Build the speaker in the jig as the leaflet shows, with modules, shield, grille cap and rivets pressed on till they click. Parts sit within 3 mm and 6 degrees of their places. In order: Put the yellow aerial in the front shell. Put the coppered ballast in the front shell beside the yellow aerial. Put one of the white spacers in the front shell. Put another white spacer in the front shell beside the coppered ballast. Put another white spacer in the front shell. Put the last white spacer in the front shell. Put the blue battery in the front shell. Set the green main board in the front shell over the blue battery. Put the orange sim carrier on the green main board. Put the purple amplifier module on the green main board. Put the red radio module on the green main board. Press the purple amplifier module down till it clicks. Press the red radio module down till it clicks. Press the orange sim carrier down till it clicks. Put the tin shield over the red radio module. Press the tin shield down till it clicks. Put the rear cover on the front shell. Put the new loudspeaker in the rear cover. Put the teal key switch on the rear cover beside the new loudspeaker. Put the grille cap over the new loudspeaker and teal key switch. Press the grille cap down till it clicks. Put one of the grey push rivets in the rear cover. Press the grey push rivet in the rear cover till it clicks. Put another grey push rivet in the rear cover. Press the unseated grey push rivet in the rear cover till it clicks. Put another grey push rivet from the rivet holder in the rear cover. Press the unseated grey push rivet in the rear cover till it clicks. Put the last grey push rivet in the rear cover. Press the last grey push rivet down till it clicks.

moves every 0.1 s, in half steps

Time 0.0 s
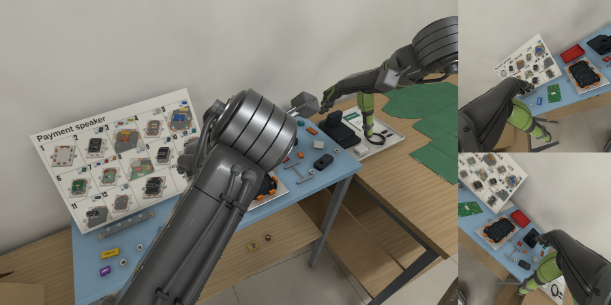C544 R561592366500600500443500582096t515488623i521606624m504606625r487607622l472604602e644571366 L490588322500600499558499418096t515512623i521394624m504394625r487393622l472396602e465568242

R501498497 L501498497
hold
R499500494497500502500
R496502489491502505500
R495506482484504509500 L502498499
R491508475479506512500e507504501
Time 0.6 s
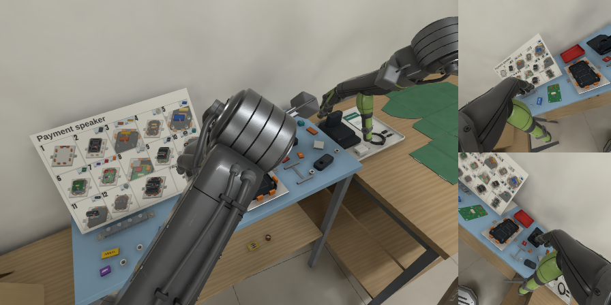C544 R560594363495600491445505583096t515488623i521606624m504606625r487607622l472604602e644572366 L490588322500600499558499418096t515512623i521394624m504394625r487393622l472396602e465568242

R487508468473506513500e509504500
R484506461466508517500e509506500
R483506454458512519500e510512501
R480500449451514519500e513512502
R480494445443518521500e513514502
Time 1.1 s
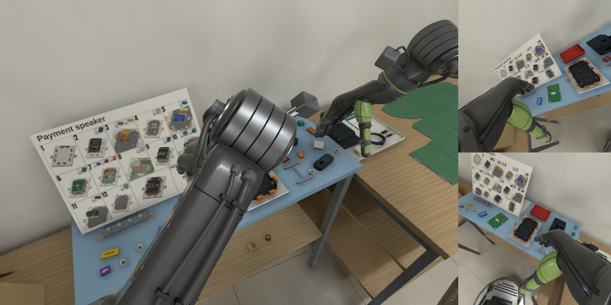C544 R554595350477587457451528583096t515488623i521606624m504606625r487607622l472604602e647574366 L490588322500600499558499418096t515512623i521394624m504394625r487393622l472396602e465568242

R480486440434522521500e514516501
R480478440428526518500e516514500
R481468442419530516500e516516500
R481454446413532513500e519518501
R483444454405534510500e521522500
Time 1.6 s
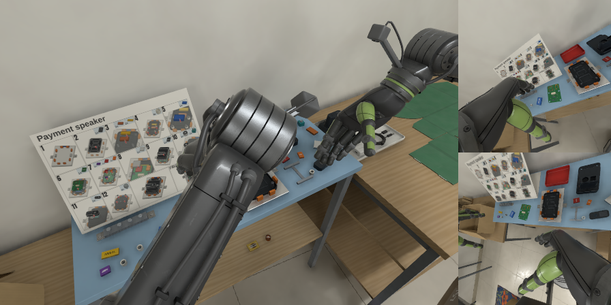C544 R547584334448533421463574556096t515488623i521606624m504606625r487607622l472604602e651578366 L490588322500600499558499418096t515512623i521394624m504394625r487393622l472396602e465568242

R483434466396538506500e520520498
R486424483390540500500e521520497
R488420502382538495500e521520497
R490420522375536490500e521522497
R491422542370534486500e523520496
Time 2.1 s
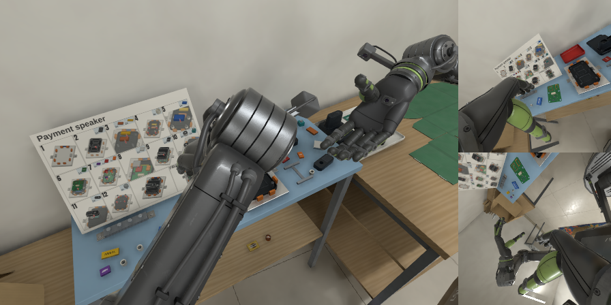C544 R542561335422459453471591469096t515488623i521606624m504606625r487607622l472604602e657583365 L490588322500600499558499418096t515512623i521394624m504394625r487393622l472396602e465568242

R496432558369530485500e522520494
R499444572367528484500e524520493
R502460580364524483500e521516493
R505474587365520485500
R508490599363520486500
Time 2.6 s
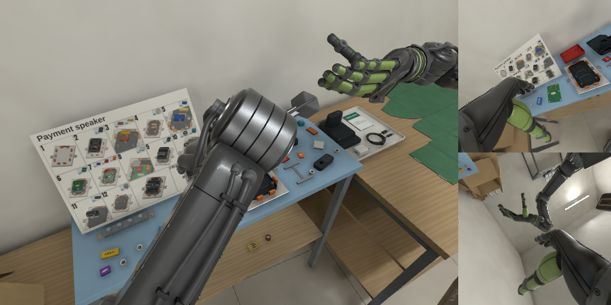C544 R541550357413459526465516408096t515488623i521606624m504606625r487607622l472604602e663587364 L490588322500600499558499418096t515512623i521394624m504394625r487393622l472396602e465568242

R513504608365522489500
R517514615374530493500
R524520615392538497500
R534524612411542498500e509504495
R542528603425544494500e505504497
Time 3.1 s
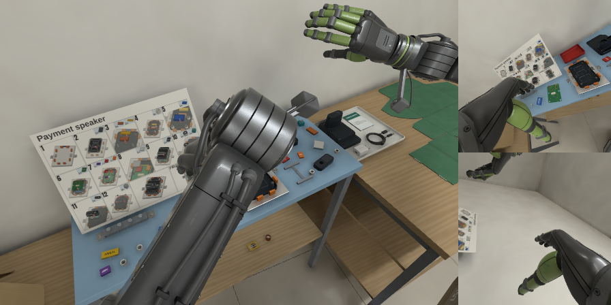C544 R549558393430522567441430461096t515488623i521606624m504606625r487607622l472604602e667589361 L490588322500600499558499418096t515512623i521394624m504394625r487393622l472396602e465568242

R548536588435544491500
R551542574441544490500
R555546561443542489500
R557552544445536488500
R560556528446534487500
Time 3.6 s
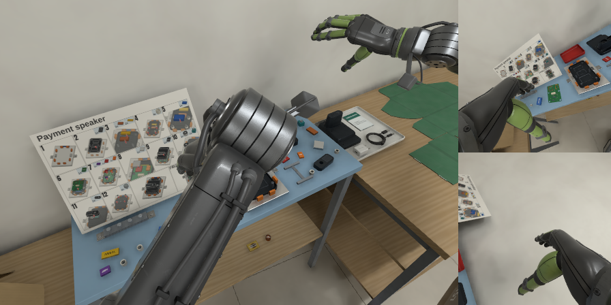C544 R564573410459566563431432526096t515488623i521606624m504606625r487607622l472604602e669588360 L490588322500600499558499418096t515512623i521394624m504394625r487393622l472396602e465568242

R559554515448530486500
R557552502450528485500e498502501
R553548493454524484500
R549544486458522483500
R548538480461520483500
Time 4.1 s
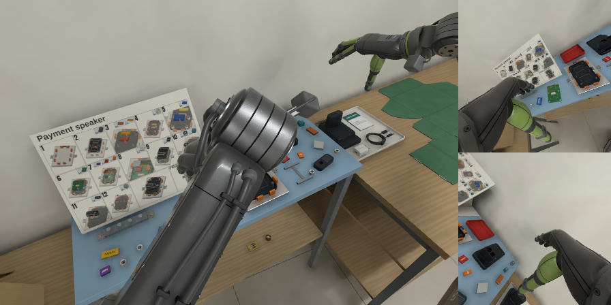C544 R580588408482592534435463566096t515488623i521606624m504606625r487607622l472604602e670588360 L490588322500600499558499418096t515512623i521394624m504394625r487393622l472396602e465568242

R543532475464516486500
R541526475469514486500
R538522474472512486500
R532518475475510489500
R527514478481508490500
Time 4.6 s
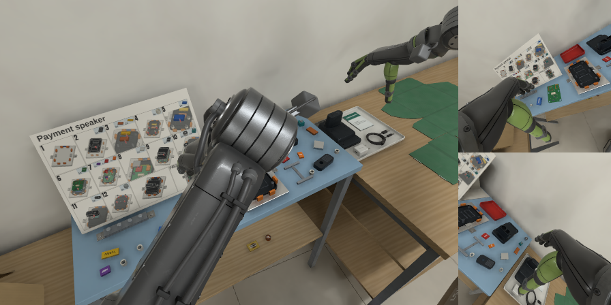C544 R591596401495599509441490580096t515488623i521606624m504606625r487607622l472604602e671588359 L490588322500600499558499418096t515512623i521394624m504394625r487393622l472396602e465568242

R523508480483506491500
R518506483487504494500
R511502487493502495500
R507502492495502496500
hold
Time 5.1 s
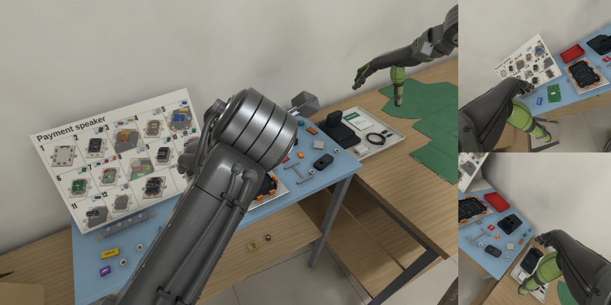C544 R594598398500600500443500582096t515488623i521606624m504606625r487607622l472604602e671588359 L490588322500600499558499418096t515512623i521394624m504394625r487393622l472396602e465568242

R500498496
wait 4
R501496497
R500496496
R500496496
hold
hold
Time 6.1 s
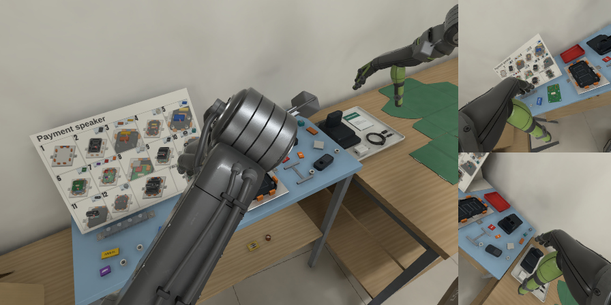C544 R594597397500600500443500582096t515488623i521606624m504606625r487607622l472604602e671587359 L490588322500600499558499418096t515512623i521394624m504394625r487393622l472396602e465568242

B503501500
B512504501
B525507502
B538511503
B545513503
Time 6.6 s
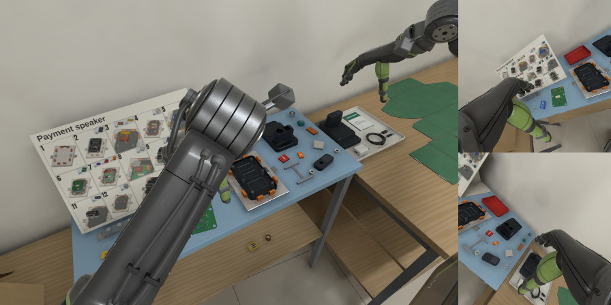C544 R584597405500600500443500582096t515488623i521606624m504606625r487607622l472604602e662587366 L480587328500600499558500419096t515512623i521394624m504394625r487393622l472396602e457568248

B548514503
B546514503
B538512503
B525508502
B511503501
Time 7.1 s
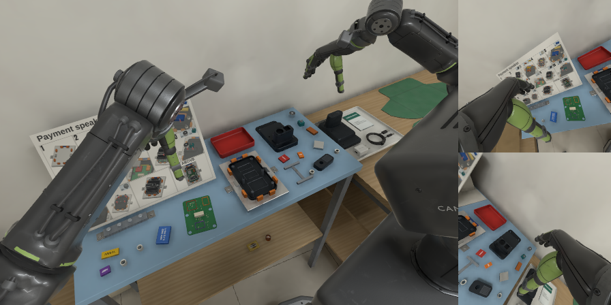C544 R565598418501600500442501581096t515488623i521606624m504606625r487607622l472604602e644587380 L461588341501600499559499419096t515512623i521394624m504394625r487393622l472396602e439568260

hold
hold
hold
hold
hold
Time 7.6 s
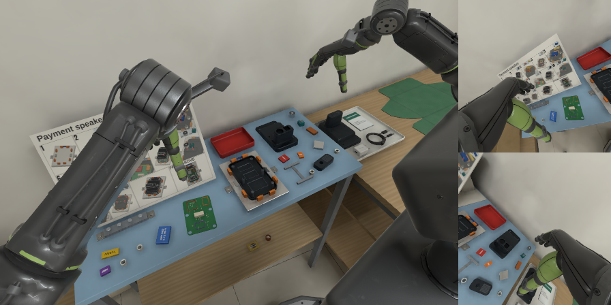C544 R567597417500600500442500581096t515488623i521606624m504606625r487607622l472604602e643587380 L463587340500600499559499419096t515512623i521394624m504394625r487393622l472396602e439568260

hold
hold
hold
hold
hold
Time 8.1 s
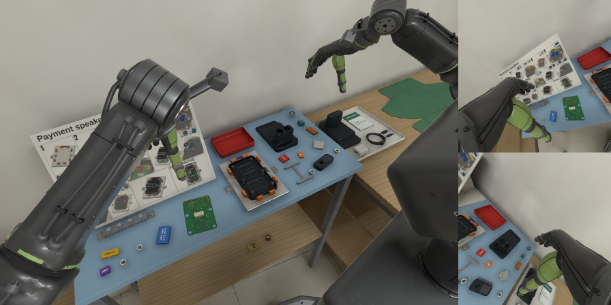C544 R566597418500600500442500581096t515488623i521606624m504606625r487607622l472604602e643587381 L463588340500600499559499419096t515512623i521394624m504394625r487393622l472396602e439568260

hold
hold
hold
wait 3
L500498496
L500496496
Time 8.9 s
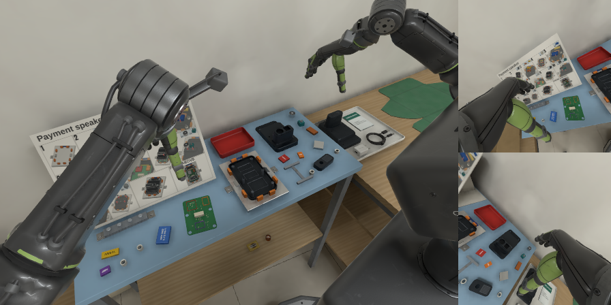C544 R566597418500600500442500581096t515488623i521606624m504606625r487607622l472604602e643587381 L463588340500600499559499419096t515512623i521394624m504394625r487393622l472396602e439568260

L500496496
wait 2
Lm500501500
Li498500500m500515500r500508501l500501501
Li496500500m500547485r500538496l502520507
Li495500500m501554465r502563471l505552498
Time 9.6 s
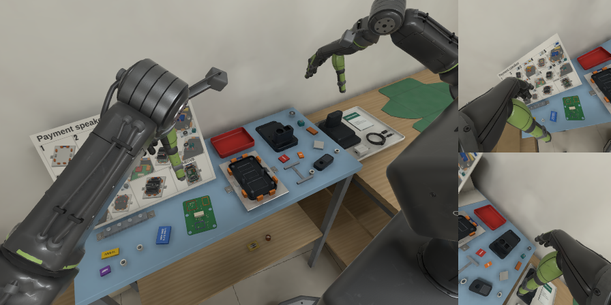C544 R566597418500600500442500581096t515488623i521606624m504606625r487607622l472604602e643587381 L463587340500600499559499419085t515512623i518395624m504429618r487421621l473409608e439568260

Lm502540454r502552451l507562471
Li498500500m502517465r502525452l505540452
Lr501504474l502512464
Ll500499483
hold
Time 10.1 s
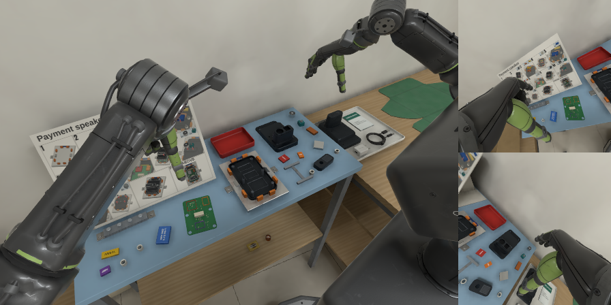C544 R566597418500600500442500581096t515488623i521606624m504606625r487607622l472604602e643587381 L463587340500600499559499419072t515512623i515395624m506457575r490460567l478461562e439568260

Rm500499500 Lr500500498
Ri498500500m500485500r500492501l500499501 Ll500500499
Ri496500500m500453485r500462496l502480507 Lr500500499
Ri495500500m501445465r502437471l505448498
Rm502460454r502448450l507438471
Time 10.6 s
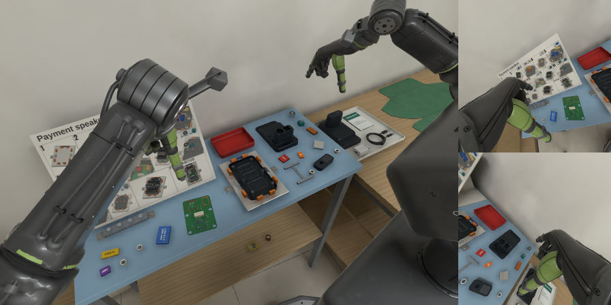C544 R566597418500600500442500581076t515488623i517605624m505552600r488552605l475564606e643587381 L463587340500600499559499419072t515512623i515394624m506457574r490460566l478461560e439568260

Ri498500500m502484465r502475452l505460452
Rr501496474l502488464
Rl500501483
hold
R499500498500496500500t500511501i500489501r500500499l500500497 L495502496t500489502i500511502
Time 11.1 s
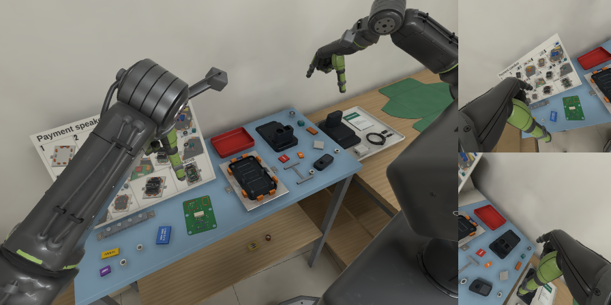C544 R566597418500600500442500581071t515488623i515605624m506544575r490540567l478539561e643587381 L463587340500600499559499419071t515512623i515395624m506457574r490460566l478461560e439568260

R501504502500492500500 L489508493500502500500t500488501
R503514505500484500500t500513500i500487499 L479518491500504500500t500487501i500513500
R502528508500474500500t500510496i500487489 L469530490500506500500t500491496i500511492
R504542511500466500500t500512490i500485483 L459546489500508500500t500490491i500511488
R506552515500458500500t501512484i501489486 L450558485500510500500t501488483i501511484
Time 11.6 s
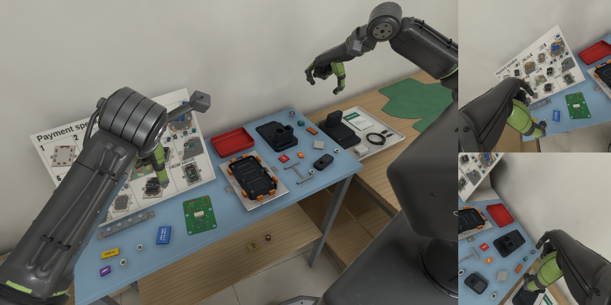C544 R567605421501600500425501566036t516510618i516579611m506544575r490540567l478539560e646591379 L455596338500600498555499416039t516491619i516418616m506457574r490460566l478461560e436574255

R505558518500454500500t500509486i501490493 L447564484499512498500t501491486i501510489
R505562518501452502500t501511492i501497498 L445566485499512498500t500489491i501510495
R505564518501452502500t501509497i501495499 L445568485500512500500t501489497i501508499
R506564519500452500500t500508498i501490497m500499498r500501498l501501499 L445568485500510500500t501491499
R505562518500452500500t500499500i500497500m500499500r500501500l501500500 L448566486500510500500t500498500e499532462
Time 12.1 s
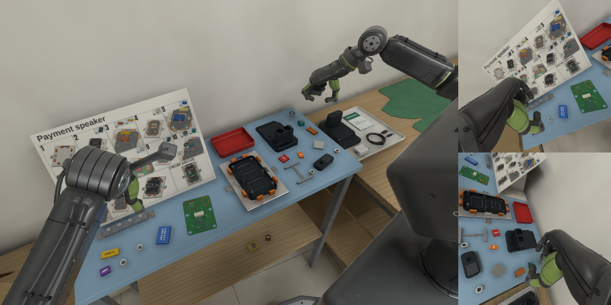C544 R568623426500600500404500527016t516524606i517567606m506543574r490540566l479539559e648596378 L440615335501600497545497411016t517475607i517431608m506457574r490460566l478461560e433587244

R505562518500452500500t500499500 L448566486500510500500t500501500i500501500e502524462
R505564518500452500500t500500501m500500501 L447568484498512501500e502526467
R505564518500452500500t501508498i502491497m500501499r500500499l500500499 L447568484500512500500t500499499i500503499l501500499
R505566518501454502500t500501500i500501500m500501500r500499500l500501500e471512521 L448568486500510500500t500491497i501510496m500500497r500499498l501499498
R505566518501454502500 L448568486500510500500t500497499i500503499m500500499r500499500l501500500
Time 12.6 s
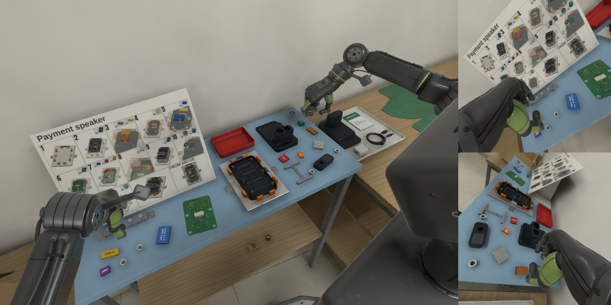C544 R570641432500600500401500484014t517526606i518567607m506544574r490540566l479539559e642600383 L426634331501600496535496407010t517472605i518438606m506457573r490459565l479461559e434594235

R505564518500454500500i499505502l500500501 L451568486500510500500t500500501i499497501m500500501r500500501
R505562518500456500500 L451568486500510500500i499494502l500500501
R504556516500460500500r500501500 L451568486500510500500
R504546511502468499500 L455568486500510500500t500501500
R503532505503478501500 L462560489500508500500
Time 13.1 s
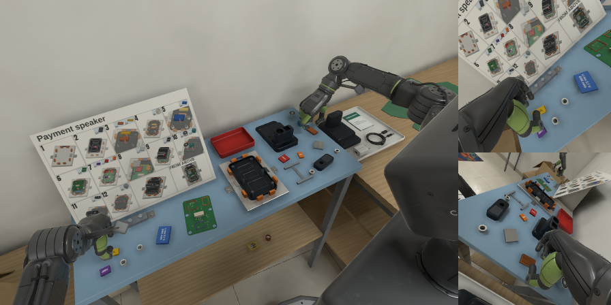C544 R571656436500600500413500451018t517524606i517570608m506544574r490540566l479539560e629606389 L413653328502600495526495404014t517474607i517432607m506457575r490460566l479461560e434600232

R504522502500486500500 L472548491500506500500
R503512501500492500500 L483534494
L491522496500502500500
R502498499 L495512498
hold
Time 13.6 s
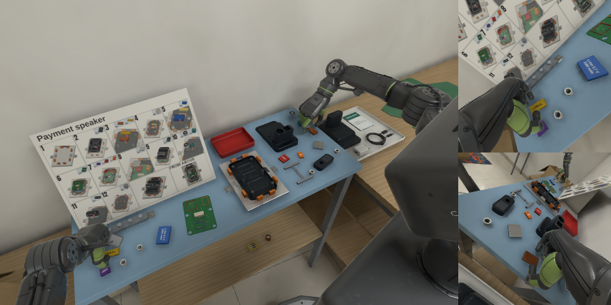C544 R571659437500600500416500446018t517524606i517570608m506544574r490540566l479539560e626607390 L410660327502600495523495403015t517474606i517432607m506457575r490460566l479461560e434603233

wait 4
R502498499 L502496499
hold
R500498500
L502498499
R502498499
hold
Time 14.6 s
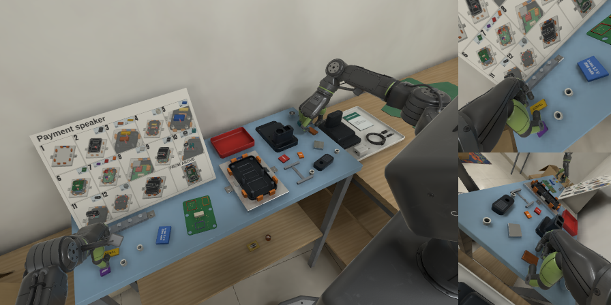C544 R571659437500600500416500446018t517524606i517570608m506544574r490540566l479539560e626607390 L410660328502600495524495403015t517474606i517432607m506457575r490460566l479461560e434603233

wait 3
R501500497 L502500499
R500504496 L504504500
R500508496 L505506502
R502510496 L504508500
R502510496 L503508498
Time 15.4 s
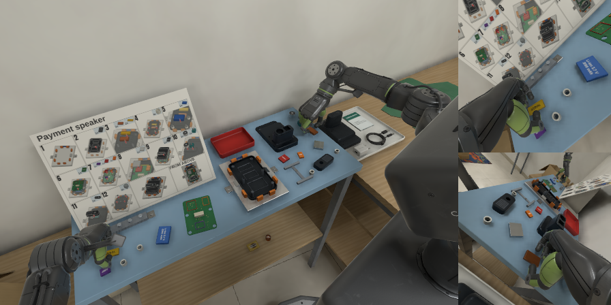C544 R571661437500600500415500447018t517524606i517570608m506544574r490540566l479539560e626608389 L410662328502600495524495403015t517474606i517432607m506457575r490460566l479461560e434604234

R501506497503500501500 L502508499
L502508499
L501506497
hold
hold
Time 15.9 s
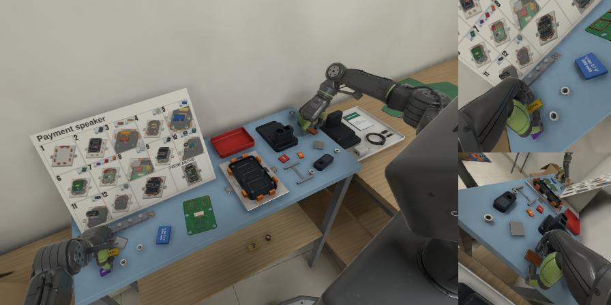C544 R571662437500600501415500447018t517524606i517570608m506544574r490540566l479539560e627608389 L411664328502600495524495403015t517474606i517432607m506457575r490460566l479461560e434604234

Rt501505500i501495500 Lt500495500i500504500
Li501505500
Ri501495500
Rt500502500i500495500 Li501505500
Ri500495500 Lt500499500i500505500
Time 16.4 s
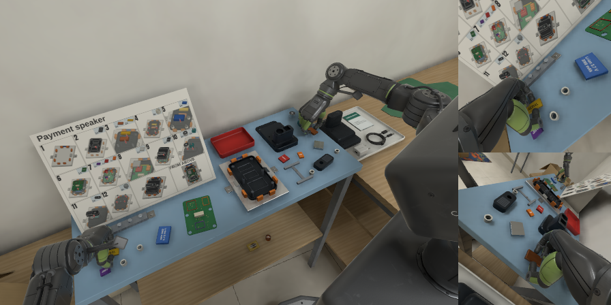C544 R571662437500600501415500447010t517529607i518563608m506544574r490540566l479539560e627608389 L411664328502600495524495403006t517469607i518439608m506457575r490460566l479461560e434604234

Ri500497500 Lt500498500i500505500
Rt500500499i500498499m500499499r500500499l500500499 Lt501499500i499500500
Rt500502498i500497498m500500497r500500497l501500497 Lt501499499i501502499m500500499r500500499l500500499
Rm500500497 Lt501497498i501503498m500500497r500500497l500500497
Rt501504499i501495498m500500497r500500497l501500497 Lt500498498
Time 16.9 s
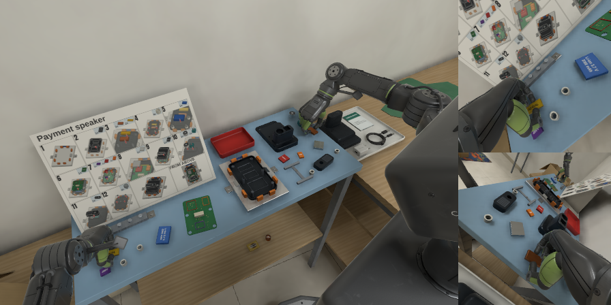C544 R571662437500600501415500447009t517529606i518562608m506544571r490540564l479539557e627608389 L410664328502600495524495403005t518469606i519440608m506457573r490460564l479461558e434604234

Rm500500497r500500497l500500497 Lt500496498i501505498m500500497r500500497l501500497
Rm500500497r500500497 Lm500500497r500500497
Rm500500497r500500497l500500498 Lm500500497r500500497l501499498
Li500505498m500500497r500500497l500500498
Rt500503498m500500497r500501498l500501498
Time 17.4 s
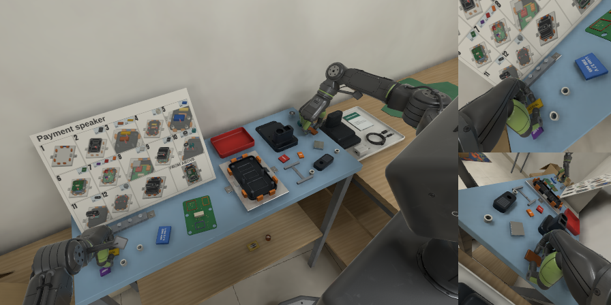C544 R571662437500600501416500447008t518530607i518562608m507544567r490540560l479539554e627608389 L411664328502600495524495403005t518468607i518440608m506457568r490460560l479460554e434604234

L502500499m500500497r500499498l500499498
L502502499
Rm500501499r499501499l500501499
Lm500499499r499499499l500499499
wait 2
L502492499
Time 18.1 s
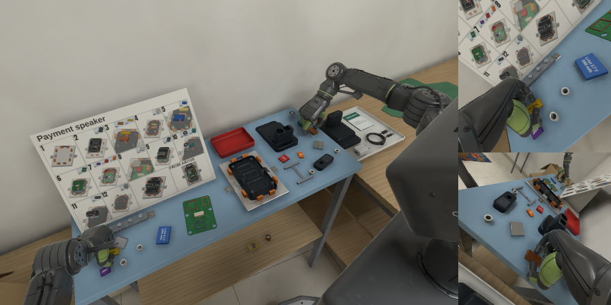C544 R571662437500600501416500447009t518530607i518562608m506545565r490542558l478541552e627608389 L411664328502600495524495403006t518468606i518439608m506456565r490458558l478458552e434604234

L506482503
L520470511
L538464522501498502500
L558462538503496501500t499497498i501506497r500499499e494484522
Re498498501 L575464552503496501500
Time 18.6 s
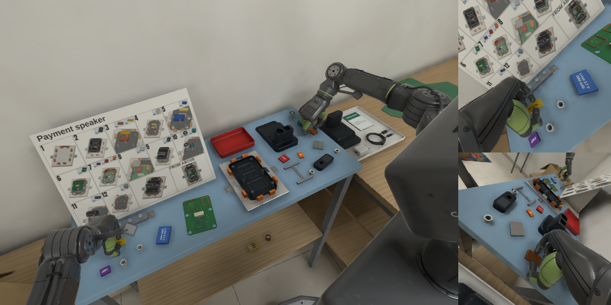C544 R571662437500600501415500447009t518530607i518562608m506545565r490542558l478541552e627608389 L418657333501600496525496403006t518468607i518440608m506456565r490458558l478458552e433602236

L585468557503496501500
L585476557503494501500
L588482558503494501500
L589484560503496501500
L587486561503496501500
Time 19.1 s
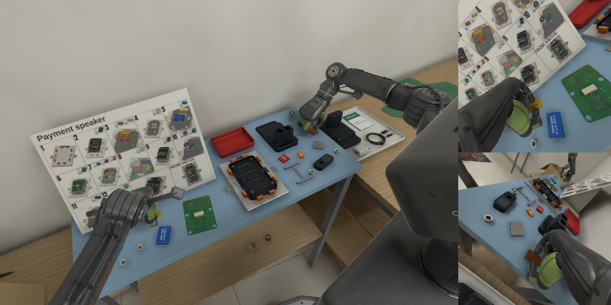C544 R571662437500600501416500447009t518530607i518562608m506545565r490542558l478541552e627608389 L441651349500600499529499404006t517468607i518439608m506456565r490458557l478458552e432600251

L589490560503496501500
L589492560503494501500e511496588
L588494558503494501500e517494591
L588494558503494501500e523498593
L589498560503496501500e530502593
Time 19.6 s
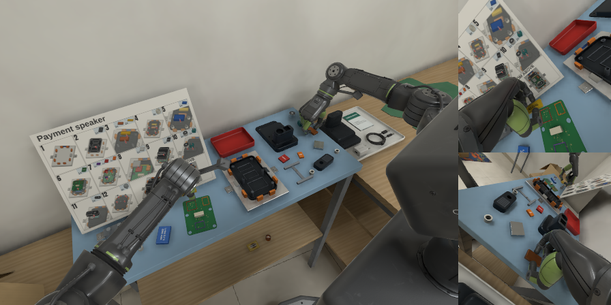C544 R571662437500600501416500447009t518530607i518562608m506545565r490542558l478541552e627608389 L465649366499600501534501406006t517468607i518439608m506456565r490458557l478458552e436599275

L588500558504496502500e536502592
L585502557504494502500e546498593
L588504558503494501500
Rt499502499i501494497r500501499 L585506557504496500500
L583508557504496500500
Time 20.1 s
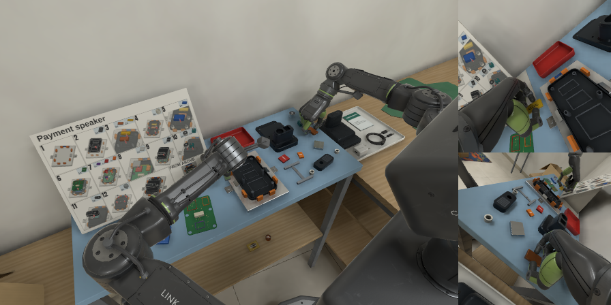C544 R571662437500600501416500446009t518530606i518563608m506545565r490542558l478541552e627608389 L489650382498600504538504408006t517468607i518439608m506456565r490458557l478458552e448600299

L578514552503496501500
L566516543503496501500e559510559
L547518531e547508542
L528518516503498501500e526506522
L512516505e513508511
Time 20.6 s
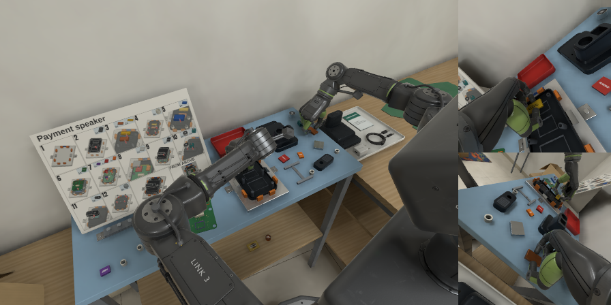C544 R571662437500600501415500447009t518530607i518563608m506545565r490543557l478541552e627608389 L505655393497600505541506409006t517468607i518439608m506456565r490458557l478458552e462602312

Re497502502 L504506500
hold
L499498498
hold
hold
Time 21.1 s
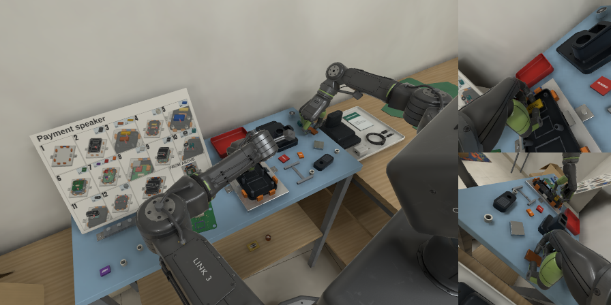C544 R571662437500600501415500447009t518530607i518562608m506545565r490543557l478541552e627608389 L505656394497600506541506409006t517468607i518439608m506456565r490458557l478458552e462603313

hold
hold
L498496497
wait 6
L500502496502500495500
L501506493504498491500
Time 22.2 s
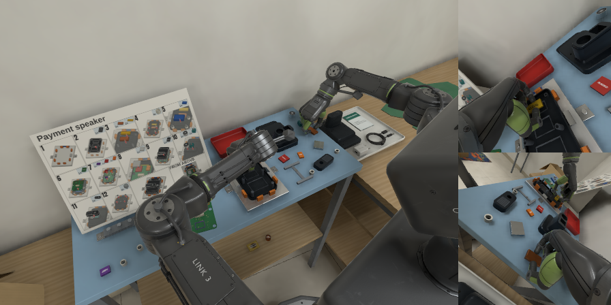C544 R571662437500600501415500447009t518530607i518562608m506545565r490543557l478541552e627608389 L505656393497600506541506409006t517468607i518439608m506456565r490458557l478458552e462603312

L501508493
L501508497501500497500
hold
hold
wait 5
L500498496
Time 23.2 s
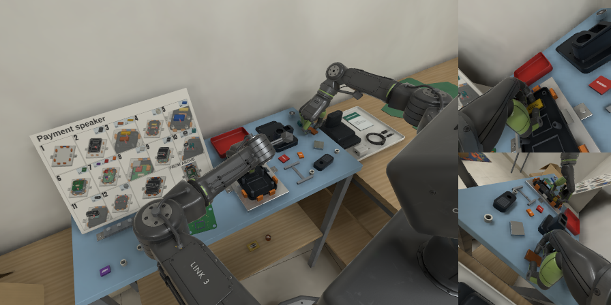C544 R571662437500600501415500447009t518530607i518562608m506545565r490543557l478541552e627608389 L506658393502600507542506409006t517468607i518439608m506456565r490458557l478458552e461605311

L500500496502500499500
L500504496
L499504498t500499499i501503498
L499500498t501500500i500501500
Lt500502500i500498500
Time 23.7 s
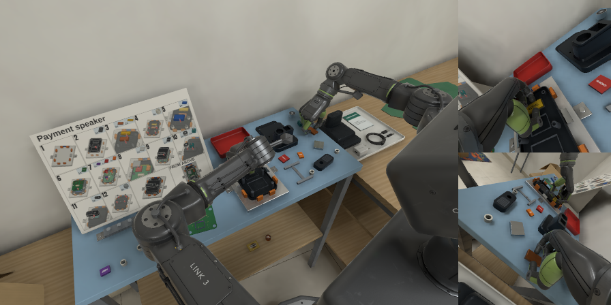C544 R571662437500600501415500447009t518530607i518562608m506545565r490543557l478541552e627608389 L506659393502600508542506410006t518468607i518439608m506456565r490458557l478458552e460606311

Lt499505501i499495500
Lt499504500i499494500
Lm500501504r500500502l500502503
Lm500500506r501503504l500501503
Lm500500506r500502506l500502505
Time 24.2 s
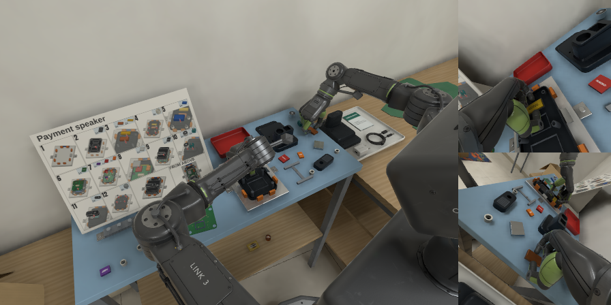C544 R571662437500600501415500447009t518530607i518562608m506545565r490543557l478541552e627608389 L506659393502600508542506410013t517473607i517433608m506457568r490459559l478460554e460606311

Lm500500505r500500504l501501504
Lr500499503l501501504
Lm500500502r500500502
Lr500500502
hold
R501496497 L498492497r500500501
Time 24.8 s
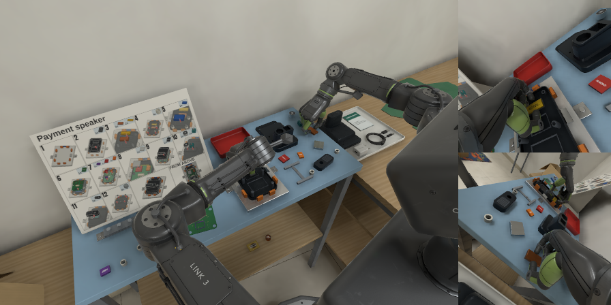C544 R571662437500600501415500447009t518530607i518562608m506545565r490543557l478541552e627608389 L506659393502600508542506410013t517473607i517433608m506456574r490459565l479461559e460606311

R501488497 L498480497
R499470498500502500500 L489468488500496500500
R495450496500504500500 L474462474499490498500
R483438482500512500500 L454464455499484498500
R465432467503526501500 L436472440497478499500
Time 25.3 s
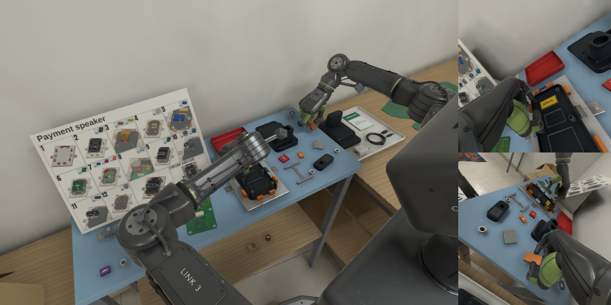C544 R569652435500600501412500452009t518530607i518562608m506545565r490543557l478541552e629605389 L498651386502600507550505414013t517473607i517433608m506456574r490459566l479461559e456602307

R453438458503538501500 L427482431497474499500
R445454451501546502500 L424490431497474499500e456490447
R441468448501550502500 L425496432497474499500e457488444
R439480445501550502500t498503498e525488488 L423498433496472498500
R439486445501550502500e515486494 L422502432496472498500
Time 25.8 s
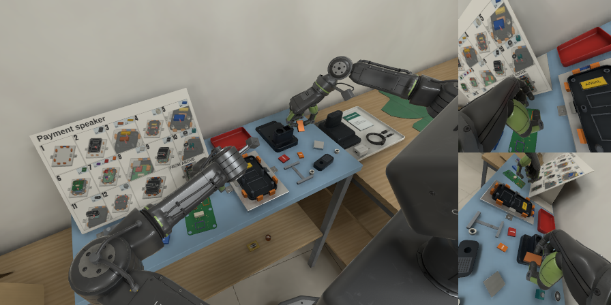C544 R553642422500600503400500494009t517530607i518562608m506545565r490543557l478541552e638601385 L477650369502600505570503429013t517473607i517433608m506456574r490459566l479461559e443600292

R439488445501550502500e502488499 L424502431497474499500
R436494444499550503500e491490505 L424506431496474500500
R436498444499550503500 L424506431496472500500
R439502445499550503500 L423508433497472499500
R439504445501552502500 L422508432498472501500
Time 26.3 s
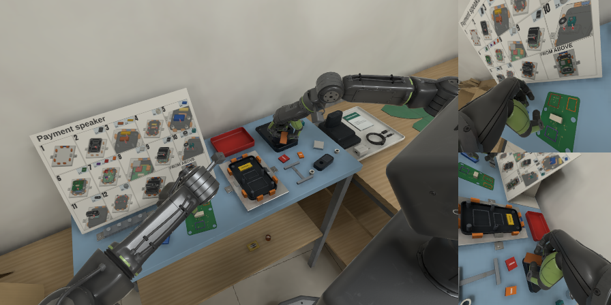C544 R536642408500600503408499538009t516530607i518562608m506545565r490543557l478541552e635598386 L456652351501600503586501449013t517473607i517433608m506456574r490459566l479461559e435601273

R437506446502552503500 L424508431498474501500
R437508446502550503500 L424510431497474499500
R438512448499550503500 L425512432497474499500e491500432
R438516448500550504500 L426514434497474502500e495500438
R441520448500550504500e388502518 L427514436497474502500e497500442
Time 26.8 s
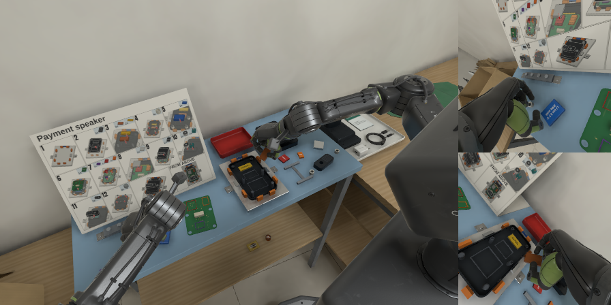C544 R519646394498600504434496575009t516530607i518562608m506545565r490543557l478541552e613599393 L436656333500600501596500471013t517473607i517433608m506456574r490459566l479461559e432602254

R445524451500548504500 L429514437498474501500
R453526458502540503500 L438512443498476501500
R465532467501530502500 L450512452498482501500
R479530480500520500500t501503498 L465510467498488501500
R492524491 L480506481498492501500
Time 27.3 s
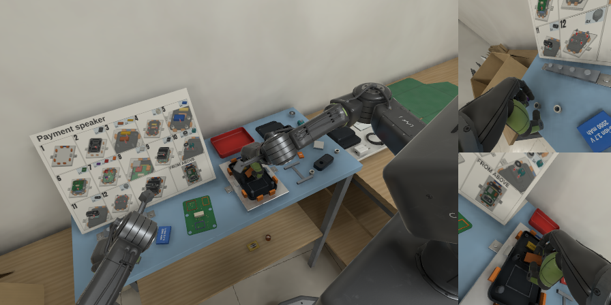C544 R509654386499600505459495591009t516530607i518562608m506545565r490543557l478541552e590603394 L421659320500600500599500488013t517473607i517433608m506456574r490459566l479461559e432603242

R501516497 L493504492500496500500
L498500497500498500500
hold
hold
hold
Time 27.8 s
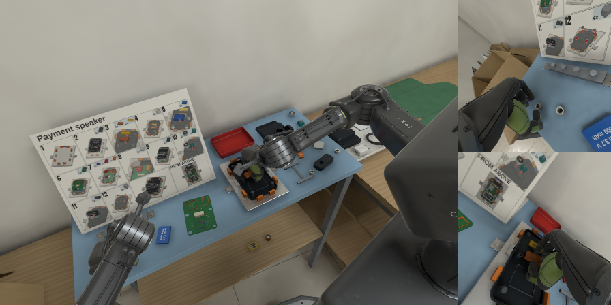C544 R509656386498600505459495591009t517530607i518562608m506545565r490543557l478541552e589604394 L420660320500600499599500490013t517473607i517433608m506456574r490459566l479461559e433603241

hold
hold
R505498502 L505498502
L508498502
hold
hold
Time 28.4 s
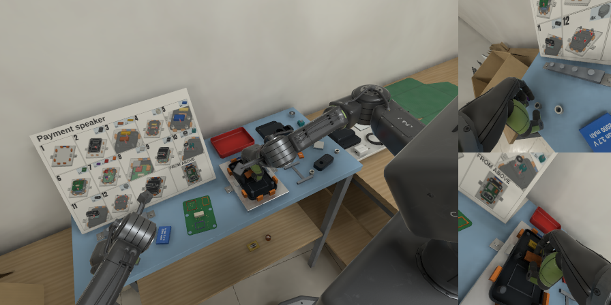C544 R509656386498600505459495591009t517530607i518562608m506545565r490543557l478541552e589604394 L421660320500600499599500490013t517473607i517433608m506456574r490459566l479461559e432604242

hold
hold
hold
L502496499
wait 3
R502498499498502504500 L502500499
R502498499495506507500 L500504500
R502498499495508507500 L500508500
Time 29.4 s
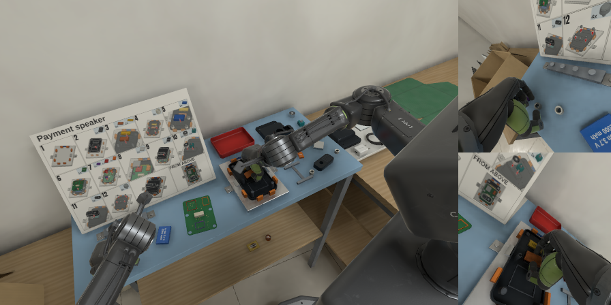C544 R509656386495600503462496592009t517530607i518562608m506545565r490543557l478541552e590605394 L420661320500600499599500490013t517473607i517433608m506456574r490459566l479461559e432604242

R500498500496504505500 L501508502
R499500498 L503510501
R502502499 L502508499
R502506499 L502506499
R502506499
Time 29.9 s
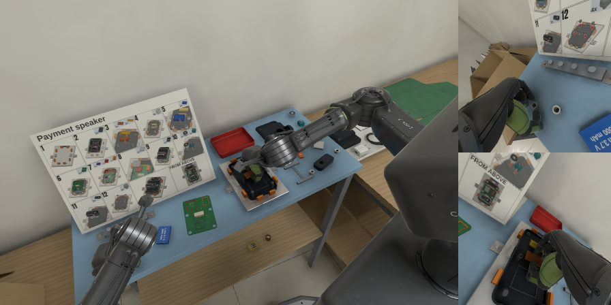C544 R508657386494600502463496593009t517530607i518562608m506545565r490543557l478541552e590606394 L420664320500600499599500490013t517473607i517433608m506456574r490459566l479461559e433605242

L503500501
hold
Rt500502498i500497499 Lt501495500i501506500
Rt500501500i500499500
Rt500498500i500502500 Li501506500
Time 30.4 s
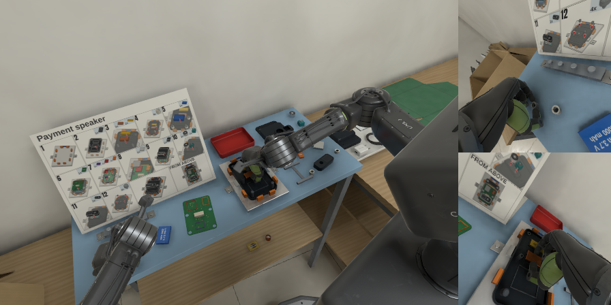C544 R508657386494600501462496593009t516530607i518562609m506545565r490543557l478541552e590606394 L420664320500600499599500490006t518469607i518438608m506456574r490459566l479461559e432605242

Rt500495500i500504499 Li501506500
Ri500505500 Lt500499500i501506500
Ri499504500m500499504r500500503l500499503 Lt500502499i500501499
Rm500500506r500500504 Lt500500499i500501498m500500499r500500499l500500499
Rt501501500m500500506r500500504 Lt500498498i500503498m500500497r500500497l500500498
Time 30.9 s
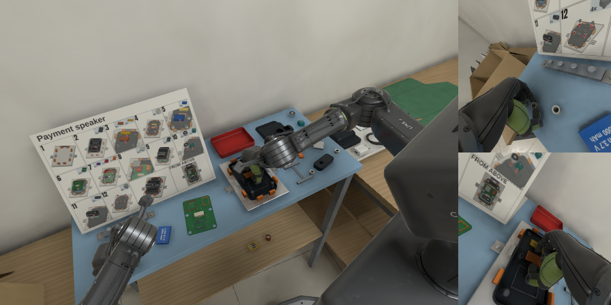C544 R508657385494600502462496593016t517525607i517568608m507544569r490542560l478540555e590606394 L420664320500600499599500490005t518469606i519442608m507456573r490459565l479461559e432605242

Rm500500505r500497504l501498503 Lt500497499
Rt500501499m500499504r500498504l501498503 Lm500500497r500500498l500499498
Rl501499503 Lr500500498
Rr500500502 Ll500499498
Rr500500502
R504492500t500501500i500498499r500500501l500501501 L503494498
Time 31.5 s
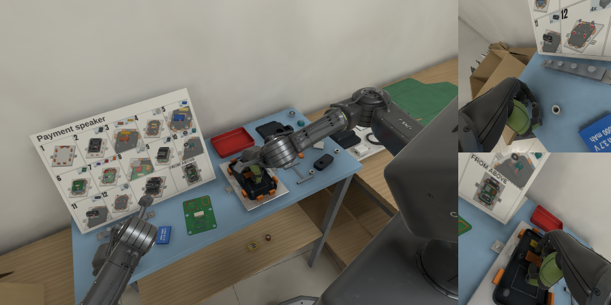C544 R508657385494600501462496593014t517526606i517568608m506543574r490540566l479538558e590606394 L420664320500600499599500490004t518468606i518442608m507456570r490460561l478460556e432605242

R504480500t501504499i501496498m500500498r500500498l500501499 L504486500500502500500
R514468504500496500500t500501500i500499499m499500500r501500500l500500501e513476502 L512476505500506500500
R535460510502486499500i500500501m500500501r500500501 L528468512500514500500
R560462517502476499500t500499501 L544464521501524502500
R583474524502468499500 L563464531501536502500e498486513
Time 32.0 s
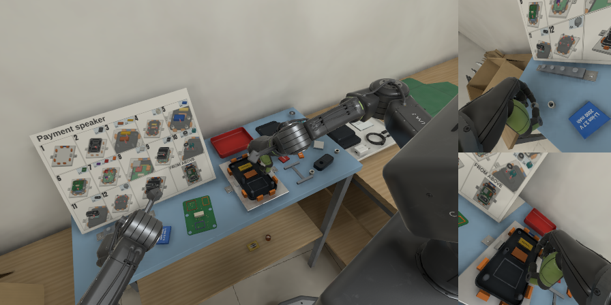C544 R517649388495600502451496587012t517528606i517566608m506543574r490540566l479539560e600601394 L427657323500600500597500476004t518468606i518442608m507456570r490460561l478460555e432603242

R596484528501462497500 L576468537500544500500e497488515
R602494530501460497500 L580476540500546500500e498488524
R601500528501460497500 L580482540500548500500e498496524
R601508528501460497500 L580488540499548498500e498496533
R598510527501460497500 L579490538499548498500
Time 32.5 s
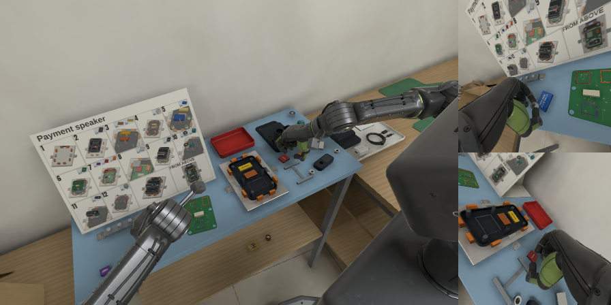C544 R544649396496600501423496563012t517527607i517566608m507543574r490540566l479539560e638600385 L448652334500600499578499437004t518468606i518442608m507456570r490460561l478460555e432601249

R599512529500460496500 L580490540500548500500
R597514530500460496500 L580492540502548499500
R597516530501458497500 L580496540502548499500
R595518526499460498500 L577496539500548500500e503496546
R593520526499460498500 L577498539500548500500e504494548
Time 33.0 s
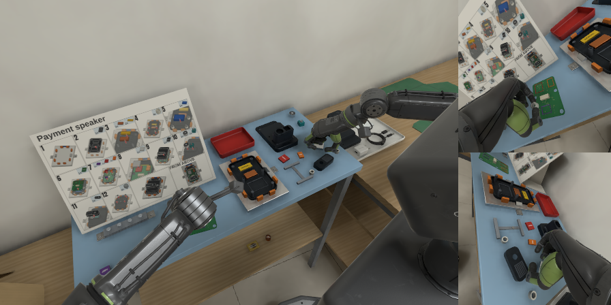C544 R570654403498600500405498532012t517527607i517566608m507543574r490540566l479539560e661600366 L470651345500600499542499409004t518468606i518442608m507456570r490460561l478460555e433600260

R582518523501464497500 L579498538502548499500e507498549
R567518517501470497500 L580500540502548499500e509500552
R547514510499478498500 L577500539502548499500
R529510507500486500500 L577500539501548497500
R515506503502492499500 L576502537501548497500
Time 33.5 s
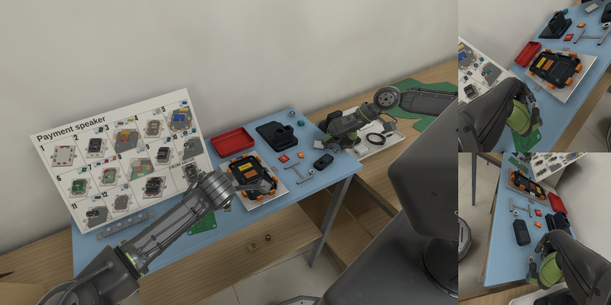C544 R585658408499600500401499511012t517527607i517566608m507543574r490540566l479539560e665600360 L492651356500600499497499400004t518468606i518442608m507456570r490460561l478460555e436600275

R506502499 L575504535502546499500
L568504530500540500500
L556504526500532500500
L540504518502524499500
L524506509502516499500e512500521
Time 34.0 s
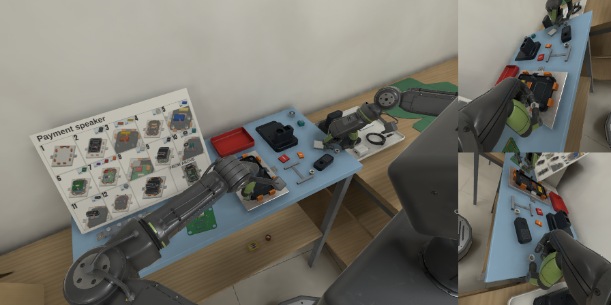C544 R585659408499600500401499511012t517527607i517566608m507543574r490540566l479539560e665600360 L507653364500600499467499406004t518468606i518442608m507456570r490460561l478460555e441602288

L511504503502508499500
L504500500
hold
L499498498500500500500
hold
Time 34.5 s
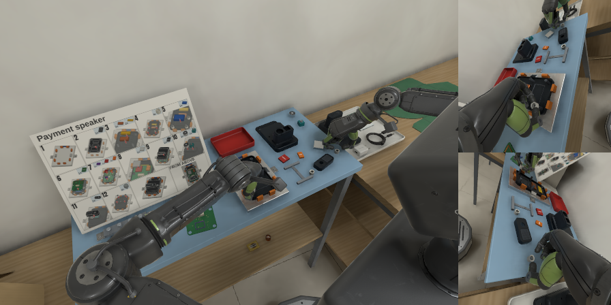C544 R585659408500600500401499511012t517527607i517566608m507543574r490540566l479539560e665600360 L508654364500600499464500407004t518468606i518442608m507456570r490460561l478460555e442602290

hold
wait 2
R498498497 L497498495
R497498495
L497498495
hold
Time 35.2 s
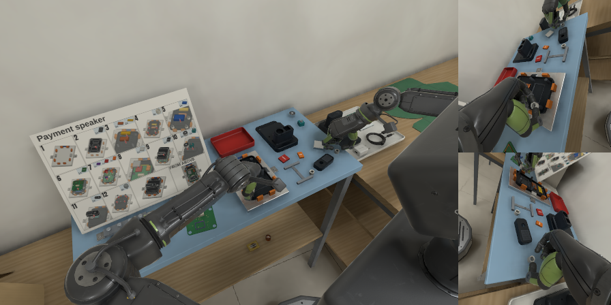C544 R585659407500600500401499511012t517527607i517566608m507543574r490540566l479539560e665600360 L507654364500600500465500407004t518468606i518442608m507456570r490460561l478460555e442602289

hold
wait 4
R499498498 L499500498
R499504498 L500500500
R499508498 L503502501
R501508497 L502506499
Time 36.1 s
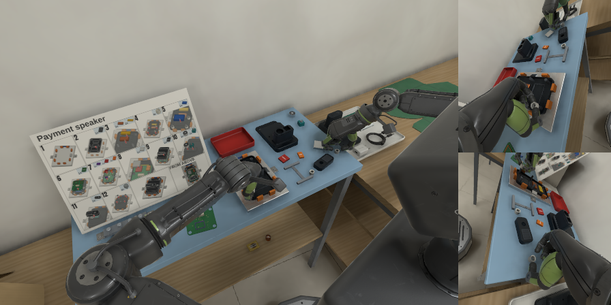C544 R585660408500600500401500511012t517527607i517566608m507543574r490540566l479539560e665600360 L508654364500600499464500407004t518468606i518442608m507456570r490460561l478460555e442602289

R501508497 L499508498
R501506497 L498508497
R498506497 L498510497
L501510497
L499510498
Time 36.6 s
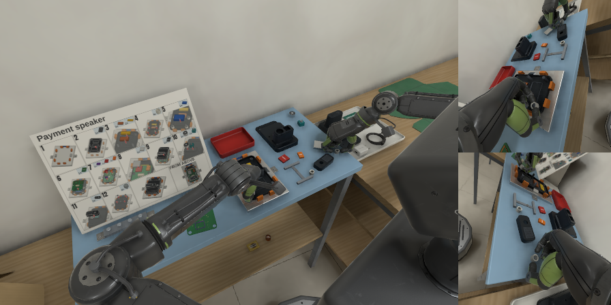C544 R585662407500600500401500511012t517527607i517566608m507543574r490540566l479539560e665600361 L508658364500600500464500407004t518468606i518442608m507456570r490460561l478460555e442604289

L501508497
L501506497
L501504497
hold
Rt500505500i500495500 L499498498t500499500i500502499
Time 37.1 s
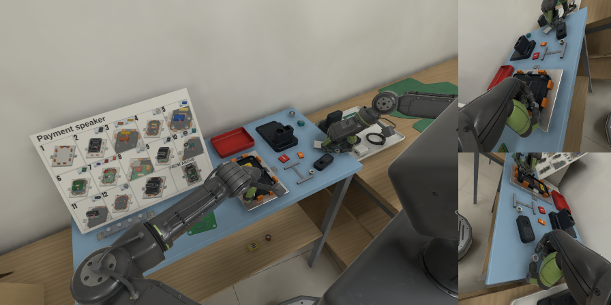C544 R585662407500600500401499511012t517528607i517566608m507543574r490540566l479539560e665600361 L508659364501600500464500407003t518467606i518442608m507456570r490460561l478460555e442605289

Lt500500501i500501500
Ri501494500 Lt500502500i500499500
Ri501494500 Lt500504500i500497500
Rt501501500i501494500 Lt500505501i500496499
Rt500498499i500499499 Lt500503500
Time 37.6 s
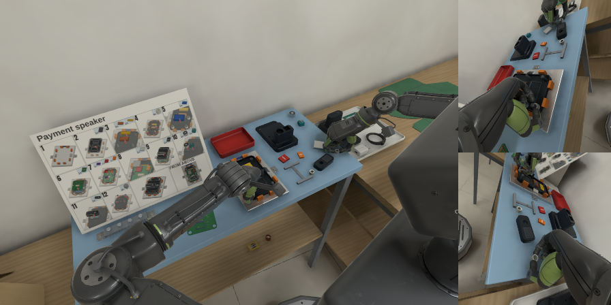C544 R585662408500600500401499511004t518532607i518558609m507543574r490540566l479539560e665600361 L508659365500600499464500407009t518471606i518438608m507456570r490460561l478460555e442605290

Rt500500498i500499498m500500498r500500498l500501499 Lt500503500
Rm500500497r500500497l501501498
Rt500503499i500497499m500500497r500500497l501500497
Rm500500497r500500497l500500498
Rt500502500r500501498 Lt499500500
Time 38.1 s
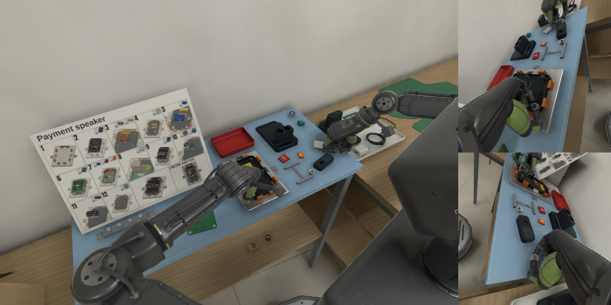C544 R585662407500600500401500511003t517532606i518558608m507543571r490540563l479539557e665600361 L508659364500600499464500407011t518473606i518437608m507456570r490460561l478460555e442605290

Rt500501500l500501499
hold
hold
R498490497 L500484496t500502500i499496500m500500502r500500502l500500501
R495480496500502500500 L494470494t500500501m500500503l501501503
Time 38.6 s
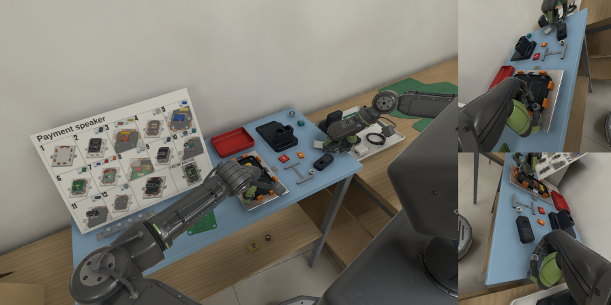C544 R584661407500600500401499511003t517533606i518558608m507543570r490541562l479540556e665600361 L508657364500600500464500407013t517474606i518435608m507456571r490460562l478460556e442605289

R483468491500508500500 L476462486500504500500m500500504r500500502
R467460487500514500500 L452460477500510500500t500499500r500500502l501501502
R445460481500524500500 L426466464502516499500r500500502l500500502
R428464474500532500500 L408480456502518499500r500500502l500500501
R416470470502538499500 L397492453500520500500
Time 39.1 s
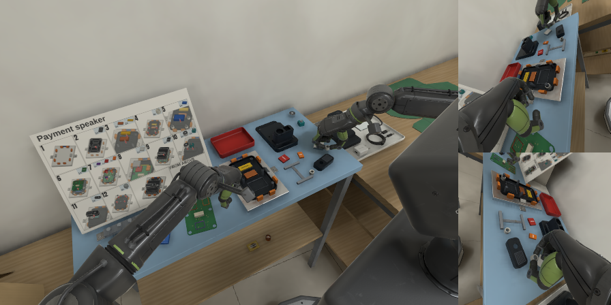C544 R571652403500600500405500531003t517533606i518558608m507543570r490541562l479540556e663600364 L490650356501600500454500411013t517473606i517433608m507456574r490460566l479461559e436601275

R413478469500540500500 L397498453500520500500e480504417
R413486469501540502500 L398504454498520501500e486504427
R412490470501542502500 L398508454500520500500e492508433
R413492469500542500500 L400512453500520500500
R413490471500540500500 L400510453500520500500
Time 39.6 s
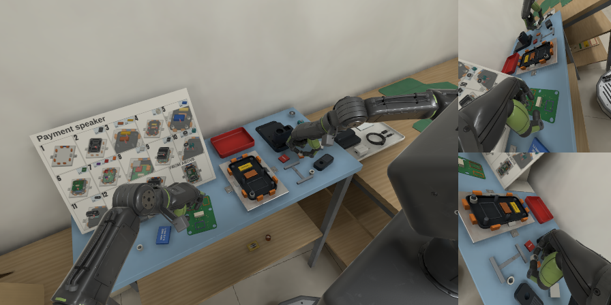C544 R547649395500600500422500563003t517533606i518558608m507543570r490541562l479540556e646601380 L463652345501600500438500421013t517473606i517433608m507456574r490460566l479461559e432603255

R413498469500540500500e382502564 L400516453498520501500
R413500469501542502500e373498556 L401518455499520503500
R416502470501540502500 L404520456501520502500
R421504471498538501500 L411520456500518500500
R435506475498532501500 L427516465500516500500
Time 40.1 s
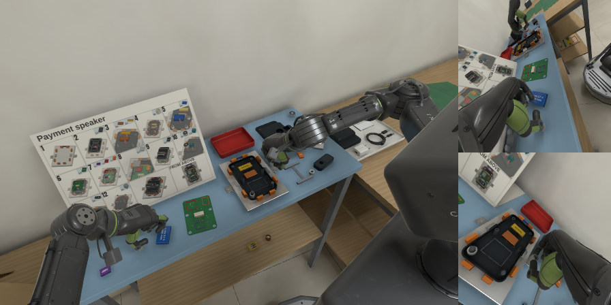C544 R525650388500600500450500586003t518533606i518558608m507543570r490541562l479540556e612602393 L437657333502600499426501433013t517473606i517433608m507456574r490460566l479461559e432607247

R450508480500524500500 L444514474499512503500e499500507
R468508488500516500500 L465512483499508503500
R484506493500508500500 L483508491
L495504496
R502500499
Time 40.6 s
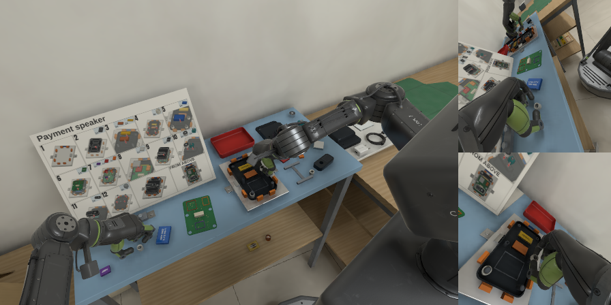C544 R518652386500600500459500591003t518533606i518558608m507543570r490541562l479540556e598603394 L429660330501600499423500437013t517473606i517433608m507456574r490460566l479461559e432607248

R503498501
hold
L502498499500502500500
hold
R504498500 L503498501500500500500
R505498502
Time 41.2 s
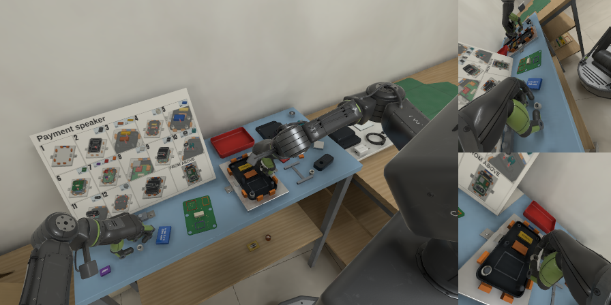C544 R518652386500600500459500591003t518533606i518558608m507543570r490541562l479540556e599603394 L429660330501600499422500437013t517473606i517433608m507456574r490460566l479461559e432607248

hold
hold
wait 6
L504496500
hold
L504496500
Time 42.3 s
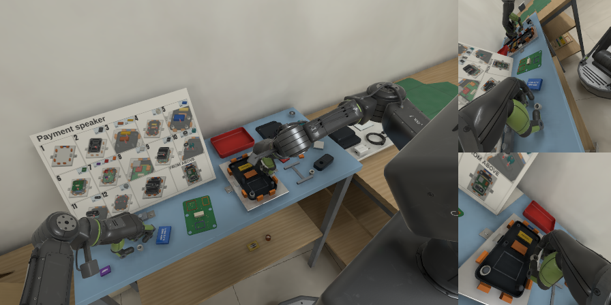C544 R518652386500600500459500591003t518533606i518558608m507543570r490541562l479540556e599603394 L429660330501600499422500437013t517473606i517433608m507456574r490460566l479461559e432607248

hold
hold
L503500501
R504500500 L503504501
R504502500 L503508501
R503506498 L503508501
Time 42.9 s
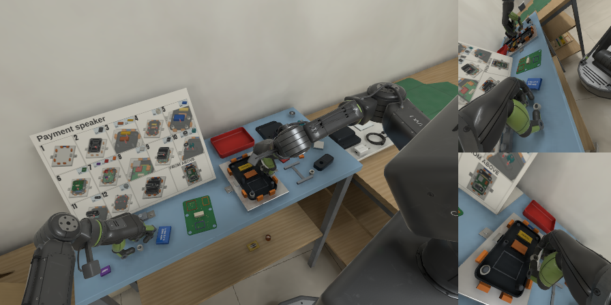C544 R518653386500600500459500591003t518533606i518558608m507543570r490541562l479540556e599604394 L429661330501600499422500437013t517473606i517433608m507456574r490460566l479461559e432608248

R502508499501502502500 L503508501
R502508499 L502508499
R502508499500500500500 L502506499
R502510499 L504506500
R502510499
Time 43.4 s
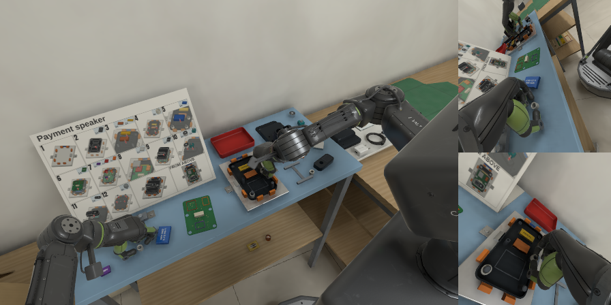C544 R518656386500600500459500591003t518533606i518558608m507543570r490541562l479540556e599605394 L430664331501600499422500437013t517473606i517433608m507456574r490460566l479461559e432609249

R502510499
R503508501 L502496499
R504508500
R504508500
R502506499
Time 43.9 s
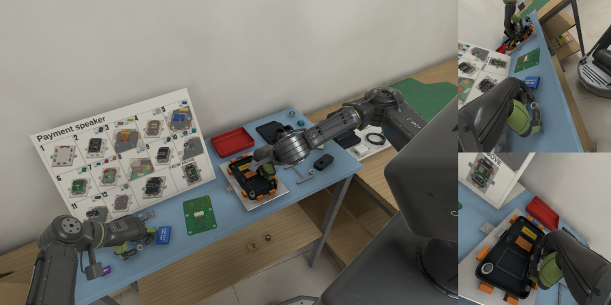C544 R518659386500600500459500591003t518533606i518558608m507543570r490541562l479540556e599607394 L430664330501600499422500437013t517473606i517433608m507456574r490460566l479461559e432609249

hold
hold
Lt501495500i501505500
Rt500500499i500499500
Rt500499500i500501500 Lt500496500i500505500
Rt500496501i500503500 Li501505500
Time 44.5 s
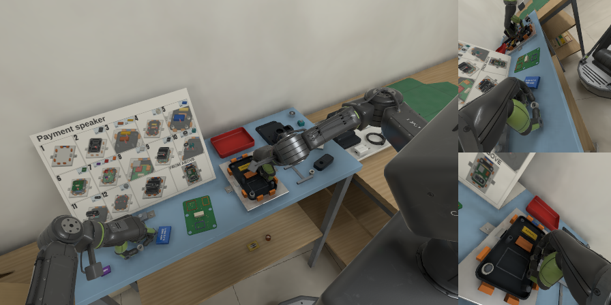C544 R518659386500600500459500591004t517532606i518559609m507543570r490541562l479540556e599607394 L430664330501600499422500437006t518468606i518438608m507456574r490460566l479461559e432609249

Rt500496500i500504499 Lt500499500i501505500
Lt500498500i501505500
Rt500500499i499503500m500500502r500500502l500500501 Lt500500499i500501499
Rt500501500m500500503l500500502 Lm500500498r500500498l500500498
Rm500500503r500500502 Lt500499499i500503499m500500497r500500497
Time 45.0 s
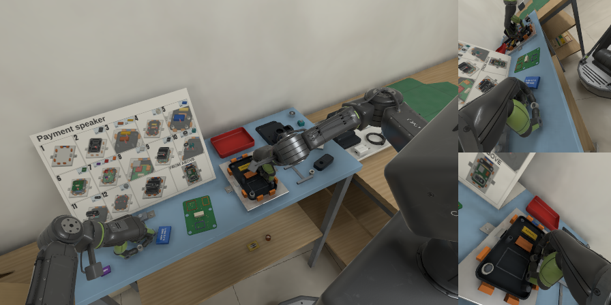C544 R518659386500600500459500591010t517529606i518564608m507543571r490541563l478540557e599607394 L430664330501600499422500437005t517468606i519441608m507456573r490460565l479461559e432609249

Rm500500502r500500502 Lt500497499i500503499m500500497l500500498
Rm500500502l500500501 Lm500500498r500499498l500499498
Lm500500498
Rr500499501
R502496499t500498500i500502500l501499501
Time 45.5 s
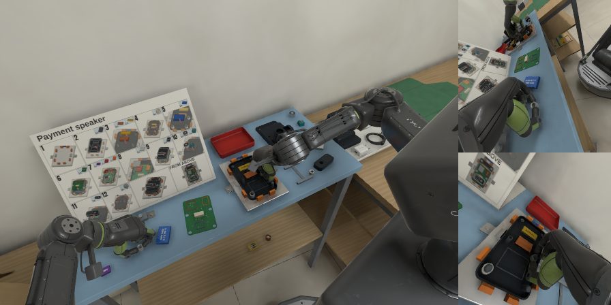C544 R518659386500600500459500591009t518529606i517564608m507543574r490540565l478540559e599607394 L430664330501600499422500437003t517467606i518441608m507456569r490459562l478460556e432609249

R504486500 L503490501
R507472501500498500500 L508480502500496500500
R519460501500488500500e529476502 L522468510500490500500
R534456499500476500500e556470501 L534462520500484500500
R553466500500462500500e588480494 L555460533500474500500
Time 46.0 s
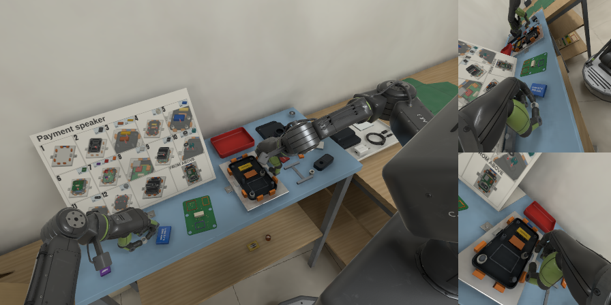C544 R523650386500600500448500585012t518527606i517566608m507543574r490540566l479539559e605603394 L434658334501600499429500430003t517467606i518441608m507456569r490459562l478460556e432607248

R567482501500450500500e612490482 L573464544501464502500
R573496502500446500500e627498472 L581472550501460502500
R573508500498446501500e622498460 L584482551500458500500
R572512501498446501500e615500451 L583482554502456499500
R572518501500446500500e603502446 L585490553501454497500
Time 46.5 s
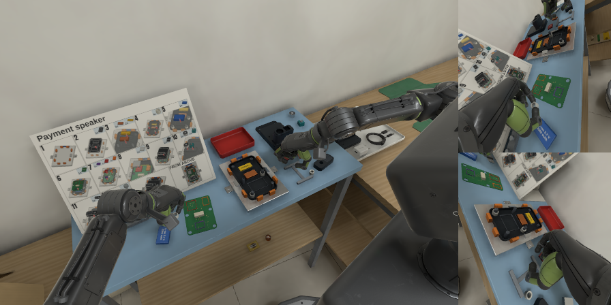C544 R542652386500600500413500550012t518527606i518566608m507543574r490540566l479539559e637601385 L456652348500600499460500408003t517467606i518441608m507456569r490459562l478460556e432603251

R568522498500446500500 L585490553501456497500t501500500
R564524498500450500500 L582494552500456500500
R553522500500458500500 L582496552500456500500e511486584
R541520500500468500500 L582498552500456500500e518488593
R527516499500478500500 L582500552500454500500e528494602
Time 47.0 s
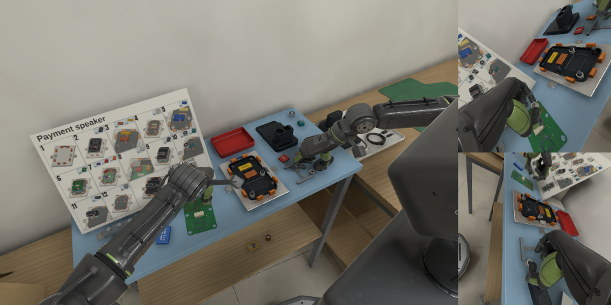C544 R556658386499600500401499514012t518527606i518566608m507543574r490540566l479539559e654601373 L479651362500600499499499400004t518467606i518441608m507456569r490459562l478460556e435599271

R516512500500488500500 L582502552502454499500e537500606
L580502549502456499500e547504607
R501498497502498499500 L574504545500460500500e555502600
L563506538500466500500e554502587
L548506528503474501500
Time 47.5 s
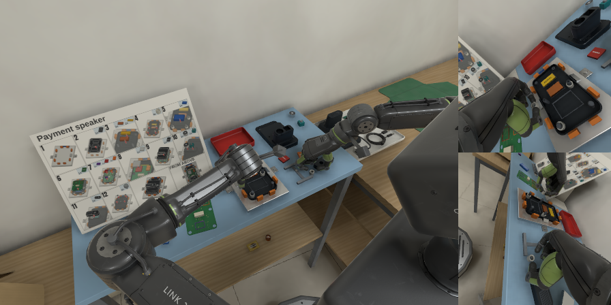C544 R558659387500600500401500510012t518527606i518566608m507543574r490540566l479539559e655601372 L499653375500600500535500406004t518467606i518441608m507456569r490459562l478460556e448600298

L532506516502482499500
L517504509500490500500
L506500503
hold
R501498497
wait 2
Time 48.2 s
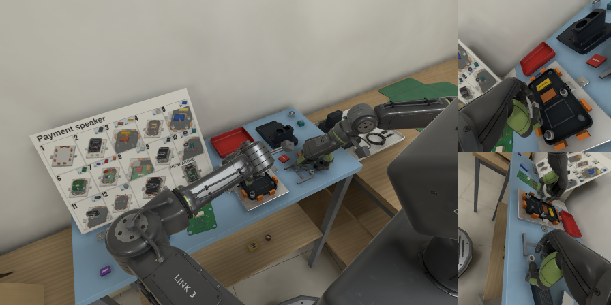C544 R558659386500600500401500510012t518527606i518566608m507543574r490540566l479539559e655601372 L502654377500600500541500409004t518467606i518441608m507456569r490459562l478460556e453601304

hold
R498498497 L498498497
R497498495
L498498497t499499499
L498498497
hold
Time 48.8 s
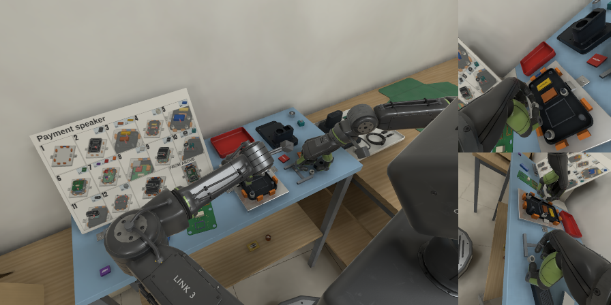C544 R557659386500600500401500510012t518527606i518566608m507543574r490540566l479539559e655601372 L502654377500600500540500409003t518467606i518441608m507456569r490459562l478460556e452601304

hold
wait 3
R499500498
R499504498 L499500498500498500500
R499508498 L500502500
R499510498 L500506500
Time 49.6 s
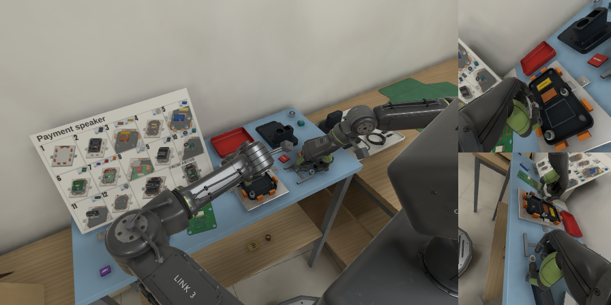C544 R557660386500600500401500510012t518527606i518566608m507543574r490540566l479539559e655602372 L502654377500600500541500409003t518467606i518441608m507456569r490459562l478460556e453601304

R500508496 L499508498
R500506496 L500510496
R501506497 L500510496
R499504498 L501510497
L499510498
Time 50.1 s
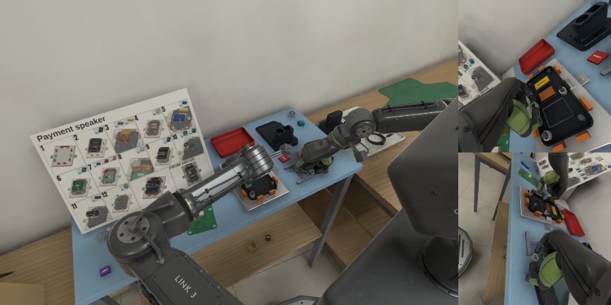C544 R557663386500600500401500510012t518527606i518566608m507543574r490540566l479539559e655602373 L502657377500600500541500409003t518467606i518441608m507456569r490459562l478460556e453603304

L499508498
L499508498
L499508498
L499506498
hold
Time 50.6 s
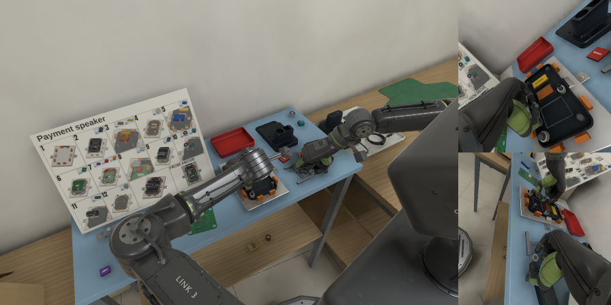C544 R557663386500600500401500510012t518527606i518566608m507543574r490540566l479539559e654602373 L502660377500600500541500409003t518467606i518441608m507456569r490459562l478460556e453604304

L501500497
Rt500505500i501495500
Lt500499500i500501500
Ri500495500 Lt500502500i500498500
Rt500502500i500495500 Lt500504500i500496500
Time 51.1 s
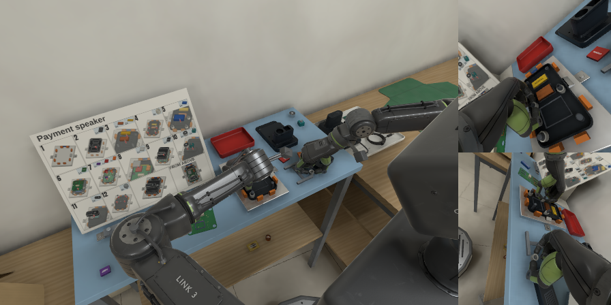C544 R557663386500600500401500510006t518532606i518561608m507543574r490540566l479539559e654602373 L502660377500600500541500409004t517468606i518441609m507456569r490459562l478460556e453605304

Ri500495500 Lt500505501i500496500
Rt500499500i500499499 Lt500502500i499496500m500500501
Rt500500499i500499498m500500498r500500499l500500499 Lm500500503r500500502l500500502
Rm500500497r500500498l500500498 Lm500500504l500501502
Rt500502499i500497500r500500497l500500498 Lt500499500r500501503l501501503
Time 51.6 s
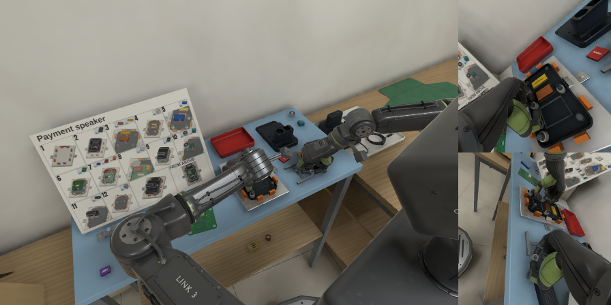C544 R557663386500600500401500510005t517532606i518559607m507543573r490540565l479539558e654602373 L502660377500600500541500409011t518471606i517435608m507457572r490459564l478460558e453605304

Rm500500497l500501498
Rr500501498 Li500500499m500500501
hold
Rl500500499
R501496497r500500499 L498494497
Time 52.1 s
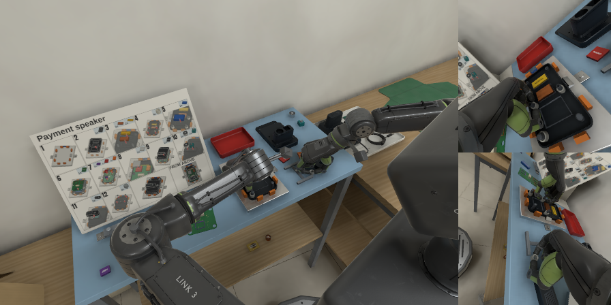C544 R557662386500600500401500510003t517532606i518558609m507543570r490541562l478540556e654602373 L502660377500600500541500409010t518471607i518435608m507457574r491460565l479461559e453605304

R501490497 L498484497
R495480496 L493472492500496500500t499509500i499492500
R487468494500502500500 L481462483500488500500t499512502i499489500e491474492
R474460487500506500500 L464458472500480500500t499510501e480472481
R450458478500512500500 L444466458500470500500t499504499e472480467
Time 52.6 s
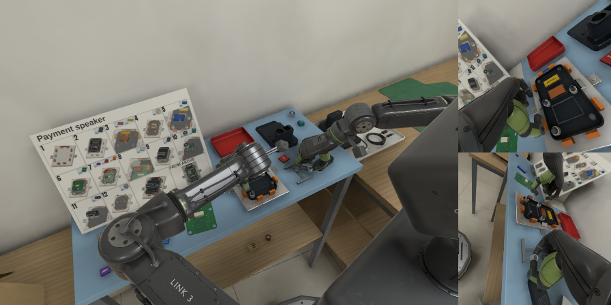C544 R554656385500600500401500514003t517532606i518558609m507543570r490541561l478540556e653602374 L496652373500600500551500414026t517482608i517425608m507457574r491460565l479461559e451600302

R430464471500516500500 L429478448500462500500e472486463
R419476468500516500500 L423492445500458500500
R418484466500518500500 L423500445500458500500
R421490467500518500500 L425504446500458500500
R427496468500516500500 L426508447500458500500
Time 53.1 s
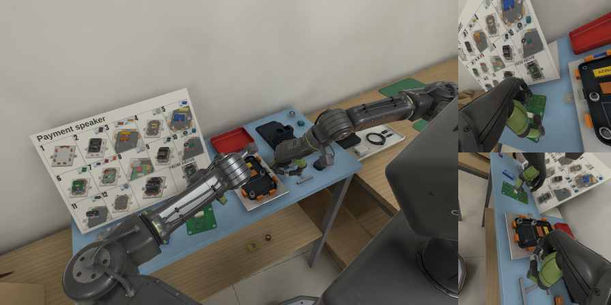C544 R532651377500600500404500529003t517532606i518558609m507543570r490541561l478540556e632602388 L476651359500600500580500440026t516482606i516424608m507457574r491460565l479461559e442600290

R440500472501514502500e422500528 L425510446498458501500e476502458
R456504479501510502500 L425512446498458501500
R472504486500506500500 L425512446500458500500
R486506492500504500500 L428516446500460500500
R495502496 L430518450500460500500
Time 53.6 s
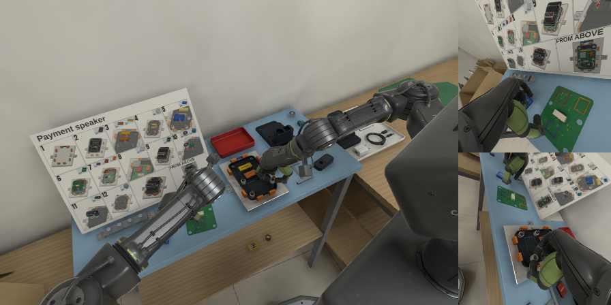C544 R523653373500600500407500536003t517532606i518558609m507543570r490541561l478540556e618603392 L455656345500600500597500475027t516482606i516424608m507457574r491460565l479461559e436602277

L437520453500462500500e489504465
L448516461498470501500e491504468
L461512472498478501500e494508478
L474510483501486502500e498504488
L487512489500492500500
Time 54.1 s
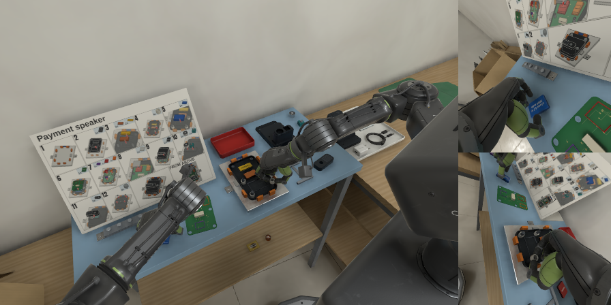C544 R523653373500600500407500536003t517532606i518558609m507543570r490541561l478540556e618603392 L444660338500600500600500497027t516482606i516424608m507457574r491460565l479461559e434604269

hold
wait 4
R502498499 L502498499
L503498501
hold
hold
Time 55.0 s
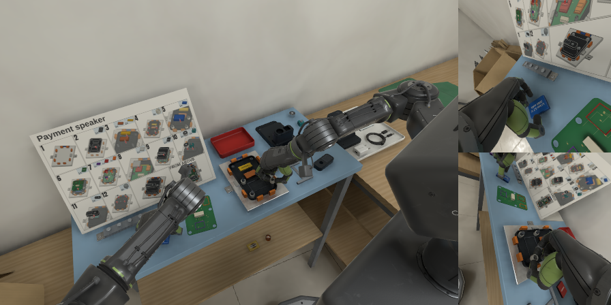C544 R523653373500600500407500535003t517532606i518558609m507543570r490541561l478540556e618603392 L444660338500600500600500497027t516482606i516424608m507457574r491460565l479461559e434604269

hold
R502498499
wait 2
R502500499500502500500
R502500499500508500500 L501502497
R502500499500514500500 L501508497501500502500
R502502499500514500500 L502510499
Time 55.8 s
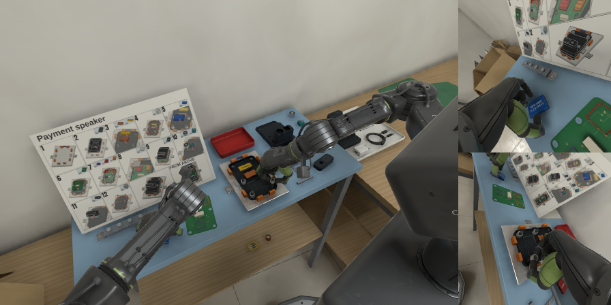C544 R523653373500600500409500542003t517532606i518558609m507543570r490541561l478540556e617603392 L444662338499600500600501497027t516482606i516424608m507457574r491460565l479461559e434605269

R502506499 L502508499
R501508497 L502506499
R501510497 L501504497
R502510499
R502510499
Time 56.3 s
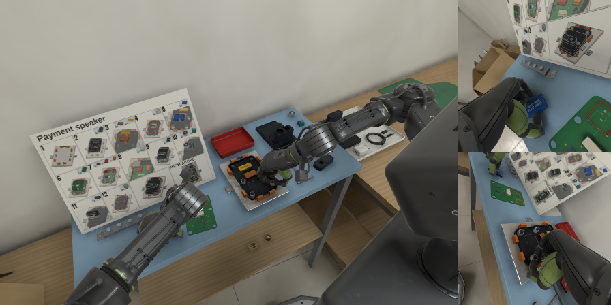C544 R524656373500600500410500543003t517532606i518558609m507543570r490541561l478540556e617605393 L444663338499600500600501497027t516482606i516424608m507457574r491460565l479461559e434606269

R502510499 L502498499
R502508499
R502506499
R502504499
hold
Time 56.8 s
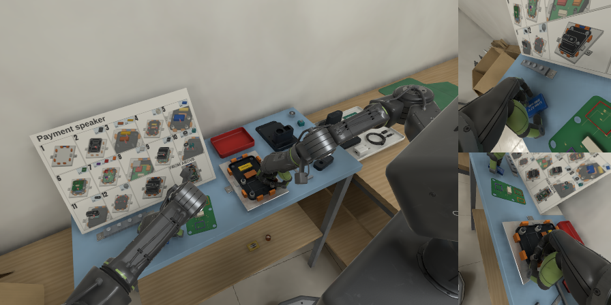C544 R524658373500600500410500543003t517533606i518558609m507543570r490541561l478540556e617606392 L444663338499600500600501497027t516482606i516424608m507457574r491460565l479461559e434606269

R502498499
hold
hold
hold
Ri501497498
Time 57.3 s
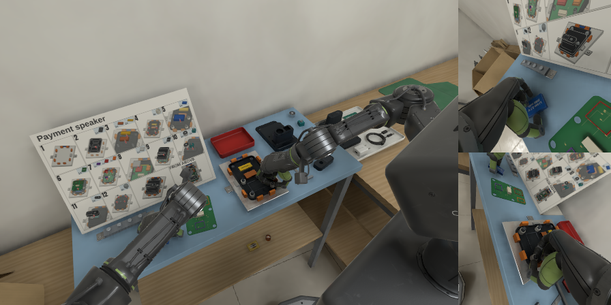C544 R524658373500600500410500543003t518533606i518558609m507543570r490541561l478540556e617606392 L444663338499600500600501497027t516482606i516424608m507457574r491460565l479461559e434606269

hold
hold
R499500498
Ri500499499 Lt501496500i500505500
Ri499500500
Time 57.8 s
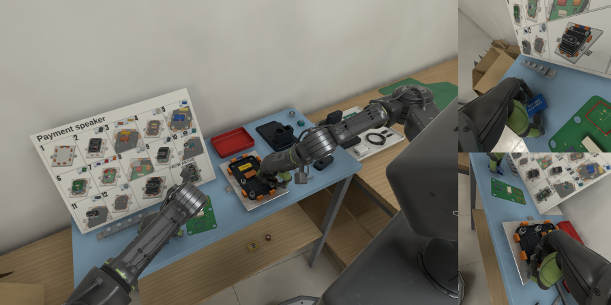C544 R524658373500600500410500543003t517533606i519559608m507543570r490541561l478540556e616606392 L444663338499600500600501497023t516480606i516427608m507457574r491460565l479461559e434606269

Rt500498500i500502500 Li501505500
Rt500495501i500504500 Lt500498500i500505500
Rt500495501 Li501505500
Rt500497500 Lt500502500i501505500
Rt500497500 Lt500499500i500501500
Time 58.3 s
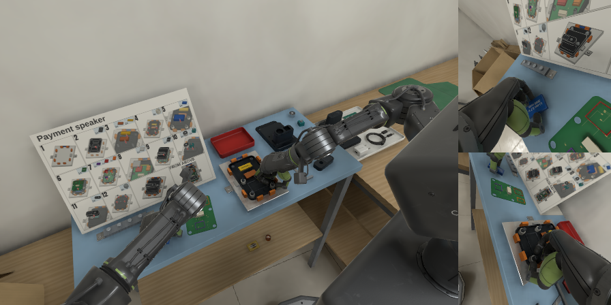C544 R523658373500600500410500543009t517529605i518563608m507543570r490541561l478540556e616606392 L444663338499600500600501497019t517479606i518433608m507457574r491460565l479461559e434606269

Lt500496499i500502499m500500497r499500498l500500498
Rt500498501 Lr500500497
Lt501495499i501504498m500500497r500500497l501500497
Li501505498m500500497r500500497
Lm500500497r500500497l500500498
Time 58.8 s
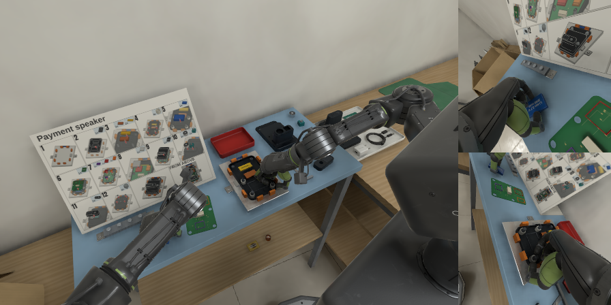C544 R523658373500600500410500543011t517527606i518563608m507543570r490541561l478540556e616606392 L444663338499600500600501497017t517476607i517432608m507456569r490460562l479461556e434605269

Lt500497499m500500497r500500497l500500498
R502492499t500496501i499505500m500500502r500500502l500500502 L502494499
R503480501m500500503 L503488501m500500497r500499498l500499498
R513468511500494500500t500499501i499503500m500500504r500500502 L511476503500506500500
R526462526500486500500t500502500r500500502l500500501 L524462509501512502500
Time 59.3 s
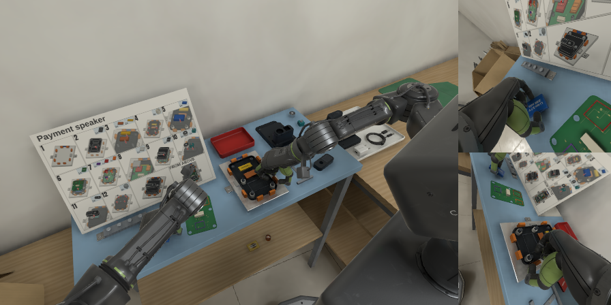C544 R525653375500600500409500541015t517525607i517567608m507543573r490541564l478540558e618604392 L445660338499600500600501494017t517476607i517432608m507456565r490459558l479460553e434605269

R542470545500476500500r500500502l500500501 L543454519501518502500m500499499r499499499l500499499
R556484562500468500500 L561454530500526500500
R567500573500466500500t500501500r500500501l501500501 L574460536500534500500
R568510574500464500500 L581466541501538502500
R564520572500462500500l501499501 L581476541501538502500e518482552
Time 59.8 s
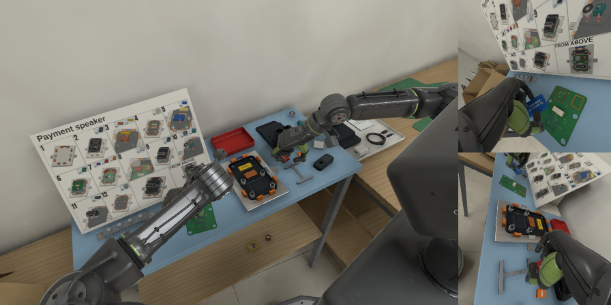C544 R541652393500600500401500512013t517527607i517567608m507543574r490541566l479540559e638602385 L463650348498600501594502467018t517476607i517432608m507455564r490458558l478459552e437601279

R559526568500464500500e522500485 L581482541503538501500e521480550
R551526558501470502500e520508486 L581484541503538501500
R544524544501474502500e514510492 L583488540500540500500
R530518529502482499500e507504496 L583490540500540500500
R517514518502490499500e502504499 L583496540501540502500
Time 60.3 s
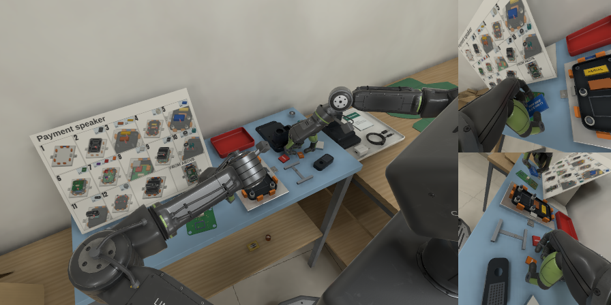C544 R553659406499600500401499490013t517527607i517567608m507543574r490540566l479539559e644603381 L486647359498600502576503435018t517476607i517432608m507455564r490458558l478459552e444597293

R508508507502494499500e500502500 L581498541503540501500
Re500502500 L581506541503538501500
L578514541503538501500
R498498497 L576520537501536502500
L563526531501530502500
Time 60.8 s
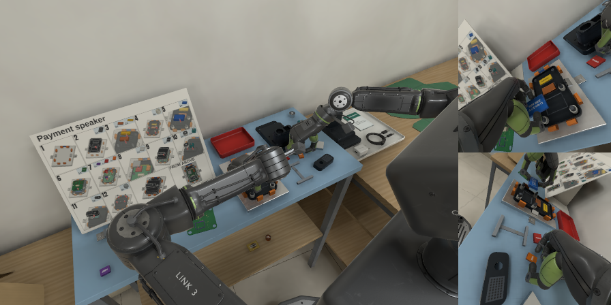C544 R553660407500600500401500488013t517527607i517567608m507543574r490540566l479539559e644603381 L505650370497600503551504414018t517476607i517432608m507455564r490458558l478459552e454599305

L547532522503522501500e524514521
L528532512502514499500
L512524505
L504514500502502499500
hold
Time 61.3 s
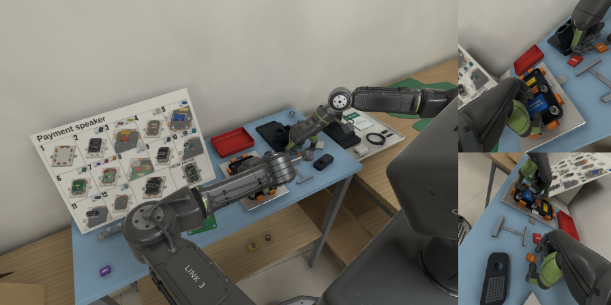C544 R553660407500600500401500488013t517527607i517567608m507543574r490540566l479539559e644603381 L513657374498600505541505409018t517476607i517432608m507455564r490458558l478459552e457602309

L498498497
L498496497500500500500
hold
L499498498
hold
R498496497
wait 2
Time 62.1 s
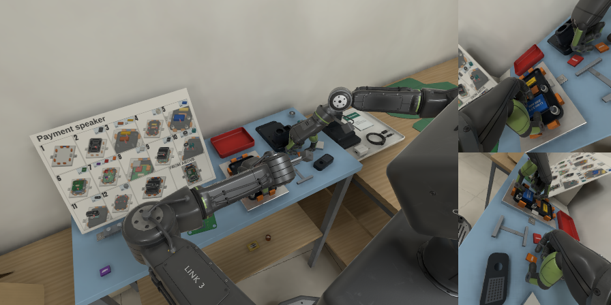C544 R553660407500600500401500488013t517527607i517567608m507543574r490540566l479539559e644603381 L513657374498600504541505409018t517476607i517432608m507455564r490458558l478459552e457603309

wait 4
R501500497 L498498497501500497500
R501506497500498500500 L498500497500500491500
R501508497 L498502497499498489500
R498508497 L496504498
L499504498
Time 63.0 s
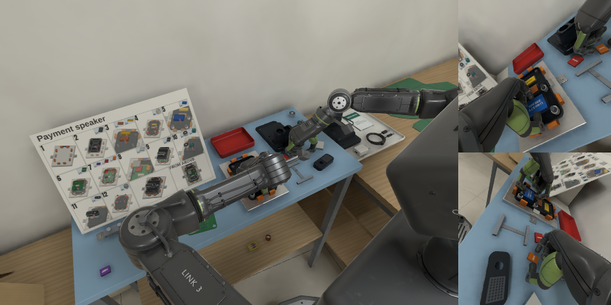C544 R553662407500600500401500487013t517527607i517567608m507543574r490540566l479539559e644604381 L512658374503600504541502409018t517476607i517432608m507455564r490458558l478459552e456604307

hold
R501498497
Rt500504500i501495500 Li500504499
Rt500505500 Lt500499500i500501500
Ri501494500 Lt500501500i500499500
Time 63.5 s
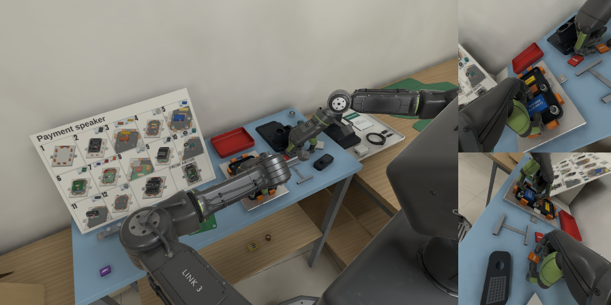C544 R553662407500600500401500487008t517530607i518563608m507543574r490540566l479539559e644604381 L513659374503600504541502409018t517476607i517432608m507455564r490458558l478459552e456604307

Ri500495500 Lt500503500i500497500
Rt500501500i500495500 Lt500505500i500495500
Li499495500m500501504r500500502l500501502
Rt500500499i500498498 Lt499501500m500500506l501502503
Rt501502498i501497497m500500497r500500497l500500498 Lm500501507r500501506l501502503
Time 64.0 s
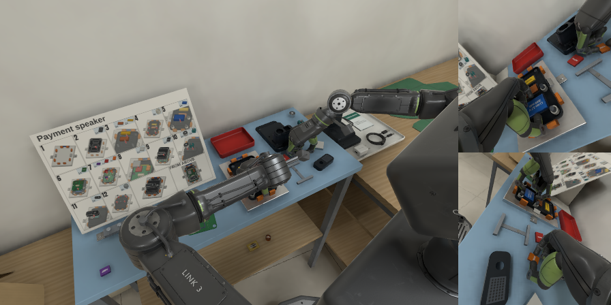C544 R553662407500600500401500487005t517531607i518559608m507543574r490540566l479539559e644604381 L513659374503600504542502409025t517481607i516426608m507456568r490459559l478460554e456604307

Lm500500505l501502503
Rt501504499i501496499m500500497r500500497l501500497 Lm500500503r500501505l500500502
Rt500504499m500500497r500500497 Lr500500502l500500502
Rm500500497l500500498
Rt500503498m500500497r500500497l500500498 Lr500500501l500500502
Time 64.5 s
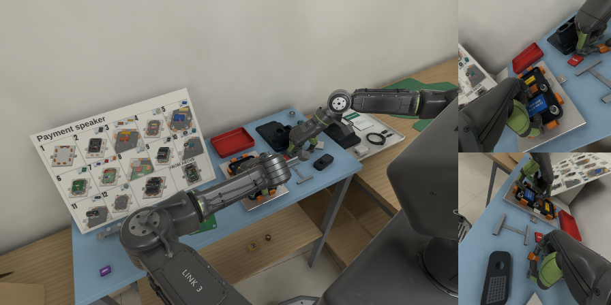C544 R553662407500600500401500487004t518532607i519559608m507543569r491540561l479539556e644604381 L513659374503600504542502409024t516480607i516426608m507456573r490460565l478461558e456604307

hold
Ri501495497m500500497r499501498l500501498
L498498497
hold
Rm500501499r500501499l500501499 L498498497
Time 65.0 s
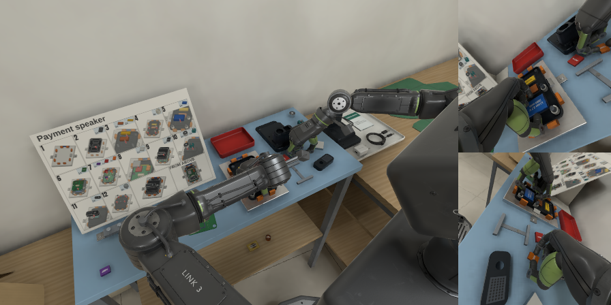C544 R553662407500600500401500487004t518533606i519559608m507544565r490541558l478541553e644604381 L512659373503600504542502409024t516480607i516426608m507456573r490460566l478461559e456604307

Lt500500499
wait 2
L497488495t501491500i501505500m499500501
L493476492500502500500
L480464489i501505499m500500501
L464460481498504501500t500501500i501505500
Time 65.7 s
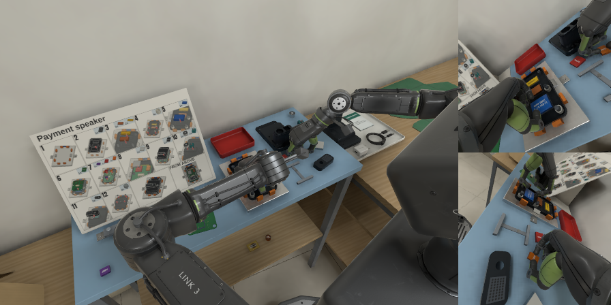C544 R553662407500600500401500487004t518533606i519559608m507544565r490542558l478541553e644604381 L511656373503600504541502409015t517473606i517430608m506456574r490460566l478461559e454602305

L442468471498508501500t500502500i500504500e455478450
L425478462498510501500t500501500i500503500e445482428
L416490458499510503500t500501500e445490419
L416502458499512503500t500498499i501504499m500500498r500500499l501499499e454498418
L416512458497512502500t500498500i500501500m499500500r500500501l501500500
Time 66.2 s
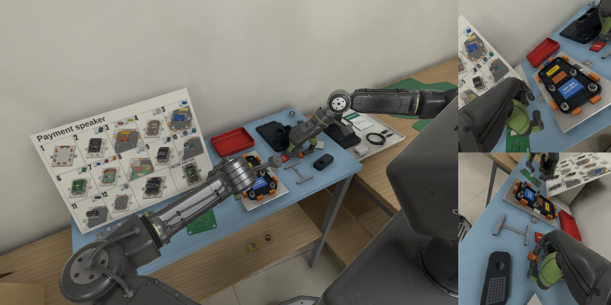C544 R553662407500600500401500487004t518533606i519559608m507544565r490542558l478541553e644604381 L491651363501600502532501405012t517473606i518435608m506456574r490460566l478461559e441599287

L419514459498510501500t500498499i500502499m500500499r500500499
L421520462498510501500t500499500i499498500m500500501r500500501
L426524464498508501500
L441526469498506501500t500500501
L457524476498506501500e491506457
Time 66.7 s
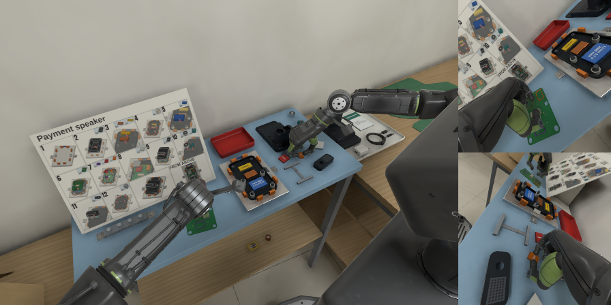C544 R553662407500600500401500487004t518533606i519559608m507544565r490542558l478541553e644604381 L471657354501600500524500403011t517471606i517435607m506456574r490460566l479461559e433602266

L474520487e495502475
L487514494e499504489
Re498510501 L495508496e500504496
hold
hold
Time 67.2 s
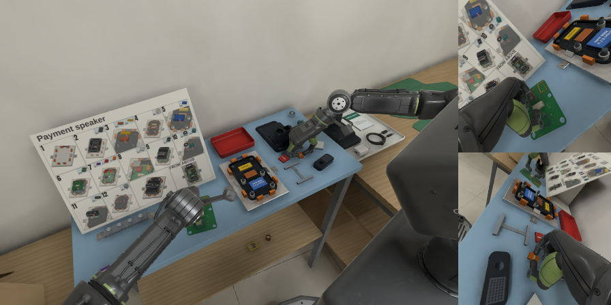C544 R553662407500600500401500487004t518533606i519559608m507544565r490542558l478541553e644604381 L467660352501600499523499403011t517471607i517435607m506456574r490460567l479461559e433603262

hold
hold
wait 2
L502502499
L502506499
L502510499
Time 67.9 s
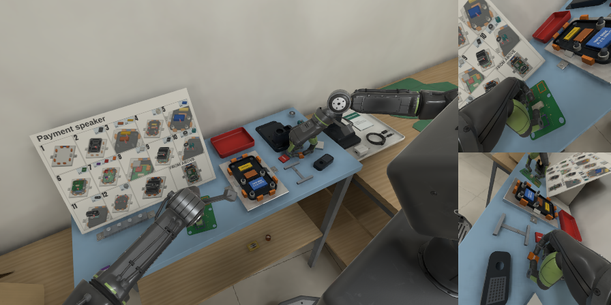C544 R553662407500600500401500487004t518533606i519559608m507544565r490542558l478541553e644604381 L468661352500600499523499403011t517471607i517435607m506456574r490460567l479461559e433603263

L502510499
L499510498
L499506498
hold
hold
Lt500495500i500504501
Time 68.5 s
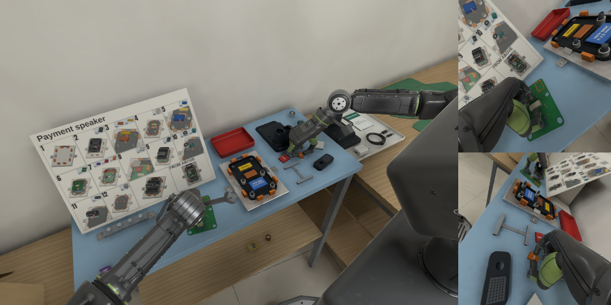C544 R553662407500600500401500487004t518533606i519559608m507544565r490542558l478541553e644604381 L468663353500600499523499403011t517471607i517435607m506456574r490460567l479461559e433604263

hold
Li501505500
Li501506500
Lt500499500i501506500
Lt500499500i500505500
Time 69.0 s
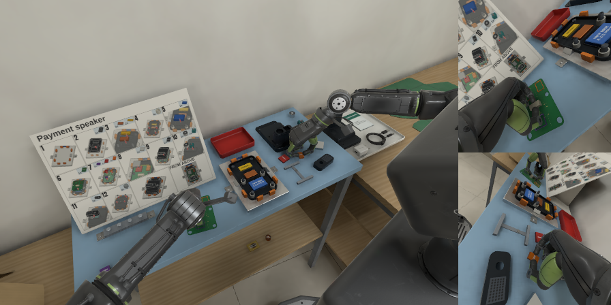C544 R553662407500600500401500487004t518533606i519559608m507544565r490542558l478541553e644604381 L468663353500600499523499403003t517466607i518441608m506456574r490460567l479461559e433604263

Lt500501499i500501499r500500499
L501500497t501498497i501503497m500500498r500500498l500499499
Lt501496497i501504497m500500497r500500497l501500497
Lm500500497r500500497l501500497
Lt500495499i501505498m500500497r500500497l501500497
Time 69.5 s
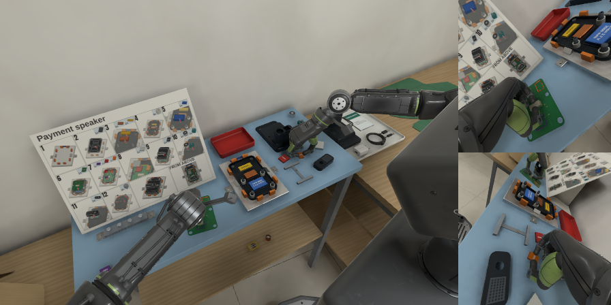C544 R553662407500600500401500487004t518533606i519559608m507544565r490542558l478541553e644604381 L468663353500600499523499403002t518466606i519443608m506456571r490460564l479461557e433604263

Lt500495498m500500497r500500497
Li501506497m500500497r500500497l500500498
Lm500500497r500500497l500500498
L503492501
L508484502m500500497r500499497l500499498
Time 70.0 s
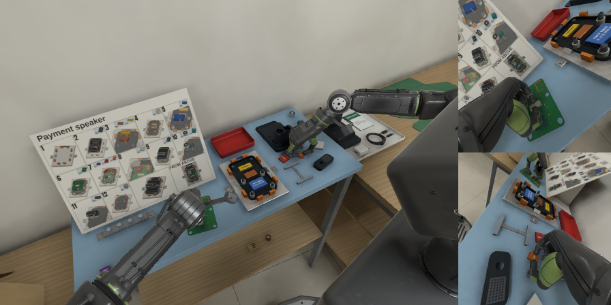C544 R553662407500600500401500487004t518533606i519559608m507544565r490542558l478541553e644604381 L468663353500600499523499403001t518466606i519443608m506456567r490460560l479461554e433604263

L522476510500498500500
L536470519500496500500m500500497
L554466529501494502500m500499498r500499499l500499499
L567466538501492502500e521482578
L575468543500490500500e530480589
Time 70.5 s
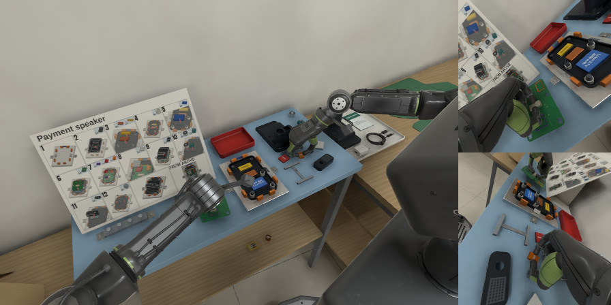C544 R553662407500600500401500487004t518533606i519559608m507544565r490542558l478541553e644604381 L479656359500600500527500404002t518466606i519443608m506455563r490459557l478459552e436601276

L578470543500490500500r499499499l500499499e537486589
L579474545500490500500e547488591
L581478546500490500500e553488589
L579486542500490500500e555494581
L573492539503490501500e557496571
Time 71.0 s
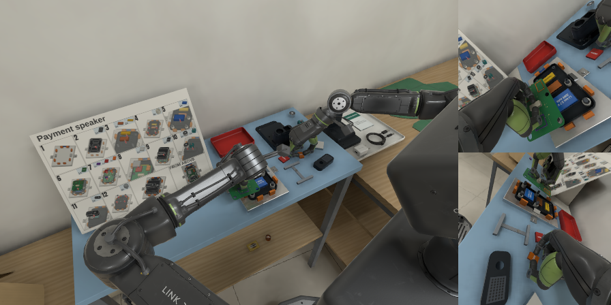C544 R553662407500600500401500487004t518533606i519559608m507544565r490542558l478541553e644604381 L501650372500600499536499407002t518466606i519443608m506455563r490458556l478458551e449598300

L559506531503492501500
Rt499502499i500494497r500501499 L543514524502494499500
L523516512
L507514505
L502508499500500500500
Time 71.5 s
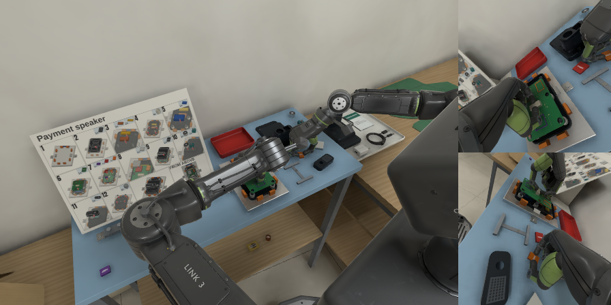C544 R553662407500600500401500487004t518533607i518559608m507544565r490543557l478541553e644604381 L511653378500600500541500409002t518466606i519443608m506455563r490458556l478458551e458600309

hold
hold
hold
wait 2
L496498498
L495500498
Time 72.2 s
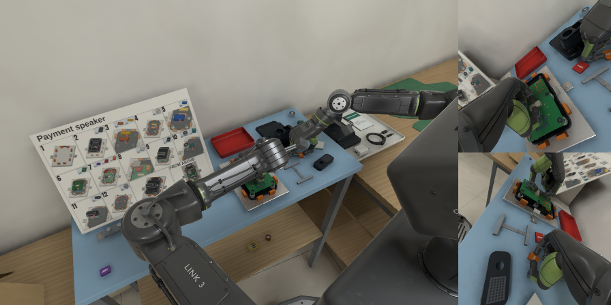C544 R553662407500600500401500487004t518533607i518559608m507544565r490543557l478541552e644604381 L511654378500600500541500409002t518466606i519443608m506455563r490458556l478458551e458600309

hold
L499498498
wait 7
L499500498
L499504498
L501508497
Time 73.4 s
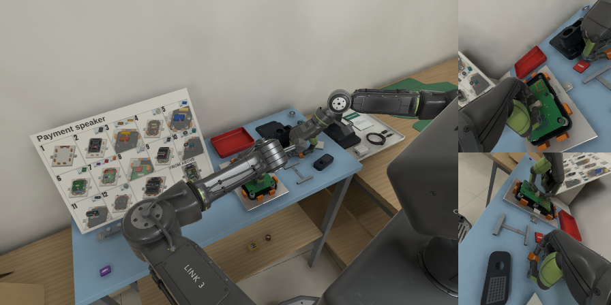C544 R553662407500600500401500487004t518533607i518559608m507544565r490543557l478541552e644604381 L510655378500600500541500409002t518466606i519443608m506455563r490458556l478458551e458601309

L501510497
L499508498
L499506498
L498504497t500498499i500503498
Lt500499500i500501500
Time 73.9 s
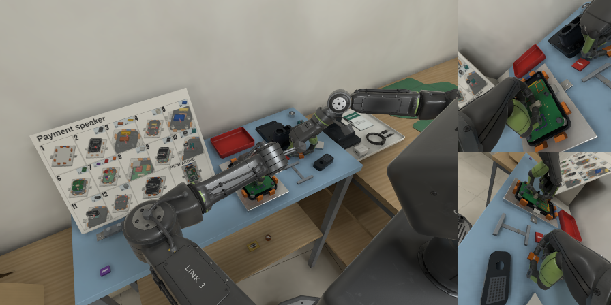C544 R553662407500600500401500487004t518533607i518559608m507544565r490543557l478541552e644605381 L510657378500600500541500409002t518466606i518443608m506455563r490458556l478458551e458602309

Lt500502500i500498500
Lt500505500i500496500
Lt500505501i500496500
Lt500502500i500496500m500500501r500500501l500500501
Lt500499500m500501505r500500503l500502504
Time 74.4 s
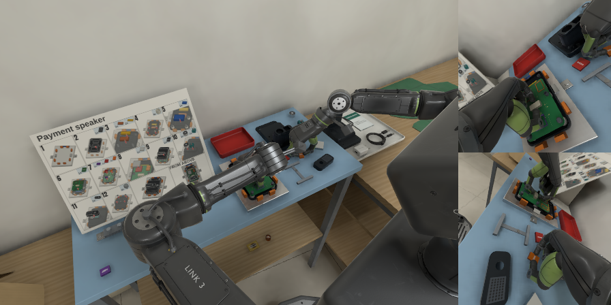C544 R553662407500600500401500487004t518533607i518559608m507544565r490543557l478541552e644605381 L510657378500600500541500409009t518471607i519438608m506455564r490458557l478458551e458602309

Li499498500m500502507r500501503l500501503
Lm500501507r500502507l501502505
Lm500500506r500501505l500500503
Lr500500504l500500503
Lr500500502l501500502
Li500501500m500500501r500500502
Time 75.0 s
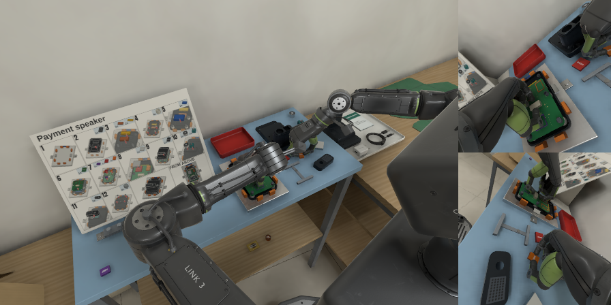C544 R553662407500600500401500487004t518533607i518559608m507544565r490543557l478541552e644604381 L510657378500600500541500409008t518469606i518436608m506457573r490460564l478460558e458602309

R498496497 L498492497t499508500i499493499
R494488497 L497480495500502500500l500500501
R482480492500496500500 L483472487500508500500
R466472485500492500500 L460470474500518500500i500498500l500501501e458480459
R446470478500488500500 L436476460500528500500
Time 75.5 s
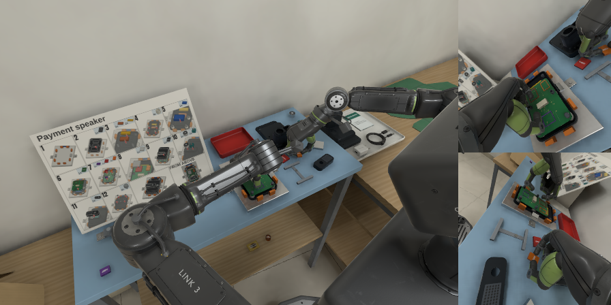C544 R550659406500600500401500484004t518532607i518559608m507544565r490543557l478541552e641604383 L506652376500600500534500406019t517477606i517429607m506457574r490460566l478461559e453599304

R427468473500486500500 L420484449500534500500
R416472465500484500500 L412492442500538500500
R411474465503482501500 L410494443500540500500
R411478465500482500500e417496529 L410498443500540500500e454494386
R414484466500482500500e411490525 L410498443500540500500
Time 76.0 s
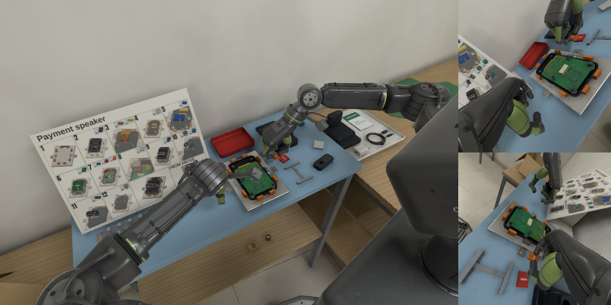C544 R530653399500600500404500471004t518532607i518559608m507544565r490543557l478541552e622603391 L485650363500600500504500400019t517477606i517429607m506457574r490460566l478461560e436598276

R425492469501484502500 L410500443500540500500
R437498474501488502500 L410502443500540500500
R457504481500492500500 L410504443500540500500
R476508491500494500500 L410504443500540500500
R491508496 L413506444498540501500
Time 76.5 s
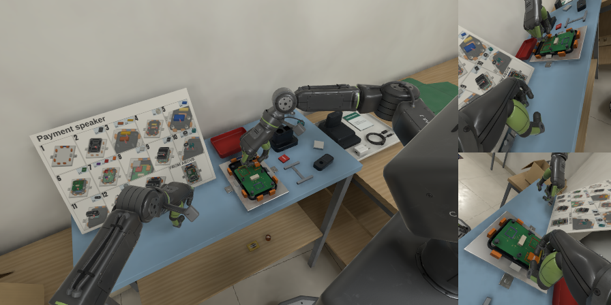C544 R512652392500600500409500459004t518532607i518559608m507544565r490543557l478541552e607603394 L458651347501600500465500406019t517477606i517429607m506457574r490460566l478461560e432601251

L413508444498540501500
L413508444500542500500e501506474
L413508444500542500500
L413510444501540502500
L416514444499540503500
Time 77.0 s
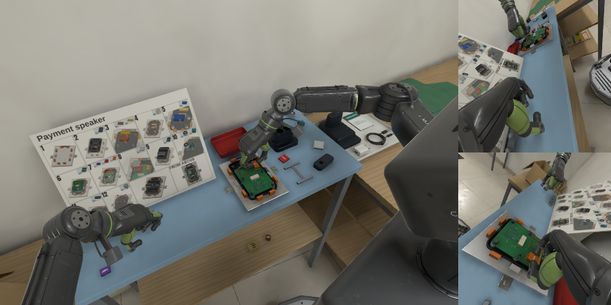C544 R512653392500600500409500459004t518532607i518559608m507544565r490543557l478541552e606604394 L436654333501600499436500423019t517477606i517429607m506457574r490460566l478461560e432604244

L414514445498540501500
L418514448498540501500
L429516455498534501500e500500537
L445514464499526503500
L460512474499520503500
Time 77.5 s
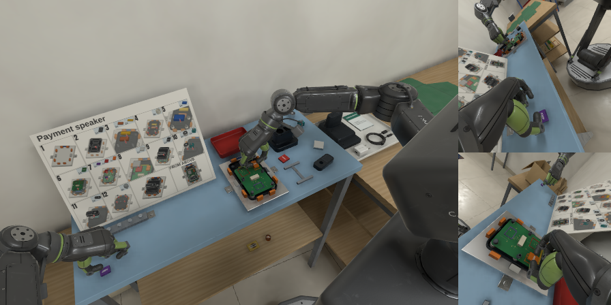C544 R512653392500600500409500459004t518532607i518559608m507544565r490543557l478541552e606604394 L413659319501600499413500451019t517477606i517429607m506457574r490460566l478461560e432605250

L478512485498512501500
L491508492498506501500
hold
L502498499
hold
hold
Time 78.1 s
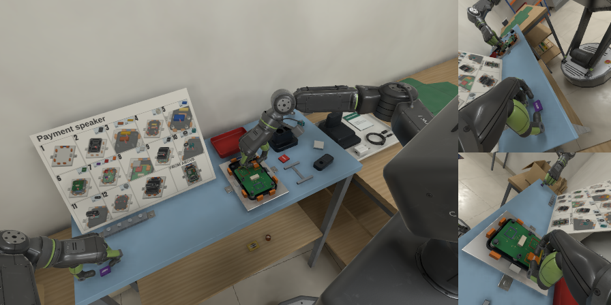C544 R512653392500600500409500459004t518532607i518559608m507544565r490543557l478541552e606604394 L409661317501600498410500456019t517477606i517429607m506457574r490460566l478461560e432606254

hold
hold
R504500500 L505496502
R505500502
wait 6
R502500499499500498500 L502500499
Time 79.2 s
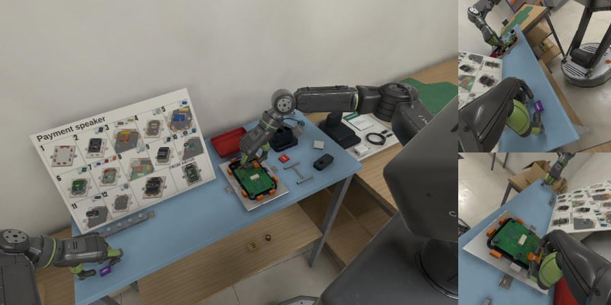C544 R512653392500600500409500459004t518532607i518559608m507544565r490543557l478541552e607604394 L410661317501600498410500456019t517477606i517429607m506457574r490460566l478461560e432606254

R502502499499498494500 L502504499
R500504500498496492500 L502508499
R500504500499498494500 L502510499
R502504499 L503510498
L503504498
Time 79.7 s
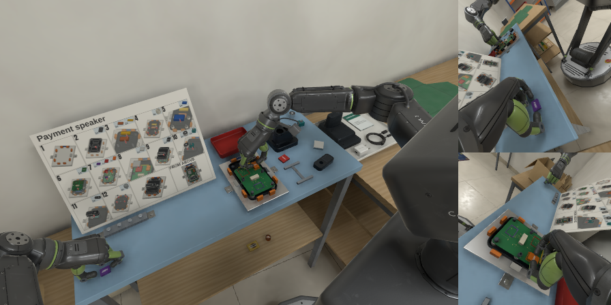C544 R512655392505600499410504458004t518532607i518559608m507544565r490543557l478541552e604604394 L409663317501600498410500456019t517477606i517429607m506457574r490460566l478461560e432607254

hold
Rt499502498i501495498 Lt500497500i500503500
Rt500501499i501498499 Lt500495500i500505500
Rt500499500i500501500
Rt500497500i499503500 Li500505500
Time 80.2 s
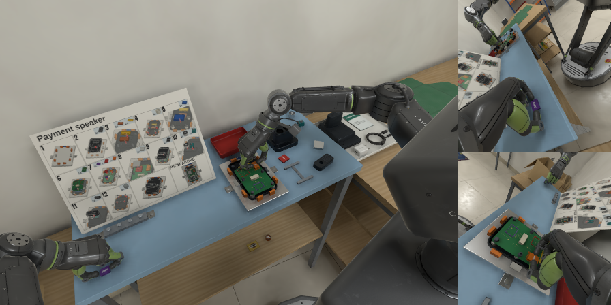C544 R512655392505600499409504458004t518532607i519559608m507544565r490543557l478541552e604604394 L409664317501600498410500456013t517473606i517433607m506457574r490460566l478461560e432607254

Rt500495501i499505500 Lt500498500i500505500
Rt500497500i499505500m500500502r500499501l500500501 Li501505500
Rm500499505r500498504l500500503 Lt500501500i500501500
Rm500499507r500499504l500500503 Lt500499499i500502499m500500499r500500499l501500499
Rm499500506l501498505 Lt500497498i500503498m500500497r500500497l501500497
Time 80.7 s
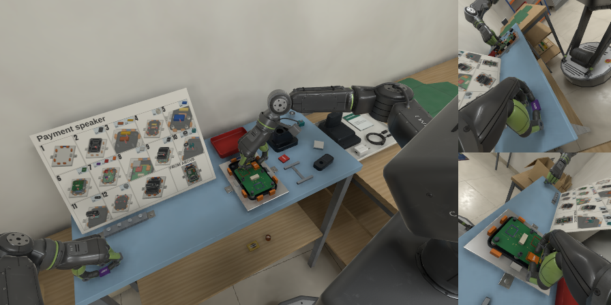C544 R512655392505600499409504458011t518528607i517565608m507543569r490541561l478541555e604604394 L409664317501600498410500456011t517473606i518437608m506457574r490460566l478461559e432607254

Rm499500504r500500502l501498503
Rr500500502l501499503 Lt501496499i501505498m500500497r500500497l501500497
Rm500500502r500500502 Lm500500497r500500497l501499497
Rr500500502 Lt500497499m500500497
Rt500497499i500503499r500500502l500500501 Lm500500497r500500497l500499498
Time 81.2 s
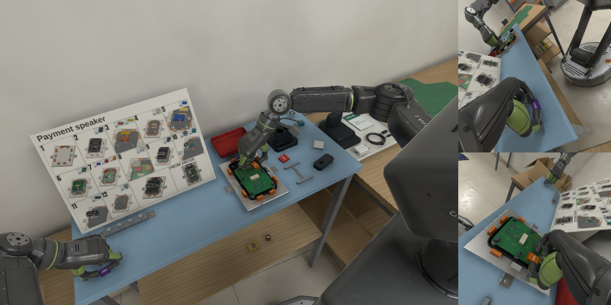C544 R512655392505600499409504458011t518528607i517565608m506543574r490541564l479539559e604604394 L409663317501600498410500456010t518471607i518437608m506457569r490460561l479460555e432607254

R504490500t499491500i499508499 L505496502
R508480502t499492500r500499501 L512490505m500500497r500499498l500499498
R523474508501496502500i499505500r500499501 L528482514
R542476513499494503500 L547478522
R561488523500492504500 L567476533m500499499r500499499
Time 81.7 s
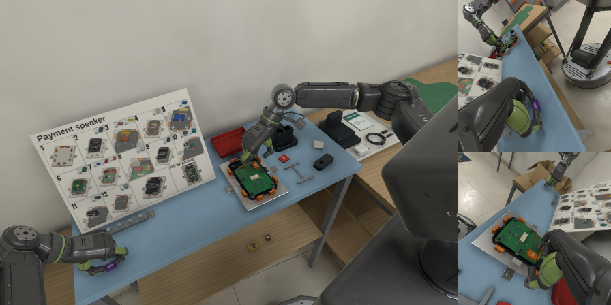C544 R516650394504600499410503456024t517520606i516574608m506543574r490540566l479539560e608603394 L415661320500600498410499456010t518471607i518437608m506457565r490459558l479459552e432607252

R576504528500488504500e560504491 L584476542e499492498
R580518531500488504500 L593478546500502500500e501492502
R574526529500490504500 L596480547e500494512
R559530524501492502500 L596482547502502499500e500496516
R544530516500494500500 L596484547e500496525
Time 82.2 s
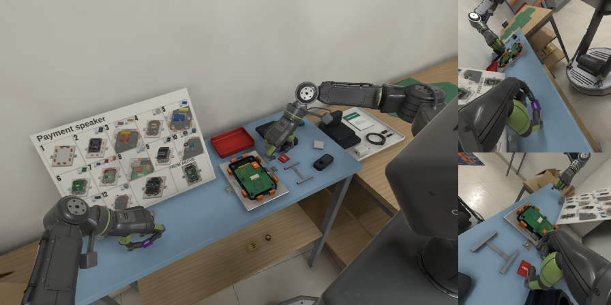C544 R535656402500600500415500448024t517520606i516574608m506543574r490540566l479539560e623605391 L439656332500600498410499457010t518471607i518437608m506456564r490458558l479459552e432605253

R526522509501496502500 L594482548
R514518504 L595484550
R504510500500498500500 L594488548
L596488547
L593488546502502499500e510492559
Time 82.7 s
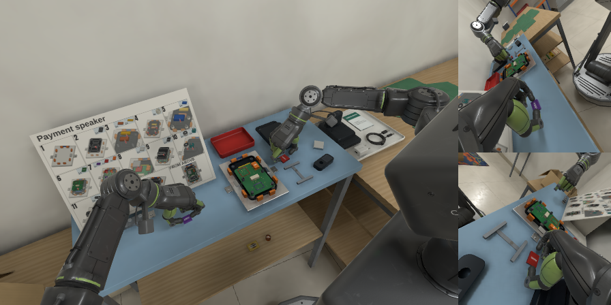C544 R539660403500600500416500446024t517520606i516574608m506543574r490540566l479539560e625607390 L462653344500600498410499457010t518471607i518437608m506456564r490458558l479459552e433604264

L596490547e513490559
L596492547e518490568
L596492547
L593494546
L593494546502502499500
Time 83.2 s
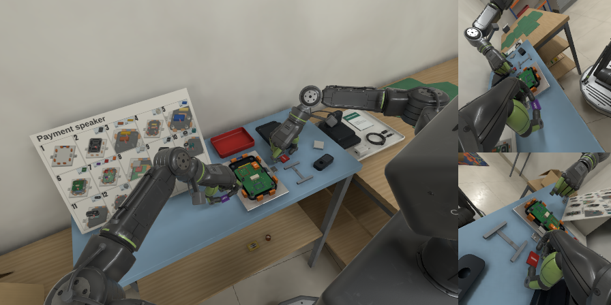C544 R539660403500600500416500445024t517520606i516574608m506543574r490540566l479539560e625607390 L490651358500600498409499458010t518471607i518437608m506456564r490458558l479459552e439602282

L590500545
L589504544e541494573
L574508536
L557510527
L537512516
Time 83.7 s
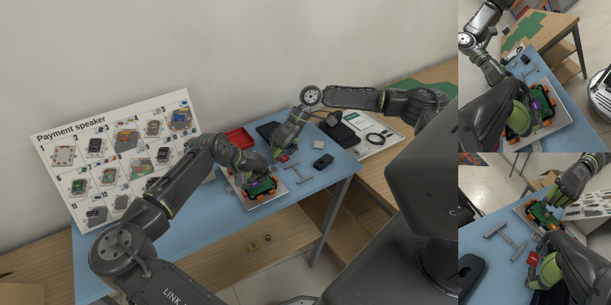C544 R539660403500600500416500445024t517520606i516574608m506543574r490540566l479539560e625607390 L512653370500600499409500459010t518471607i518437608m506456564r490458558l479459552e448602299

L517516506
L504510500
L501502497
hold
hold
hold
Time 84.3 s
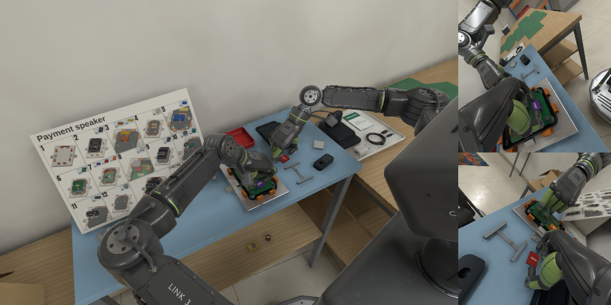C544 R539660403500600500416500445024t517520606i516574608m506543574r490540566l479539560e625607390 L514655371500600499409500459010t518471607i518437608m506456564r490458558l479459552e450603301

hold
R498498497 L497498495
hold
L498498497
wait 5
R500500496 L498500497498502501500
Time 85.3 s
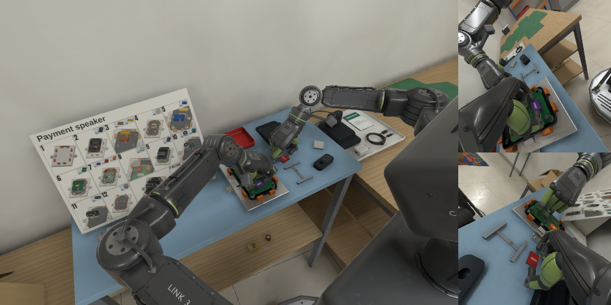C544 R539660403500600500416500445024t517520606i516574608m506543574r490540566l479539560e625607390 L514655370500600499409500459010t518471607i518437608m506456564r490458558l479459552e449603300

R500504496 L499504498494504501500
R500508496 L502504499491504500500
R499508498 L501504497
R499504498
L498500497
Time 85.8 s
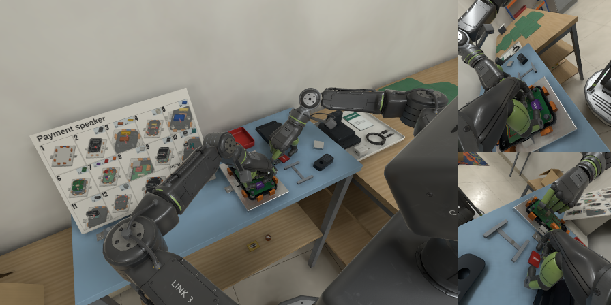C544 R539662403500600500416500446024t517520606i516574608m506543574r490540566l479539560e625608390 L514656370500600494408498461010t518471607i518437608m506456564r490458558l479459552e451604302

R500498496t500504500i500495500 Li500504499
Lt500499499i500501499
Ri500495500 Lt500501500i500499500
Rt501503500i501495500 Lt500503500i500497500
Ri501495500 Lt500506501i500495500
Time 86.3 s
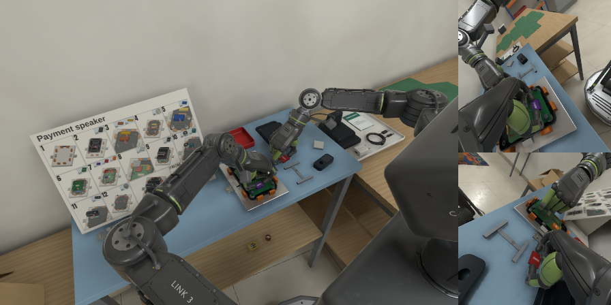C544 R539662403500600500416500445017t517524606i517568608m506543574r490540566l479539560e625608390 L514656370500600494408498461012t518472607i518435608m506456564r490458558l479459552e451604302

Rt500503500i500495500 Lt500504500m500500501r500500501l500500501
Rt499499499i500499499 Lt499501500m500501505r500500503l500501504
Rt500502499i501497498m500500498r500500498l500500498 Lt499499499i499499500m500500506r500501504
Rm500500497r500500497 Lm500500506r500500504l500501502
Rt500504499i500496499m500500497r500500497l501500497 Lm500500505r500499503l500500502
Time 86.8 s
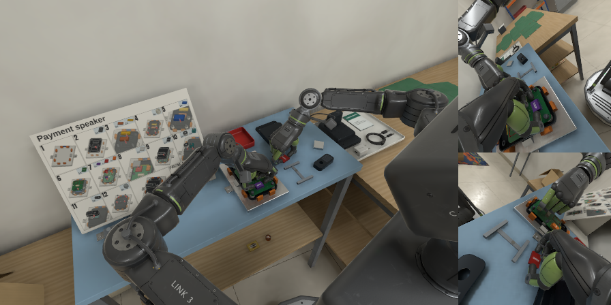C544 R539662403500600500416500445015t517525606i518566607m506544573r490540564l478539558e625608390 L514656370500600494408498461017t517475607i517431608m506456570r490459562l478460556e451604302

Rt500503499m500500497r500500497 Lr500500502
Rm500500497r500500497l501501498 Lm500500502r500500502l500500502
Ri501495498m500500497r500500497l500500498 Ll500500502
Lr500501502
R498492497500502500500m500500497r500501498l500500498 L497488495500498500500
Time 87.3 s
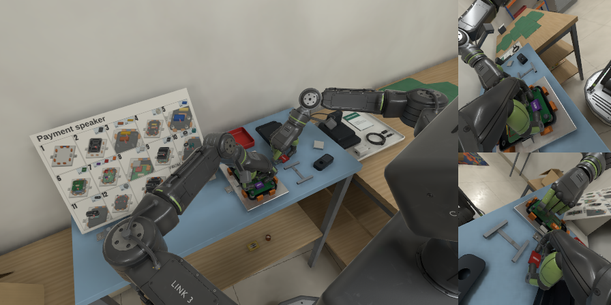C544 R539662403500600500416500446014t517526607i517566608m506544568r490540560l479539555e625608390 L514656370500600494408498461017t517475606i517431608m506456574r490459565l478460559e451604302

R495484496500506500500 L492478493500496500500
R489472493500514500500 L476472486501486502500l501501501
R482466489500526500500m500501498r499501499l500501499 L459476477503476501500
R472466484500538500500e506478499 L442486471503466501500e461476439
R464470481500548500500 L430496466503458501500
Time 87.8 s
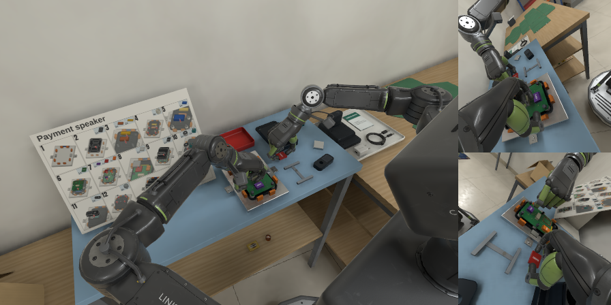C544 R535656401500600500407500462015t517526607i517566608m506544565r490541558l478541553e626605390 L505652367500600496416497446017t517475606i517431608m506456574r490460566l479461560e444599293

R459472480500554500500 L426504464503456501500
R459478480500556500500 L424510463503456501500
R459478480501558502500 L425510465503456501500
R459482480500558500500 L426512464503456501500
R458484478500558500500 L436510468503460501500e481490435
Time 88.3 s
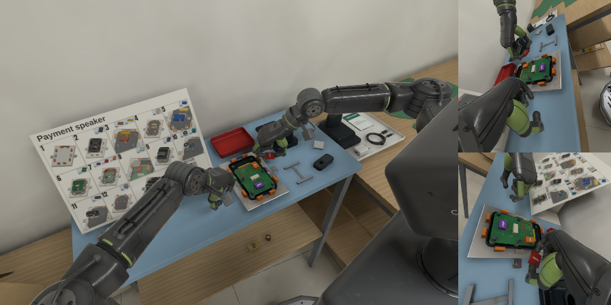C544 R525650397500600500400500507015t517526607i517566608m506545564r490541558l478541553e623600391 L487654359500600498442499419017t517475606i517431608m506456574r490460566l479461560e435598273

R458486478500558500500 L445508472502466499500
R459488480500558500500 L459504480500476500500
R460492482500558500500 L471502485500482500500
R460494482501558502500e424488508 L484498493
R461496481501558502500 L495498496
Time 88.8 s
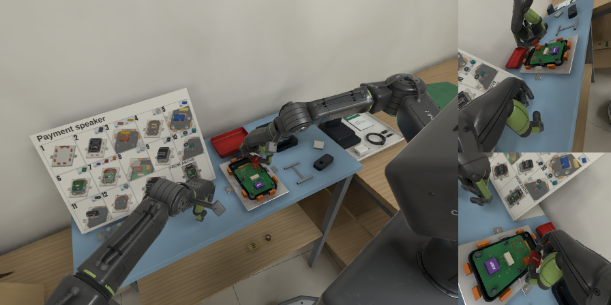C544 R513648392500600500418500557015t517526607i517566608m506545564r490541558l478541553e607597394 L475656353501600500464500407017t517475606i517431608m506456574r490460566l479461560e433597263

R463502480500556500500
R463504480500552500500
R468512484500544500500
R477516488500534500500
R488518491500522500500
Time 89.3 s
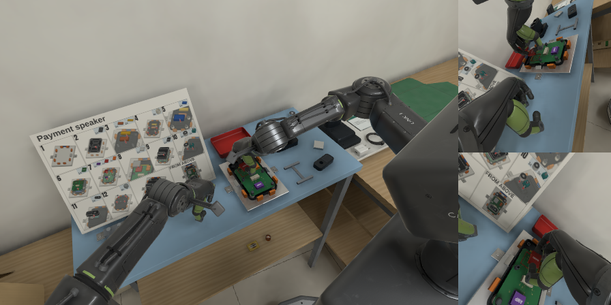C544 R503651387500600500454500589015t517526607i517566608m506545564r490541558l478541553e586598393 L474656353501600499464500407017t517475606i517431608m506456574r490460566l479461560e433597263

R495516496500512500500
hold
R502502499
hold
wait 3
R503498501 L503498501
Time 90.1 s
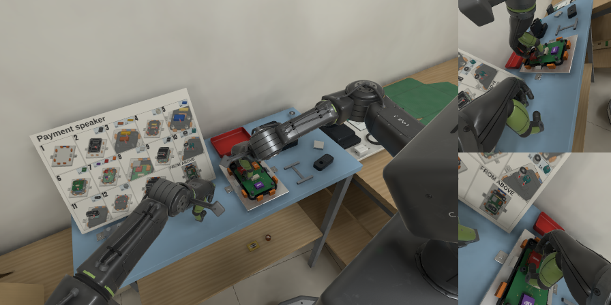C544 R502653387500600500459500591015t517526607i517566608m506545564r490541558l478541553e583600393 L475656353501600499464500407017t517475606i517431608m506456574r490460566l479461560e433597263

R505498502 L505498502
hold
hold
hold
Lt503499501i500497502m500500501
Lt523487503i499484508m499499515r499500502l500500501
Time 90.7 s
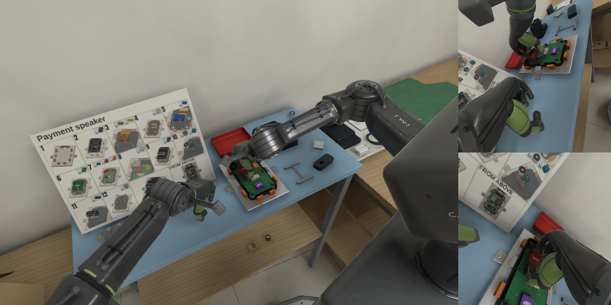C544 R502653387500600500459500591015t517526607i517566608m506545564r490541558l478541553e584600393 L475656353501600499464500407017t519475607i517429609m506456575r490460566l479461560e433597263

Lt542469497i500457507m497476543r498494531l500501511
Lt545451483i506440493m497425546r494455554l493482538
Lt525443470i507447481m499395510r488410536l482440539
Lt498450469i508474486m501418483r491410503l480420512
L502498499t489470480i506491493r499446482l487437487
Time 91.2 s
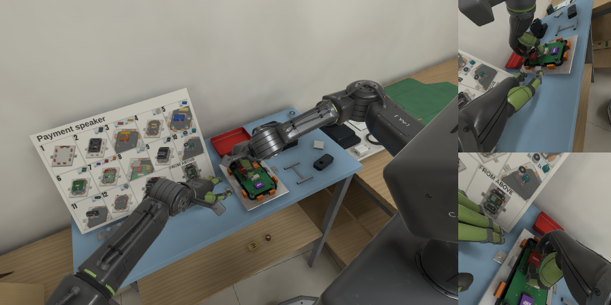C544 R502653387500600500459500591015t517526607i517566608m506545564r490541558l478541553e584600393 L475656353501600499464500407033t565404578i524361601m504352607r479370610l460393598e433597263

Lt493487489i503499500m500496496r502482488l497481491
Lt496503503i495518516m499520513r502498499l500498498
Lt494520512i491550528m499566519r503534516l502519511
Lt483535514i492578523m501596487r507582503l511555507
Lt472544504i497570508m503579459r508590463l517573479
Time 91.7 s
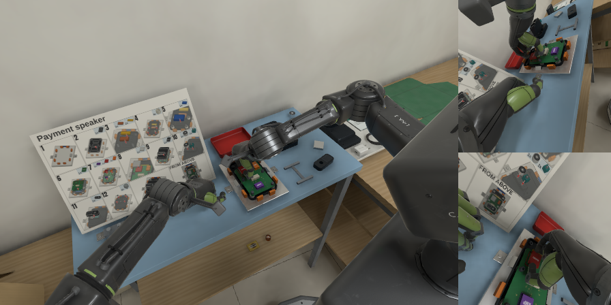C544 R502653387500600500459500591015t517526607i517566608m506545564r490541558l478541553e584600393 L475656353501600499464500407000t547423587i516424629m505437612r486426616l467425604e433597263

Lt470539495m501538457r506555449l514554458
Lt481522493m501509479r502516464
Lt490511498i500506498m501502493l503502484
Lt496502498i500503499m500500495r500501495l501500495
Lt497502499i500502499m500500495
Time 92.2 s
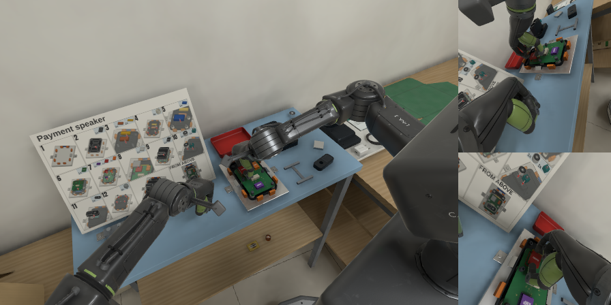C544 R502653387500600500459500591015t517526607i517566608m506545564r490541558l478541553e584600393 L475656353501600499464500407000t522454582i517451625m506457576r490460568l478462560e433597263

Li500501500
Lt499501499m500500499
hold
hold
R502500499498500501500
R503504498496500505500
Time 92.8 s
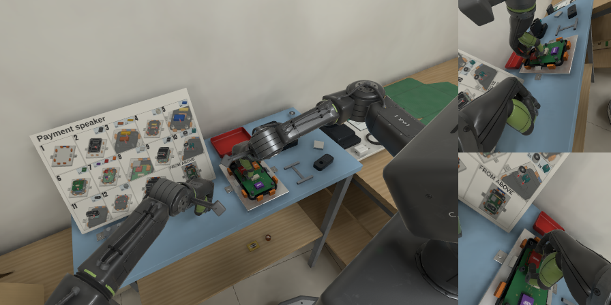C544 R502654387500600499459501591015t517526607i517566608m506545564r490541558l478541553e584600393 L475656353501600499464500407000t521456580i517452625m506457574r490460567l478462560e433597263

R504506500496500505500
R503504498
R502502499t500501499i501497499
Rt499500500i500499500
Rt500498500i500502500
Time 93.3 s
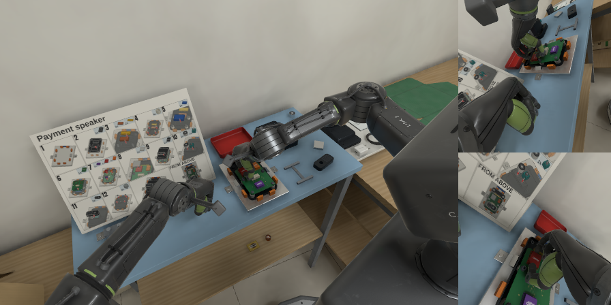C544 R502655387498600497459502591015t517526607i518566608m506545564r490541558l478541553e585601393 L475656353501600499464500407000t521456580i517452625m506457574r490460567l478462560e433597263

Rt499495500i499504500
Ri499505500
Rt500498500i500504500m500499503r500500502l500500502
Ri500502500m500499506r500498503l500500503
Rm500499507r500498504l500500503
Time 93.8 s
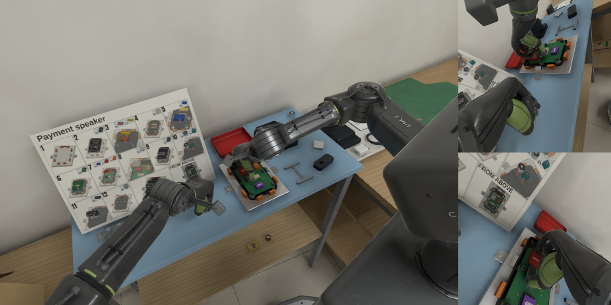C544 R502655387498600497459502591021t517521607i517572608m506544567r490541560l478541555e585601393 L475656353501600499464500407000t521456580i517452625m506457574r490460567l478462560e433597263

Rm500500506r500498503
Rr500500502l500500502
Rm500500502r500500502
hold
Ri500500499m500500501r500500502l501500501
R502494499500498500500 L504496500501498502500
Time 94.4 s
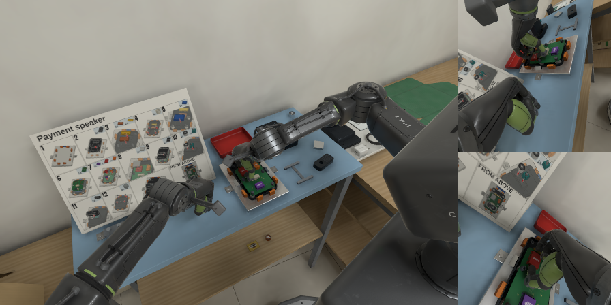C544 R502655387498600497459502591021t517521607i517572608m506543574r490539565l478541558e585601393 L475656353501600499464500407000t521456580i517452625m506457574r490460567l478462560e433597263

R502488499500490500500r500501501l500499501 L511490503501494502500
R502482499501480502500r500501501l500499501 L524486505503488501500
R504476500501470502500e528486505 L535482510505482502500
R505472502502460499500e535482505 L547480515506474503500
R504470502503450501500l501499501e541480504 L557480520509468504500
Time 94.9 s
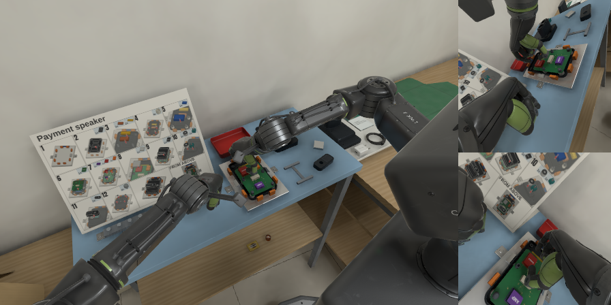C544 R503649387499600498436501577021t517521607i517572607m506543574r490540566l478540559e591598394 L483652356498600504480503402000t521456580i517452625m506457574r490460567l478462560e434595268

R505470502501444502500e546490504 L566482522511464503500
R505468502500442500500e545490502 L568482523513462502500
R504468502503442501500 L567482524514462501500
R504474500502442499500 L566490520513460499500
R503468501501442502500 L566484522513462499500
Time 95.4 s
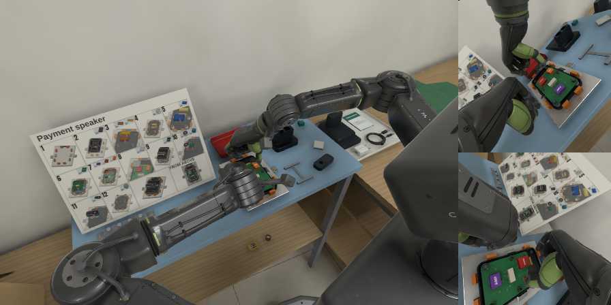C544 R503642388499600499406500533021t517521607i517572607m506543574r490540566l479539560e601596394 L501648363494599514515515402000t521456580i517452625m506457574r490460566l478462560e441596287

R503474501500440500500 L565494521513464499500
R503478501502444499500 L555498519512468498500
R503480501503452501500 L546502516511472499500e550508564
R502486499503462501500 L533506509506480499500
R501494497502472499500 L518508504504490500500
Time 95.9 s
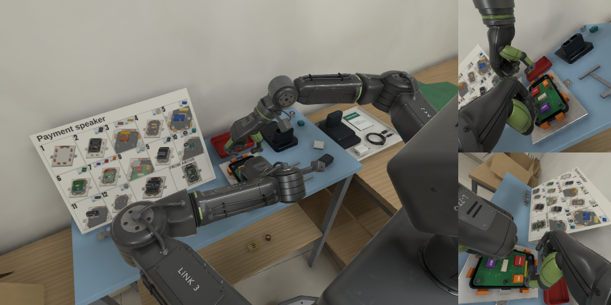C544 R504637389499600500400499490021t517521607i517572607m506543574r490540566l479539560e603596394 L513648368491597521538523410000t521456580i517452625m506457574r490460566l478462560e455599306

R500500496499480498500 L506510499502494499500
hold
hold
L501498497
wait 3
R498498497 L498498497
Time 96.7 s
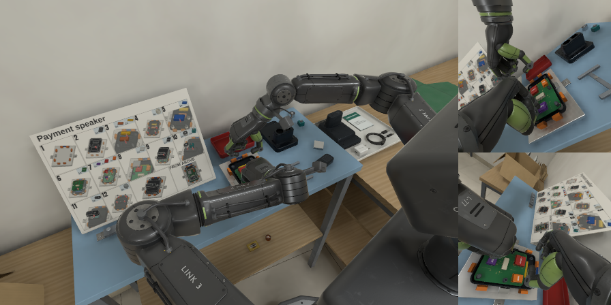C544 R504637389500600499401500484021t517521607i517572607m506543574r490540566l479539560e602597394 L514649368491597522540523411000t521456580i517452625m506457574r490460566l478462560e456600308

hold
L498498497
hold
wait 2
Rt510505502i499506503m500500505r500500501
Rt535523501i500531509m499508528r500499513l500501503
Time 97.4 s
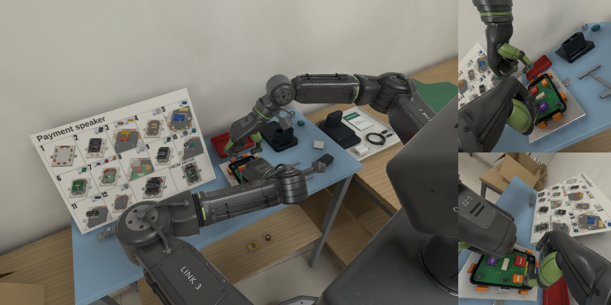C544 R504637388500600499401500484020t523524608i516576610m506543578r490540567l479539560e602597394 L513649368491597522540523411000t521456580i517452625m506457574r490460566l478462560e456600307

Rt547543491i502551503m497548550r497523546l497506526
Rt538557476i508557488m498593532r493573548l489537544
Rt510559466m499594500r493603513l478572526
Rt491542474i508518487r496575489l483574498
Rt488520487i504507493l494544484
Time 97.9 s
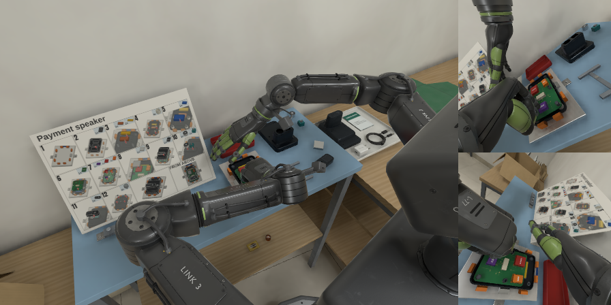C544 R504637388500600499401500484028t563600575i525641600m504646609r483638605l459613594e602597394 L513649368491597522540523411000t521456580i517452625m506457574r490460566l478462560e456600307

Rt494502501i499496505m500498501r500503497l500512492
Rt496487510i492466524m500466516r501481511l501498502
Rt489473514i491432529m500417505r503436514l505468515
Rt477461508i495420516m502409470r506409481l514431501
Rt468456497i499445503m503440453r506428450l517430471
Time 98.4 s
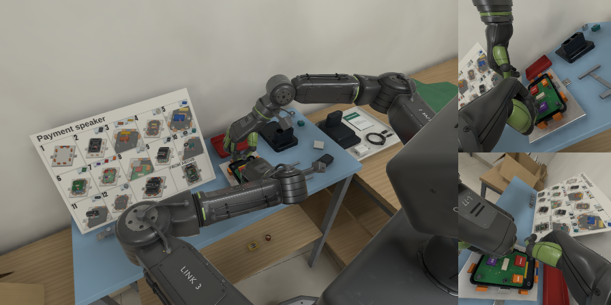C544 R504637388500600500401500484000t547576589i516578629m504564613r487571615l468581604e602597394 L513649368491597522540523411000t521456580i517452625m506457574r490460566l478462560e456600307

Rt476470494i500473497m502479466r504468455l509458457
Rt486485493i500493499l506489472
Rt495496497i500498500m500499493r500499494
Rt498498499i500497499m500500495r500501495l501500495
Rt498498499i500495499
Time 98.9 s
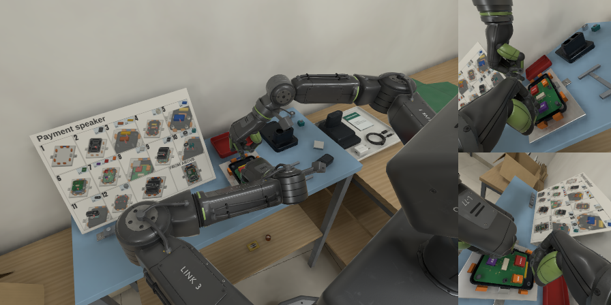C544 R504637388500600499401500484000t522546581i517550625m506544575r490540567l477539561e602597394 L513649368491597522540523411000t521456580i517452625m506457574r490460566l478462560e456600307

hold
Rt499499499
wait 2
L499502498
L499506498
L499510498
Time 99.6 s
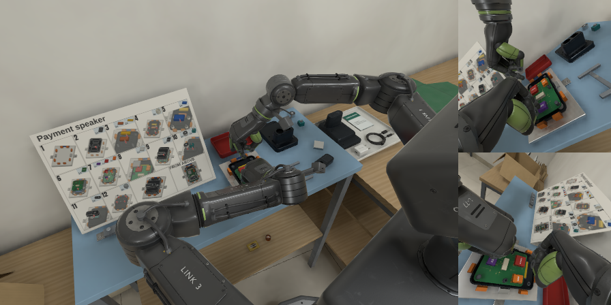C544 R504637388500600500401500484000t521544580i517548624m506544574r490541566l478539559e602597394 L513650368491597521540523411000t521456580i517452625m506457574r490460566l478462560e456601307

L501512497
L501512497
L500516496
L500520496
L501524497
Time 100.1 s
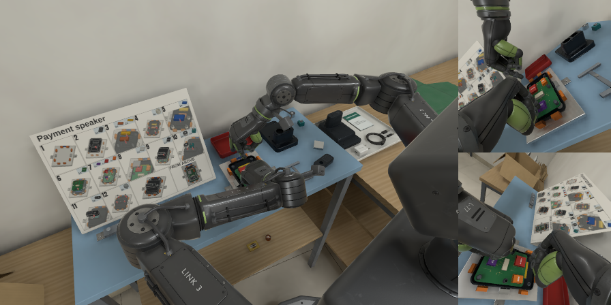C544 R504637388500600500401500484000t521544580i517548624m506544574r490541566l478539559e602597394 L513652368491597523540525412000t521456580i517452625m506457574r490460566l478462560e456602307

hold
hold
hold
R501500497500500504500 L502518495
R501504497500500512500 L502514495i500498501
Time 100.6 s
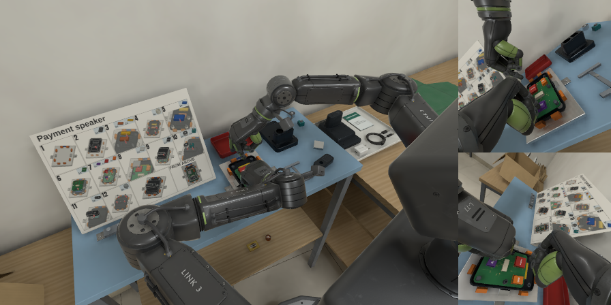C544 R504637388497600500401497484000t521544580i517548624m506544574r490541566l478539559e602597394 L513652368491597523540525412000t521456580i517452625m506457574r490460566l478462560e456602307

R504518500497500520500
R505530502496500525500 L501512497
R507536501496500525500
R504536500497500520500
R502530499498500513500
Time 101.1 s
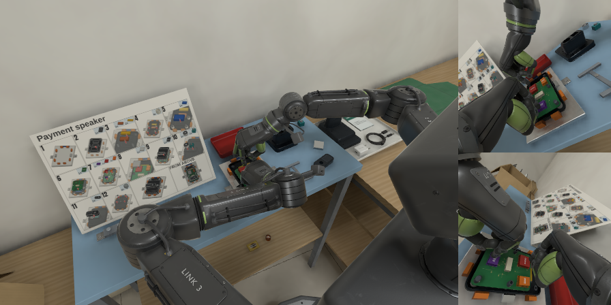C544 R504645388479598497403479484000t521544580i517548624m506544574r490541566l478539559e612606393 L513652368491597523540525412000t521456580i517453624m506457574r490460566l478462560e456602307

R501518497
R501508497499500503500
hold
hold
Li499498501
hold
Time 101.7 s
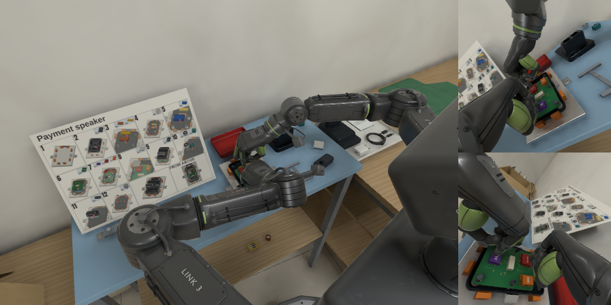C544 R504648388476597497404476485000t521544580i517548624m506544574r490541566l478539559e613609393 L513652368491597523540525412000t521456580i517452624m506457574r490460566l478462560e456602307

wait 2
Li499500500
Li500501500
Li499500500
Li500499500
hold
R500502500
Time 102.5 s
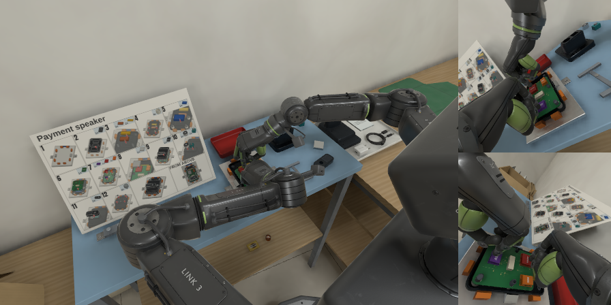C544 R504648388476597497404476485000t521544580i517548624m506544574r490541566l478539559e613609393 L513652368491597523540525412000t521456580i517453624m506457574r490460566l478462560e456602307

R498508501 Li499497501
R499512498
R499512498
R499512498
R502516499i500499500
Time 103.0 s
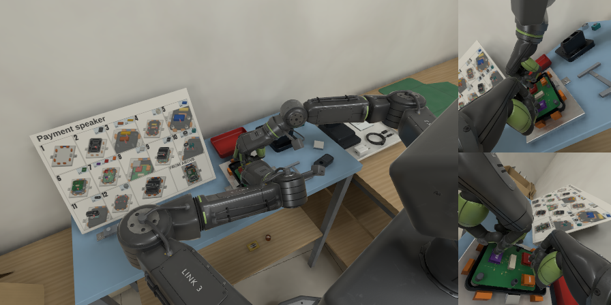C544 R504650388475597497404475485000t521544580i517547624m506544574r490541566l478539559e613610393 L513652368491597523540525412000t521456580i517452625m506457574r490460566l478462560e456602307

R502520499i500499500
R502524499
R502524499i500502501
Li500499500
hold
Ri499503501
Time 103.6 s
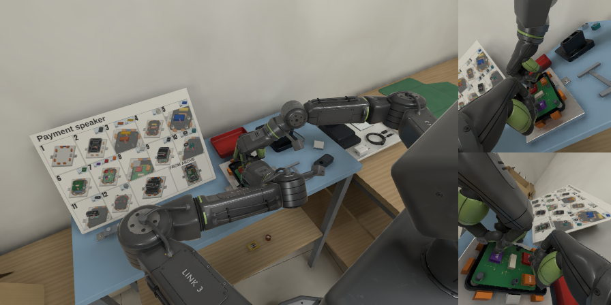C544 R504650389474597497405474485000t521544580i518546624m506544574r490541566l478539559e613610393 L513652368491597523540525412000t521456580i517452624m506457574r490460566l478462560e456602307

R502518499 Li499497501
R503502501501500497500i499504501 L501512497
R506482503502500499500e505484502 Li499498500
R519472510 Li500499500e501498502
R535472517500500500500i500502501
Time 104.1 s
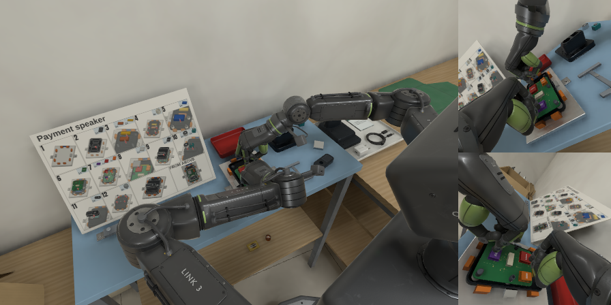C544 R507647390475597497404475485000t521544580i517547624m506544574r490541566l478539559e615608393 L513652368491597523540525412000t521456580i517453624m506457574r490460566l478462560e456602307

R542486517499500498500 Li500498500
R538498515i500501500
R524508509
R512510505
R505506502501500497500
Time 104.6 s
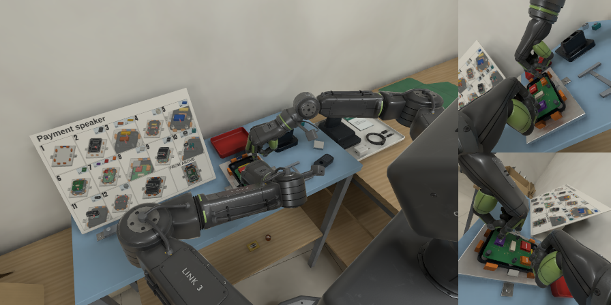C544 R514648394476597497404476485000t521544580i517548624m506544574r490541566l478539559e622608391 L513652368491597523540525412000t521456580i517453624m506457574r490460566l478462560e456601307

Li499498500
Li499497500
Li499497500
Li499496501
Li499495501
Li499495501
Li499494501
Li499494501
Li499493501
Li498492501
R499500498
R499504498 Li498492502
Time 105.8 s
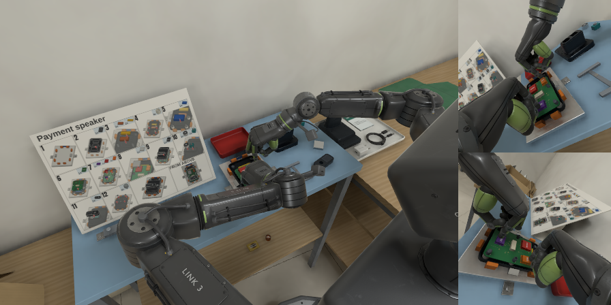C544 R514648393477597497404476485000t521544580i517548624m506544574r490541566l478539559e622608391 L513652368491597523540525412000t521456580i517452625m506457574r490460566l478462560e456601307

R499510498 Li498491502
R502512499
R502512499 Li498490502
R499512498i499503501
R499516498 Li498490502
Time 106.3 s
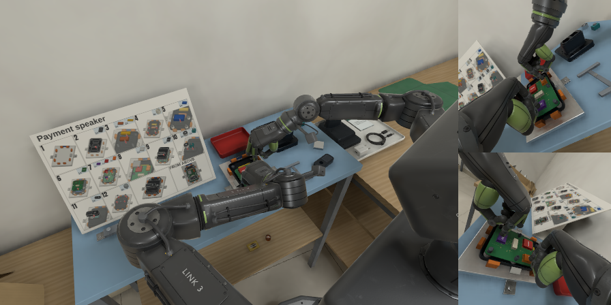C544 R514650393476597497404476485000t521544580i517548624m506544574r490541566l478539559e622609391 L513652368491597523540525412000t521456580i517450625m506457574r490460566l478462560e456601307

R500522500 Li498490502
R502526499499500498500i499503501
Ri500502501
hold
Ri500501500
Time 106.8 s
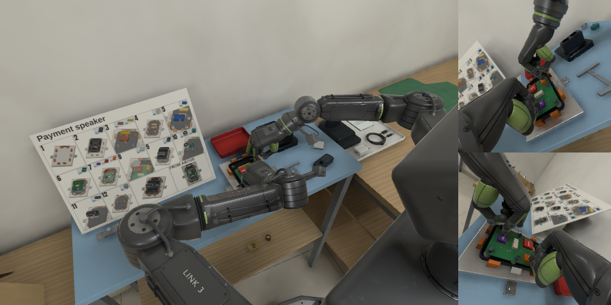C544 R514650393475597497404474485000t521544580i517547624m506544574r490541566l478539559e622610391 L514652368490597523540525412000t521456580i517449625m506457574r490460566l478462560e456601307

Ri500501500
R500520500i500499500 L498510501i498492501
R499502498501500493500i499503501 L501496497
R497482499502500487500i499502501 L503480489
R495472498504500479500i500500499e469468511 L508470477491500496500i499494501
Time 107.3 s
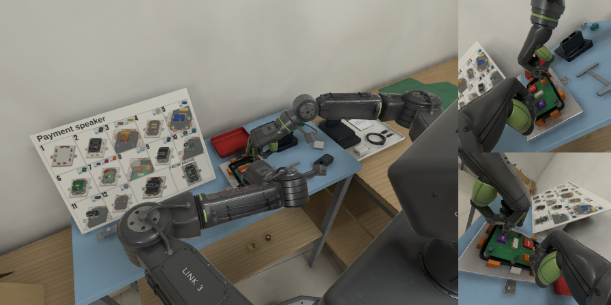C544 R514649394479598497403479485000t521544580i517549625m506544574r490541566l478539559e621609391 L514650367491597522540524411000t521456580i516446626m506457574r490460566l478462560e456601308

R494472494506500469500i500499500e455456514 L515472462482500492500i500503499
R495482491505500472500 L519482452478500490500i501505499
R497490495504500479500i500498500 L519494452476500491500i501504499
R499494498502500487500i500499500 L516496463482500492500i500501500
R500498500500500496500 L513500474485500495500
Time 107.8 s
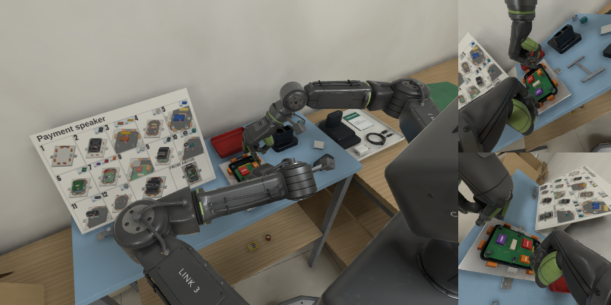C544 R514645393500600500401500485000t521544580i517547624m506544574r490541566l478539559e612601394 L518647356498600504541504409000t521456580i517451625m506457574r490460566l478462560e456599308

L505500485
L501498493497500499500
hold
L499498498
hold
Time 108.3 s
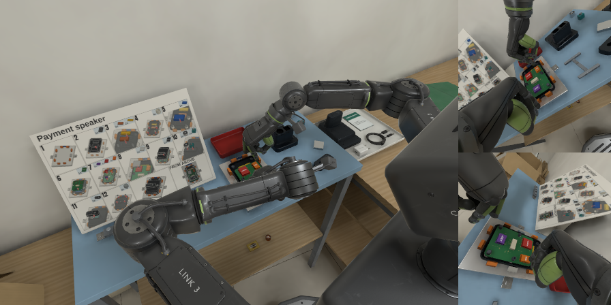C544 R514646394500600500401500485000t521544580i517547624m506544574r490541566l478539559e612601394 L519647354500600500541500409000t521456580i517452625m506457574r490460566l478462560e456599308

Rt500500508i499510503
Rt498492530i497528505
Rt496467542i498546502l501500500
Rt495449533i499546497
Rt496454513i500531495
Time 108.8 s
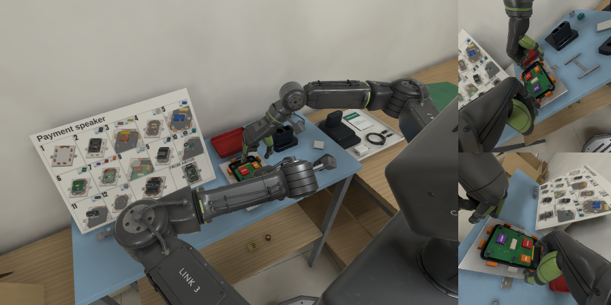C544 R514646394500600500401500485050t516505626i515597626m506544574r490541566l478539559e612601394 L519647354500600500541500409000t521456580i517452625m506457574r490460566l478462560e456599308

Rt498473499
hold
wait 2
Rt500499500
hold
Rt500506502i500497501
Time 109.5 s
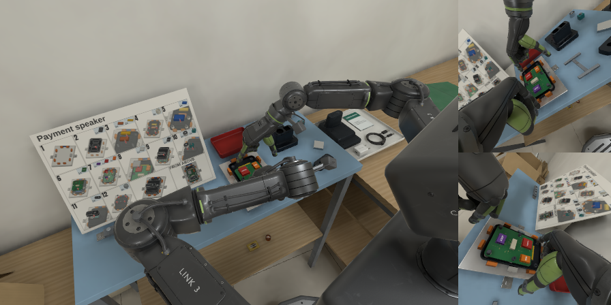C544 R514646394500600500401500485072t515488623i515605624m506544574r490541566l478539559e612601394 L519647355500600500541500409000t521456580i517452625m506457574r490460566l478462560e456599308

R507494501500502500500t500516501i500489502
R519490505500504500500t500516499i500484500
R535488512500508500500t500512495i500487496
R550486520500514500500t500509490i500489488
R568488526500518500500t501511485i501488484
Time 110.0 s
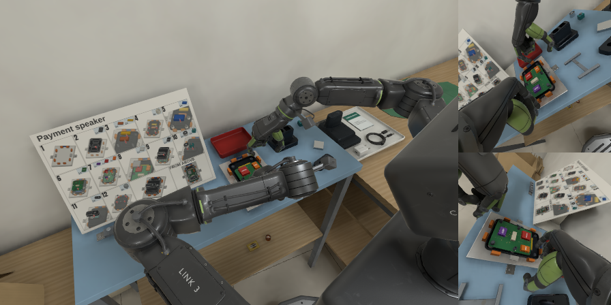C544 R523643397499600500400499493039t515510617i515583617m506544574r490541566l478539559e619601392 L519647355500600500541500409000t521456580i517452625m506457574r490460566l478462560e456599308

R582490531500520500500t501511487i501489487
R588496533502522499500t499503497i500499499m500500499
R588502533502522499500t499500498i500500499m500499500e580494466
R588508533500522500500t500502498i500498498m500499500
R586510534500522500500t501506496i501494496m500500499r500500499l501501499
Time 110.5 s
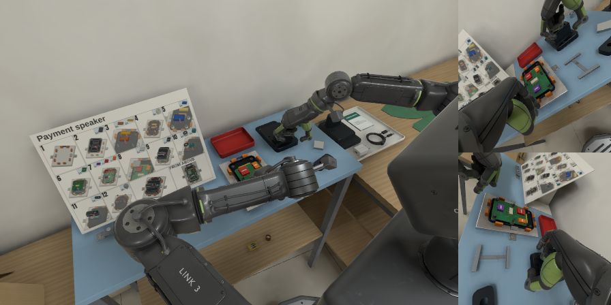C544 R547644407499600500401499513027t516518607i516576608m506543574r490541566l478539559e640600383 L519647355500600500541500409000t521456580i517452625m506457574r490460566l478462560e456599308

R586518534499522498500t500501499i500500499m500501500r500500501l501500500
R586520534499520498500t501500500i500501500r500500501
R582528531500520500500t500499500m500500501l500500501
R573534527502518499500
R556540521502514499500
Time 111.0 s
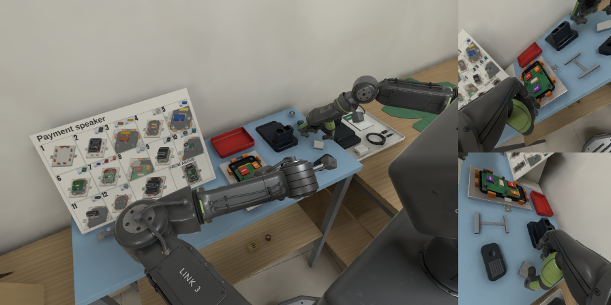C544 R569652416499600500405499531026t516519606i516575607m506544574r490541566l479539560e655601372 L519647354500600500541500409000t521456580i517452625m506457574r490460566l478462560e456599307

R535540512500510500500
R516534505
R505522502
R501510497
hold
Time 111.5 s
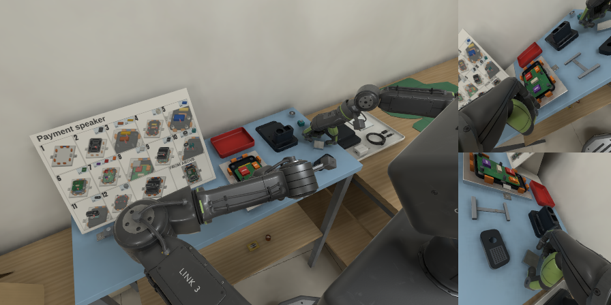C544 R572659417499600500406499534026t516519606i516575607m506544574r490541566l479539560e657601370 L519647355500600500541500409000t521456580i517452625m506457574r490460566l478462560e456599307

hold
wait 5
R499500498
R499504498502500499500
R499508498
R501510497
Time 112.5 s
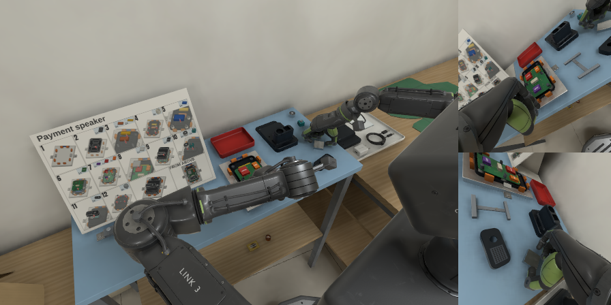C544 R572660417500600501406499534026t516519606i516575607m506544574r490541566l479539560e657602370 L519647354500600500541500409000t521456580i517452625m506457574r490460566l478462560e456599307

R501508497
R501504497
hold
hold
Rt501504500i501495500
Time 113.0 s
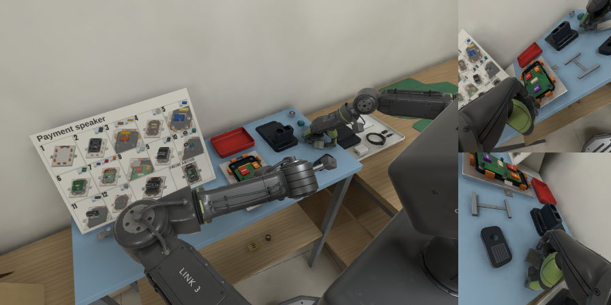C544 R572662417500600501406499534025t516519606i516575607m506544574r490541566l479539560e657602370 L519647354500600500541500409000t521456580i517452625m506457574r490460566l478462560e456599307

hold
Ri500495500
Rt500502500i500495500
Ri500495500
Rt500503500i500495500
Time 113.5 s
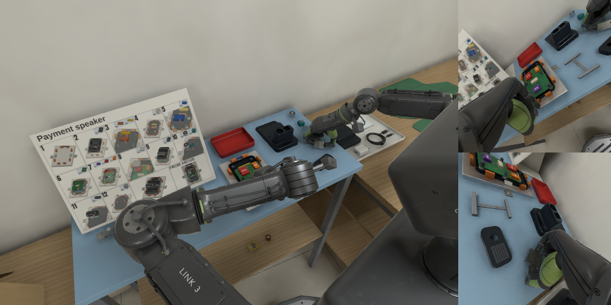C544 R572662417500600501406499534018t517523606i517568608m506544574r490541566l479539560e657602370 L519647354500600500541500409000t521456580i517452625m506457574r490460566l478462560e456599307

Rt499500500i500499500
Rt500502499i500498499m500500498r500500498l500500498
Rt500503499m500500497r500500497
Rt501504499i501496498m500500497l501500497
Rm500500497r500500497
Rm500500497r500500497l501501497
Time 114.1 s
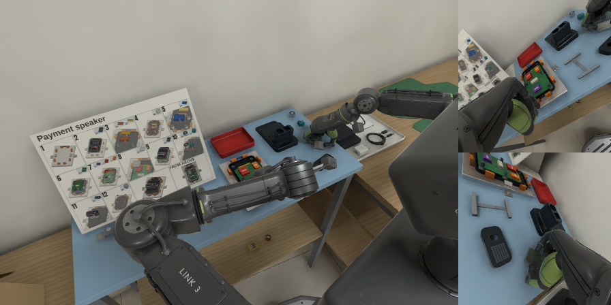C544 R572662417500600501406499534016t517525606i517568608m506544570r490541563l479539556e657602370 L519647354500600500541500409000t521456580i517452625m506457574r490460566l478462560e456599307

Rm500500497
Rm500500497r500500497l500500498
R498490497m500500497l500500498
R495482496
R478478490500494500500m500501498r499501498l500501499
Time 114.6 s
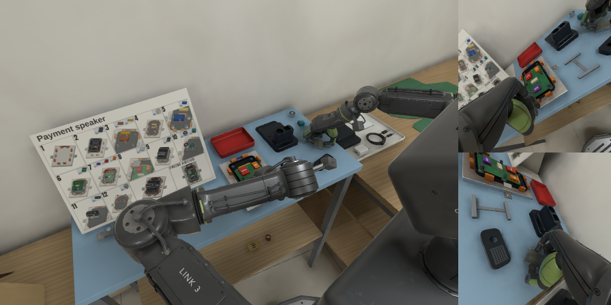C544 R571660417500600501406500534016t518525607i518568608m506544566r490540559l479540553e657602370 L519647355500600500541500409000t521456580i517452625m506457574r490460566l478462560e456599307

R456476479500486500500
R434474469502478499500
R419474463502474499500e455498542
R413476460500472500500
R410476459500472500500
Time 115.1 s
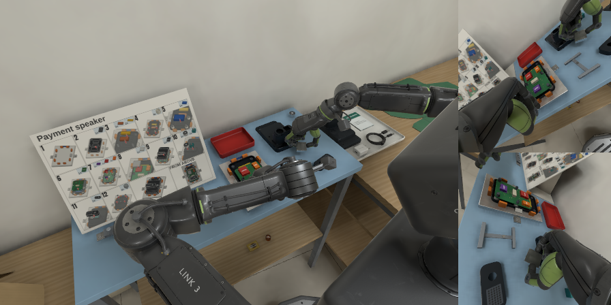C544 R552654409500600501401500512016t518525607i518568608m506545565r490541558l478541553e647602379 L519647355500600500541500409000t521456580i517452625m506457574r490460566l478462560e456599307

R409478457498472501500
R409480457500472500500
R409482457500472500500
R406482457500472500500
R409486457500472500500e413498529
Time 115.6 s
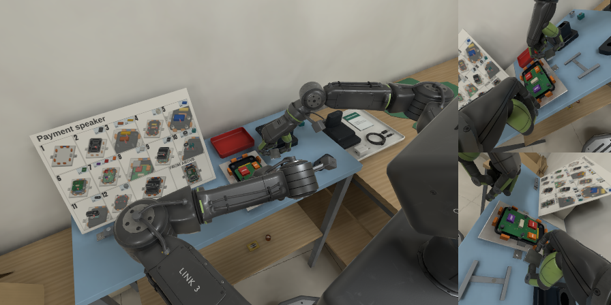C544 R526650398500600500401500485016t518525607i518568608m506545565r490541558l478541553e625603390 L519647355500600500541500409000t521456580i517452625m506457574r490460566l478462560e456599308

R410490459501470502500e412498523
R412494458499472503500e404502518
R418500461498474501500e412504511
R430506466500478500500e422510505
R448510474501484502500e443514500
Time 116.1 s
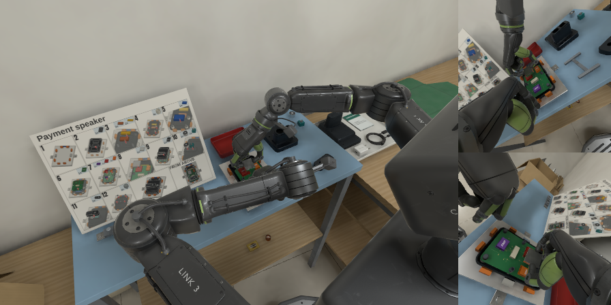C544 R505650389500600500407500462016t518525607i518568608m506545565r490541558l478541553e602604394 L519647354500600500541500409000t521456580i517452625m506457574r490460566l478462560e456599308

R471514485501490502500e465510499
R486514492
R497508495
hold
hold
hold
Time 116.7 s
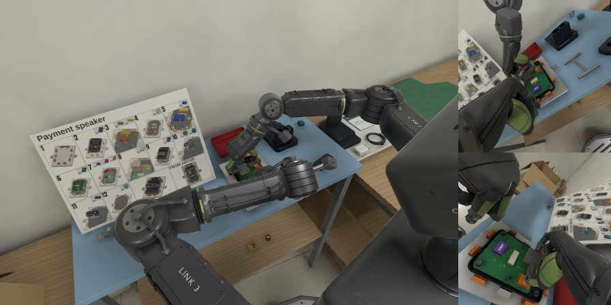C544 R502653388500600500409500460016t518525607i518568608m506545565r490541558l478541553e597605394 L519647354500600500541500409000t521456580i517452625m506457574r490460566l478462560e456599308

R499498498
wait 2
R501498497499500498500
R501500497495500496500
R499502498493500495500
R499504498495498496500
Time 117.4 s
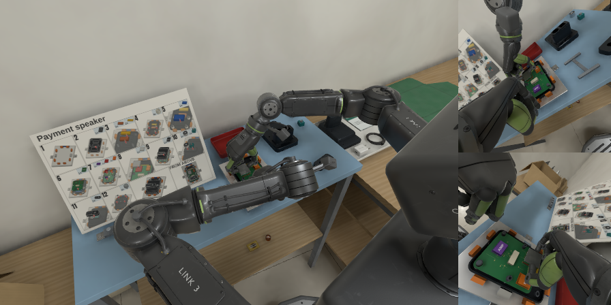C544 R502653388502600496409500459016t518525607i518568608m506545565r490541558l478541553e596606394 L519647354500600500541500409000t521456580i517452625m506457574r490460566l478462560e456599308

R501506497
R501506497499500498500
R501504497t499502499i500496499r500501499l500500499
Rt500501500i500499500l500500499
Rt500499500i500501500r500499500l500500501
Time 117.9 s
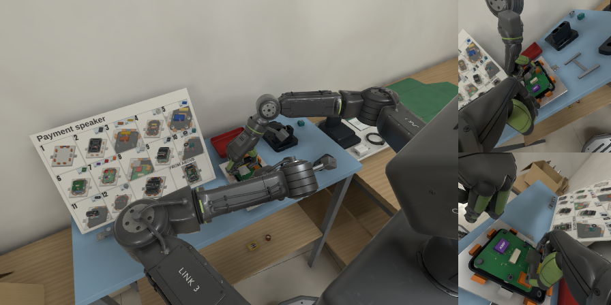C544 R502655387503600496409501459016t517525607i517568608m506545565r490542557l478541552e595606394 L519647354500600500541500409000t521456580i517452625m506457574r490460566l478462560e456599308

Rt500496500i500503500r500499501l500500501
Rt500495500i500504500
Rt500497500i500504500m500500501r500500501
Rt499499500m500499505r500500502l501499503
Ri499501500m500500506l501499504
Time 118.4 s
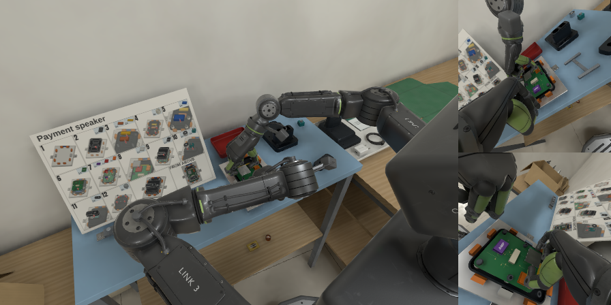C544 R502655387503600496409501459023t517520607i517573608m506544568r490541560l478540555e595606394 L519647354500600500541500409000t521456580i517452625m506457574r490460566l478462560e456599308

Rm500500506r500500502l500500503
Rm500500504r500500502l500500503
Rm500499503r500500502
Rr500500502
Rm500500501r500500502l501500501
Rr500500502 L499498498
R501486497500502500500r500500502 L497498506505500502500
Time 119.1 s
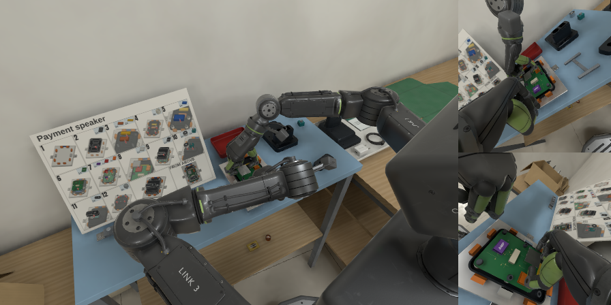C544 R502655387503600496409501459023t517520607i517573608m506543574r490541564l479540559e595606394 L519647355500600500541500409000t521456580i517452625m506457574r490460566l478462560e456599308

R502472499503506501500r500500502l500499501 L491498517509500504500
R504456500503514501500 L485500529516500507500
R506444499504520502500 L482500540521500509500
R506438499505524504500 L480504541524500509500e496500498
R505442502505526502500 L483508535521500509500
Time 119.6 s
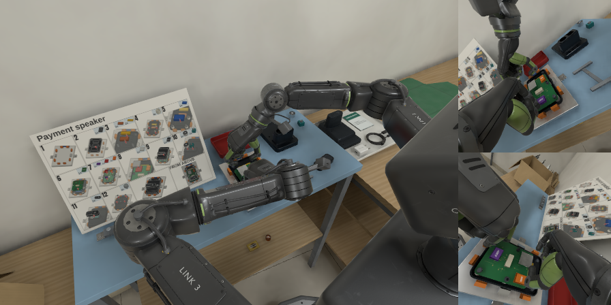C544 R503643388501600498404500472023t517520607i517573608m506544574r490541566l478539560e600600394 L515647364493599515540516410000t521456580i517452625m506457574r490460566l478462560e456599307

R504458500504522502500 L488510523515500505500
R503478498503514501500 L495510512
R502490499501508502500 L498506504503500501500
hold
R501498497500500500500
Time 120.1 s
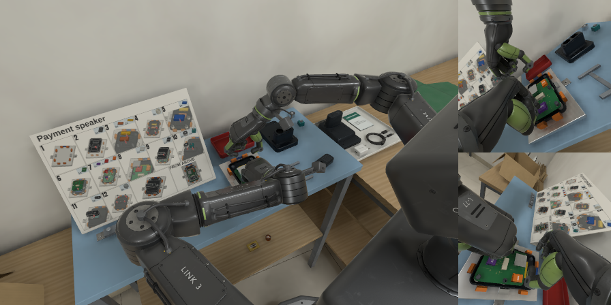C544 R504637388499600500401499485023t517520607i517573608m506544574r490541566l478539560e602597394 L513650368491597522540523411000t521456580i517452625m506457574r490460566l478462560e456600308

hold
Ri500501500
R498498497t513507503i500507503m500500505r500499501
Rt537525501i501528509m499511532r500498515l500500504
Rt548545490i505553501m497553551r497523547l497508530
Rt536558475i507554490m498597528r493575548l487543544
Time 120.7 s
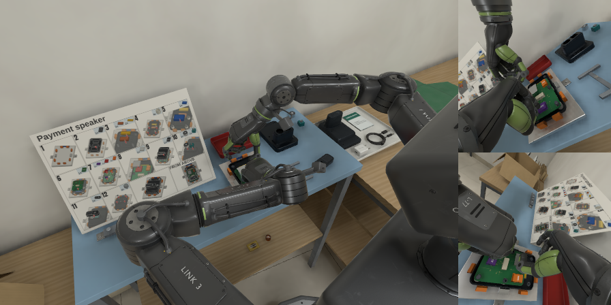C544 R504637388499600500401499484020t543535611i516592616m505547597r490538576l479538563e602597394 L513650368491597522540524411000t521456580i517452625m506457574r490460566l478462560e456600308

Rt507559466i509538482m500596492r493604511l480575524
Rt489541474i506514490l482569497
Rt486520487i503506494m501511492r500524487l495536487
Rt493502501i497492508m500491507r500501499l500513490
Rt497487510i491463524m499453521r501479512l502498502
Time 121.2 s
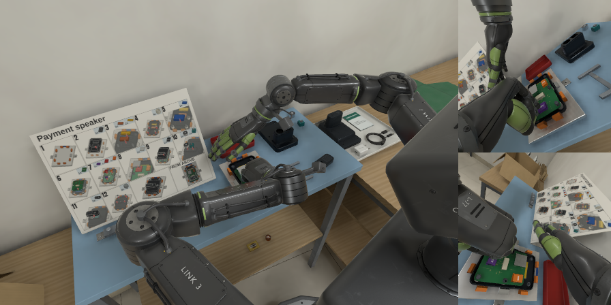C544 R504637388499600500401499484025t558602575i525639602m505645610r483637605l459617591e602597394 L513650368491597522540524411000t521456580i517452625m506457574r490460566l478462560e456600308

Rt491472514i491430527m500412500r504431510l506462513
Rt479461509i496425514m502413466r506408476l515427496
Rt468456496i500444500m502447452r505431451l515432467
Rt475468493i501472495m502484469r503473455l504464459
Rt486483494i500492498l505492476
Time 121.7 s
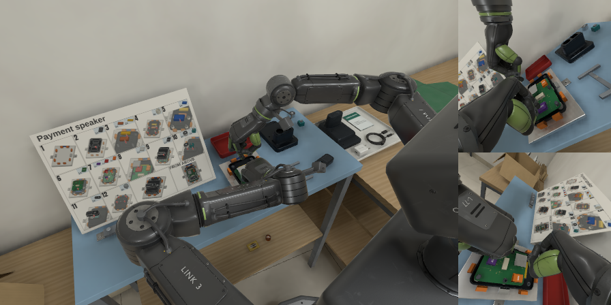C544 R504637388499600500401499484000t528550584i517551625m506544580r490540573l474539569e602597394 L513650368491597522540524411000t521456580i517452625m506457574r490460566l478462560e456600308

Rt495496498i500497499m500499494r501500494l504500491
Rt497498498r500500497l502500496
R501500497500500504500i500498500
R502506496499500510500i500499500r500500499
R503518498496500518500
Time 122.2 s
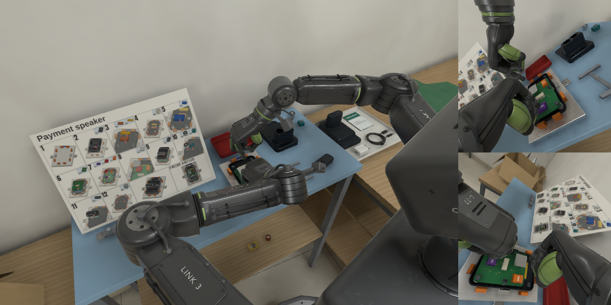C544 R504638388496600499401496484000t521544580i517548624m506543574r490540566l478539560e604598394 L513650368491597522540523411000t521456580i517452625m506457574r490460566l478462560e456600308

R504526500496500525500e542530497
R504534500496500525500
R505534497497500520500
R502526496498500513500
R499516498499500507500
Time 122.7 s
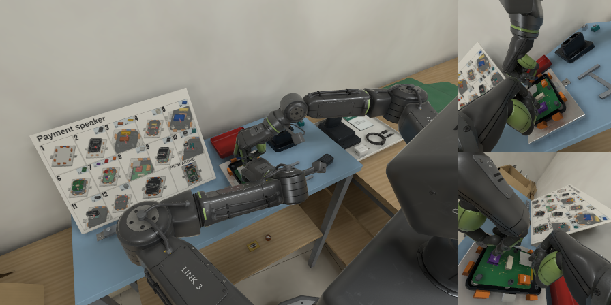C544 R505646389477597497404477485000t521544580i517547624m506543574r490540566l478539560e613606393 L514650368491597522540524411000t521456580i517452625m506457574r490460566l478462560e456600308

R498508497 L498498497
hold
hold
hold
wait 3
R499502498 L499502498
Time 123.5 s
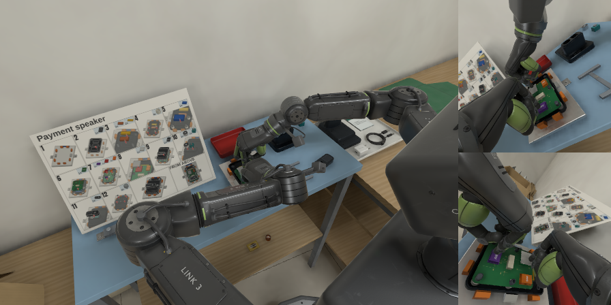C544 R504648389476597497404476485000t521544580i517547624m506543574r490540566l478539560e613607393 L513650368491597522540524411000t521456580i517452625m506457574r490460566l478462560e456600307

R499506498 L499506498
R500510496 L500510496
R500510496 L500512496
R500512496 L499512498
R501514497i500501500 L499512498
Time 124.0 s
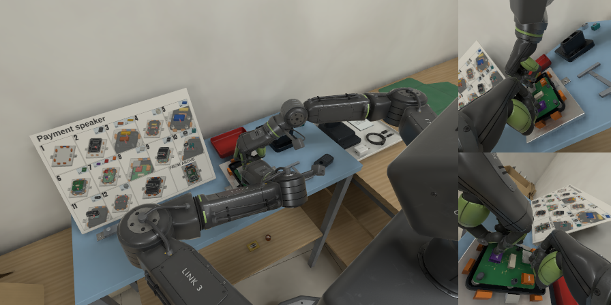C544 R504649388475597497404475485000t521544580i517547624m506543574r490540566l478539560e613608393 L513651368491597523540524412000t521456580i517452624m506457574r490460566l478462560e456602307

R501520497 L501514497
R501524497
Ri500501500 L499514498
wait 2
R502528499
R502532499
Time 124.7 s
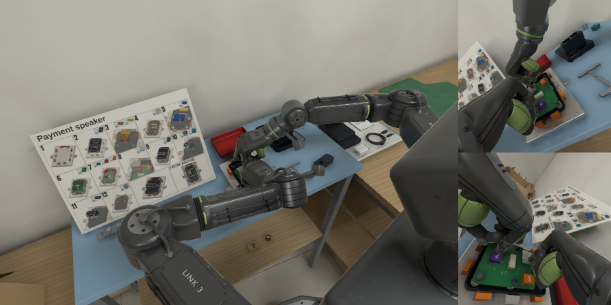C544 R504650388474597497405474485000t521544580i518545623m506543574r490540566l478539560e613609393 L513651368491597523540525412000t521456580i517452625m506457574r490460566l478462560e456602307

R503532498
hold
hold
Ri499503501 Li500501500
R503534498
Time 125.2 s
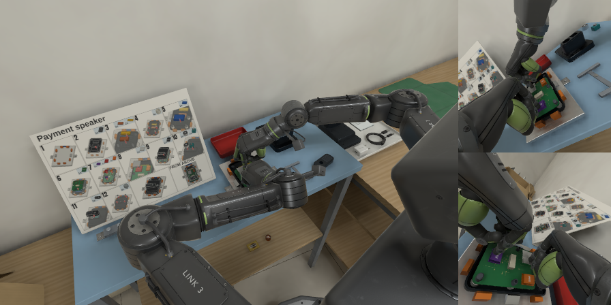C544 R504650388474596497405474485000t521544580i518545623m506543574r490540566l478539560e613609393 L513651368491597523540525412000t521456580i517452625m506457574r490460566l478462560e456602307

R503538498i499504501
R503540498i499504501
R503540498i499504501
hold
hold
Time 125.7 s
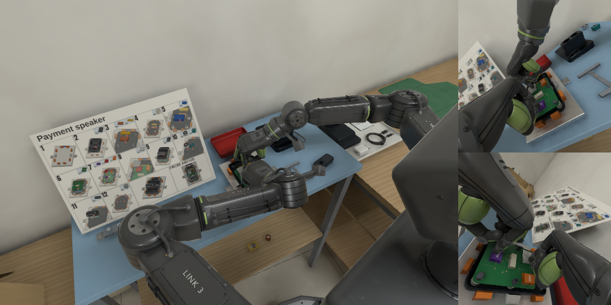C544 R504650389473596497405473485000t521544580i518546624m506543574r490540566l478539560e613609393 L513651368491597523540525412000t521456580i517452625m506457574r490460566l478462560e456602307

Ri499505501 L494496497497498499500
L485478495499496498500e494480494
Ri499505501 L465474490498488497500
L443470489499480494500
L422480484495474491500
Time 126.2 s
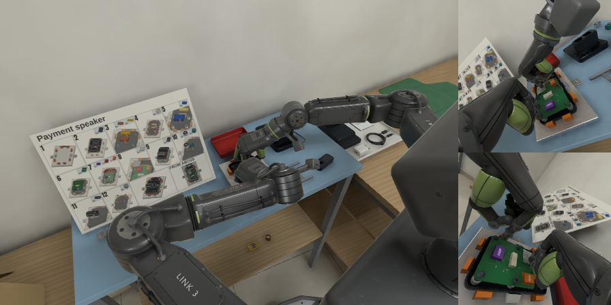C544 R504651389473596497405473485000t521544580i518546624m506543574r490540566l478539560e613609393 L507646366491597521548523415000t521456580i517453624m506457574r490460566l478462560e452599304

R502530495i499506501 L410486482494468490500
R500506496e496506500 L402494482494464490500e462496450
R498478497502500495500i499507502e495484503 L402498482492466491500e466494453
R495454496503500489500i499508502e481464506 L403500479492466491500e468500452
R495440496504500482500i499504501e470452508 L406500475493464492500e472502454
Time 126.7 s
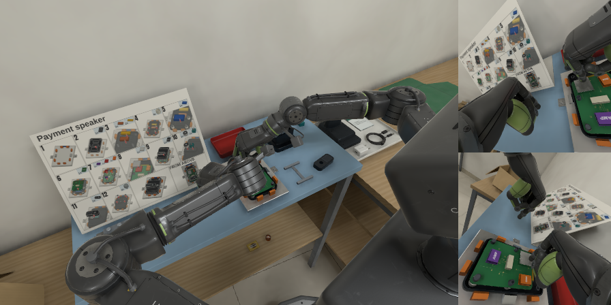C544 R503646389478598498404478485000t521544580i517549625m506543574r490540566l478539560e612606393 L481645362495599513574512433000t521456580i517453624m506457574r490460566l478462560e442599290

R497448495504500475500i499500500 L406500475493464492500e477502460
R497456495503500473500i500499500e472470504 L407502477492466493500e483500462
R496470498503500477500e460472502 L406504480493466495500e484502468
R497484499504500482500e468472500 L409504481493466495500e487502473
L418502482494468497500e490500478
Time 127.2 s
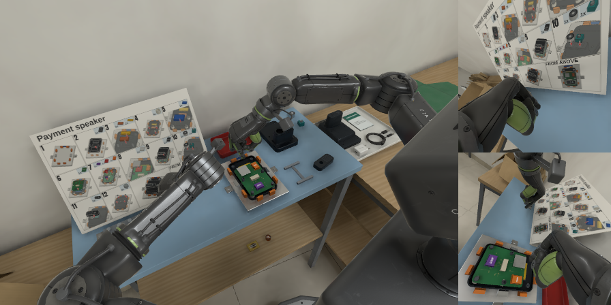C544 R503637389499600500401499484000t521544580i517548625m506543574r490540566l478539560e602596394 L456646356498600504592503460000t521456580i517453624m506457574r490460566l478462560e437599279

L431502484494474497500e494500485
R503498498e500500500 L450498489495480498500e498498492
Re497504499 L467500491497486499500e496500498
L485498495
hold
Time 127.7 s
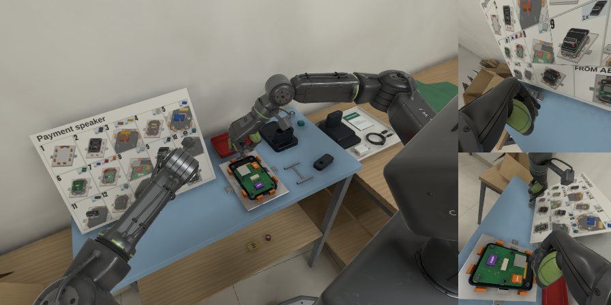C544 R503637388500600500401500484000t521544580i517548625m506543574r490540566l478539560e602595394 L443647354500600500597500476000t521456580i517453624m506457574r490460566l478462560e436599277

hold
hold
L502498499
hold
L502498499
R502500499
hold
L502498499
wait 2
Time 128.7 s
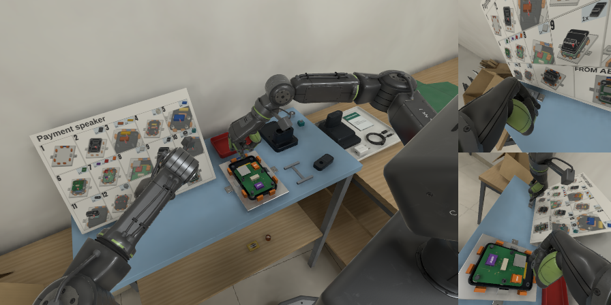C544 R503637389500600500401500484000t521544580i517548625m506543574r490540566l478539560e602595394 L443647354500600500597500476000t521456580i517453624m506457574r490460566l478462560e436599277

Rt500500502i500503501m500500501
Rt500498518i499517504m500501512r500499505l500499501
Rt497481539i500537504m499513534r499501525l500498514
Rt496458540i502544500m498544546r497527550l498510538
Rt495448523i505539496m498557536r497555549l495544545
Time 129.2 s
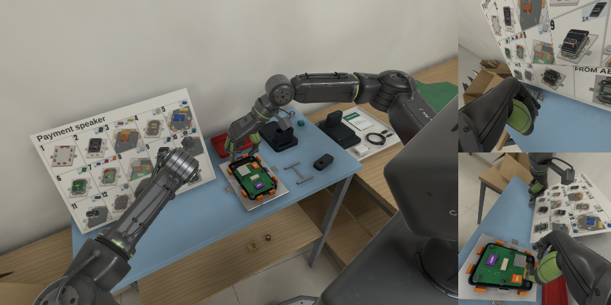C544 R503637389500600500401500484049t517516623i518590628m504570619r488552608l477541590e602595394 L443647354500600500597500476000t521456580i517453624m506457574r490460566l478462560e436599277

Ri504523495m499547515r498563526l494565525
Rt499481497m500525501r500537505l496549505
Rt500494498r500517498l499526493
Rr500507499
Rt500499500
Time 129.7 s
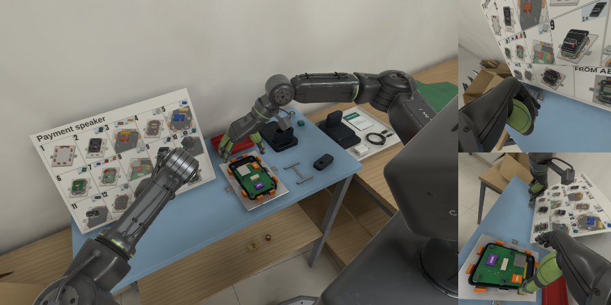C544 R503637389500600500401500484096t515488623i521606624m504607625r487606622l472603603e602595394 L443647354500600500597500476000t521456580i517453624m506457574r490460566l478462560e436599277

hold
hold
Lt500500501i500498501
Lt500500511i499487503
Lt498512533i497467504
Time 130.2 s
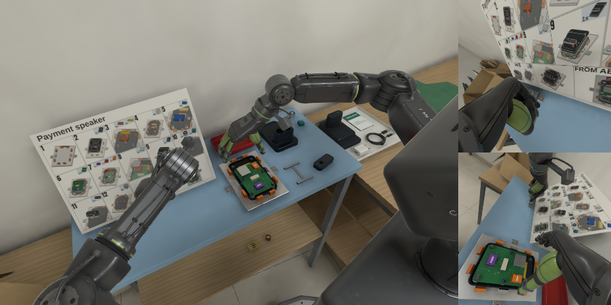C544 R503637389500600500401500484096t515488623i521606624m504607625r487607622l472604602e602595394 L443647354500600500597500476000t521456588i517445626m506457574r490460566l478462560e436599277

Lt495539542i497452501
Lt495551529i499456496l500499500
Lt497543510l501499500
Lt499523499
hold
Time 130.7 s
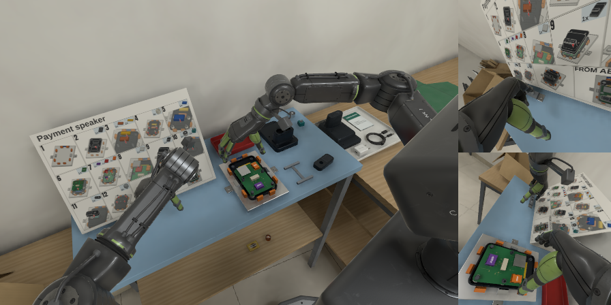C544 R503637389500600500401500484096t515488623i521606624m504607625r487607622l472604602e602595394 L443647354500600500597500476069t515512623i515399625m506457574r490460566l479461560e436599277

hold
hold
R506494503500506500500t500508501i500487501m500491500r500492500l500495503 L499498498t500493501i500507500
R516492512500514500500t500512501i500483501m500487500r500488500l500492504 L496498498t500489501i500510500
R526488522500524500500t500513501i500486501m500487501r500489500l500492504 L492498498t500487500i500510499
R533488530500532500500t500513500i500487500m500487500r500489500l500492503 L487498498t500489496i500510490
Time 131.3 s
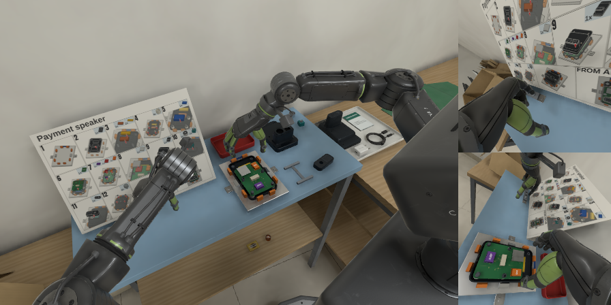C544 R507635392500600500400500498075t515501624i521589625m504593625r487595622l472596607e605594394 L442647354500600500597500476050t516499624i515411625m506457574r490460566l479461560e436599276

R542488541500542500500t500513500i500494500m500488500r500488500l500493503 L485498497t500489490i501512482
R547492547500550500500t500512500i500495500m500488500r500489500l500489502 L482498496t500487484i501510485
R552496551500554500500t500505500i500496500m500495500r500495500 L480498497t500489486i501509492
R553500548500552500500t500503500m500497500r500495500 L480500497t501488492i501510498
R554504550502552499500t500503500l500498500 L480502497t501490497i501511499
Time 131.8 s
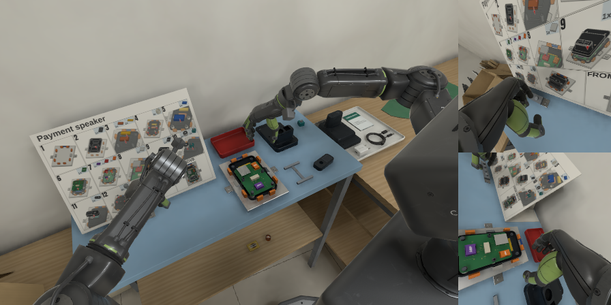C544 R520635405500600500410500543052t515513624i521580625m504581625r487581622l472583609e617593392 L437647353500600500597500476022t516480607i517429608m506457574r490460566l479461560e435599274

R552508551502554499500t500501500e530494492 L477502497t502490499i501505500
R551510549500554500500t500503500i500497500m500498500 L477502497t500497500i500501500
R550512548500552500500t500499500i501500500m500499500 L479502496t499502499i500502499m500500498r500499498l500500499
R550518548500550500500i500501500 L482506496t500501500i500502500m500499500r500499500l500501500
R546518545500548500500t500499500i500501500 L480506497t500498500m500500501l500501500
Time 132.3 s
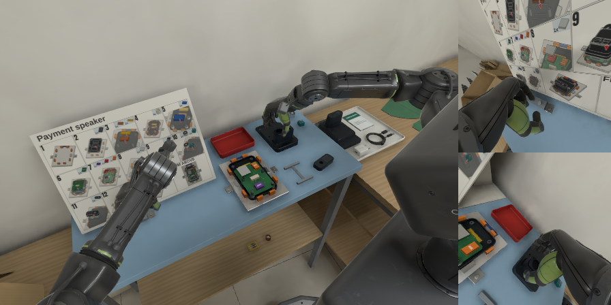C544 R534639419499600500440500580050t515514624i521579625m504579625r487580622l472582609e625593390 L431649353500600500597500476015t517475606i517434607m506456574r490459566l479461560e435600272

R540516537502540499500 L482508496t501496500m500500501r500500501l500500501
R530514529502532499500 L482508496t500499500i500502500l500499500
R519512517500520500500 L485510497t501498499i501505499m500500498r500500498l501499498
R512510509500512500500 L485514497t500500499i500501500m500500499r500500499l501500500
L487516498t500499500i500499500m500500501
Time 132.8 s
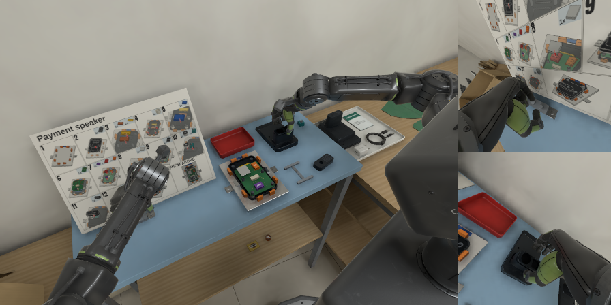C544 R540643425499600500459500591050t515514624i521579625m504579625r487580622l472582609e627595390 L426652353500600500597500476010t517472606i518437608m506457573r490460565l479461559e435601271

L491516496r500500501l500500501
L494516497m500500501
L495516498
L497514499
L499512498
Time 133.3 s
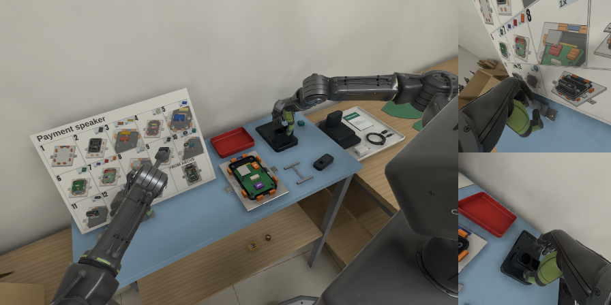C544 R540643425500600500459500591050t515514624i521579625m504579625r487580622l472582609e627595390 L425657353500600500597500476011t517471606i518435608m506457574r490459566l479461560e435604270

L501508497
hold
L502500499
hold
hold
hold
hold
hold
hold
R501496497
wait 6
R501500497
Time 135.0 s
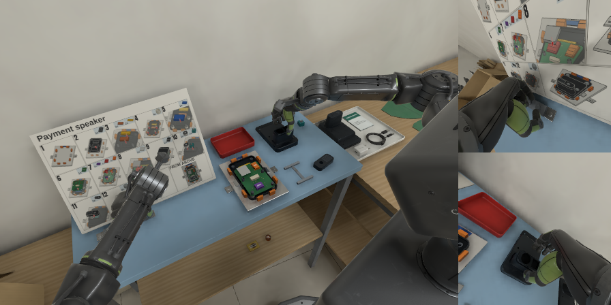C544 R540643425500600500459500591050t515514624i521579625m504579625r487580622l472582609e627595390 L425658353500600500597500476011t517471606i518435608m506457574r490459566l479461560e435604270

R502506499
R502510499
R502510499
R499508498
R499508498
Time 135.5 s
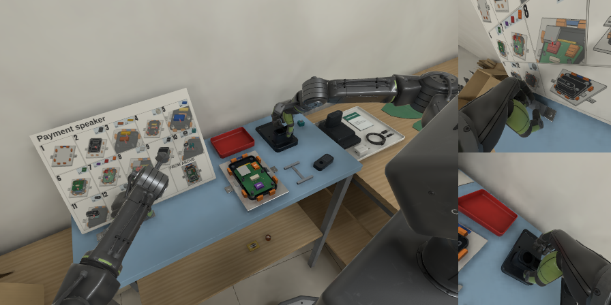C544 R540645425500600500459500591050t515514624i521579625m504579625r487580622l472582609e627596390 L425658353500600500597500476011t517471606i518435608m506457574r490459566l479461560e435604270

R501510497
R501510497e494496501
R501508497
R501506497500500500500
R501508497
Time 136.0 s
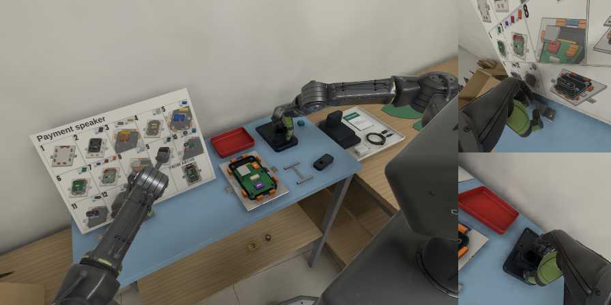C544 R540649425500600500459500591050t515514624i521579625m504579625r487580622l472582609e626596390 L425658353500600500597500476011t517471606i518435608m506457574r490459566l479461560e435604270

R502506499
hold
R501498497
Rt500504500i500497500m500497500r500496500l500497500
Rt500505500i500495500m500495500r500495500l500496500
Rt500505500i500495500m500495500r500495500l500496500
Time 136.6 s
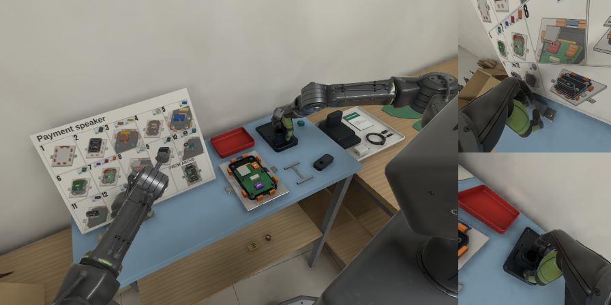C544 R540649425500600500459500591044t515517624i521577625m504576625r487577622l472580609e626596390 L425658353500600500597500476011t517471606i518435608m506457574r490459566l479461560e435604270

Rt500504500i500495500m500495500r500495500l500495500
Rt500504500i500495500m500495500r500494500l500495500
Rt500504500i500495500m500495500r500494500l500495500
Rt500504500i500495500m500495500r500494500l500495500
Rt500504500i500495500m500495500r500494500l501495500
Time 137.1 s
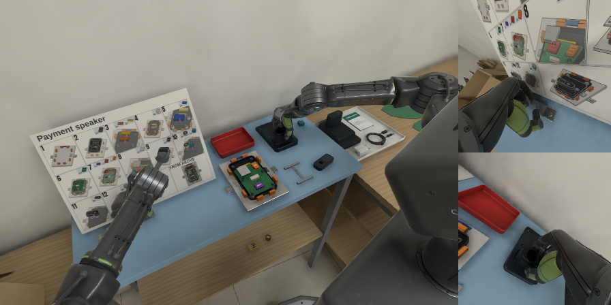C544 R540649425500600500459500591032t515522625i521569625m504569625r487568622l472572609e626596390 L425658353500600500597500476011t517471606i518435608m506457574r490459566l479461560e435604270

Rt500502500i500499500m500499500l501493500
Rt501514497i500495499m500498499r500498499
Rt501525493i500490497m500496498r500496499l500497500
Rt502530490i499486495m500494497
Rt501528491m500493498
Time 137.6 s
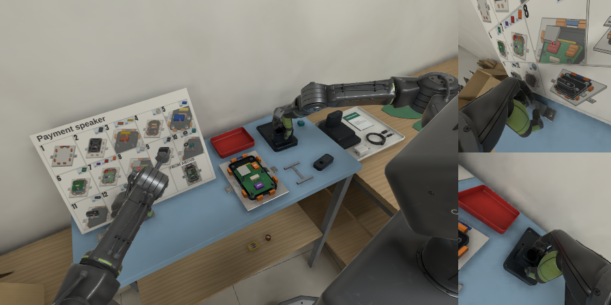C544 R540649425500600500459500591028t516524624i521568625m504568625r487566622l473566609e626596390 L425658353500600500597500476011t517471606i518435608m506457574r490459566l479461560e435604270

Rt501528490i499483495m500491497r501495498l500498500
hold
Rt500528491
Rr501496499
hold
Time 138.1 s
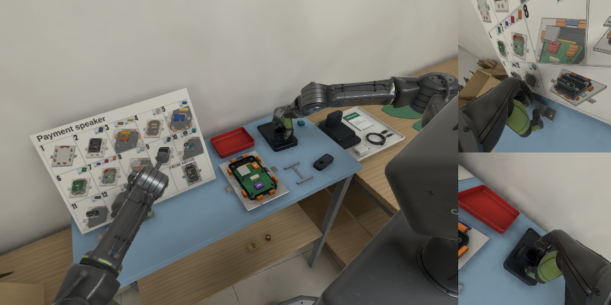C544 R540649425500600500459500591028t517525624i520568625m503567625r487566622l473564609e626596390 L425658353500600500597500476011t517471606i518435608m506457574r490459566l479461560e435604270

R499490498
R501482497
R494470485
R485460469
R470456443
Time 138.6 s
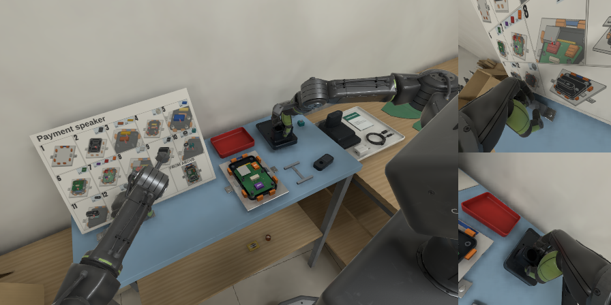C544 R538643421500600500459500591028t517525624i520568625m503567625r488566622l473564609e625595390 L425658353500600500597500476011t517471606i518435608m506457574r490459566l479461560e435604270

R460460422
R452470408t498528490
R450478404e435476511
R449482402
R449488402
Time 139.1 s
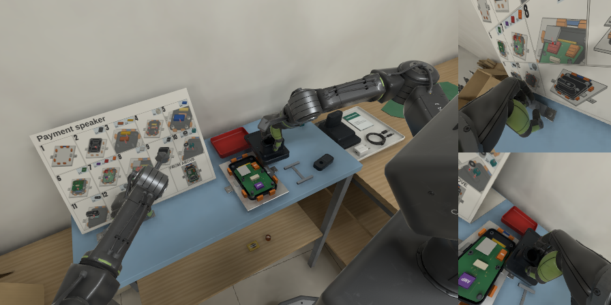C544 R526637399500600500459500591028t516524624i520568625m503567625r488566622l473564609e611589393 L425658353500600500597500476011t517471606i518435608m506457574r490459566l479461560e435604270

R450494404
R453498409e411486498
R460504422e421488494 Le500492504
R469508437
R482510460
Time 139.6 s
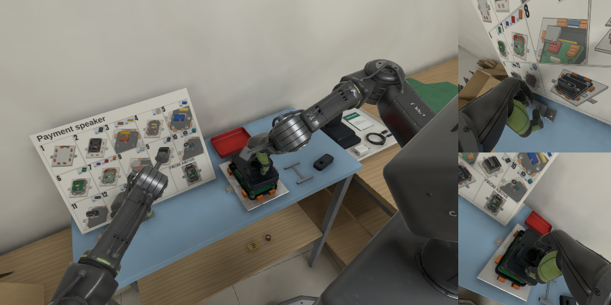C544 R513638375500600500459500591028t515524624i520568625m503567625r488566622l473564609e590587393 L424658353500600500597500476011t517471606i518435608m506457574r490459566l479461560e435603271

R492510477 L503498498498498501500
R499506489
R501502497 L503496501500500500500
hold
hold
hold
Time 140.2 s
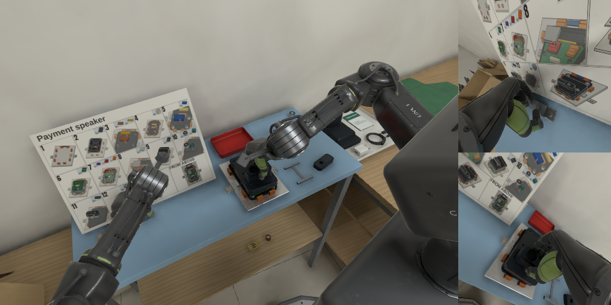C544 R512639374500600500459500591028t515524624i520568625m503567625r488566622l473564609e587588392 L424658353500600500597500476011t517471606i518435608m506457574r490459566l479461560e435603271

hold
hold
R504498500
hold
R503498501
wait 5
R503498498500494500500
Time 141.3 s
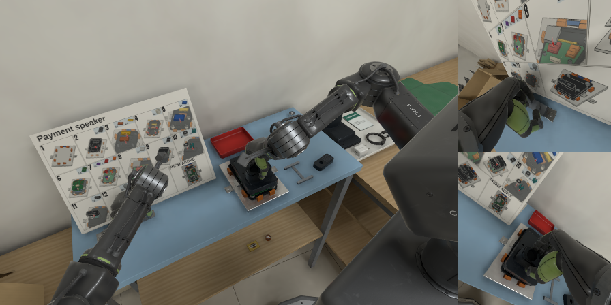C544 R512639374500600500459500591028t515524624i520568625m503567625r488566622l473564609e587588392 L424658353500600500597500476011t517471606i518435608m506457574r490459566l479461560e435603271

R503498498500488500500
R502498499500490500500
hold
hold
hold
Rt498528491m501492498r500496499
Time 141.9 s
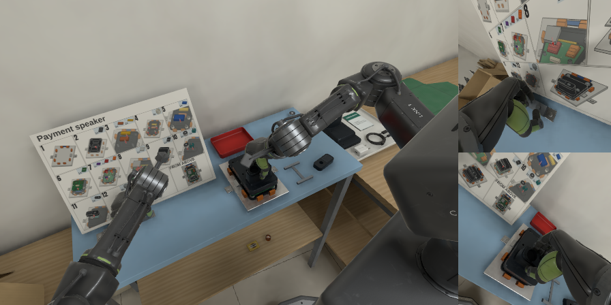C544 R512640374500600500454501589028t515524624i520568625m503567625r488566622l473564609e589588393 L424658353500600500597500476011t517471606i518435608m506457574r490459566l479461560e435603271

hold
hold
R502500499
hold
R502502499
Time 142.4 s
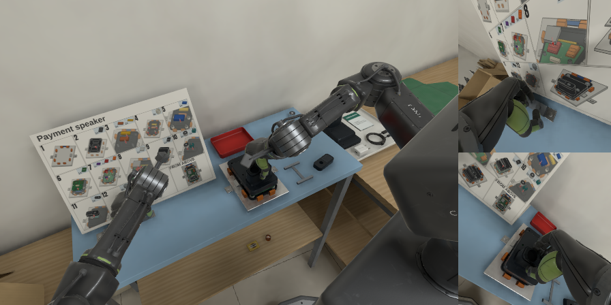C544 R512640374500600500454501589028t514524624i520567625m504567626r487567622l473564609e589588393 L424658353500600500597500476011t517471606i518435608m506457574r490459566l479461560e435603271

R503506498t500528491i501485496
R503508498
R502508499
R502508499
R502508499
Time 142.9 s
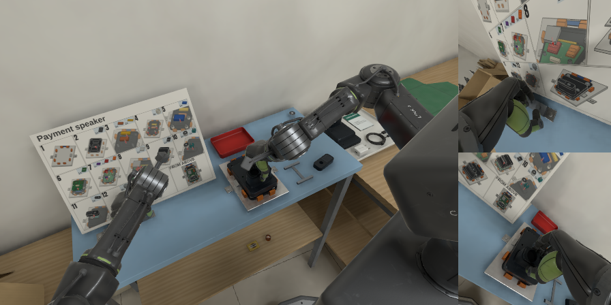C544 R512642374500600500454501589028t514524624i522567625m504568626r487567622l473564609e588590393 L424658353500600500597500476011t517471606i518435608m506457574r490459566l479461560e435603271

R502506499
R502506499t501529491r500494498
R502506499t500515496i499493498m500496498r500497499
Rt500501500i500501500m500501500r500501500
R502498499500500500500t500498500i500503500m500503500r500503500l500502500
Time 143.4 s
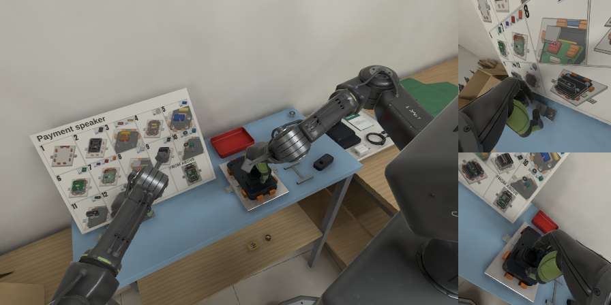C544 R512643374500600500454500589030t514522624i521567625m504567625r487567622l473564609e588590393 L424658353500600500597500476011t517471606i518435608m506457574r490459566l479461560e435603271

Rt500497500i501504500m500505501r500505500l500505500
Rt500492499i500510500m500510500r500511500l499516500
Ri500508500m500508500l500514500
Rt501497500i499505500r501505500
Rm500501500
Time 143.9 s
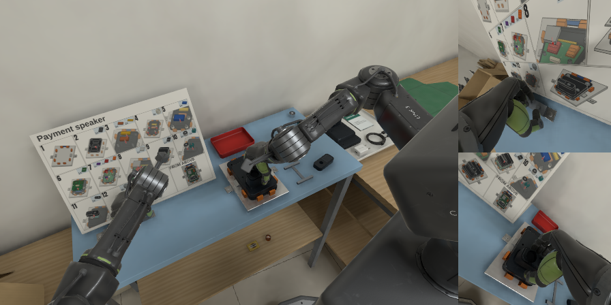C544 R512643374500600500454500589048t514515624i522577625m504578626r487578622l472579610e588590393 L424658353500600500597500476011t517471606i518435608m506457574r490459566l479461560e435603271

Rt501507501i499495500m500495500r500494500l500496500
Ri500495500l500496500
Rt500506500i500495500m500495500r500494500l500496500
Rt500505500i500495500m500495500r500494500l500496500
Rt500505500i500495500m500495500r500494500l500496500
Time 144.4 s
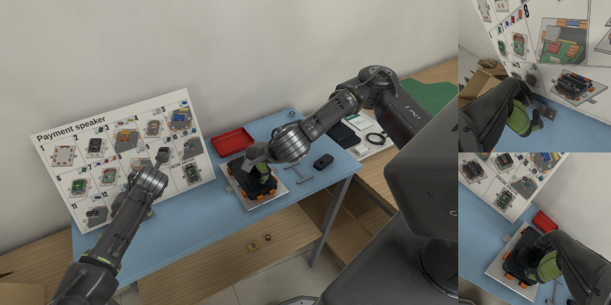C544 R512643374500600500454500589034t515522625i521571625m504571626r487571622l472574609e588590393 L424658353500600500597500476011t517471606i518435608m506457574r490459566l479461560e435603271

Rt500500499i500495500m500494500r500494500l500496500
Ri500499500m500494500r500494499l500495500
Rt500507498i500498499m500499499r500498499l500493500
Rt501520496i500494498m500499498r500498499
Rt502530492i500488497m500496498
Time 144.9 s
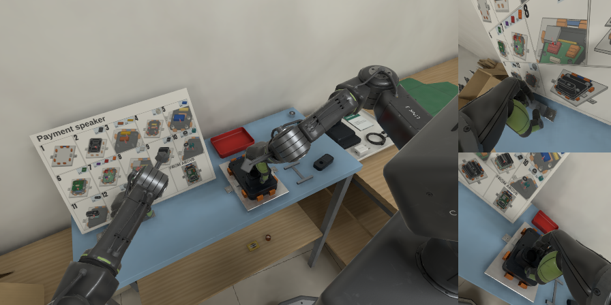C544 R512643374500600500454500589030t516523624i521569625m504568625r487566622l472566610e588590393 L424658353500600500597500476011t517471606i518435608m506457574r490459566l479461560e435603271

Rt502530491i499485496m501493498r501497499
Ri499484496r501496499
Ri499484495m500492497
hold
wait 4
R503498501500500500500
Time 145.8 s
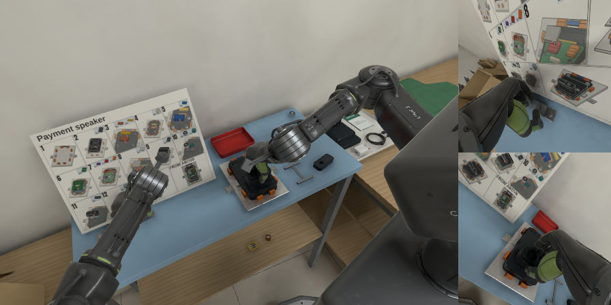C544 R512643374500600500454500589028t516525624i520568625m503568625r488566622l472565610e588590393 L424658353500600500597500476011t517471606i518435608m506457574r490459566l479461560e435603271

R503500501497498499500
hold
R502500499
R502500499
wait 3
Rt501529490m501493498r500496499
hold
hold
R502500499497500499500
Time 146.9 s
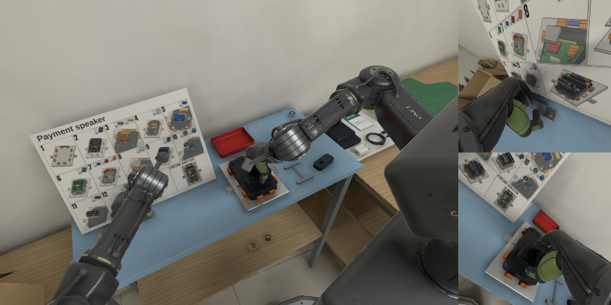C544 R512644374500600499453501588028t516525624i520568625m504567625r487566622l472565610e589591393 L424658353500600500597500476011t517471606i518435608m506457574r490459566l479461560e435603271

R502500499496498498500
R502500499496498498500
hold
R503500498
R503500498
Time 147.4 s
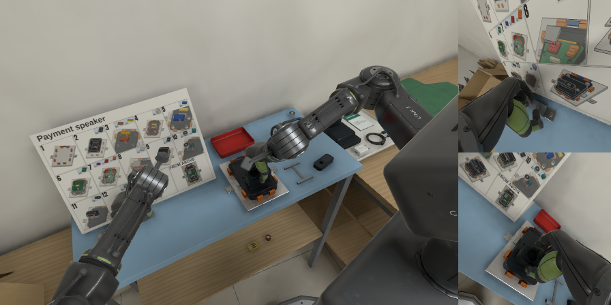C544 R512644374502600497452504588028t516525624i520568625m504568625r487566622l472565610e589591393 L424658353500600500597500476011t517471606i518435608m506457574r490459566l479461560e435603271

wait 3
Rt500528490
hold
hold
Rt499515496i500492498m500496499r500498499
Rt501500500i500499500m500499500r500499500
Rt500498500i500502500m500502500r500502500l500502500
Rt500496500i500504500m500504500r500504500l500505500
Rt500491500i500510500m500510500r500509500l500514500
Rm500508500r500510500l500513500
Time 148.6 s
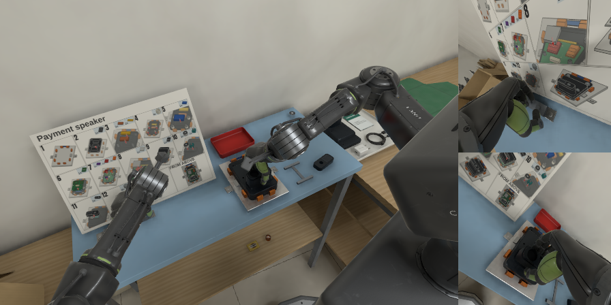C544 R512644374502600496452504588043t516517625i521576625m504575625r487573622l472575610e589591393 L424658353500600500597500476011t517471606i518435608m506457574r490459566l479461560e435603271

Rt500496500i500503500
Rt499500500m500501500
hold
hold
Rt500501500
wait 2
R502488499
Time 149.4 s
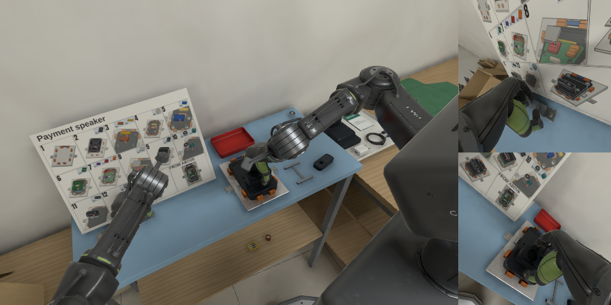C544 R512644374502600496452504588046t515516624i521577625m504578625r487578622l472580610e589591393 L424658353500600500597500476011t517471606i518435608m506457574r490459566l479461560e435603271

R502478499
R502462499503500501500
R502452499504502502500
R502458496504502502500
R502470496504500502500
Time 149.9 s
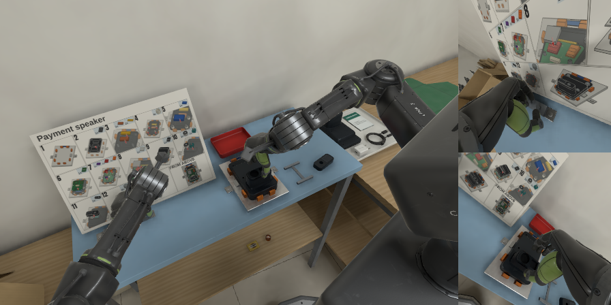C544 R512634373500600499453501588046t515516624i521577625m504578625r487578622l472580610e589587393 L424658353500600500597500476011t517471606i518435608m506457574r490459566l479461560e435603271

R503484498
hold
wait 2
Rt500499500i500502500m500499500
Rt500493501i499509502m500489495r500494498l501499500
Rt500483501i497519501m501474480r501477487l503484497
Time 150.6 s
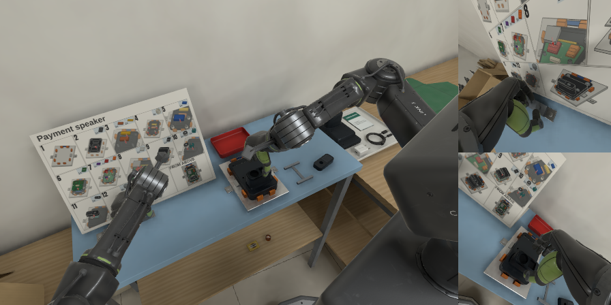C544 R512633373500600499453501588050t515512625i520584627m504570622r487574620l473579610e589586392 L424658353500600500597500476011t517471606i518435608m506457574r490459566l479461560e435603271

Rt500477499i495523498m502469460r502466468l506465482
Rt500479498i496518497m502481462r502472455l506462460
Rm501494473r502486463l503479455
Rl500496473
Rm500499494r500499495l500501490
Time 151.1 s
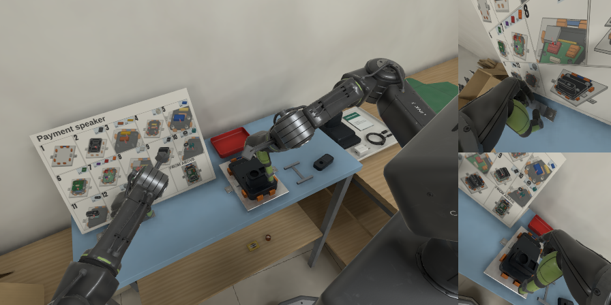C544 R512633373500600499453501588072t515488623i515606624m506545576r490540570l478539562e589586392 L424658353500600500597500476011t517471606i518435608m506457574r490459566l479461560e435603271

Rr500500495l501500497
hold
Rr500500498
Rr500501499
R505498504t500515502i499485502
R509498516500504500500t500517499i499483499
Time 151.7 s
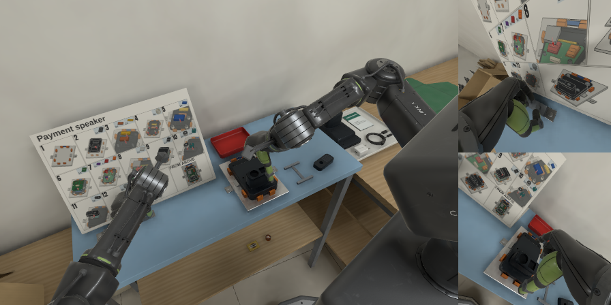C544 R513633374500600499453501588066t515491623i515602625m506544574r490540566l479539560e590586393 L424658353500600500597500476011t517471606i518435608m506457574r490459566l479461560e435603271

R517500530500506500500t500515496i500486496
R527502547500510500500t500511490i501488485e540504505
R538504566500514500500t501511485i501489485e553506504
R547508583500516500500t501512487i501490488e564512503
R551514593500518500500t501509493i501495498e567516501
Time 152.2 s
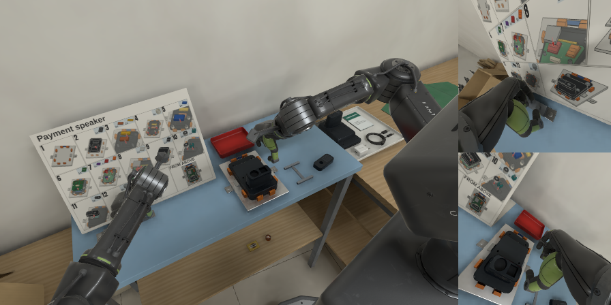C544 R520635389500600499462501593030t516516609i516577608m506544574r490540566l479539560e602588393 L424658353500600500597500476011t517471606i518435608m506457574r490459566l479461560e435603271

R552518595503518501500t499503499i500499500m500500499r500500499l500500499e564518498
R552520595503518501500t500502499i500497499m501500500r500499500l500501500e560516496
R550518596500518500500t500503498i501494497r500500499
R550520596500520500500t501500499i501497499m500500501r500500501
R551522593502520499500t500502499i500497499m499500500r500501500
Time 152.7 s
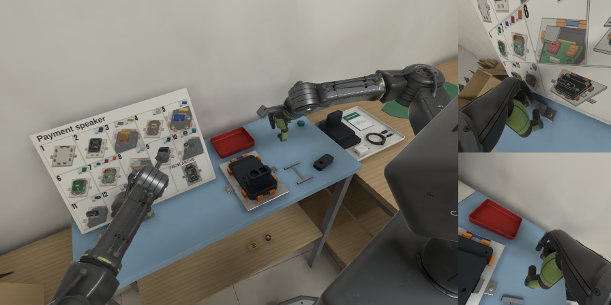C544 R534640415500600499479501598021t516521606i517570607m507544574r490540566l479540560e616592392 L425658353500600500597500476011t517471606i518435608m506457574r490459566l479461560e435603271

R551526593502518499500t500500501i499501501r500500501l500499500
R548526592501518502500t500503499i500496499m500500499r500500499l500500499
R550526591501518502500t501501500i500501501m501500500r500499500l500499500e512512498
R550526591503518501500e506506499
R550528591502518499500t500499501
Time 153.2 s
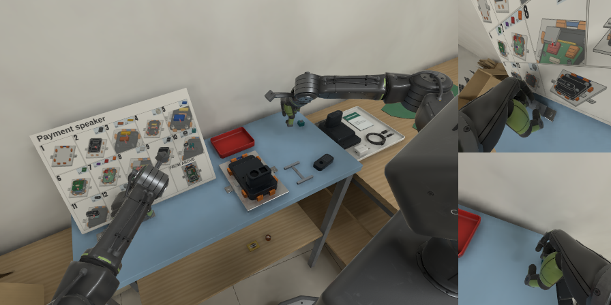C544 R548648441500600499496501600019t517523606i517570607m507544574r490540566l479539560e622596391 L425658353500600500597500476011t517471606i518435608m506457574r490459566l479461560e435603271

R545530587500518500500m499500500r500501500
R540528578501516502500
R533524562503512501500
R526518545502510499500
R516514528502506499500
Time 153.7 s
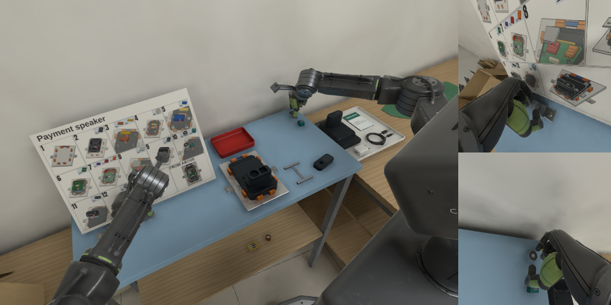C544 R558656460500600499509501600020t517522607i517571608m506544574r490541566l479538560e619600392 L425658353500600500597500476011t517471606i518435608m506457574r490459566l479461560e435603271

R505508513
R502502503
hold
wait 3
R500496496
hold
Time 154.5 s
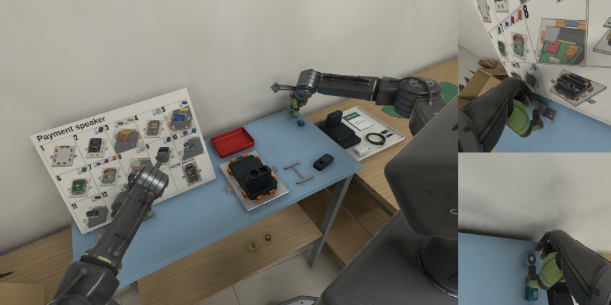C544 R559657462500600500510500600020t517522607i517571608m506544574r490541566l479538560e619600392 L425658353500600500597500476011t517471606i518435608m506457574r490459566l479461560e435603271

R498496497
hold
hold
R501498497
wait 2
R501500497
R501504497
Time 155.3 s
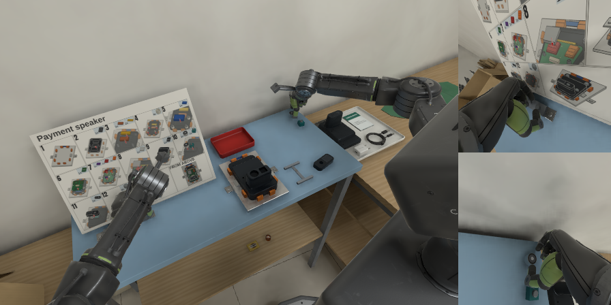C544 R559657462500600500510500600020t517522607i517571608m506544574r490541566l479538560e619601392 L425658353500600500597500476011t517471606i518435608m506457574r490459566l479461560e435603271

R501508497
R499510498501502502500
R499510498
R501506497
R501502497
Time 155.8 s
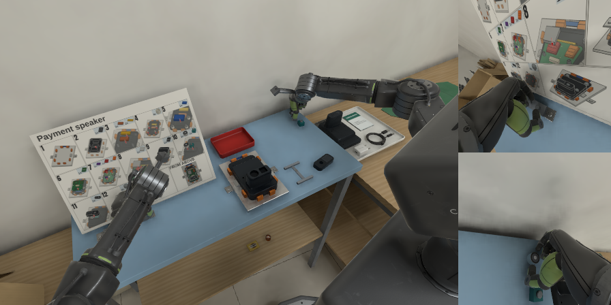C544 R559660462499600500511500599020t517522607i517571608m506544574r490541566l479538560e619602392 L425658353500600500597500476011t517471606i518435608m506457574r490459566l479461560e435603271

hold
Rt500504500i500496500
Rt500505500i500495500
Rt501505500i501495500
Ri501495500
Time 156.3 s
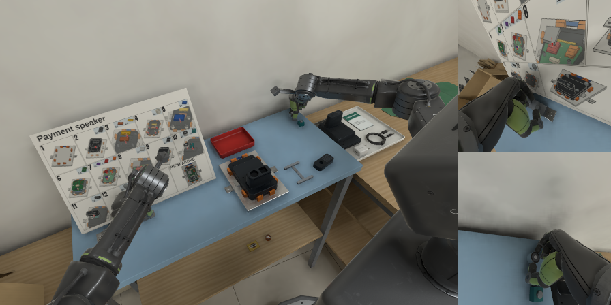C544 R559660462499600500511500599013t517527607i518566608m506543574r490541566l479538560e619602392 L425658353500600500597500476011t517471606i518435608m506457574r490459566l479461560e435603271

Ri501495500
Rt500498499i500499499
Rt500500499i500498499m500500499r500500499l500501499
Rm501500497r500500497l501500497
Rt500503499i500497499l501500497
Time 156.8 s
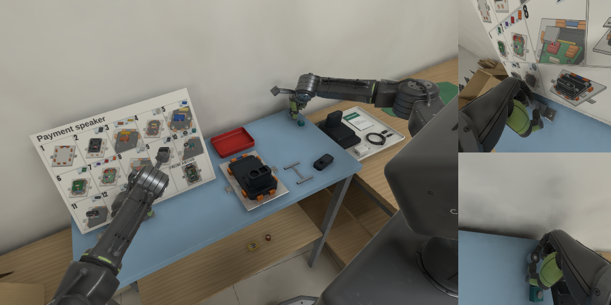C544 R559660462499600500511500599012t518527606i518564608m506544572r490541564l479539558e619602392 L425658353500600500597500476011t517471606i518435608m506457574r490459566l479461560e435603271

Rt500503499i500497499m500500497r500500497l501500497
Rt500503499m500500497r500500497
Ri501496499m500500497r500500497l500501498
Rm500500497r500501498
Rr500501498l500501499
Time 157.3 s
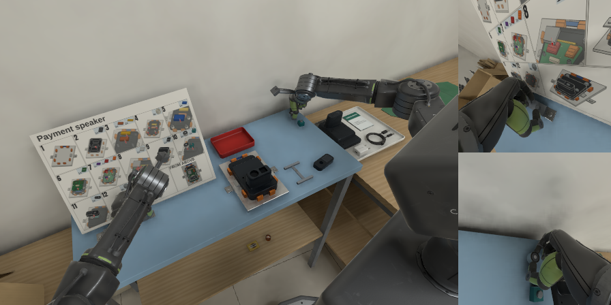C544 R559660462499600500511500599010t518529606i518564608m506544567r490541560l479540555e619602392 L425658353500600500597500476011t517471606i518435608m506457574r490459566l479461560e435603271

R499492494
R496486489500498500500
R488478475500496500500
R479472459500494500500e504484500
R470468439500490500500e508480498 Le500498500
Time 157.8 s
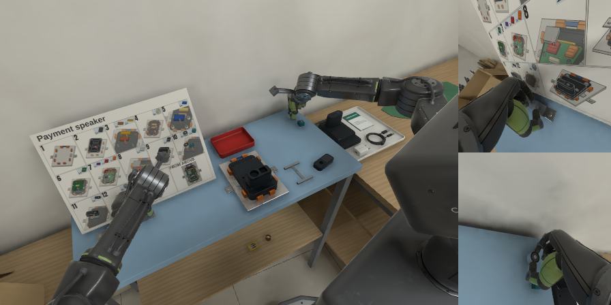C544 R555656456499600500507500600010t518529606i518564608m506544567r490541559l479540554e620600392 L425658353500600500597500476011t517471606i518435608m506457574r490459566l479461560e435603271

R461464423500488500500
R455466413500486500500
R454464411500484500500
R453466409499484498500
R453468409499484498500e481482504
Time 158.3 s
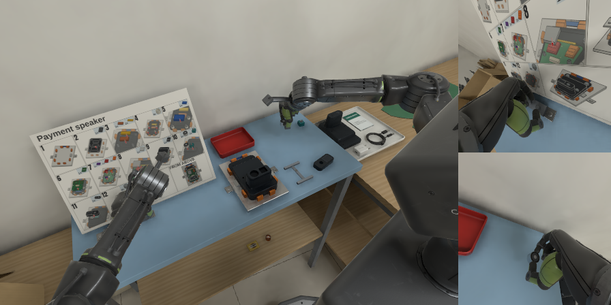C544 R543647433500600500493500600010t518529606i518564608m506544567r490541559l479540554e621597392 L425658353500600500597500476011t517471606i518435608m506457574r490459566l479461560e435603271

R453472409500486500500e475482505
R452472408498486501500e471482505
R453472409498484501500
R453474409499484498500
R452476408499484498500
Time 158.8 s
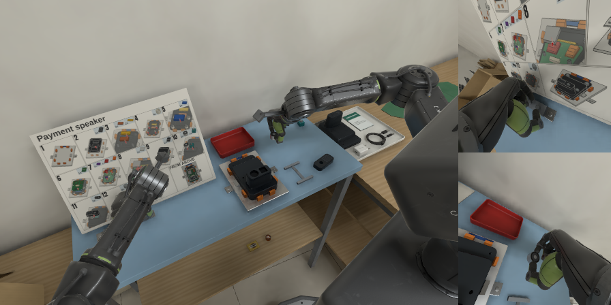C544 R530641408500600500479500598010t518529606i518564608m506544567r490541559l479540554e613592393 L425658353500600500597500476011t517471606i518435608m506457574r490459566l479461560e435603271

R453478409500484500500
R452480408498484501500
R452482408498484501500e436482500
R453484409500486500500e429480497
R457490412500486500500e430484494
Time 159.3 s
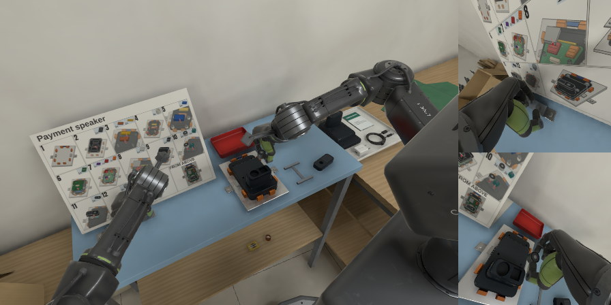C544 R516636384500600500466500594010t518529606i518564608m506544567r490541559l479540554e596588393 L425658353500600500597500476011t517471606i518435608m506457574r490459566l479461560e435603271

R463498427500488500500
R472504442498490501500
R483510462497492499500
R493510479
R498508492
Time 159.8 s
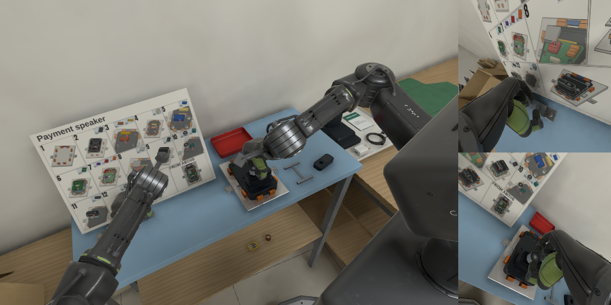C544 R510638373500600500459500591010t518529606i518564608m506544567r490541559l479540554e584588392 L424658353500600500597500476011t517471606i518435608m506457574r490459566l479461560e435603271

hold
hold
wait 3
R505498502
hold
hold
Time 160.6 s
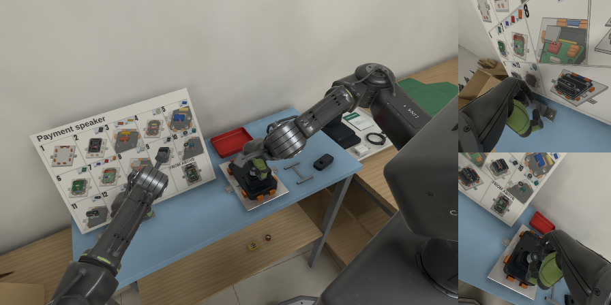C544 R510639373500600499459501591010t518529606i518564608m506544567r490541559l479540554e585588392 L424658353500600500597500476011t517471606i518435608m506457574r490459566l479461560e435603271

hold
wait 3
R502500499503500501500
R503502498506500503500
R503506498505500504500
R503508498
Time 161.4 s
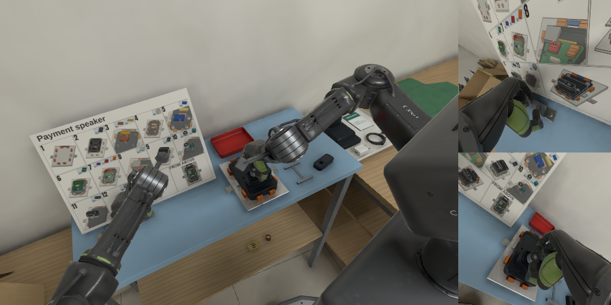C544 R510640373499600502459497591010t518529606i518564608m506544567r490541559l479540554e584589392 L424658353500600500597500476011t517471606i518435608m506457574r490459566l479461560e435603271

R503508501
R503508501
R502506499
R503506498
Rt500501500i500497499
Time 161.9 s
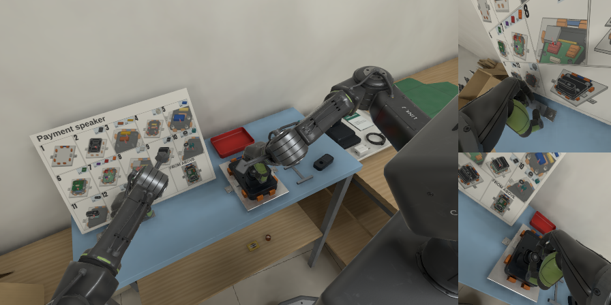C544 R510642373498600502459497591010t518529606i518564608m506544567r490541559l479540554e584590392 L424658353500600500597500476011t517471606i518435608m506457574r490459566l479461560e435603271

R502498499t500500501i500500501
Rt500498500i500502500
Rt500495501i500504500
Ri500504500
Rt500497500
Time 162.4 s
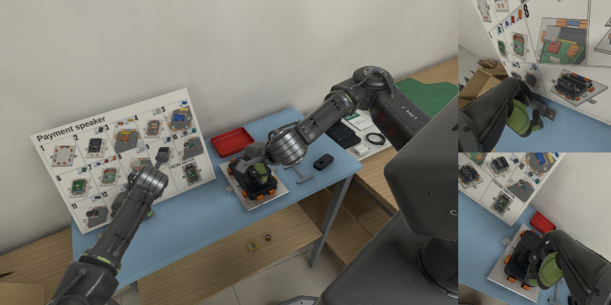C544 R510642373498600502459497591016t518525607i518568608m506544567r490541559l479540554e584590392 L424658353500600500597500476011t517471606i518435608m506457574r490459566l479461560e435603271

hold
Rt499501499m500500503r500500502l500500502
R504490500m500500505r500498503l500500503
R506478503i499500499m500500506r500498503
R515474519500502500500r500499503
R530478541498504501500l500500502
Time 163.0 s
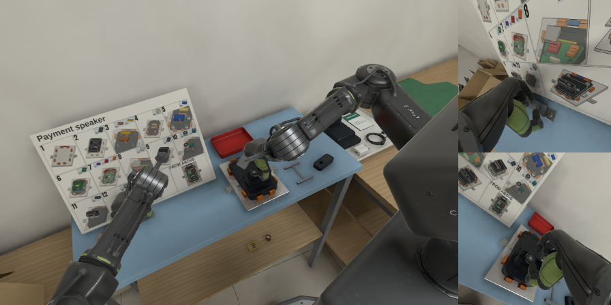C544 R512639375499600502460497591016t517525606i517569608m506543573r491539563l479540557e587589393 L424658353500600500597500476011t517471606i518435608m506457574r490459566l479461560e435603271

R546488561498504501500m500500501r500500502
R557498576500504500500
R563508582500506500500r500501502l500499501e591512501
R564512584499506498500e588512496
R561514583499506498500e583512492
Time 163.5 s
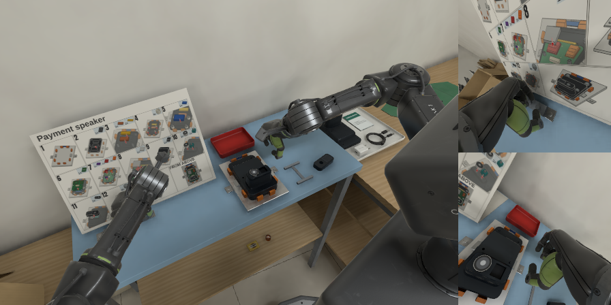C544 R525639392498600501464498593016t517525606i517569607m506543574r491540566l478540559e609591393 L425658353500600500597500476011t517471606i518435608m506457574r490459566l479461560e435603271

R561518583500506500500e578516488
R560518581e572516485
R560520581500504500500
R560522581500506500500
R560522581500506500500
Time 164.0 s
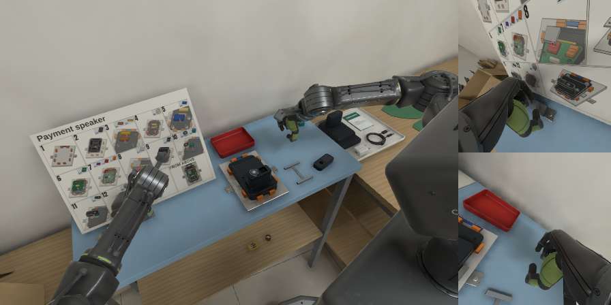C544 R543645417499600500468499595016t517525606i517569607m506543574r491540566l478539559e628596389 L425658353500600500597500476011t517471606i518435608m506457574r490459566l479461560e435603271

R559522579500506500500
R559524579500506500500
R557524576500506500500e525508488
R553524573e516500491
R547522563502504499500e510506497
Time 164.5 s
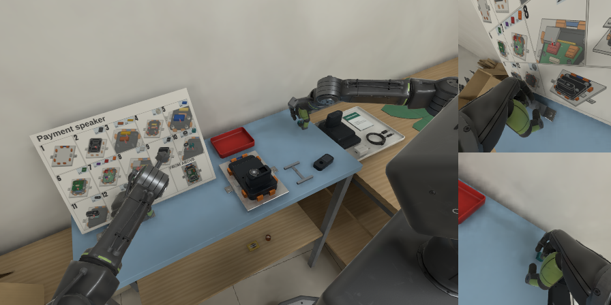C544 R559652439499600499473500596016t517525606i517569607m506543574r491540566l478539559e636598386 L425658353500600500597500476011t517471606i518435608m506457574r490459566l479461560e435603271

R537518548502504499500e503510498
R526514534e500506500
R515510519500502500500
R507504508
hold
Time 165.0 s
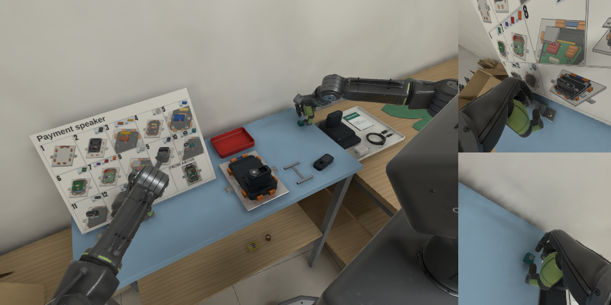C544 R565656448499600499475501597016t517525606i517569607m506543574r491540566l478539559e637600385 L425658353500600500597500476011t517471606i518435608m506457574r490459566l479461560e435603271

hold
hold
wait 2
R497496495
hold
hold
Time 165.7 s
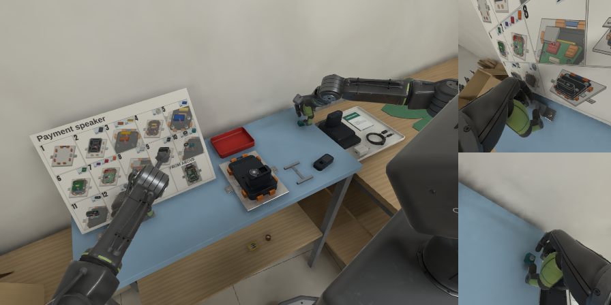C544 R564656447500600499475500597016t517525606i517569607m506543574r491540566l478539559e637600385 L425658353500600500597500476011t517471606i518435608m506457574r490459566l479461560e435603271

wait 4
R499500498
R499504498
R500508500501500502500
R500510500
R501510497
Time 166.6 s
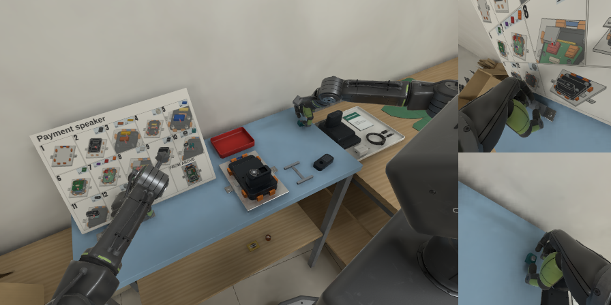C544 R564658448499600500475500597016t517525606i517569607m506543574r491540566l478539559e637600385 L425658353500600500597500476011t517471606i518435608m506457574r490459566l479461560e435603271

R499508498
R499508498
R501506497
hold
R501500497
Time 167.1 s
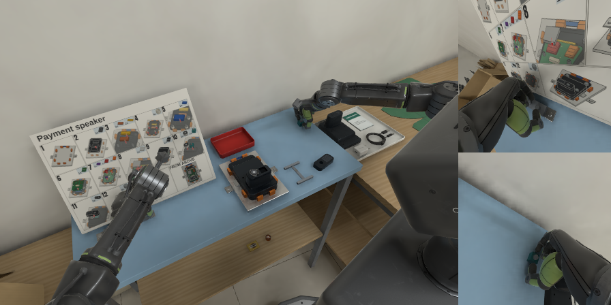C544 R564660448499600500475500597016t517525606i517569607m506543574r491540566l478539559e637601385 L425658353500600500597500476011t517471606i518435608m506457574r490459566l479461560e435603271

Rt501505500i501495500
hold
Ri501495500
Ri500495500
Rt500501500i500495500
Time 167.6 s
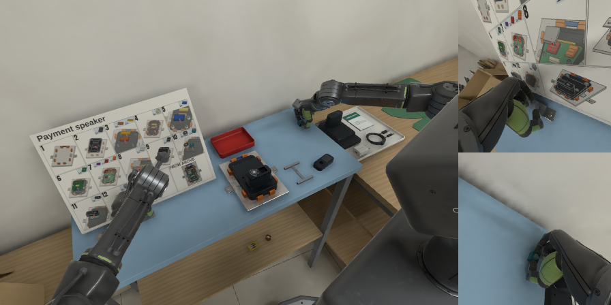C544 R564661448499600500475500597008t518530606i518563608m506543574r491540566l478539559e637601385 L425658353500600500597500476011t517471606i518435608m506457574r490459566l479461560e435603271

Rt500497500i500499500
Rt500500499i501499499m500500499r499500499l501500499
Rt500503498i501497498m500500497r499500497l501500497
Rr500500497
Rt500504499i500495498m500500497r500500497l501500497
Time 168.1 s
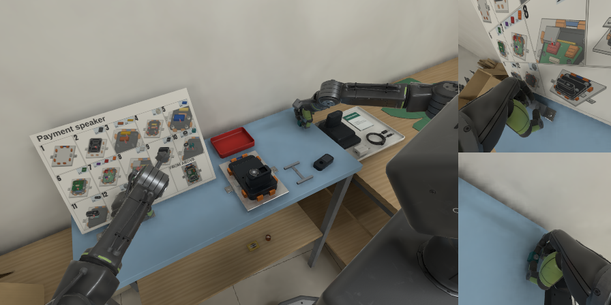C544 R564661448499600500475500597007t518530605i518562607m506543571r490540564l479539557e637601385 L425658353500600500597500476011t517471606i518435608m506457574r490459566l479461560e435603271

Rm500500497r500500497
Rm500500497r500500497l501501498
Rm500500497r500500497l500500498
R500496496m500500497r500500497l500500498
R496492493
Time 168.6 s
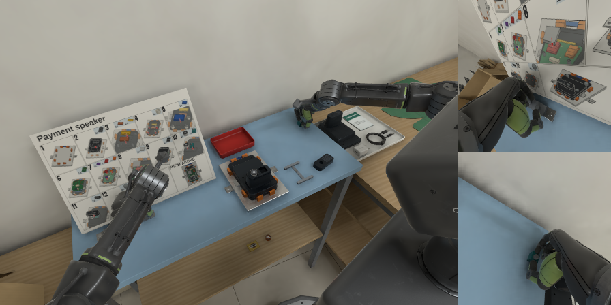C544 R564661448499600500475500597007t518531606i518562608m506543567r490540559l479540554e637601385 L425658353500600500597500476011t517471606i518435608m506457574r490459566l479461560e435603271

R491486484m500500497r500501498l500501498
R483480470500498500500
R473474456
R464468440500496500500m500501499r500501499l500501499
R455464429500494500500
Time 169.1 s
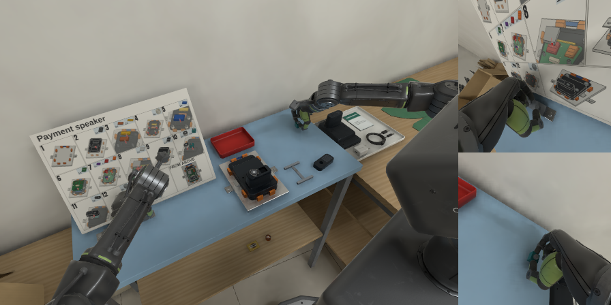C544 R558656439499600500473500596007t518531606i518562608m506544564r490541557l478541552e637600385 L425658353500600500597500476011t517471606i518435608m506457574r490459566l479461560e435603271

R450462420500494500500e480484509 Le500500500
R448464417500494500500m500501499r499501499e470482512
R449464418e467484514
R449466418499496498500e459486517
R447466419499494498500e453484518
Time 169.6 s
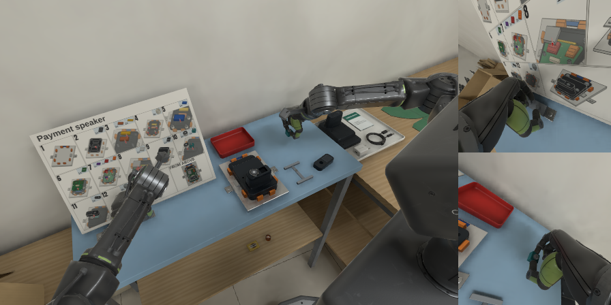C544 R544646417499600500469499595008t518531606i518562608m506545562r490542556l478541551e629596389 L425658353500600500597500476011t517471606i518435608m506457574r490459566l479461560e435603271

R448472417499494498500e448486518
R448470417500494500500e443482516
R448470417500494500500
R448474417498494501500
R448476417498494501500
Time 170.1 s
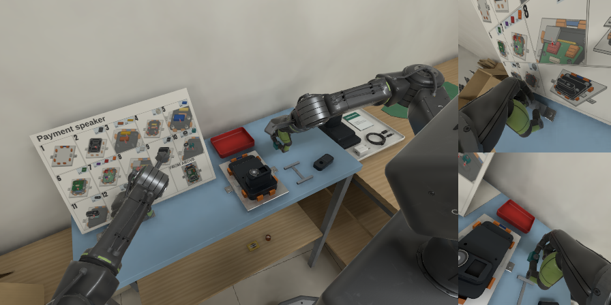C544 R530639395499600500464500593008t518531606i518562608m506545562r490542556l478541551e613591393 L425658353500600500597500476011t517471606i518435608m506457574r490459566l479461560e435603271

R449480418499494498500e419482507
R452486424e419480503
R462496437500496500500e432484497
R472504451e451496498
R483508470
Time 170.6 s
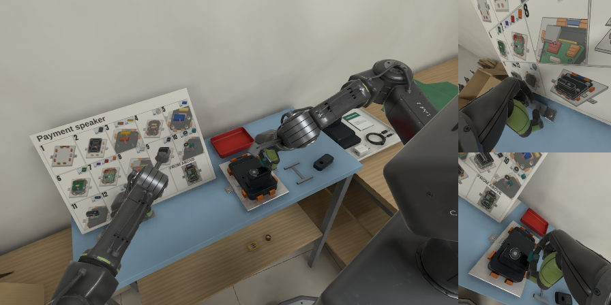C544 R518637377500600500460500592008t518531606i518562608m506545562r490542556l478541551e594588393 L424658353500600500597500476011t517471606i518435608m506457574r490459566l479461560e435603271

R495510487
R500506496
R502502499500498500500
hold
hold
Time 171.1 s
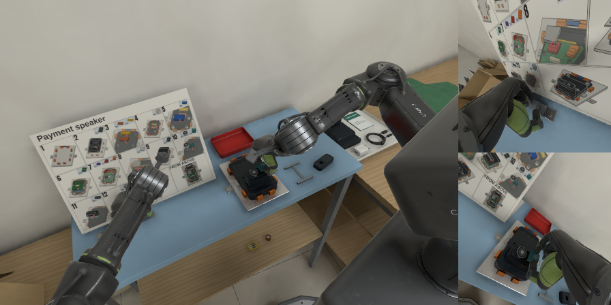C544 R517639376500600500459500591008t518531606i518562608m506545562r490542556l478541551e592588393 L424658353500600500597500476011t517471606i518435608m506457574r490459566l479461560e435603271

hold
hold
R504498500
hold
R503500501
hold
R502498499
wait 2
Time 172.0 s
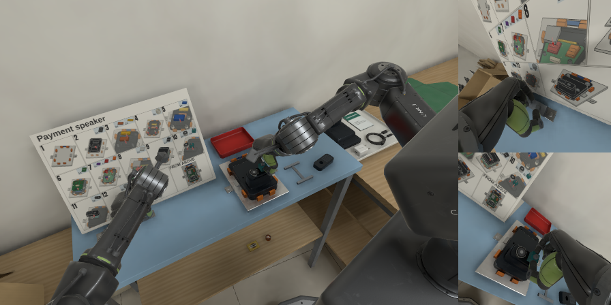C544 R517639376500600500459500591008t518531606i518562608m506545562r490542556l478541551e592589393 L424658353500600500597500476011t517471606i518435608m506457574r490459566l479461560e435603271

hold
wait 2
R504502500499498503500
R504504500500498504500
R503508498
R502508499
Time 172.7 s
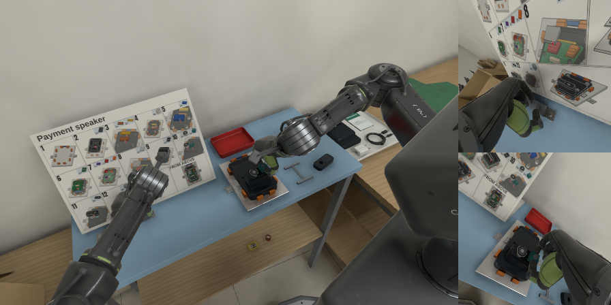C544 R517640376498600500459499591008t518531606i518562608m506545562r490542556l478541551e594590394 L425658353500600500597500476011t517471606i518435608m506457574r490459566l479461560e435603271

R502508499
R502506499t499502499i501496498
Rt500501500i500499500
R502500499t500499500i500501500
Rt500496500i499503500
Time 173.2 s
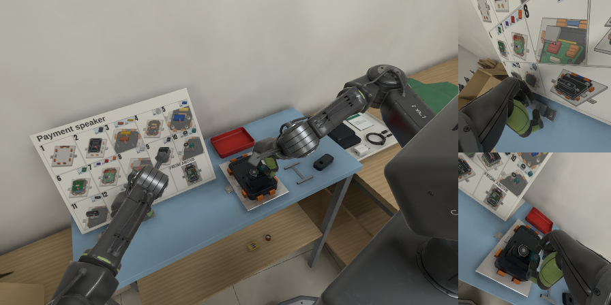C544 R517642376498600500459499591009t518530606i518563608m506545562r490542556l478541551e594591394 L424658353500600500597500476011t517471606i518435608m506457574r490459566l479461560e435603271

Rt500496500i500504500
hold
Ri500502500m500499505r500499504l501498502
Rm500499506l501498506
Rm500500506r501497504
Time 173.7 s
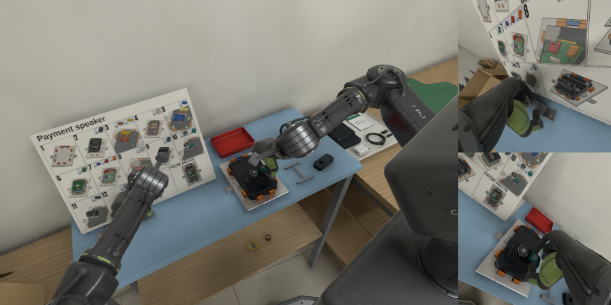C544 R517642376498600500459499591014t518527607i517567608m506544567r490541560l479539555e593591394 L424658353500600500597500476011t517471606i518435608m506457574r490459566l479461560e435603271

Rm500500506r500499505
Rm500499505r500500504l500500502
Rm500499504r500501503l500500502
Rr500500502
R504494500t499493500i499507499r500500502l500500502
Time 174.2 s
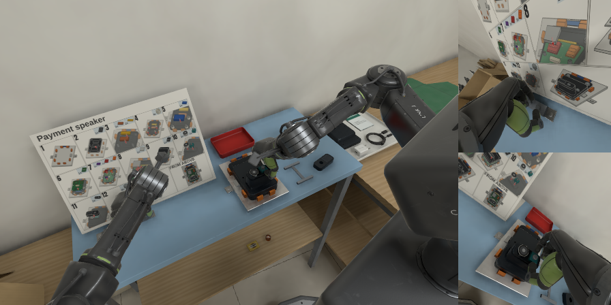C544 R517642376498600500459499591014t518526607i517567608m506543574r490540565l479539559e593591394 L424658353500600500597500476011t517471606i518435608m506457574r490459566l479461560e435603271

R505484502t498491500i498509499
R510474510i499507500
R527474528500496500500
R546480545500494500500i500501500
R568498558500492500500
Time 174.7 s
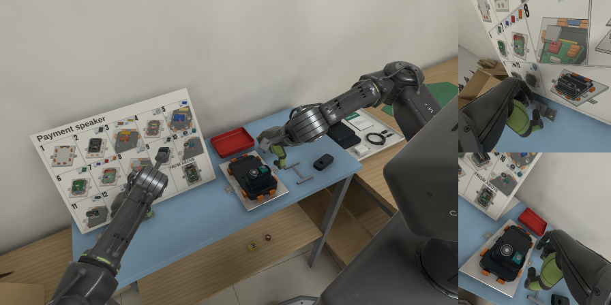C544 R524637383498600500456499590027t516518607i516576608m506543574r490540566l478539560e603589394 L424658353500600500597500476011t517471606i518435608m506457574r490459566l479461560e435603271

R582514564500490500500e623516485
R592528556500488500500
R595534545500488500500
R596542531501490497500
R596544519501490497500
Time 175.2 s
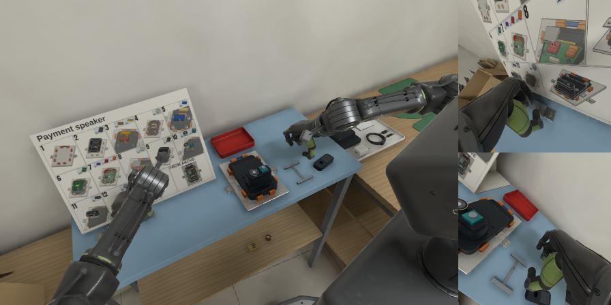C544 R549646396499600500447500585027t516518607i516576607m506543574r490540566l478539560e636596386 L425658353500600500597500476011t517471606i518435608m506457574r490459566l479461560e435603271

R595544510500492500500
R589542502500492500500
R573536495500494500500
R556530493500494500500
R535522494
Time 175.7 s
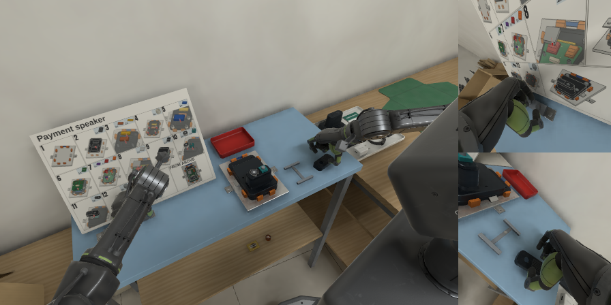C544 R569657396499600499441500581027t516518607i516576607m506543574r490540566l478539560e659600368 L425658353500600500597500476011t517471606i518435608m506457574r490459566l479461560e435603271

R518512495
R507506496
hold
hold
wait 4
R496496498
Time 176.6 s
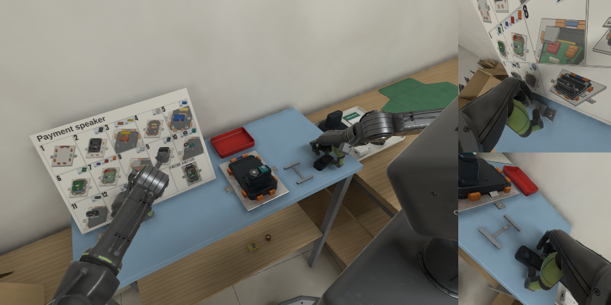C544 R571658396499600499441500581027t516518607i516576607m506543574r490540566l478539560e661600366 L425658353500600500597500476011t517471606i518435608m506457574r490459566l479461560e435603271

hold
R499498498
hold
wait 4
R501498497
R501502497
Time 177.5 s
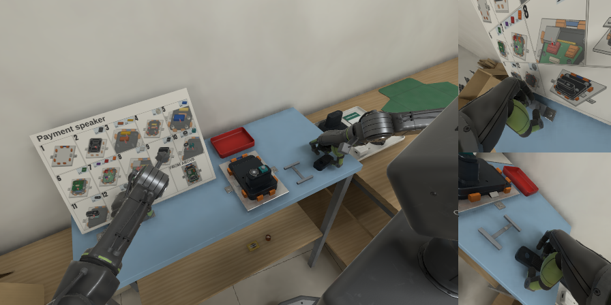C544 R570658396499600499441500581027t516518607i516576607m506543574r490540566l478539560e661601366 L425658353500600500597500476011t517471606i518435608m506457574r490459566l479461560e435603271

R501508497
R500510500
R500510500
R501508497
R501508497
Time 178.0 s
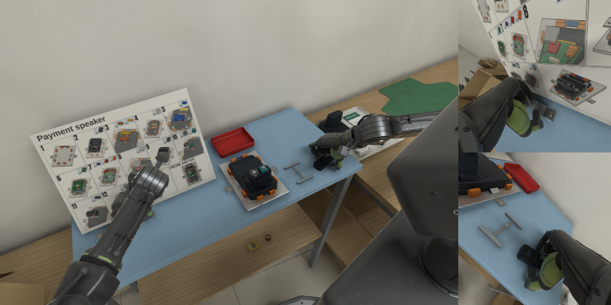C544 R570661396499600499441500581027t516518607i516576607m506543574r490540566l478539560e661601366 L425658353500600500597500476011t517471606i518435608m506457574r490459566l479461560e435603271

R501506497
R499504498
hold
hold
Rt501505500i501495500
hold
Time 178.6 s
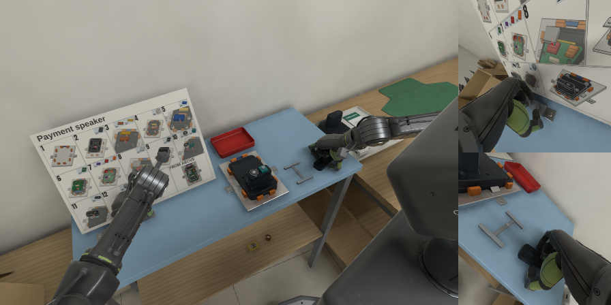C544 R570662396499600499441500581025t516519607i516575607m506543574r490540566l478539560e660601367 L425658353500600500597500476011t517471606i518435608m506457574r490459566l479461560e435603271

Ri501495500
Ri500495500
Rt500501500i500495500
Rt500497500i499500500
Rt499500499i500499499r500500499l501500499
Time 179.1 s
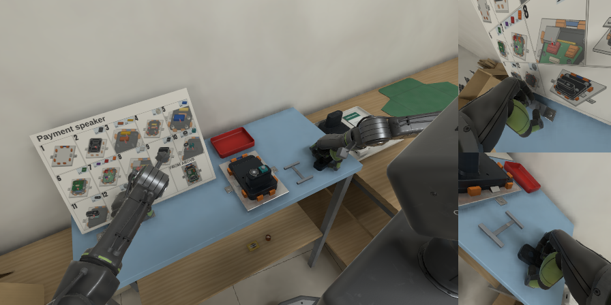C544 R570662396499600499441500581019t517521607i517568608m506543574r490540566l478539560e660601367 L425658353500600500597500476011t517471606i518435608m506457574r490459566l479461560e435603271

Rt500503498i501497498m500500497r500500497l501500497
Rt500506499i501494498
Rm500500497r500500497l501500497
Ri501494499m500500497r500500497l500500498
Rt501505499m500500497r500500497l500500498
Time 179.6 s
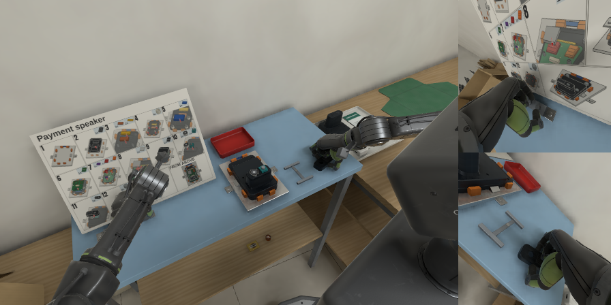C544 R570662396499600499441500581018t516523607i517568607m506543570r490540562l479539556e660601367 L425658353500600500597500476011t517471606i518435608m506457574r490459566l479461560e435603271

Rm500500497r500500497l500500498
R501496497m500500497r500500497l500501498
R498492497500496500500
R495486496500490500500m500500497r500501498l500501498
R487480494500482500500
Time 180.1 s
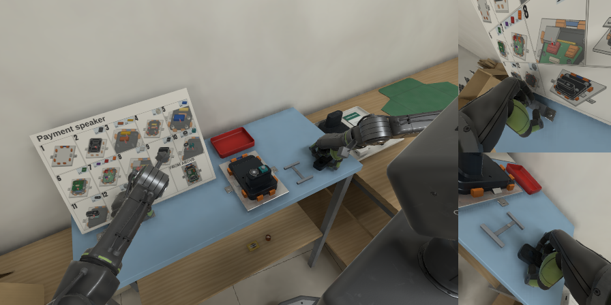C544 R570661395499600499438500579017t517524607i518568608m506544565r490540558l479541553e661601366 L425658353500600500597500476011t517471606i518435608m506457574r490459566l479461560e435603271

R479474491500470500500
R470470487500458500500m500501498r499501499l500501499
R465468483501448502500
R461466481501442502500
R460466482500442500500t499504498m500501500r500501499l500500499
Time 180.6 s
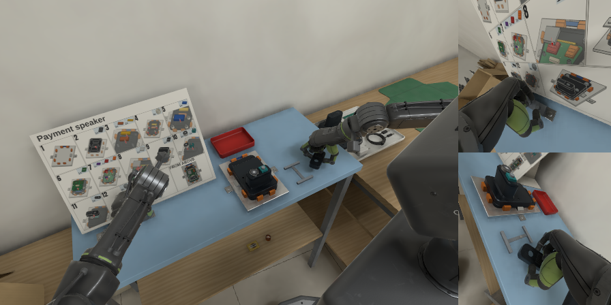C544 R562653392499600499412500548018t517524607i518568608m506545563r490541557l478542552e658600369 L425658353500600500597500476011t517471606i518435608m506457574r490459566l479461560e435603271

R461470483500442500500
R461472483501440502500e466488533 Le498500501
R460472482501440502500
R461472481500440500500
R461474481500440500500
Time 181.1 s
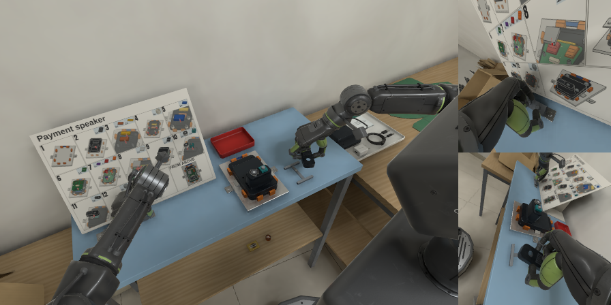C544 R551646388499600499400499495018t517524607i518568608m506545563r490542556l478542551e648598378 L425658353500600500597500476011t517471606i518435608m506457574r490459566l479461560e435603271

R460474482500440500500
R460476482501442502500
R461476481501442502500
R461478481500440500500e427492534
R460478482500440500500e418492533
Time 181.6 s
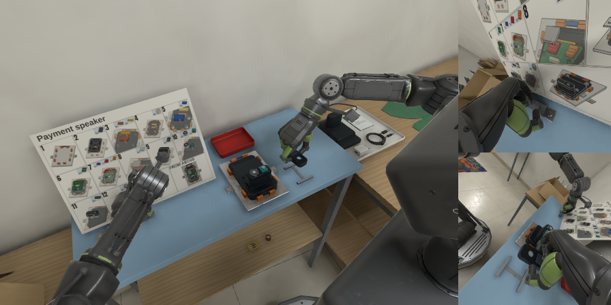C544 R540640384499600500418499443018t517524607i518568608m506545563r490542556l478542551e631596388 L425658353500600500597500476011t517471606i518435608m506457574r490459566l479461560e435603271

R461478483500442500500e419492528
R461480483500442500500e414494523
R460480482503440501500e410494519
R461482481503440501500e407496514
R462484482500442500500e405494508
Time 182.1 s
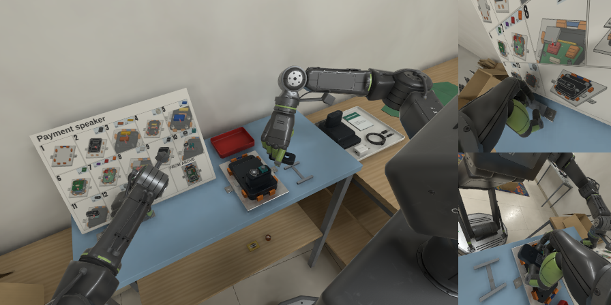C544 R529635380499600500461500408018t517524607i518568608m506545563r490542556l478542551e608595394 L425658353500600500597500476011t517471606i518435608m506457574r490459566l479461560e435603271

R461486483500442500500e404494501
R461488483500442500500e407494495
R462490482502442499500
R463496484502444499500
R465500483501448502500
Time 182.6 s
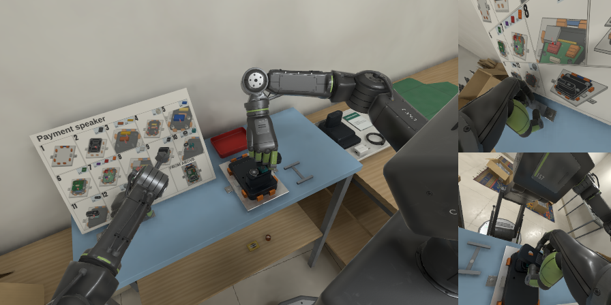C544 R518633376500600500514500401018t517524607i518568608m506545563r490542556l478542551e583593392 L424658353500600500597500476011t517471606i518435608m506457574r490459566l479461560e435603271

R472508486500456500500
R478514490500466500500
R490518494500478500500
R498518497501490502500e484500495
R502510499e497498499
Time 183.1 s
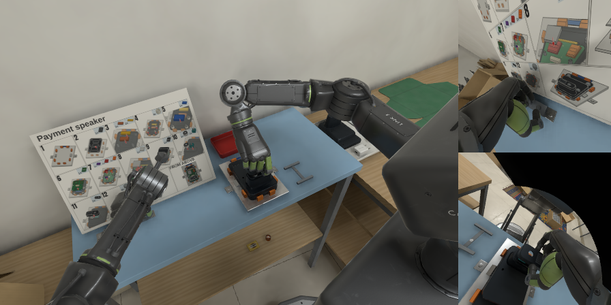C544 R512637373499600500541500409018t517524607i518568608m506545563r490542556l478542551e571595389 L424658353500600500597500476011t517471606i518435608m506457574r490459566l479461560e435603271

hold
R502498499500500500500
hold
hold
hold
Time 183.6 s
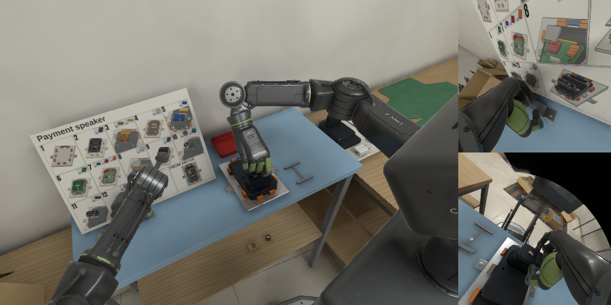C544 R512637373499600500541500409018t517524607i518568608m506545563r490542556l478542551e571595389 L424658353500600500597500476011t517471606i518435608m506457574r490459566l479461560e435603271

R504498500
hold
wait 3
L502500499
R504500500 L502504499
R504502500501502497500 L502508499
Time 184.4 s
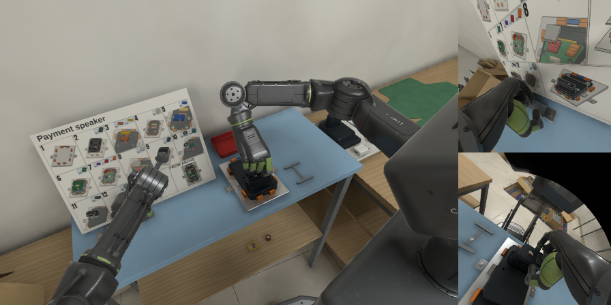C544 R512637373499600500541500409018t517524607i518568608m506545563r490542556l478542551e572595389 L424659353500600500597500476011t517471606i518435608m506457574r490459566l479461560e435603271

R503506501 L502510499
R503508501 L502508499
R503508501 L503504501
R503508498 L504500500
R503508498
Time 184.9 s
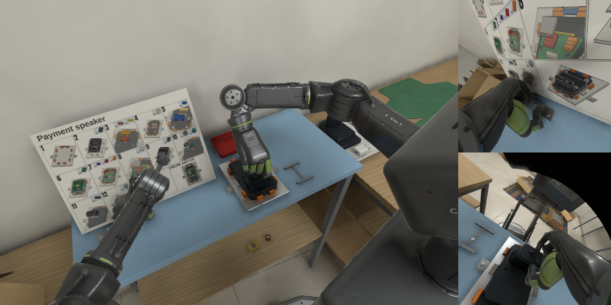C544 R512640374501600500540500408018t517524607i518568608m506545563r490542556l478542551e571596389 L424661353500600500597500476011t517471606i518435608m506457574r490459566l479461560e435604271

R503508498
R502506499
R502506499
hold
hold
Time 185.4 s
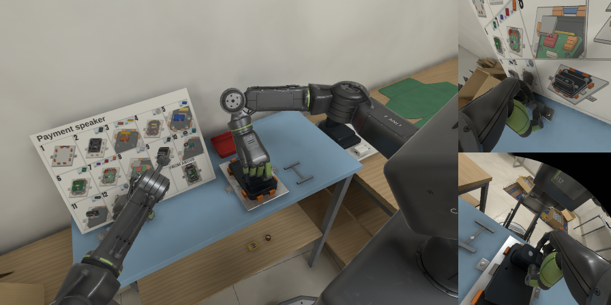C544 R512642374501600500540500408018t517524607i518568608m506545563r490542556l478542551e571597389 L425661353500600500597500476011t517471606i518435608m506457574r490459566l479461560e435604271

Rt501503499r500501500 Lt500498500i500502500
Rt500501499i500497499 Lt500495500i500505500
Rt500499500i500501500r500499500
Rt499497500i500503500r500499500 Li500505500
Rt499495500i500504500 Lt500498500i500505500
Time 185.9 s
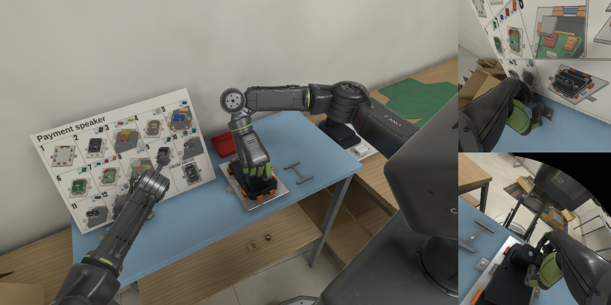C544 R512642374501600500540500408020t517522607i517570608m506545563r490542556l478542551e571597389 L425661353500600500597500476004t517467606i518440608m506457574r490459566l479461560e435604271

Li500505500
Rt500499500i499503500m500499504r500499502l500499501 Lt500498500i501505500
Rm500499506r500499506l501498505 Lt500501500i500501499
Rm500500506r500499506l501499504 L502498499t500500499i500502498m500500498r500500498l500500498
Rm500500506l501498504 Lm500500497r500500497
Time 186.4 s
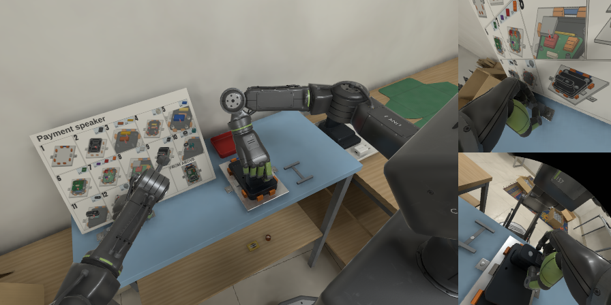C544 R512642374501600500540500408025t516519607i516574608m506544567r490541560l478540554e571597389 L424661353500600500597500476002t517467607i518443608m506457574r490459566l479461560e435604271

Rm500499505r500500502l500499504 Lt500498499i500502500m500500497r500500497l500500497
Rm500499504r500500502l500500504 Lt501498499m500500497r500500498
Rr500500502
Rr500500502 Lr500499499
Rr500500502
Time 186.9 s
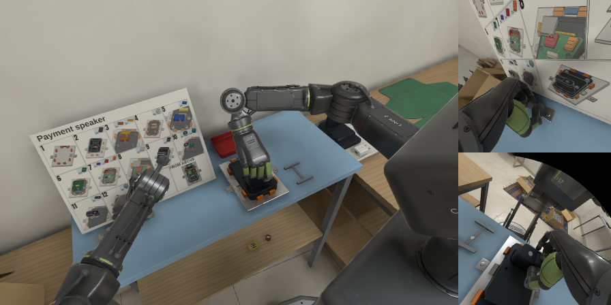C544 R512642374501600500540500408024t516519607i516574608m506543574r490540565l478539559e571597389 L424661353500600500597500476001t518466606i518443608m506457570r490459562l478461556e435604271

R504498500
R505500502
hold
R504498500
hold
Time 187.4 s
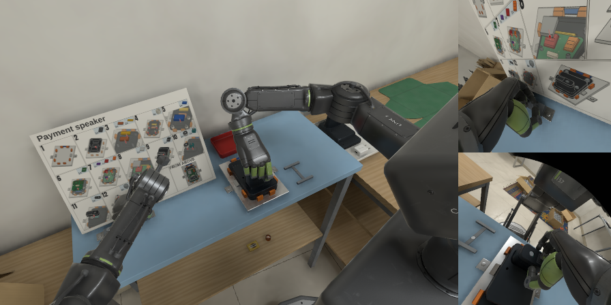C544 R513642374501600500540500408024t516519607i516574608m506543574r490540566l478539559e572597389 L424661353500600500597500476001t518466606i518443608m506457570r490459562l478461556e435604271

hold
R502490499500504500500
R503480501500510500500
R501472502500520500500
R501468502501528502500
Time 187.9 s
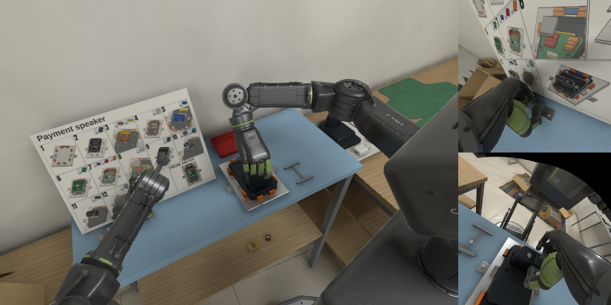C544 R513639374501600500533500405024t516519607i516574608m506543574r490540566l478539559e573596390 L424661353500600500597500476001t518466606i518443608m506457570r490459562l478461556e435604271

R499466503501538502500e527482508
R498466504501544502500e530482508
R499470503499540503500e527486508
R499478503499534503500
R501488502498526501500
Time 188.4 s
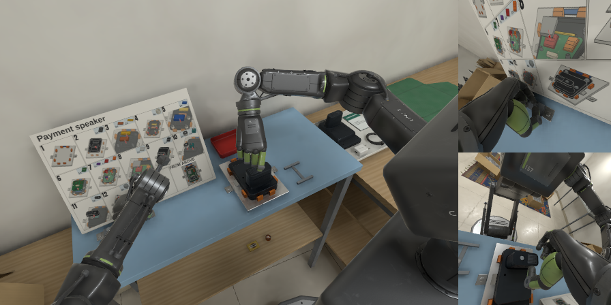C544 R512631375499600501498501400024t516519607i516574608m506543574r490540566l478539559e581592392 L424661353500600500597500476001t518466606i518443608m506457570r490459562l478461556e435604271

R500494500500518500500
R500498500500510500500
Li501503498l501499499
hold
hold
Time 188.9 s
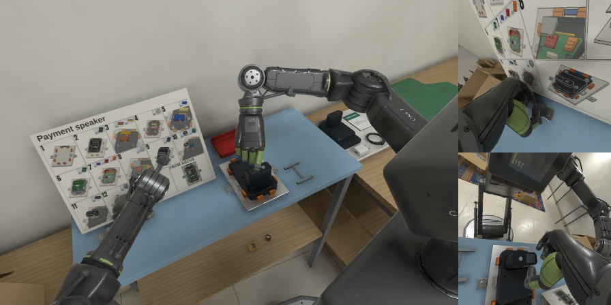C544 R512630375500600500489500401024t516519607i516574608m506543574r490540566l478539559e583592392 L424661353500600500597500476001t518466606i519443608m506457570r490459562l479460556e435604271

Rt504502501i500503501m500500501
Rt523514503i500518507m499499515r500499507l500500501
Rt543533498i501545504m497528545r498507532l500500516
Rt546551484i505555494m497581544r494547553l493522541
Rt526560470i508542487m499601513r490592532l483565536
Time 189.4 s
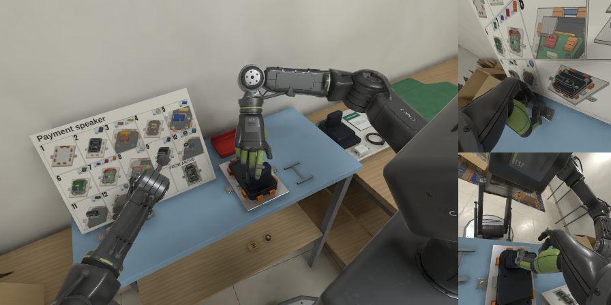C544 R512630375500600500489500401031t560550606i517618613m504573622r488550603l479541580e583592392 L424661353500600500597500476001t518466606i519443608m506457570r490459562l479460556e435604271

Rt501553467i509521488m501575485r493593497l479576510
Rt488533479i506510491r500556477l487556487
Rt490512492i502502499m500507495l498518490
Rt494494507i494479517m499479513r502496503l500504497
Rt492478514i491446529m499431515r502455520l503480511
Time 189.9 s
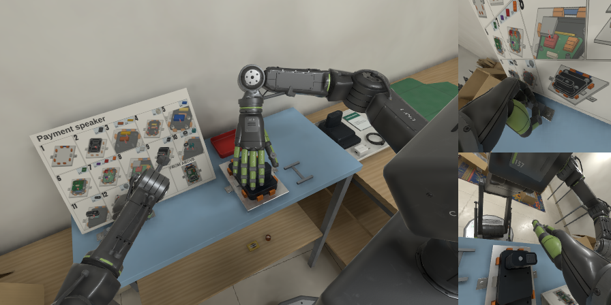C544 R512630375500600500489500401024t560600576i524636606m504642612r483641601l460616592e583592392 L424661353500600500597500476001t518466606i519443608m506457570r490459562l479460556e435604271

Rt482465513i492421521m501404481r505412503l510444508
Rt471457502i498432506m503426454r506414464l517426478
Rt472466493i501463497m502468455r506449447l513448460
Ri500490498m501494479l509481466
Rt490489495i500498499m500499493l503498487 Lt499499500
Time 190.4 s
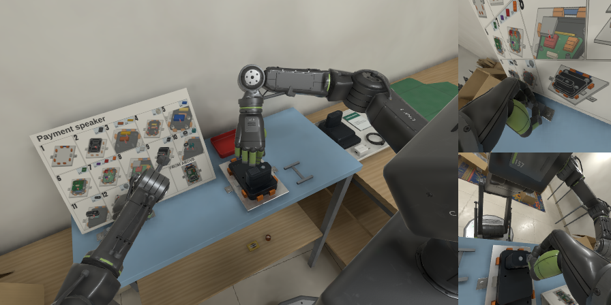C544 R512630375500600500489500401000t529550585i517548625m506544577r490541569l477539566e583592392 L424661353500600500597500476001t518466606i519443608m506457570r490459562l479460556e435604271

Rl501500494
R502498499498500501500t497498498m500500499l500500495
R503498501494500501500t499499499i500498500
R504498502487500501500
R504500502479500503500
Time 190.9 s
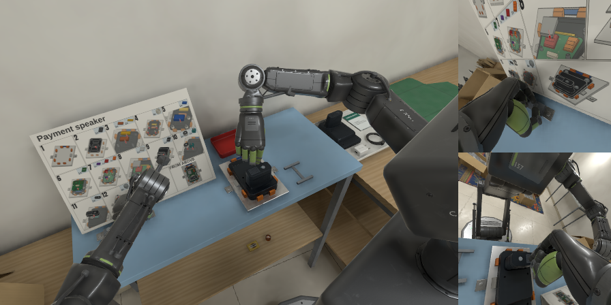C544 R512630375499600495489495401000t522544580i518547624m506544574r490540567l477539559e583594392 L424661353500600500597500476001t517466606i519444608m506457570r490459562l479460556e435604271

R501502502476500502500i500501500
R501506502476500502500
R501508502483500503500
R503510501489500501500
R502506499
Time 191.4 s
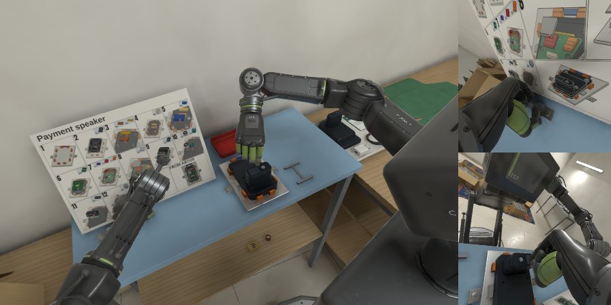C544 R511632376497598478489478403000t522544580i518548624m506544575r490540567l477539559e583600392 L424661353500600500597500476001t517466606i519444608m506457570r490459562l479460556e435604271

hold
hold
hold
hold
hold
hold
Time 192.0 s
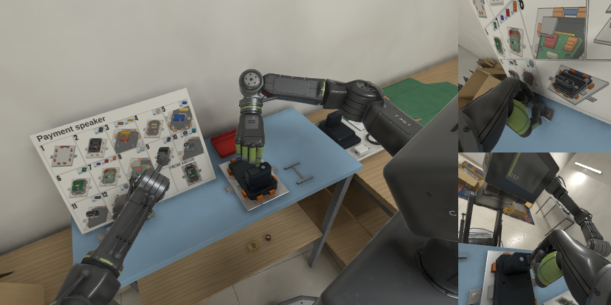C544 R511633376497597477490477403000t522544580i518548624m506544575r490540567l477539559e582600392 L424661353500600500597500476001t517466606i519444608m506457570r490459562l479460556e435604271

R502504499
R503510498
R503512498
R502512499
R501512497e496498500
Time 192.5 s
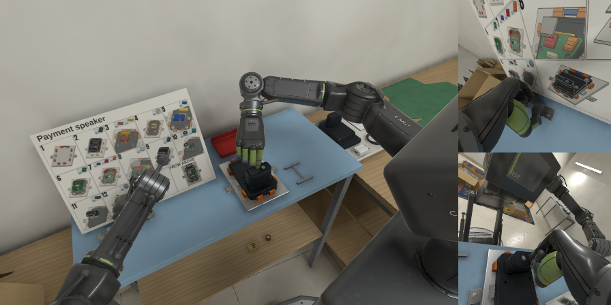C544 R512635376497597477490477403000t522544580i518548624m506544575r490540567l477539559e583601392 L424661353500600500597500476001t517466606i519444608m506457570r490459562l479460556e435604271

R502516499i499504501e497504499
R502522499500500500500i499504502e496510500
R500524500
hold
R500524500i499501500
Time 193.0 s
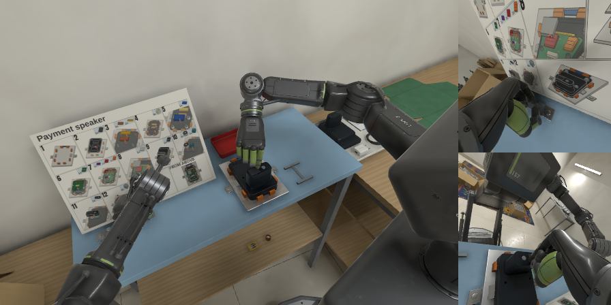C544 R512635375496597476490476403000t522544580i518546624m506544575r490540567l477539559e582601392 L425661353500600500597500476001t517466606i519444608m506457570r490459562l479460556e435604271

Ri499502500
hold
R501522502i499504501 Lt502499499i500502500
R504504502502504499500i499502501 L503492501
R506486506503508498500i498507502 L507482501500502500500
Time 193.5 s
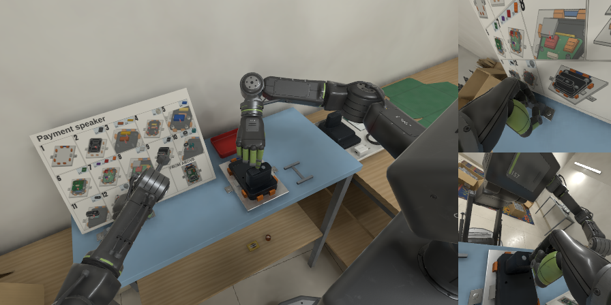C544 R512635376497597477488477404000t522544580i517548624m506544575r490540567l477539559e583601393 L425660353500600500597500476000t519466606i519444608m506457570r490459562l479460556e435604271

R508478507502516496500i500501500 L523474501500512500500
R512478509506524494500i500499500 L542470497501524502500t499498500i500503499
R517484513508532493500i500501501 L562470499501534502500t499498500i500502499
R517488518509538492500i500500501e545480507 L576472505500544500500i500502499e496484493
R512492516509532495500i500498500 L564480507500540500500t499496500i500503500m500500505r500501504l500501504
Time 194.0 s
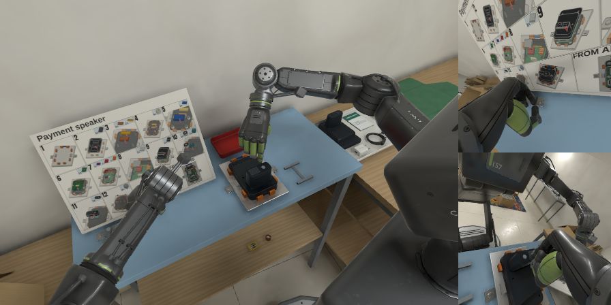C544 R515631380497599484462484409000t522544580i517551625m506544575r490540567l477539559e592597394 L439653354499600500586501449000t518464606i519447607m506457570r490459562l479460556e434601268

R505496509505518497500 L532490505
L507498501499506498500t500496501
Lt500496501i500501500
Lt500498500
Lt501499498i501503498m500499499r500500499l500500499
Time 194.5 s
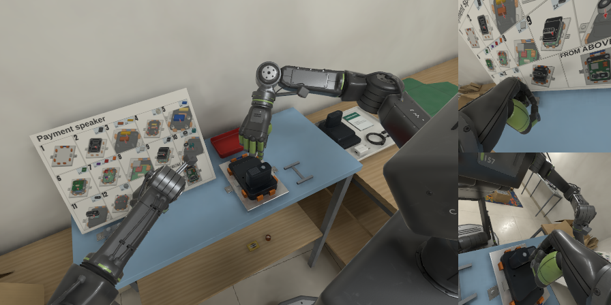C544 R515631381497599485457485411000t522544580i517548625m506544575r490540567l477539559e594596394 L441653354500600500583500445000t517460607i519448608m506457574r490460566l479461559e434600268

Lt501499498m500500497r500500498l500500498
Lr500500497l500500498
Lm500500497l500499498
Lr500499498l500499498
hold
Lm500500499
L502492499t500501500i500499500
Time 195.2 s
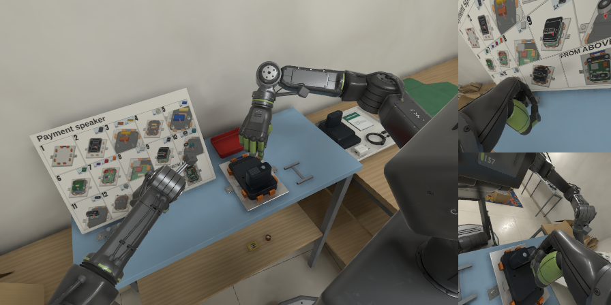C544 R515631381497599485457485411000t522544580i517548625m506544575r490540567l477539559e594596394 L441653354500600500583500445000t518460606i520449608m506456570r490459562l478460556e434600268

L503482498t498510503i498488501m500500502r500501502l500500501
L503466498t498518502i497478501m500500504r500501503l500500502
L503452498t499519501i497478500m500500504r500501503
L503440498t499514500i498486499l500500502
L504428500t500507498r500500502
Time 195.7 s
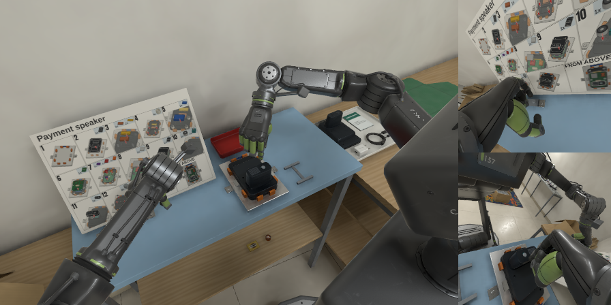C544 R515631381497599485457485411000t522544580i517548625m506544575r490540567l477539559e594596394 L441641354500600500583500445027t516482608i516424608m506457574r490460565l478460558e434597268

L504420500l501501502
L504418500l501501501e505458504
L502426499
L502434499
L502448499
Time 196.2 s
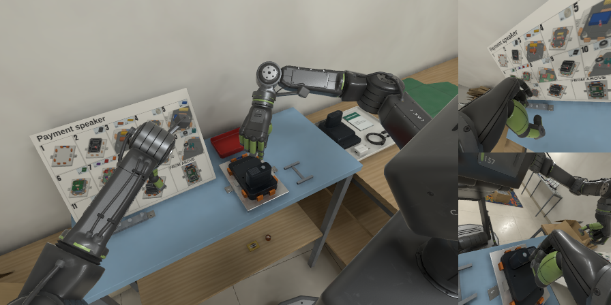C544 R515631381497599485457485411000t522544580i517548625m506544575r490540567l477539559e594596394 L441622354500600500583500445028t516483607i516423608m506457574r490460567l479461560e435587269

L503462498
L504478500
L502490499
hold
hold
hold
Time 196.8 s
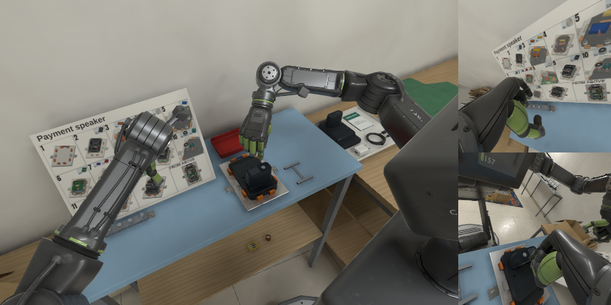C544 R515631381497599485457485411000t522544580i517548625m506544575r490540567l477539559e594596394 L441619354500600500583500445028t516483607i516423608m506457574r490460567l479461560e436585270

hold
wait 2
L497504499498498504500t501488500i501512500
L493512499495494507500t500498500i500502500r500500499l500500499
L488526500493492511500t500498500i500503500l500501500
L484542500490488515500t500498500i500501500l500500501
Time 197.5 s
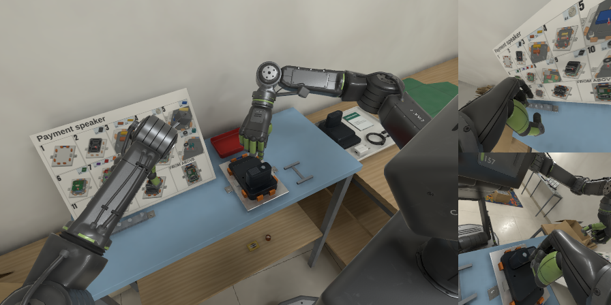C544 R515631381497599485457485411000t522544580i517548625m506544575r490540567l477539559e594596394 L439623354494600495586503449021t516479607i517428608m506457574r490460566l479461559e436586272

L479558500486486520500t500501499i501505499m500500499r500500499l500500499
L473568501483484523500t501499500i501504500m500500501r499500500l500499500
L473574501483482523500t501496500i501504500m500500501e511520540
L473576501486482524500t501496500r500500501l500500501e514524545
L473574501487484526500t501496500i500502500e515530542
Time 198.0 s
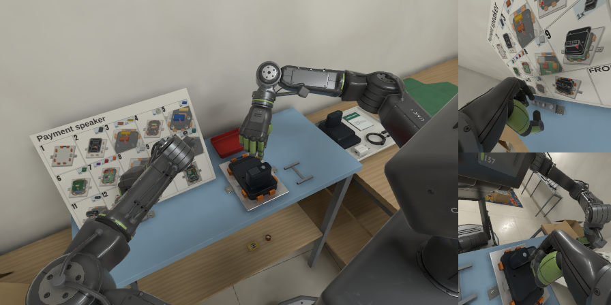C544 R515631381497599485457485411000t522544580i517548625m506544575r490540567l477539559e594596394 L431642355475594479591515461014t517474606i518434608m506457575r490460566l478461560e438591281

L477572499488486523500t500497500e517532541
L480562497490488519500t500500499i500502499m500500499r500500499l500500499
L486546499493490516500t500499500i499500500m499500500r499500500l501500500
L490534499496494509500t500500499i500502500m500500499r500500499l501500499
L495520498498498505500t500499500i500499500m500500501r500500501l501500500
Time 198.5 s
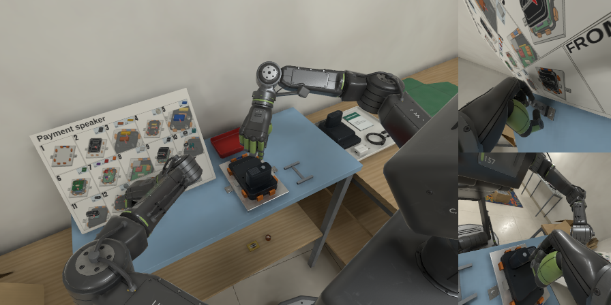C544 R515631381497599485457485411000t522544580i517548625m506544575r490540567l477539559e594596394 L426656354464588470591526468011t517472606i518436608m506457574r490460566l479461559e442599289

L499508498499498503500
Li500499500
hold
hold
Lm500500499
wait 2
L501500497
L498504497
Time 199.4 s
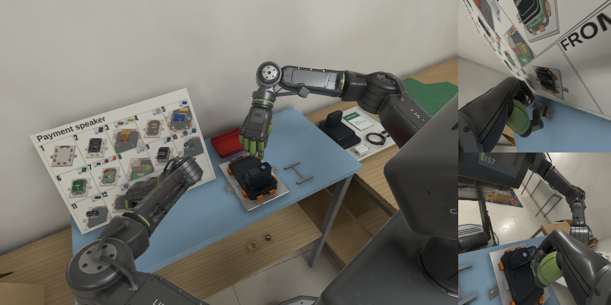C544 R515631381497599485457485411000t522544580i517548625m506544575r490540567l477539559e594596394 L426657354464588469591526468011t517471606i518435607m506457574r490460566l479461559e442600290

L498508497
L497510495
L497508495
L497506495
L500504496
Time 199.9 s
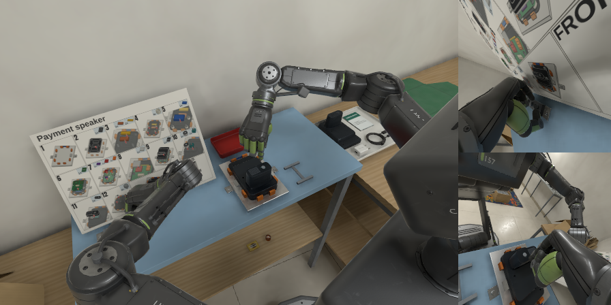C544 R515631381497599485457485411000t522544580i517548625m506544575r490540567l477539559e594596394 L425659354464588469591526468011t517471606i518435607m506457574r490460566l479461559e442601290

hold
hold
Lt500495500i500505500
hold
Li500505500
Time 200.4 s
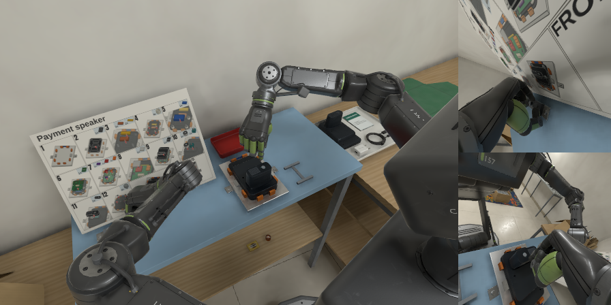C544 R515631381497599485457485411000t522544580i517548625m506544575r490540567l477539559e594596394 L425660353464588469591526468006t517468606i518438608m506457574r490460566l479461559e442602289

Li500505500
Lt500499500i501505500
Lt500498500i501505500
Lt500497500i501505500
Lt500497500i499500500
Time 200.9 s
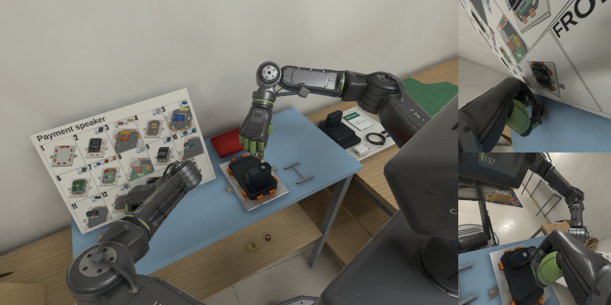C544 R515631381497599485457485411000t522544580i517548625m506544575r490540567l477539559e594596394 L425660354464588469591526468000t517465606i519443609m506457574r490460566l479461559e442601289

Lt500500499i500502498r500500499
Lm500500498r500500497l500500498
Lm500500497
Lm500500497r500500497l500500498
Lm500500498r500499498l500499498
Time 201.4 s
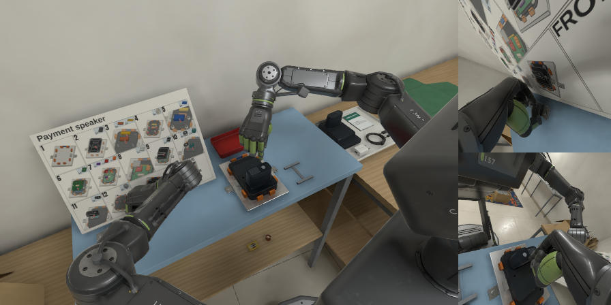C544 R515631381497599485457485411000t522544580i517548625m506544575r490540567l477539559e594596394 L425660353464588469591526468001t517466606i518443608m506457571r490460563l479461557e442602289

Lm500500498
Lr500499499
hold
L502496499
L502492499
L503490501
L501488502t500499500
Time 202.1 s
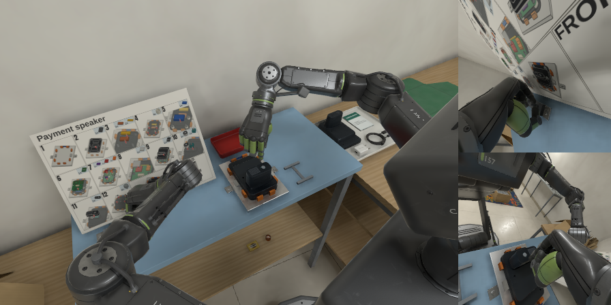C544 R515631381497599485457485411000t522544580i517548625m506544575r490540567l477539559e594596394 L425659354464588469591526468001t517466606i519444608m506457569r490459562l479460556e442601290

L501484502
L502484499
hold
L501494497
hold
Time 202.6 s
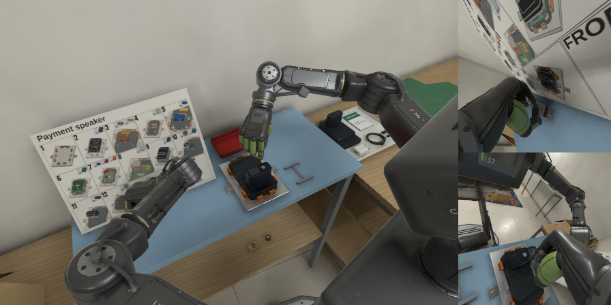C544 R515631381497599485457485411000t522544580i517548625m506544575r490540567l477539559e594596394 L425657354464588469591526468001t517466606i519444608m506457569r490459562l479460556e442600290

hold
hold
hold
Lt500498499i500502500
hold
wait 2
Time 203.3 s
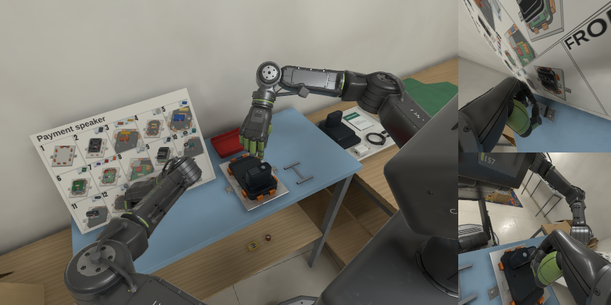C544 R515631381497599485457485411000t522544580i517548625m506544575r490540567l477539559e594596394 L425656354464588469591526468001t517466606i518444608m506457569r490459562l479460556e442600290

R504498500500506500500 L508498498499504498500
R506498503501514497500 L515496498498508497500
R511498507502522496500 L529490498498514492500
R513500511502530496500 L542488497496520489500
R516502512504540495500 L557484500494528485500
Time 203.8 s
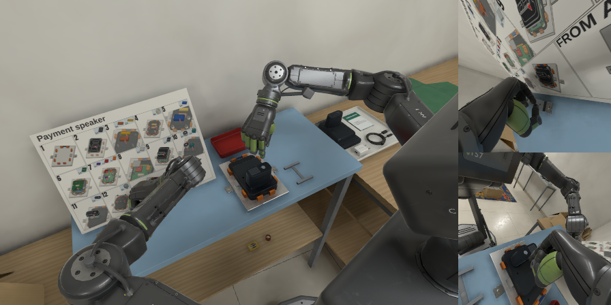C544 R517631383497599486444487418000t522544580i517548625m506544575r490540567l477539559e600596394 L431655354466589471589520459001t517466606i518444608m506457569r490459562l479460556e441599288

R517504513505546493500 L568484503493534483500e497476490
R520506514503548494500e554486494 L572482505492538482500e495480491
R521508513504550495500 L572484505491540480500e495490491
R519506512506550494500 L570482511494542481500e499486494
R520516507504548495500 L570490511494540481500
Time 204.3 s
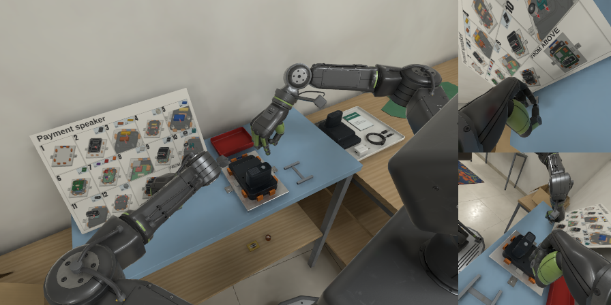C544 R521633386498600491415493447000t522544580i517548625m506544575r490540567l477539559e615592393 L448651356471592475573504432001t517466606i518444608m506457569r490459562l479460556e440594285

R522514506504550495500 L569486512494540481500
R522508506505550497500e548482487 L567478517496542481500
R523516503505550497500 L565486521496542481500
R523518503505550497500 L564488523496542481500
R523520501504550495500 L562492524497542483500
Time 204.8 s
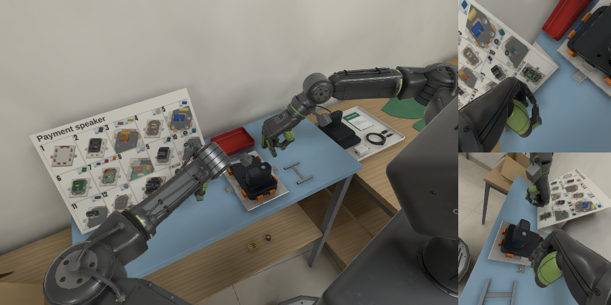C544 R528638389499600496400498495000t522544580i517548625m506544575r490540567l477539559e627590389 L468648361479596480537489408001t517466606i518444608m506457569r490459562l479460556e441593287

R524520498505548497500 L560488528497542483500
R521518497505544497500 L559488531497542483500
R520516498503538498500 L558488534500544484500
R515512498502528499500 L556492537501544486500e514506524
R510508497503518501500 L552494539501542486500e516508528
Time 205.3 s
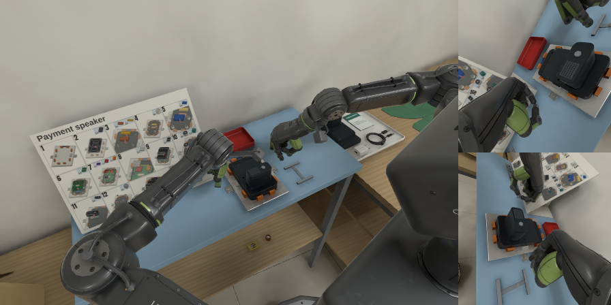C544 R533643389500600499405500531000t522544580i517548625m506544575r490540567l477539559e632590387 L485646371486598485496484401001t517466606i518444608m506457569r490459562l479460556e444595292

R502504496502510499500 L551492542501542486500e521512532
L551494545501544486500
L549500546502544487500
R499492498501500502500 L548496549504544486500
R501496497 L546502552504544486500
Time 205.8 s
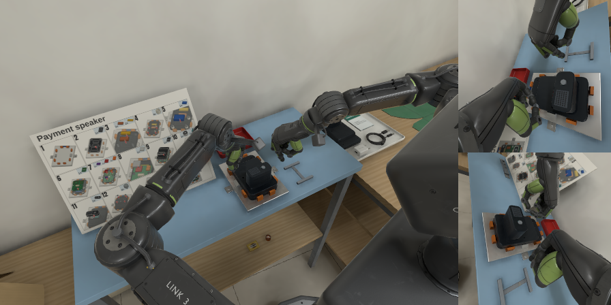C544 R534644389500600500407500536000t522544580i517548625m506544575r490540567l477539559e632590387 L499646384494599489455488411001t517466606i518444608m506457569r490459562l479460556e451600303

L542506554505542488500
L541512555506542490500
L537518553507540492500
L528524542505530493500
L519530529504522495500
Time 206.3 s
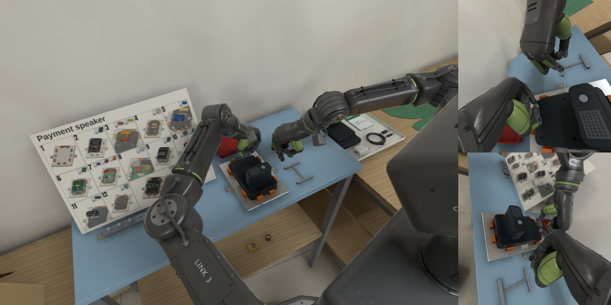C544 R534644389499600500407499536000t522544580i517548625m506544575r490540567l477539559e633590387 L510650399501600493426496433001t517466606i518444608m506457569r490459562l479460556e467607316

L509524516505512497500
L503518505503506498500
L499508498
hold
hold
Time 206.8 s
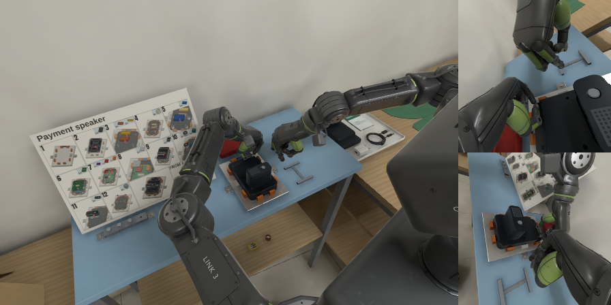C544 R534644389499600500407499536000t522544580i517548625m506544575r490540567l477539559e632590387 L511655401502600495422499437001t517466606i518444608m506457569r490459562l479460556e471610318

L499498498
hold
hold
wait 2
R498498497 L500496496
R497498495 L499496494
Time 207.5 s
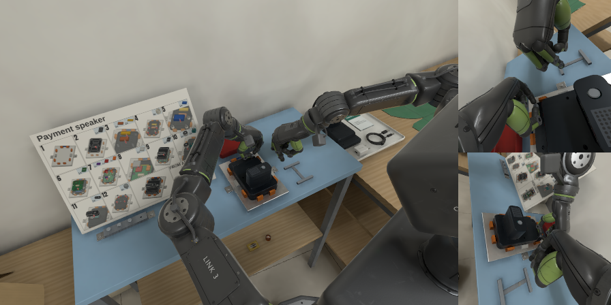C544 R534644389499600500407499536000t522544580i517548625m506544575r490540567l477539559e632590387 L511654401502600495422499437001t517466606i518444608m506457569r490459562l479460556e471610318

hold
L498498497
hold
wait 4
L498498497502500496500
L498498497509500488500
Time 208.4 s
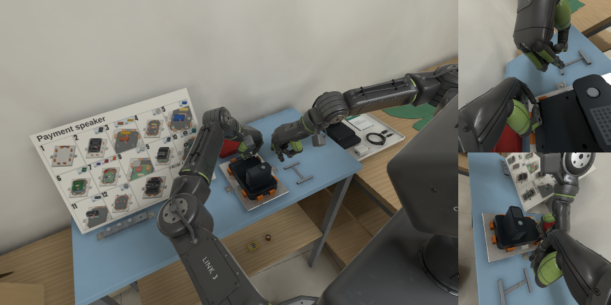C544 R534644389499600500407499536000t522544580i517548625m506544575r490540567l477539559e632590387 L511655401503600496422500437001t517466606i518444608m506457569r490459562l479460556e470611317

L496500498510498485500
L499500498
L502502499e502496503
L502504499
L499506498
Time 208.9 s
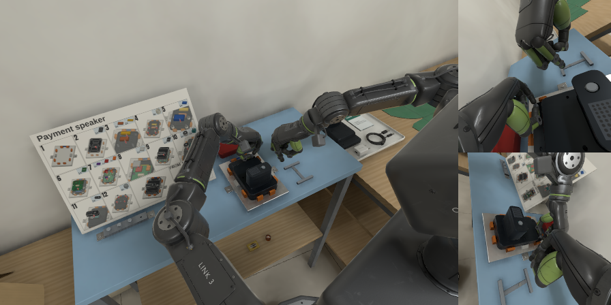C544 R534644389499600500407499536000t522544580i517548625m506544575r490540567l477539559e632591387 L511656402510600500423508437001t517466606i518444608m506457569r490459562l479460556e468613316

L500508496
L498506497
L501502497t501500500i500499500
Lt500502500i500497500
Lt500505501i499495500
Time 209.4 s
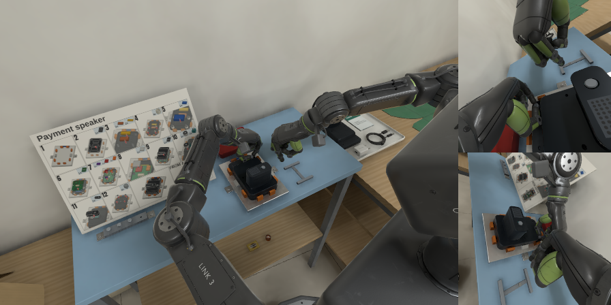C544 R533644389499600500407499536000t522544580i517548625m506544575r490540567l477539559e632590387 L511657401510600500423508437001t517466606i519443608m506457569r490459562l479460556e468614315

Lt500506501i499495500
Lt500504500
hold
hold
hold
hold
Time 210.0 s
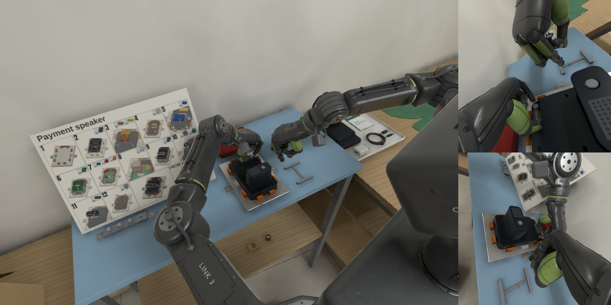C544 R534644389499600500407499536000t522544580i517548625m506544575r490540567l477539559e632590387 L511657401510600500423508437010t517472606i518438608m506457569r490459562l479460556e468614315

L500484496t500502500i500496500m500500502r500500502l500500501
R498496497 L497470495500498500500l500500502
R493494499501502502500 L487452489500492500500t500502500i500498499m500500504r500500502
R487492505502504503500 L473444481498482501500t500498500r500500502
R476492511504508507500e487492505 L451446470497468502500l500501501
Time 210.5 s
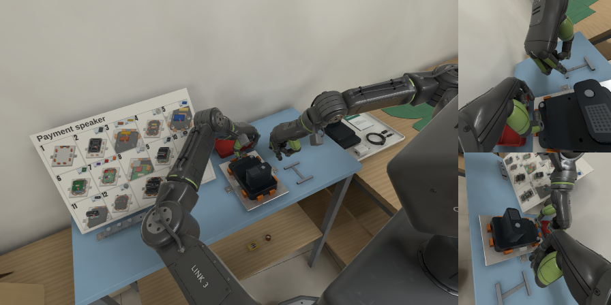C544 R532643390497600501407497538000t522544580i517548625m506544575r490540567l477539559e631590387 L507647399509600500429507430012t517473606i518435607m506457573r490459565l478460558e463610313

R466496517508512509500 L437456462496458500500m500500501
R457502525509516511500 L428464458496452500500r500501501
R450506529508520514500 L427474456497450502500l501500501e444466442
R450510529509520516500 L430482457497450502500
R453510527509518516500 L430486457496450500500
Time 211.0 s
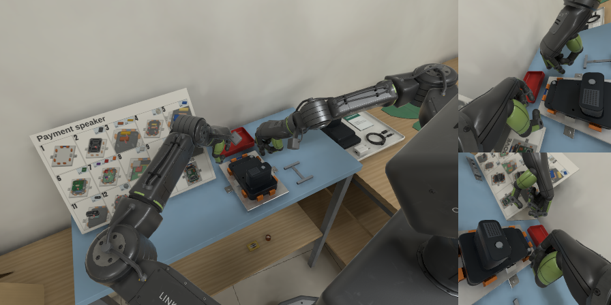C544 R519645398487599509416484551000t522544580i517548625m506544575r490540567l477539559e622591391 L488640389507600501467503406010t517471606i518435607m506457574r490460566l479461559e447601298

R460512523508514514500 L429492455496450500500
R468510516506512510500 L427494456495450503500
R480510509504508507500 L427496456497450502500
R490508503 L427498456497450502500
R497504502501502502500 L427502456497450502500e482488460
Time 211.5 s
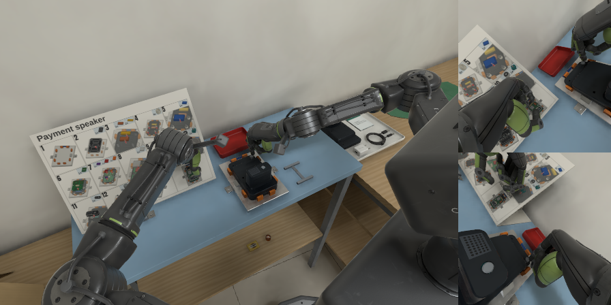C544 R512648402481597514421477557000t522544580i517548625m506544575r490540567l477539559e616595393 L468640377505600500513500401010t517471606i518435607m506457574r490460566l479461559e439598283

L427504456497450502500e484486461
L427506456497450502500
L430510457497450502500
L431508459497450502500
L428512458497450502500
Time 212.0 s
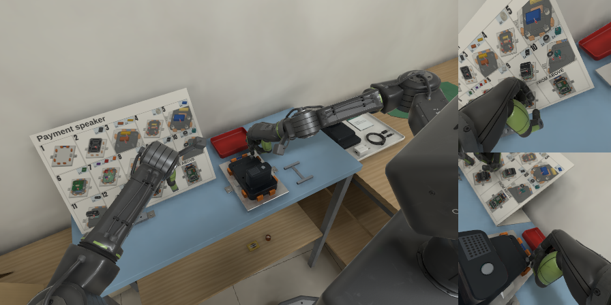C544 R512648402481597514421476557000t522544580i517548625m506544575r490540567l477539559e616596393 L448642367503600500557498418010t517471606i518435607m506457574r490460566l479461559e435597274

L428516458499450503500
L428518458499450503500e494502478
R501498497 L430520457499450503500e497500486
L431522459499452503500
L433530460499454503500
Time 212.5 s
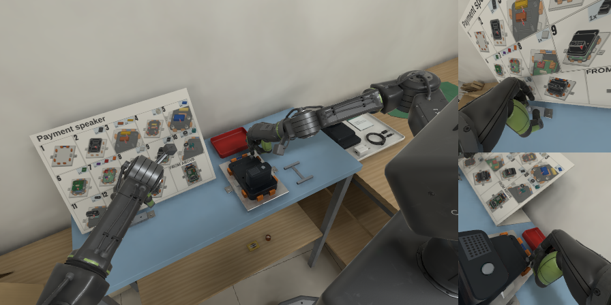C544 R512648402481597514421476557000t522544580i517548625m506544575r490540567l477539559e616596393 L428648356501600500588499452010t517471606i518435607m506457574r490460566l479461559e434598268

L438534464498456501500
L448536470498464501500
L465534479499474503500
L481528488499486503500
L493520492501494502500
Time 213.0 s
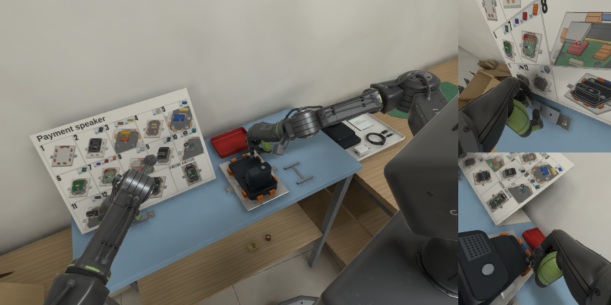C544 R512648402481597514421476557000t522544580i517548625m506544575r490540567l477539559e616596393 L417657350500600500597500475010t517471606i518435607m506457574r490460566l479461559e434602267

L499508498500498500500
hold
L502498499
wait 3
R502498499 L503498501
R503498501
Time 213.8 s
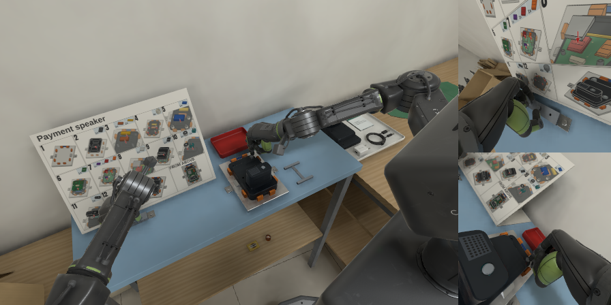C544 R512648402481597514421476557000t522544580i517548625m506544575r490540567l477539559e616596393 L417658350500600500597500476010t517471606i518435607m506457574r490460566l479461559e434603267

hold
hold
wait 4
R503502498
R503508498
R502512499
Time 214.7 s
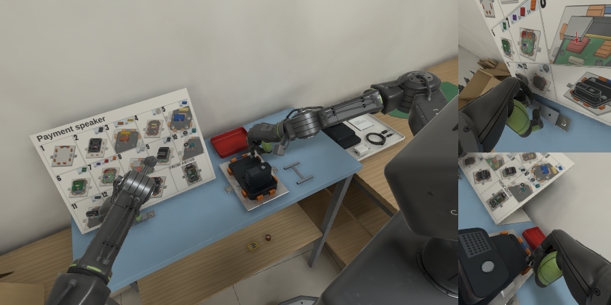C544 R513649402481597514421476557000t522544580i517548625m506544575r490540567l477539559e616596393 L417658350500600499597500476010t517471606i518435607m506457574r490460566l479461559e434603267

R502512499
R501512497
R502516496i500499500
R501520497i500498500 L502498499
R501524497i500499500
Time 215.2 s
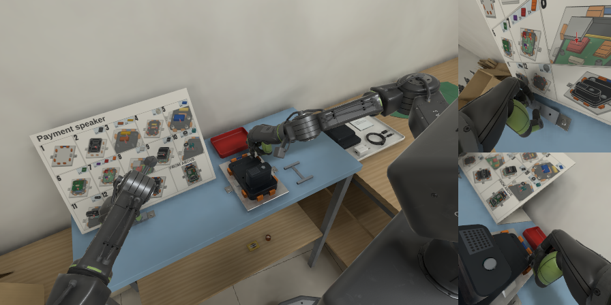C544 R512650402480597515422475557000t522544580i517547624m506544575r490540567l477539559e616598393 L418658350500600500597500476010t517471606i518435607m506457574r490460566l479461559e434603267

R502524496
Ri500501500e498500501
hold
Ri500499500
Ri500500501
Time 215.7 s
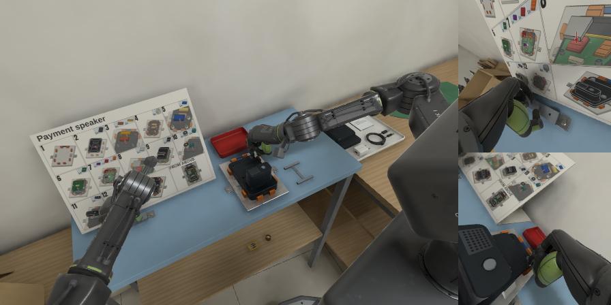C544 R512651402479597515422474557000t522544580i517547624m506544575r490540567l477539559e616597393 L418658350500600500597500476010t517471606i518435607m506457574r490460566l479461559e434603267

R505514497 L502504499
R505504497i500502500 L503510498502500499500
R503498498 L502512499
R503492498i500502501 L501508497
Ri499503501
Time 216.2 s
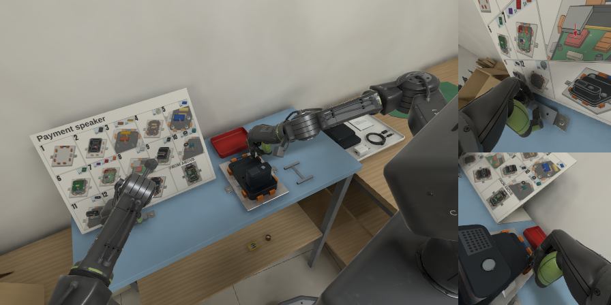C544 R513651402481597514421476557000t521544580i518546624m506544575r490540567l477539559e616596393 L418661350501600500597499476010t517471606i518435607m506457574r490460566l479461559e434604267

Ri499502501 L502498496
hold
Lt500495500i500504500
hold
Li500505500
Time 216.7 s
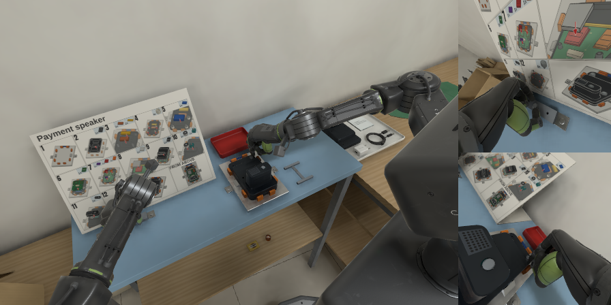C544 R513650402481597514421476557000t521544580i517548625m506544575r490540567l477539559e616596393 L418661350501600500597499476006t517468606i518438608m506457574r490460566l479461559e434604267

L502498499i500505500
Lt500499500i500505500
Lt500498500i500505500
Lt500497500i500502500
Lt500500499i500501499
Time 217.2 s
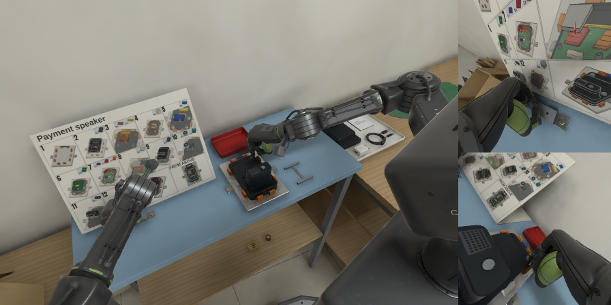C544 R513650402481597514421476557000t521544580i517548625m506544575r490540567l477539559e616596393 L418661350501600500597500476001t517465607i518443608m507457574r490460566l479461559e434604267

Lt501500499m500500498r500499498l500500498
Lt501499499i501503499m500500497r500500497
Ll500500497
Lm500500498r500499498
hold
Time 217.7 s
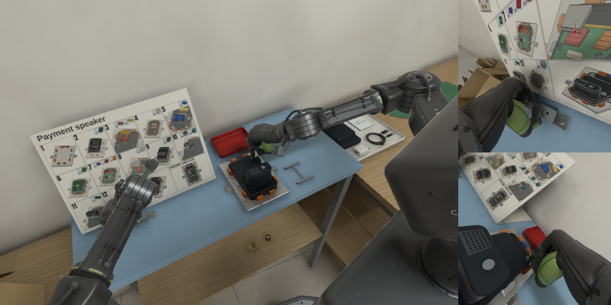C544 R513650402481597514421476557000t521544580i517548625m506544575r490540567l477539559e616596393 L418661350501600500597500476001t518466606i519444608m507457571r490460563l479461556e434604267

R501496497 L502498499i500502499m500500499r500499499
R502490496500496500500 L502490499e500490504
R506482494501492497500 L502480499
R514478492501486493500 L508464502500506500500t500498499
R519476489500480491500 L518456504500512500500r499500499
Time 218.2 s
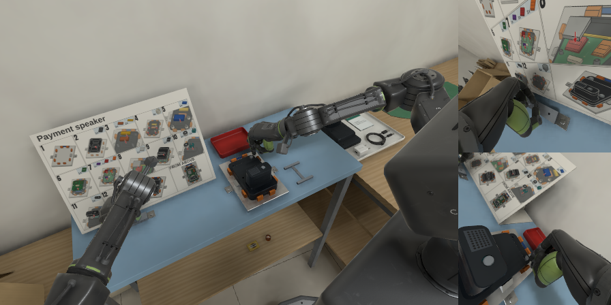C544 R514647401483598513418478552000t521544580i517548625m506544575r490540567l477539559e618594392 L418657350501600500597499474000t518466606i519444608m507457570r491459562l479461556e434602267

R524474486498472488500 L540464510501528502500
R528476484497468486500 L560480517500544500500i500502499
R527480482497466486500 L570486522500552500500
R527484482496466489500 L574488525500554500500e498494497
R527488482496464489500 L574490525500556500500e498492501
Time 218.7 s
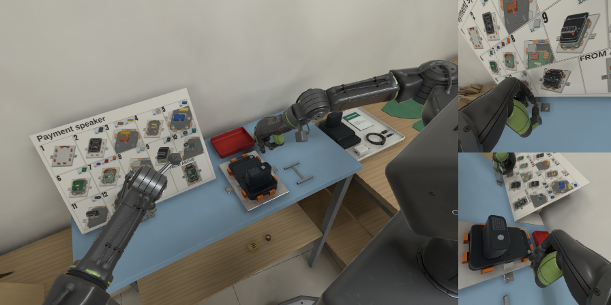C544 R521642397491599507404490527000t521544580i517548625m506544575r490540567l477539559e624588390 L433651355500600500580500440000t518466606i519444608m507457570r490459562l479461556e433600265

R529494481493464488500 L573490523500556500500e499496503
R525502483494468490500 L575492522500554500500e498500505
R519506485495474491500 L575492522502554499500e501500511
R515510489496480493500 L573492523502554499500e501500513
R511508491498486497500e500504500 L571492524500554500500e504498519
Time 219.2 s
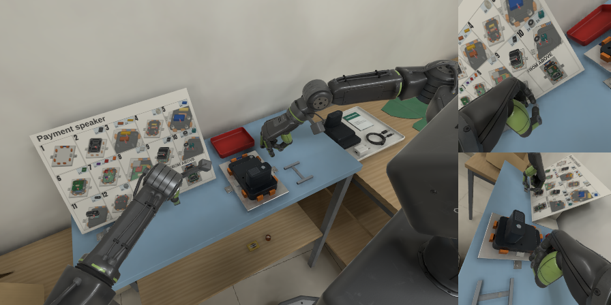C544 R527643393498600501400498501000t521544580i517548625m506544575r490540567l477539559e626589389 L453650361500600500540500408000t518466606i519444608m507457570r490459562l479461556e434599267

L573494523500556500500e505502525
R502500496e500498500 L573494523500554500500e507500528
R501498497500500500500 L572494521500554500500e506500531
L572496521500554500500e509504536
L572496521502554499500e512504541
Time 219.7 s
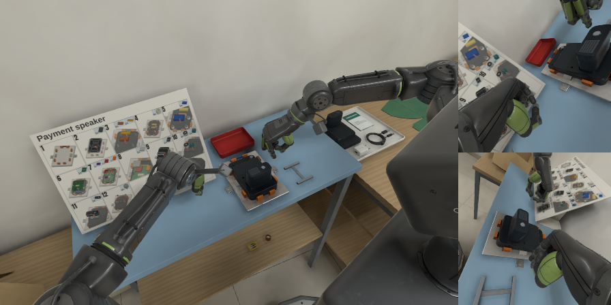C544 R528644393499600500400499498000t521544580i517548625m506544575r490540567l477539559e627588389 L473649368500600499490499401000t518466606i519444608m507457570r490459562l479461556e436599275

L575496522502556499500
L573496523500556500500
L572500521500554500500
L569500521500552500500
L566502520500550500500
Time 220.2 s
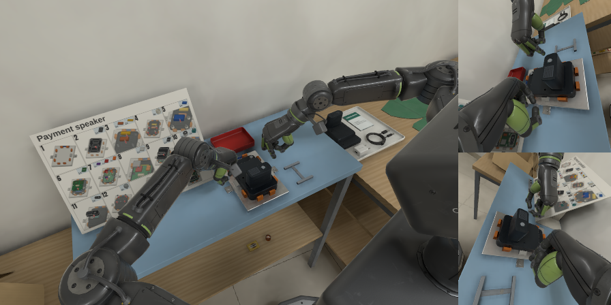C544 R528644393499600500400499498000t521544580i517548625m506544575r490540567l477539559e627589389 L492649374500600499442499418000t518466606i519444608m507457570r490459562l479461556e442602289

L556504517502542499500
L544506512502532499500
L528508505500522500500
L514506501500512500500
L506504499
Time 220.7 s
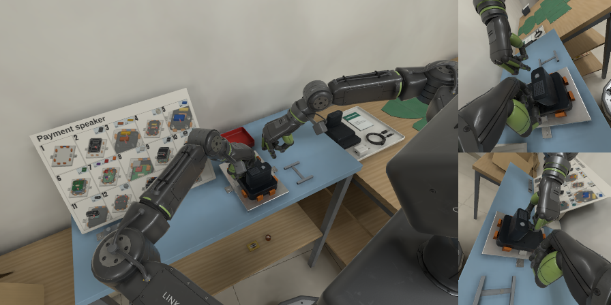C544 R528644393499600500400499498000t521544580i517548625m506544575r490540567l477539559e627589389 L503651378500600499423499437000t518466606i519444608m507457570r490459562l479461556e448606298

hold
hold
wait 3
L496498498
hold
L498498497500502500500
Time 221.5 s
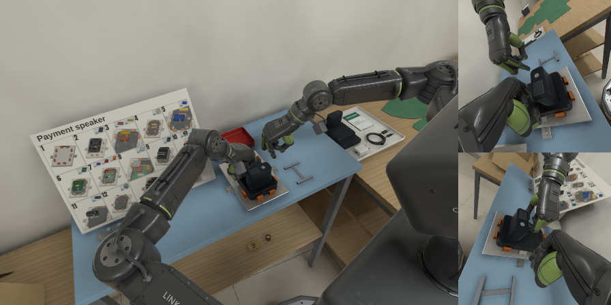C544 R528644393499600500400499498000t521544580i517548625m506544575r490540567l477539559e627589389 L503651378500600499423499437000t518466606i519444608m507457570r490459562l479461556e448606298

hold
hold
hold
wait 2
L499498498496500498500
L499496498491500492500
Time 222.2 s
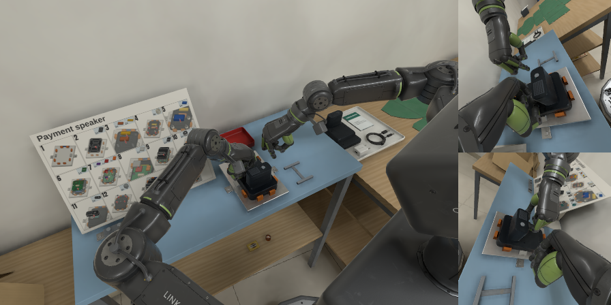C544 R528644393499600500400499498000t521544580i517548625m506544575r490540567l477539559e627589389 L503651378502600497422499437000t518466606i519444608m507457570r490459562l479461556e448606298

L497498499485498486500e509502511
R499498498 L497498499484498484500
L497498499487500489500
L498498497
L498500497
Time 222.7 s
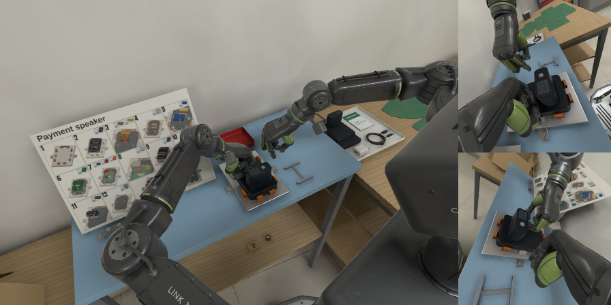C544 R528644393499600500400499498000t521544580i517548625m506544575r490540567l477539559e627589389 L502651377511598486422500437000t518466606i519444608m507457570r490459562l479461556e450607301

L498504497
L499508498
L501508497
L501506497t499499500i500501500
Lt501500500i500501500
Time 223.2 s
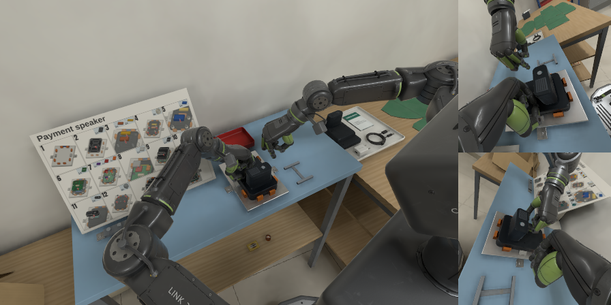C544 R528644393499600500400499498000t521544580i517548625m506544575r490540567l477539559e627589389 L502653377511598486422500437000t517466606i519444608m507457570r490459562l479461556e450608301

Lt500502500i500498500
Lt500505500i499495500
Lt500504500i499493500m500500501r500500501l500500501
Lt500501500m500500502r500500502l500500502
hold
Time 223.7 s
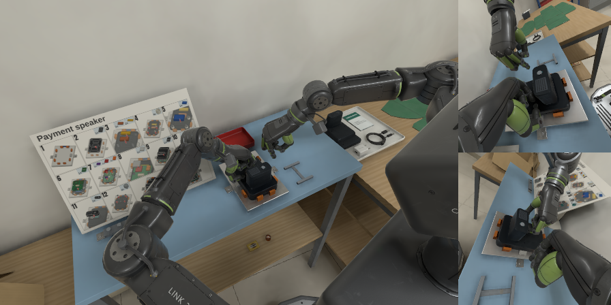C544 R528644393499600500400499498000t521544580i517548625m506544575r490540567l477539559e627589389 L502653377511598486422500437008t518469606i518437608m507457571r490459563l478461558e450608301

Lm500500502r500500502l500500502
Lm500500502r500500502
Lm500500502
Ll501500501
Lr500501501
hold
L498492497500498500500t500502500i500498500
L493480495500496500500
R497498495500498500500 L481472490499488503500
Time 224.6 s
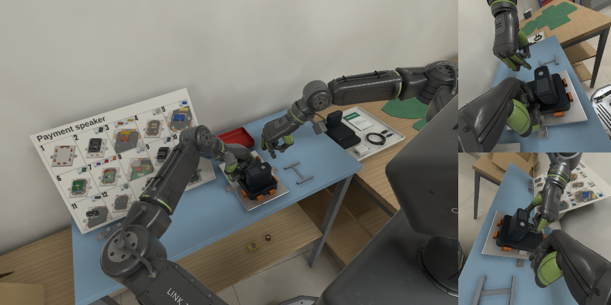C544 R528644393499600500400499498000t521544580i517548625m506544575r490540567l477539559e627589389 L501651377511598486424499435010t518471606i518435608m507457574r490460566l479461559e450607300

R492498493499492503500 L466470485500476504500
R482496489498486504500 L449474479498464505500
R472496484497480506500 L434480473499456507500
R463496480495474507500 L427488473498452508500e465468442
R455496477494466510500 L426494471498450508500
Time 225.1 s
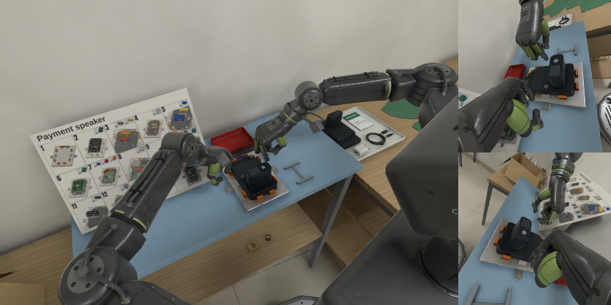C544 R521643389494600496402494480000t521544580i517548625m506544575r490540567l477539559e622591391 L485646372509599489453494412010t518471606i518435608m507457574r490460566l479461559e441601288

R451496475494462513500 L426496471499448507500
R450496473494462513500 L429500472499448507500
R452496472496462514500 L427502473498448508500
R454498476497464515500 L429502472499450507500
R458500478496468514500e452522504 L429504472499448507500
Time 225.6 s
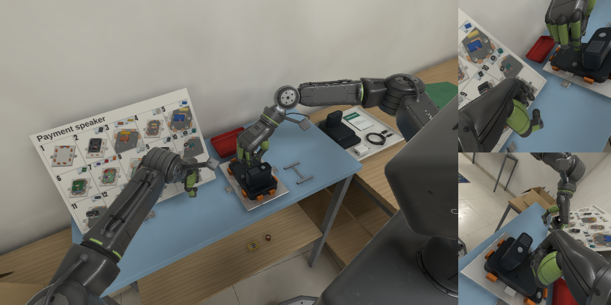C544 R507643383485598488416481449000t521544580i517548625m506544575r490540567l477539559e608598394 L465647365506599492500492400010t518471606i518435608m507457574r490460566l479461559e435596274

R466502480497474511500 L427506473499448507500
R478504485499482507500 L428508474498450505500
R488506491500490504500 L429508472500448504500e495494475
R494504497500494504500 L429508472501448506500
L429510472501448506500
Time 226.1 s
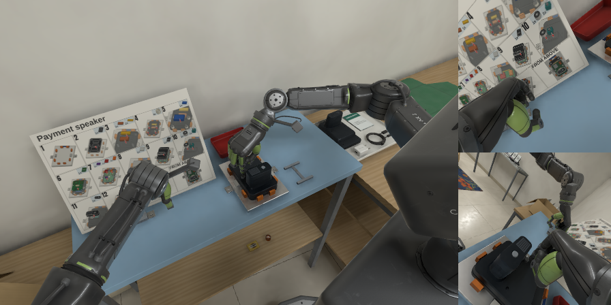C544 R502645380481597485425476439000t521544580i517548625m506544575r490540567l477539559e601602394 L445650358504600495547494412010t518471606i518435608m507457574r490460566l479461559e433595265

R502498499500500500500 L430512473500448504500
L428512474500448504500
L428512474501450506500
L430514473501450506500e500500500
L431516472502450503500
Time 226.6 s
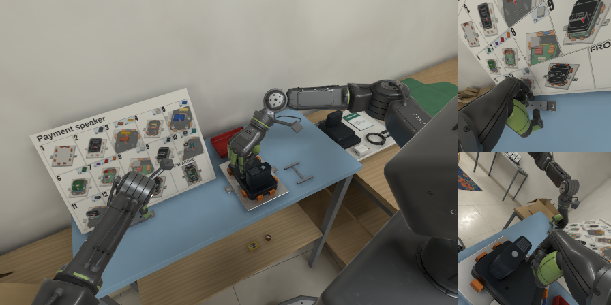C544 R502644380481597486425476439000t521544580i517548625m506544575r490540567l477539559e601602394 L425654351502600498583497444010t518471606i518435608m507457574r490460566l479461559e433596262

L432514474502450503500
L441514476502456503500
L453512483502466503500
L467510487501476502500
L481508490501484502500
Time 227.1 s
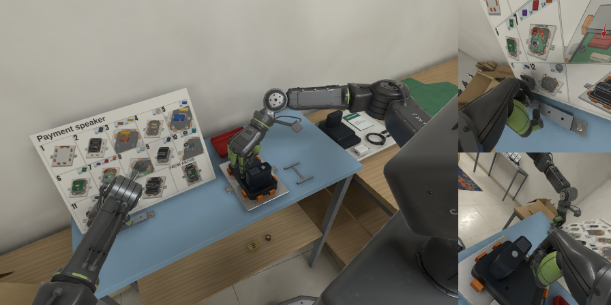C544 R502644381481597486425476439000t521544580i517548625m506544575r490540567l477539559e601602394 L411658347500600500596500474010t518471606i518435608m507457574r490460566l479461559e433598263

L491504496501492502500
hold
L502496499500500500500
L502496499
hold
hold
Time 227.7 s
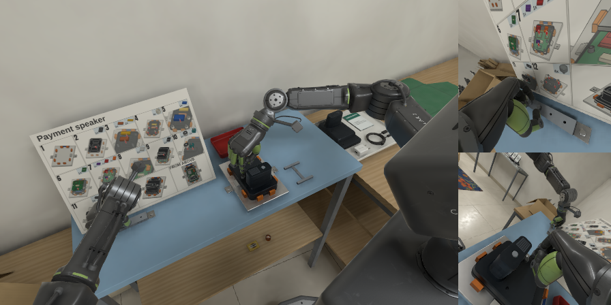C544 R502644380481597486425476439000t521544580i517548625m506544575r490540567l477539559e601602394 L410658346500600500597500476010t518471606i518435608m507457574r490460566l479461559e433599263

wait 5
L504496500
hold
hold
hold
R503504498
R503508498
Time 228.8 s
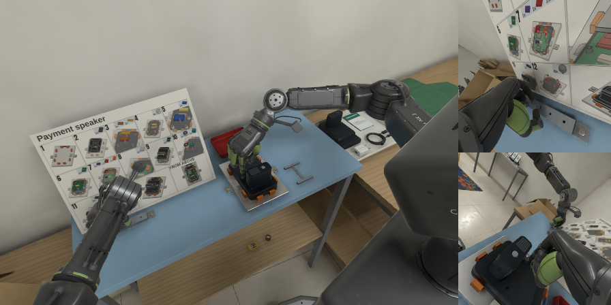C544 R502645380481597486425476439000t521544580i517548625m506544575r490540567l477539559e601602394 L411658347500600500597500476010t518471606i518435608m507457574r490460566l479461559e433599263

R504510500
R503510501
R502512499
R502516499i500499500
R502520499i500499500
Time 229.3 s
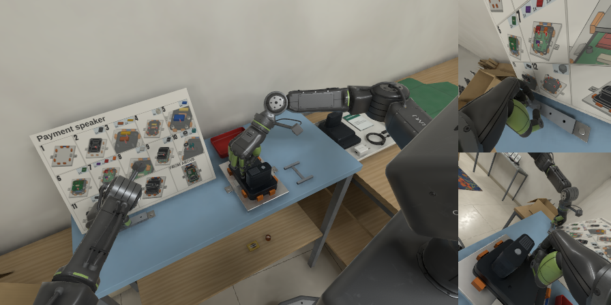C544 R502647380480597485425476439000t521544580i517548625m506544575r490540567l477539559e601603394 L411658346500600500597500476010t518471606i518435608m507457574r490460566l479461559e433599263

R503524498
hold
R504522500i500501500
hold
hold
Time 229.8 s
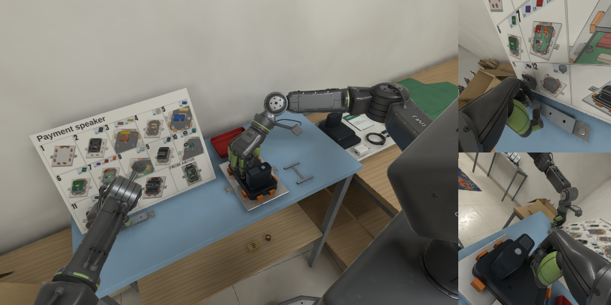C544 R502647380480597485425475439000t521544580i517547624m506544575r490540567l477539559e601604394 L411658346500600500597500476010t518471606i518435608m507457574r490460566l479461559e433599264

R504514500i500502501 L504506502
R504504500i499503501 L505512504
R504498500i499502501 L504512502
R503492498i500501500 L502508499
L502504496
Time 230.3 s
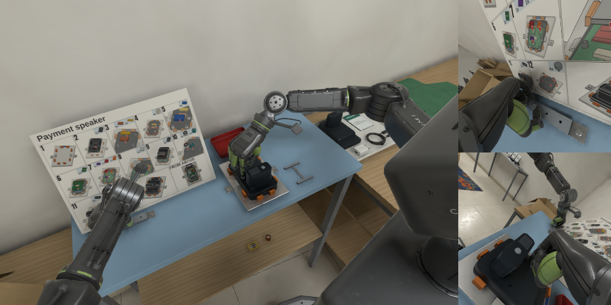C544 R502647381481597485425476439000t521544580i517549625m506544575r490540567l477539559e601603394 L411661347500600500597500476010t518471606i518435608m507457574r490460566l479461559e433600264

R502492496
Ri500498500
R502498499i500499500 Lt500495500i501505500
hold
Li500505500
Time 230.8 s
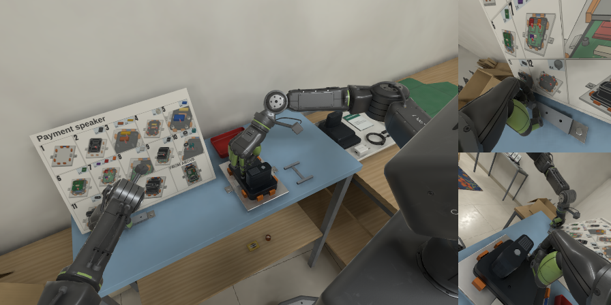C544 R502646380481597486425476439000t521544580i517548625m506544575r490540567l477539559e601603394 L411661347500600500597500476007t518469606i518437608m507457574r490460566l479461559e433600264

Li500505500
Lt500499500i500505500
Lt500498500i501506500
Lt500501499i500501499
Lt500500498i500501498m500500498r500499498l500500498
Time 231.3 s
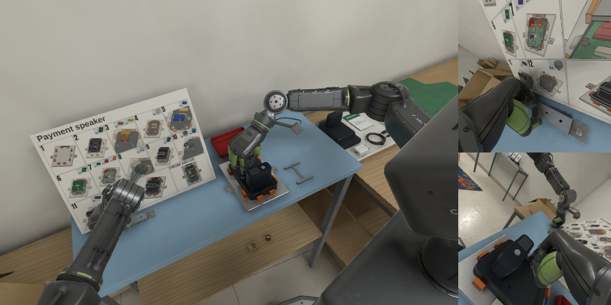C544 R502646380481597486425476439000t521544580i517548625m506544575r490540567l477539559e601603394 L411661347500600500597500476001t518467607i519444609m507457574r490460566l479461559e433600264

Lt500498498i500502498m500500497r500500497
Lt500498500i500503499r500500497l500500497
Lm500500498r500499498
Lr500499498
Lm500499499
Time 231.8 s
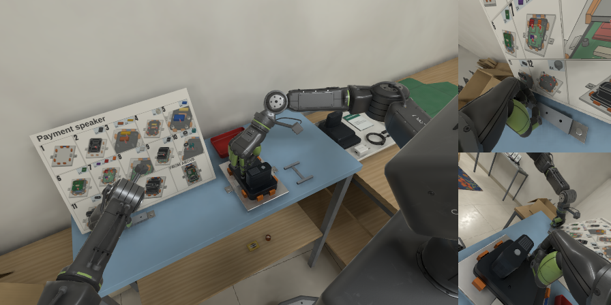C544 R502646380481597486425476439000t521544580i517548625m506544575r490540567l477539559e601603394 L411661347500600500597500476001t518466606i518444608m507457570r490459562l478461556e433600264

L502498499t500498499
R504494502499506498500 L502490499
R507490505500512496500 L503480501
R512488509500520496500e515478503 L507464501500502500500e498482501
R515490514501528493500 L516454505500508500500e501476502
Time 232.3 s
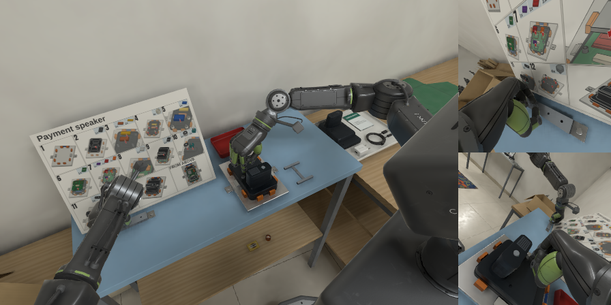C544 R503645382482598487419478446000t521544580i517548625m506544575r490540567l477539559e603601394 L412657347500600500597500475001t518466606i518444608m507456570r490459562l478461556e433598264

R520492519500536488500 L536454519500524500500
R523494517499542487500 L559464531500538500500
R526494517500546488500e531454494 L570466538500546500500
R527498515502546487500e530450492 L573470539500548500500
R528498512502546487500 L574472541500548500500
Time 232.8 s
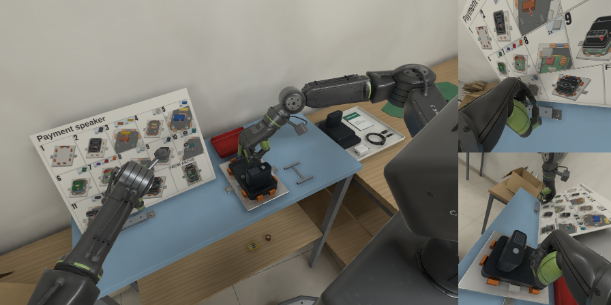C544 R509644387489599492403488480000t521544580i517548625m506544575r490540567l477539559e612590393 L426648355500600499583500445001t518466606i518444608m507456570r490459562l478461556e433594265

R528498509503548489500 L574476541500548500500
R531498506503548489500 L571476540500548500500
R531498503505546488500 L570476538502548499500e507486524
R528498500506542490500 L573478539502548499500
R524498498503534494500 L573480539500548500500
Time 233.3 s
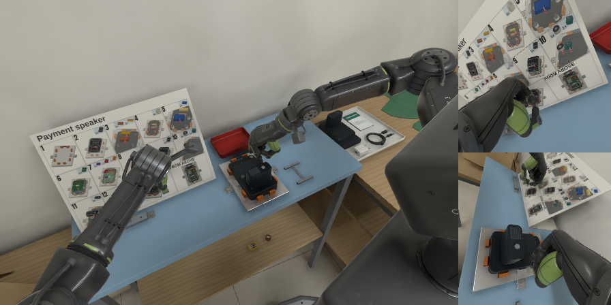C544 R517644389497600498402497518000t521544580i517548625m506544575r490540567l477539559e617581390 L443642365500600499555499416001t518466606i518444608m507456570r490459562l478461556e435591271

R520498498502526496500 L573482539500548500500
R513498499502518496500 L573482539502548499500
R508498498501510497500 L573486539502548499500
R502498496 L570486538500548500500
L571488540500548500500e521500550
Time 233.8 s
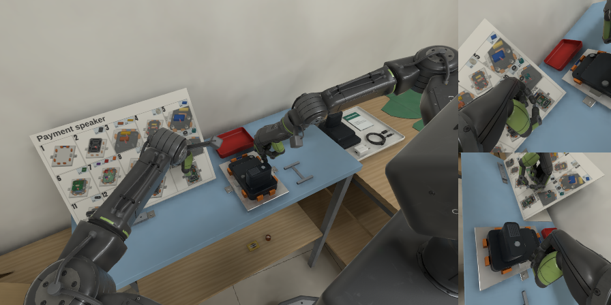C544 R521644389499600499407500536000t521544580i517548625m506544575r490540567l477539559e618579390 L465638377500600499507499400001t518466606i518444608m507456570r490459562l478461556e439592282

L571492540500548500500e525500552
L573496539502548499500
L572500537502548499500
L572508537500548500500
L569518537500548500500
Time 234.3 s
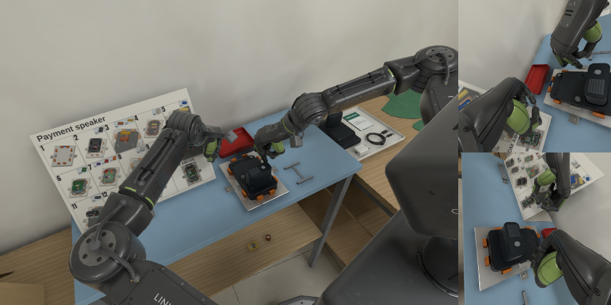C544 R520644389500600499407500536000t521544580i517548625m506544575r490540567l477539559e618580390 L485638388500600499463499407001t518466606i518444608m507456570r490459562l478461556e447595297

L560538533502542499500
L549554525502532499500
L528560514500518500500e524532526
L508554502
L499540498503502501500
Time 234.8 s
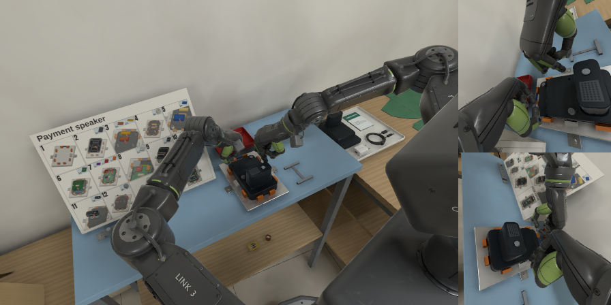C544 R521644389499600499407500536000t521544580i517548625m506544575r490540567l477539559e617579390 L496652395500600498442499419001t518466606i518444608m507456570r490459562l478461556e454603306

L498524497
L498508497
hold
hold
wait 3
R498498497 L498498497
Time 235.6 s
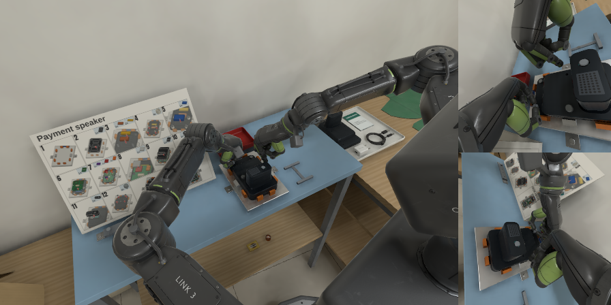C544 R521644389499600499407500536000t521544580i517548625m506544575r490540567l477539559e618579390 L495655394500600499441500419001t518466606i518444608m507456570r490459562l478461556e454606305

hold
L498498497
hold
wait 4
L500498496502500503500
L502500495505498509500
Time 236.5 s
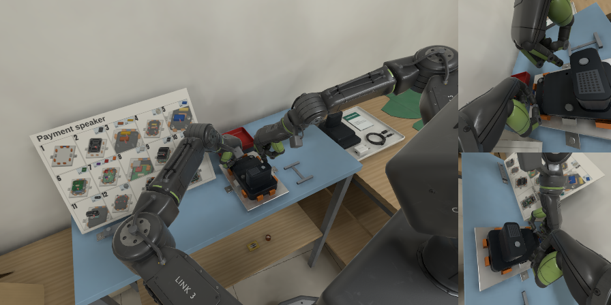C544 R520644389499600499407500536000t521544580i517548625m506544575r490540567l477539559e617579390 L495655394499600500441499419001t518466606i518444608m507456570r490459562l478461556e454605305

L502502495505498509500
L502506496505500504500
L499498498500500500500
hold
L499496498500500500500
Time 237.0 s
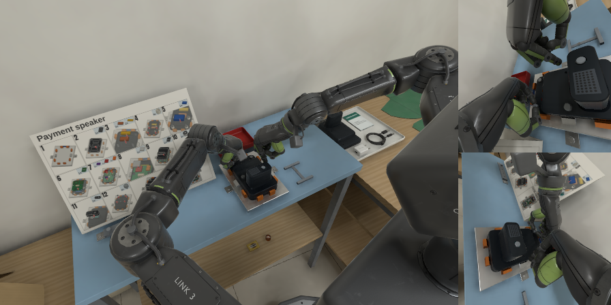C544 R520644389499600499407500536000t521544580i517548625m506544575r490540567l477539559e617579390 L495655394496600502442499419001t518466606i519444608m507456570r490459562l478461556e453605305

hold
hold
hold
hold
L501502497
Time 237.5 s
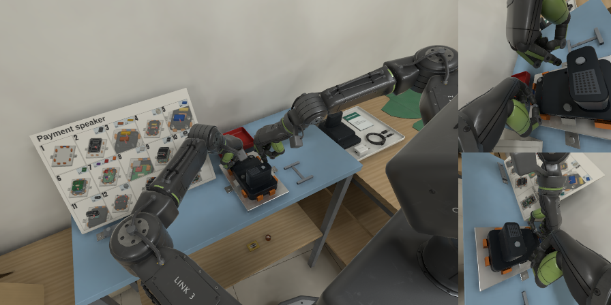C544 R520644389499600499407500536000t521544580i517548625m506544575r490540567l477539559e617579390 L495655394496600502442499419001t517466606i519444608m507456570r490459562l478461556e453605304

L501506497
L501498497
hold
hold
hold
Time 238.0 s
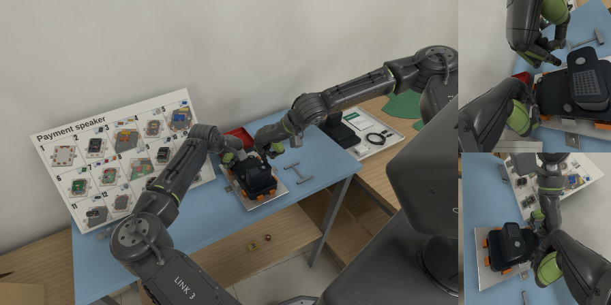C544 R520644389499600499407500536000t521544580i517548625m506544575r490540567l477539559e617579390 L495655394496600502442499419001t517466606i519444608m507456570r490459562l478461556e453605305

hold
hold
hold
L499502498
L499506498
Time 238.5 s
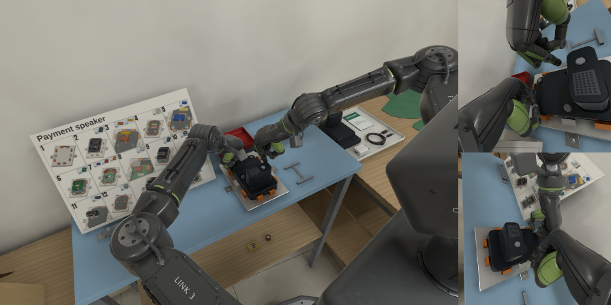C544 R520644389499600499407500536000t521544580i517548625m506544575r490540567l477539559e617579390 L495655394496600502442499419001t517466606i519444608m507456570r490459562l478461556e453605305

L501498497
hold
L499498498
hold
hold
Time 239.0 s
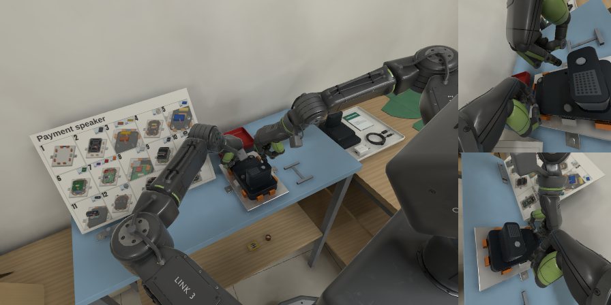C544 R520644389499600499407500536000t521544580i517548625m506544575r490540567l477539559e617579390 L495655394496600502442499419001t518466606i519444608m507456570r490459562l478461556e453605305

hold
hold
L499502498
L498506497
L499498498
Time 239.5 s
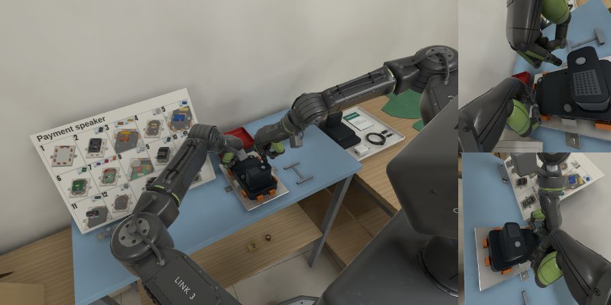C544 R520644388499600499407500536000t521544580i517548625m506544575r490540567l477539559e617579390 L495655394496600502442499419001t518466606i519444608m507456570r490459562l478461556e453605305

hold
L501498497
hold
hold
hold
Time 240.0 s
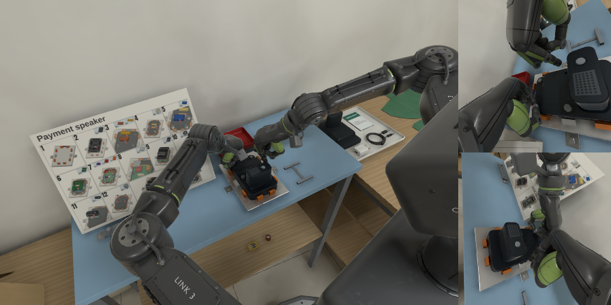C544 R520644389499600499407500536000t521544580i517548625m506544575r490540567l477539559e617579390 L495655394496600502442499419001t518466606i519444608m507456570r490459562l478461556e453605305

hold
L499502498
L498506497
L501498497
hold
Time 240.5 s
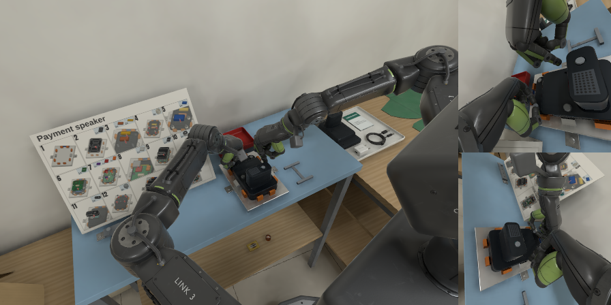C544 R520644388499600499407500536000t521544580i517548625m506544575r490540567l477539559e617579390 L495655394496600502442499419001t518466606i519444608m507456570r490459562l478461556e453605305

L499498498
hold
hold
hold
hold
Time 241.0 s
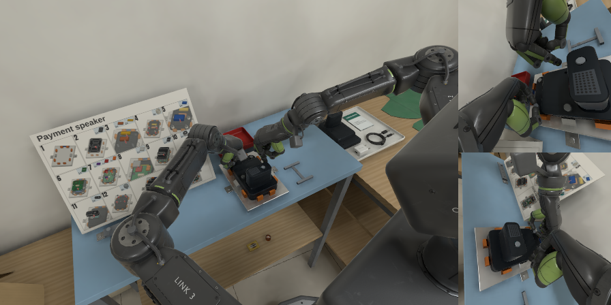C544 R520644389499600499407500536000t521544580i517548625m506544575r490540567l477539559e617579390 L495655394496600502442499419001t518466606i519444608m507456570r490459562l478461556e453605305

L498500497
L498504497
L501508497
L501508497t500498499i500502500m500500499
L501504497t500499500i500501500
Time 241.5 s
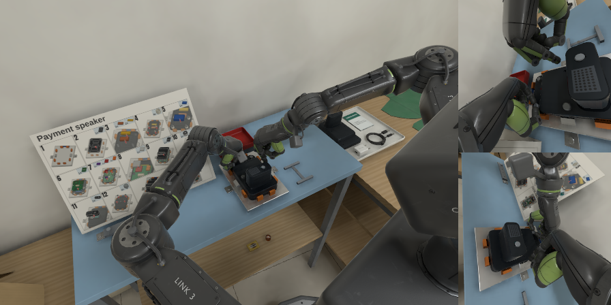C544 R520644389499600499407500536000t521544580i517548625m506544575r490540567l477539559e617579390 L495657394496600502442499419001t517466606i519444608m507456570r490459562l478461556e453606304

L501498497t500501500i500499500m500500501
Lt500503500i500497500m500500501
Lt500505500i499495500
Lt500502500i499494500m500500502r500500502l500500501
Ll500500502
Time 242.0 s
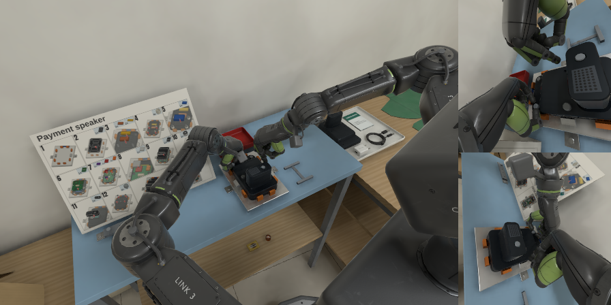C544 R520644389499600499407500536000t521544580i517548625m506544575r490540567l477539559e617579390 L495657394496600502442499419008t517470606i518439608m507456570r490459562l478461556e453606305

Lm499500502r500500502
L498496497t500502500i500497500m499500502r500500502l501500502
L498486497t500502500
L499472498m500500502r500500502
L498452497499498498500l500500501
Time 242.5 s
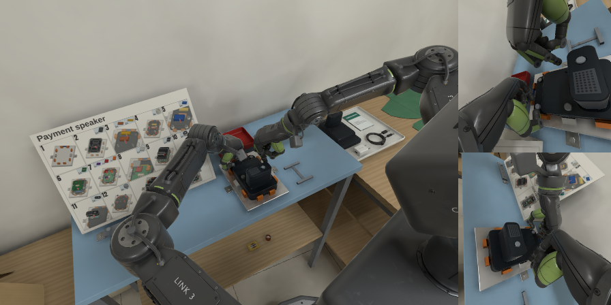C544 R520644389499600499407500536000t521544580i517548625m506544575r490540567l477539559e617579390 L495654394496600502442499419011t517471606i518435608m506456574r490459565l479461559e453605304

L493436492499494498500
R496494498500504500500 L472432479500482500500
R490490499503508501500 L449438467502468499500
R481486499505516502500 L433452460502460499500e460464447
R475486500506524503500 L427468456501456497500e462466441
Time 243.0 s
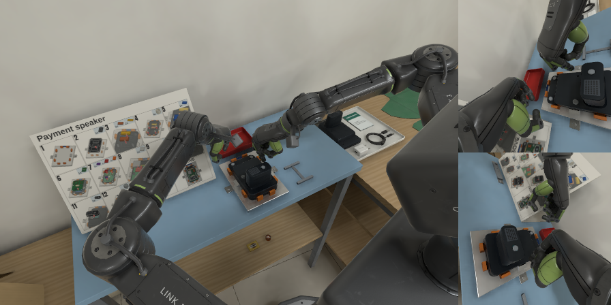C544 R519643389499600500408499540000t521544580i517548625m506544575r490540567l477539559e615578390 L487640390496600502457500410011t517471606i518435608m506456574r490459566l479461560e447596296

R468488504507530505500 L426480455501454497500e467478445
R464492505508534507500 L426486455501454497500e470488448
R459496505511536507500 L427490456501454497500e473490444
R461504504511538507500 L426498455499454498500e479492450
R461506504509538508500 L426502455500454500500e481494451
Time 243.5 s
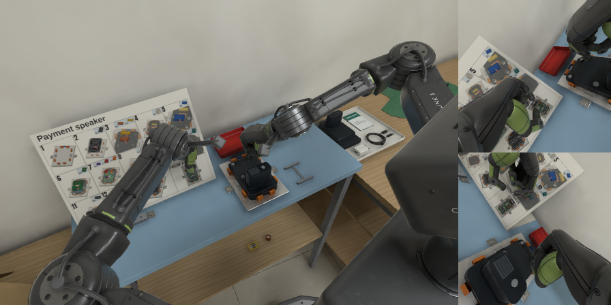C544 R508642391495599510427490567000t521544580i517548625m506544575r490540567l477539559e600576391 L465637377498600501503501400011t517471606i518435608m506456574r490459566l479461560e438592281

R462508506509538511500 L427500456500454500500
R464514505508536509500 L427504456499454498500
R466516505508534509500 L427506456499454498500
R471516502508528509500 L427510456500454500500
R479516503505522509500 L430512457500456500500
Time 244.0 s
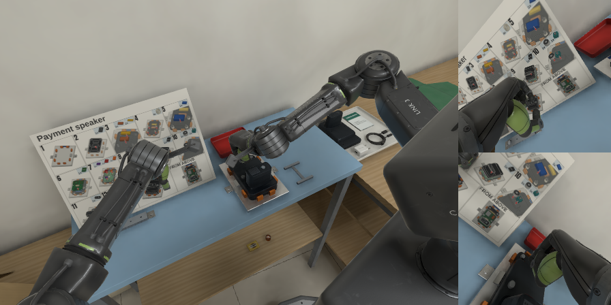C544 R498646393491598519453479586000t521544580i517548625m506544575r490540567l477539559e582580390 L444638366498600500545501411011t517471606i518435608m506456574r490459566l479461560e434592269

R488514502503514505500 L430514457499454498500
R494510501502508503500e479504496 L430516457499454498500e495502475
R499504498501504502500 L430518457500454500500e496498477
R502500499 L430518457500456500500
L430524457500456500500
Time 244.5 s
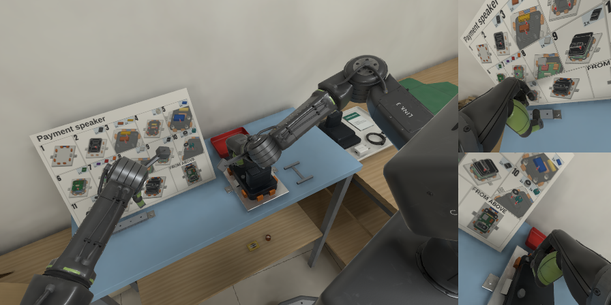C544 R496648394490597521460476589000t521544580i517548625m506544575r490540567l477539559e577582389 L426643355500600500575500434011t517471606i518435608m506456574r490459566l479461560e433593262

L432528461500456500500
R503498501 L434532461498456501500
L440536463497460499500
L451538470500468500500
L467538478500478500500
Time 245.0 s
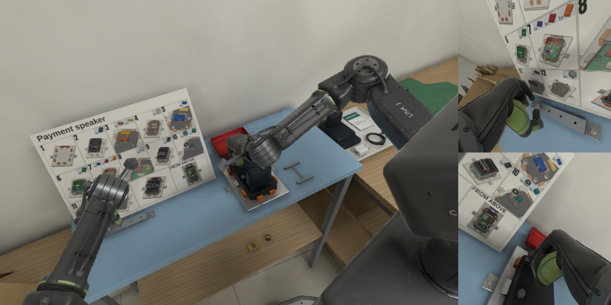C544 R496648394490597521460477589000t521544580i517548625m506544575r490540567l477539559e578582389 L407653345500600499596499471011t517471606i518435608m506456574r490459566l479461560e432598260

L481528488498488501500
L494518494498494501500
L502508499
hold
hold
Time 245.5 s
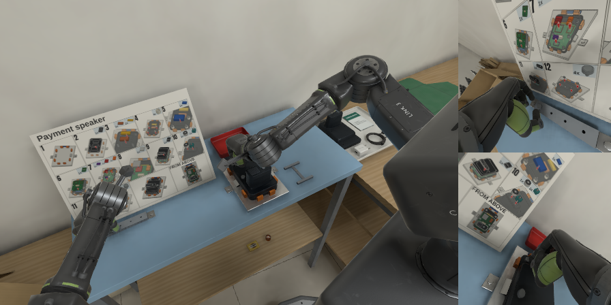C544 R496648394490597521460477589000t521544580i517548625m506544575r490540567l477539559e578582389 L404658343500600499597499477011t517471606i518435608m506456574r490459566l479461560e432600260

hold
hold
hold
R505498502 L505496502
L506496503
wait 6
R503504501
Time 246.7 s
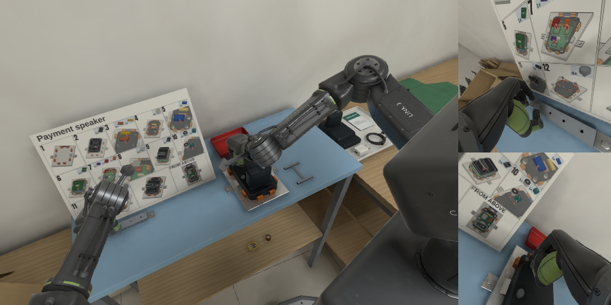C544 R496648394490597521460477589000t521544580i517548625m506544575r490540567l477539559e578582389 L404658343500600499597499477011t517471606i518435608m506456574r490459566l479461560e433600261

R503508501
R503510498
R503512498
R502512499
R503516498
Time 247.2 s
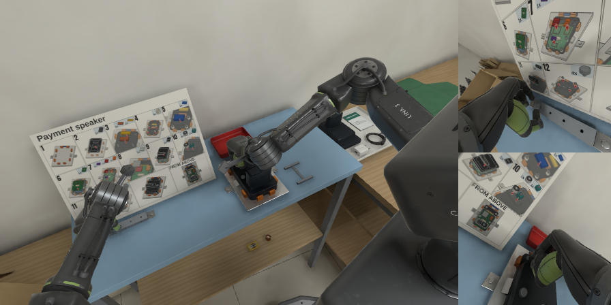C544 R496650394490597522461476589000t521544580i517547624m506544575r490540567l477539559e578583389 L404658343500600499597500477011t517471606i518435608m506456574r490459566l479461560e433600261

R503520498i500501500
R504524500
hold
Ri500499500
Ri500501501
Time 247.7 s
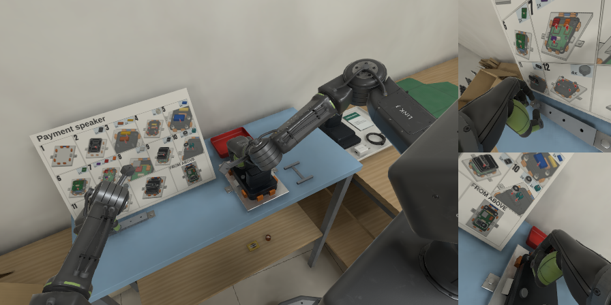C544 R496651394489597523461475589000t521544580i517547624m506544575r490540567l477539559e578584390 L404658343500600499597500476011t517471606i518435608m506456574r490459566l479461560e433600261

Ri500499500
Ri500502501 L501498502
R505512497 L499504503502500499500e499496498
R506502499i499503501 L499512503
R504496500 L498512501
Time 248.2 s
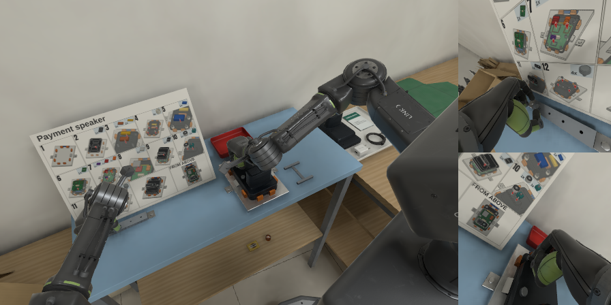C544 R496651394489597522460476589000t521544580i517547624m506544575r490540567l477539559e578584390 L404659344501600500597499476011t517471606i518435608m506456574r490459566l479461560e433600261

R504492500 L502510499
L503502498
Ri500499500
R503496498
Lt500495500i500505500
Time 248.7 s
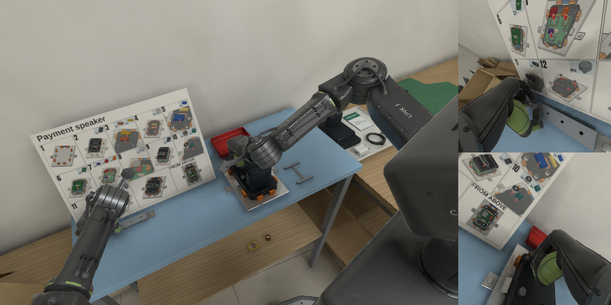C544 R497650394490597521460477589000t521544580i517548625m506544575r490540567l477539559e578583390 L404661343501600499597499476011t517471606i518435608m506456574r490459566l479461560e433601261

L503498501
Li500505500
Lt500498500i501506500
Li501506500
Lt500498500i501506500
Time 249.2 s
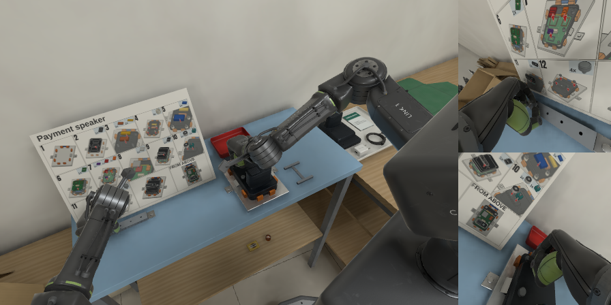C544 R497650394490597521460477589000t521544580i517548624m506544575r490540567l477539559e578583390 L404661344501600499597499476002t517466607i519443609m506456574r490459566l479461560e433601261

Lt500501500i500501499
Lt500500499i500502498m500500498r500500498l500500498
Lm500500497r500500497
Lt500497498i500503499m500500497l501500497
Lm500500497r500500498
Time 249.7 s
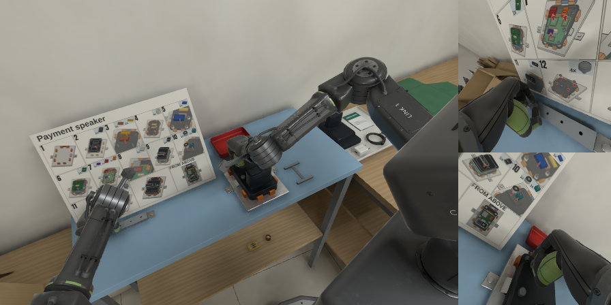C544 R497650394490597521460477589000t521544580i517548624m506544575r490540567l477539559e578583390 L404661344501600499597499476002t517467606i519444608m506456572r490459564l478461557e433601261

Lr500500498
Lt501499499l500499499
R504496500 L502496499
R509488504499496498500 L502490499
R517480506498492497500 L504480500
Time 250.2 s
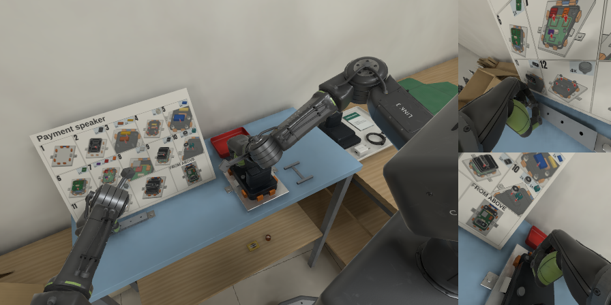C544 R497649394491597521459477588000t521544580i517548624m506544575r490540567l477539559e579582390 L404661344501600499597499476001t518466606i519444608m506456570r490459562l479460556e433600261

R530478513497484495500e548480507 L510464501500504500500
R547480522496474493500e571478508 L518454504500510500500t499498499
R562484529492466491500 L539456512500526500500
R572490533491460489500 L560466521500544500500
R575496535491458489500 L571472524500552500500
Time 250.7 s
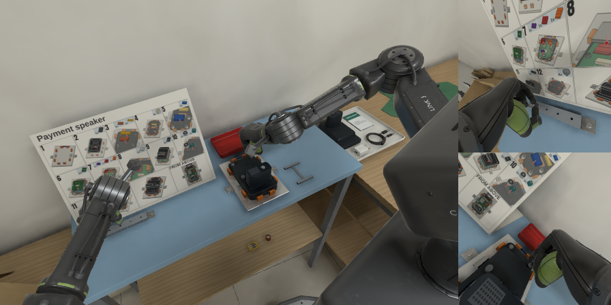C544 R510645400493599514437485576000t521544580i517548624m506544575r490540567l477539559e601579392 L411651346501600499591499459000t517466606i519444608m506456570r490459562l479460556e432597259

R575502535490458490500 L572474526501554502500e500486488
R572506533490458490500 L570474527501552502500
R572512533491458492500e581508484 L571478524500552500500
R565514530492462493500 L572478526499554498500
R553514525493468495500 L571480524500554500500
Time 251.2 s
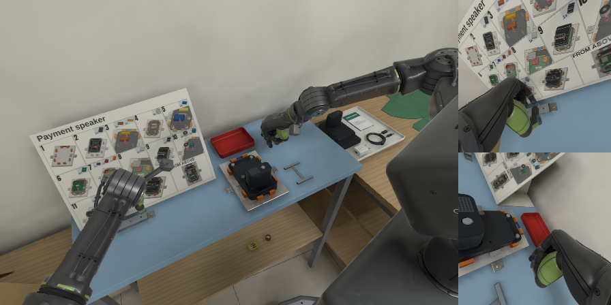C544 R529647409498600503412497548000t521544580i517548624m506544575r490540567l477539559e625581388 L430645353500600499560499420000t517466606i519444608m506456570r490459562l479460556e432594257

R539514517494476497500 L571480524502554499500
R527512510496482498500 L571480524502552499500
L571480524500552500500
R504500500 L570482522500552500500
L570482522499554498500
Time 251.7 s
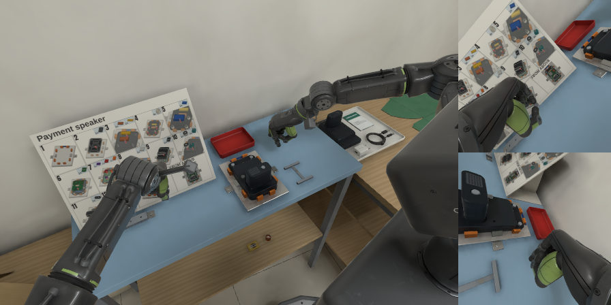C544 R535650412499600500407499536000t521544580i517548624m506544575r490540567l477539559e630584387 L450641360500600499514499401000t517466606i519444608m506456570r490459562l479460556e433594262

L569482525501554497500
L572484526502554499500e508494539
L571484524500552500500e510496542
L570484522500552500500e514506552
L570486522500554500500e516506553
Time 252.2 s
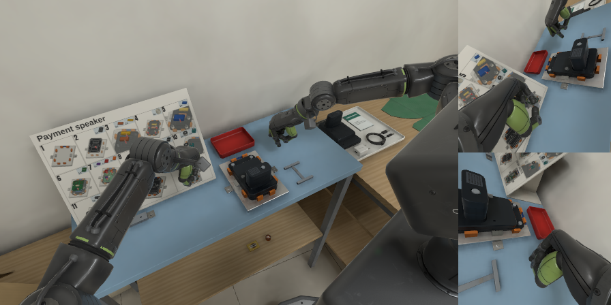C544 R535650412499600500407499536000t521544580i517548624m506544575r490540567l477539559e630584387 L469637367500600499465499406000t517466606i519444608m506456570r490459562l479460556e436594274

L571488524500554500500
L571490524500554500500
L571490524502554499500
L570492522502554499500
L570494522500554500500
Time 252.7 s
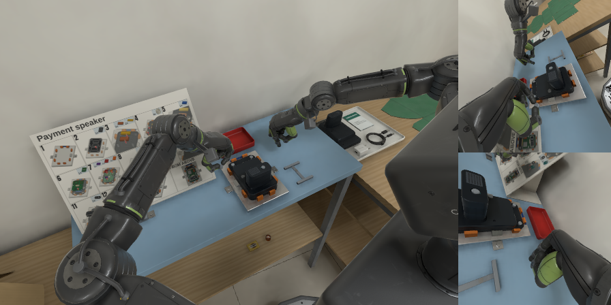C544 R535650412499600500407499536000t521544580i517548624m506544575r490540567l477539559e630585387 L488634374500600499424499436000t517466606i519444608m506456570r490459562l479460556e443596291

L570496522500552500500
L573500523500554500500e557504571
L571502524502554499500e564500572
L570508522502552499500
L567516522501552502500
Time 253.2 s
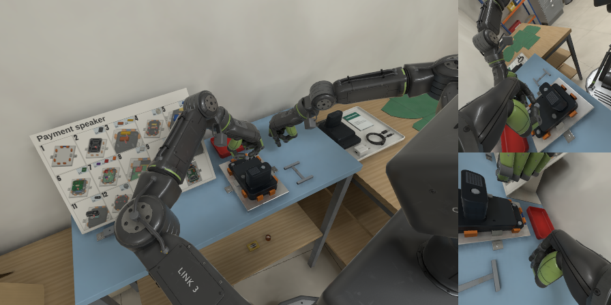C544 R536650412499600500407499536000t521544580i517548624m506544575r490540567l477539559e630584387 L508635381500600499402500480000t517466606i519444608m506456570r490459562l479460556e459598310

L562532520501548502500e581510562
L556546517500540500500e575508552
L531556510500524500500e548510528
L510554501e520520511
L498538497502502499500
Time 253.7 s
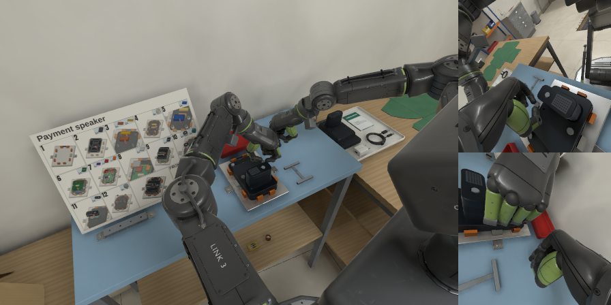C544 R536650412499600500407499536000t521544580i517548624m506544575r490540567l477539559e630584387 L519647385500600498400500510000t517466606i519444608m506456570r490459562l479460556e474601321

L498524497
L498510497
L501502497
hold
hold
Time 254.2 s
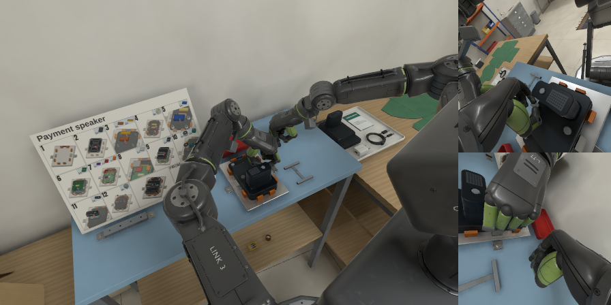C544 R536650412499600500407499536000t521544580i517548624m506544575r490540567l477539559e630584387 L519651385500600499401500510000t517466606i519444608m506456570r490459562l479460556e474603320

hold
hold
R498498497 L497498495
R497496495 L496498493
R497496495
Lt500499500
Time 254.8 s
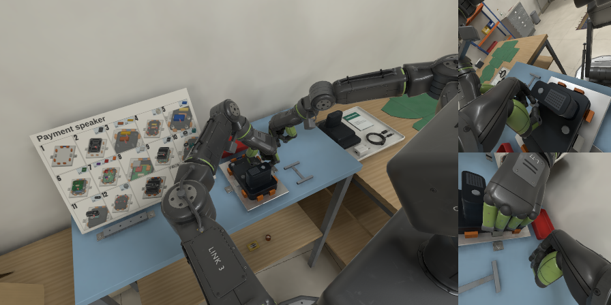C544 R535650411499600500407499536000t521544580i517548624m506544575r490540567l477539559e630584387 L518651385500600499401500510000t517466606i519444608m506456570r490459562l479460556e473603320

hold
hold
Lt500498499i500503498
hold
hold
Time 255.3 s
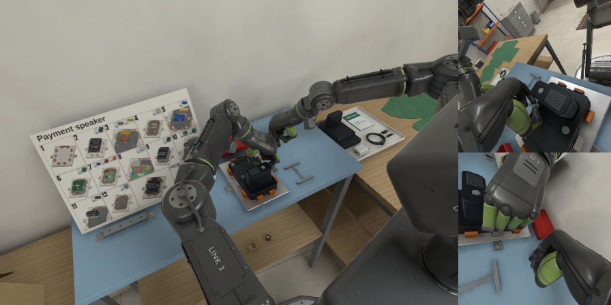C544 R535650411499600500407499536000t521544580i517548624m506544575r490540567l477539559e630584387 L519651385500600499401500510001t517466606i519445608m506456570r490459562l479460556e473603320

L499498498496500500500
L499498498486500499500
L502498499478500498500
L503500501477500499500
L502500499484500500500
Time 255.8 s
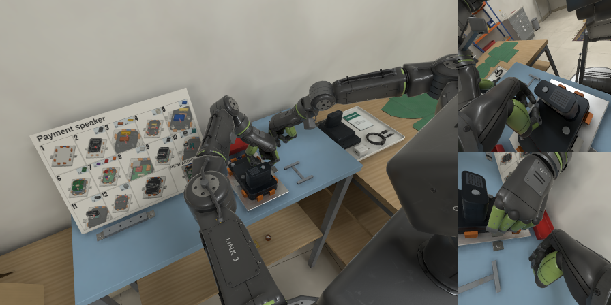C544 R535650411499600500407499536000t521544580i517548624m506544575r490540567l477539559e630584387 L519651385501599483401502510001t517466606i519445608m506456570r490459562l479460556e483603325

L502498496493500499500
L500500496
L500504496
L500508496
L501508497
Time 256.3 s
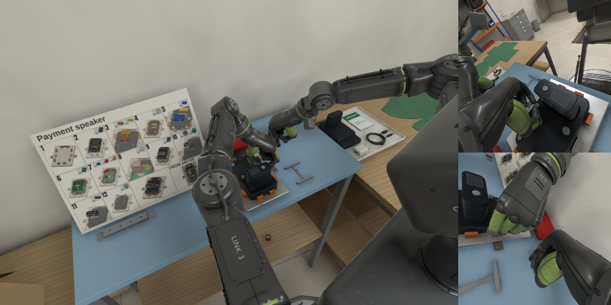C544 R535650411499600500407499536000t521544580i517548624m506544575r490540567l477539559e630584387 L519653385501598481401503510001t517466606i519445608m506456570r490459562l479460556e487604326

L501506497t500499500i500501500
Lt501500500i500500501
L500498496t500502500i500498500
Lt500505500i499495500
Lt500506500i499492499m500500501r500500501l500500501
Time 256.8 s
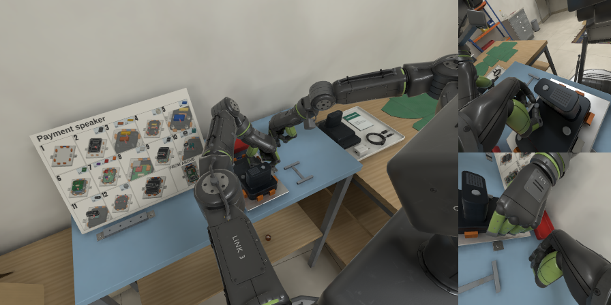C544 R535650411499600500407499536000t521544580i517548624m506544575r490540567l477539559e630584387 L519653385501598481401503510006t518469606i518441608m506456570r490459562l479460556e488604326

Lt500501500i499494500m500500502r500500502l500500502
Lm500501503
L500496496m500500502r500500502l500500502
L500490496t499510501i499489499m500500502r500500502
L500480496t497518507i498480508m500500502
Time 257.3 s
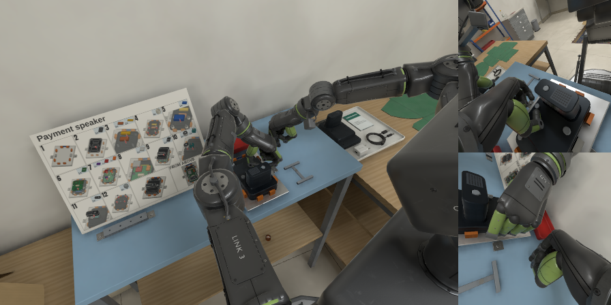C544 R535650411499600500407499536000t521544580i517548624m506544575r490540567l477539559e630584387 L519652385501598481401503510017t517475607i517430608m506456573r490459565l478460558e488604326

L498464492500498500500t496519509l500501501
L492446491501494502500i499490506
R495496491501500502500 L480434486503486501500t500505502r500500501l501501501
R491496480502500503500 L466426476504478502500
R483492466504500507500 L453428469503468505500e412464454
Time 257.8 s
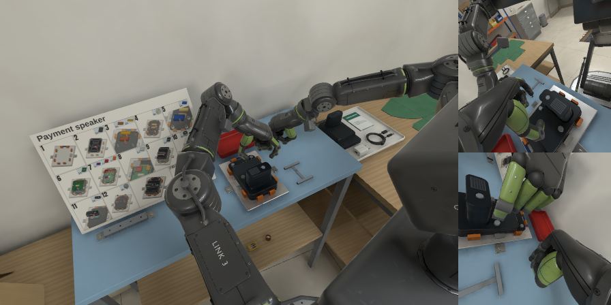C544 R534650409497600501407497536000t521544580i517548624m506544575r490540567l477539559e630584387 L514637382501599483400500497039t515490615i515416616m506457574r490459566l479461560e476598322

R474488450504500511500 L444438465504462507500e411462445
R465482435506500515500 L440452463506460506500e413472432
R458478422508500518500 L439466461505458504500e420482428
R458474422506500519500 L437472462505458504500
R462478434505500518500 L435474463506458506500
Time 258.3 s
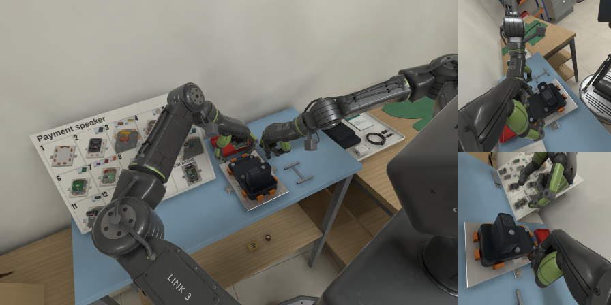C544 R523645392483598507408481535000t521544580i517548624m506544575r490540567l477539559e628584388 L497626373500599488409496459039t515490615i515416616m506457574r490459566l479461560e453590303

R472490451504500511500 L435484463505456504500
R484496468502500508500 L435486463506456503500
R492500482 L437492462506458503500e456486419
R498500492501500502500 L437496462506456503500
L434500461505456502500
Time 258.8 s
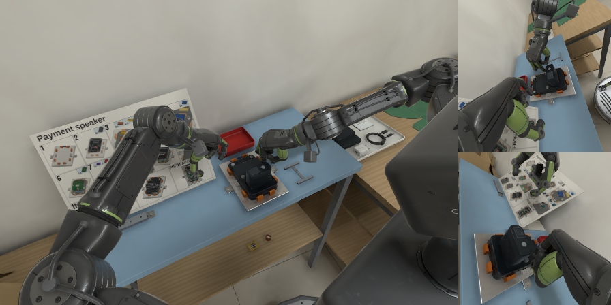C544 R520644386478597509409476534000t521544580i517548624m506544575r490540567l477539559e625587389 L479624364501600495433496426039t515490615i515416616m506457574r490459566l479461560e439587282

L435504463505456502500
R499500498 L439508466504458502500
L448510470504464502500
L458510475503472501500
L470508483503480501500
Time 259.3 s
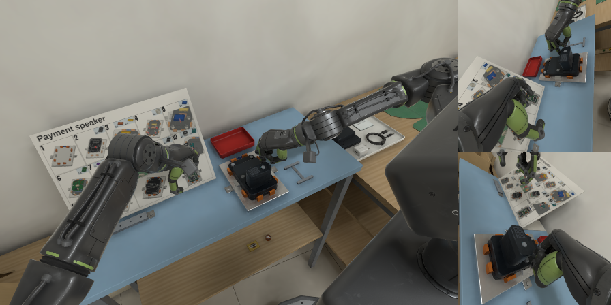C544 R519645386478597509409476535000t521544580i517548624m506544575r490540567l477539559e625587389 L465627357501600499461499408039t515490615i515416616m506457574r490459566l479461560e434588264

L482506489503488501500
L494502494
hold
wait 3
R502498499
R504498500 L503498501
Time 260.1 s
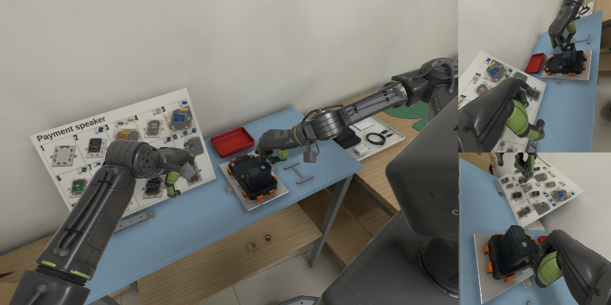C544 R519645386478597509409476534000t521544580i517548624m506544575r490540567l477539559e625587389 L463628356500600500465500406039t515490615i515416616m506457574r490459566l479461560e433589262

hold
hold
hold
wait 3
R499504498
R499508498
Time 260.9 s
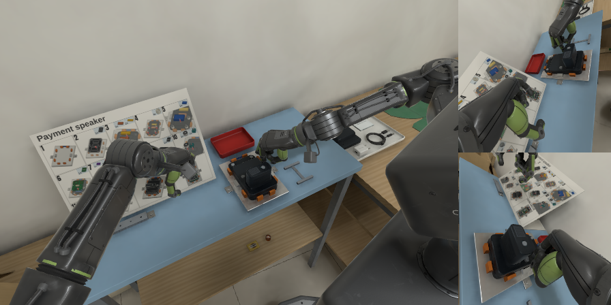C544 R520646386478597509409476534000t521544580i517548624m506544575r490540567l477539559e626587389 L464628356500600500465500406039t515490615i515416616m506457574r490459566l479461560e433589262

R499510498 L501498497
R501510497
R501512497
R503516498
R503520498
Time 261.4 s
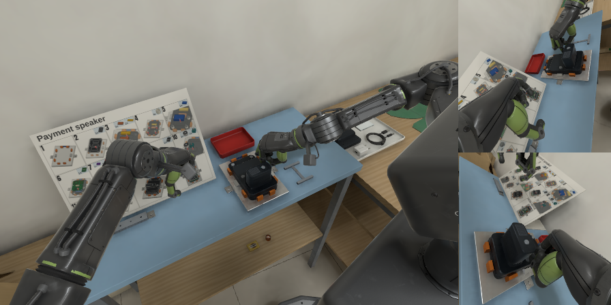C544 R519647386477597509409475534000t521544580i517548625m506544575r490540567l477539559e625589390 L464628356500600500465500406039t515490615i515416616m506457574r490459566l479461560e433589262

R503522498e492504502
R503524498
hold
hold
hold
R509502500498500497500
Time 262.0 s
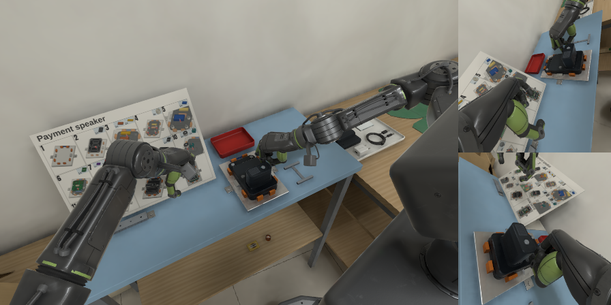C544 R519647386476597510410474534000t521544580i517547624m506544575r490540567l477539559e625589390 L464628356500600500465500406039t515490615i515416616m506457574r490459566l479461560e433589262

R516482505
R533470513500500496500
R554468518498500492500
R577474526495500487500
R589480532493500483500
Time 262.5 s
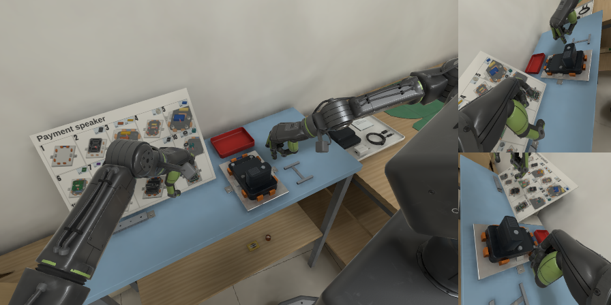C544 R531642390482598507408481535000t521544580i517548625m506544575r490540567l477539559e637586384 L464628356500600500465500406039t515490615i515416616m506457574r490459566l479461560e433588262

R593484534495500482500
R590488534495500482500
R581492530494500485500
R568494523495500487500
R551496517496500489500
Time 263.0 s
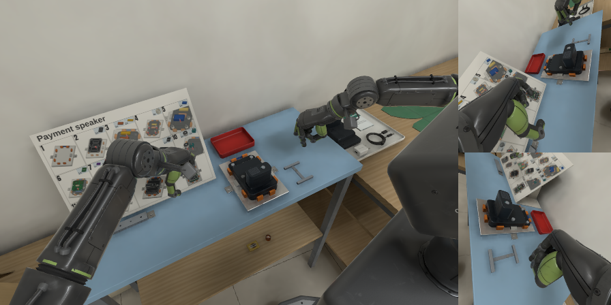C544 R554639399496600501407496536000t521544580i517548625m506544575r490540567l477539559e653591374 L464628356500600499465500406039t515490615i515416616m506457574r490459566l479461560e433588262

R534496511498500492500
R516498505
R504498500
hold
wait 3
Rt499500508i499509502m500500504
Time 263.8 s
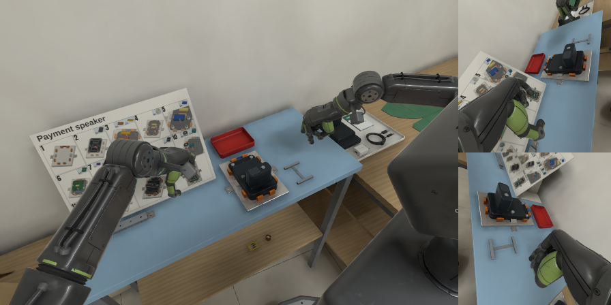C544 R559639400499600500407499536000t521544580i517548625m506544575r490540567l477539559e655593372 L464628356500600499465500406039t515490615i515416616m506457574r490459566l479461560e433588262

Rt498492529i499528504m499505522r499499513l501498506
Rt495467542i500544502m498528543r498509538l501501527
Rt495449533i502543498m498551543r497546553l497526546
Rt496454514i502531496m499551526r498564538l492555539
Rt498473500i503515497m500531507r500548515l494560515
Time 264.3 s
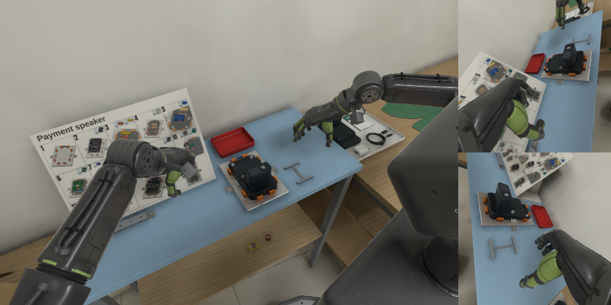C544 R559639400499600500407499536090t515494625i518603625m504595626r487590623l472577611e655593372 L464628356500600499465500406039t515490615i515416616m506457574r490459566l479461560e433588262

Ri503506499m500517500r500523500l499536497
Rt500496499r500511499l501514494
Rl501508496
Rr500504499
hold
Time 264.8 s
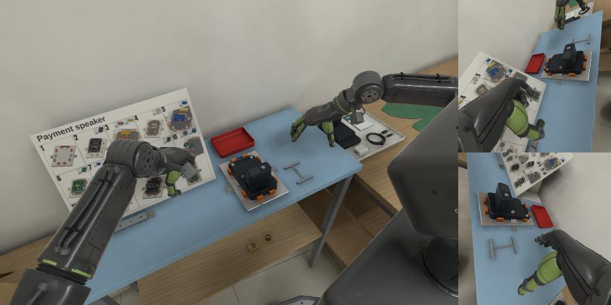C544 R559639400499600500407499536096t515488623i521604625m504606625r488607622l473603603e655593372 L464628356500600499465500406039t515490615i515416616m506457574r490459566l479461560e433588262

hold
hold
hold
hold
hold
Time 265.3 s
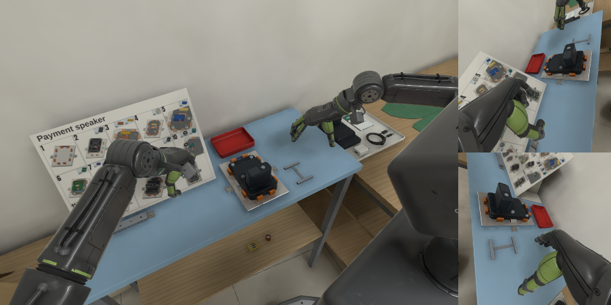C544 R559639400499600500407499536096t515488623i521604625m504606625r488607622l472604603e655593372 L464628356500600499465500406039t515490615i515416616m506457574r490459566l479461560e433588262

hold
hold
hold
hold
hold
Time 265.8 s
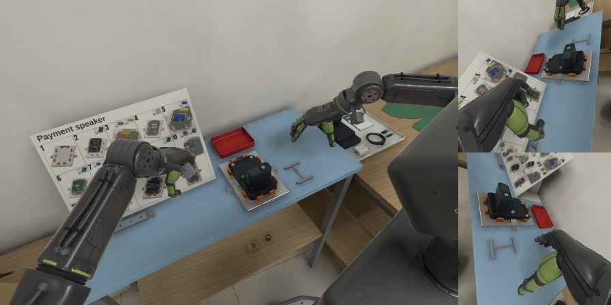C544 R559639400499600500407499536096t515488623i521604625m504606625r488607622l472604603e655593372 L464628356500600499465500406039t515490615i515416616m506457574r490459566l479461560e433588262

done
